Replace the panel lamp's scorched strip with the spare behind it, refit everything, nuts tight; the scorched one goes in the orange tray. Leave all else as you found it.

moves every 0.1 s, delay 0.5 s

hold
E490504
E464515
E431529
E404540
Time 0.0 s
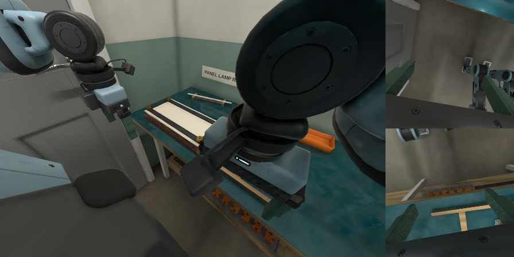C540 R521561278500600500422500563110e587519241 L450561323500600501578501437110e379505295 E539541

E395544
E407539
E437526
hold
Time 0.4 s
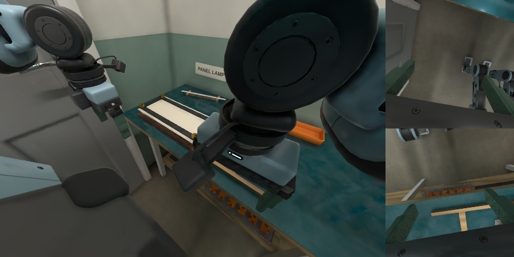C543 R514560280500600500415500552110e585517252 L439560316500600501585501447110e372504280 E532544

hold
hold
hold
hold
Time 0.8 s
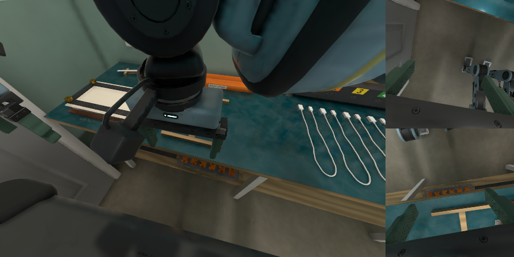C553 R494556283500600500401500515110e570514285 L410557286499600501599501485110e363501226 E508553

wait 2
R500497500 L500498500
R500492500e499500500 L500493500e499495500
R500487499e498497500 L500486499e498489500
R500482499e498491499 L500481499e498484500
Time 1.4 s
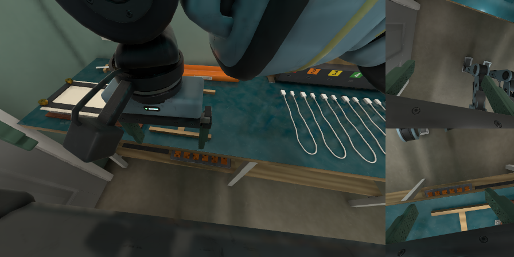C554 R492556283500600500401500510110e567514288 L408556283499600501599501490110e363501220 E506554

R500478499501500500500e498487498 L500478500e499482500
R500476500e497486498 L500476501501500500500e500482500
R499478501e498485498 L500478500e499482500
R500479500e498484497 L500479500e499481500
R500480500e499484497 L500480500e500481501
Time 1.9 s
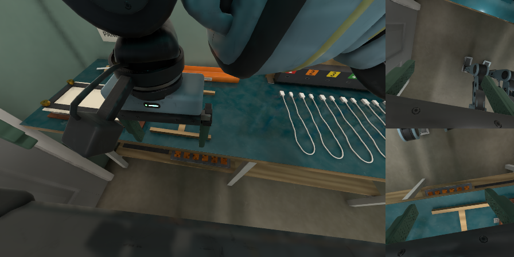C554 R492556284500600500401500510110e567516289 L408556283499600501599501490110e363501221 E506554

R500481500e499484498 L500481500e500481501
R500480500e499483498 L500480500e500481501
R500479500e499482497 L500479500e500480500
R500479500e499483497 L500479500e500480500
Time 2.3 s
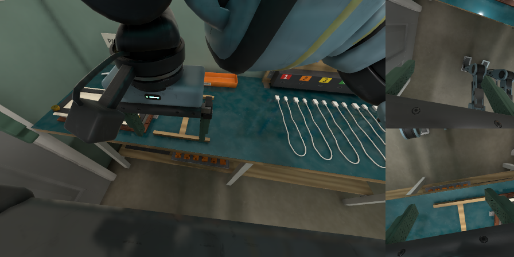C554 R492555287500600501401500510110e566518290 L408555286499600502599501490110e363501224 E506554

R500479500e499483498 L500479500e500480500
R500479500e499482497 L500479500e500480500
R500480500e499482497 L500480500e500480500
R500480500e499483497 L500481500e500480501
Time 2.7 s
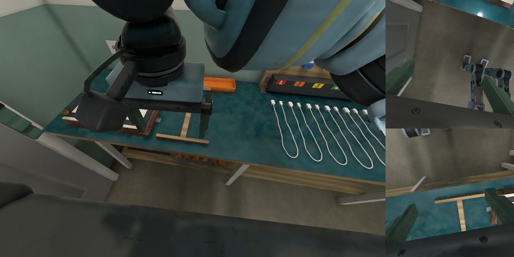C554 R492554289500600501401500510110e566520292 L409555288499600502599501490110e363502226 E506554

R500479500e499482497 L500479501e500479500
R500480500e499483497 L500479501e500480500
R500481500e499484497 L500481500e500480500
R500482501e499484497 L500482500e500480500
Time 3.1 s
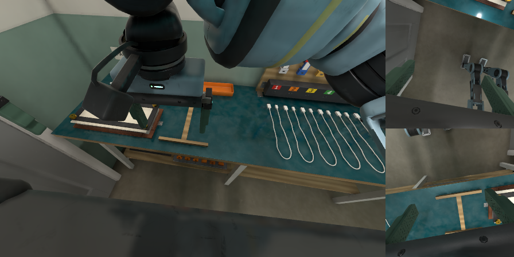C554 R492554291500600501401500510110e566522293 L409554291499600502599501490110e363503228 E506554

R500485501e499487497 L500485500e499481501
R500490500e500491497 L500490500499500500500e499483502
R500496500499500500500e500498499 Le499490503
L500501500
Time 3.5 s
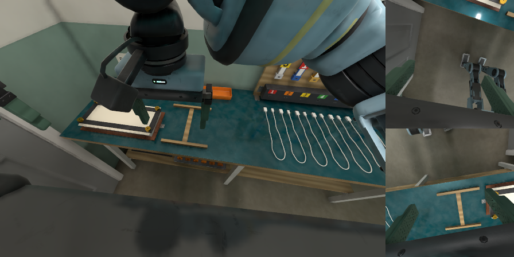C554 R493555294500600501401500510110e566523295 L409555294499600502599501490110e364502231 E506554

R500501500
R500499500 L500499500
hold
hold
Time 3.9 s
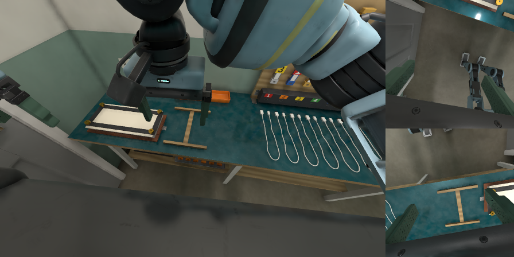C554 R493558298500600501401500510110e566528297 L409558298499600501599501490110e364505236 E506554

hold
L499500501500501500500
L497500502501503499500
L495501503501505499500
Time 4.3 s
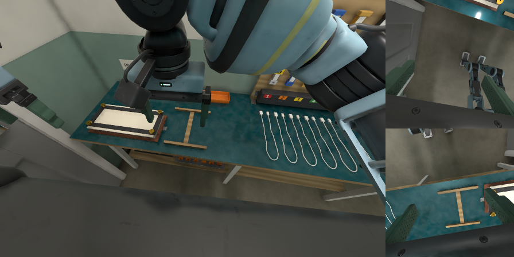C554 R493559298500600500401500510110e566529297 L410559298499600501599501490110e364505236 E506554

L494502504501506499500
L493503506501508498500
L492504507502510498500e495512499
L490505508502512498500e495513499
L489506509503514498500
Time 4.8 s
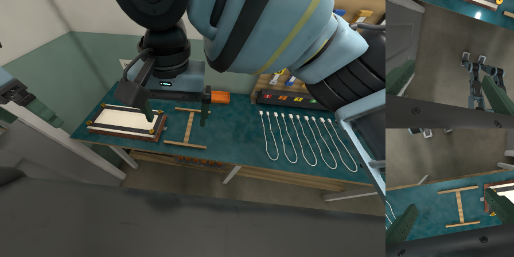C554 R493559298500600500401500510110e566529297 L409559298500600501599500488110e363506236 E506554

L489508510503515498500
L489510510503517498500
L489512511503518498500
L490514512503520498500e495525506
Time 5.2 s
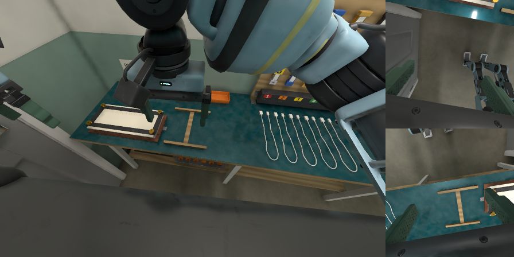C554 R493559298500600500401500510110e566529297 L406561301503600503597498476110e361511236 E506554

L490515513503521499500e495529508
L492517514503523499500e496529509
L494519515504524499500e498527510
L496520515504525499500e499528512
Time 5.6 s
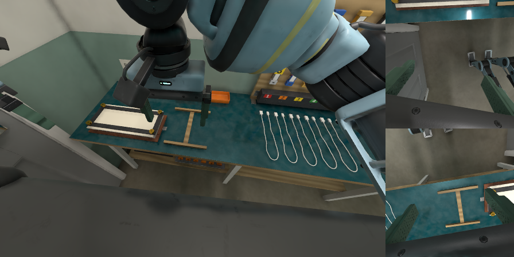C554 R493559298500600500401500510110e566529297 L401564305507600505588496454110e358520236 E506554

L498521516504527500500e501529515
L501522517504528500500e503529517
L504522517504529500500e505528518
L507522518503530501500e507527521
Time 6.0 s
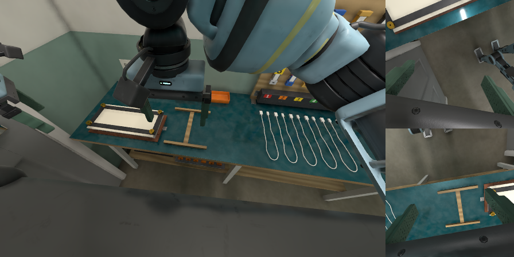C554 R493559298500600500401500510110e566529297 L397571311512599507569497427110e356532240 E506554

L509521518504530502500e509524522
L512521519504530502500e510522522
L514520518503530502500e512520523
L515518518503531502500e513519523
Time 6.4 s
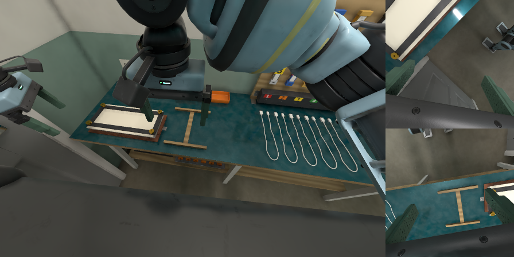C554 R493559298500600500401500510110e566529297 L396582319516599506529501404110e357548248 E506554

L516516518504530502500e514516523
L518515517503529503500e515514523
L519512516503529504500e516511523
L519511516503528503500e516510522
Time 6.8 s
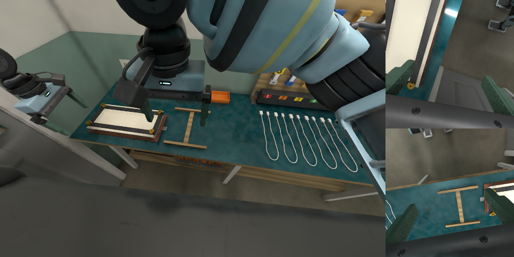C554 R493559298500600500401500510110e566529297 L401591327516599504484506402110e362558258 E506554

L518510515502526503500e515508520
L518508513502524504500
L517505512502523504500
L516504511502521503500
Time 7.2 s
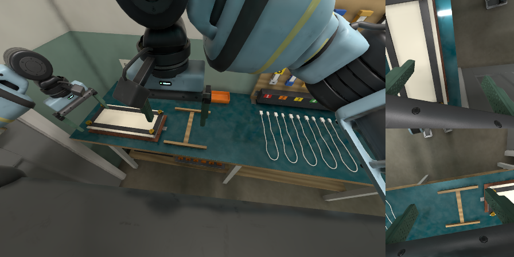C554 R493559298500600500401500510110e566529297 L408598335513599501441508419110e369564269 E506554

L514504510502519503500
L512503509501516503500
L511502508501513503500
L510501506501511502500
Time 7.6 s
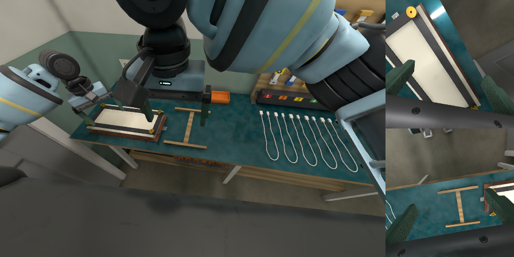C554 R493559298500600500401500510110e566529297 L416602341507600499415506448110e376567277 E506554

L507501504500509501500
L504501503500506501500
hold
hold
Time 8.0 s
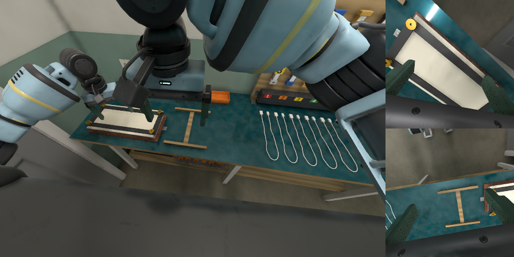C554 R493559298500600500401500510110e566529297 L422603345502600499404502474110e381568283 E506554

hold
B504500504
B514499516
B528498531
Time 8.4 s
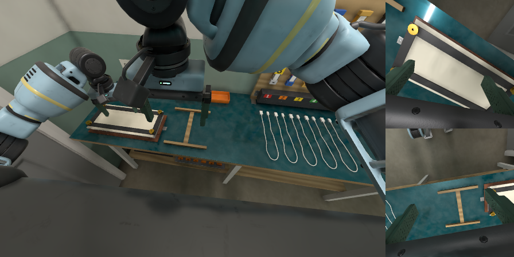C554 R493559298500600500401500510110e566529297 L425604347500600500401500485110e383568285 E506554

B541497545
L501502504 B551498556
B557498564
B560498568
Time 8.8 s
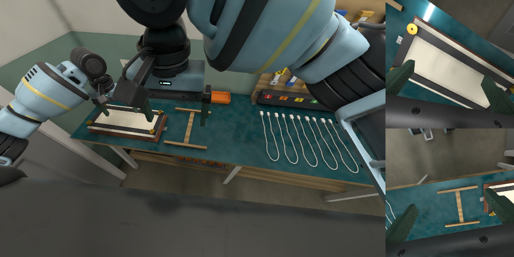C554 R493558298500600501401500510110e566529299 L425603347500600500401500485110e383568286 E506554

B560498568
B556498563
B549498555
B538498543
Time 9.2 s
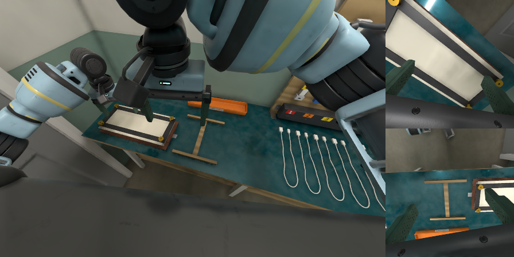C554 R493559298500600500401500510110e565529297 L425603347500600500401500485110e383568285 E506554

B526499529
B512500514
hold
hold
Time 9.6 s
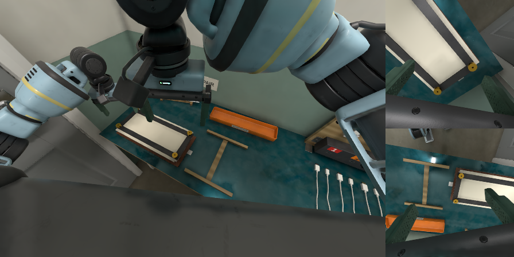C554 R493559298500600500401500510110e565529297 L425604347500600500401500485110e383568284 E506554

hold
hold
hold
hold
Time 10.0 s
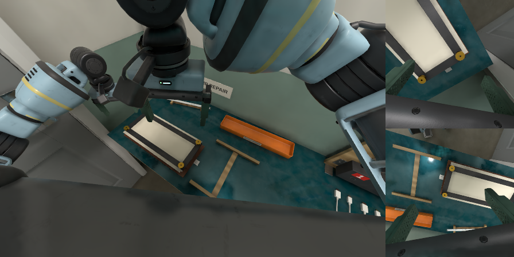C554 R493559298500600500401500510110e566529297 L425604347500600500401500485110e383568284 E506554

hold
R502510504500505500460e506497499 L499503500500500500460
R505522510500511500460e512497499 L498506500500501500460
R509534516500517500460e519496498 L497510500500501500460
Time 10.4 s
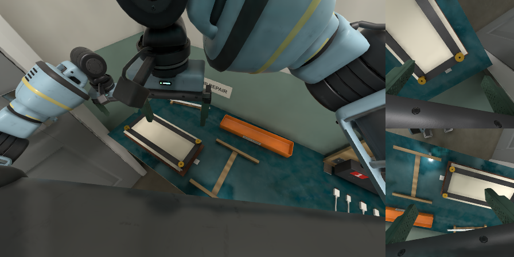C554 R493559298500600500401500510110e566529297 L425604347500600500401500485110e383568285 E506554

R512544520500522500460e518508500 L497513499500502500460
R513548522500525500461e516518501 L496513500500502500460
R513552522500526500500 L496515499500502500471
R512549523500526501500 L495513500
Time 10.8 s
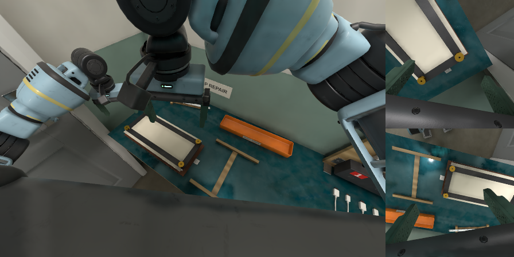C554 R494563301500600500402500518092e568529297 L424605347500600500401500485096e383569285 E506554

R512550522500526501500 L495515499500502500500
R512550523501526500500 L496514500500502500500
R513551523501525500500 L496514500500502500500
R512548521500524500500 L496514499500502500500
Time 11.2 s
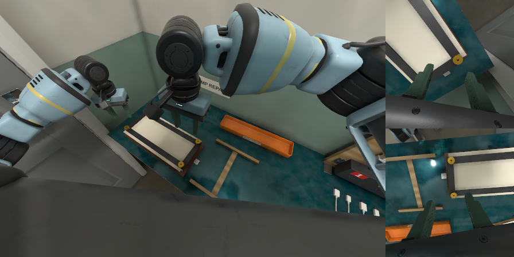C554 R500584310500600500415500552038e575535297 L423611347500600500401500488039e382570283 E506554

R511543519500522500500 L496512499
R508531514500516500500 L497508500500501500500
R505519509501510500500 L499505500
R502509504 L500503499
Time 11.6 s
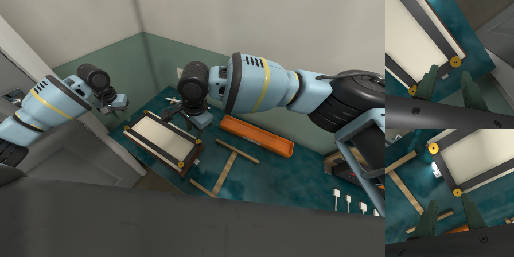C554 R505606320500600500441500581038e578548297 L421617347500600500400500491038e381572281 E506554

R500503501500501500500
R500499500 L499500500
hold
hold
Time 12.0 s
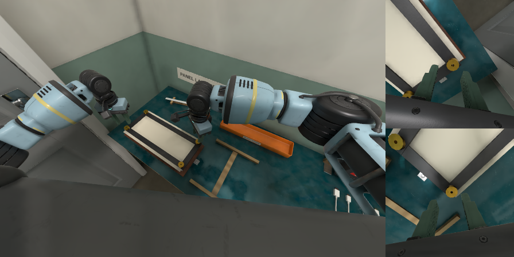C554 R509621326500600500464500593038e579556296 L420621347500600500400500493038e381573280 E506554

hold
R500507500500505500497 L499506500500505500497
R500515500500510500500 L497513500500510500500
R499520499500512500500 L497517501500513500500
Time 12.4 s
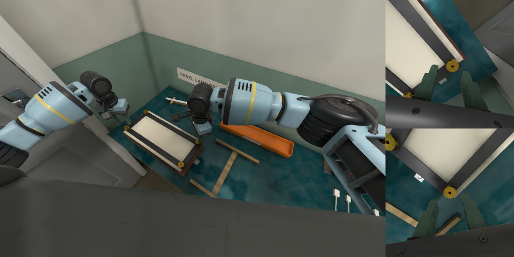C554 R509621326500600500465500594038e579557296 L419621347500600500400500493038e381573280 E506554

R499519500501514500500 L497517501501515500500
R500518500500515500500 L499518500501516500500
R500516500500514500500 L499516499500515500500
R500510500500509500500 L500509500500509500500
R500503500 L500502500500503500500
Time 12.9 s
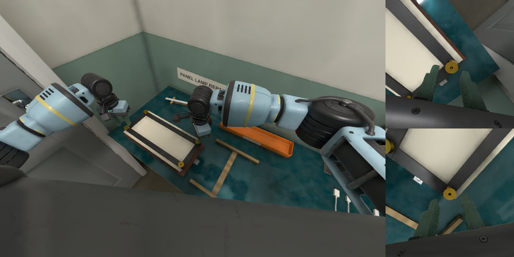C554 R509626326500600500474500597035e578560295 L419625347500600500400500503035e381574279 E506554

hold
R500499499500499500465 L500500500500500500465
R500500500
hold
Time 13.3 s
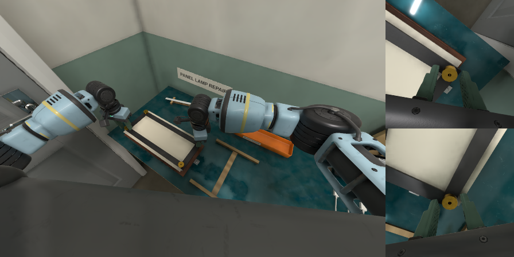C554 R509633326500600500494500600035e577564294 L418632347500600500403500525035e381576279 E506554

hold
R500500500500496500500 L500500500500496500500
R500500500500477500500e500495502 L500500500500477500500
R500500500500456500500 L500500500500456500500
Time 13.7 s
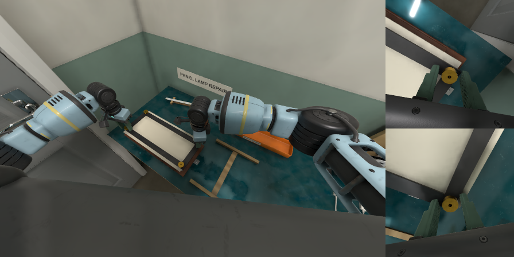C554 R509633326500600500495500600024e577564294 L418632347500600500403500526025e381576279 E506554

R500500500500446500500 L500500501500446500500
R500500501500445500500e499492502 L500500501499444500500
R500500501500445500500 L499500501499445500500
R500500501500445500500 L499500501500445500500
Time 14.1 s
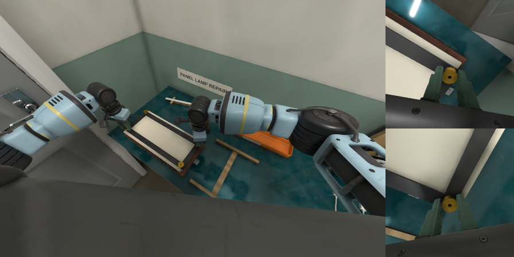C554 R509633326500600500489500599024e577563295 L418632347500600500402500519023e381576279 E506554

R500500501500445500500e499494501 L499499500500445500500
R500500501501444500500 L499499500499444500500
R500500501501445500500 L499499500499445500500
R500500501500445500500e499494501 L499499500499445500500
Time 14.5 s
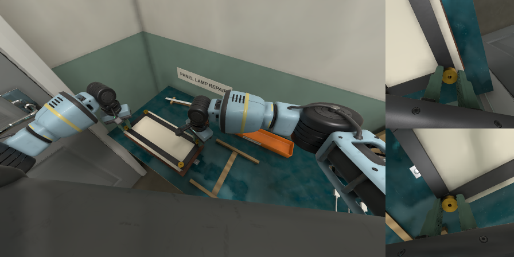C554 R509633326500600500421500561024e577560295 L418632347500600500418500443022e383579278 E506554

R500500501500445500500 L499499500499445500500
R500500500500445500500 L499499500499444500500
R500500500500445500500e499495501 L500499500499445500500
R500500500500444500500 L500499500499445500500
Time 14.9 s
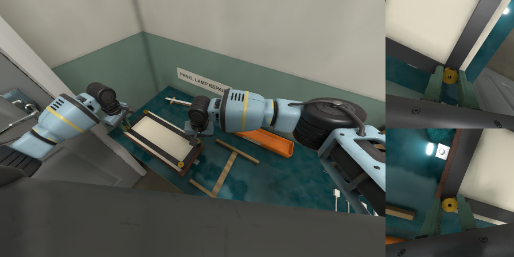C554 R509633326500600500401500483024e577559296 L418632347500600500487500401022e384583277 E506554

R500500500500445500500 L500499500499445500500e507508500
R500500500500445500500 L500499500499445500500
R500500499501445500500e499495501 L500499500499445500500
R500500499501445500500 L500499500499445499500
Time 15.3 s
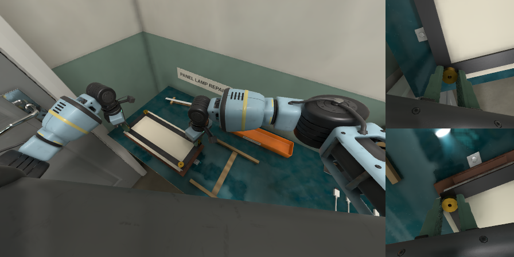C554 R509633326500600500446500416024e576557296 L418632347500600501565500424022e387588276 E506554

R500500499500445500500 L500499500500445499500
R500500499500445500500e499497501 L500499500500445500500
R500500499500445500500 L500499500500445500500
R500500499500445500500 L500499500500445500500
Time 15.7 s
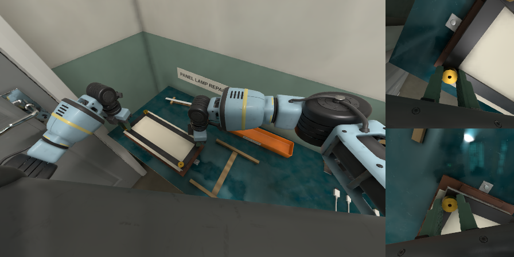C554 R509633326500600500517500401024e576556296 L418632347499600501599501486022e390590276 E506554

R500500499500445500500e499496501 L500499501500446500500
R500500499500445500500 L500499501500445500500
R501500499500445500500 L500499501500445500500
R501500499500448500510e500497500 L500499501500448500511e516508500
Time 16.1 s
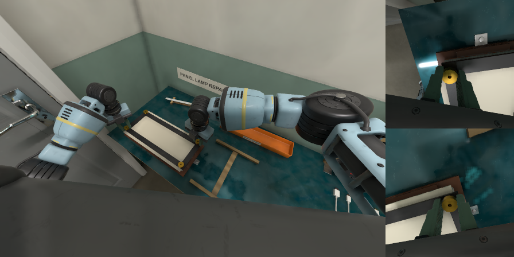C554 R509633326500600500589500455024e576554297 L418632347500600500570500572022e397597275 E506554

R501500499500467500500 L499499500500467500500
R500499500500489500500
hold
hold
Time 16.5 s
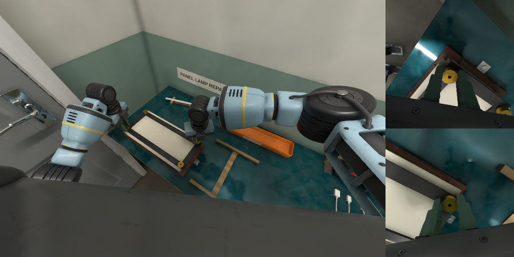C554 R509632326500600500597500526024e575553297 L418632347500600500504500600022e403602274 E506554

hold
R500500500500522500500 L501499501500521500500e477486501
R499500500500544500500 L502499501500541500500e456471502
R499500500500553500500 L500500499500548500500e457467502
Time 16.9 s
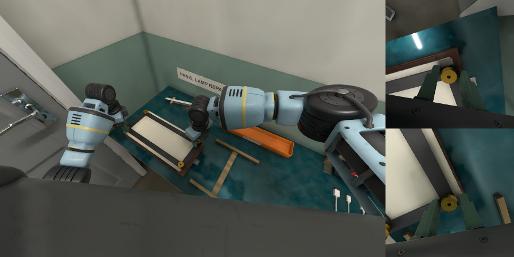C554 R509633326500600500573500569034e575552297 L418632347500600500456500590033e407604274 E506554

R500500500500553500500 L500501498500549499500
R501500500500553500500 L500500499500549499500
R500500500500553500500e500502500 L501501500500549499500
R500500500500552500500 L500500500500548500500
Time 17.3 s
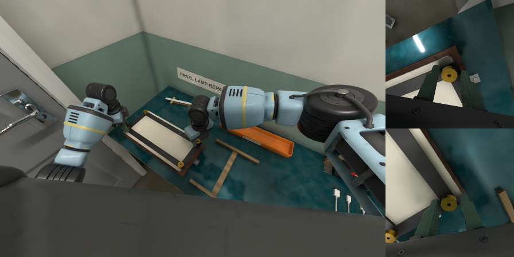C554 R509632326500600500591500542034e575552297 L418631347499600500485500599033e398598275 E506554

R500500500500552500500 L500500500500548500500
R500500500500552500500e500502500 L500499500500548500500e491487502
R500500500500553500500 L501500500500549500500
R499500500500553500500 L500500500500548500500
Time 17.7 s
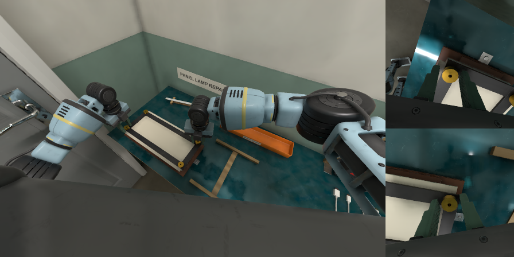C554 R509633326500600500593500464034e576554297 L418632347500600500555500583033e390591276 E506554

R500500500500553500500e500502500 L500501500500548500500
R500500500500552500500 L500499500500548500500
R500500500500553500500 L501500500500549499500
R500500500500553500500e501502499 L501500500501549499500
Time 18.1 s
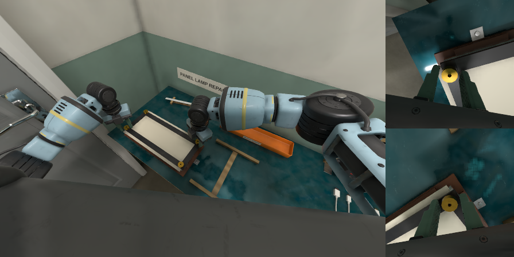C554 R509632326500600500549500413034e576555297 L418632347499600500594501534033e387587277 E506554

R500500500500552501500 L500500500501548500500
R500500500500553501500 L500500500500549500500
R500501500499553500500e500503499 L500500500500548500500
R500500500499553500500 L500500500501548500500
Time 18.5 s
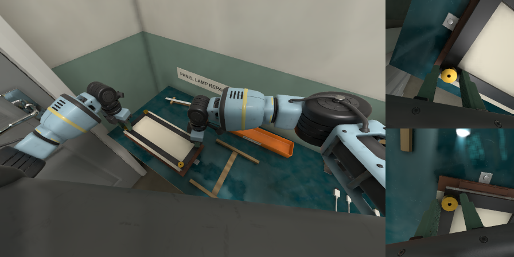C554 R509632326500600500462500408034e576557296 L419632347500600500588500453033e384582278 E506554

R499499500500552500500 L500500500501548500500
R500500500500553500500e501504499 L500500500500549500500
R500500500500552500500 L501499500500548500500
R500500500500552500500 L501500500500548500500
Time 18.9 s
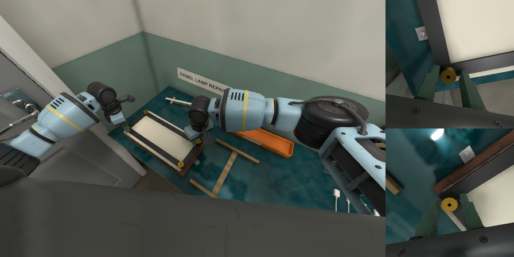C554 R509633326500600500407500463034e576558296 L418632347500600500535500406033e383579278 E506554

R500500500500553500500e501504499 L500500500500548500500
R500500500500552500500 L499500500501548500500
R499500500500549500466 L500500500501545500467
R500500500500531500500 L501500500500528500500
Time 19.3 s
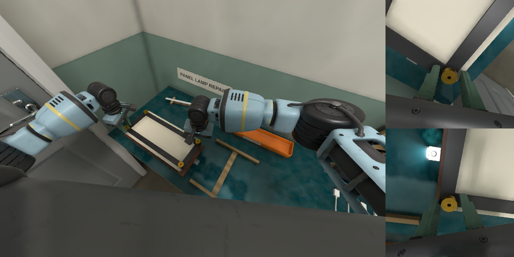C554 R509633326500600500408500540034e577560295 L419632347500600500463500407033e382577279 E506554

R500500500 L501500500500510500500
Re500496501
R500500500500496500500 L502500501500496499500
R500500500500477500500 L502500501500477499500
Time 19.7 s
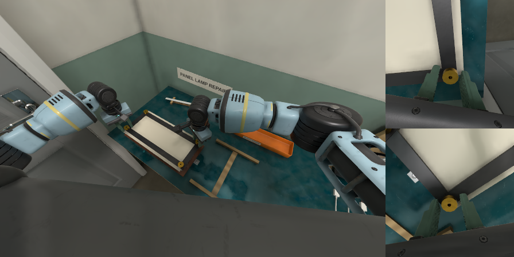C554 R508633326500600500463500593027e577563295 L419632347500600500411500454027e381575279 E506554

R500500501500457500500 L502500501500456500500e501502500
R500500501500448500500 L501500501500447500500
R500500501500446500500e499493502 L501500500500445500500
R500500501500446500500 L501500500500445500500
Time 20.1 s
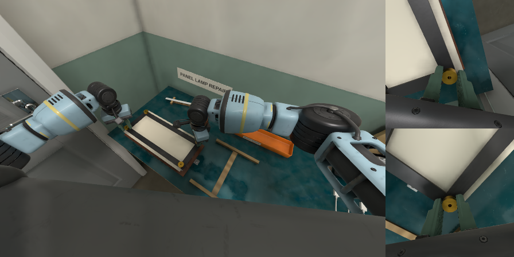C554 R509633326500600500470500595022e577562295 L418632347500600500408500460023e381575279 E506554

R500500501500446500500 L501499500499446500500
R499500501500446500500e499494501 L501499500499446500500
R499500501500445500500 L500499499500445500500
R499500501500445500500 L501499499500445499500
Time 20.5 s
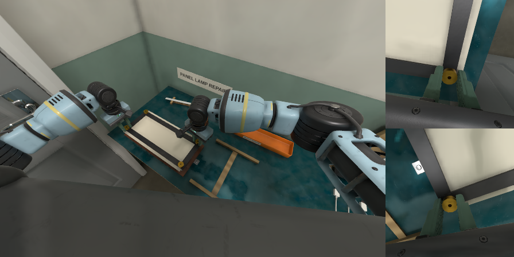C554 R509633326500600500420500560022e577561295 L418632347500600500449500414023e381575279 E506554

R499500501500446501500e499495501 L501499499499446499500
R498500501500446501500 L501499499499446499500
R498500501500446501500 L501499499499445499500
R498500501500446501500e498496501 L502499499499446499500
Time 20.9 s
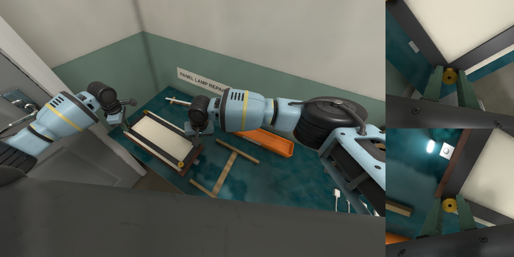C554 R509632326500600500404500473022e577558296 L418632347499600500537501407023e383579278 E506554

R498500500500445501500 L502499499499446499500
R498500500500445501500 L502499499499445499500e505507499
R497500500500445501500 L503499498499445499500
R497500499500445501500e498496501 L503499499499445499500
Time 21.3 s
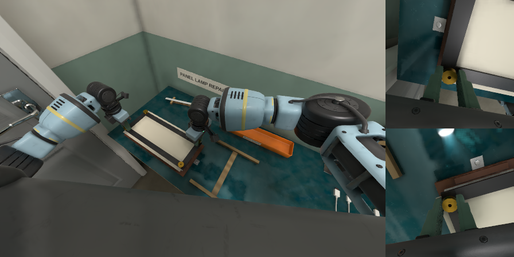C554 R509632326500600500454500411022e576556296 L418632347499600501593501464023e385583277 E506554

R497500499500446501500 L503499499500446499500
R498500499500445500500 L503499500500446499500
R498500499500446500500e498497501 L503499500500446499500
R498500499500446500500 L503499500500445499500
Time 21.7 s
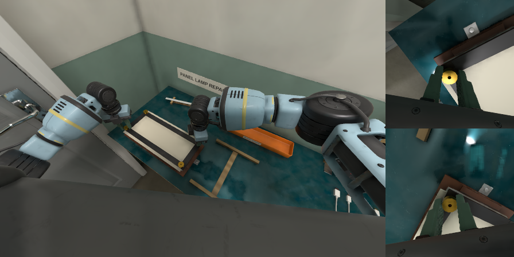C554 R509632326500600500534500406022e576555296 L418632347499600500590501544023e387587276 E506554

R498500498500446500500 L503499500500446499500
R499499498500445500500e499497500 L503499501500446499500
R499499499500445500500 L502499501500445499500
R499499499500446500500 L502499500500445500500
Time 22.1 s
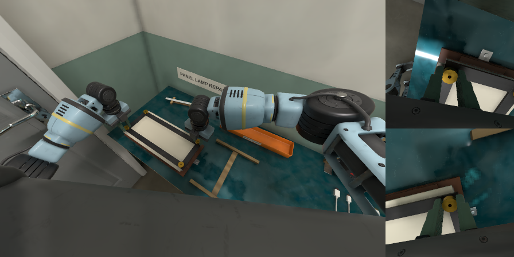C554 R509632326500600500592500460022e576553297 L418632347499600500530500596022e391592276 E506554

R499499499500450500511e498497501 L501499500500450500511e515511500
R499499500500468500500 L501499501500468499500
hold
L500500500
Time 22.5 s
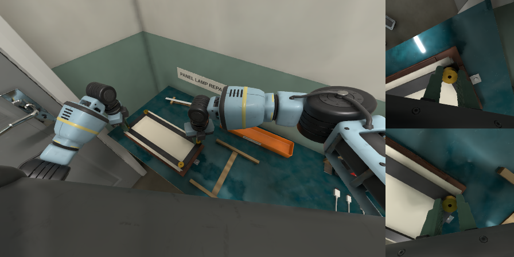C554 R509633326500600500592500540022e576553297 L418632347500600500450500587022e397598275 E506554

R501501500500500500500
hold
hold
hold
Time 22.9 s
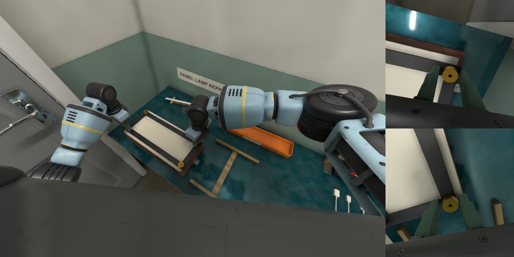C554 R508632326500600500562500578033e575552297 L419631347500600500415500553033e401601275 E506554

R500500500500523500500 L500500500500523500500
R500500500500546500500e499501500 L500500500501546500500
R500500500500553500500 L500500500501554500500
R499499500500553500500 L500500500500554500500
R500500500499554500500e500501500 L500500500500554500500
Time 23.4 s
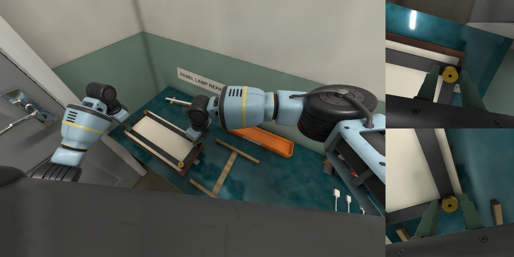C554 R508632326500600500562500578033e575552297 L419631347500600500416500554033e401601275 E506554

R500500500499554500500 L500499500500555500500
R500500500500553500500 L500500499500554500500
R500500500500554500500e501501500 L500500500501554500500e487486502
R500500500500554500500 L500500500501555500500
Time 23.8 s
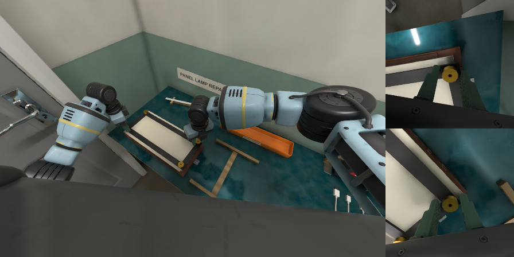C554 R508633326500600500597500526033e575553297 L419632347500600500465500594033e395596275 E506554

R500500500500554500500 L500500500500554500500
R500500499500554500500e501503499 L501500500500555500500
R500500500500554500500 L500500500500555500500
R500500501500553500500e500501500 L500500500500554500500
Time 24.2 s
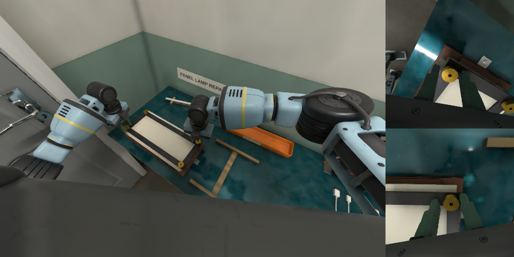C554 R508632326500600500585500447033e576554297 L419632347500600500545500589033e390590276 E506554

R501501500500554500500 L500501500500554500500
R500500500500554500500 L500500500500554500500
R500500500499554500500e500503499 L500499500500555500500
R500500500500554500500 L500500500500555500500
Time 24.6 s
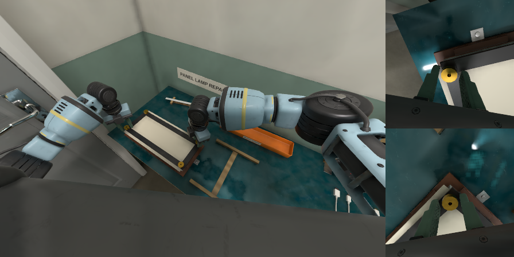C554 R508632326500600500520500402033e576555296 L419631347500600500596500527033e386585277 E506554

R500500500500554500500 L500500500500554499500
R500500499500554500500e501503499 L500501499500555500500
R500499500500554500500 L500500500501555500500
R499500500500554500500 L500500500501554500500
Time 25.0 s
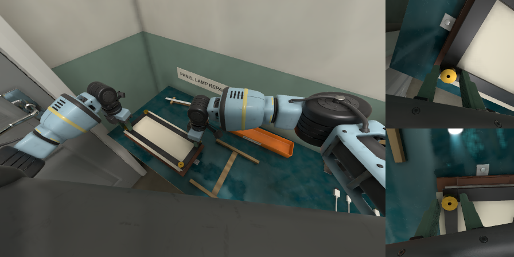C554 R508632326500600500442500418033e576557296 L419631347500600500585500448033e384581278 E506554

R500501500500554500500e501504499 L500500500500554500500
R500500500500554500500 L500500500500555500500
R500499500500553500500 L500500500500555500500
R500500500500554500500e502504499 L500500500500555500500
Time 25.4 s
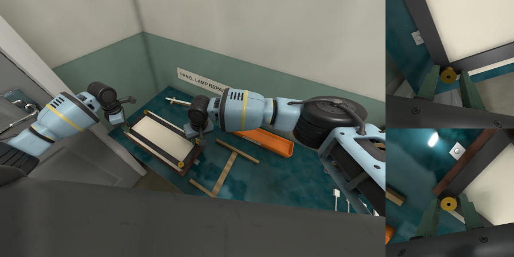C554 R509633326500600500403500476033e576558296 L419632347500600500529500404033e383579278 E506554

R500500500500550500467 L500500500501550499467
R500500500500531500500 L500500500500531499500
R500500501501511500500 L500499500500511500500
hold
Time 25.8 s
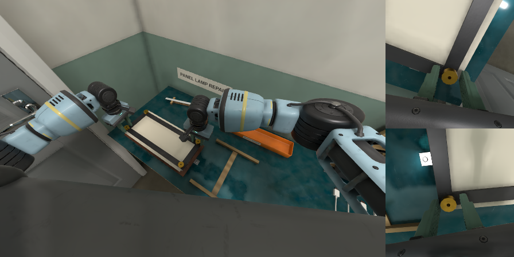C554 R508632326500600500416500554033e576560296 L419632347500600500450500414033e382576279 E506554

R499500501501496501500 L501499501500496500500
R499500501500477501500 L501499501500477500500
R500500501500457500500e499493502 L501499501500457500500e501501500
R500500501501447500500 L501499501500448500500
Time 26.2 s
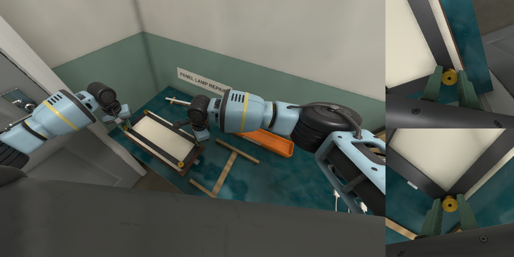C554 R509632326500600499469501595024e577562295 L418632347500600500406500466024e381574279 E506554

R500500501500445500500 L501499501500446500500
R499500501500444500500e499494501 L500499501500446500500
R499500501500445500500 L500499500499447500500
R499500501500445500500 L500499500499446500500
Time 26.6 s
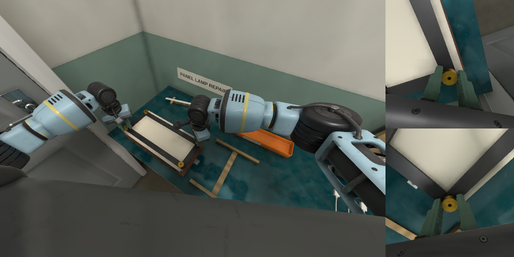C554 R509632326500600500449500586024e577561295 L418632347500600500416500446024e381575279 E506554

R499500501500445501500e499494501 L500499499499446500500
R499500501500445501500 L500499499499446500500
R498500501501445501500 L500499499499446500500
R498500501500445501500e499495501 L501499499499446500500
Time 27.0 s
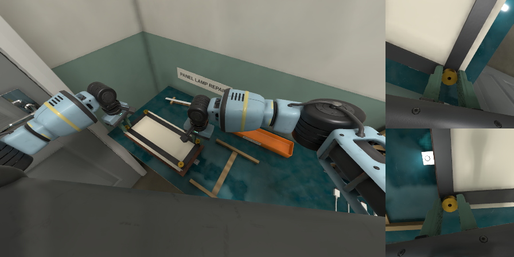C554 R509632326500600500402500522024e576559296 L419632347500600500481500402024e382577279 E506554

R498500500500444501500 L501499498499446499500
R498500500500445501500 L501499498499447499500
R497500500500445501500e498497501 L502498498499446499500e504506499
R497500500500445501500 L502498498499447499500
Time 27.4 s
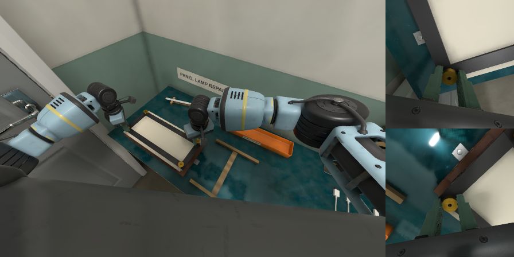C554 R509632326501600499411500453024e576557296 L419632347500600501550501413024e383580278 E506554

R497500499500444501500 L503498498499447499500
R497500499500444501500e499496501 L503498498499446499500
R497500499500445501500 L503498498499446498500
R497500498500445501500 L504498499500446498500
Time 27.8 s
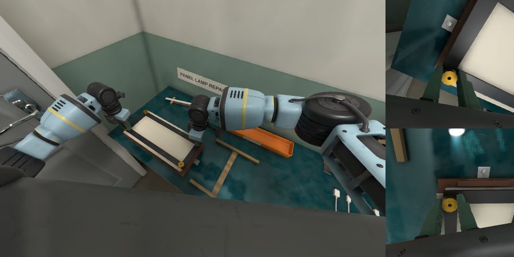C554 R509632326501600500483500401024e576555296 L418632347499600501599501487024e385584277 E506554

R498500498499445501500e497497501 L504498499500447499500
R498500498499445500500 L504498500500447499500
R498500498500444500500 L504498500500446499500
R498499498500445500500 L504498500500447499500e511511499
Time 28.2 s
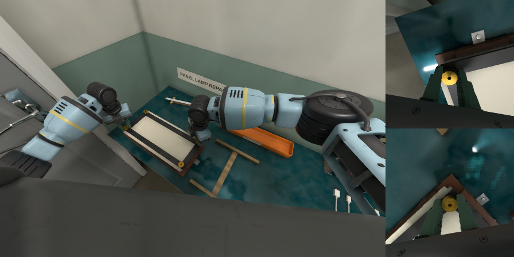C554 R509632326501600500561500420024e576554297 L418632347499600500577501563024e388588276 E506554

R498499499499445500500 L503498500501447499500e511510499
R498499499499445500500 L503498501501447499500
R499499499500449500510e499497500 L503498501501451499510
R499499499500467501509 L503498502501469499509
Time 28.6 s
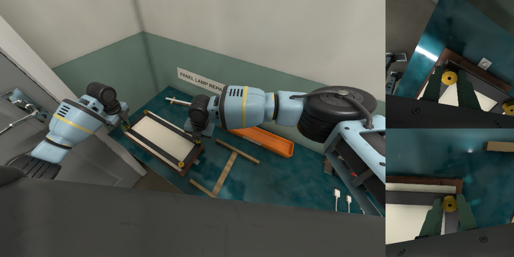C554 R509632326500600500599500489024e576553297 L418632347499600500507500600024e393594275 E506554

L501499501
L500501499500498500500
hold
R500500500 L500500500
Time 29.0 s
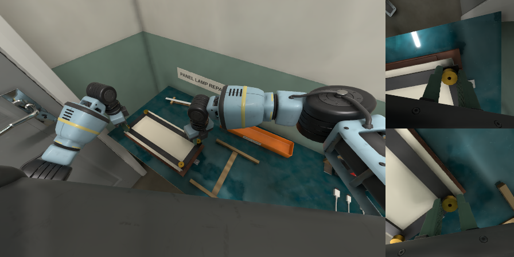C554 R509632326501600500582500557024e575553297 L418632347499600499441500580024e397597275 E506554

hold
hold
R500500500500522500500 L500500500500523500500
R500500500500545500500e498500501 L500500500500546500500
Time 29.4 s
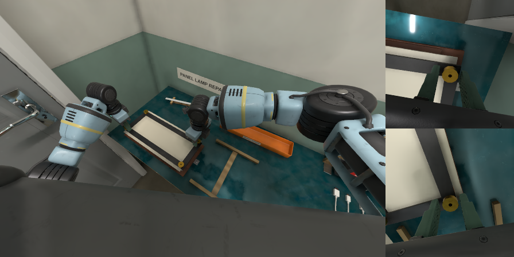C554 R508632326500600500562500578033e575552297 L419632347500600500421500561033e400600275 E506554

R500500500500554500500 L500500500500554500500
R500500500500554500500 L500500500500553500500
R500500500500555500500e500501500 L501499500500554500500
R500500500500555500500 L501500500500554500500
R500500500500554500500 L500500500500554500500
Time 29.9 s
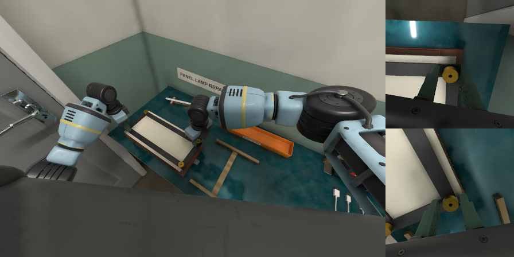C554 R508632326500600500585500553033e575552297 L419632347500600500446500584033e397597275 E506554

R500501500500553500500e500502500 L500500500500554499500
R500501500500554500500 L500500500500554499500
R500500500500555500500 L500500500500554500500e490486502
R500500500500555500500 L500500500500554500500
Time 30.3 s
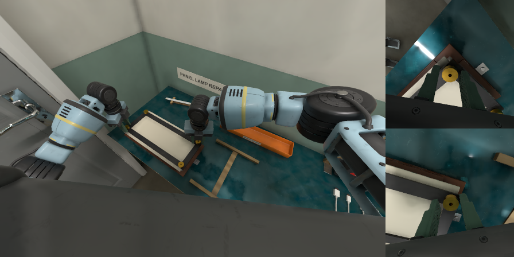C554 R508632326500600500597500474033e575553297 L419631347499600500524500597033e391592276 E506554

R500500500500554500500e500501500 L500499500500554500500
R501500500500554500500 L500500499500554500500
R500499500500554500500 L500500499501554500500
R500500500500554500500e501502499 L500500500501554499500
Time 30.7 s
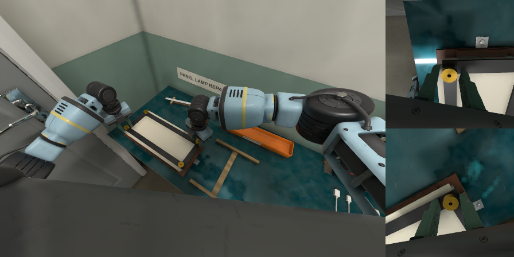C554 R508632326500600500556500417033e576554297 L419631347500600500582500558033e388588276 E506554

R500501500500554500500 L500500500500554500500
R500500500500554500500 L500500501500553500500
R500500500500555501500e501503499 L500500500500554500500
R500500500500554501500 L500500500500554500500
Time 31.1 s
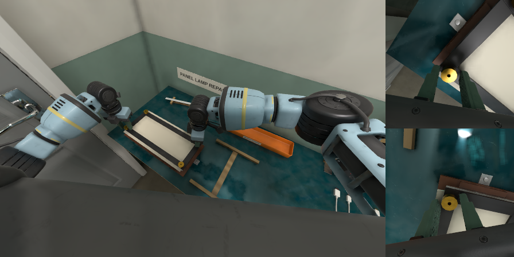C554 R509632326500600500468500405033e576556296 L419631347500600500595501470033e384582277 E506554

R500500500500554500500 L500499500501554500500
R501501500500554500500e501504500 L500501499500554500500
R500500500500555500500 L500500500500554500500
R500500500500555500500 L500500500501554500500
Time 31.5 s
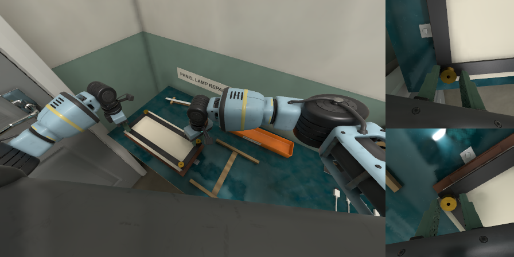C554 R509632326500600500413500450033e576557296 L419631347500600500553500415033e383580278 E506554

R500500500500554500500e500503499 L500499500501554499500
R500500500500554500500 L500500500500554500500
R500500500500550500467 L500500501500550500467
R500501500500532500500 L500500500500532500500
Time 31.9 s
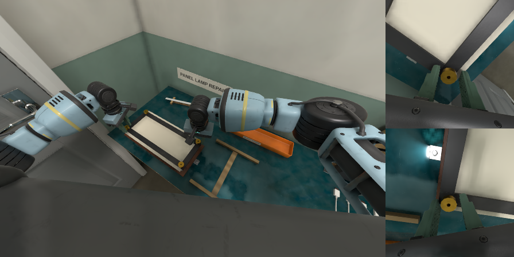C554 R509632326500600500408500539033e577559296 L419631347500600500464499407033e382576279 E506554

hold
hold
R499500500500496501500 L502500500500496500500
R499499500500477501500e500494501 L502500500500478500500
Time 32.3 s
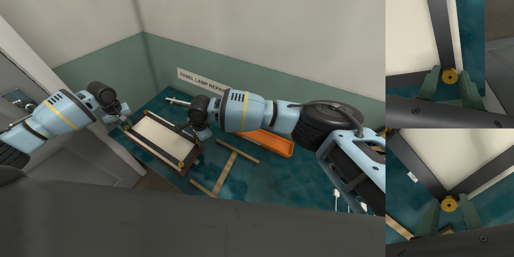C554 R509632326500600500464500593026e577562295 L419632347500600500408500460032e381574280 E506554

R499499500500456500500 L502500500500457500500
R499499501501447500500 L501500500500447500500e501503499
R499499501500446500500 L501500500500446500500
R499499501500445500500e499493502 L501500500500445500500
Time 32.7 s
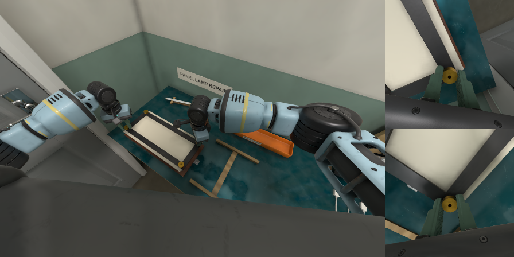C554 R509632326500600500472501596022e577562295 L418631347499600500405499468022e381574280 E506554

R499499501500444501500 L501500500499445500500
R499499501500444501500 L501499500499446500500
R499499501500445501500e499494501 L501499499499446500500
R499499501500446501500 L501499499499446500500
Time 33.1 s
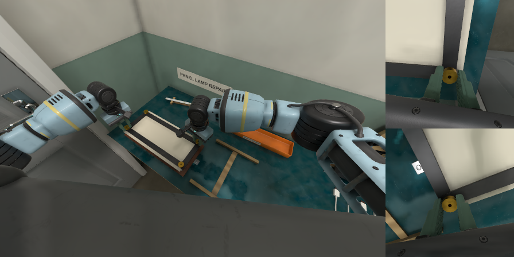C554 R509633326500600500421501562022e577560295 L418632347500600500441500420022e381575279 E506554

R498499501500445501500 L501499499499445499500
R498499501500444501500e498495501 L501499499499446499500
R498499501500445501500 L501499499499446500500
R498499501500445501500 L501499499499446499500
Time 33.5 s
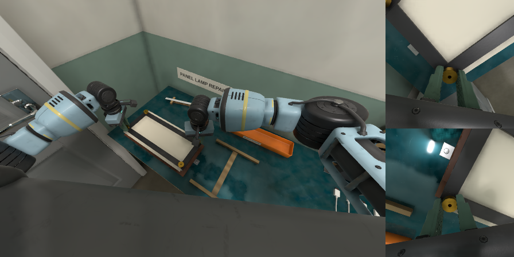C554 R509632326500600500401500484022e577558296 L418631347499600500518500402022e382578279 E506554

R498499500500445501500e499496501 L502499500499446499500e504507499
R498499500500445501500 L502499499499445499500
R498499500500444501500 L502499499500445499500
R498499500500445500500e498497501 L502499500500447499500
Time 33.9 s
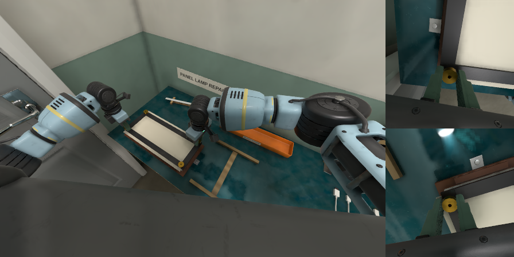C554 R509633326501600500453500412022e576556296 L418632347499600500589501454022e384582278 E506554

R498499499500445500500 L502499500500447499500
R498499499499445500500 L502499500500446499500
R498499499499445500500e499496500 L502499500500446499500
R498499499499445500500 L503499500500446499500
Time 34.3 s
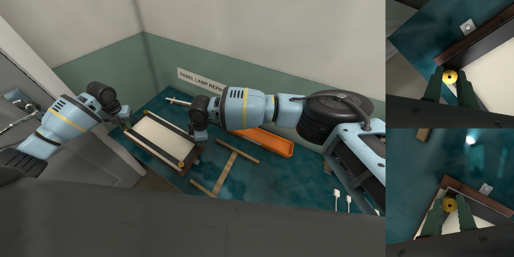C554 R509632326500600500533500406022e576555296 L418631347499600500594501534022e386585277 E506554

R498499499500445500500 L502499500500446499500e510510499
R499499499500445500500 L502499501500446499500
R499499499499445500500e500496500 L502499501500445499500
R499499499500445500500 L502499500500445499500
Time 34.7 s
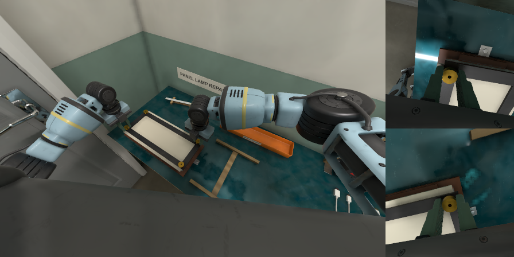C554 R509632326500600500592500460022e576553297 L418631347499600500541500591022e390590276 E506554

R499499499500449500511 L502499500500450499511
R500499499500468500500 L502499501500469499500
Re499497501 L501499501500488500500
L499500500500498500500
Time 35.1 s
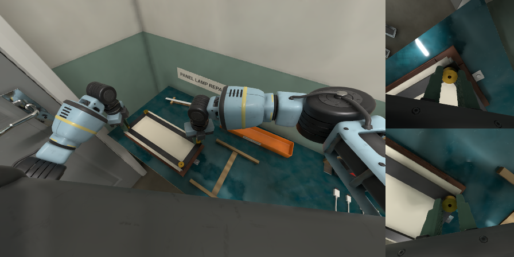C554 R509632326500600500595500530022e576553297 L418631347499600500471500596022e393594275 E506554

hold
R500500500499500500500
hold
hold
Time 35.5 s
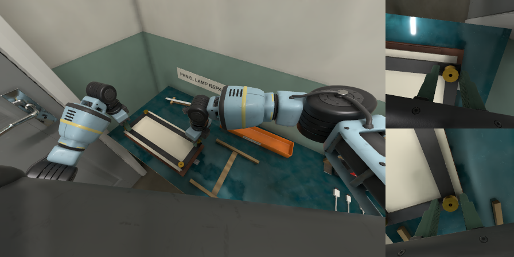C554 R509632326500600500562500578033e575552297 L419631347500600500423500564033e399599275 E506554

R500500500500523500500 L500500499500522500500e491492500
R500500500500545500500 L500500499500544500500
R500500500500552500500 L500500500501552500500
R500501500500553500500e500501500 L501501500500553500500
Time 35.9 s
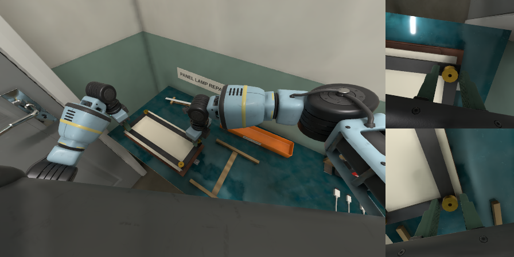C554 R509632326500600500562500578033e575552297 L419631347500600500423500564033e399599275 E506554

R500500500500554500500 L500499500500553500500
R500500500500553500500 L500500500500553500500
R500500500500553500500e500501500 L500500500500553499500
R500500500500554499500 L500500500500553499500
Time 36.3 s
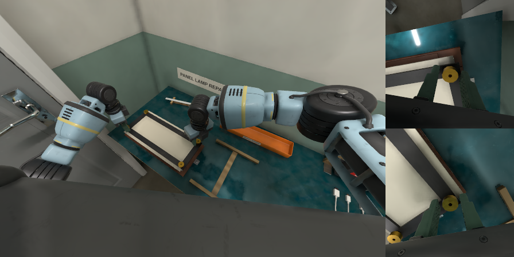C554 R509632326500600500593500537033e576553297 L419632347500600500465500594033e395595275 E506554

R500500500500554500500 L500500501501553500500
R500501500500553500500e501502500 L500500500501553500500
R500500500500554500500 L501499500500554500500
R499499500500554500500 L500499500500553500500
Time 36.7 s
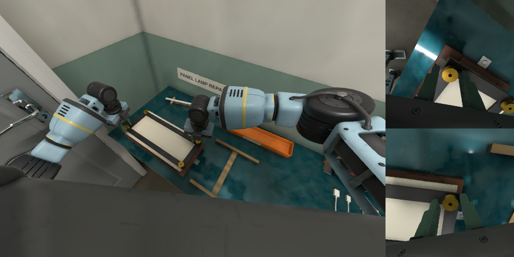C554 R509632326500600500591500458033e576554297 L419632347500600500543500590033e390590276 E506554

R500500500500553500500e499502500 L500500500500552500500
R501500500500553500500 L500501500500553500500
R500500500500553500500 L500500500500553500500
R500501500500553500500e500503499 L500500500500553500500e494489502
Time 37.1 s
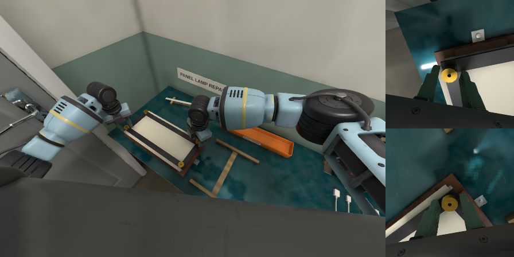C554 R509632326500600500532500405033e576554297 L419631347500600500595500531033e386586277 E506554

R500500500500553500500 L500500500501553500500
R500500500500553500500 L500500500501553499500
R500501500500554500500e501503499 L500500500500553500500
R500500501500554500500 L500500500500553500500
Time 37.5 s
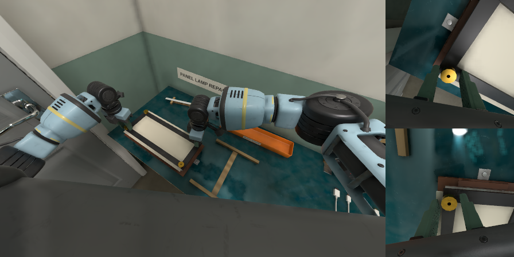C554 R509632326500600500463500407033e576555296 L419631347500600500593500463033e385583278 E506554

R500499500500553500500 L500500500500553500500
R500500500500553500500e501503499 L500500500500552500500
R500500500500553500500 L500500500501553500500
R500500500500553500500 L500500500501553500500
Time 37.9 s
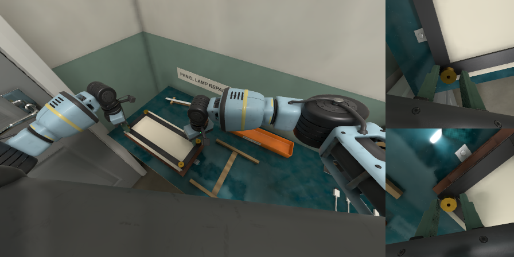C554 R509632326500600500404500472033e576557296 L419631347500600500528500404033e382578279 E506554

R500501500500554500500e502505499 L500500499500554500500
R500500500500550500467 L500500500500550500467
R500500500500531500500 L500500500500530500500
L500500500500510500500
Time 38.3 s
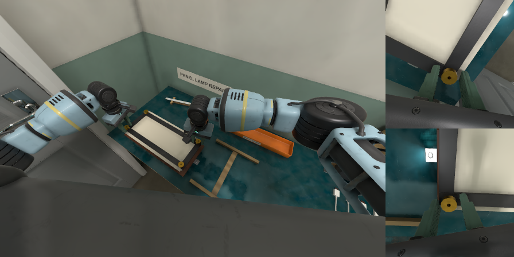C554 R509632326500600500409500541033e576559296 L419632347500600500460500408033e382576279 E506554

L501500500500502499500
R499500500501496501500 L501500500500497499500
R499500500501478500500 L501500501500477500500
R499500500500457500500e499493501 L501500501500457500500
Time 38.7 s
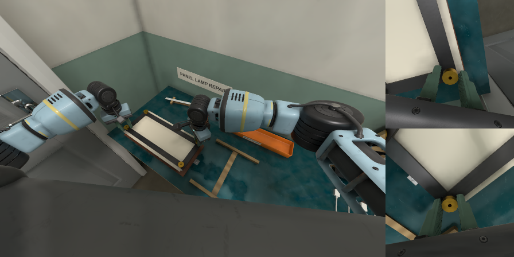C554 R509632326500600499463501593024e577561295 L418631347499600500408499462024e381573280 E506554

R499500500500448500500 L501500501500448500500
R499500500500447500500 L501500500500447500500e501503499
R499500501500446501500 L501500500500447500500
R499500501500446500500e499494501 L501500500499447500500
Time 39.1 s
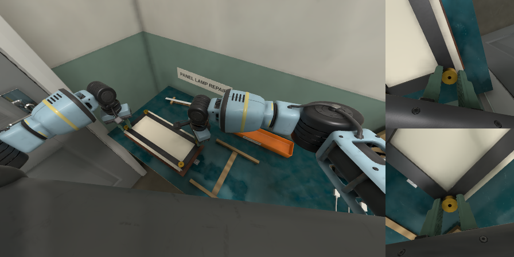C554 R509632326500600500458500591024e577561295 L418631347499600500409499458024e381574280 E506554

R499500501500446500500 L501500500499447500500
R499500501500446500500 L500499499500446500500
R499500501500446500500e499495501 L500499499499446500500
R499500501500446501500 L501499499499447499500
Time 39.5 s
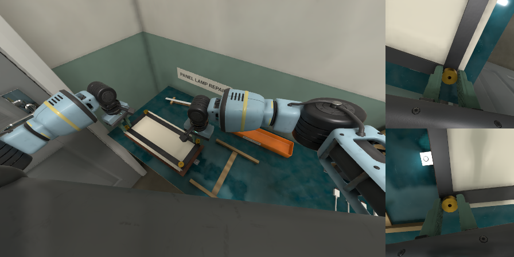C554 R509632326500600500404500527024e577559296 L419631347500600500474500404024e381576279 E506554

R499500500500446501500 L501499499500447499500
R498499500500447500500e498495501 L501499499499447499500
R498499500500446500500 L501499499499447499500
R498499500500445501500 L502499499499447500500
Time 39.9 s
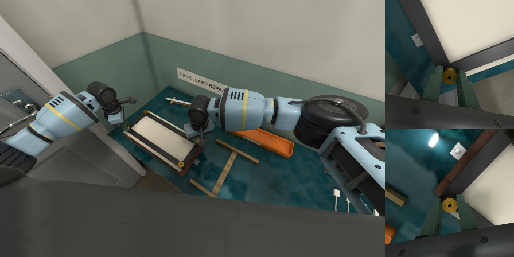C554 R509632326500600500409500459024e576558296 L418632347499600500542501409024e382578278 E506554

R498499500500446501500e499495501 L502499499499447499500e505507499
R498499500500446501500 L502499499500447499500
R498499499500446501500 L503499499500447499500
R498499499500446501500e499497501 L503499499500447499500
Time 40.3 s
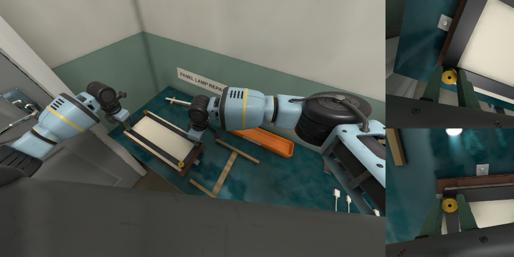C554 R509632326501600500477500403024e576555296 L418631347499600500597501477024e384583277 E506554

R498499499500446501500 L503499500500447499500
R498499499500446500500 L503499500500447499500
R498499499499447500500e498497501 L503499500500447499500e509510499
R499499499499447500500 L503499500500447499500
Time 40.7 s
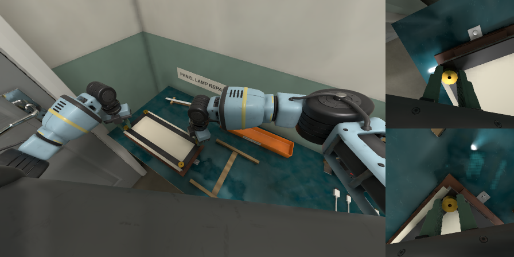C554 R509632326501600500554500416024e576554297 L418631347499600500584501554024e387586277 E506554

R499499499500446500500 L503499500500447499500
R499499499500446500500e499497500 L503499500500447499500
R499499499500445500500 L503499501500447499500
R499499500500450500500 L502499501500451499500
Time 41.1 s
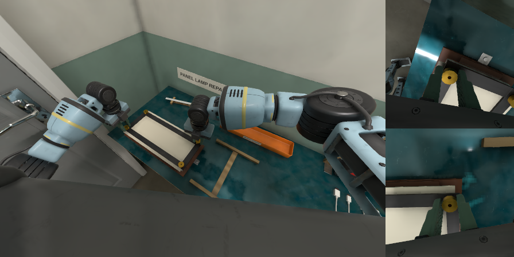C554 R509632326500600500598500481024e576553297 L418631347499600500520500598024e390591276 E506554

R500498500499469500500e499497501 L502498501501469500500
R500496500 L501496501501489500500
L501496501
hold
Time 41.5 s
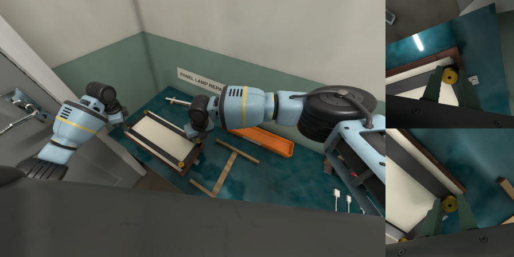C554 R509632326500600500587500549024e575553297 L418631347499600500452500588024e394595275 E506554

hold
R500500500
hold
hold
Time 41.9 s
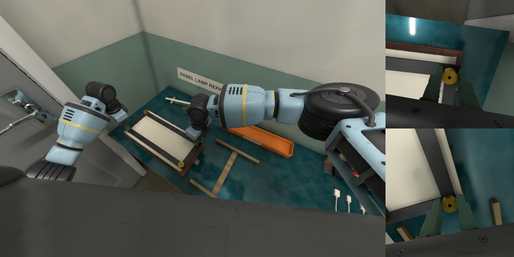C554 R509631326500600500562500578024e575551297 L419630347500600500423500564024e398598275 E506554

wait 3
R504491497500503500500 L503491500500504500500e497494504
R509483493500510500500 L508483502500511500500
R522486484500524500500 L519485506500526500500
R535495474500538500500 L531495508500542500500e506489517
R542499470500544500500 L537498510500549500500e499479520
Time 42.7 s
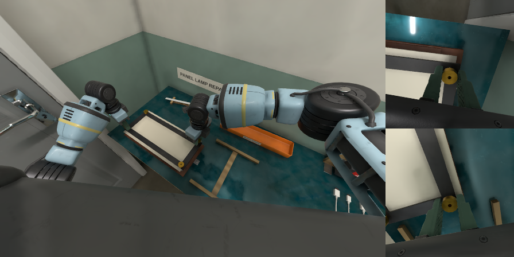C554 R509631326500600500563500578024e575551297 L419630347500600500423500564024e398598275 E506554

R541499469500545500500 L537499510500549499500e500476521
R541500469499546500500 L535500510500550499500e509483520
R541500469499546500500 L536501510500550499500e516489518
R542500469499546500500 L536500510501550500500
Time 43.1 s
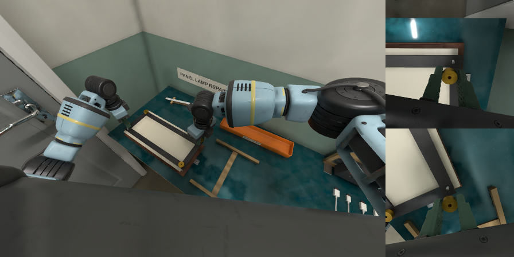C554 R516626321500600500581500559024e587547295 L425625349500600500445500584024e399594280 E506554

R541500469500546500500e541500471 L536499511501550500500
R541501469499546500500e539501468 L536500510500551499500
R541500470499546500500e539502463 L536499511500551499500
R541500469499546499500e538503459 L536500510501550500500
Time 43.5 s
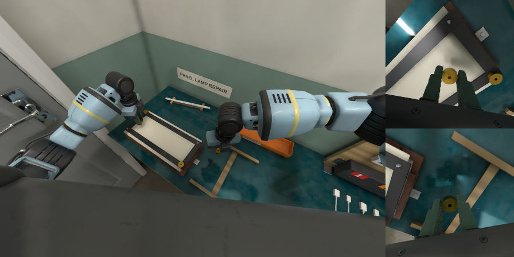C554 R534626308500600500600500494024e606546287 L440625353500600500518500598024e402586289 E506554

R541500469500546499500e536503454 L537499510501550500500
R541501469500546500500e533503449 L536501510501551500500
R538504471499544500500 L534504510501549500500
R527521479499536500500 L524521507500541500500
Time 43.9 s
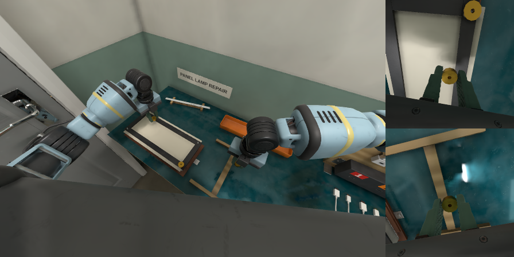C554 R552626294499600500573500432024e624547272 L456625358500600499581500559024e412581297 E506554

R515538489500526500500 L513537504500532499500
R506540496500516499500 L504540501500522499500
R501530499500509499500 L501531500501513500500
R500520500500504500500 L500520500501506500500
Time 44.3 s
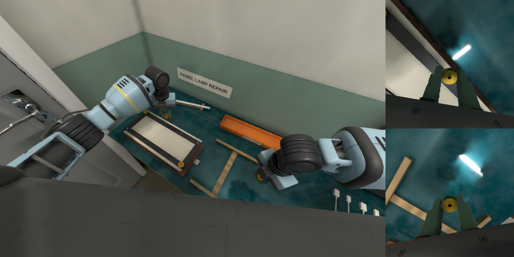C554 R570626280500600500512500401024e639548250 L472625362500600500599500487024e425577303 E506554

R500513500500501500511 L500512500500502500511
L500505500
R500501500
hold
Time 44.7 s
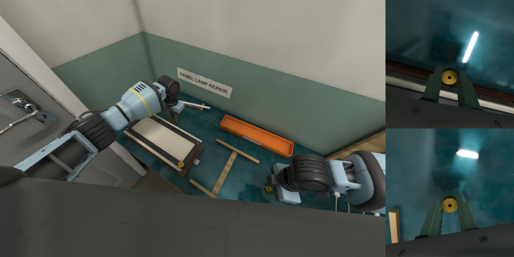C554 R576640276500600500478500403024e639555247 L477639364500600500585500447024e431580302 E506554

hold
hold
R500490500500502501500e502492498 L500490500500505500500
R500477500500506501500 L500477500500511500500
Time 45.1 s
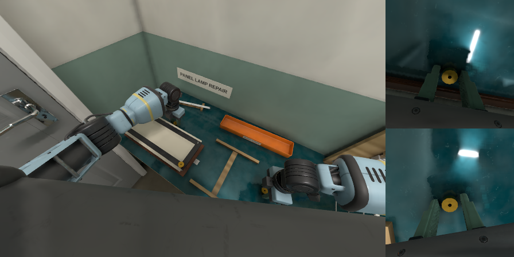C554 R576645276500600500475500403035e639557248 L477644364500600500583500444035e432581301 E506554

R498463501500510500500 L499463501501517500500
R493456502500514500503 L497458500500524500503
R476466506500523500500 L488467504500531500500
R458482511499532499500e477503547 L480482506500536500500
R448494515499536499500e467509558 L475494507500537500500
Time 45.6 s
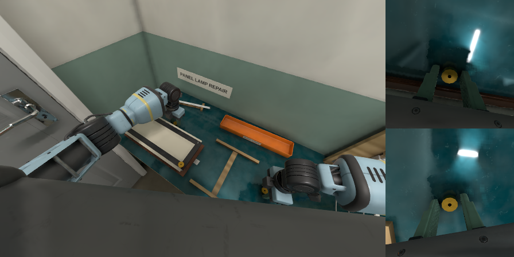C554 R576642276500600500473500404035e640554246 L477641364500600500580500440035e431579302 E506554

R446498516500537500500e460513554 L474498507500537500500
R445499514500537500500e456516549 L475500506500538500500
R446499513500537500500e454516543 L475500506500537500500
R445500514500537500500e451516537 L474499507500537500500
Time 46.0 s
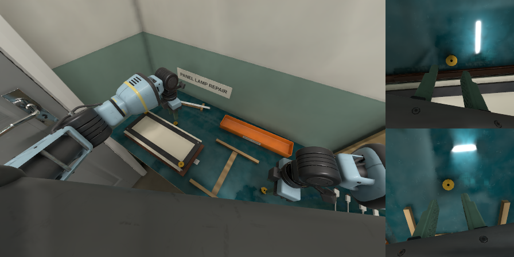C554 R568627278500600500447500415038e636552256 L474626365500600501550501413038e424573305 E506554

R445500515500537500500e450516531 L474500507501537500500
R445499515501537501500e450515526 L474499507501537500500
R446500513501536501500e450514521 L474501506500536500500
R447499514500536500500e449512517 L475499507500536500500
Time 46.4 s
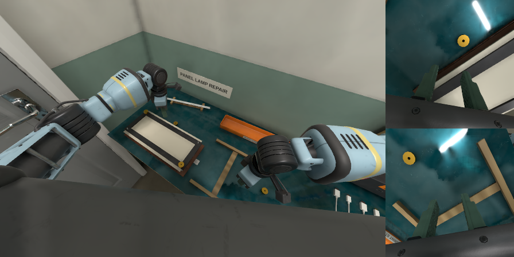C554 R545625284500600500410500456038e617558277 L463625367500600500496500400038e418570304 E506554

R447499514500536500500e448511513 L475499507501536500500
R450500514500534500500e451510509 L477500506501535500500
R455500512501531501500e457508505 L479500506500531500500
R467499509501523501500 L484499504500523500500
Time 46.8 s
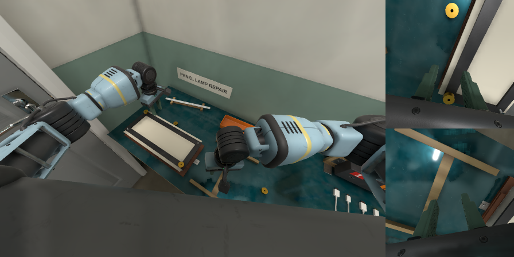C554 R524625290500600500400500504038e600563287 L453625370500600500449500414038e414568303 E506554

R480499506501514500500 L491499503500514500500
R491500503500507500500 L496500501500507500500
hold
L500500500
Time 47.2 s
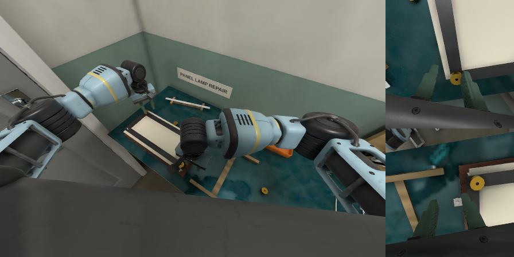C554 R501625296501600499416501554038e577568293 L442625373500600500412500452038e410566303 E506554

hold
hold
hold
L501500500
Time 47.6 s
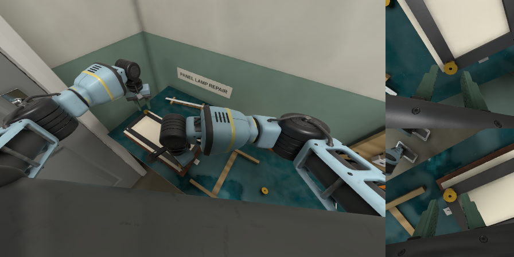C554 R490625299500600499432501573038e567570294 L437624374500600500403500475038e408565302 E506554

hold
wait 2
R500508500501512500500 L499506501500512500500
R500516500501523500500 L499513501501523500500
R501519500500524500500 L499517500501525500500
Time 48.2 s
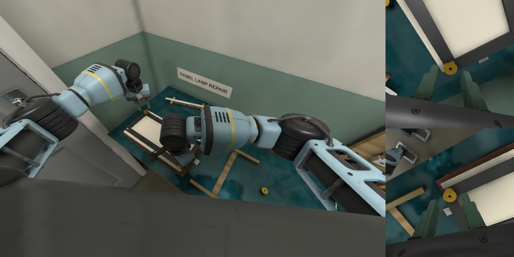C554 R490625299500600500432500573038e567570294 L437624374500600500403500475038e409565303 E506554

R500516500500520500462 L499516500500520500462
R500509500500512500500 L500510500500511500500
R500503500
hold
R500501500500496500500 L500501500500496500500
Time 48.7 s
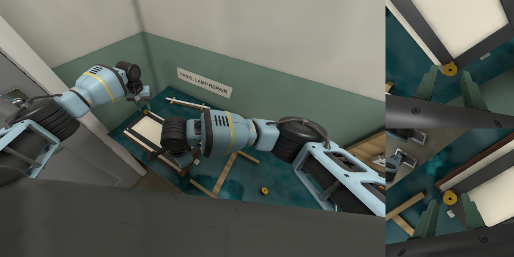C554 R490628299500600500445500584038e567573293 L437627374500600500400500492038e409566303 E506554

R500501500500477500500e501491504 L500500500500477500500
R500501500500456500500 L500500500500456500500
R500500500500446500500 L500500500499446500500
R500500500500445500500e500486505 L500500500499445500500
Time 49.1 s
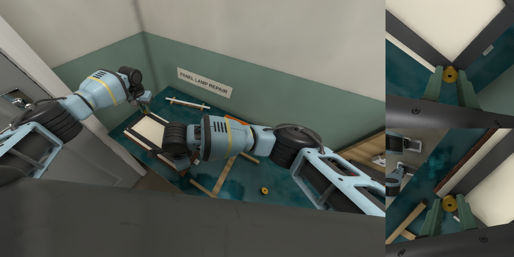C554 R490633299500600500462500593023e567576291 L437631375500600500401500511023e410567302 E506554

R500500500500445500500 L501500500500445500500
R500500500500444500500 L500500500500445500500e500501500
R500500500500445500500 L501500500499445500500
R500500500500445500500e498487504 L501500500499445500500
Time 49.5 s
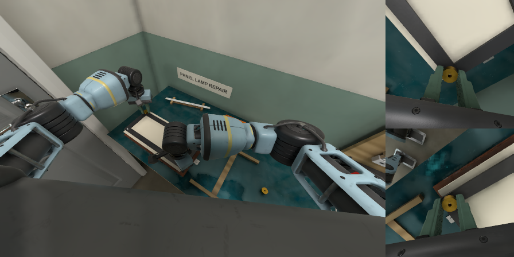C554 R490633299500600500426500568023e567572293 L437631374500600501405500468023e410569302 E506554

R500500500500445500500 L501500500500445500500
R500500500501445500500 L501500500500445500500
R500500500501445500500e498488503 L501500501500445499500
R500500500500445500500 L501500501500445499500
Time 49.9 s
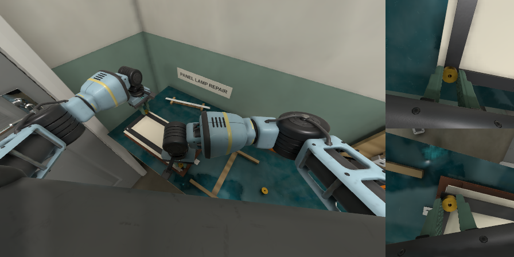C554 R491633299500600500400500490022e567567295 L437631374500600500461500408023e411570302 E506554

R500500500500444500500 L500500501500445500500e501501500
R500500500500444500500 L500500501500444500500
R500500500500445500500e497490502 L500500501500445499500
R500500500500445500500 L500500501500445499500
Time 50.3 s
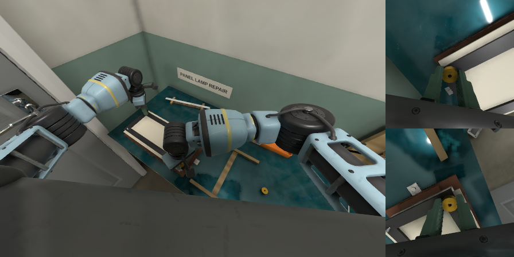C554 R491633299500600500432500427022e566563296 L437631374499600500532500405023e411571301 E506554

R500500500501445500500 L500500501500445500500
R500500500501445500500 L500500501500445500500
R500500500501445500500e497491501 L500500501500444500500
R500500500501445500500 L500499501500444500500
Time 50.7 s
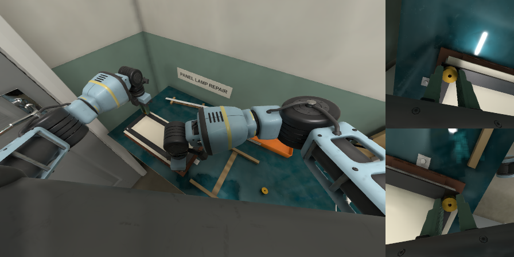C554 R491633299500600500520500402022e565557297 L437631374499600500595501470022e412573301 E506554

R500500500500444500500 L500499501500444500500e501502500
R501500500500444500500 L500499501500445500500
R501500500500445500500e498492501 L499499501500445500500
R501500500500446500500 L499499501500445500500
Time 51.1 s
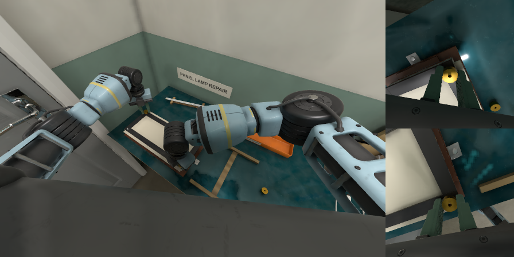C554 R490633299500600500585500448022e564554298 L437631374500600500587500550022e414575300 E506554

R501500500501445500500 L499499501500445500500
R501500500501448500511 L499499501500448500511
R501500500500467500500e499495500 L499499501500467500500
L500500500
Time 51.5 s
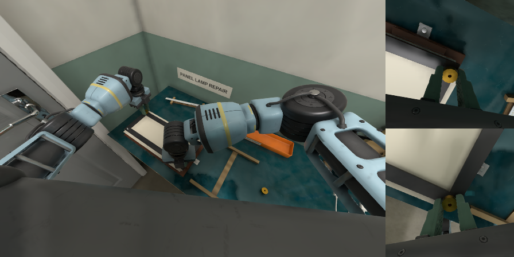C554 R490632299500600500596500529022e563551298 L437631374500600500521500598022e415577300 E506554

hold
L500501500500500500500
R500500500 L500500500
hold
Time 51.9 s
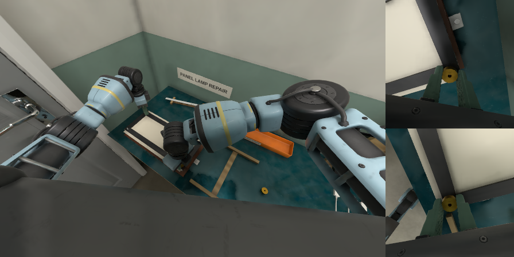C554 R490633299500600500549500587029e562550298 L437631375500600500447500585033e417579300 E506554

hold
R500500500500522500500 L500500500500522500500
R500500500500544500500 L500500500500543500500
R500500500500551500500e501504500 L500500500500551500500
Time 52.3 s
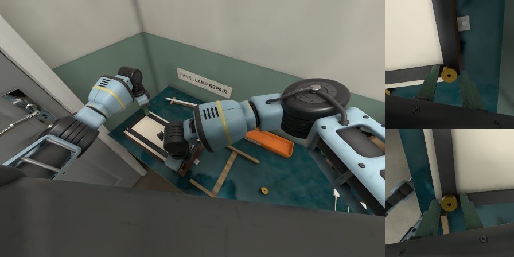C554 R490633299500600500546500589033e562550298 L437632375500600500444500583033e417579300 E506554

R500500500500552500500 L500500500500551500500
R500500500500552500500 L500500500500551500500e494494502
R500500500500552500500e501504500 L500500500500551500500
R500500500500552500500 L500500500500551500500
R499499501500552500500 L500500500500551500500
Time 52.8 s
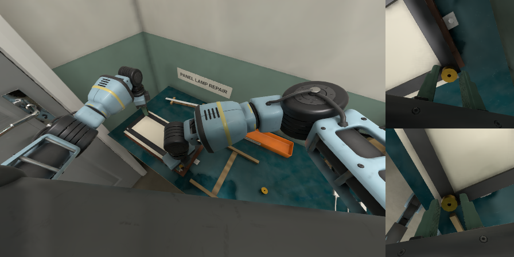C554 R491633299500600500584500555033e563551298 L437631375500600500491500600033e416578300 E506554

R500500500499553500500e501506499 L500500500500552500500
R500501500500552500500 L500500500500551500500
R500500500500552500500 L500500499500551500500
R500500500500551500500 L500501499500551500500
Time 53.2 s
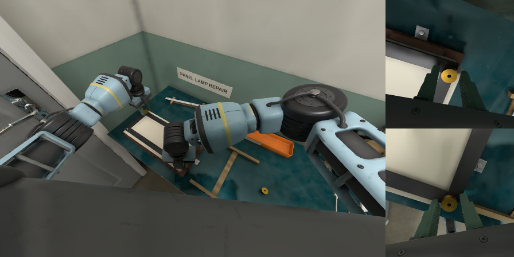C554 R490632299500600501598500480033e563553298 L437631374500600500563500578033e414575300 E506554

R500500500500552500500e501506499 L500500500501551500500
R499500500500552500500 L501500500500550500500
R499500500500552500500 L500500500500551500500e498493502
R500500500500552500500 L500500500500551500500
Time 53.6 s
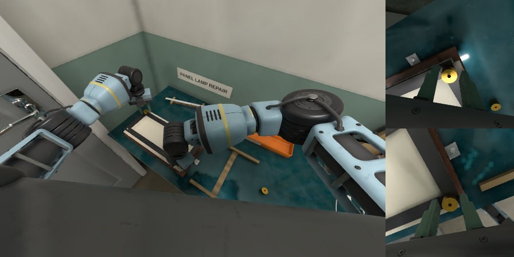C554 R490632299500600500554500416033e564556297 L437631374500600500599500510033e413574301 E506554

R500500500500552500500e502507498 L499500500500551500500
R500500500500552500500 L501500500500551500500
R500500500500552501500 L501500500500551500500
R500500500500552501500e502509498 L500501500500552500500
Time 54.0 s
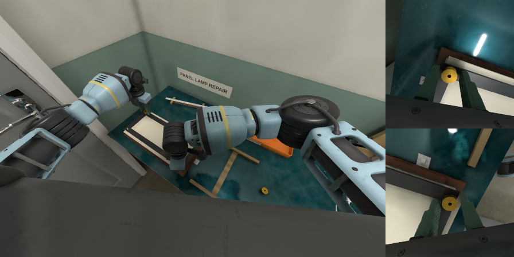C554 R490632299500600500478500402033e565560297 L437631374500600500578500438033e412572301 E506554

R500500500500552500500 L500500500501552500500
R499500500500552500500 L500500500501551500500
R500500500500552500500e501511496 L500500500500551500500
R500500500500553500500 L500500500500551500500
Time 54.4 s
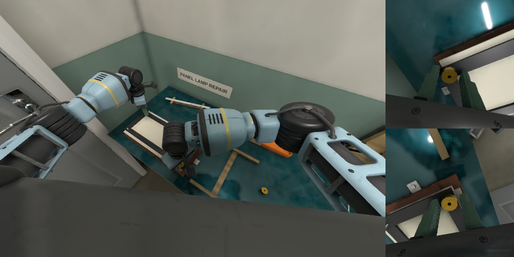C554 R490633299500600500421500438033e565563296 L437631374500600500523500403033e412571302 E506554

R500500500500552500500e501511496 L501500500500551500500
R500501499500548500467 L500501499500548500467
R500500500500531500500 L500500500500530500500
L499500500500511500500
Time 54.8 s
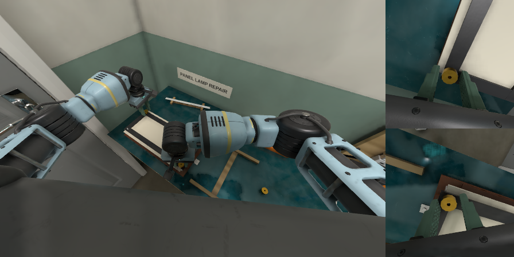C554 R490632299500600500402500522033e566568294 L437632374500600500440500420033e411570302 E506554

hold
R499500501500496501500 L501500501500496500500
R499500501500477501500e500492503 L501500501500477500500e499498500
R499500501500456500500 L501500501500456499500
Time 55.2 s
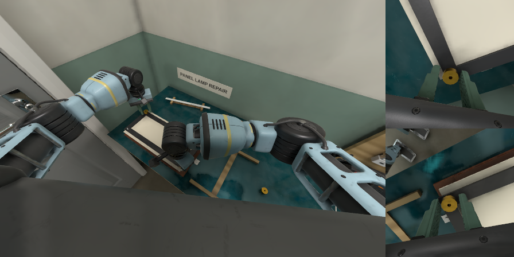C554 R490633299501600500436500577024e567573293 L437632374500600500404500472023e411569302 E506554

R499500501500446500500 L501500501500447500500
R499500501500444500500e498485505 L501500500500446500500
R499500501500445500500 L501500500500446500500
R499500501500444500500 L501500500500446500500
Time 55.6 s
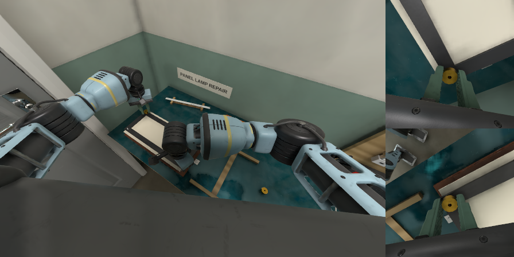C554 R490633299500600500427500569024e567572293 L437632374499600500408499461022e411568302 E506554

R499500501501444500500e498488503 L501500500500446500500
R499500501501445501500 L500500500500446499500
R499500501500444500500 L500500500500446499500e500501500
R499500501500445500500 L500499500499446500500
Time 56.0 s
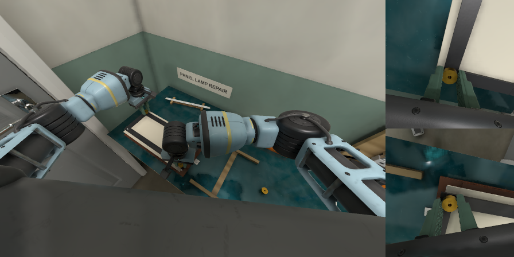C554 R490633299500600500400500505024e566568294 L437631374500600500456500410022e411569302 E506554

R499500501500445501500e497488503 L500499499499446500500
R499500501500444501500 L501499499500446500500
R498499501500444501500 L501499499499446499500
R498499501500444501500 L501499499499446499500
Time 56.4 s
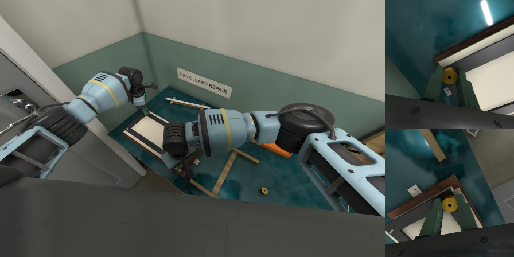C554 R490633299500600500436500423024e565562296 L437632375500600500545501410022e411571301 E506554

R498499500500444501500e497490502 L501499499500446499500
R499499500500444501500 L501499499500446499500
R499499500500444500500 L501499499499446499500e502502500
R499499500500445500500 L502499499499446499500
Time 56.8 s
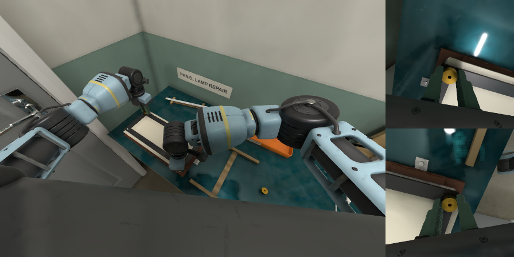C554 R491633299500600500512500401024e565558297 L437632374500600500596501471022e412573301 E506554

R499499500500445501500 L502499499500446499500
R499499500500444501500e497491501 L502499499500446499500
R499499500500445500500 L502499499500446499500
R499499500501446500500 L502499500500446499500
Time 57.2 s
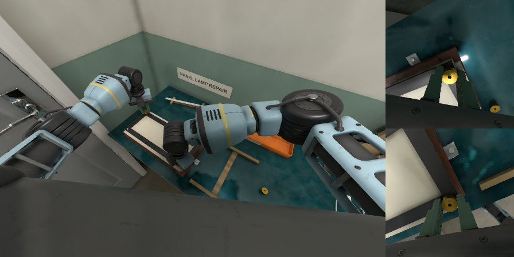C554 R490632299500600500581500442024e564555297 L437631374499600500587500550022e413575300 E506554

R500499500500446501500 L502499500500446499500e503503500
R500499500500445500500 L502499500500446499500
R500499500500445500500e498493501 L502499500500446499500
R500499500500450500510 L502499501500450499511
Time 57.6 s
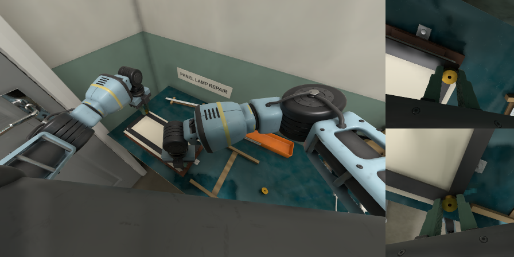C554 R490633299500600500599500510024e563553298 L437632374499600500533500595022e414576300 E506554

R500499500500468500509 L502499501500468499500
hold
hold
R500501500500500500500 L499500500500500500500
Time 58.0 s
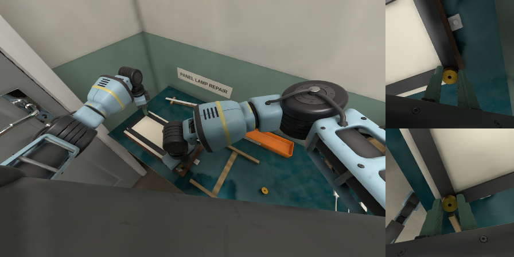C554 R490632299500600500552500585024e562550298 L437631374499600500445500583022e416579299 E506554

hold
hold
hold
R500500500500523500500 L500500500500523500500
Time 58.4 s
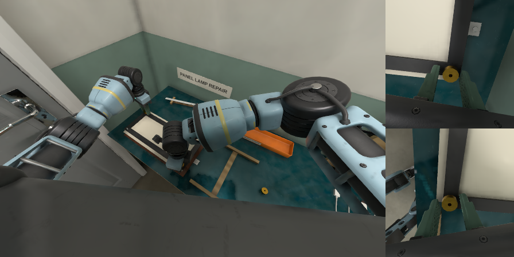C554 R490632299500600500526500597033e562549298 L437631374500600500424500565033e417580299 E506554

R500500500500546500500e501502500 L500500500501546500500
R500500500500554500500 L500500500501554500500
R500500500500555500500 L500500500500554500500e495492502
R500500500500554500500 L500499500500554500500
R500500501500555500500e502503499 L500499500500554500500
R500500500500555500500 L501500499500554500500
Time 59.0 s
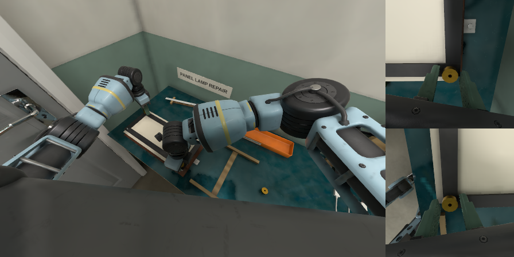C554 R490632299500600500548500588033e562550298 L437631374500600500441500581033e417579299 E506554

R500500500500554500500 L500500500500554500500
R500501500500554500500e502506500 L500501500500554500500
R500500500500554500500 L500500500501554500500
R500500500500555500500 L500500500501555500500
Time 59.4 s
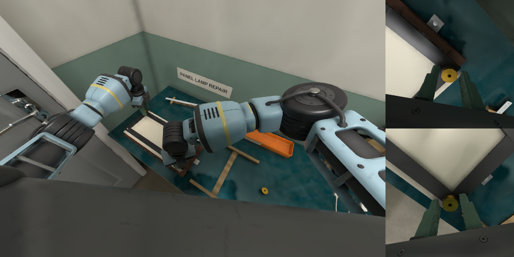C554 R490632299500600500597500525033e563552298 L437631374500600500518500598033e414577300 E506554

R500500500500554500500e502506499 L500499500500554500500e498492502
R500500500500554500500 L500500500500553500500
R500500500500554500500 L500500500500554500500
R500500500500554500500e502507499 L500501500500554500500
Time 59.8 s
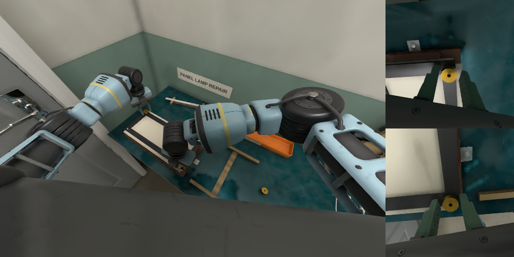C554 R490632299500600500578500437033e564554297 L437631374500600500589500545033e413575300 E506554

R500500500500555500500 L500500500500554500500
R500500499500554500500 L500500500501554500500
R500500499500555500500e502509498 L500500500501555500500
R500500500500554500500 L500500500500554500500
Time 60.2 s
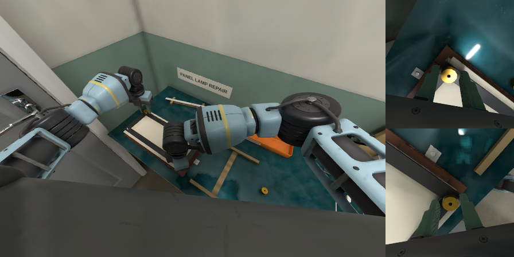C554 R490632299500600500507500400033e565558297 L437631374500600500594500465033e412573301 E506554

R500500500500554500500 L500500500500553500500e499493502
R500500501500555500500 L501500500501554500500
R500501500500554501500e502510497 L500499500501554500500
R500501500500555501500 L500500500500555500500
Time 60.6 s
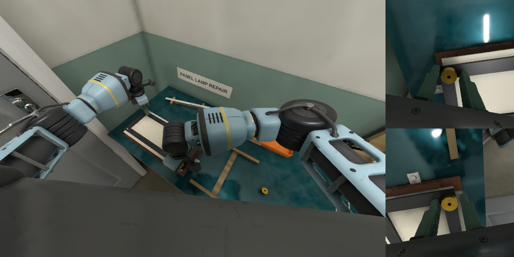C554 R490632299500600500431500427033e565562296 L437631374500600500538500408033e411571301 E506554

R500500500500554500500 L500500500500554500500
R500500500500554500500e500511496 L500501500500554500500
R499500500500551500467 L499500500501551500467
R499500500500531500500 L500499500501531500500
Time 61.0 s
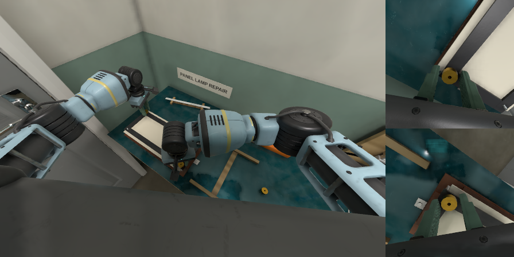C554 R490632299500600500400500501033e566566295 L437631374500600500459500409033e410569302 E506554

R500500500500511500500
hold
R499500500500496501500 L501500500500496500500
R499499500500476501500 L501500500500477500500
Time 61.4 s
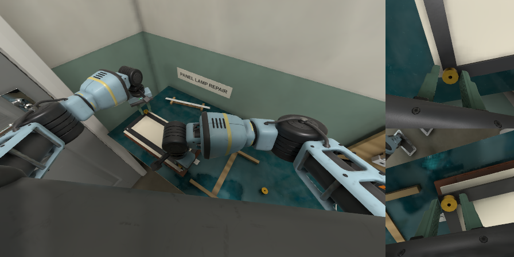C554 R490633299500600500432500573032e567572293 L437631374500600500406500467033e410568302 E506554

R499499501500455500500e499486505 L501500500499457500500
R499499501500447500500 L501500500499448500500
R499499501500446500500 L501500500500446500500e500500500
R499499501500445500500 L501500500500445500500
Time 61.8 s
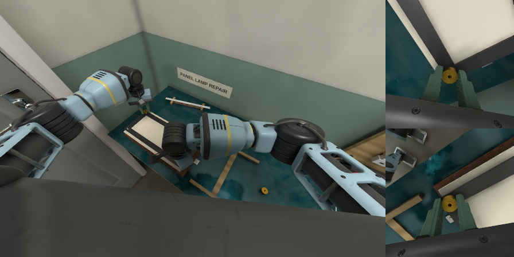C554 R490633299500600500439500579022e567573293 L437631374500600500403500475024e410568302 E506554

R499499501500445500500e498486504 L501500500499445500500
R499499501500445500500 L501500500499446499500
R499499501500445500500 L501500500500445499500
R499499501500445500500e498488503 L501500500500445500500
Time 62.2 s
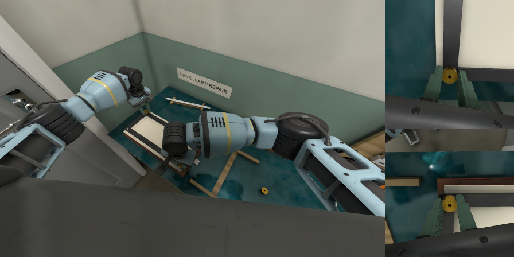C554 R490633299500600500401500517022e566568294 L437631374500600500445500417024e410569302 E506554

R499499501500445500500 L501500500499445500500
R499499501500445500500 L501499499499446499500
R499499501500445500500e498490502 L501499499500446499500
R499499501500445500500 L501499499499446499500
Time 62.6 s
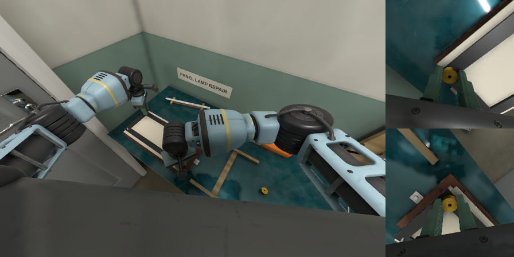C554 R490633299500600500415500448022e566564296 L437631374500600500514500401024e411570302 E506554

R499499501500445500500 L501499499499446499500e501501500
R499499501500445500500 L501499499499445499500
R499499500500445500500e497490502 L501499499499446499500
R499499500500445500500 L501499499500446499500
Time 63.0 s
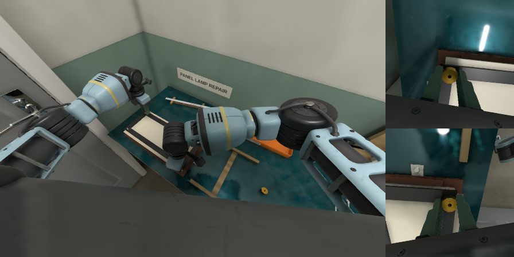C554 R490633299500600500491500400022e565559297 L437631374500600501588501452024e412573301 E506554

R499499500500445500500 L501499499500446499500
R499499500500445500500e498492501 L502499499500446499500
R500499500500446500500 L502499500500446499500
R500499500500445500500 L502499500500446499500e503502500
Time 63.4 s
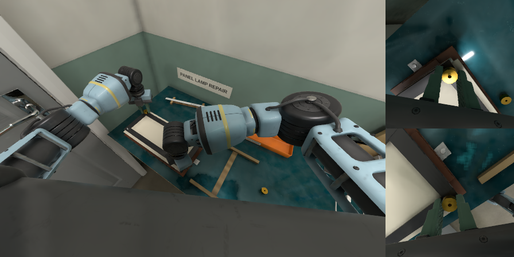C554 R490632299500600500567500426022e564555297 L437631374499600500595500531024e413574301 E506554

R500499500500445500500 L502499500500446499500
R500499500500446500500e497493501 L501499500500446499500
R500499500500446500500 L501499500500446499500
R500499500500446500500 L501499500500446499500
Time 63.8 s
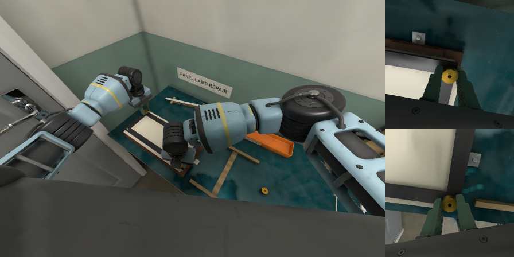C554 R490632299500600500600500499022e563552298 L437631374499600500542500591024e414576300 E506554

R500499500500449500511e497494500 L501499500500449499510
R500499500500468500500 L501499500500468499509
R500500500500489500500 L501499500500489500500
L500501500
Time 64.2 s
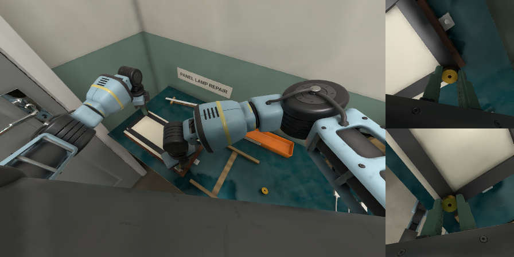C554 R490632299500600500569500573022e562550298 L437631374499600500462500593024e415578300 E506554

hold
hold
hold
R500500500500523500500 L500500500500523500500
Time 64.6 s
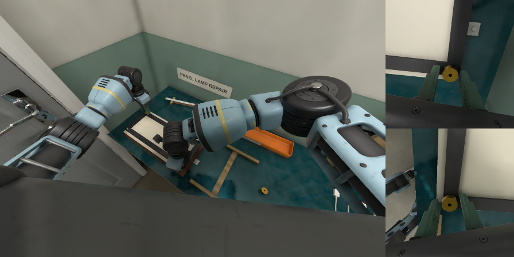C554 R490632299500600500526500596033e561549298 L437631374500600500423500564033e417580299 E506554

R500500500500545500500 L500500500500546500500
R500500500500553500500e501503500 L500500500500554500500e493493502
R500499500500554500500 L500500500500554500500
R500499500500554500500 L499500500500554500500
R500500500500554500500e502505499 L500500500500554500500
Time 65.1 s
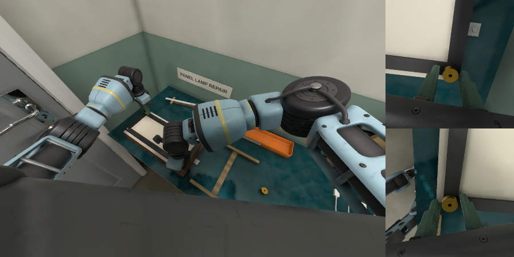C554 R490632299500600500539500592033e562549298 L437631374500600500433500574033e417579300 E506554

R500501500500554500500 L500500500500554500500
R500500500500554500500 L500500500500554500500
R500500500500554500500e502505500 L500501500500554500500
R500500500500553500500 L500500500500554500500
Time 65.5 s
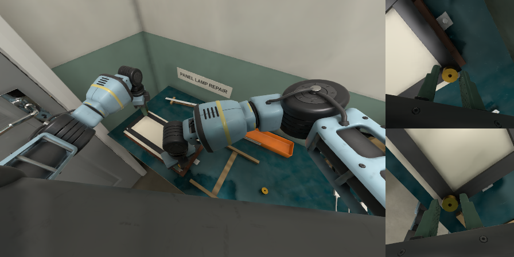C554 R490632299500600500594500535033e563551298 L437631374500600500508500600033e415577300 E506554

R500500500500554500500 L500500500500554500500
R500500500500554500500e502505499 L500499500500554499500e496493501
R500500500500554500500 L500500500500555500500
R500500500500554500500 L500500500501554500500
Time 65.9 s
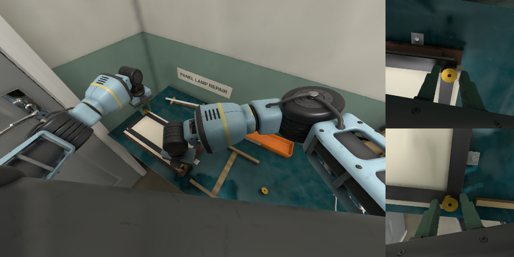C554 R490632299500600500590500456033e563554298 L437631374500600500578500562033e414575301 E506554

R500500500500554500500e502507498 L500501499500554500500
R500500500500554500500 L500500500500554500500
R500500500500554500500 L501500500500555500500
R500501500500554501500e502508499 L500501500500555500500
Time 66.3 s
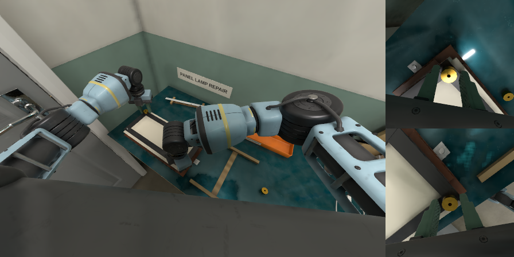C554 R490632299500600500539500408033e564556297 L437631374500600500600500495033e412573301 E506554

R500500500500554501500 L499499501501554500500
R500500500500554500500 L500500500501554500500e496494501
R500500500500554500500 L501500500500554500500
R500500500500554500500e501509497 L500500500500554500500
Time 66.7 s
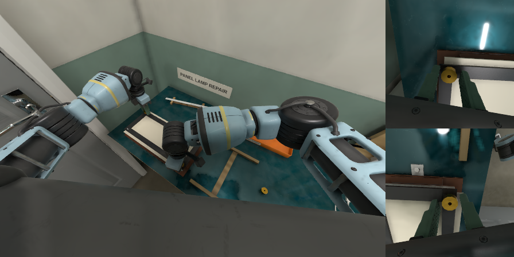C554 R490633299500600500450500413033e565561296 L437632374500600500557500418033e412572302 E506554

R500500500499554500500 L500500499500554500500
R499499500500554500500 L500500500500554500500
R500500500500554500500e502512497 L500501500501555500500
R500500500500549500467 L500500500501550500467
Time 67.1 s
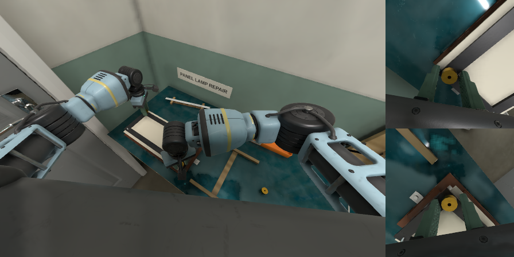C554 R490632299500600501403500477033e566564295 L437631374500600500478500402033e411569302 E506554

R500500500500531500500 L499500500500532500500
R499500499500511500500
R499500500
R499500500500496501500 L501499501500496499500
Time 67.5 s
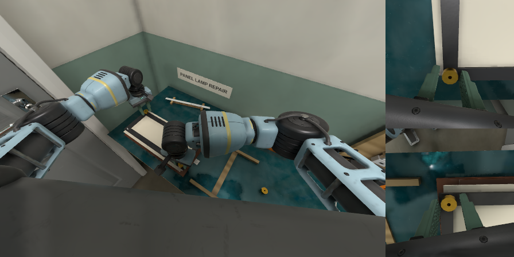C554 R490632299500600500417500555033e566569294 L437631374500600500414500449033e410568302 E506554

R499500500500477501500e500492502 L501499501500477499500
R499500500501457500500 L501499501500456500500
R499500500501448500500 L501499501500447500500
R499500500500446501500e499488504 L501499501500445500500e500501500
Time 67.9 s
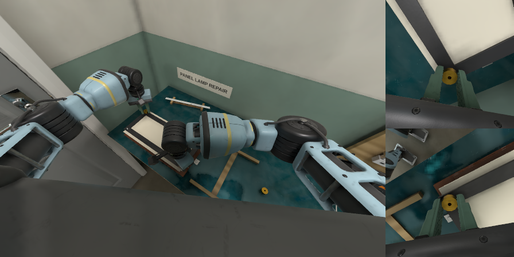C554 R490632299501600500435501576024e566571293 L437631374500600500403500476022e410568302 E506554

R499500500500446501500 L501499500500446500500
R500500500500446500500 L500499500500446500500
R500500500500445500500e498489503 L500499500499445500500
R500500500500446500500 L500499500499446500500
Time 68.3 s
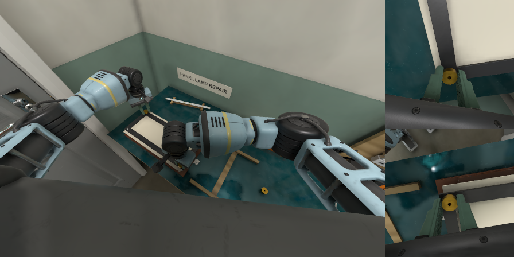C554 R490632299501600500405500532024e566568294 L437632374500600500429500429022e411569302 E506554

R500500500500446500500 L500499500500446500500
R500500500500446500500e498490502 L500499499499446500500e500501499
R500500500500446500500 L500499499499445499500
R500500500500446500500 L500499499499445499500
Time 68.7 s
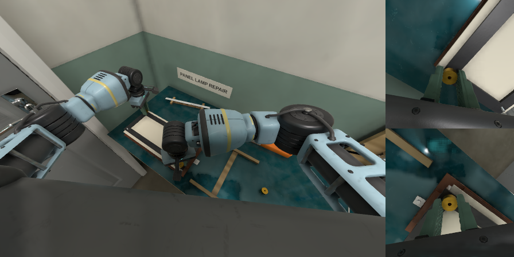C554 R490632299500600500412500453024e565563296 L437631374500600500504500400022e411570302 E506554

R500500501500446500500e498491501 L501499499499446500500
R500500501500446500500 L501499498499446500500
R500500501500446500500 L501498498499446499500
R500500501500446500500e498492502 L501498498499445499500
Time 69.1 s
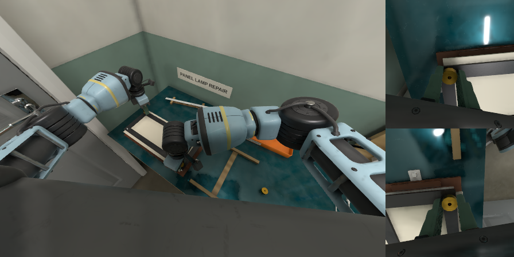C554 R490632299500600500474500404024e565559297 L437631374500600501576500434022e411571301 E506554

R500500501500446500500 L502498498499446499500
R500500501500446500500 L502498499499446499500e502502500
R500500501500446500500 L503498499499446499500
R500500501501446500500e498492501 L503498499500446499500
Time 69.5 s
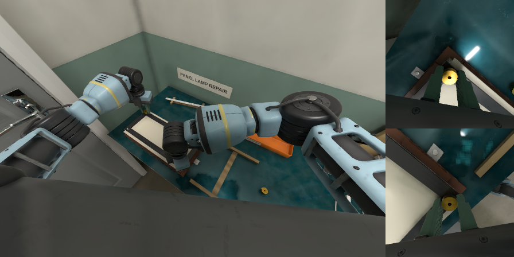C554 R490632299500600500552500415024e564556297 L437632375499600501599501511022e413574301 E506554

R500500501501447500500 L503498499500447499500
R500500501500446500500 L502498499500446499500
R500500501500446500500e498494500 L503498500500446499500
R500500501501446500500 L503498500500446499500
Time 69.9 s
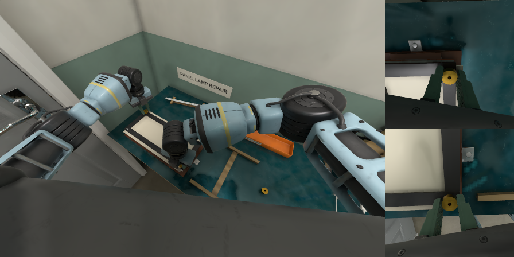C554 R490632299500600500596500470024e563553298 L437631374499600500567500574022e413575300 E506554

R500500501500446500500 L503498500500446499500e502503499
R500500501500449501510 L502498501500449499511
R500500501500468501509 L502498501500468499500
hold
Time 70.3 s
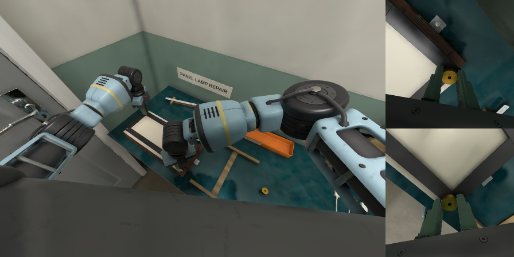C554 R490632299500600500582500558024e562550298 L437631374499600500482500598022e415578300 E506554

R500500500500499500500
hold
hold
R500500500500523500500e499499500 L500500500501522500500
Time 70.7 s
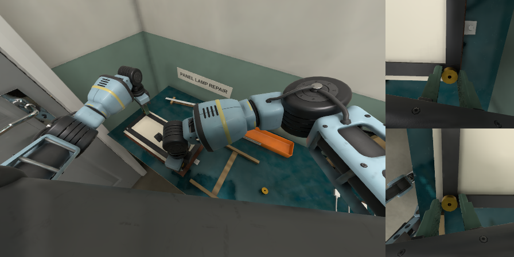C554 R490632299500600500527500596034e562549298 L437630374500600500424500565033e417579300 E506554

R500500500500545500500 L500500500501545500500
R499500500500553500500 L500500500500553500500
R500500499500553500500e500504500 L500500500500552500500
R500500500500554500500 L500500500500553500500
R500500500500553500500 L500500500501553500500
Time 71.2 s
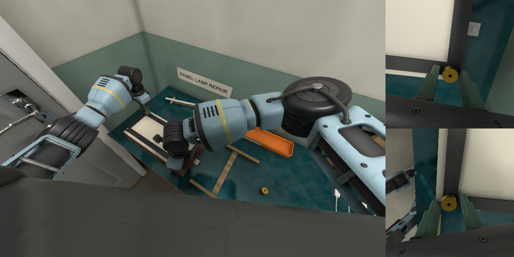C554 R490632299500600500526500596033e562549298 L437631374500600500424500565033e417579300 E506554

R500500500500554500500e501504499 L501500500501554500500e496493501
R500500500500554500500 L500500500500554500500
R500500500500553500500 L499500500500553500500
R500501500500553500500e501505500 L500501499500553500500
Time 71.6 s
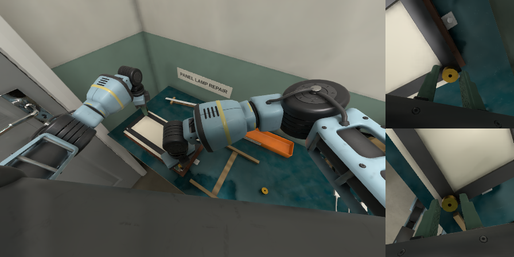C554 R490632299500600500589500545033e562550298 L437631374500600500496500600033e414577300 E506554

R500500500500554500500 L500499500500553500500
R500499500500554500500 L500500500500553500500
R500499500500554500500e502506499 L500500500501554500500e497493501
R499500500500553500500 L501500500501553500500
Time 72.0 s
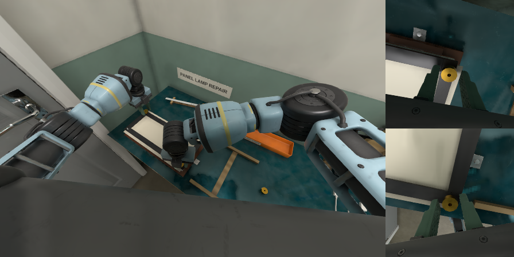C554 R490632299500600500594500466033e563554298 L437631374500600500570500572033e413575301 E506554

R500501500500553500500 L500499500500553500500
R500501499499554500500e502508499 L500501500500553500500
R500499500500553500500 L500500500501553500500
R500500500500553500500 L500500500501553500500
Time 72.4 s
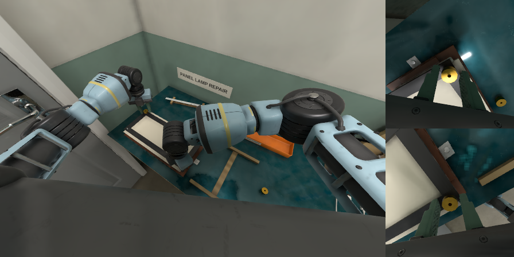C554 R490632299500600500549500413033e564555297 L437631374500600500600500510033e412573301 E506554

R499500500500554501500e502508498 L500500500500553500500
R500500500500554500500 L500500500500554500500
R500500500500553500500 L500500500501553500500
R500500500500554500500e502510497 L500501500501553500500e498495501
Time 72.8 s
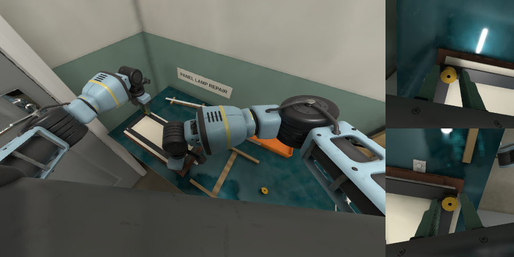C554 R490632299500600500461500408033e565559297 L437631374500600500569500428033e411571301 E506554

R500500500500554500500 L500500500500553500500
R500500500500553500500 L500499500500553501500
R500501500500553500500e501510497 L500501500501553500500
R500500500500550500467 L500500500501550500467
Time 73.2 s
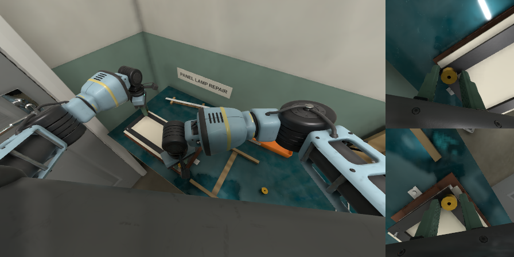C554 R490632299500600500407500464033e565564296 L437631374500600500495500400033e411570302 E506554

R499500500500531500500 L499500500500530500500
L500500500500511500500
hold
R499499500500496501500 L501500501500496500500
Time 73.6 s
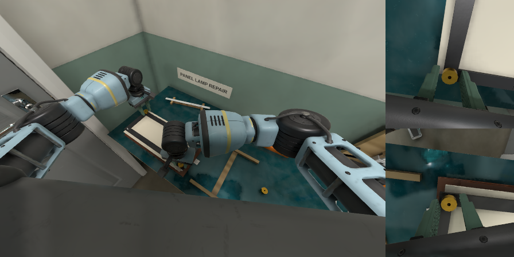C554 R490632299500600500406500533033e566568294 L437631374500600500432500427033e411569302 E506554

R499499500500477501500 L501500501500477500500
R499499500501457500500e498488504 L501500501500457499500
R499499500501448500500 L501500501500448500500
R499499500500446500500 L501500500500446500500e500500500
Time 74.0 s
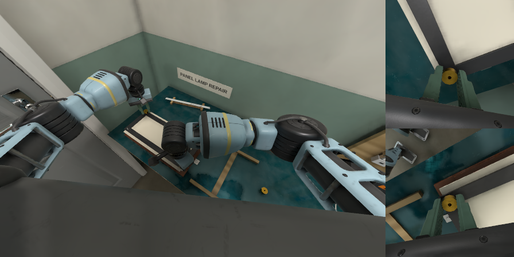C554 R490632299501600500432501574022e566570294 L437631374500600500406500467024e410568302 E506554

R499499501500446500500 L501500500500446500500
R499499501500446500500e498488504 L501500500500447500500
R499499501500446500500 L501500500500446499500
R499499501500446500500 L500500500499446499500
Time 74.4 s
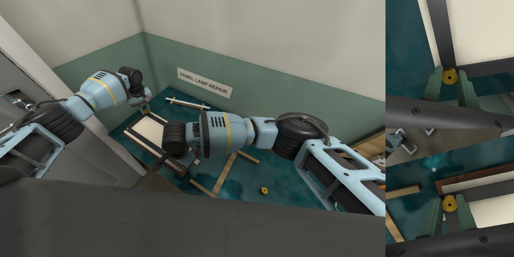C554 R490632299500600500408500539022e566567295 L437631374500600500428500431024e411569302 E506554

R499499501500447500500e498489502 L500500499499447499500
R499499501500446500500 L500500499500446500500
R499499500500446500500 L501500499499447500500
R499499500500447500500e497490502 L501499499499447499500e501502500
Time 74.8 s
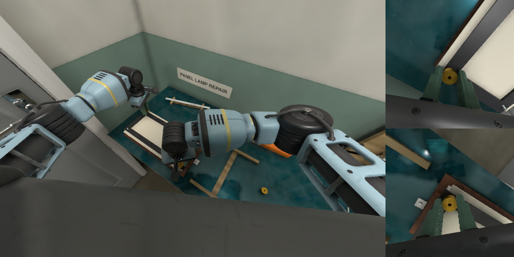C554 R490632299500600500409500459022e565562296 L437631374500600501500501400024e411570302 E506554

R499499500500447500500 L501499499499447499500
R499499500500446500500 L501499498499447499500
R499499500500446500500e497491501 L501499498499447499500
R499499500500446500500 L502499498499447499500
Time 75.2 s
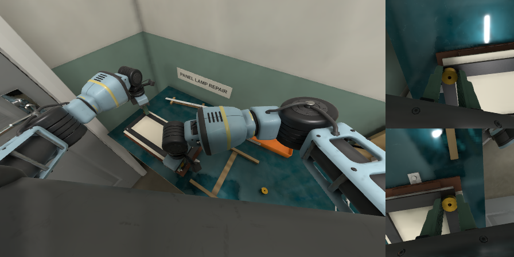C554 R490632299500600500466500406022e565559297 L437631375500600501572501431024e412572301 E506554

R499499500500447500500 L502499498499447499500
R499499500500447500500e497493501 L502499499499447499500e501503500
R499499500500447500500 L502499499499447499500
R499499500500447500500 L502499499500447499500
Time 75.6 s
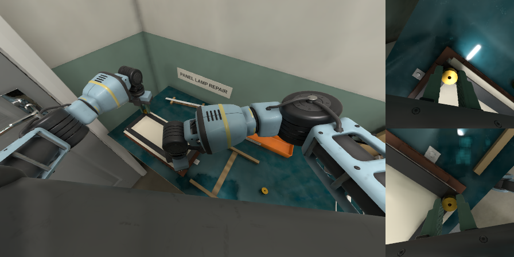C554 R490632299500600500545500411022e564555297 L437631375499600501600501505024e412573301 E506554

R499499500500447500500e497493500 L502499499500447499500
R500499500500446500500 L503499500500447499500
R500499500500446500500 L503499500500447499500
R500499500500446500500e497494501 L502499500500447499500
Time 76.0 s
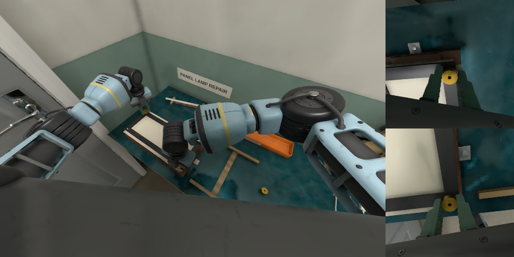C554 R490632299500600500596500471022e563552298 L437631374499600500566500575024e413575301 E506554

R500499500500446500500 L502499500500446499500
R500499500500450500500 L502499500501450499500e501504499
R500498500500469500500 L502497501501469499500
R500497501500489500500 L501495501500489499500
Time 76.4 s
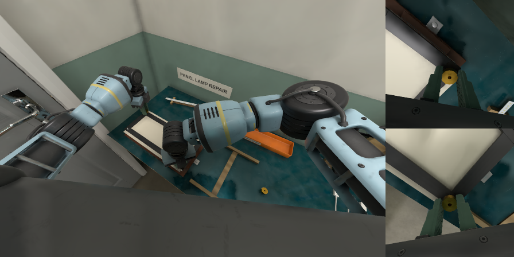C554 R490632299500600500587500549022e562551298 L437632374499600500492500600024e415577300 E506554

R501497500
hold
hold
L500500500
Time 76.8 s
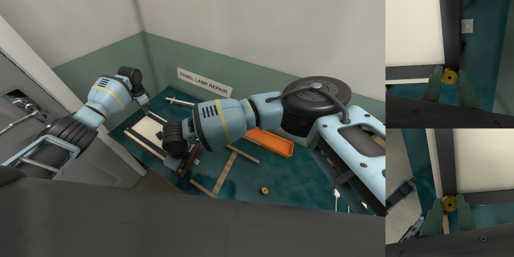C554 R490631299500600500531500595022e561548298 L437631374500600500426500568024e416579299 E506554

R500499500500501500500 L500498500500501501500
R503491501500506500500 L502491500500506501500
R507484502500513500500 L505484500500513500500
R514487503500528500500 L510487499500527500500
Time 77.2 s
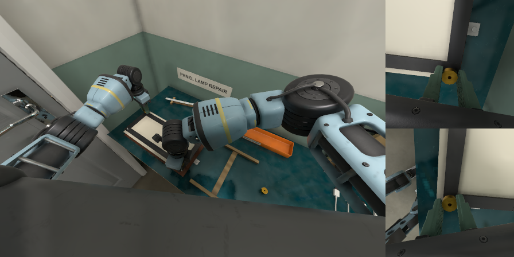C554 R490631299500600500527500596022e562548298 L437630374500600500424500565024e416579300 E506554

R521495504500542500500e520495500 L516494498500541500500
R524499505500547500500e522496499 L519498498500547500500
R525499506500548500500e523498498 L518500498500548500500
R524500505500549500500e524500497 L518500498500548499500
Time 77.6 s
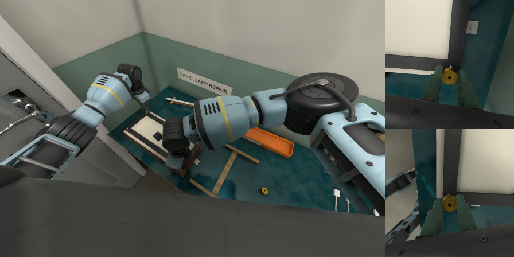C554 R491627299500600500537500593022e564546298 L438626374500600500430500572024e416577300 E506554

R524501505500549500500e524501496 L519500498500548499500
R524500505499549499500e523501496 L519499499501548500500
R525500505499549500500e523501495 L518500498501548500500
R524500505500549500500e524501494 L517501498500548500500
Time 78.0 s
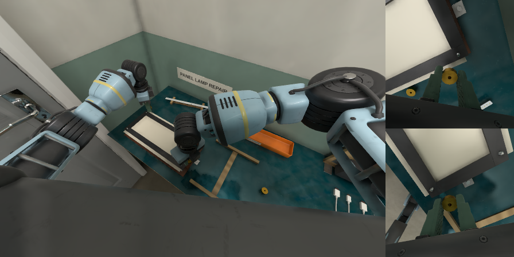C554 R500625301500600500582500558022e571544298 L444625374500600500481500598024e417576301 E506554

R524499506500549500500e523501493 L518498499500548500500
R524500505500548499500e522502493 L518500498500548500500
R524501505500548499500e522502492 L518501498501548500500
R523504505500549500500e520503492 L517504499501548500500
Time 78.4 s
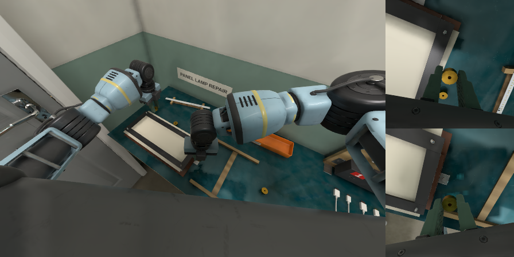C554 R512625303500600500598500478022e584544296 L453625372500600500558500581024e420574303 E506554

R521510504500547500500 L516510498500547500500
R514524503500539500500 L510524498500542500500
R506535502500529500500 L504535500500535500500
R501534500500521500500 L501536500500527500500
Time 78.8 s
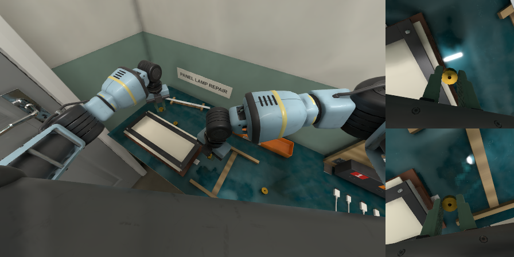C554 R523626306500600500557500418022e594545293 L461625372500600500598500521024e423572304 E506554

R500527500500514500500 L500528500501519500500
R500518500500507500500 L500519499501510500500
R499512499500502500513 L500512500500503500511
R499506500 L500505501
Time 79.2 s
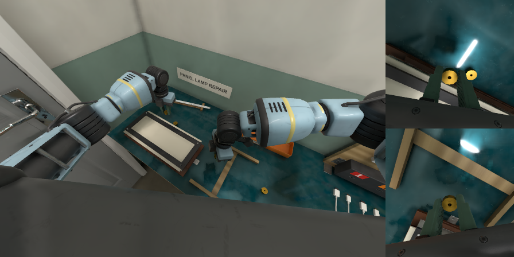C554 R529635307500600500502500400022e598552290 L466635372500600500592500460024e428574304 E506554

R500502500
hold
hold
hold
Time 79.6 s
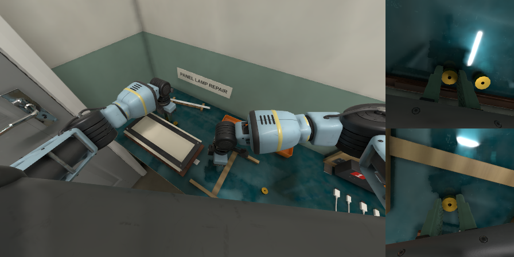C554 R529644307500600500488500401032e597558290 L466644372500600500583500444031e431577304 E506554

R500488500500498500500e502490501 L499489500
R500475501500494500500e503481502 L498475499
R497464505501489500500e503476503 L493462496500501500500
R494461508500484500535e499476504 L485460489500502500535e465489499
R488473517500479500500e489483506 L471473479500502500500e451495490
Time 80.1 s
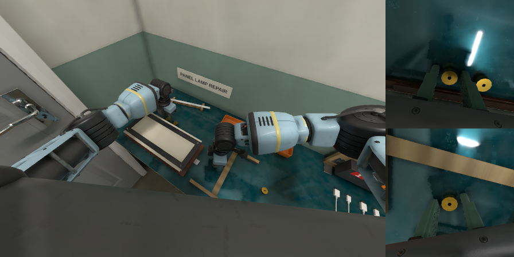C554 R529645307500600500489500401035e597559290 L466644372500600500583500444035e432577304 E506554

R481489526500476500500 L458489470500502500500e443502480
R479499529500475500500 L452500465499503500500
R479498529500475500500 L451500464499503500500
R481499529500475500500 L451500464499503500500
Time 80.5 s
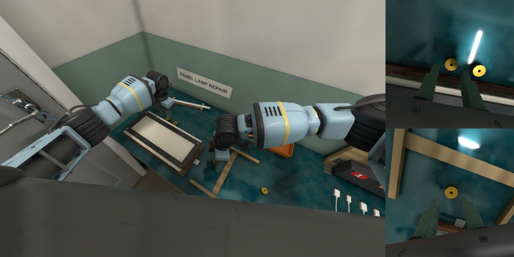C554 R528631309500600500504500400035e598549291 L463630369500600500582500443039e421573304 E506554

R481500528501475500500 L453500465499503499500
R481500528501475500500 L454500466499502499500
R482499525501478500500 L458500470500502500500
R487499519500484500500 L469499478
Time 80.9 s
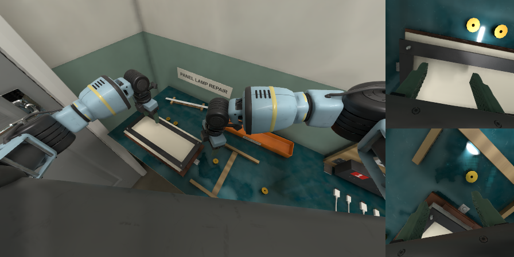C554 R519628321500600500541500409070e588548295 L443627355500600501580501440070e397574293 E506554

R492499512500490500500 L481499486499501500500
R497500506501495500500 L492500493
hold
hold
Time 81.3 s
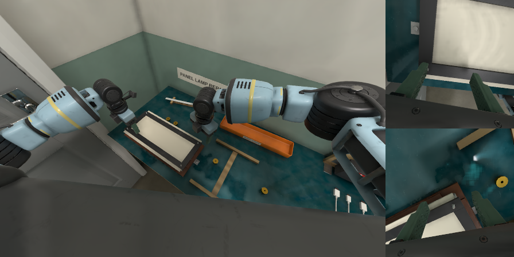C554 R511627333500600500570500429070e576550297 L423627341500600501577500437070e378571278 E506554

hold
R500509500e498501500 L498509501
R501517499 L497517501
R500519499 L499519500
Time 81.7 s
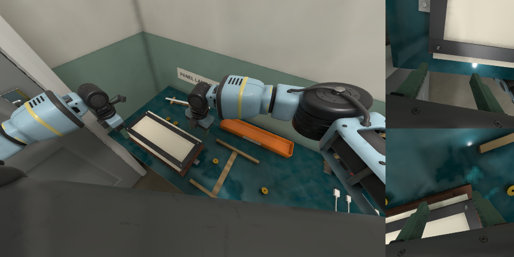C554 R509627336500600500577500436070e572551297 L418627337500600500577500436070e374569274 E506554

R499516500 L500516500e501502500
R498513499 L502513500
R497510499 L503509501
R495505499 L504505500
R494501499 L505501501
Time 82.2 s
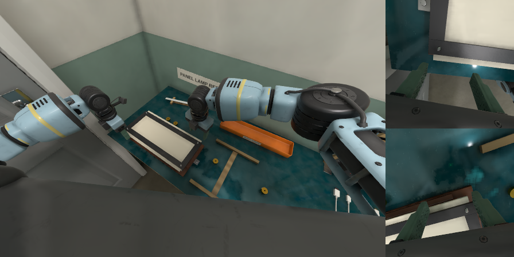C554 R509631336500600500577500436070e572552297 L418630337500600500577500436070e374571274 E506554

R495500500 L505500500
R494500500 L507500500
R493500500
hold
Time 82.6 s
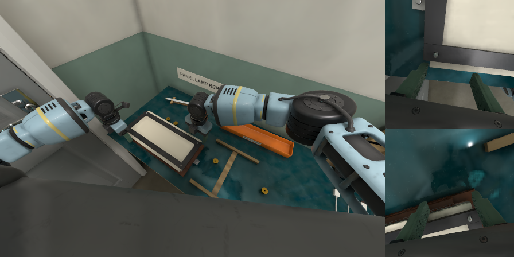C554 R508637336500600500577500436070e569556297 L419637337500600500577500436070e376572274 E506554

hold
R494494499 L507494500
R494487499 L507487500
R494481499 L507481501
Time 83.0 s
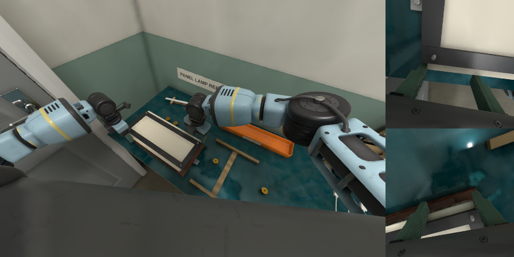C554 R508637336501600500577499436072e568557297 L419637338499600500577501436071e376573275 E506554

R495479498 L508480499
R503479492 L516480493
R513481485e525484499 L526482486
R523488477e535486496 L536488478
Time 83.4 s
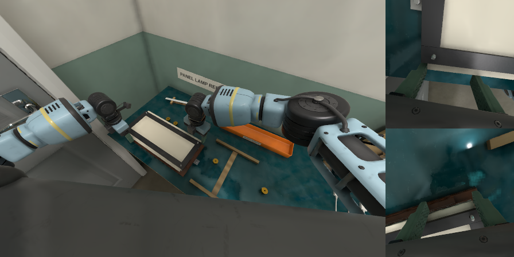C554 R508636335502600500577499436072e569555297 L419635337499600500577501437071e376572275 E506554

R530495472499500502500e541490492 L543494472
R534498469e543493489 L547498470
R534498470e542494487 L547499470
R534498469e542495484 L546499469
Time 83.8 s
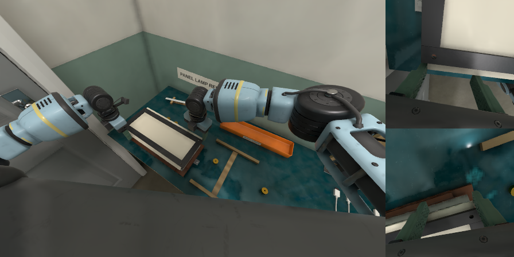C554 R510629334502600501577499436072e575550297 L422628335498600500577501437071e375570275 E506554

R534498469e542495481 L546498469
R534498469e539495479 L547498469
R534498470e537496477 L546499469
R534498471e537496474 L546498470
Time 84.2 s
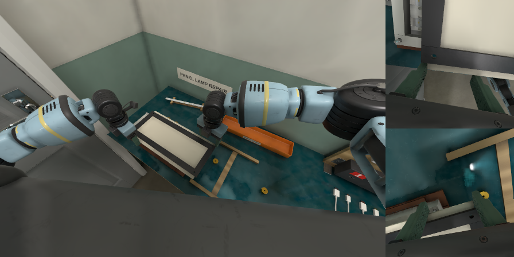C554 R526627322502600501576499436072e594547293 L437627324498600500577502437071e378574277 E506554

R533499470 L546499470499501497500
R533498470 L546498470e533515515
R533498470 L546498469e534507519
R534498470 L547498469e536500522
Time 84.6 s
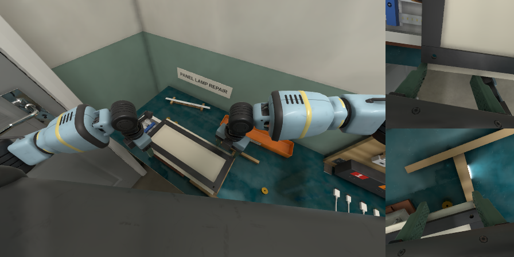C554 R543628309502600501576499436072e611544283 L455627312498600501577502437071e386580281 E506554

R534498470 L546498469e540498522
R533499471 L545498469e542496522
R534499470 L545498469e546499518
R533499472 L544499470499501498500e547497515
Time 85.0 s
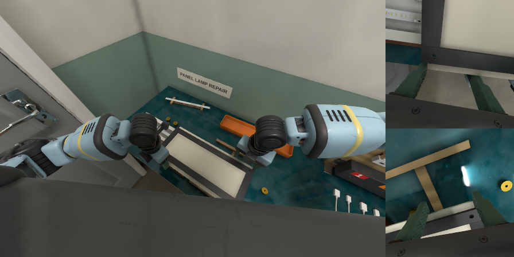C554 R560627297502600500576499436072e627543269 L472627299498600500577502437071e400585288 E506554

R529503473 L541502472e544500509
R520513480e510509462 L532512480e531507501
R509523488e504512482 L521522488e516513495
R500527495 L512526494e505513493
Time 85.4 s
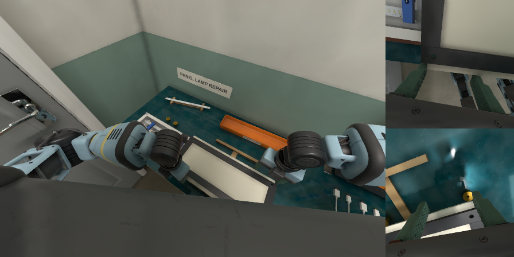C554 R577628284502600500577499436072e640543248 L489627286498600501577502437071e417584297 E506554

R496525498 L507525498
R494519499 L506519499
R494513500 L506512499
R494509500 L506508499
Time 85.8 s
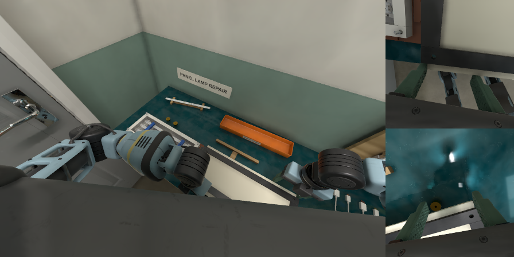C554 R590632275502600500577499436072e645547232 L502632277497600500577503436071e430587298 E506554

R494507500 L506506499
L505503500
L506501500
hold
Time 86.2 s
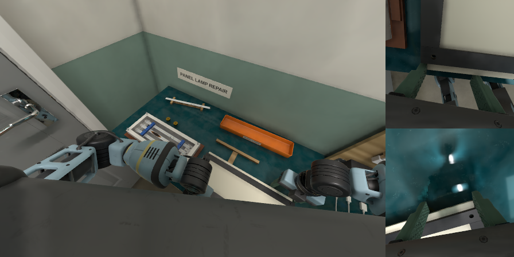C554 R591643273502600500577498436072e644550235 L503642276497600500577502436072e430591295 E506554

R494503500500499503500
hold
hold
R500503500 L499500499
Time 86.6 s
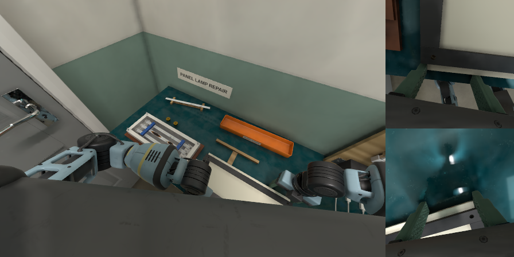C554 R591644274502600500576498435072e644550236 L503644276497600500577502436072e430591295 E506554

R505500501e502502490 L494498499
R507489501e503499485 L493488499
R503476501 L495475501500500499500
R496464503 L495463505
R487459506500499500462 L492459510500499500462e495479512
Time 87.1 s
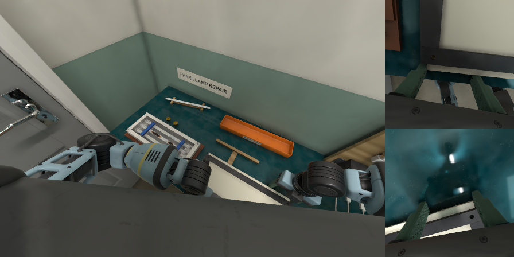C554 R591644274501600500577499436072e644550236 L503644276497600500577502436072e430591295 E506554

R470472513 L484473521
R455489520499499500500 L476490531500499500500
R448498523 L472500537
R447500524500499500500e468504566 L472501538500499500500
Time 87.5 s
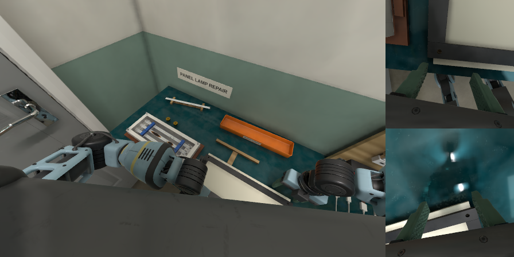C554 R592638274500600500577500436070e646548229 L501637276500600500577500436070e427588297 E506554

R448501523500498500500e466503560 L472501536500498500500
R449500523e461505554 L472500536
R448500523500499500500e459506548 L472500536500499500500
R447500523e455505544 L472500537
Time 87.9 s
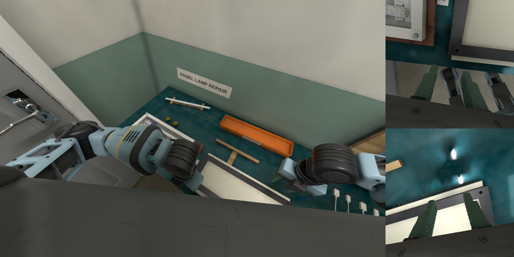C554 R578628281500600500578500437032e640548249 L493627286500600501578500437032e415580299 E506554

R448500523501498500500 L472501536500498500500
R448500523 L472501537501498500500
R448500523500499500500 L472500537
R448500523500499501500 L472500537501499501500
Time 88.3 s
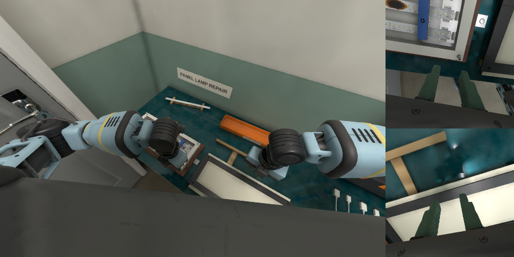C554 R558628290500600500579500439032e628549268 L482627300500600500579500439032e405576297 E506554

R448500523500498501500e450503520 L472500536500498501500
R448500523e447501517 L472501536500498500500
R448499524501499500500 L472501536
R448500523501498500500 L472500537501499500500
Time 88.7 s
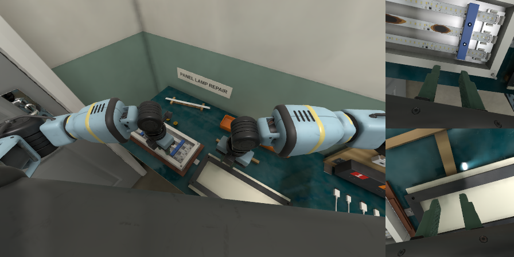C554 R532628301501600500580500440032e601553289 L468627318500600500580500440032e394570293 E506554

R451500522 L474500535
R456500520501499501500 L476500531501498500500e501493504
R468500515 L483500522
R481500510 L489500514
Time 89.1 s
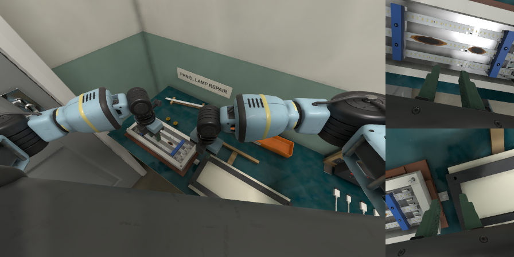C554 R508628312500600499581499442032e578554296 L455627334500600500582500442032e391567292 E506554

R492499505 L496500506500500501500
R498500501 L499500502
hold
L500500500
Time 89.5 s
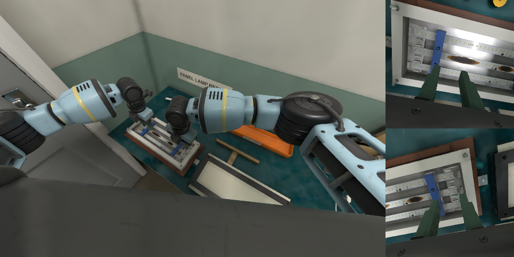C554 R488628321500600499583500444032e558557297 L444627348500600500583500444032e391565293 E506554

R500502500500500500497 L500501500
R501509500 L500508500
R501517500 L499517501
R501520500e496507498 L499520501
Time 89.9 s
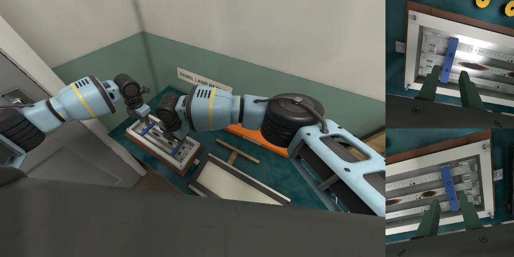C554 R484627322500600500583500444032e555557297 L442627351500600500583500444032e391565293 E506554

R500518501e496506498 L499518500
R500516500 L500516500
R500515499 L500515499
R500508500 L500508500
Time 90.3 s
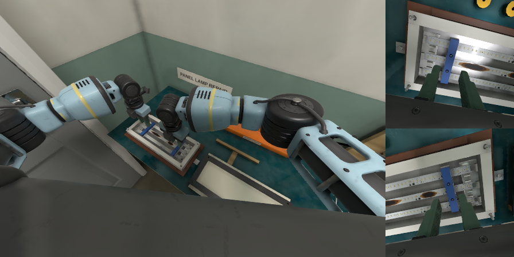C554 R485630322500600500583500444029e555559296 L442629351500600500583500444032e392566293 E506554

L500503500
R500500500
R500500500500500500483 L500500500500500499481
hold
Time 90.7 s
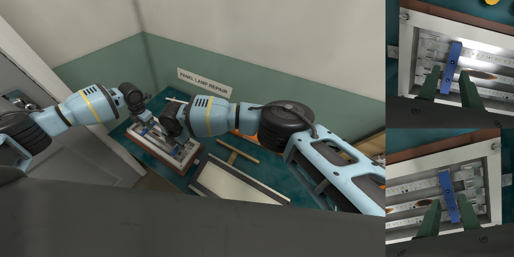C554 R485637322500600500583500444029e554562296 L442636351500600500583500444032e393569293 E506554

hold
hold
hold
R500500500500500500496 L500500500500500501496
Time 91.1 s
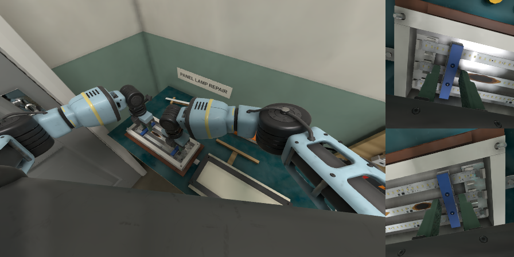C554 R485640323500600500583500444029e554563295 L442638351500600500583500444032e393570293 E506554

hold
hold
R500494500 L500494500
R500487500 L499488500
R501478500 L496482503
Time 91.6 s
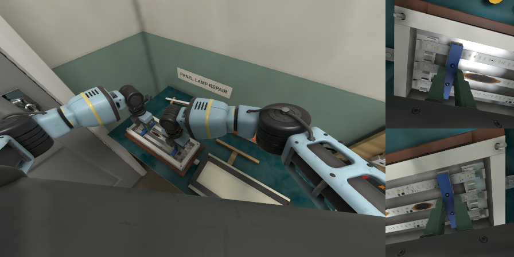C554 R485640323500600500583500444015e554563295 L442638351500600500583500444015e393570293 E506554

R504473497 L490481507
R517477488 L477487516500501500500
R531486477e538487504 L467497522
R540492470e546489501 L470503521
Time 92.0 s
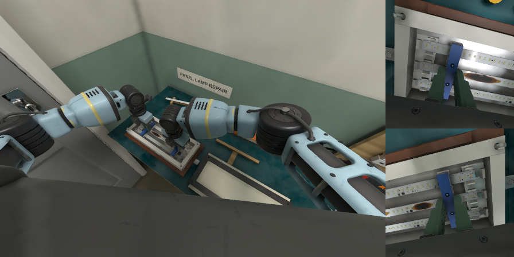C554 R485638322500600500583500444015e554562296 L442637351500600500583500444015e393569293 E506554

R544495468e548492497 L480506515501500500500
R545497467 L490508507
R545498466499500499500 L497509502500500500512
R545498467
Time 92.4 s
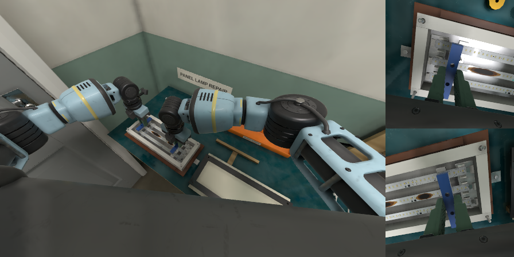C554 R490628319500600501583501444015e565556297 L435631356500600500582500443015e392566293 E506554

R545497467
R543497468
R541497469e541494481
R532498476e531494484
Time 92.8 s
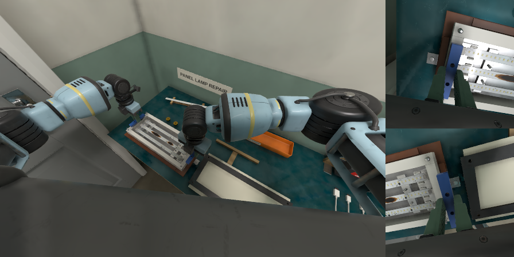C554 R508626305499600501583501444015e585553295 L427634361500600500582500443015e392567293 E506554

R522499483e522495488
R511499491e512499493
Re503500498
L500501500
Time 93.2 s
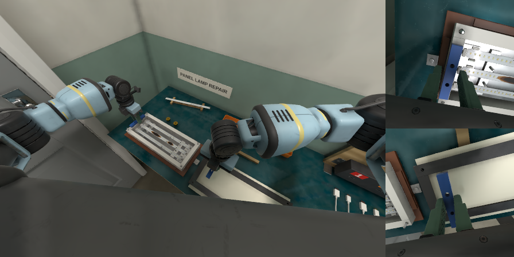C554 R528624291500600501583500444015e604551287 L427634361500600500582500443027e393567293 E506554

hold
L500499500
L500490500
L502482498500503500497
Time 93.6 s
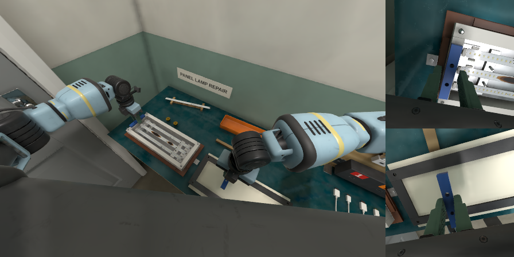C554 R536624284500600500583500444015e610550284 L427634361500600500582500443027e392567293 E506554

L513483490500518500500
L526490482500534500500e496493499
L534497477500542500500e499496501
L536501475500545500500e502500502
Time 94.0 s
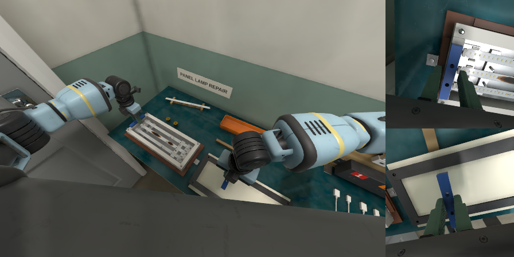C554 R536624284500600500583500444015e610550284 L427634361500600500582500443027e392566293 E506554

L536503474500547500500e505502503
R500500500 L536502475500547500500e507501504
L536502475500546499500e509501505
L535502475500544499500
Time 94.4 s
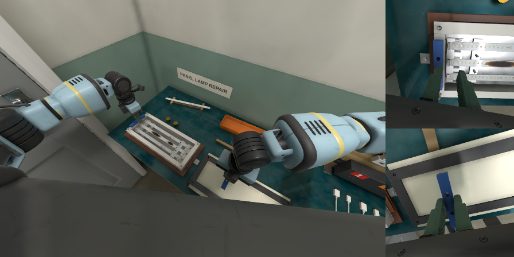C554 R536624284500600500583500444015e610550284 L435628356500600500558500419024e391564293 E506554

L529502479500537500500
L521502485500528500500
L512500492500515499500
hold
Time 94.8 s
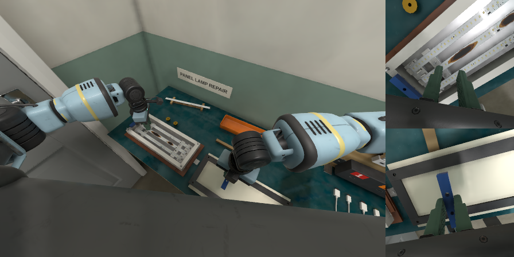C554 R536624284500600500583500444015e610550284 L451629345500600500491500400024e394564295 E506554

L500500500500500500500
hold
L500502500
L500509501
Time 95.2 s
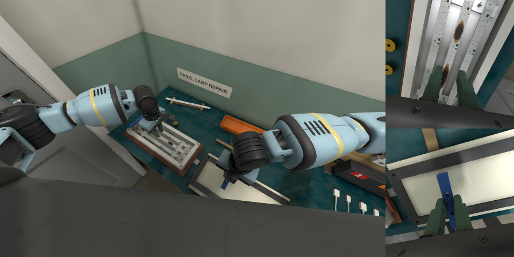C554 R536624284500600500583500444015e610550284 L461630338500600500446500416024e397565297 E506554

L501517501
L501519501
L501517501
L500515501
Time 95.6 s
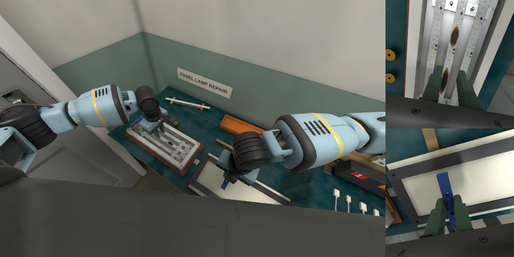C554 R536624284500600500583500444015e610550284 L462630337500600500443500418024e397566297 E506554

L500513500
L500508500
hold
L500500500
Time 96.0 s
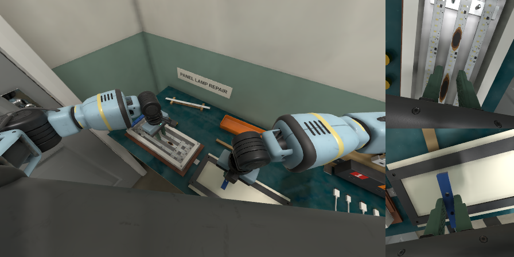C554 R536624284500600500583500444015e610550284 L463637337500600500443500418024e399569296 E506554

L500500500500499500488
hold
hold
hold
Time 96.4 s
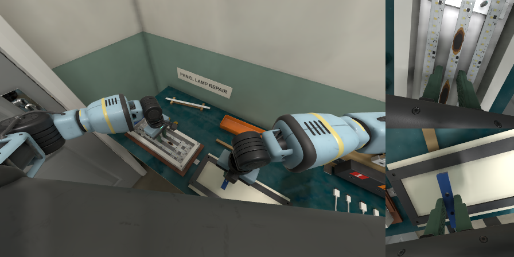C554 R536624284500600500583500444015e610550284 L463641337500600500443500418024e400571296 E506554

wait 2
L500494500
L500487500
L500478500e496487503
L499472500
L499471501
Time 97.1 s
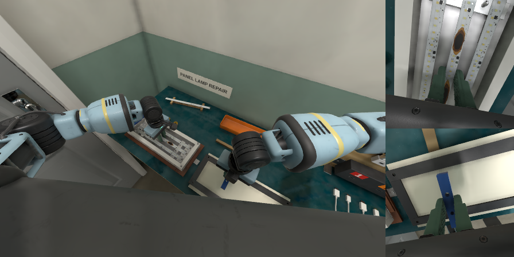C554 R536624284500600500583500444015e610550284 L463641338500600500444500417015e399571296 E506554

L500475500
L501486500
hold
L500500500
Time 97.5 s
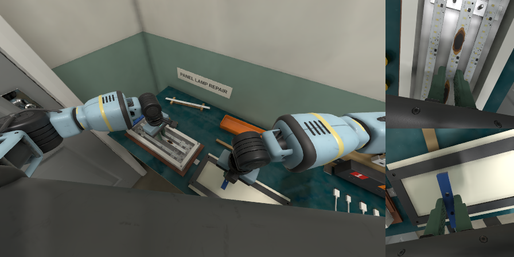C554 R536624284500600500583500444015e610550284 L463634337500600501444500417015e398566297 E506554

hold
B500500499
B501500492
B504499478
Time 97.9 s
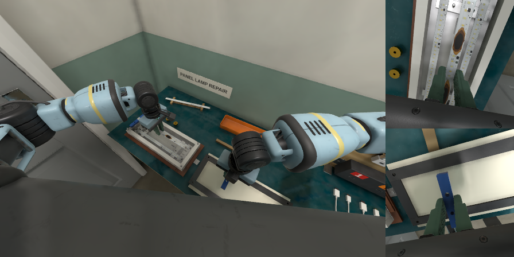C554 R536624284500600500583500444015e610550284 L463625337500600500444500417015e397563297 E506554

B508498462
B511497449
B513497439
B514497432
B514496430
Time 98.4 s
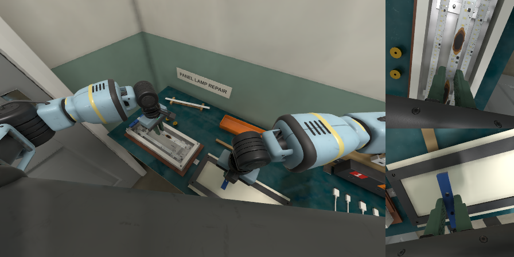C554 R536624284500600500583500444015e610550284 L463625337500600500444500417015e397563298 E506554

B514496431
B512496437
B510497446
B509498458
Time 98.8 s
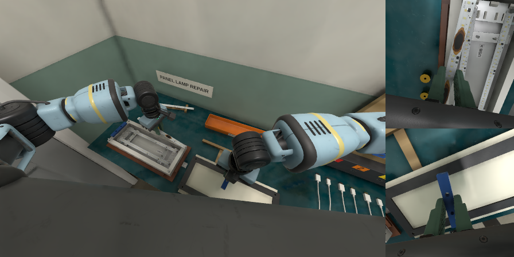C554 R536624284500600500583500444015e612550281 L463625337500600500444500417015e400563301 E506554

B506499472
B502500488
hold
hold
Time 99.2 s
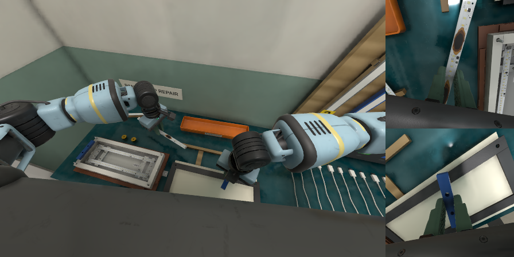C554 R536624284500600500583500444015e610550283 L463625337500600500444500417015e397563297 E506554

hold
hold
L510501503500497500500
L521501506500493500500
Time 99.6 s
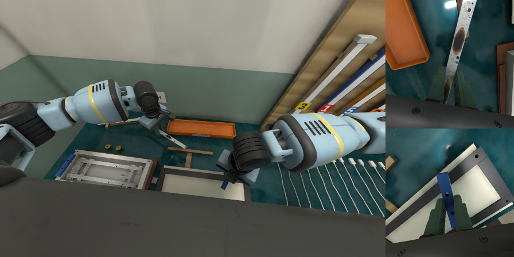C554 R536624284500600500583500444015e610550284 L463625337500600500444500417015e397563297 E506554

L534501510500490500500
L543502513500487500500
L548502515500486500500
L549502515500485500500
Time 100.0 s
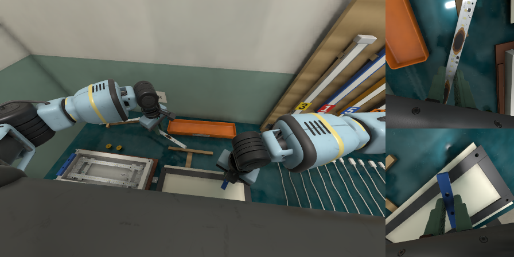C554 R536624284500600500583500444015e610550284 L463625337500600500445500417015e398564298 E506554

L549502514500485500500e551500511
L549502514500485500500
L546505514500486500500
L542510513500488500500
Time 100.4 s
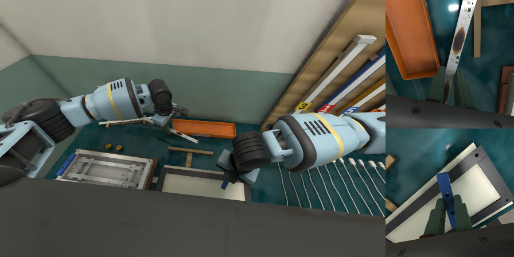C554 R536624284500600500583500444015e610550284 L479626342500600500459500409015e415566304 E506554

L528520509501492500500
L512528504501496500500
L502530501
L500525501
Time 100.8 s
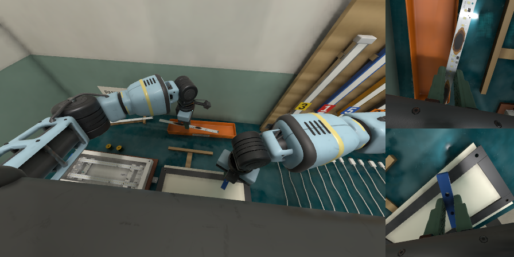C554 R536624284500600500583500444015e610550284 L500627349500600499481499402015e438567308 E506554

L500519500
L500512500501500500509
L499507500
hold
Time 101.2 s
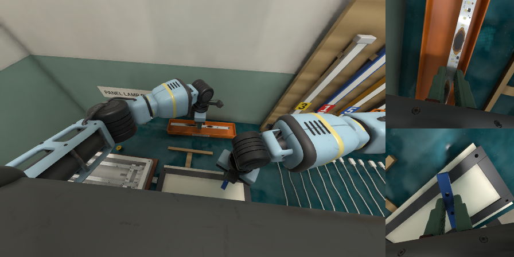C554 R536624284500600500583500444015e610550284 L510637351499600499491499400015e451571305 E506554

hold
hold
hold
hold
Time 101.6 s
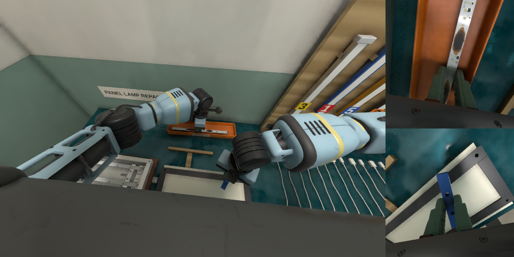C554 R536624284500600500583500444015e610550284 L510644352499600500491500400024e452574304 E506554

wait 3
L499490500
L498479501
L491468502499499499500e483484509
L482466503499498499503e474482509
L465477506500498500500
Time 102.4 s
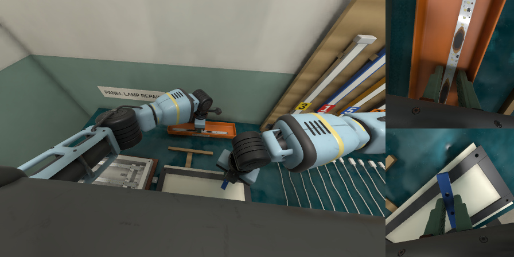C554 R536624284500600500583500444015e610550284 L510644352500600500491500400024e452574304 E506554

L453492507500497500500
L447500508499497500500
L446501508499497500500
L446501508500497500500
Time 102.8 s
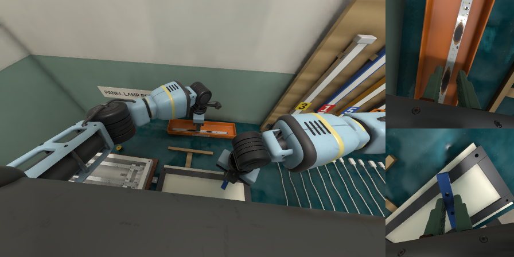C554 R536624284500600500583500444015e610550284 L506632353500600500493500400027e444568307 E506554

L447500508500497500500e461495493
L447500508500497501500
L446500508500497501500
L447500508500497500500
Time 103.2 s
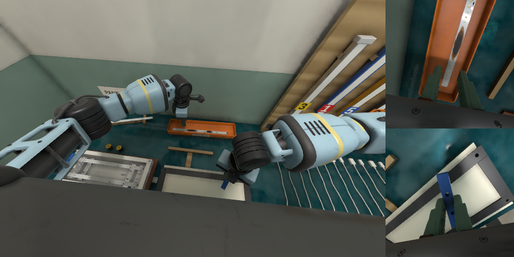C554 R536624284500600500583500444015e610550284 L484630356500600500497500400027e426568306 E506554

L447500509500497500500
L446500509500497500500
L446501508500497500500e476494489
L447501508500497500500e480493490
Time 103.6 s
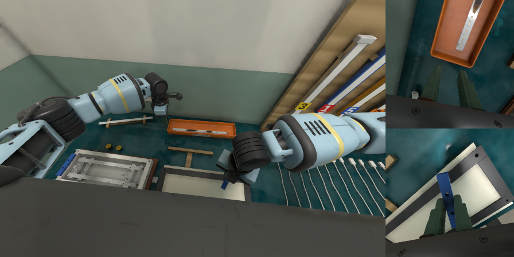C554 R536624284500600500583500444015e610550284 L461630359500600500502500400027e409566302 E506554

L446500509500497501500e483495491
L448500508500497501500e486496492
L452501507500497500500
L462499507500498500500
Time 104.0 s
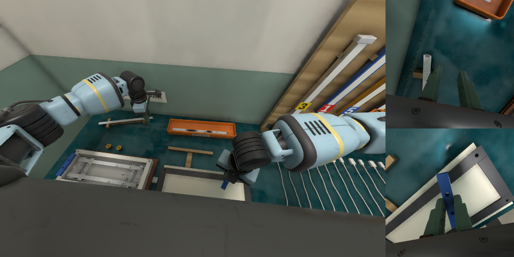C554 R536624284500600500583500444015e610550284 L437630363501600500506500400027e398565297 E506554

L473501504
L487500502
L496500500501499501500
L500500500
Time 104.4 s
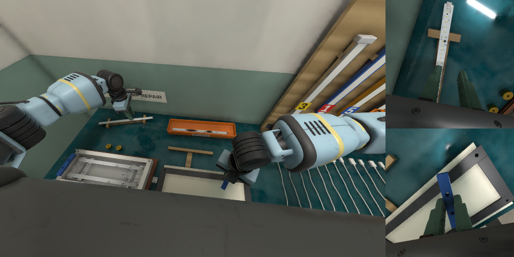C554 R536624284500600500583500444015e610550284 L415630366501600500511500401027e391563294 E506554

L500500500500500500500
hold
hold
L500510501500499500497
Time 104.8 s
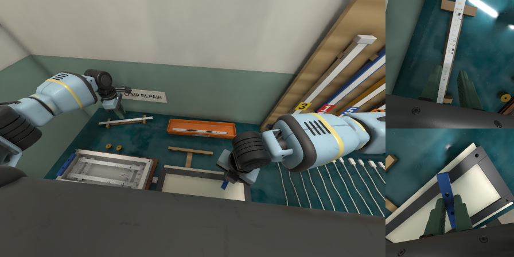C554 R536624284500600500583500444015e610550284 L407630367500600500512499401027e391563293 E506554

L499519502
L499522502500499500500
L499519502
L500517501500499500500
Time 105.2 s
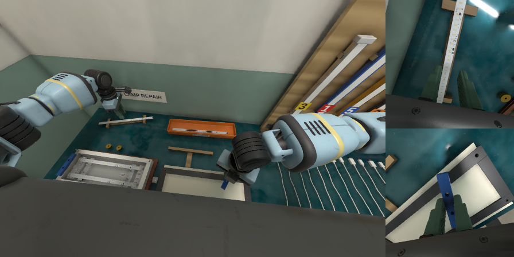C554 R536624284500600500583500444015e610550284 L407630367500600500512500401027e390563293 E506554

L500514500
L500508500
L500503500
hold
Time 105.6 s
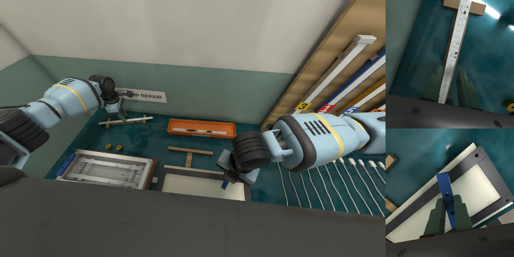C554 R536624284500600500583500444015e610550284 L407639368500600500514500401024e394567294 E506554

L500500500500500500489
hold
hold
hold
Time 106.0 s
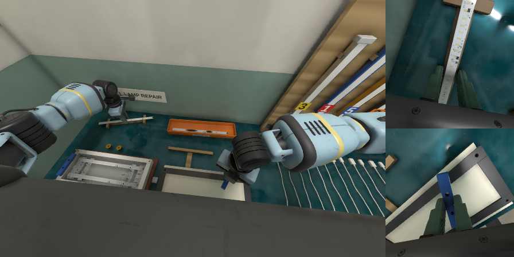C554 R536624284500600500583500444015e610550284 L407643368500600500514500401024e395569294 E506554

hold
L500500500500500500497
hold
hold
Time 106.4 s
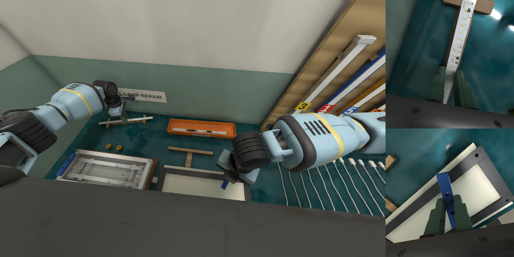C554 R536624284500600500583500444015e610550284 L407643368500600500514500401015e395569294 E506554

L500493500
L500485500
L500476500
L503472498500501500500e489485498
L515475492500507500500
L529483483500513500500
L538491478500516500500
L541497476499517500500
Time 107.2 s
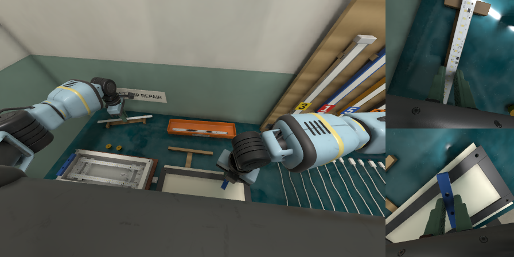C554 R536624284500600500583500444015e610550284 L407637368500600500514500401015e393566294 E506554

L543500476499518500500
L544500475500519499500
L544500475500519499500e504500503
L543500476499519500500
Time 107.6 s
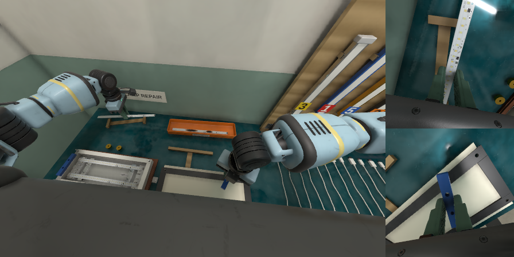C554 R536624284500600500583500444015e610550284 L416629363500600501501501400015e389562292 E506554

L543499477499518500500
L540500477500517499500
L532500481500514499500
L522500487500509500500
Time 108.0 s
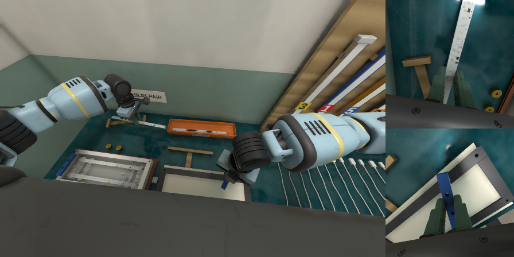C554 R536624284500600500583500444015e610550284 L437629351500600500470500405015e389564292 E506554

L512500493500505500500
hold
hold
hold
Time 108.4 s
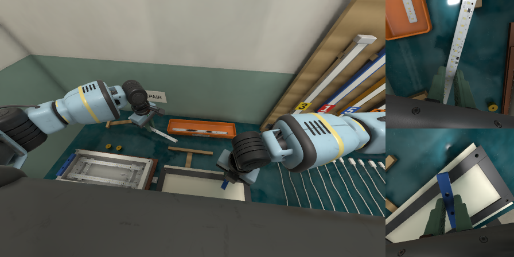C554 R536624284500600500583500444015e610550284 L453629342500600500447500415015e393565294 E506554

B499500504
B496499515
B493498530
B490497545
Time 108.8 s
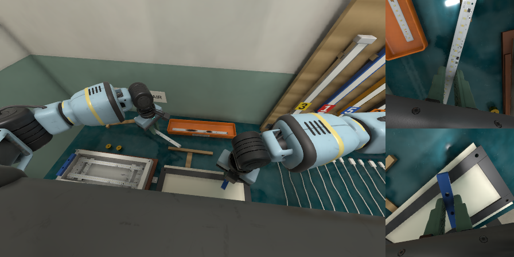C554 R536624284500600500583500444015e610550284 L457629340500600500443500418015e395566295 E506554

B487496557
B485496564
B484495568
B484495569
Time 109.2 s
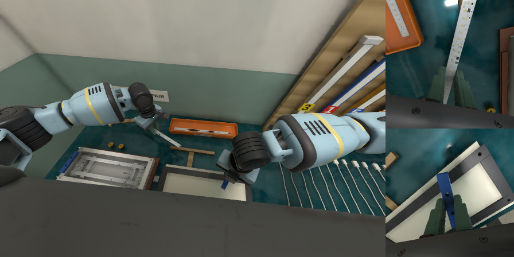C554 R536624284500600500583500444015e610550284 L456629340500600500443500418015e394566295 E506554

B485495567
B487496558
B490497547
B493498533
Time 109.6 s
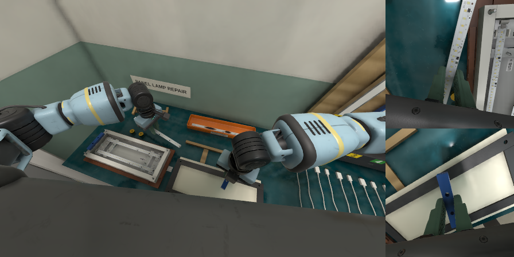C554 R536624284501600500583500444015e610550284 L456629340500600500443500418015e395566295 E506554

B496499518
hold
hold
hold
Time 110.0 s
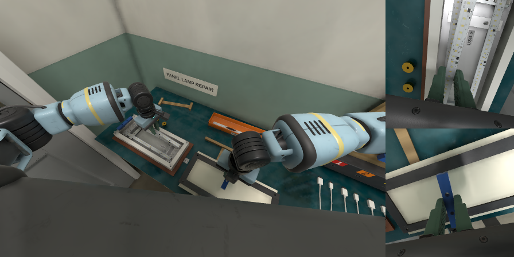C554 R536624284501600500583500444015e610550284 L457629340500600500443500418015e395566295 E506554

hold
hold
L501508500
L501516500
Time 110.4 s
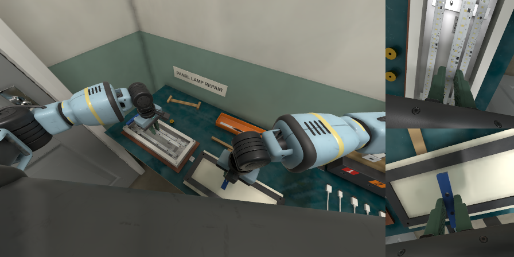C554 R536624284500600500583500444015e610550284 L456629340500600500443500418015e395566295 E506554

L501520500
L500519500
L500516500
L500512500
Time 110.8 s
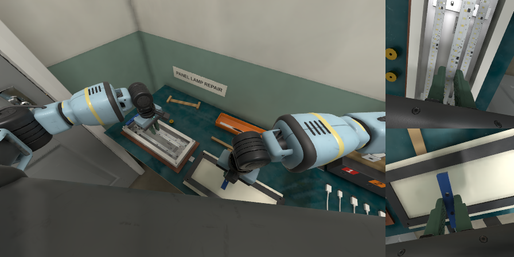C554 R536624284500600500583500444015e610550284 L457630341500600500444500417015e395566295 E506554

L500509500
L500506500500499500508
L500503500
hold
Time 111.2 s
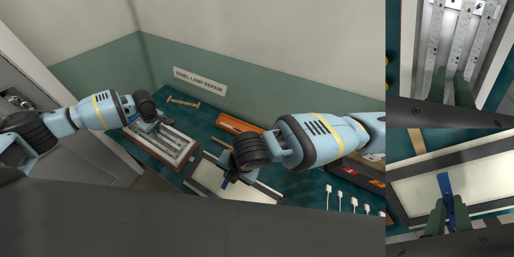C554 R536624284500600500583500444015e610550284 L457638340500600500443500418015e396570295 E506554

hold
hold
hold
hold
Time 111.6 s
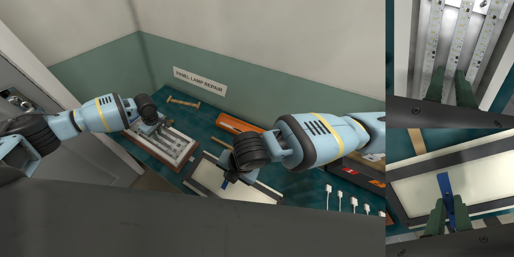C554 R536624284500600500583500444015e610550284 L457641341500600500444500417023e397571294 E506554

R492500506 L500492500
R482501513 L500482500
R472502520 L497472502500497500500
R464502526 L493468505500492500507
R460502528 L482477512500478500500
R459502529 L471489520500464500500e490492496
R459502530 L465497524499457500500e491494496
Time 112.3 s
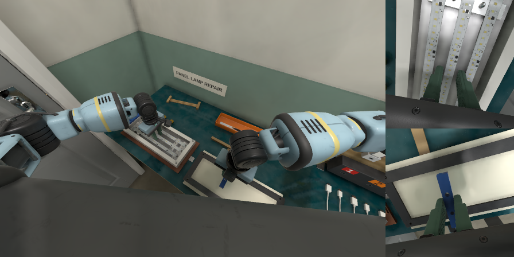C554 R533624286500600500583500444015e609551285 L457638340500600500444500417023e396571295 E506554

R459502530 L465498524499456500500
R460502529e458502508 L465499524500456500500
R460502530e457501506 L465499524500455501500
R459502530501499501500e456503503 L465498523500456501500
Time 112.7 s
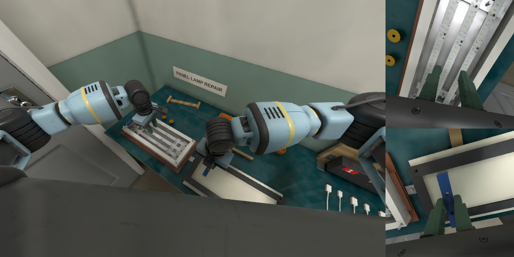C554 R518625297501600500583499444015e594552292 L451628344500600501466500406030e393566294 E506554

R460503529e455505500 L467498522500459500500
R463503527 L473498519500466500500
R468507524 L481500513500475500500
R479512516 L490500507500486501500
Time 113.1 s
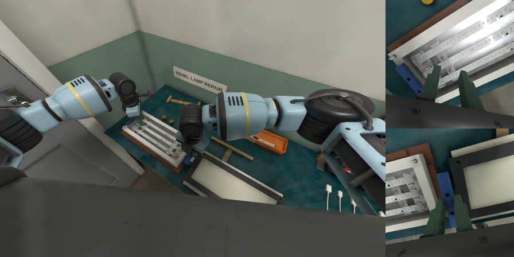C554 R498626312501600499583499444015e571554297 L434626356500600500540500408030e390564293 E506554

R491516507
R498512502
hold
hold
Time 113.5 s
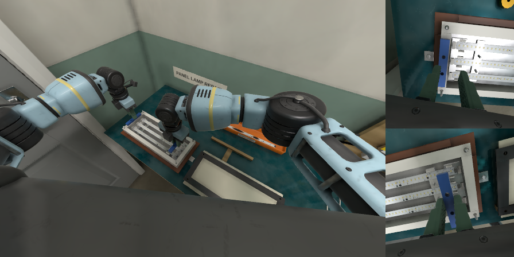C554 R481628324500600499583500444015e551557296 L422626364501600500580499440030e391564293 E506554

hold
L499505500
L499511500
L500514499
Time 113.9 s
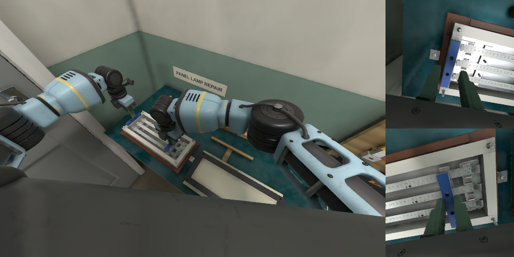C554 R479632326500600500583500444015e547560295 L421626364500600500583500444030e391564293 E506554

L500513499
L500512500
L500511500
L500507500501501500500
hold
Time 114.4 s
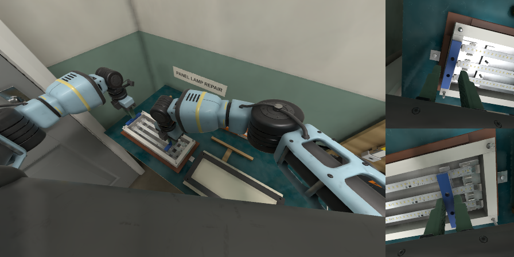C554 R479632326500600500583500444015e547560295 L421629364500600500583500444030e392566293 E506554

hold
L500500500500500499483
hold
hold
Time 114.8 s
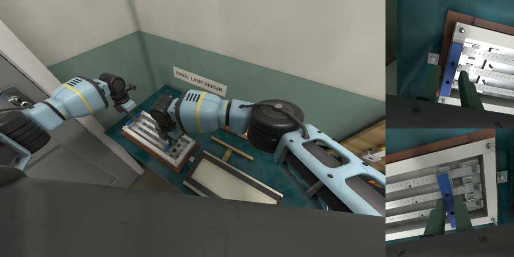C554 R479632326500600500583500444015e547560295 L421633364500600500583500444030e393567293 E506554

hold
hold
L500500500500500501496
hold
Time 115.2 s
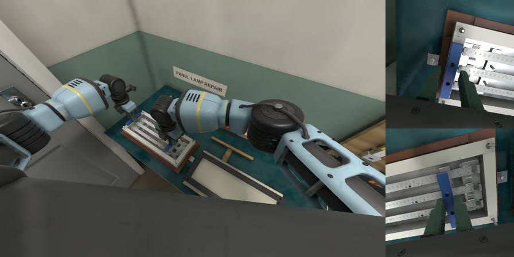C554 R479632326500600500583500444015e547560295 L421634364501600500582500443023e392568293 E506554

L501500500500500500500
hold
L500500500
hold
L502496499
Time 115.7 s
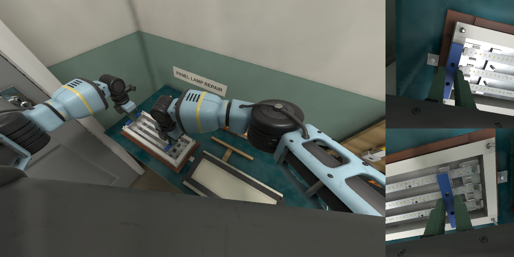C554 R479632326500600500583500444015e547560295 L421634364500600500582500443015e392568293 E506554

L505490496
L515489490
L527495482
L532501478499499500500e498501498
L527502481
L518501488
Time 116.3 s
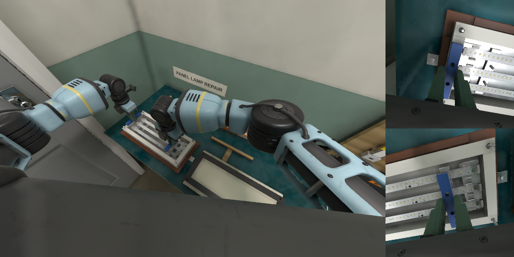C554 R479632326500600500583500444015e547560295 L422633364500600501582500443015e392567293 E506554

L508501495
hold
hold
hold
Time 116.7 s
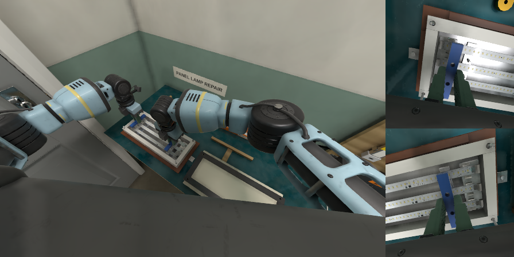C554 R479632326500600500583500444015e547560295 L432631356500600500583501444015e391567292 E506554

hold
hold
hold
hold
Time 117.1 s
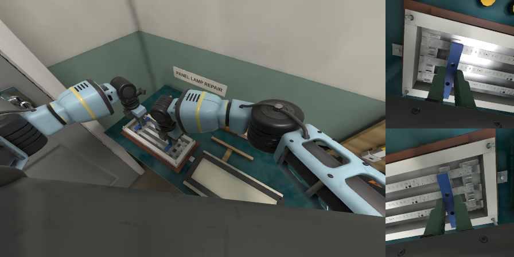C554 R479632326500600500583500444015e547560295 L436631354500600500583500444015e391568292 E506554

R501506500 L500506500
R501512501 L500511499
R501513501 L500512499
R500510500 L500510500
R500510500 L500510500
R499509500500500500513 L500509500500500500513
R499505500 L500506500
hold
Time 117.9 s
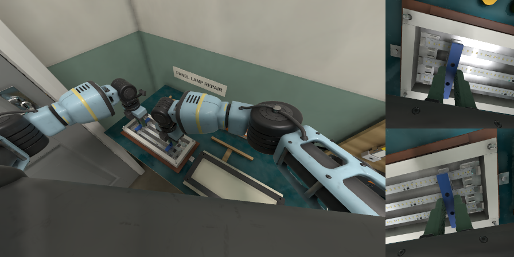C554 R479636326500600500583500444015e547562294 L436634354500600500583500444015e392569292 E506554

hold
hold
R500501500
hold
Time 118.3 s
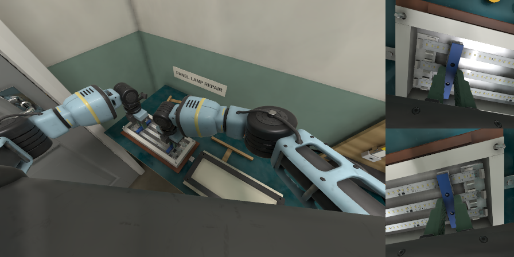C554 R479640326500600500583500444015e546564294 L436638354500600500583500444026e392571292 E506554

hold
hold
hold
R500490500 L500490500
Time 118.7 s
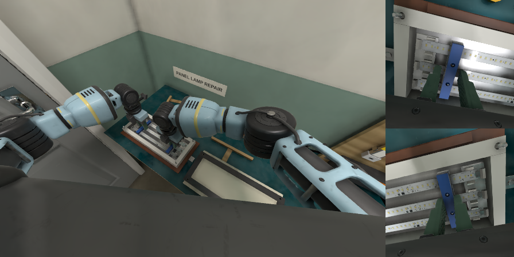C554 R479640326500600500583500444019e546564294 L436639354500600500583500444028e392571292 E506554

R503479499500501500540e507485505 L501480498500500499540
R515475494500501500540e523481508 L508475490500500499540
R529478487500501500536 L515477480500500500539
R541487482 L523486472500501500500
R549495479500501500500 L527495467
R551500477e555495498 L528500464499501500500
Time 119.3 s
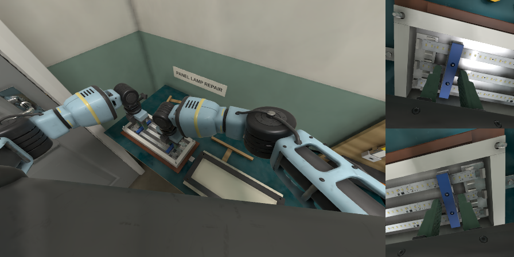C554 R479637326500600500583500444028e547561294 L436636354500600500583500444028e391569291 E506554

R550500478499501500500e552493495 L528500465499502500500e501502500
R551500478499502499500e551494491 L528500465
R552501477e551495487 L528499465
R551500478499501500500e550495483 L528499465499501500500
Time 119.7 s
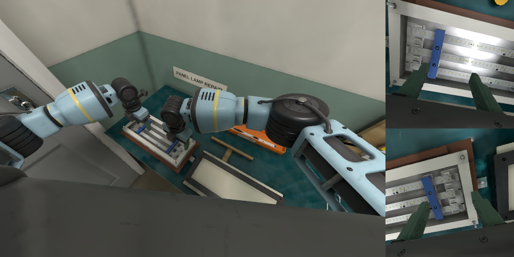C554 R493629320500600501582501443070e568557297 L443628345501600501582500443070e388568290 E506554

R551500478499501500500e549495479 L528500464499502500500
R551501478e548495475 L528500464
R550501478500501500500e545495472 L528500465500501500500
R550500478500502500500 L528500465500502500500
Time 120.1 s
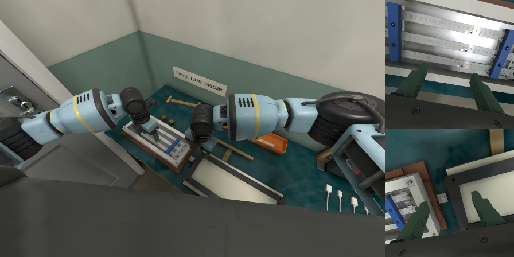C554 R515629310500600501581500441070e591554293 L456628329500600501581500441070e389570290 E506554

R551500478 L528500464
R551499478499501499500 L528499465499501499500
R550500478499501499500 L528499465
R550500477500501500500 L528500465500501500500
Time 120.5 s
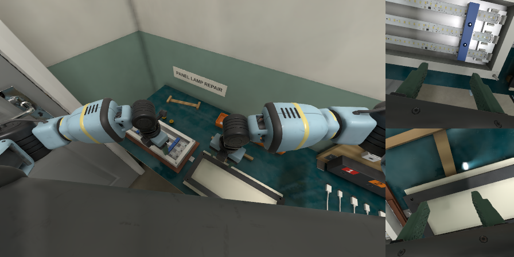C554 R535629301500600500580500440070e607552286 L466628315500600500580500440070e393573291 E506554

R550500478500501500500 L528500465500502500500
R549502479499502500500e527493445 L527500466
R544504481e520494449 L524503469
R529511487500501499500e511499468 L516511479499501500500
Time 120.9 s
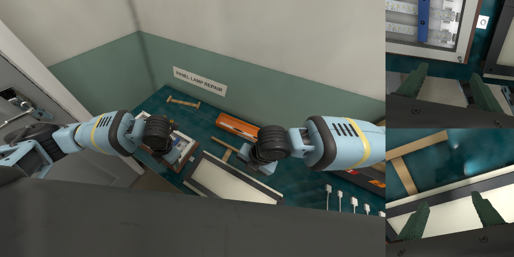C554 R557629291500600500579500439070e627550269 L479628300500600500579500439070e402578294 E506554

R514516493 L507516490
R504512499 L501512498
R501504501 L500504500
hold
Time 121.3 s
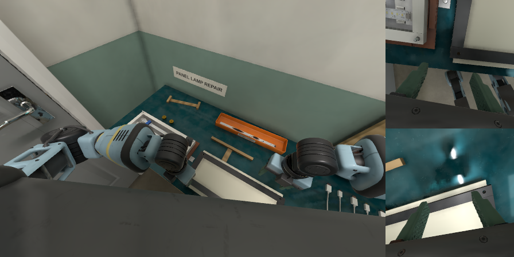C554 R581629281499600500577500437070e643547239 L493628283501600501578500437070e419586296 E506554

hold
R499508500 L500509499
R498516499 L500517499
R498519499 L500519498e500504497
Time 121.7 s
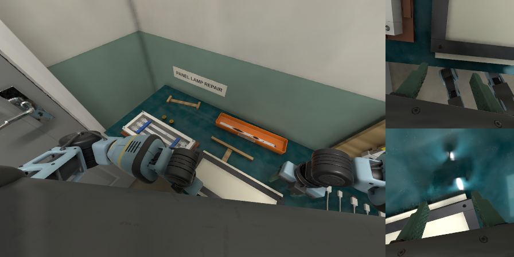C554 R587634278500600500577500436070e644548236 L496633279500600500577500436070e421589295 E506554

R499517499 L501517498501500500500
R498513499 L502513500
R496509499 L504509501500500500500
R495505500 L505504501
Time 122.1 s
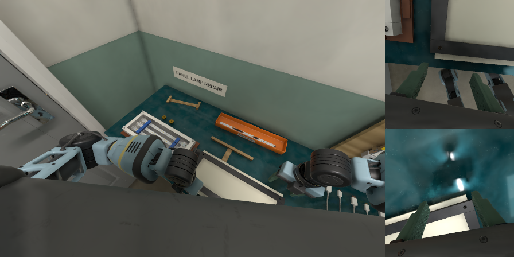C554 R587637278500600500577500436070e644549238 L496636279500600500577499436070e420590294 E506554

R495502499 L505501500
R494500499 L506500500
R493500499 L507500499
hold
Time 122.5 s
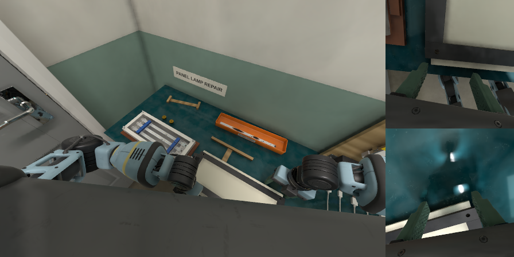C554 R586643277500600500577500436070e642552241 L496643279500600501577500436070e421592293 E506554

hold
R493494499 L507494500
R493488499 L507487500
R493479500 L507478500
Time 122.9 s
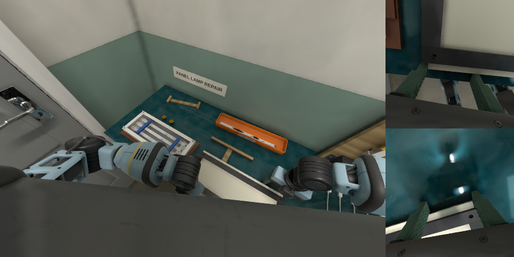C554 R586644277502600500577499436071e642552242 L497643279499600500577501437071e423592293 E506554

R492472500 L506472500
R491467501 L505466501
R488466503 L502465503e502478514
R478471511 L492471511e488470515
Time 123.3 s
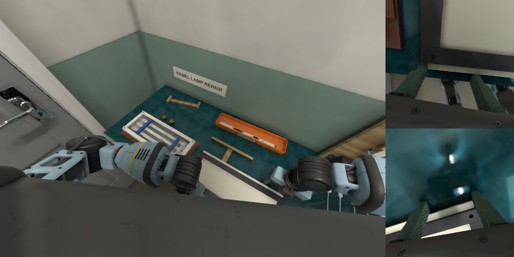C554 R585643277502600500577498436071e642552241 L497642279498600500577502437071e423591293 E506554

R467481519e488492536 L481481520e473474507
R459489525e480495548 L473489526
R456495527e475499550 L470495528
R455497527e472501548 L469497528
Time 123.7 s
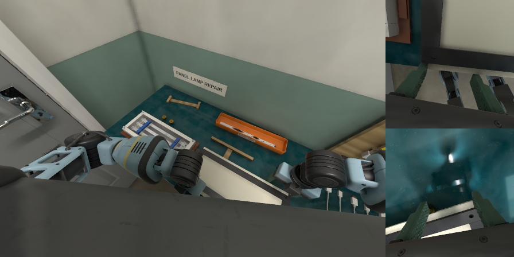C554 R585631278503600500577498436071e643548238 L497631279498600500577502437071e424586298 E506554

R454497527e469502545 L468497528
R454497528e468502540 L468496529
R454497528e466502537 L468497530
R454497528e465502534 L468497529
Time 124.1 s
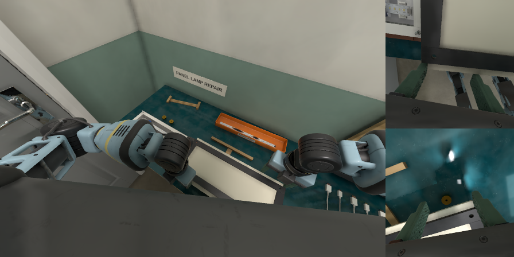C554 R574625286503600500576498436071e636546256 L486625288498600500577502437071e408577298 E506554

R454497528e465503530 L469497529
R455496528e463502527 L469497529502499497500e476492482
R454496528 L469497529
R453496528 L468498529
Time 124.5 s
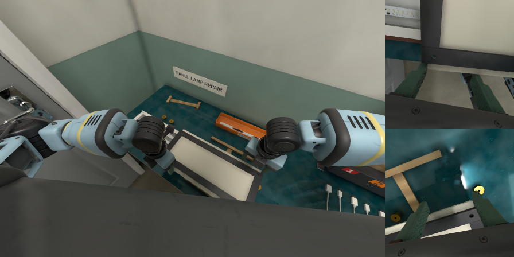C554 R557625299503600500576497435071e622547274 L469624300498600499577501436071e392570291 E506554

R454496528 L468496530
R454497527 L468497529
R454497527 L469497529
R453496527e457502512 L468497529501499498500
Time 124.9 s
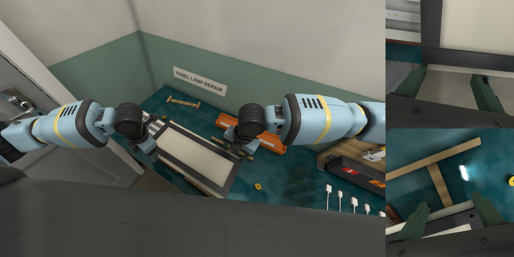C554 R541624311503600499576497435071e606548287 L452624312498600500577501436072e380566283 E506554

R454496526e455501510 L469497529
R457496524e457503507 L472497527
R461497521e460504504 L475497524
R468497517 L482497520
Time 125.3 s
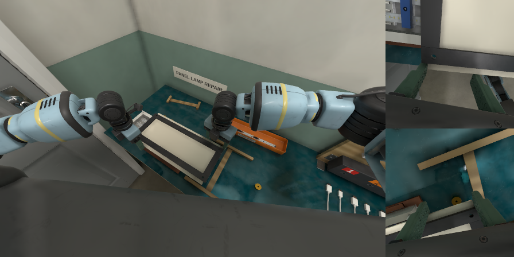C554 R524624323503600499576497435071e588550294 L436623324498600500577501436072e374562278 E506554

R475497511 L490497514
R483497505 L498497508
hold
hold
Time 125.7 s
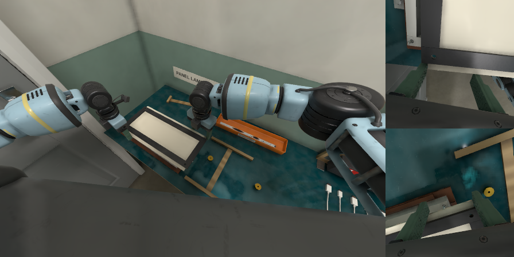C554 R509624335503600499576497435071e569551298 L420623336498600499577501436072e373560276 E506554

hold
R492505497 L507505502501500497500
R492512496500500503500 L506512503501501497500
R492516496 L507516502
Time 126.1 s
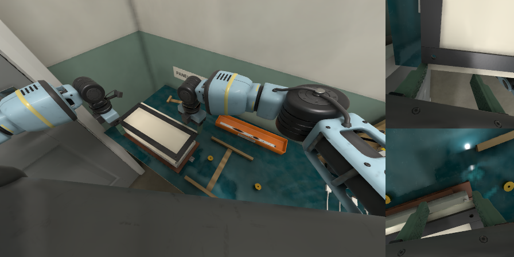C554 R502624340503600499576498435071e563552298 L414623340498600499577501436071e373560277 E506554

R492515497 L507515501
R492511497 L507511501
R493506498 L507506501
R493504498 L508505501
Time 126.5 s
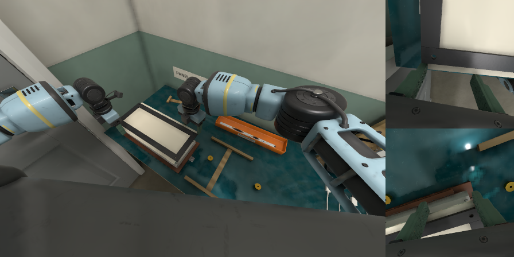C554 R502627339502600499576498435071e563554298 L414626341498600500576501435071e373561277 E506554

R493504498 L507504500
R492502498 L507502500
hold
hold
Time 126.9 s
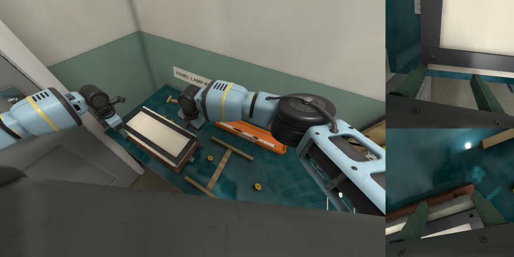C554 R502633339502600499575498434071e562558297 L414632341498600500576502435071e374563277 E506554

hold
R493501498 L507501501
R493505498 L507505501
R492507499 L507507501
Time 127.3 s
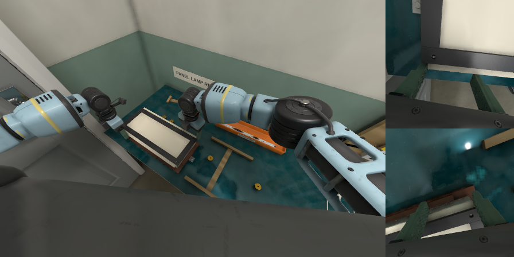C554 R502635339502600499575498434071e561559297 L414634341498600500576502435071e374564277 E506554

R492505499 L507506501
R493502498
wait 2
R499499499 L501503500
R504497499 L496501499
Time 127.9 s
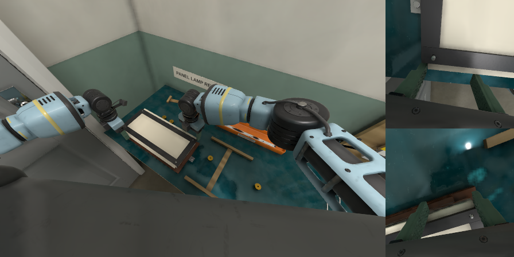C554 R502637339502600499575498434071e560561296 L413636341498600500576502435072e375565277 E506554

R506486500e513488503 L495490499
R505476500501500501468 L499476502500499500468e496488500
R508476491501502500500 L515474511500499500500
R514482482500503500500 L531481522500498500500
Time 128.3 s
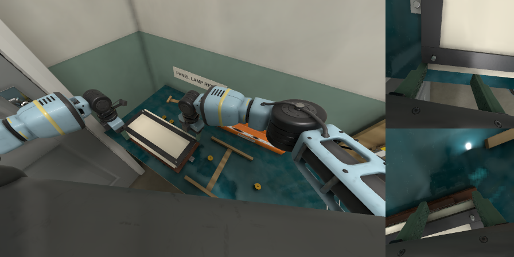C554 R502638339502600499575498434071e561561296 L413636341499600500576501435071e374565277 E506554

R519491477499504500500 L542491529500497500500
R520497474499505500500 L546497533500497500500
R520500471499505500500 L547500534500497500500
R520500472500505500500 L547500533500496500500
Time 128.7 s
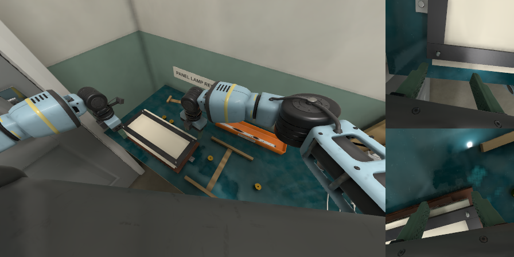C554 R504632339500600500576500435063e565557297 L412631341500600500576500435069e373562276 E506554

R520500472500505500500 L548500533500496500500e551500531
R519501473499505500500e525496493 L547501533501497500500e555498528
R518508475499505500500e521500493 L543508531501497500500e557500522
R515516479500505500500e516506493 L536516526
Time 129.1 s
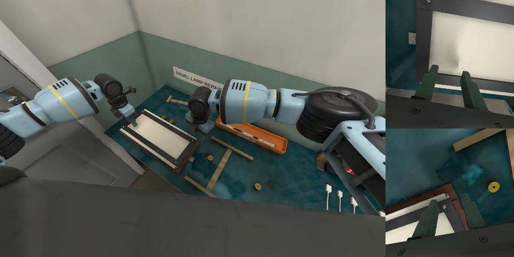C554 R512627327500600500571500430038e581553296 L431626355500600500579500439038e391565293 E506554

R509523487 L521523515501499501500
R503523496499501500500 L506523505
R500515499 L499516500
R499505500 L499506500
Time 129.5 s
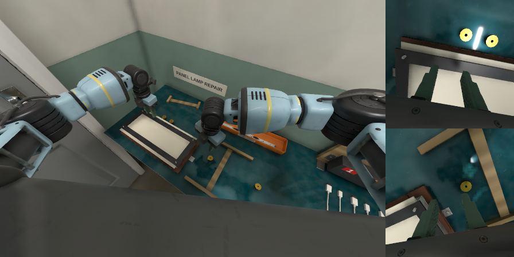C554 R520628316500600500566500425038e592552293 L452627369501600500582499443038e415565305 E506554

hold
hold
R499508500 L499508500
R499516500 L498516500499500499500
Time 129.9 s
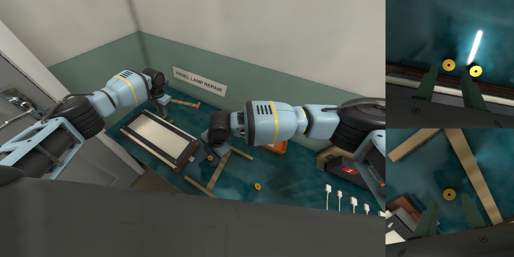C554 R523636311500600500563500422038e593556292 L460635375500600500583500444038e426568306 E506554

R500519500 L499519500
R500516501 L501516500500500500500
R500510500 L501510500
L500503500
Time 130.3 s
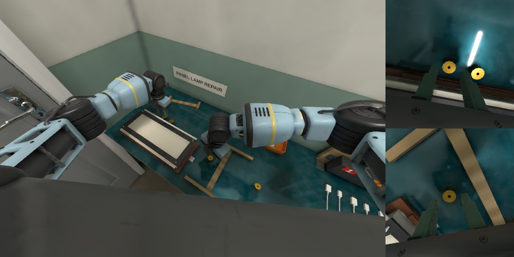C554 R523638311500600500563500422038e593558292 L460636375500600501583501444038e426569306 E506554

hold
R500499500501500500462 L499500500500500500462
hold
hold
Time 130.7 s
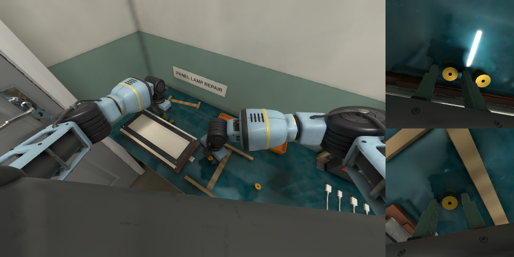C554 R523645311500600500563500422038e592562291 L460644375500600500583500444038e430572306 E506554

hold
hold
hold
R500491501500497500500 L501491500500493500500
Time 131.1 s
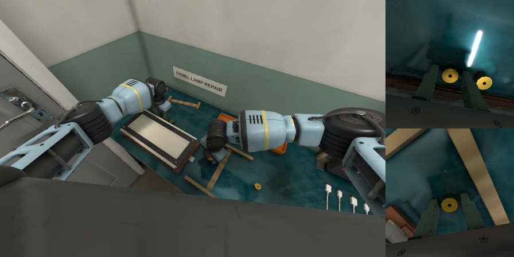C554 R523646311500600500563500422023e592562291 L459644375500600500583500444025e430572306 E506554

R500479501500492500500 L501479500500486500500
R500466500500487500500e504475504 L500466500500479500500
R499460499499483500500 L498460500499472500500
R492466497499478500500 L493466501499464500500
R485477496500474500500 L488477501500459500500e486490501
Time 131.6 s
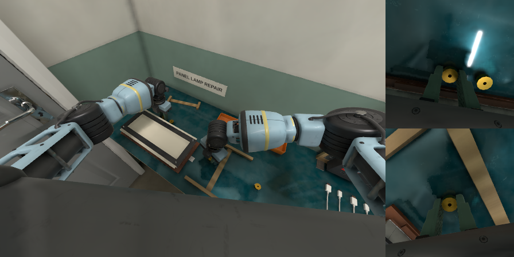C554 R523644311500600500564500423022e592561291 L460643375500600500585500448024e429571306 E506554

R479489494500471500500 L482490501500457500500e485496498
R475496493500469500500 L479496502499455500500e488499497
R473500493500469500500 L478500501499454500500e489501497
R474500494500469500500 L479500502500455500500e488501496
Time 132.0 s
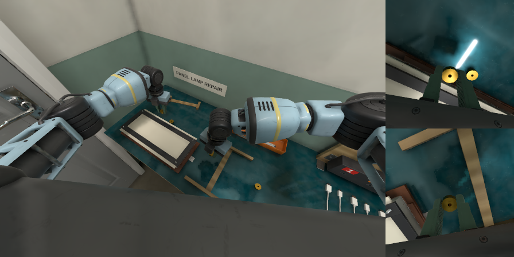C554 R522629311500600500581500442022e593551293 L458627375500600500599500487024e423566307 E506554

R474500493500469500500 L479500502500455500500e489501496
R474501493500469500500 L479501501500455500500
R473500493501469500500 L478500501500455500500
R473500493501469501500 L478500501499454500500
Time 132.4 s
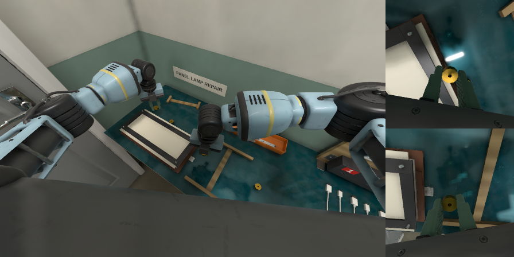C554 R512626308500600500599500484022e584549295 L450625375500600500586500552024e417565305 E506554

R474500493500469501500 L478500502499455500500
R474500493500469500500e474498501 L479500502500455501500
R476499493500471500500 L481500501500459501500
R480499495500476500500 L483500501500465500500
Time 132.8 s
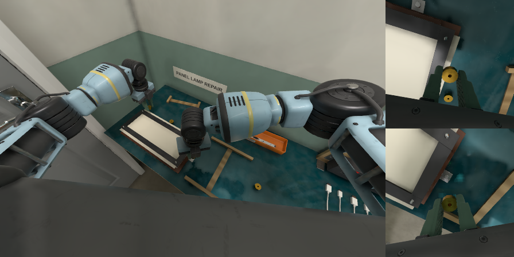C554 R500626305500600500595500531022e573549298 L441625376500600500533500594024e412566304 E506554

R489500497500486500500 L490501500500480500500
L498499500500494500500
R500500500 L501499500500499500500
hold
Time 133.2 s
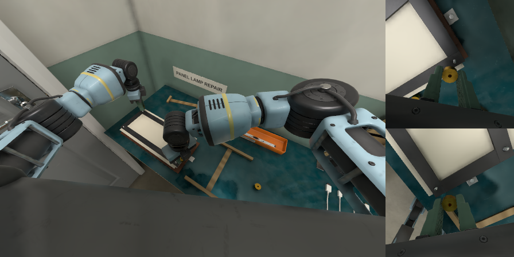C554 R489626302500600500571500571022e562549298 L432625376500600500468500595024e410567302 E506554

R500501500500498500500 L501501500500498500500e499497501
R498504502500486500500 L503505502500487500500
R497508503500475500500 L504508503500476500500
R497508502500476500500 L505508502500477500500
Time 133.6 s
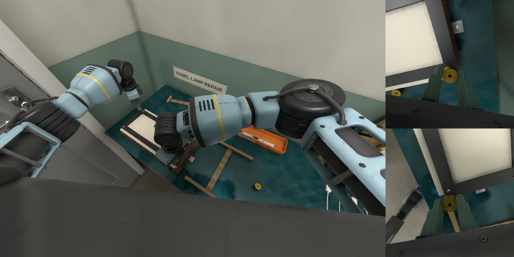C554 R486626301500600500562500579022e560550298 L429625377500600500451500587024e409567302 E506554

R498507501500483500500 L503506502500484500500
R498505501500491500500 L502505501500492500500
R499505501 L501505500
R500506500 L500507500
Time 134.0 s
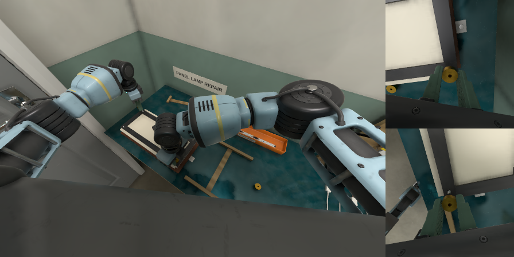C554 R485627302500600500550500587022e559550298 L430626377500600500440500580024e409567302 E506554

R500508500e498501500 L499508500500500500500
R500506500 L500506499
hold
hold
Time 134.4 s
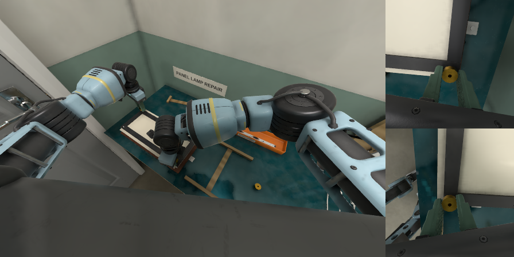C554 R484630302500600500529500596022e558552298 L431629378500600500425500566024e412568303 E506554

R500501500500523500500 L500502500500523500500
R500500500500546500500 L500502499500546500500
R500500500500555500500e501504499 L500502500500555500500e499496501
R500500500500556500500 L500502500500556500500
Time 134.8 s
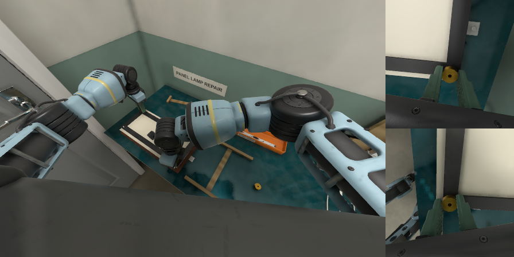C554 R484632302500600500530500595022e557552298 L431631378500600500425500566024e412569303 E506554

R500500500500555500500 L500502500501556500500
R500500500500555500500e501504499 L500502500501556500500
R500500500500555500500 L500502500501556500500
R500500500500555500500 L500502500501556500500
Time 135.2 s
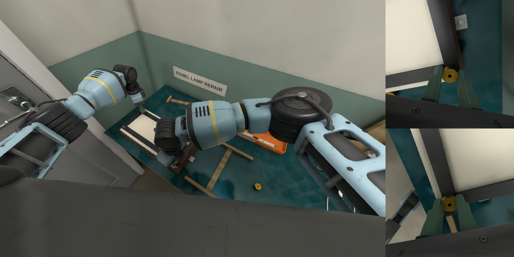C554 R484632302500600500575500566022e558554297 L431631378500600500469500595024e412568303 E506554

R500500500500555500500e501506499 L500502500501556500500
R500500500500555500500 L500502500500556500500
R500500500500555500500e501506499 L500502501500556500500e499496501
R500500500500555500500 L500502501501556500500
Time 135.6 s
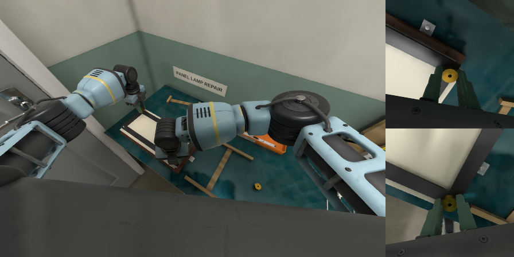C554 R484633302500600500599500489022e558557297 L431631378500600500550500587024e412567303 E506554

R500500500500555500500 L500502501501556500500
R500500500500555500500e501506498 L501502501500556500500
R500500500500555500500 L501502501500556500500
R500500500500555500500 L501503501501556499500
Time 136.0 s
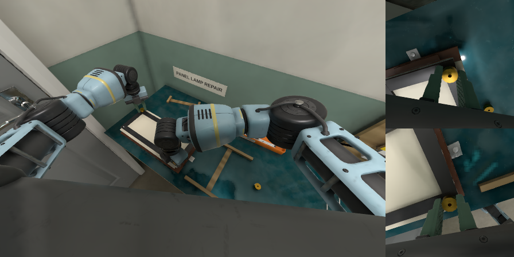C554 R484632302500600500558500419022e559559297 L431631378500600500598500521024e412566304 E506554

R500500500500555500500e502508498 L501503500501556499500
R500500500500555500500 L501503500500556500500
R499500500500555500500 L501503500500556500500
R499500500500555501500e501510497 L501503500501556500500e499497501
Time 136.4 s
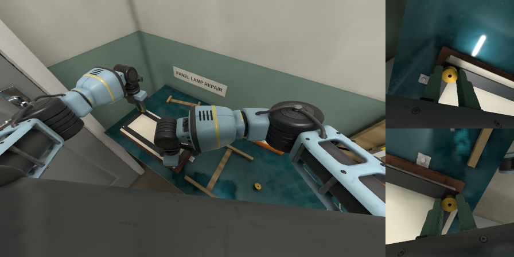C554 R485633303500600500479500402022e560563296 L431631378500600500581500442024e412565304 E506554

R499500500500556501500 L501503500501556500500
R499500500500555500500 L502503500500556500500
R499500500500555500500e501511497 L502503500500556500500
R499500500500555501500 L501503499500556499500
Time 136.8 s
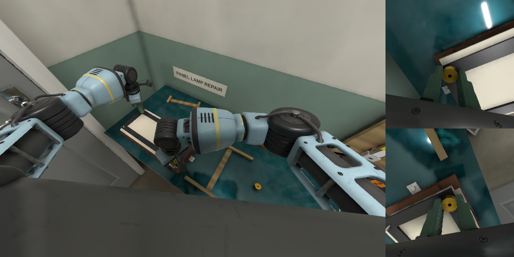C554 R485633302500600500414500449022e560567295 L431631378500600500512500401024e412565304 E506554

R499500500500555501500 L501503499500556499500
R499500500500551500500e500511495 L501502499500552500500e500497500
R499498500500531500500 L501501499500533500500
R499496500500511501500 L501499499
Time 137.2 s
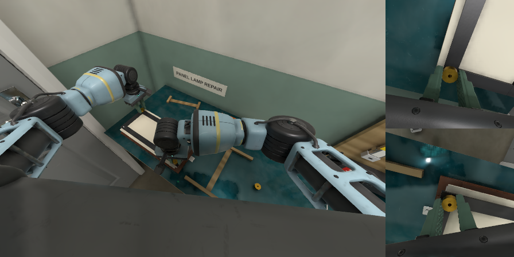C554 R485633302500600500405500530022e560572293 L430631378500600500435500424024e412564304 E506554

L501498499
L501498499500501499500
hold
hold
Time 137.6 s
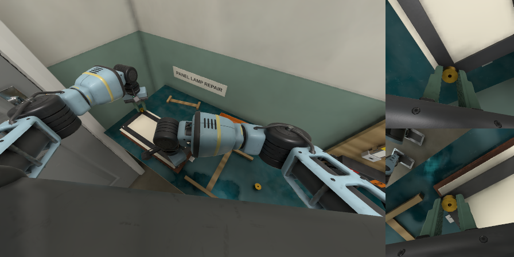C554 R485632302501600500443500582022e560576291 L431631378499600500402499481024e411563304 E506554

R499498500 L501500499
R499499500500500500511 L501501499500500500510
L501501499500500500509
hold
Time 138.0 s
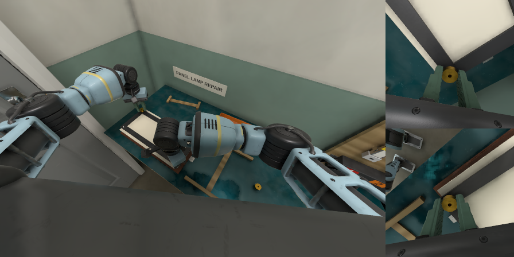C554 R485632302500600500447500585022e561576291 L431631377500600500401500486024e411563304 E506554

hold
R501502500500496500500 L500501500500496499500
R500501499500477500500 L500500500500477500500
R500500500500457500500e501489505 L499500500500456500500
R500500500500448500500 L500500500500447500500
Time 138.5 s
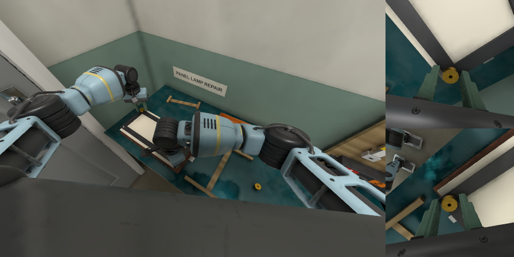C554 R484632302500600500447500585033e560576291 L431631378500600500401500486033e411563304 E506554

R501501500500447500500 L500500500499445500500
R500500500500446500500e500487505 L501499501499445500500e503499500
R500500500500446500500 L500500500500445500500
R500500500500446500500 L500500500500444500500
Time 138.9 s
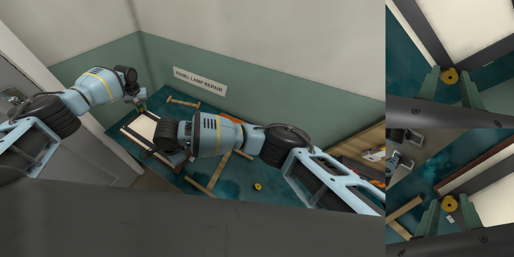C554 R484632302500600500428500570033e560574292 L431631378500600500407500462033e411564304 E506554

R500501500500446500500e499488503 L499501500499444500500
R500500500500446500500 L500500500499445500500
R501500500500446500500 L500500500500445500500
R500500500500446500500 L500501500500445500500e498501500
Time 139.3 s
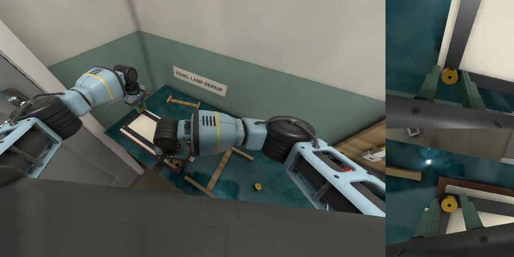C554 R484632302500600500400500507033e560570294 L431631377500600500455500411033e412564304 E506554

R500500500500446500500 L500499500499445500500
R500500500500446500500e497489503 L500499500499445500500
R500500500500447500500 L500500500500446500500
R500500501500446500500 L500500500500445500500
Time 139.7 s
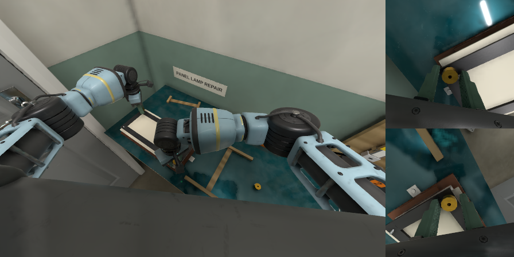C554 R484633302500600500434500425033e560565295 L431632378500600500546500411033e412566303 E506554

R500500500500446500500 L500500500499445500500e501500500
R500500500500446500500 L500500500499445500500
R500500500500446500500e497490502 L500500501500444500500
R500500500501446500500 L500500500500445500500
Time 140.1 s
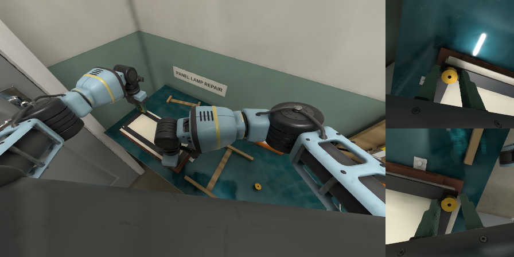C554 R484632302500600500509500400033e559561296 L431631378500600500597500474033e412566303 E506554

R500500500501446500500 L500500500500445500500
R500500500500446500500 L500500500499445500500
R500500500500446500500 L500500500499445500500e501499500
R500500500500446500500 L500500500500445500500
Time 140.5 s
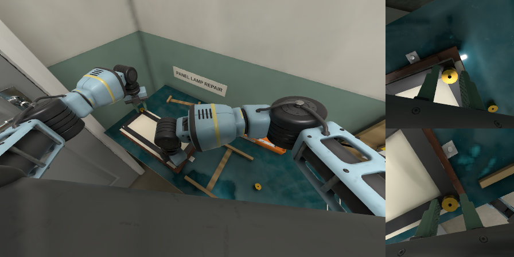C554 R484632302500600499579500439033e558557297 L431631378500600500584500554033e412567303 E506554

R500500500500446500500e498493501 L499500500500445500500
R500500500500446500500 L499501500500445500500
R500500500500450500467 L500500501500449500467
R500501500500469500500 L501500500500468500500
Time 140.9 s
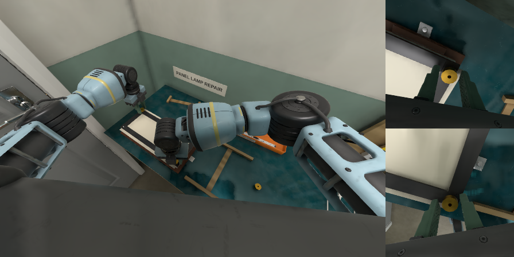C554 R484632302500600500600500505033e558556297 L431631378500600500527500596033e413568303 E506554

R500500500500489500500
hold
R500500500500504500500 L499500500500504500500
R500500500500523500500e500499500 L499500500500523500500
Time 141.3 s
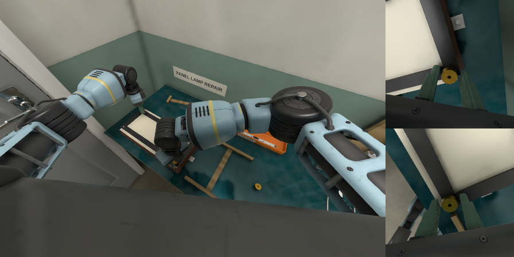C554 R484632302500600500557500582031e557553297 L431631378500600500439500579033e413569303 E506554

R500500500500544500500 L499500500500544501500
R500500500500554500500 L499500500500553500500
R500500500500555500500e501504499 L499500500501555500500e498495502
R500500500500555500500 L499500501501556500500
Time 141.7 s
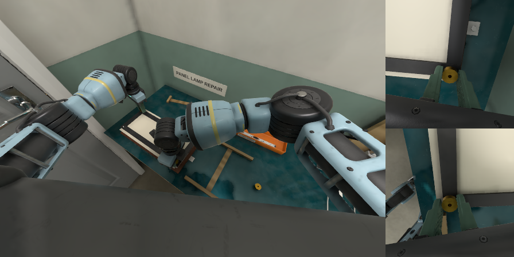C554 R484632302500600500540500591024e557553297 L431631378500600500425500566024e413569303 E506554

R500500500500555500500 L499500501501555500500
R500500500500556500500e501505500 L499500501501555500500
R500500500500555500500 L499500501501555500500
R500500500500555500500 L499500501501555500500
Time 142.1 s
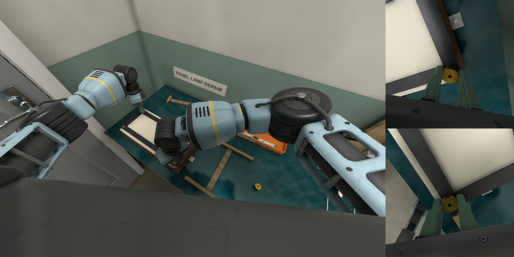C554 R484632302500600500588500548024e558555297 L431631377500600500480500598024e412568303 E506554

R500500500500555500500e502506498 L499500501501555500500e499495501
R500500500500555500500 L500500501501555500500
R500500500500555500500 L500500501501555500500
R500500500500556500500e502507499 L500500501501556499500
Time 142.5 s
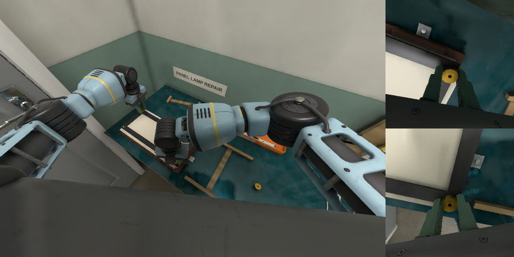C554 R484632302500600500597500477024e558557297 L431631377500600499551500586024e412567303 E506554

R499500500500556500500 L500501501501556499500
R499500500500555500500 L500501501501555499500
R499500500500555500500e502507498 L500501501501555499500e500496501
R499500500500555500500 L501501501501556500500
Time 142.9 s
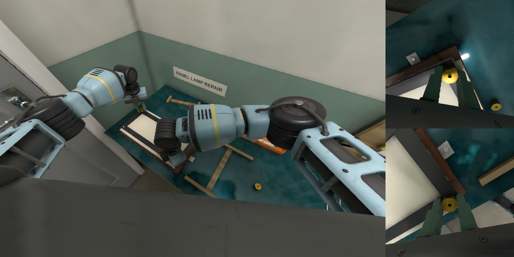C554 R484633302500600500540500408024e559561296 L431631377500600499599500510024e412566304 E506554

R499500500500555500500 L501501501501555500500
R499500500500555500500e502510497 L501501501500555500500
R499500500500556500500 L501501501500555500500
R499500500500555500500e501510497 L501501501501555499500
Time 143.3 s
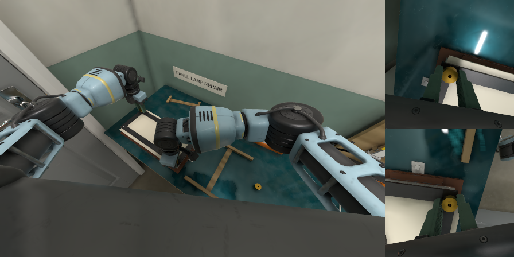C554 R484632302500600500458500409024e559564295 L430631377500600500574500433024e412565304 E506554

R499500500500555500500 L501501500501556499500
R499500500500555500500 L501501500501555500500
R499500500500555500500e500511495 L501501500501556500500e500496501
R499500500500554500500 L501501500500555500500
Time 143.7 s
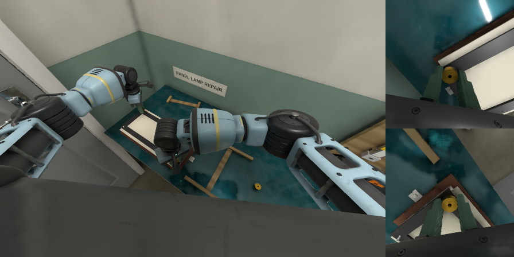C554 R484633302500600500408500460024e560568295 L430631378500600500510500401024e412565304 E506554

R499500500500551500510 L501501500500551499510
R499500500500532500509 L500501500500532499500
R500501500500512500500
R500500500
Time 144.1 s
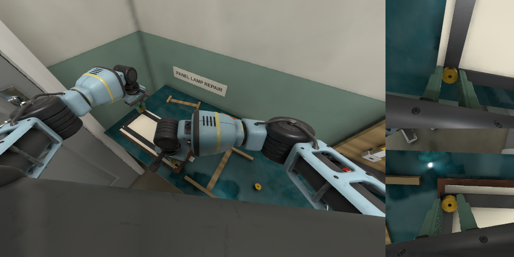C554 R485633302500600500414500551024e560574292 L431631378500600500426500433024e412564304 E506554

L500500500500500500500
hold
hold
R500500500500477500500e500491505 L500500500500477500500
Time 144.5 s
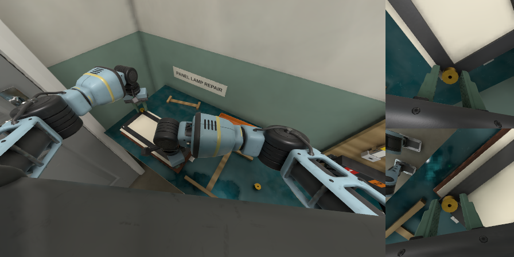C554 R484633302500600500457500590033e560578290 L431632378500600500401500486034e412564304 E506554

R500500500500453500500 L500499500500454500500
R500500500501445500500 L500499500500445501500
R500500500500445500500e500486505 L500500500499445501500e501499500
R501500500500445500500 L500500500499445500500
R500500500500446500500 L500499500500445500500
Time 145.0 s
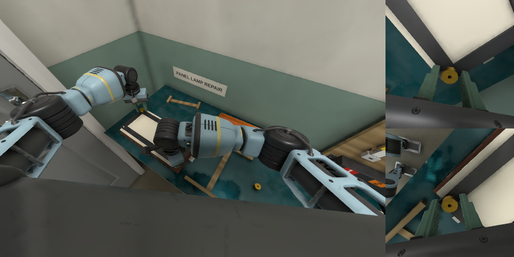C554 R484633302500600500454500589033e560576291 L431632378500600500402500482034e412564304 E506554

R500500500500445500500e499487504 L500500500500444500500
R500500500500445500500 L500500500500445500500
R500499501500445500500 L500500500500445500500
R500500500500445500500 L500501500499445500500e501500499
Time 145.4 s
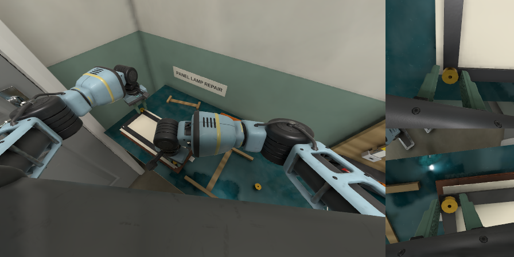C554 R484633302500600500404500526033e560570293 L431631378500600500445500416034e412564304 E506554

R501500500500445500500 L500500500499445500500
R500500500500445500500e498489503 L500499500500445500500
R500500500500445500500 L500501499500445500500
R500500500501444500500 L500500500500444500500
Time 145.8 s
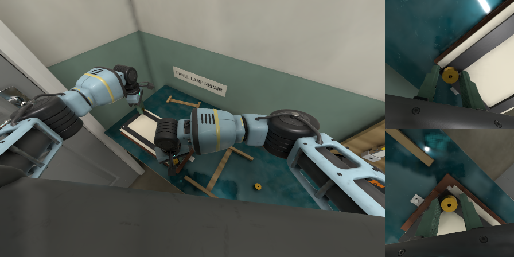C554 R484633302500600500410500456033e560567295 L431631378500600500515500401034e412565304 E506554

R500500500501445500500 L500500500499445500500e502499501
R500500500500445499500 L500499500499445500500
R500500500500445499500e497490502 L500499501500445500500
R500499500500445500500 L500500500500445500500
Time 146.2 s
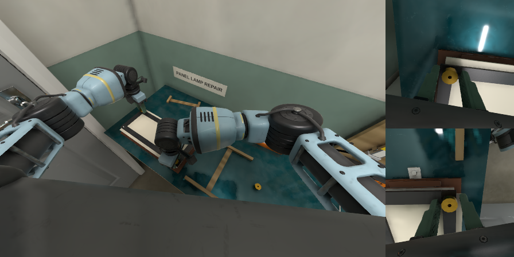C554 R484633302500600500483500402033e559562296 L431631378500600500589500454034e411566303 E506554

R500499500500445500500 L500500500500445500500
R500500500500445500500 L500500500500444500500
R500500500500445500500e498492501 L500501500500444500500e501500500
R500500500500445500500 L500500500500445500500
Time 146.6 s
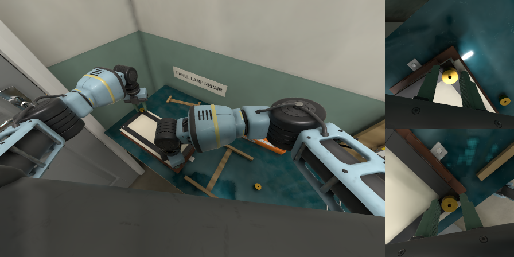C554 R484633302500600500561500421033e558558297 L431631378500600500594500535034e412566303 E506554

R500500500500445500500 L500499500500446500500
R500500500500445500500 L500501499499446500500
R500499501500445500500e498493501 L500500500500445500500
R500500500500450500467 L500500500500449500467
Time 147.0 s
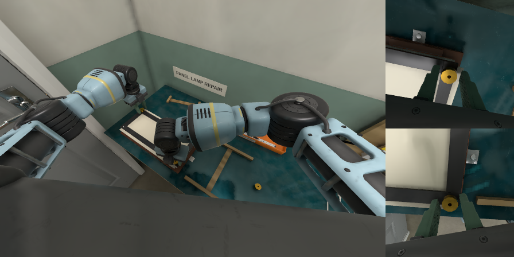C554 R484632302500600500598500482033e558557297 L431631378500600500546500589034e412567303 E506554

R500500500500468500500 L499500500500468500500
L500500500500488500500
R500500500 L500500501
R500500500500504500500 L500500501500504500500
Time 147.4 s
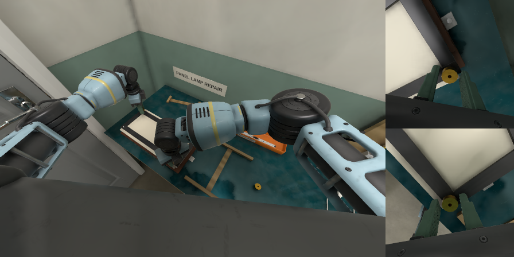C554 R484633302500600500573500569033e557554297 L431631378500600500456500590034e413569303 E506554

R500500500500523500500 L500500501500524500500e498495501
R500500500500544500500e501502500 L500500501500544500500
R500500500500553500500 L500500501500554500500
R500500500500555500500 L500500501501556500500
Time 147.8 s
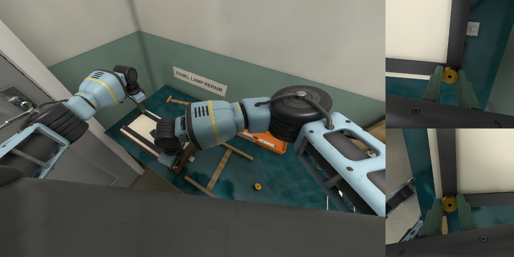C554 R484633302500600500541500591023e557553298 L431631378500600500425500566022e413569303 E506554

R500500500500556500500e501504499 L500500501501557500500
R500500500500555500500 L500500501501556500500
R500500500500555500500 L500500501501555500500
R500500500500556500500e502505500 L500500501501556500500
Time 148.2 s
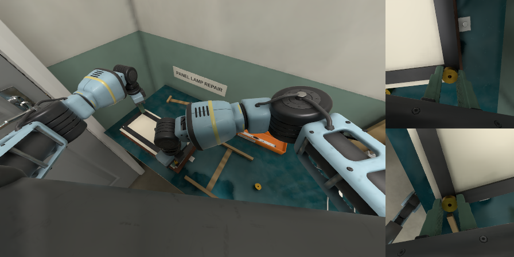C554 R484632302500600500569500572023e557553298 L431631378500600500451500587022e412568303 E506554

R500500500500555500500 L500500501501555499500
R500500500500555500500 L500500501501555499500e498496501
R500500500500555500500 L500500501501555500500
R500500500500555501500e502506499 L500500501501555500500
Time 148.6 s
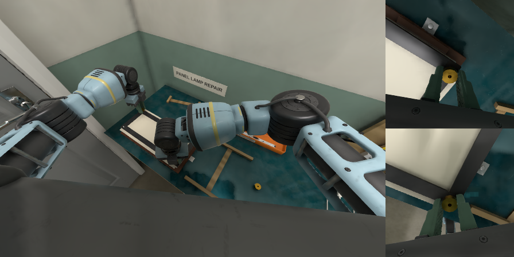C554 R484633302500600500599500487023e558557297 L431632378500600500542500591022e413567303 E506554

R500500500500555501500 L500500501501555500500
R499500500500555500500 L500500501501555500500
R499500500500556500500e501508498 L500500501501556500500
R499500500500555500500 L500500501500556499500
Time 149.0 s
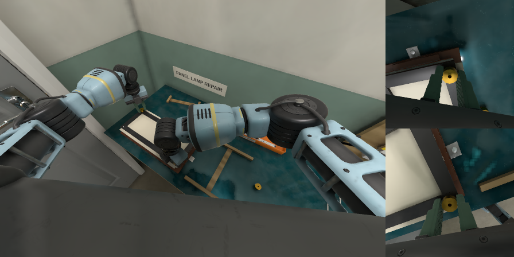C554 R484633302500600500557500418023e559559297 L431631378500600500595500530022e412566304 E506554

R499500500500555500500 L500501501500555499500
R499500500500555500500e502508497 L500501501501555500500e499496501
R499500500500555501500 L500501501501555500500
R499500500500555501500 L500501501501555500500
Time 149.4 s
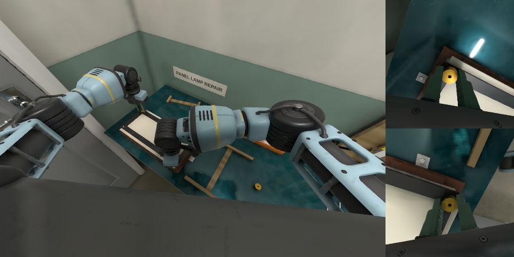C554 R484633302500600500488500401023e559562296 L431631377500600500591500459022e412566304 E506554

R499500500500555500500e501510497 L500501501501555500500
R499500500500555500500 L500501501501555499500
R499500500500555500500 L500501501501555499500
R499500500500555500500e501511496 L500501501501555499500
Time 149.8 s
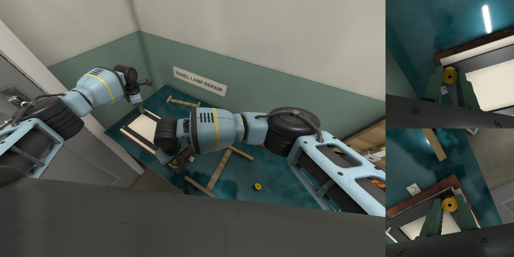C554 R484633302500600500418500443023e560566295 L431631378500600500530500405022e412565304 E506554

R499500500500555501500 L500501500501555500500e498496500
R499500500500551501510 L500501500501552499511
R499500500500532500500 L500501500500532499500
R500501500500511500500 L500501500500511500500
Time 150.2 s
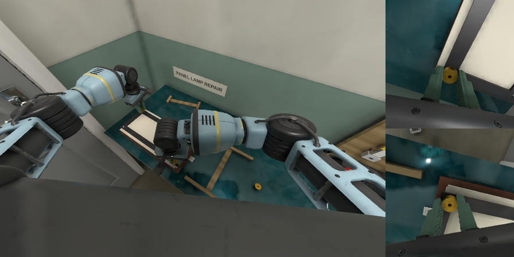C554 R484633302500600500403500522023e560571294 L431631378500600500450499413022e412564304 E506554

hold
R501500500500500500500
hold
hold
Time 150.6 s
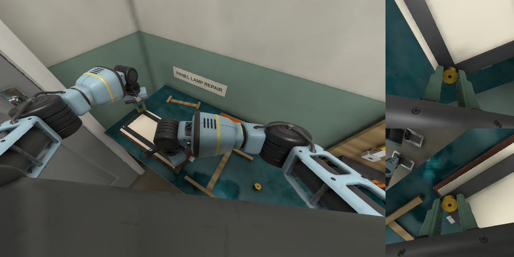C554 R484633302500600500454500589033e560577291 L431632378500600500402500482033e412564304 E506554

R500500500500477500500 L500500500500477500500
R500500500500454500500e500488506 L500500500500454500500
R500500500500445500500 L500500500500445500500
R500500500500445500500 L500500500500445500500
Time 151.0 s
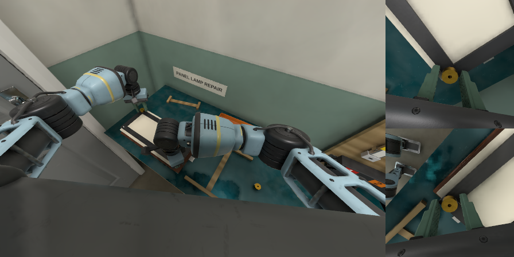C554 R484633302500600500458500591033e560577291 L431632378500600500401500486033e412564304 E506554

R500500500500445500500e500487505 L500499500500445500500e500498500
R500500500500445500500 L500500500499445500500
R500499500500444500500 L500499500500444500500
R500500500500445500500e499489504 L500500500500445500500
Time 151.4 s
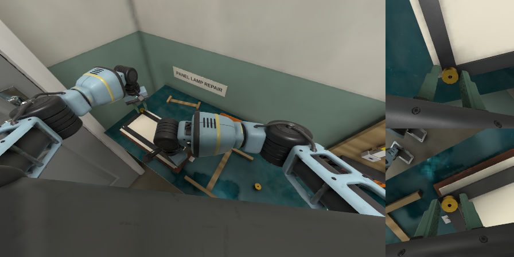C554 R484633302500600500417500556033e560573293 L431632378500600500422500437033e412564304 E506554

R500500500500445500500 L499500500500445500500
R500500500500445500500 L500500500499445500500
R500500500500445500500e498489503 L500500500499445500500e502499501
R500500500500446500500 L501500500500445500500
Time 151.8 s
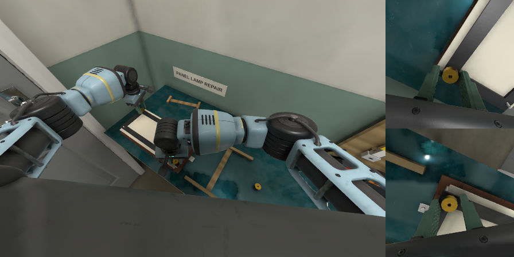C554 R484633302500600500403500475033e560568294 L431632378500600500495500400033e412565304 E506554

R500500500500446500500 L500500500500445500500
R500500500500445500500 L500500500500445500500
R500500500500444500500e497490502 L500500500500445500500
R500500500500444500500 L500500500500445500500
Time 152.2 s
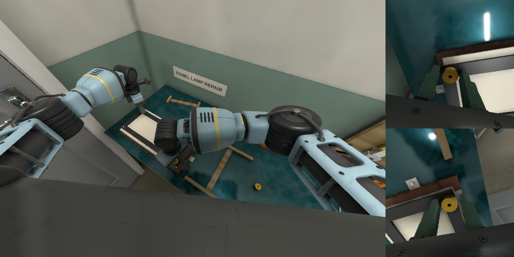C554 R484633302500600500453500412033e560563296 L431631378500600500571500429033e412565304 E506554

R500500500501445500500 L500500500500445499500e500499500
R500500500500445500500 L500500500500445500500
R500500500500445500500 L500499500499445500500
R501500500500445500500e498493502 L500501499499444500500
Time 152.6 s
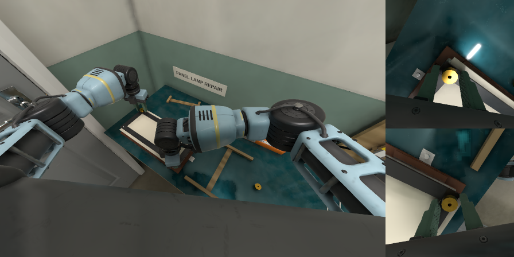C554 R484633302500600500534500406033e559560296 L431631378500600500600500504033e412566303 E506554

R500500500500445500500 L499500500500444500500
R500500500500445500500 L500500500500445500500
R500500501501445500500 L500499501500445500500e500499500
R500500500500445500500 L500500500500445500500
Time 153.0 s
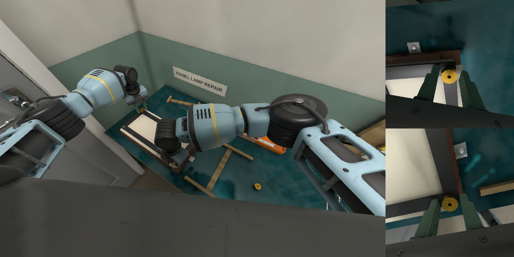C554 R484633302500600500592500461033e558557297 L431632378500600500564500577033e413567304 E506554

R500500500500445500500e498493500 L499499500500446500500
R500500500500449500467 L500500500500449500467
R500500500500468500500 L501500501500468500500
L500502500500489500500
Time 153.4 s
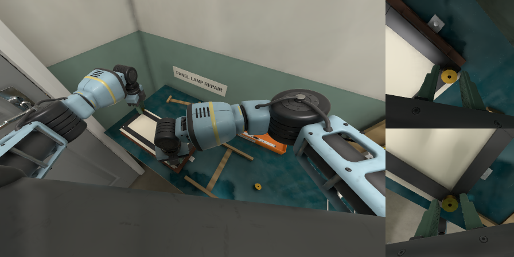C554 R484633302500600500590500543033e558555297 L431631378500600500485500599033e413568303 E506554

hold
R500500500500504500500 L499502500500504500500
R500500500500523500500 L499502500500524500500
R500500500500544500500e501502500 L499502500500545500500
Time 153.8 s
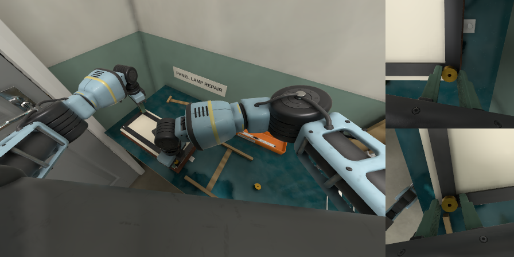C554 R484633303500600500543500590024e557553298 L431631378500600500426500567024e413569303 E506554

R500500500500553500500 L499502500500554500500
R500500500500555500500 L499502500501556500500
R500500500500555500500e501504500 L499502501501556500500
R500500500500555500500 L499502501501556500500e499496501
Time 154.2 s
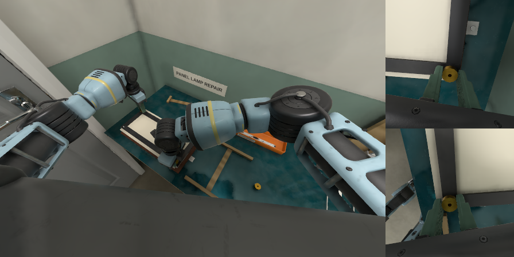C554 R484633302500600500554500584023e557554298 L431631378500600500435500576024e413569303 E506554

R500500500500555500500 L499502501501556500500
R500500500500556501500 L499502501501557500500
R500500500500555501500e503506500 L499502501501557500500
R500500500500555500500 L499502501501557500500
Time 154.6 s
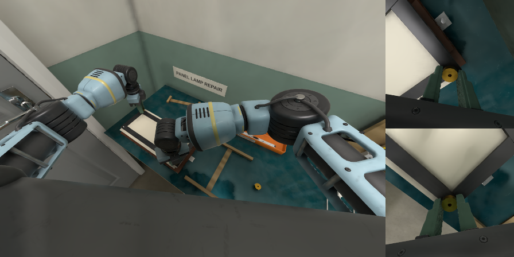C554 R484633302500600500598500518023e557555297 L431631378500600500511500599024e412568303 E506554

R500501500499556500500 L500502501501557500500e498496501
R500501500499555500500 L500502501501556500500
R500501500499555500500e501506498 L500502501501556500500
R500501500500555500500 L500502501501556500500
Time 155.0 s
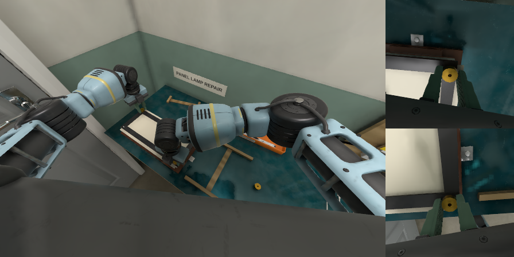C554 R484633302500600500580500439023e558558297 L431631378500600499581500559024e412567304 E506554

R500501500500556500500 L500502501501557500500
R500501500500555500500e502509498 L500502501500556500500
R500501500500555500500 L500502501500556500500
R500501500500555501500 L501502501501556499500
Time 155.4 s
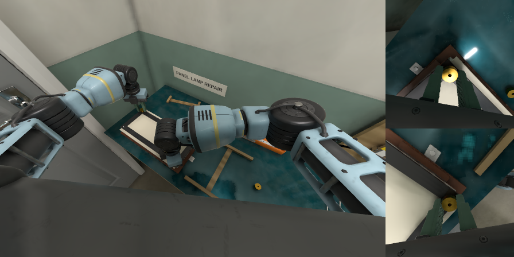C554 R484633302500600500509500400022e559561296 L431631378500600500598500480024e412565304 E506554

R500501499500556501500e502509498 L501502501501557499500
R500501499499555501500 L501502501500556500500
R500501499499554501500 L501502501501556500500e500496501
R499501499499555501500 L501502500501556500500
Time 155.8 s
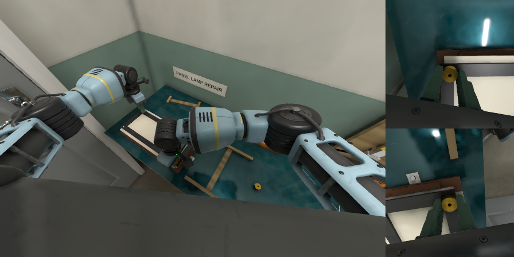C554 R484633303500600500432501427022e559565295 L430631378500600500551500414024e412565304 E506554

R499501499500555501500 L501502500501555500500
R499501499500555501500e501511496 L501502500501556500500
R499501499500555501500 L501502500500556500500
R499500499500551501511 L501502500500552500510
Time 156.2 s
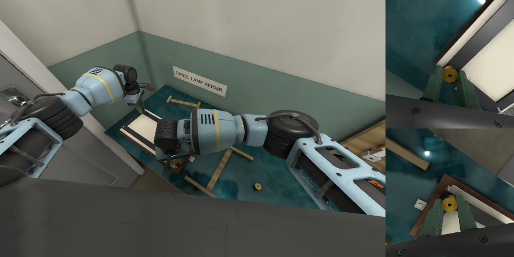C554 R485633303500600500400500492022e560567295 L431631378500600500480500402024e412565304 E506554

R499500499500532501500 L501502500500533499509
hold
R500501501500502500500 L500500500500502500500
hold
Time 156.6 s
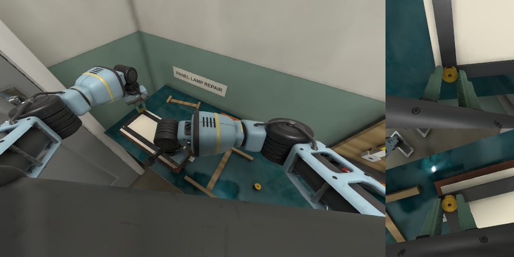C554 R485633303500600500434500575022e560574292 L431631378500600500409500458024e412564304 E506554

hold
hold
R500500500500478500500e500492504 L500500500500478500500
R500500500500456500500 L500500500500455500500
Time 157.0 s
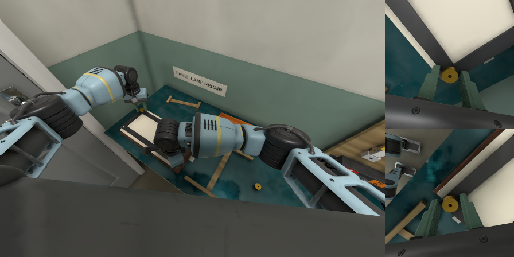C554 R485633302500600500458500591033e560577291 L431632378500600500401500486033e412564304 E506554

R500499500500448500500 L499501500500447500500e499499500
R500499500500448500500 L500500500500447500500
R500500500500447500500e499487505 L500499500500446500500
R500501500500448500500 L500501500499447500500
R500500500500448500500 L500500500499447500500
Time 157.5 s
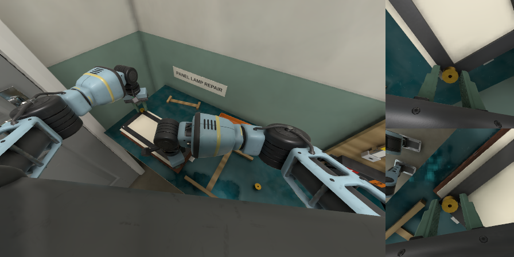C554 R484633302500600500439500579033e560574292 L431631378500600500407500464033e412564304 E506554

R500499500500447500500 L500500500500446500500
R500500500500447500500e498488503 L500500500500446500500e499499500
R500500500500448500500 L500501500499447500500
R500500500500448500500 L500500500500447500500
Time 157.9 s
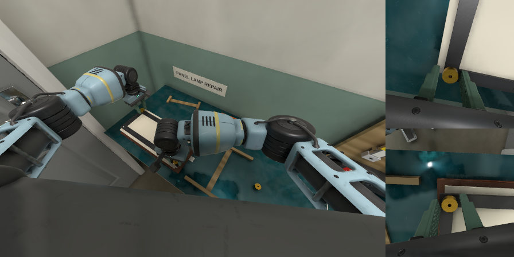C554 R484633302500600500402500522033e560570294 L431632378500600501452500412033e411564304 E506554

R500500500500448500500 L500501499500446500500
R500499500500448500500e498489503 L500500500500446500500
R500500500500447500500 L500500500499446500500
R500500500500447500500 L500500500499446500500e501499500
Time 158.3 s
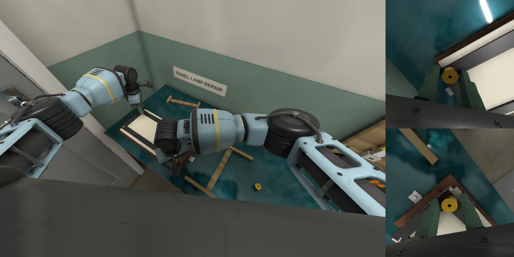C554 R484633302500600500416500445033e560566295 L431632378500600500531500405033e412565304 E506554

R500500500500448500500 L500500500500447500500
R500500500501448500500 L500499500500447500500
R500500500500448500500e497492501 L500500500500447500500
R500500500500448499500 L500500501500447500500
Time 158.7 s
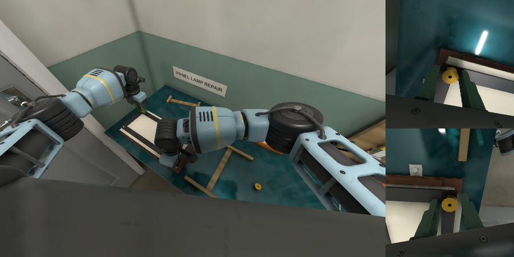C554 R484633302500600500490500401033e559561296 L431632378500600500594500466033e412566304 E506554

R500500501500447500500 L500500500500446500500
R501500500500447500500 L500501499500446500500
R501499500500448500500e499492501 L500500500500447500500e499500500
R500500500500448500500 L499500500500447500500
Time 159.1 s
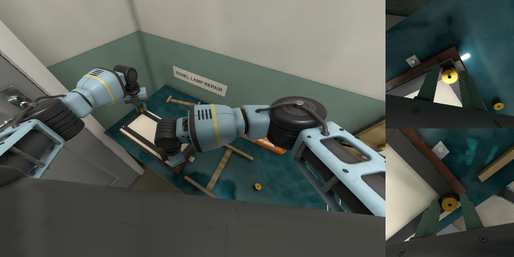C554 R484633302500600500563500423033e558558297 L431631378500600500590500544033e412566303 E506554

R499500500500451500467 L499500500500450500467
R500500500500469500500 L500500500500468500500
hold
hold
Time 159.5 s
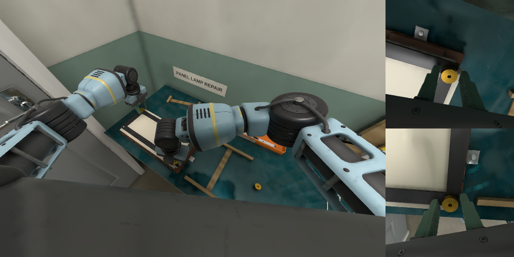C554 R485633302500600500600500491033e558555297 L431632378500600500530500596033e412568303 E506554

R500500500500504500500 L501500501500504500500
R500500500500521500500e500499500 L501500501500522500500
R500500500500540500500 L501500501500542499500
R500500500500550500500 L501500501500551499500
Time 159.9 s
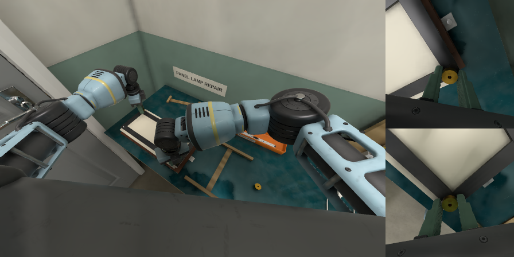C554 R484633302500600500589500545024e557555297 L431632378500600500473500596024e413568303 E506554

R500500500500551500500e502504500 L501500501501553500500
R500500500500551500500 L501500500501553500500e497495501
R500500500500551500500 L501500500500552500500
R500500500500551500500 L501500500500552500500
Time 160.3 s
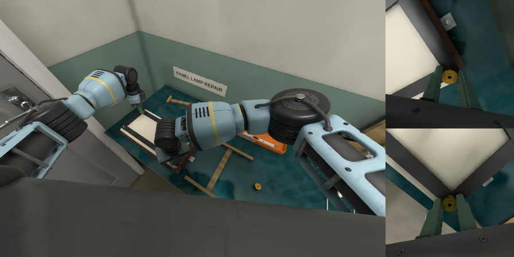C554 R484633302500600500596500526023e557555297 L431632378500600500493500600024e413568303 E506554

R500500500500551500500 L501500500500553499500
R500500500500551500500e502505499 L501500500500552499500
R500500500500551500500 L500500500501552500500
R500500500500551500500 L500500500501552500500
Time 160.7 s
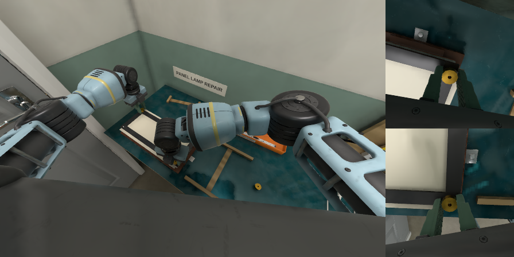C554 R485633302500600500588500452023e558557297 L431632378500600500566500575024e412566303 E506554

R500500500500551500500 L500500500500552500500
R500500500500551500500e501506499 L500500500500552500500e499496501
R500500500500551500500 L500500500500552500500
R500500500500551500500 L500500500500552500500
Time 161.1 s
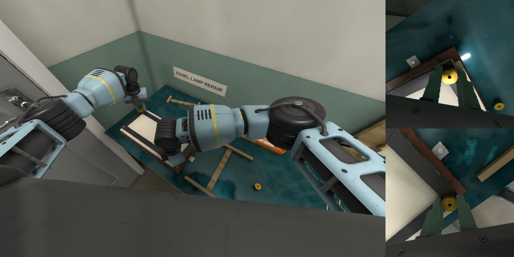C554 R484633302500600500529500404023e559560296 L431632378500600500600500506024e412566304 E506554

R500500500500551500500e501507498 L499500500500552500500
R500500500500551500500 L499500500500552500500
R500500500500550500500 L499500500500552500500
R500499500500551500500e501509498 L499500500500553500500
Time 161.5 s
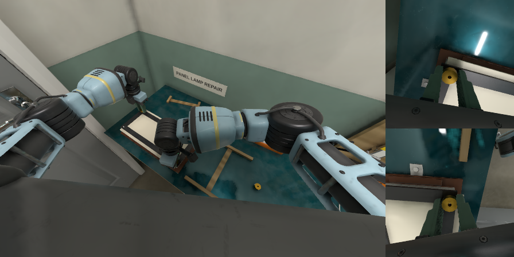C554 R484633302500600500454500411023e560563296 L431632378500600500575500434024e412565304 E506554

R499499500500551500500 L499500501501552500500e498496501
R499499500500551500500 L499500501501551500500
R499499500500552500500 L499500501501552500500
R499499500500551500500e501510496 L499500501501552500500
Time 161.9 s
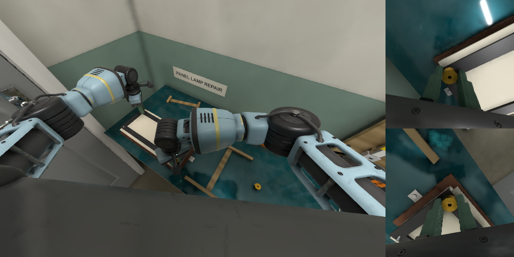C554 R484633302500600500409500459023e560566295 L431632378500600500516500401024e412565304 E506554

R499499500500548500500 L500501501501549500500
R499499500500530501500 L500501500500531500500
R499499500500512501500 L500500500500512500500
L500500500
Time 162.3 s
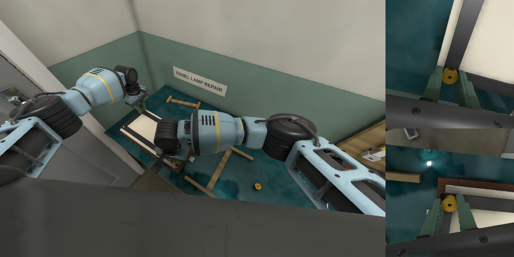C554 R484633302500600500410500543023e560572293 L431632378500600500433500425024e412564304 E506554

hold
L500500500500500500511
hold
hold
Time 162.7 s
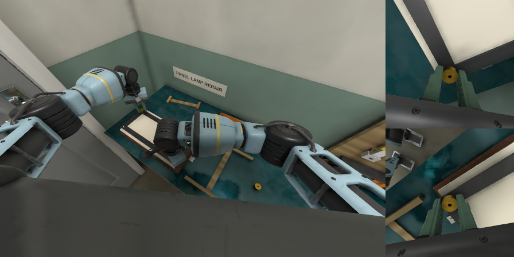C554 R485633302500600500445500583023e561575292 L431632378500600500404500473023e412564304 E506554

hold
hold
hold
L500500500500480500500
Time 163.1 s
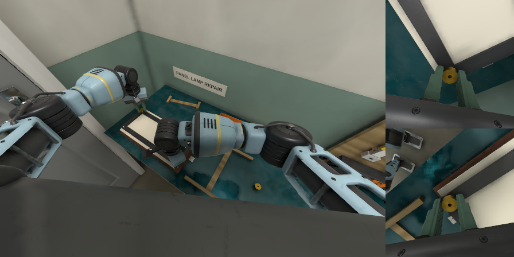C554 R485633302500600500446500584023e561575292 L431632378500600500404500474033e412564304 E506554

L500500500500461500500
L500500500500455500500e500499501
L500500500500454499500
L500500500500453499500
L500500500499454500500
L500500500499454500500
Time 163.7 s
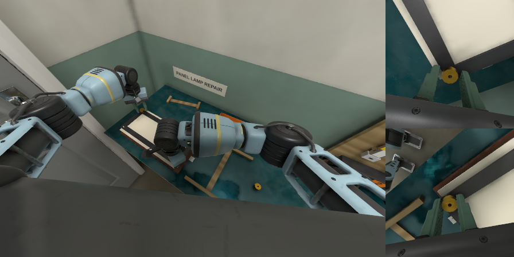C554 R484633302500600500446500584023e561575292 L431632378500600500411500454034e412564304 E506554

L500500500500454500500
L500500500500454500500e499499500
L500500500499454500500
L499499500499454500500
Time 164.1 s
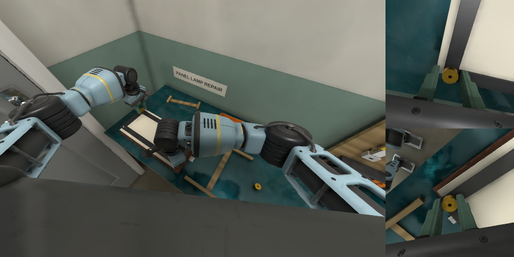C554 R485633302500600500446500584023e561575292 L431632378500600500461500408034e412565304 E506554

L500500499500458500467
L500500500500473500500
hold
hold
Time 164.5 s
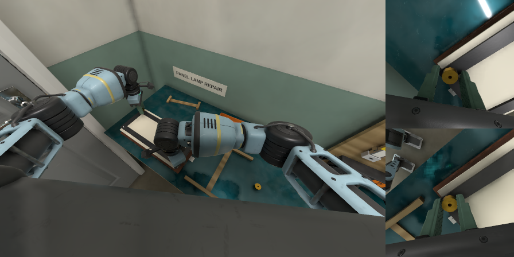C554 R485633302500600500446500584023e561575292 L431632378500600500529500404034e412565304 E506554

L500500500500502500500
L500500500500515500500
L500500500500530500500
L500500500500537500500
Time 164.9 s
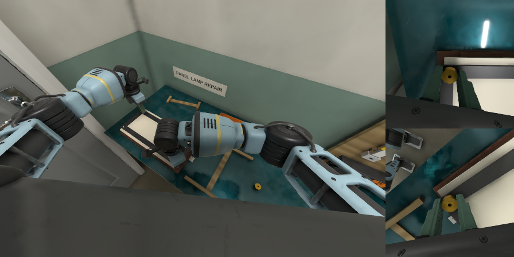C554 R485633302500600500446500584023e561575292 L431632378500600500571500430024e412566304 E506554

L500500500501538500500e498496501
L500500500501539500500
L499500500500536500500
L499500500500522500500
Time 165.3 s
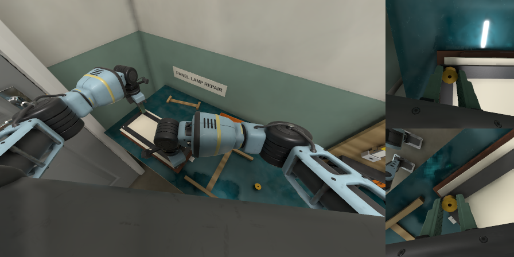C554 R484633302500600500446500584023e561575292 L431632378500600500560500420024e412566304 E506554

hold
hold
R499499500500500500515 L500500501500500500516
hold
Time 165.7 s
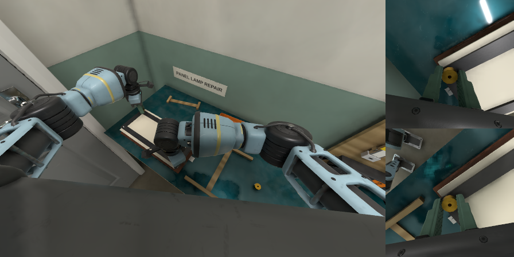C554 R484633302500600500446500584023e561575292 L431632378500600500508500400023e412565304 E506554

R500500500
hold
R502499500 L501499499
R504491499500496500500 L502492499500499500500
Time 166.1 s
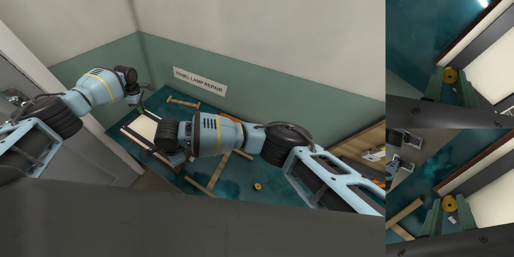C554 R484633302500600500446500584023e561575292 L431632378500600500496500400022e412565304 E506554

R510483497500489500500 L504485499500497500500
R525486493500474500500e526486505 L512487497500492500500
R541494490500459500500e541486503 L519494494500487500500
R549499488500452500500e548487500 L523499493500484500500
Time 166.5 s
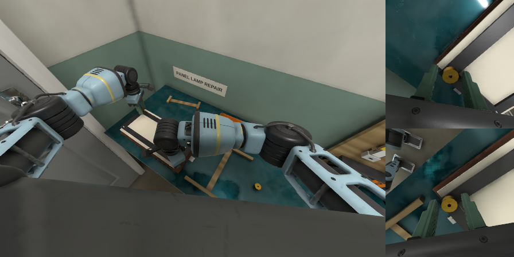C554 R484633302500600500446500584038e561575292 L431632378500600500496500400038e412565304 E506554

R550500487500450500500 L523500494500483500500
R549500488500450499500 L523500494499484500500
R549500488500450499500 L523499494499484499500
R549500487499450499500e546483486 L524500493500484499500e506499502
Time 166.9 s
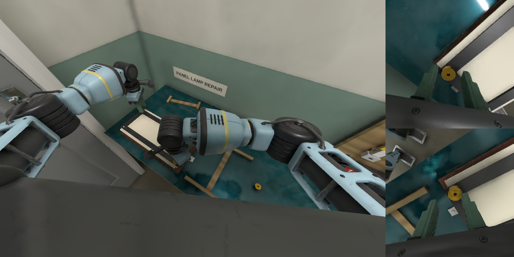C554 R492628300500600500424500565038e572570293 L435627377500600500505500400038e411563304 E506554

R549500487499450500500e545481483 L523500493500484500500e506499502
R548500488500450500500e544481480 L522499494500484500500
R549501488500449499500 L523501493499484500500
R548500488500450499500 L523499494500484500500
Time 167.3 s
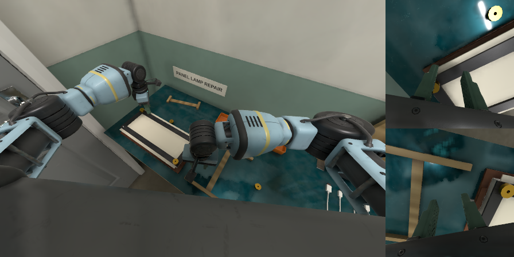C554 R514627295500600501400500496038e593564290 L445627374500600500529500404038e413564304 E506554

R546500488499452500500 L522500494500485500500
R545500489500454500500e535479468 L521500494500485500500
R543500489500455500500e530478468 L520500494500486500500
R541504489500455499500e528486466 L519505495500486500500
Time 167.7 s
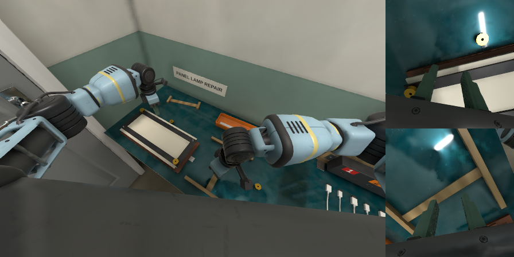C554 R533627290499600500424500435038e608558284 L453627371500600500549500413038e415565305 E506554

R540513490500456499500e525495465 L519512495499485500500
R529520493500466500500e515501476 L513519496499488500500
R513524497500481500500 L506523498500493500500
R503519499500493499500 L500519500
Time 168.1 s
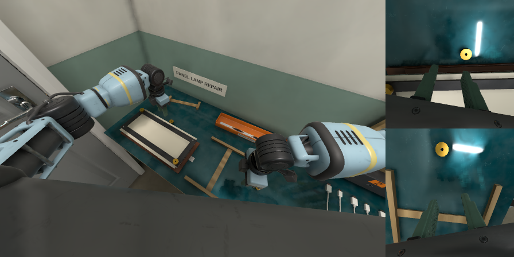C554 R556627284499600500495500400038e629548266 L464627369500600500570500429038e420566306 E506554

R500509500
R500502500500500500500
hold
R500500500500500500497 L500500500500500500497
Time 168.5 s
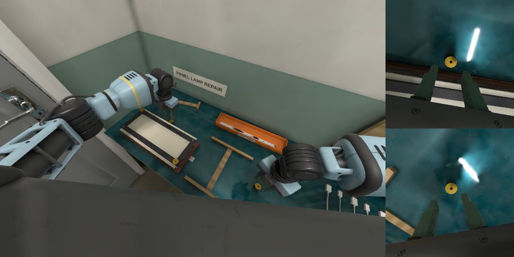C554 R570634280499600500549500413038e636548256 L471633367500600500583500443038e425570306 E506554

R499504501500500500497 L500505500
R499512500 L500513500
R499517500 L501517500
R499517500 L501517500
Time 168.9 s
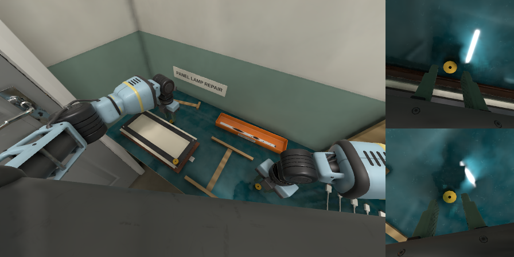C554 R570638280500600500552500415038e635549257 L471636367500600500583500444038e426571305 E506554

R500512500 L500512500
L499506500
hold
R500500501500500500465 L500500500500500499465
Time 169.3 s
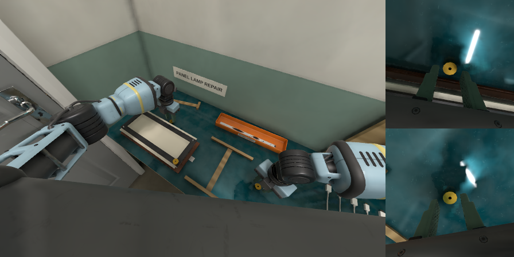C554 R570640280500600500552500415035e635550258 L471639367500600500583500445035e426572305 E506554

hold
L500500500
hold
hold
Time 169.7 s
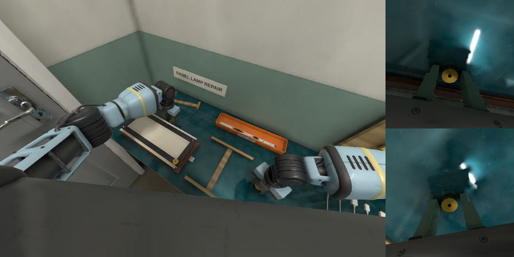C554 R570645280500600500552500415035e634553259 L471644367500600500583500444035e428574304 E506554

hold
R499489500500498500500 L500489500500496500500
R499476500500496500500 L500477500500492500500
R499461501500493500500 L498462500500486500500e487484504
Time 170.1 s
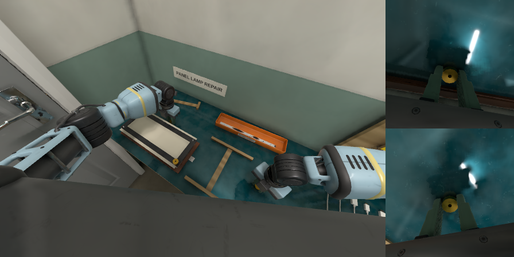C554 R570645280500600500552500414024e634553259 L471644367501600500583499444024e428574304 E506554

R495454503500488500500 L495455499500479500500e484480505
R480466515500481500500 L481467495499468500500e475487499
R464484527500474500500 L466485490499459500500
R454495534500471500500e459494551 L458497489499455500500
R452499534500471500500e455494548 L457499489499454500500
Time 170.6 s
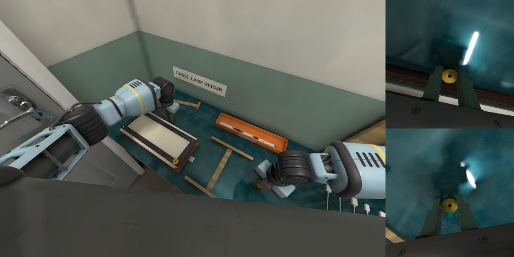C554 R570638280500600500555500417024e635551258 L471637367501600500588500452024e426573305 E506554

R453500534500471500500 L458500487499454500500
R454500533500471500500 L458500487499454500500
R454500534501471501500 L457500488499454500500
R453500534501471501500 L457500488499454500500e469499480
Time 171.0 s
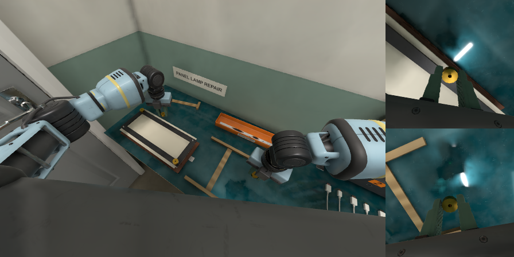C554 R556626290500600500582500443024e625542271 L458625363500600501599500510024e411568302 E506554

R453500534501471500500 L458500488499454500500e471497480
R453499534501470500500 L458500488499454500500e473497479
R455500533500471501500 L459500488500456501500
R457500531500473501500 L461500489500458501500
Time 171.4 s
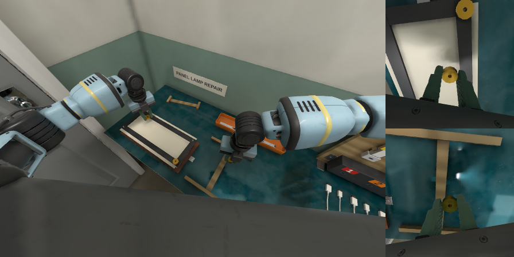C554 R536626305500600500599500484024e604542288 L440625358500600500569500572024e396570294 E506554

R466500525501478500500 L469500491499466500500
R476500518501484500500e472502504 L478500494499476500500
R489500509501492500500 L489500497500487500500
L497499499
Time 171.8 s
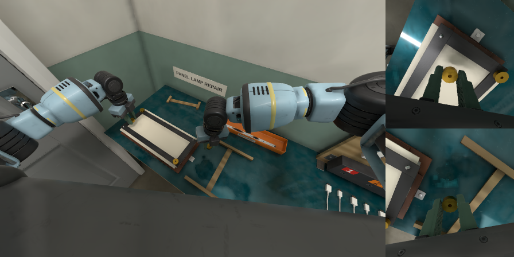C554 R515626320500600499596500528024e583545296 L421626352500600500508500600024e383569285 E506554

hold
hold
hold
hold
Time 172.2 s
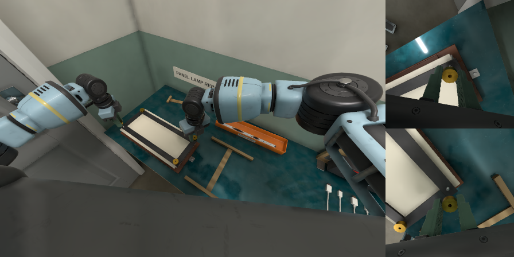C554 R504626328500600500586500551024e570546298 L411625349500600500470500595024e378568279 E506554

R498505503500486500500 L502504501500486500500
R497509505500473500500 L504508502499473501500
R497509504500475500500 L503509502499475501500e505503503
R498506504500483500500 L502506501500483500500
R499505501500491500500 L501504500501491500500
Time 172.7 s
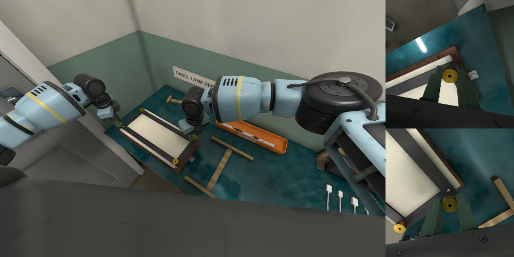C554 R504625328500600500586500551024e571546298 L411625349500600500470500595024e378568279 E506554

R500506500 L500506499500497500500
R500507500 L500507500
R500508500 L500508500
R500506500 L500508500
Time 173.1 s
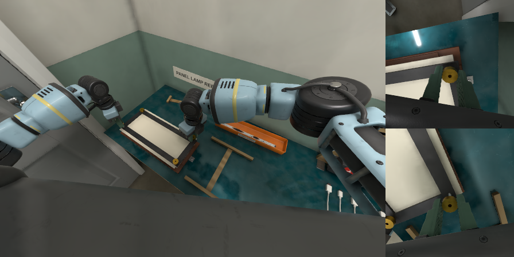C554 R503628329500600500568500573024e569549298 L412628350500600499444500583024e379570280 E506554

hold
hold
hold
L500506500
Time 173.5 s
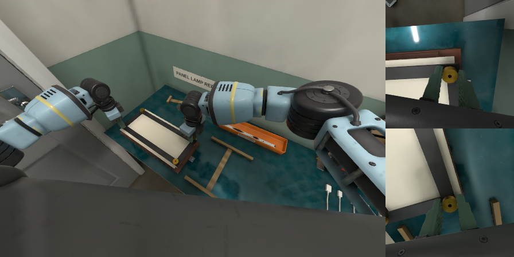C554 R503632330500600500562500578024e568552298 L412630350500600500437500578024e380571281 E506554

L500503499
L500499499
L500499500500500500500
L500500500501500500500
L500501500
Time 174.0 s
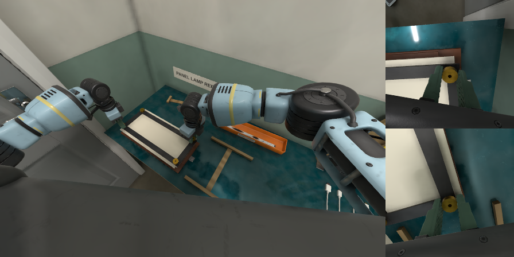C554 R503632330500600500562500578024e568552298 L412631350500600500437500578024e380572280 E506554

L500502501
L500503501
hold
hold
hold
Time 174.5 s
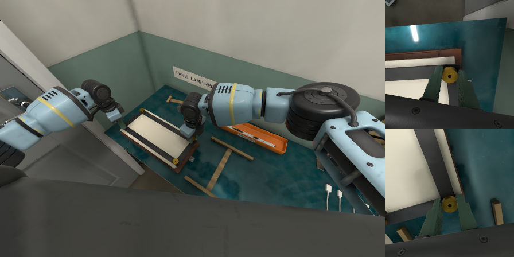C554 R503632330500600500562500578024e568551298 L412631350500600501437499578024e380572280 E506554

L500502500
hold
hold
R500500500 L500500500500500500500
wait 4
R500501500500523500500 L500501500500523500500
R500502500500546500500 L500502500501546500500
R500502500500554500500e499501500 L500503500501554500500
R500502500500555500500 L500503500501555501500
R499502500500555500500e499500500 L500503501501555501500
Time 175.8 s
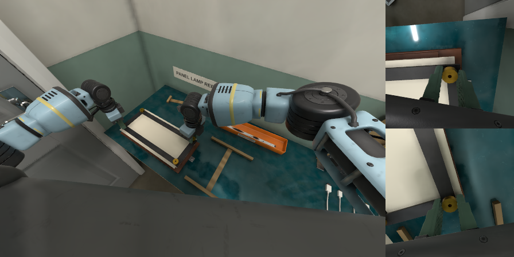C554 R503632330500600500562500578024e568551298 L412631350500600501437500578024e380572280 E506554

R499502500500555500500 L500503501501556500500
R499503500500555501500e499500500 L500503501501556500500e498494502
R499503500500556501500 L500503501501556500500
R498503500500555500500 L500503501501555500500
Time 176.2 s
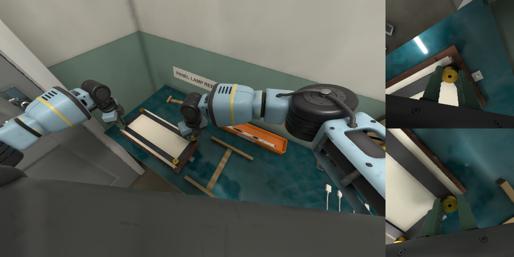C554 R503632330500600500597500524024e568552298 L412631350500600501497499600024e379570280 E506554

R498503500500555500500e499501500 L500503501501555500500
R498503500500555501500 L500503501501555500500
R498503501500555501500 L500503501501555500500
R498503501500555501500e499501500 L500503501501555500500e500495501
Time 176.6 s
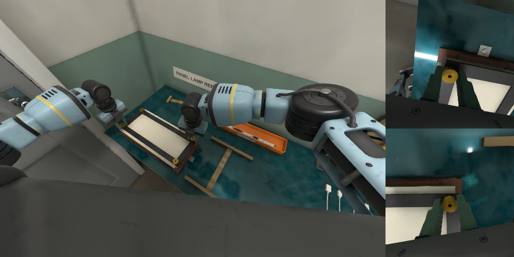C554 R503632330500600500588500453024e568552298 L412631351500600501565499576024e379569281 E506554

R498503501500555501500 L500503501501555500500
R498503501500555501500 L500503501501555501500
R498503502500555501500e499501500 L501503501501556501500
R498503502500555500500 L501503501500555501500
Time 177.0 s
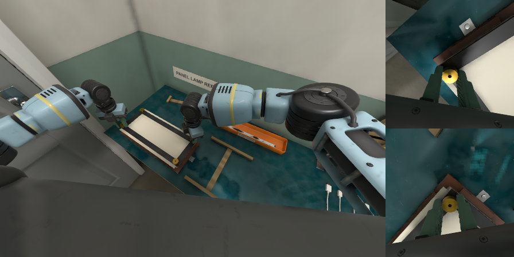C554 R503632330500600500514500401024e568552298 L412631350500600501600500493024e378567281 E506554

R498503502501555500500 L501503500500555500500
R498503502501555500500e500502500 L501503500501556500500e499496501
R499503502501555501500 L501503500501556500500
R499503502501556501500e500501500 L501503500501556500500
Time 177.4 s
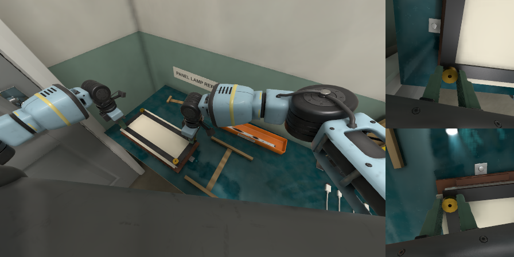C554 R503633330500600500437500423024e568553298 L412632351500600501562501422024e378566282 E506554

R499503502500556500500 L501503500501555500500
R499503502500555500500e499501500 L501503500500555500500
R499503502501555500500 L500503500500556500500
R500503502501556500500 L500503500501556500500
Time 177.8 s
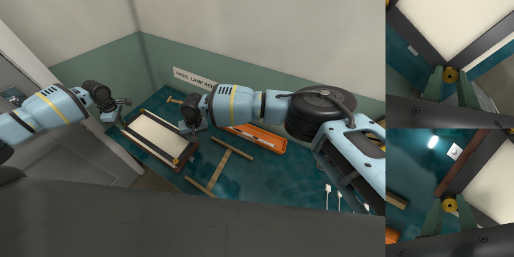C554 R503633330500600500400500494024e568553298 L412632351500600501484501401024e378564282 E506554

R500502502500552501500e500501500 L500503500501552500500e499496501
R500501502500533501500 L500501500500533500500
R500499501 L500499500
R500498501
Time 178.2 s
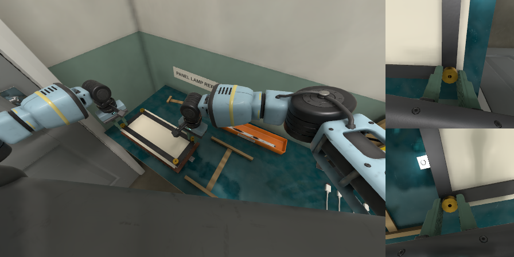C554 R503633330500600500429500570024e568553298 L412632351500600501416500446024e378563283 E506554

L500498500500500500500
hold
hold
R500500501 L500500500
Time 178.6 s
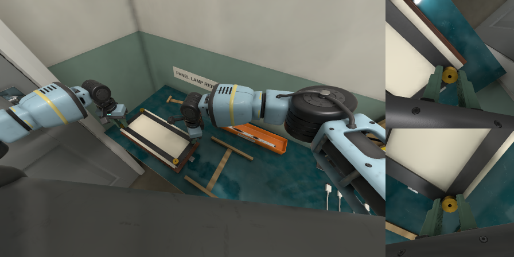C554 R503632330500600500481500598024e568553298 L412632350500600501400500503024e378562282 E506554

R500501500500500500510 L500501500500500500510
hold
R500502500
hold
R500501499500496500500 L500501499500496500500
R500500499500477500500 L500501500500477500500
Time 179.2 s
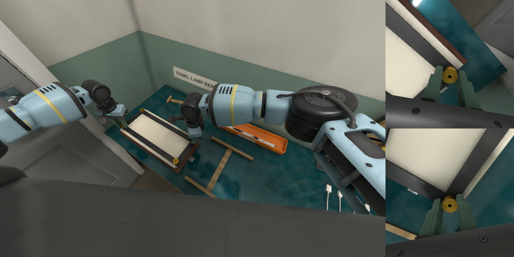C554 R503633330500600500481500598025e568553298 L412632350500600501400500503024e378562282 E506554

R500500500500457500500 L500501500499457500500
R500500500500448500500e499497500 L501500500499448500500
R500500500501445500500 L501500500500445500500
R500500500501445500500 L500500500500445500500
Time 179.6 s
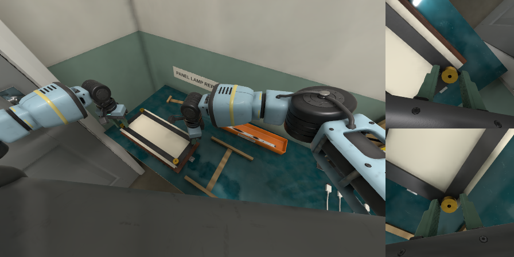C554 R503633330500600500481500598034e568553298 L412632350500600501400500503034e378562282 E506554

R500501500500445500500e500499501 L500500500499445500500e500501500
R500500500500446500500 L500499501499445500500
R500499500500445500500 L500500500500445500500
R501499500500445499500e499498500 L500500500500445500500
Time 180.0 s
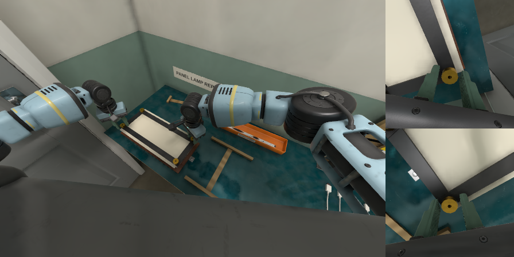C554 R503633330500600500426500568034e568553298 L412632351500600501418500443034e378564282 E506554

R501500500500446499500 L500500500499446500500
R500500500500446500500 L500500500499446499500
R500500500500445500500e500498500 L500501500500445500500e500501499
R500499500500445500500 L499500500500445500500
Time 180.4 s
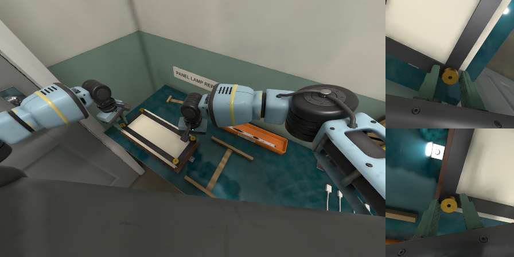C554 R503633330499600500400499491034e568553298 L412632350500600500488500401034e378565282 E506554

R500500500500446500500 L500499500499446500500
R500501500500446500500e500499500 L500500499499446500500
R500500500500445500500 L500500500500445500500
R500499500500445500500 L500500500500445500500e500501500
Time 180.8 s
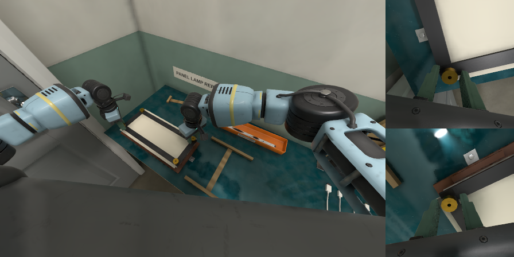C554 R503633330500600500439500420034e568552298 L412632350500600500565500424034e379566281 E506554

R500500500500446500500 L500500500499445500500
R500500500501445500500e498497501 L500499501499445500500
R500500500501445500500 L500501500500445500500
R500499500500445500500 L500500500500446500500
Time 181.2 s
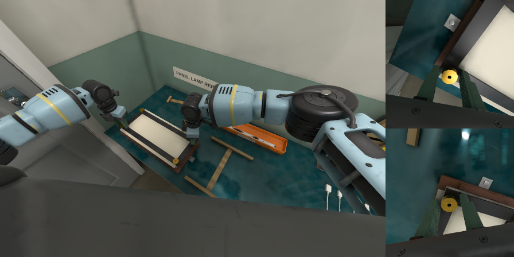C554 R503633330500600500517500402034e568552298 L412632350500600500600500496034e379568281 E506554

R500500500500445500500e500500500 L500500500500445500500
R500500500500445500500 L500500500500445500500
R500500500500445500500 L500500500499445500500e501502500
R500500500500446500500 L500500500499445500500
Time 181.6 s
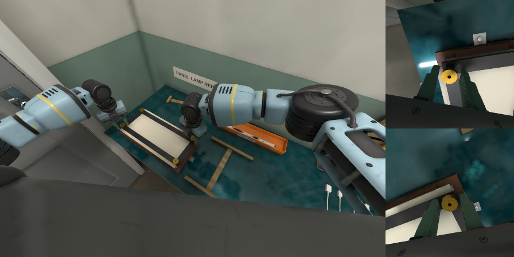C554 R503633330500600500584500446034e568552298 L412632351500600500570500571034e379569281 E506554

R501499500500449500467e501497500 L500500501500449500466
R500500500500468500500 L500501500500469500500
L500500500500489500500
hold
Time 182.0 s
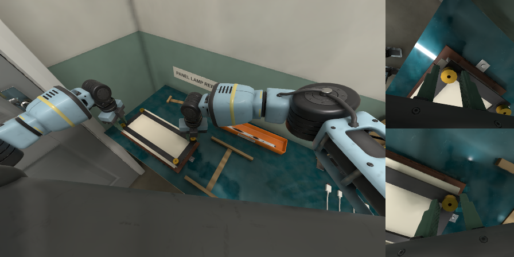C554 R503632330500600500599500516034e568552298 L412632351500600500505500600034e380571280 E506554

R499501500500504500500 L500500500500504500500
R499501500500523500500 L500500500501523500500
R499501500500544500500e500500500 L500500500501544500500
R499501500500555500500 L500500500500554500500
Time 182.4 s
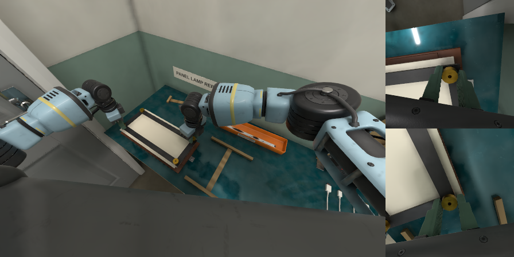C554 R503632330500600500566500576024e568552298 L412632351500600500440500580024e380572281 E506554

R500501500500557500500 L500500501500555500500e499493502
R500501500500555500500 L500500501501555500500
R500501500500555500500e499499500 L500500501501555500500
R500501500500556500500 L500500501501555500500
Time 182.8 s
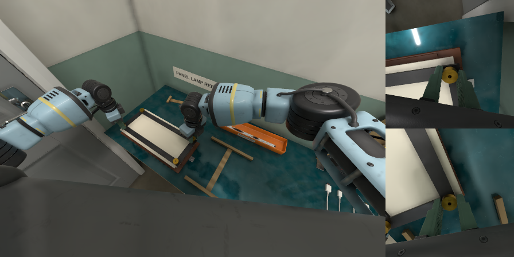C554 R503632330500600500581500559024e568552298 L412632350500600500460500592024e380571280 E506554

R500501500500555500500 L500500501501555499500
R500501500500555500500e500500500 L500500501501556499500
R501501500500555500500 L500500501501555499500
R501501500500555500500 L500500501501555499500e498494501
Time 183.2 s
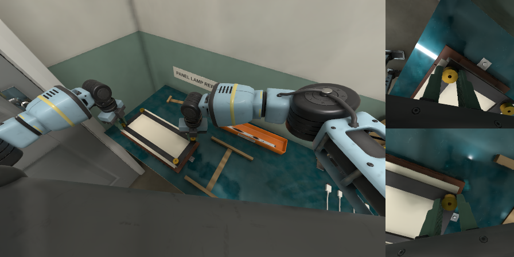C554 R503632330500600500598500479024e568552298 L412632350500600500541501591024e380569281 E506554

R501501500500555500500e501499500 L500500501501555499500
R501501500500556500500 L500500501501555500500
R501501499500556500500 L500500501501556499500
R501501499500555500500e501500500 L500500501501555499500
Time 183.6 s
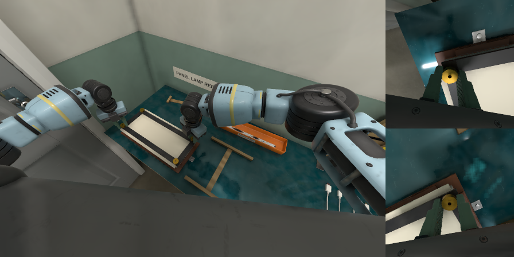C554 R503632330500600500550500414024e568552298 L412632350500600499595500531024e380568281 E506554

R501501499500555500500 L500500501501555499500
R501501499500555500500e500500500 L500500501501556500500
R501501499499555500500 L501500501501555500500
R501501498499555500500e500500500 L501500501501555500500e499495501
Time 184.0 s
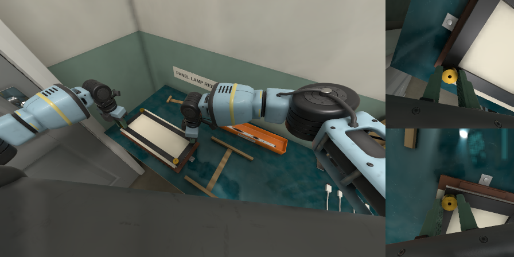C554 R503632330500600500469500405024e568553298 L412632350500600499586500450024e379566282 E506554

R500501498499555500500 L501500501501555499500
R500501498500555500500 L501500500501555499500
R500501498500556501500e501501500 L501500500501555500500
R500501498499555501500 L501500500501555500500
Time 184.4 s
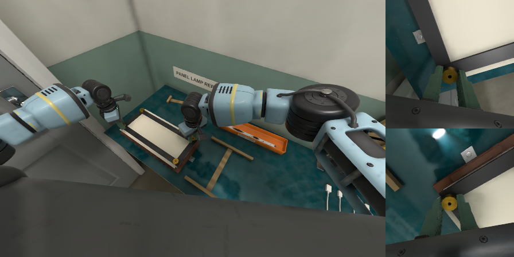C554 R503632330500600501409500458024e568553298 L412632350500600500521500402024e379565282 E506554

R500501498499555501500e500500500 L501500500501556499500
R499501499500555501500 L501500500501555499500
R499501499500551500510 L500500500501551499510
R499501499500532500509 L500500500500533499500
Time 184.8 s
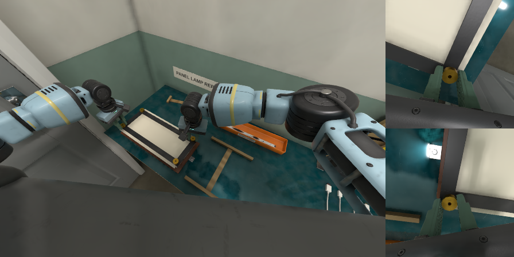C554 R503632330500600501408500540024e568553298 L412632350500600499442499418024e379564282 E506554

R500501500500511500500
R500500500
hold
hold
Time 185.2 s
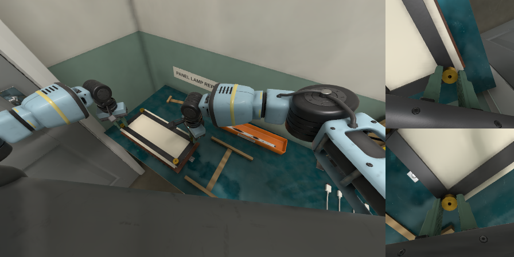C554 R503632330500600500458500591024e568553298 L412632351499600500402499478024e379563283 E506554

hold
R500500500500477500500e500497501 L500500500500477500500e499497501
R500500500500454500500 L500500500500454500500
R500500500500446500500e500498500 L500500500500446501500
R500499500500445500500 L500500500499445501500
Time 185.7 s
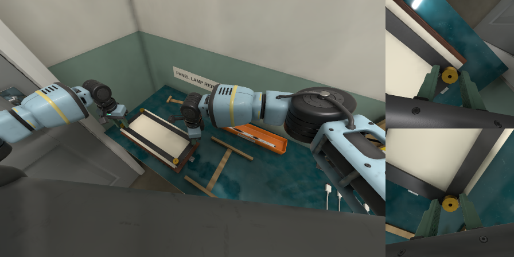C554 R503633330500600500485500599033e568554298 L412632351500600500400500507034e379563283 E506554

R500500500500445500500 L501500501500445500500
R500501500500445500500e500499500 L500501500500445500500
R500500500500445500500 L500500500499445500500
R500500500500445500500 L500500500499445500500
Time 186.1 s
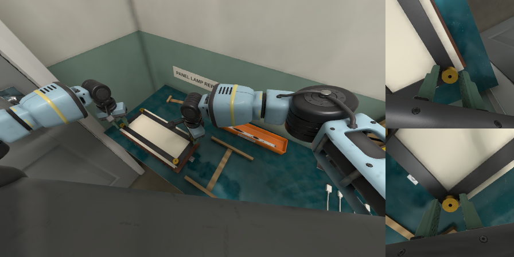C554 R503632329500600500444500583033e568553298 L412632350500600500407500463034e378562282 E506554

R500501500500445500500e499499500 L500500500500445500500e500501500
R500500501500445500500 L500500500500445500500
R500499500500445500500 L500499500500444500500
R500500500500445499500e500499500 L500501499499445500500
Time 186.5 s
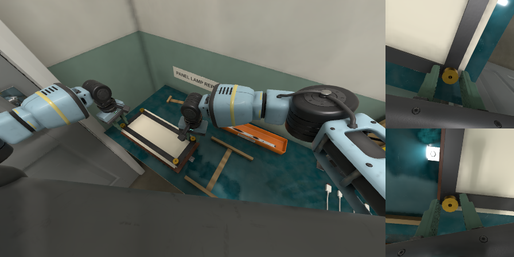C554 R503633330500600500400500504033e568553298 L412632351500600500475500403034e379565282 E506554

R500500500500445500500 L500500500499445500500
R500500500500444500500e499498501 L500500500499444500500e500501500
R500500500500444500500 L500500500500445500500
R499500500501445500500 L500499500500445501500
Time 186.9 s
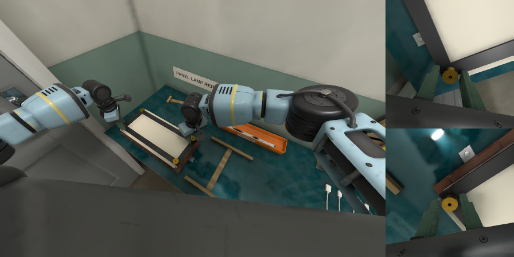C554 R503633330499600500423500437033e568553298 L412632351500600500546500411034e379565282 E506554

R500500500501445500500e499498500 L500500500499445500500
R500500500500444500500 L500500501499445500500
R500500501500445500500 L499500500500445500500
R500501500500445500500e499499501 L500501499500445500500e499502499
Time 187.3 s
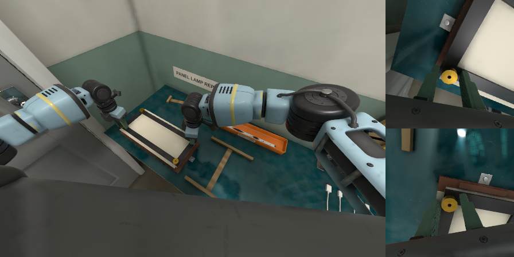C554 R503632330500600500495500400033e568552298 L412632350500600500597500474034e379567281 E506554

R500500500501445500500 L500499500500445500500
R500500500501445500500 L500499500499445500500
R500500500500446499500e499499500 L500500500499445500500
R500500500500445499500 L500501500500445500500
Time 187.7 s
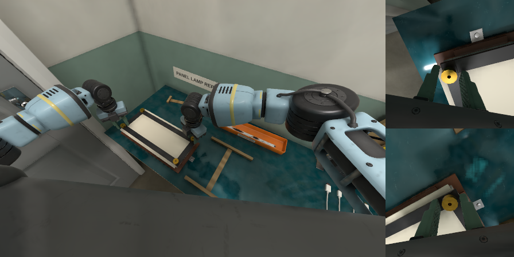C554 R503633330499600500578500437033e568553298 L412632351500600500578500563034e380569281 E506554

R500499500500445500500 L500500500500445500500
R500500500500448500467e500499500 L501500500500448500466e501502500
R500500500500468500500 L501500500500468500500
R500500500500489500500 L500500500500489500500
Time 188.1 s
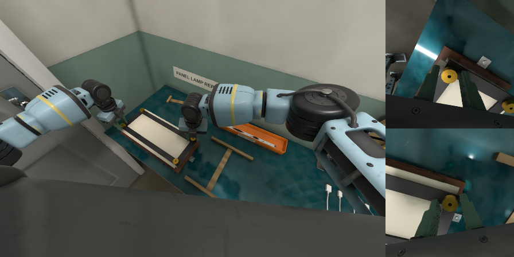C554 R503633330500600500599500515033e568552298 L412631350500600500506500600034e380570281 E506554

R500500500
R500500500500504500500 L499500500500504500500
R500500500500523500500 L499500500500523500500
R500500500500544500500e500500500 L499500500500544500500
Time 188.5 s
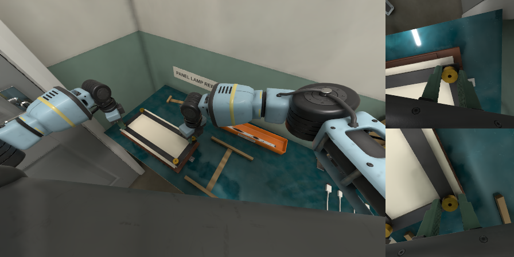C554 R503633330500600500567500574023e568552298 L412632350500600500441500581023e380571280 E506554

R500500500500554501500 L499500500500554500500
R500500500500555501500e500499500 L499500500501556500500
R500500500500555500500 L499500501501555500500
R500500500500555500500 L499500501501555500500
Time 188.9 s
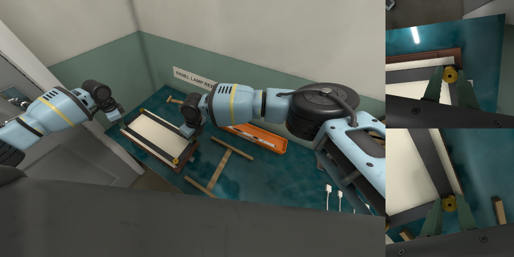C554 R503633330500600500576500565022e568552298 L412632350500600500452500588022e380571280 E506554

R500500500500555501500e501500500 L499500501501555500500e498494502
R500500500500555501500 L499500501501556500500
R500500500500556501500 L500500501501556499500
R500500500500556501500e500500501 L500500501501556499500
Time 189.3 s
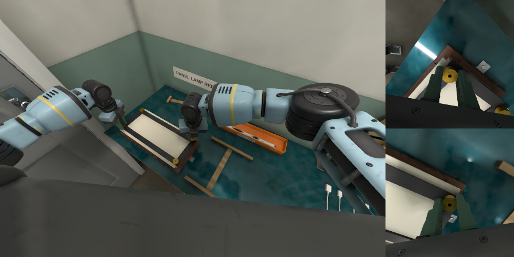C554 R503633330500600500599500489022e568552298 L412632350500600500531500595022e380570281 E506554

R499500500500555501500 L500500501501555499500
R499500500500555500500 L500500501501556499500
R499500500500555501500e500500500 L500500501501555499500e499494501
R500500500500556501500 L500500501501556499500
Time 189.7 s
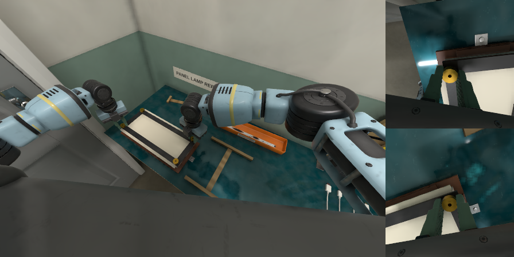C554 R503633330500600500559500419022e568553298 L412632350500600499591501540022e379568281 E506554

R500500500500556500500e500499500 L501500501501556499500
R500500500500555500500 L501500501501555499500
R499500500500554501500e500500500 L501500501501555499500
R499500500500555501500 L501500501501555499500
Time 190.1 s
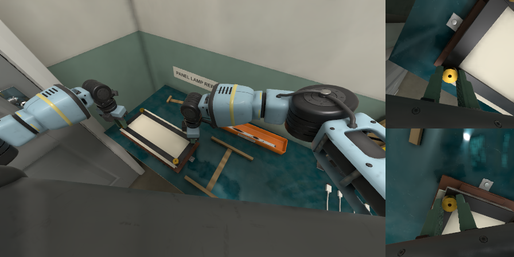C554 R503633330500600500480500402022e568553298 L412632350499600499592501460022e379566282 E506554

R500500500500555501500e499500501 L501500501500555499500
R500501500500556501500 L501500501500556499500
R500501500500555501500 L501500500501555499500e499495501
R500501500500555501500 L501500500501555499500
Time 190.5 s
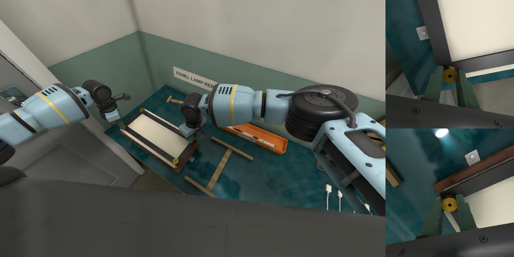C554 R503633330500600500414500450022e568553298 L412632350500600500531500405022e379565282 E506554

R500501500500555501500e501500500 L501500500501555499500
R500501500500556501500 L501500500501555499500
R500501500500556501500 L501500500501556499500
R500501500500551500511e501501500 L501500500501552499511
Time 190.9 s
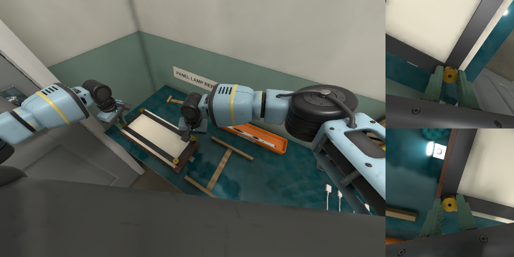C554 R503633330500600500402500520022e568553298 L412632351500600500460500408022e379565282 E506554

R500501500500532500500 L501500500500533499500
R500500500500511501500
L499500500
R500500500500500500500
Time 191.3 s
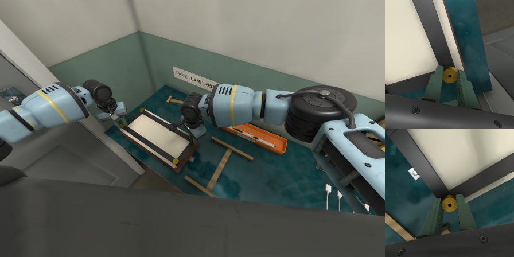C554 R503633330500600500458500591022e568554298 L412632351499600500402499478022e379563283 E506554

hold
hold
hold
R500500500500477500500 L500500500500477500500e500497501
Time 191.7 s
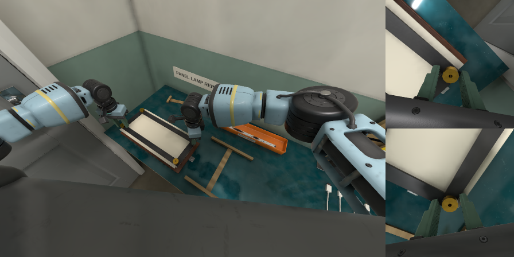C554 R503633330499600500486500599033e568553298 L412632350500600500400500507033e379563283 E506554

R500500500500454500500 L500500500500454501500
R500500500501446500500e500498500 L500500500500446501500
R500500500500445500500 L501501500500445500500
R500499501500444500500 L501499501500444500500
R500501500500445500500e501499500 L500500500499445500500
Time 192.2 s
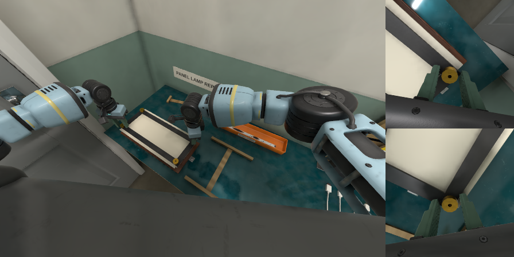C554 R503633330500600500481500598033e568553298 L412632350500600500400500502033e379562283 E506554

R500500500500445500500 L499500500499445500500
R500500500500445500500e499498500 L500500500500446500500e499501499
R500500500500444500500 L500500500500444500500
R500500500500444500500 L500500500499444500500
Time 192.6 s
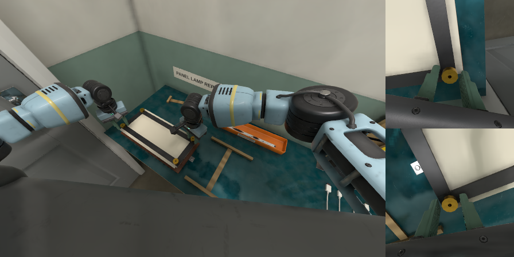C554 R503633330500600500416500554033e568554298 L412632351500600500430500429033e379564282 E506554

R500500500500445500500e499498500 L500501500499445500500
R500500500501445500500 L500500500500445500500
R500500500501446500500 L500500499500445500500e499501499
R500500500500445499500 L500500499499445500500
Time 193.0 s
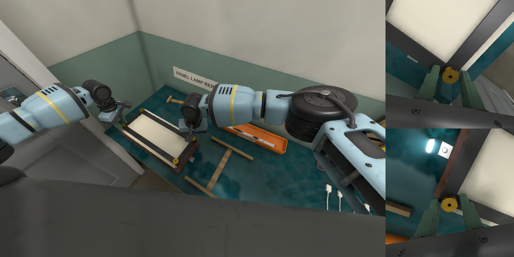C554 R503633330500600500404500473033e568553298 L412632351500600500506500400033e379565282 E506554

R500499500500444499500e500498500 L500499500499445500500
R500500500500445500500 L500500500499445500500
R500501500500445500500e500498500 L500500500500445500500
R500500500500445500500 L500500500500445500500
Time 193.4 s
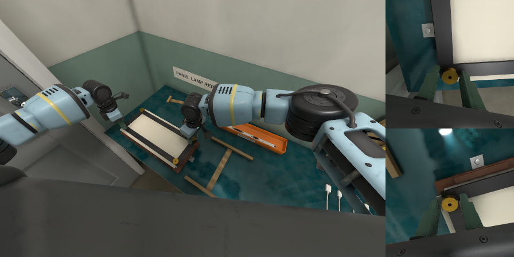C554 R503633330499600500455500411033e568553298 L412632351500600500578500437033e379566282 E506554

R500499500500445500500 L500500500499445500500e501501500
R500500500500445500500 L500501500499445500500
R500500501500445500500e499498500 L500500501500445500500
R500501500500444500500 L500501500500444500500
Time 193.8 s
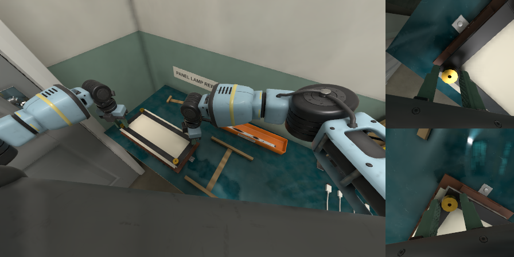C554 R503633330500600500527500404033e568553298 L412632350500600500600500505033e379567281 E506554

R500500500501445500500 L500500500500445500500
R500500500500445500500e500499500 L500500500499445500500
R500500500500445500500 L500500500499445500500
R500500500500448500467 L500500500500448500467e500501500
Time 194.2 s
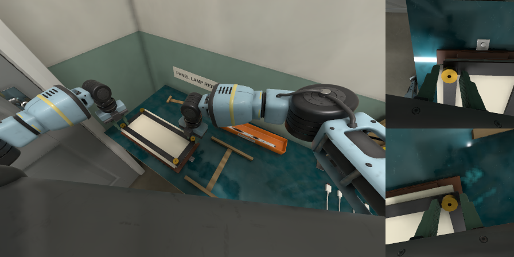C554 R503633330500600500593500464033e568552298 L412632351500600500555500583033e380569281 E506554

R500500500500467500500 L500500500500467500500
hold
hold
R499499500500504500500 L500499501500504500500
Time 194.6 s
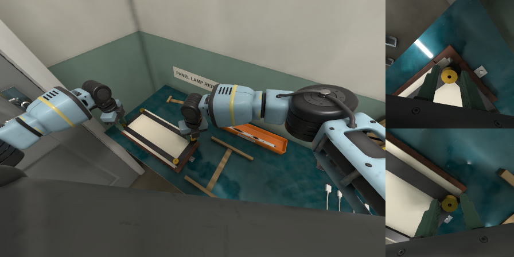C554 R503633330500600500590500544033e568552298 L412632351500600500475500597033e380572280 E506554

R499499500500523500500e499497500 L500499501500523500500
R499499500500544500500 L500499501501544500500
R500499500500554500500 L500499501501554500500
R500499500500555500500e499499501 L500499501501556500500
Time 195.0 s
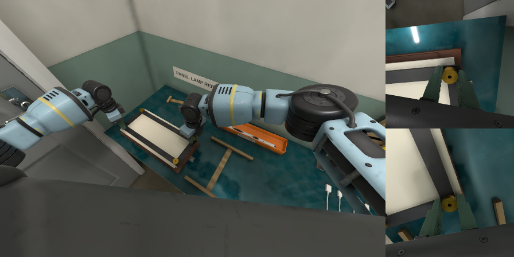C554 R503633330500600500565500576024e568552298 L412632350500600500440500580023e380571280 E506554

R500499501500554500500 L500500501501555500500
R500499501500556500500 L500500501501556500500
R500500501500556500500e500499500 L500500501501556500500e498493501
R500500500500555500500 L500500501501555500500
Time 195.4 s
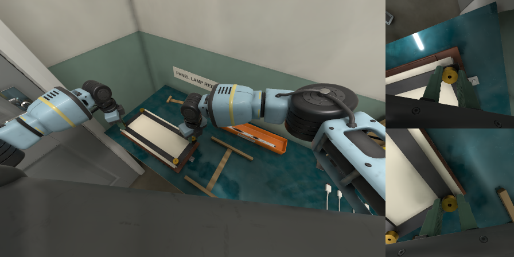C554 R503633330500600500592500540024e568553298 L412632350500600500480500598023e380571281 E506554

R500500500500555500500 L500500501501555499500
R500500500500555500500e500499500 L500500501501555499500
R500500500500556500500 L500500501501555500500
R500500500500555500500 L500500501501555500500
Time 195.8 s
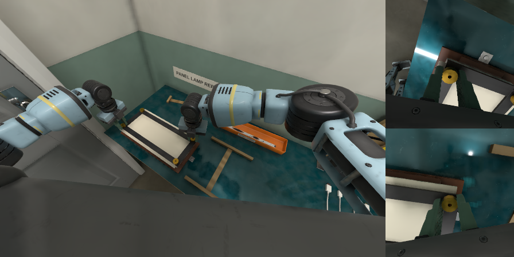C554 R503633330500600500591500459024e568552298 L412632350500600500559501580023e380569281 E506554

R500500500500555500500e500499500 L500500501501555500500
R500500500500555500500 L500500501501555500500
R500500500500555500500 L500500501500555500500e499494502
R500500500500555500500 L500500501500555500500
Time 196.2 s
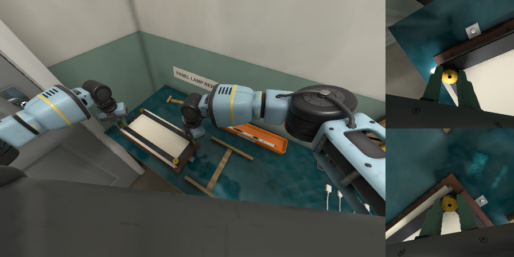C554 R503633330500600500531500405024e568553298 L412632350500600500600500510023e379567281 E506554

R500500500500555500500e500499500 L500500501501555500500
R500500500500555500500 L500500501501555500500
R500500500500556500500e500499500 L500500501501556500500
R500500500500556500500 L500500501501556500500
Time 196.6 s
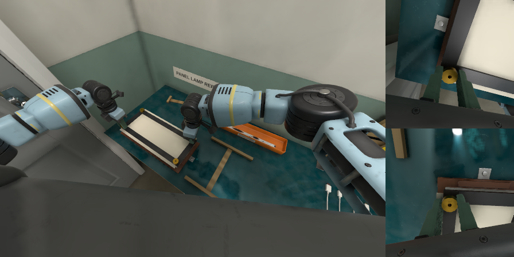C554 R503633330500600500450500413024e568553298 L412632350500600500574500433023e379566282 E506554

R500500500500556500500 L500500501501556499500
R500500500500555500500e500499500 L500500501501555499500e499495500
R500500500500555500500 L500500500501555500500
R499500500500555500500 L500500500501555500500
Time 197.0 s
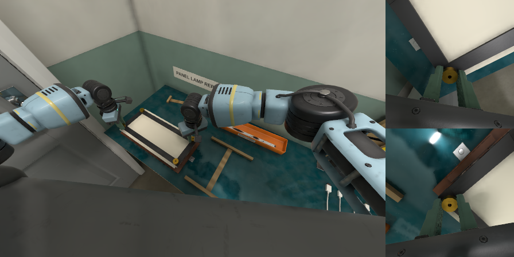C554 R503633330500600500405500468024e568553298 L412632350500600500511500401023e379565282 E506554

R499500500500555500500e500500500 L500500500501555499500
R499500500500552500510 L500500500500552499510
R499500500500532500509 L500500500500532500500
hold
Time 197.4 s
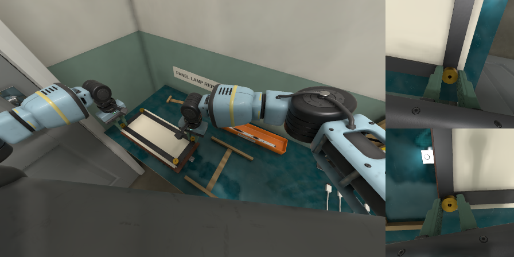C554 R503633330500600500418500558024e568553298 L412632351500600500426500432023e379563283 E506554

R501500500500502500500 L501500500500502500500
hold
hold
hold
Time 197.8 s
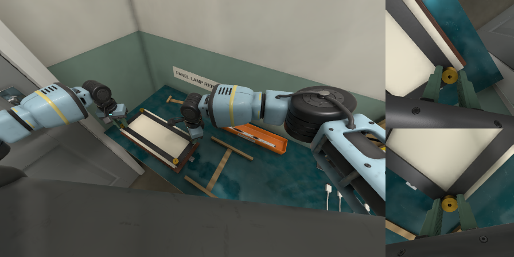C554 R503633330500600500481500598034e568554298 L412632350500600500400500503033e379563283 E506554

R500500500500476500500 L500501500500477500500
R500500500500453500500e500497500 L500500500500455500500e499499499
R500500500500446500500 L500500500500448500500
R500499500500445500500 L500499500500448500500
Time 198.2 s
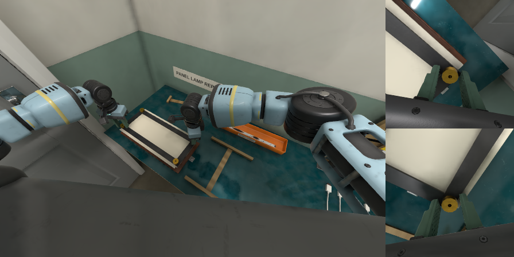C554 R503633330500600500486500599033e568554298 L412632350499600500400499507033e379563283 E506554

R500500500500445500500e500498500 L500501500500448500500
R500500500500445500500 L500500500500447500500
R500500500500446500500 L500500500499447500500
R500500500500446500500e500498500 L500500500499448500500e500500500
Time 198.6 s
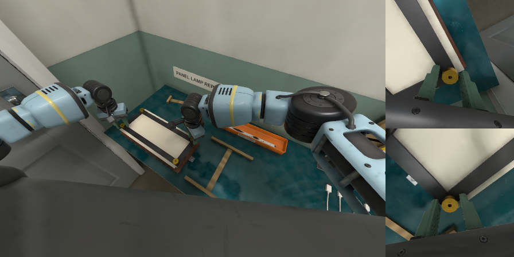C554 R503633330500600500436500577033e568553298 L412632351500600500410500456033e379563283 E506554

R500500500500445500500 L500499500500447500500
R500500500500445500500 L499499500500447500500
R500500500500445500500e499498500 L500500500499447500500
R500500500500445500500 L500500500499447500500
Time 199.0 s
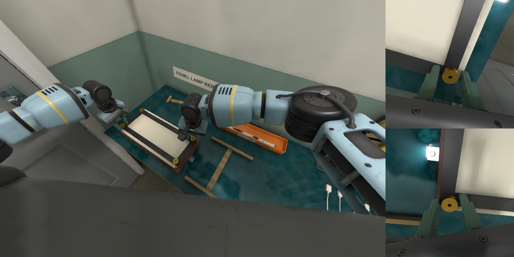C554 R503633330500600500400500505033e568553298 L412632350500600500469500405033e379565282 E506554

R500500501500445500500 L500500500500447500500
R500500500500445500500e501499500 L500501500500448500500
R500499500501444500500 L500500500500447500500e500501500
R500500500501445500500 L500500500499447500500
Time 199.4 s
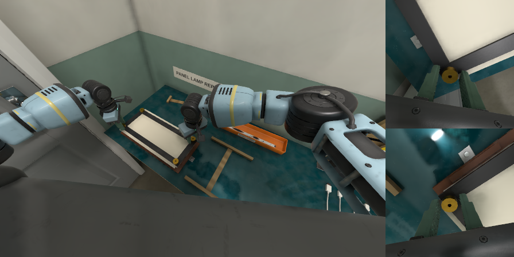C554 R503633330500600500422500437033e568553298 L412632351500600500537500407033e379565282 E506554

R500500500500446500500 L500499500500448500500
R500500500500445499500e499499500 L500501500500447500500
R500500500500445500500 L499500500500447500500
R500500500500445500500e499498500 L500500500499447500500e500501500
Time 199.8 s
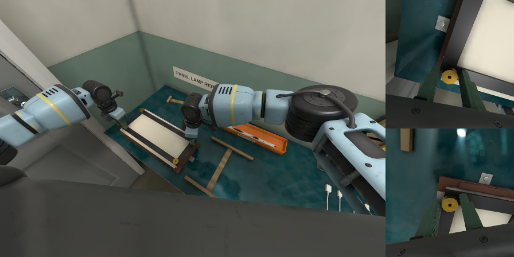C554 R503633330499600500505500400033e568552298 L412632350500600500596500472033e379567281 E506554

R500500500501445500500 L501500500499448500500
R500499500501444500500 L500499500500447500500
R500500500500445500500e499499500 L500500500500447500500
R500500500500449500467 L500500500500451500467
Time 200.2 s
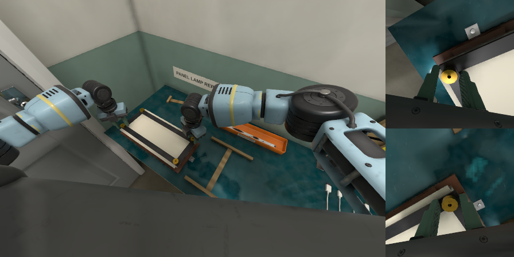C554 R503633330500600500577500436033e568553298 L412632351500600500587500549033e379568281 E506554

R500500501500468500500 L500500500500470500500
R500500500 L500500500500489500500
hold
R500500500500504500500 L500500501500504500500
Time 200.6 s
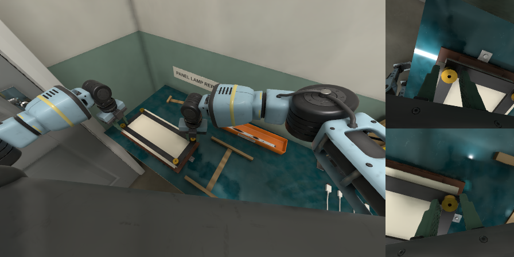C554 R503633330500600500599500514033e568552298 L412632351500600500526500597033e380570281 E506554

R500500500500522500500 L500500501500522500500
R500500500500543500500e499498501 L500500501501541500500
R500500500500552500500 L500500501501551499500e498494501
R500500500500553500500 L500500501501552499500
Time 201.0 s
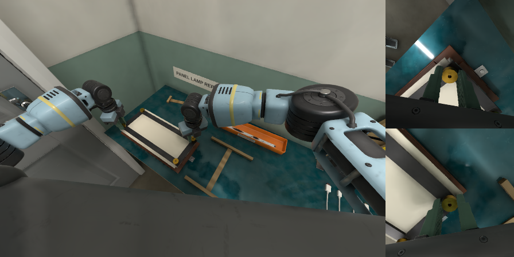C554 R503633330500600500591500541024e568552298 L412632351500600500498500600024e380570281 E506554

R500500500500554500500 L500500501501551500500
R500500500500554500500e500501500 L500500501501551500500
R500500500500553500500 L500500500501551500500
R500501500500554500500e500499500 L500500500501552499500
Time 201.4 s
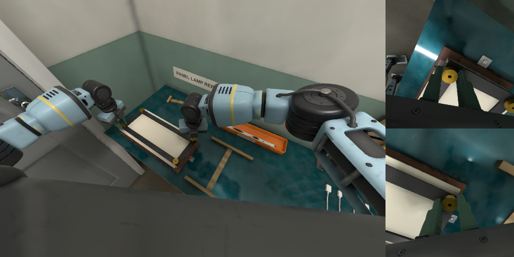C554 R503633330500600500599500489024e568552298 L412632351500600500548500588024e380569281 E506554

R500501500500554501500 L500500500501552499500
R500501500500553501500 L500500500501551500500e499496502
R500501500500553500500e500500500 L500500500500551500500
R500501500500554500500 L500500500500552500500
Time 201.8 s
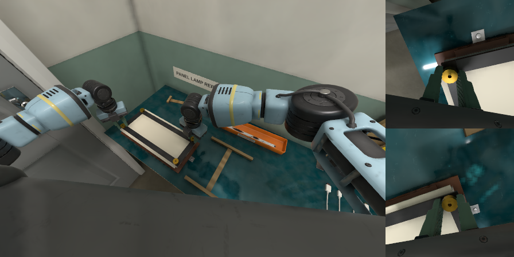C554 R503633330500600500561500421024e568553298 L412632351500600500596500530024e379568281 E506554

R499501500500554500500e499500500 L500500500501552500500
R500501500500554500500 L500500500501551500500
R500501500500554501500e500500500 L500500500500551500500
R500501500500553501500 L500500500500551500500
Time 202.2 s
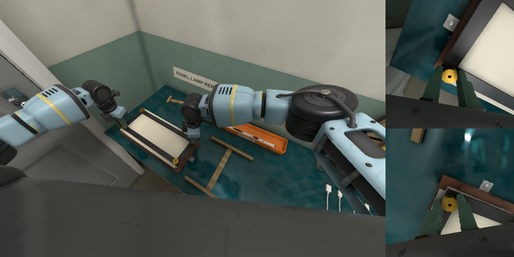C554 R503633330500600500485500401024e568552298 L412632350500600500589500454024e379566282 E506554

R500501500500553500500 L500500500501551500500
R500501500500553500500e500501500 L500500501501551500500e499495501
R500501500500554501500 L500500501501551500500
R500501500500554501500e500500501 L500500501501551500500
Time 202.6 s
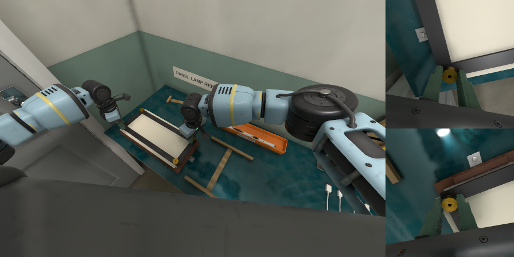C554 R503633330500600500417500444024e568553298 L412632350500600500531500405024e379565282 E506554

R500501500500553501500 L500500501501551499500
R500501500500554501500 L500500501501552499500
R500501500500554501500e500501500 L500500501501552499500e499495500
R500501500500550500500 L500500501501548499500
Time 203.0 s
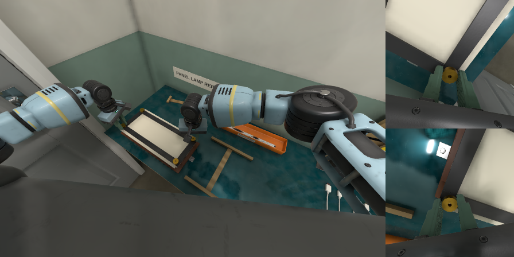C554 R503633330500600500402500521024e568553298 L412632351500600500455500411024e379564283 E506554

R500501500500531500500 L500500501501530500500
R500501500500512500500 L501500500501512500500
hold
hold
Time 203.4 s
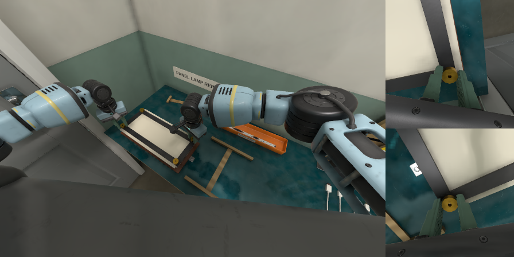C554 R503633330500600500448500585024e568553298 L412632350500600499405500467024e379563283 E506554

hold
hold
L501500499
hold
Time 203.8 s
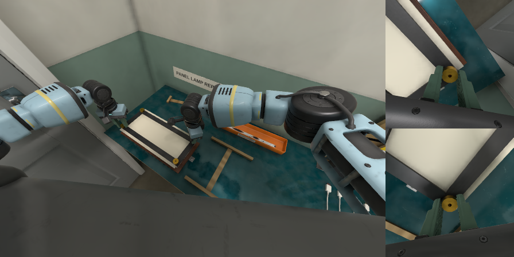C554 R503633330500600500473500596024e568553298 L412632351500600501400500493024e379562283 E506554

hold
R500501500500500500510 L501500499499500500510
R500501500500500500509
hold
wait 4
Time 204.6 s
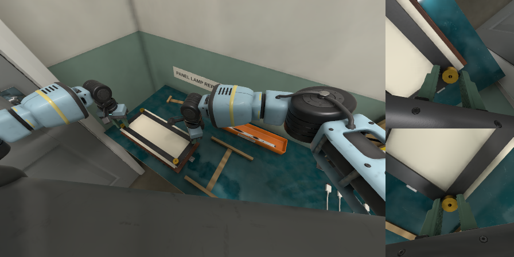C554 R503633330500600500473500596024e568554298 L412632350500600500400500494034e379562283 E506554

hold
hold
hold
hold
hold
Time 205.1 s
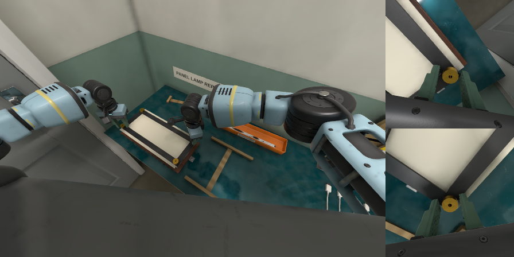C554 R503633330500600500473500596033e568554298 L412632350500600500400500494034e379562283 E506554

L499500500
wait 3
R500500500500481500500 L500500500500481500500
R500500500500462500500e500498500 L500500500500461500500
R500500500500454500500 L500500500500454500500
R500499500500454500500 L501500500500454500500
R500500500500454500500e500499500 L501501500500454500500
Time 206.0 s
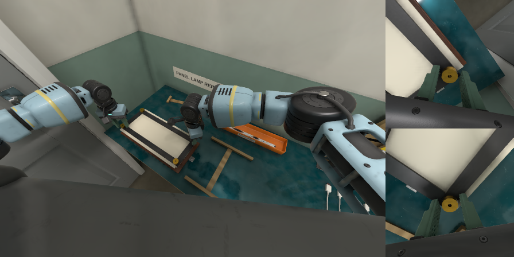C554 R503633330500600500473500596033e568554298 L412632350500600500400500494034e379562283 E506554

R500500500500454500500 L500500500500454500500
R500500500500454500500 L500500500499455500500e499499499
R500500500500454500500 L500500500499454500500
R500499501500454500500e499497501 L500499500500453500500
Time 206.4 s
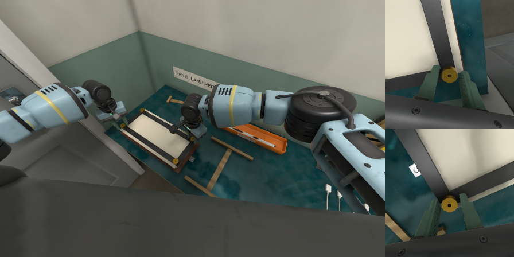C554 R503633330500600500427500568033e568553298 L412632351500600500418500443034e379563282 E506554

R500499500500454500500 L500500500500454500500
R500500500500454500500 L499500500499454500500
R500500500500457500467e499499500 L500500500499457500467
R500500500500473500500 L501500500500473500500
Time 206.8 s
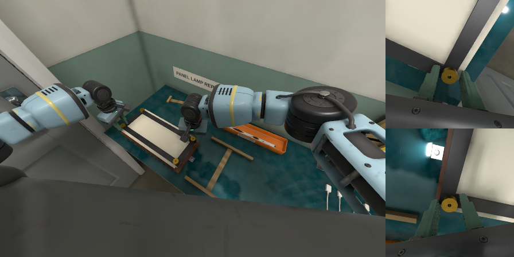C554 R503633330500600500400500496033e568553298 L412632350500600500483500401034e379564282 E506554

L500500500
R500500500
R500500500500501500500 L500500500500503500500
R500500500500509500500 L500500500500516500500
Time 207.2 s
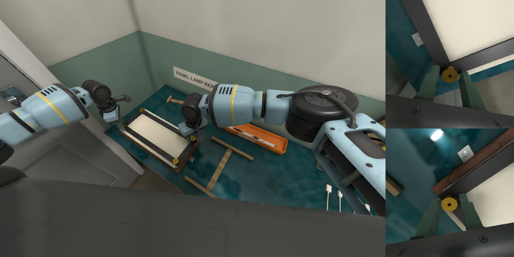C554 R503633330499600500425499434028e568553298 L412632350500600500549500413033e379565282 E506554

R500500500500518500500 L500500500500530500500
R500500500500523500500 L500500500500537500500
R500500500500525500500 L500500500500538500500e499495501
R500500500500525500500 L500500500501538500500
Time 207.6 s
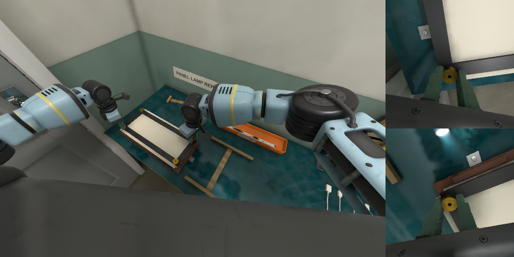C554 R503633330499600500430499429023e568552298 L412632350500600500555500417022e379566282 E506554

R500500500500523500500e499498500 L500500500501537500500
R500500500500515500500 L500500500500523500500
L500500500500509500500
hold
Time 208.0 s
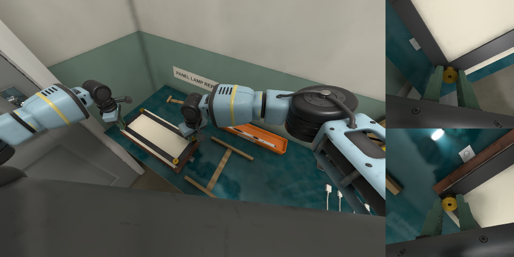C554 R503633330500600500412500453022e568553298 L412632350500600500510500401024e379565282 E506554

hold
L500500500500520500500
L500500500500536500500
L500500500500526500500
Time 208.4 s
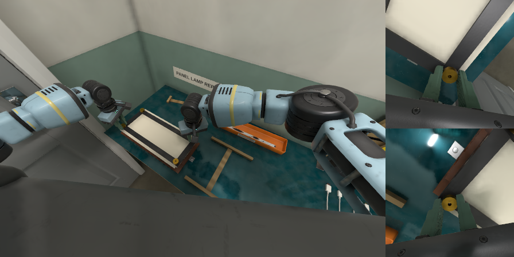C554 R503633330500600500404500472023e568553298 L412632350500600500476500403024e379564282 E506554

hold
hold
hold
R500500500500501500515 L500500500500502500516
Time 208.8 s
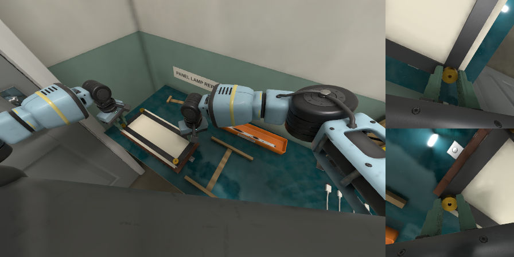C554 R503633330500600500404500472023e568553298 L412632350500600500451500413023e379564282 E506554

hold
hold
hold
R500495500500500500512 L500495500500500500512
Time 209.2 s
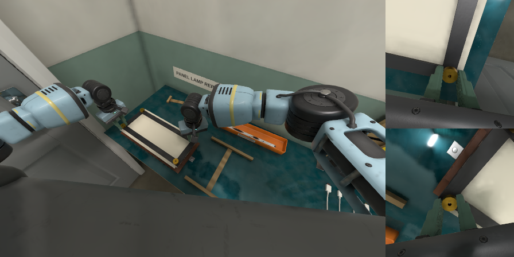C554 R503633330500600500404500472023e568553298 L412632350500600500445500416023e379564282 E506554

R500485500 L500485500
R502472498 L502472498
R506461494e513475501 L505461494
R511457489500500500510e520471499 L510457490500500500510
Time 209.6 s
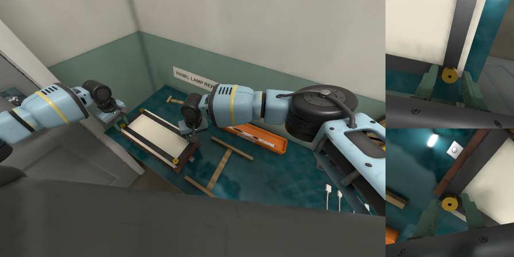C554 R503633330500600500404500473038e568553298 L412632351500600500444500417039e379564282 E506554

R515458484e524473497 L515458485
R516464484499500500500e522477496 L516463483
R513474487 L513473487
R507483492 L508484492
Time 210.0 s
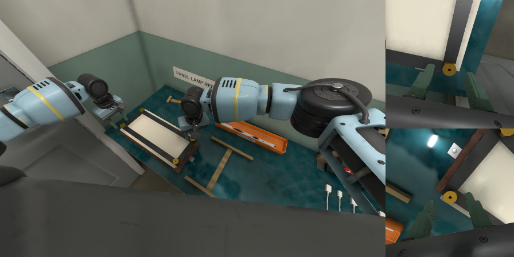C554 R504622329500600501404500473050e572546298 L413621349500600500444500417051e377560281 E506554

R503493497 L503494497
L500499500
hold
hold
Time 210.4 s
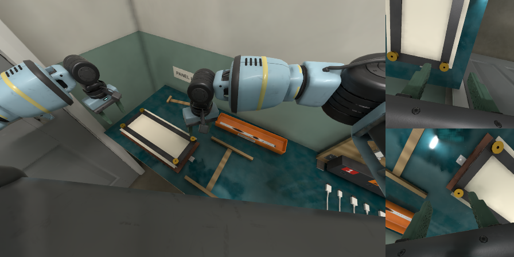C554 R510606322499600500404500473060e581536297 L419605343500600501444500417061e374555280 E506554

hold
hold
hold
hold
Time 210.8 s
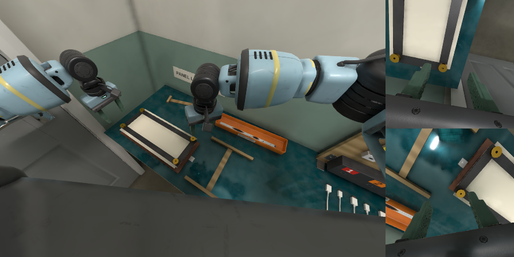C554 R511604322500600500404500473060e582535296 L420603342500600500444500417061e374554280 E506554

hold
hold
hold
hold
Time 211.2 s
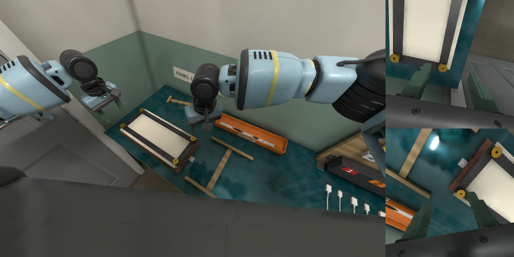C554 R511604322500600500404500473060e582535296 L420603342500600500444500417061e374554280 E506554

hold
hold
hold
hold
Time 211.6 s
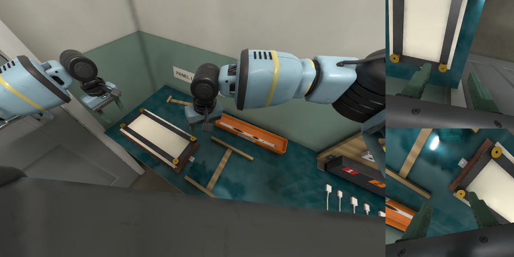C554 R511604322500600500404500473060e582535296 L420603342500600500444500417061e374554280 E506554

done
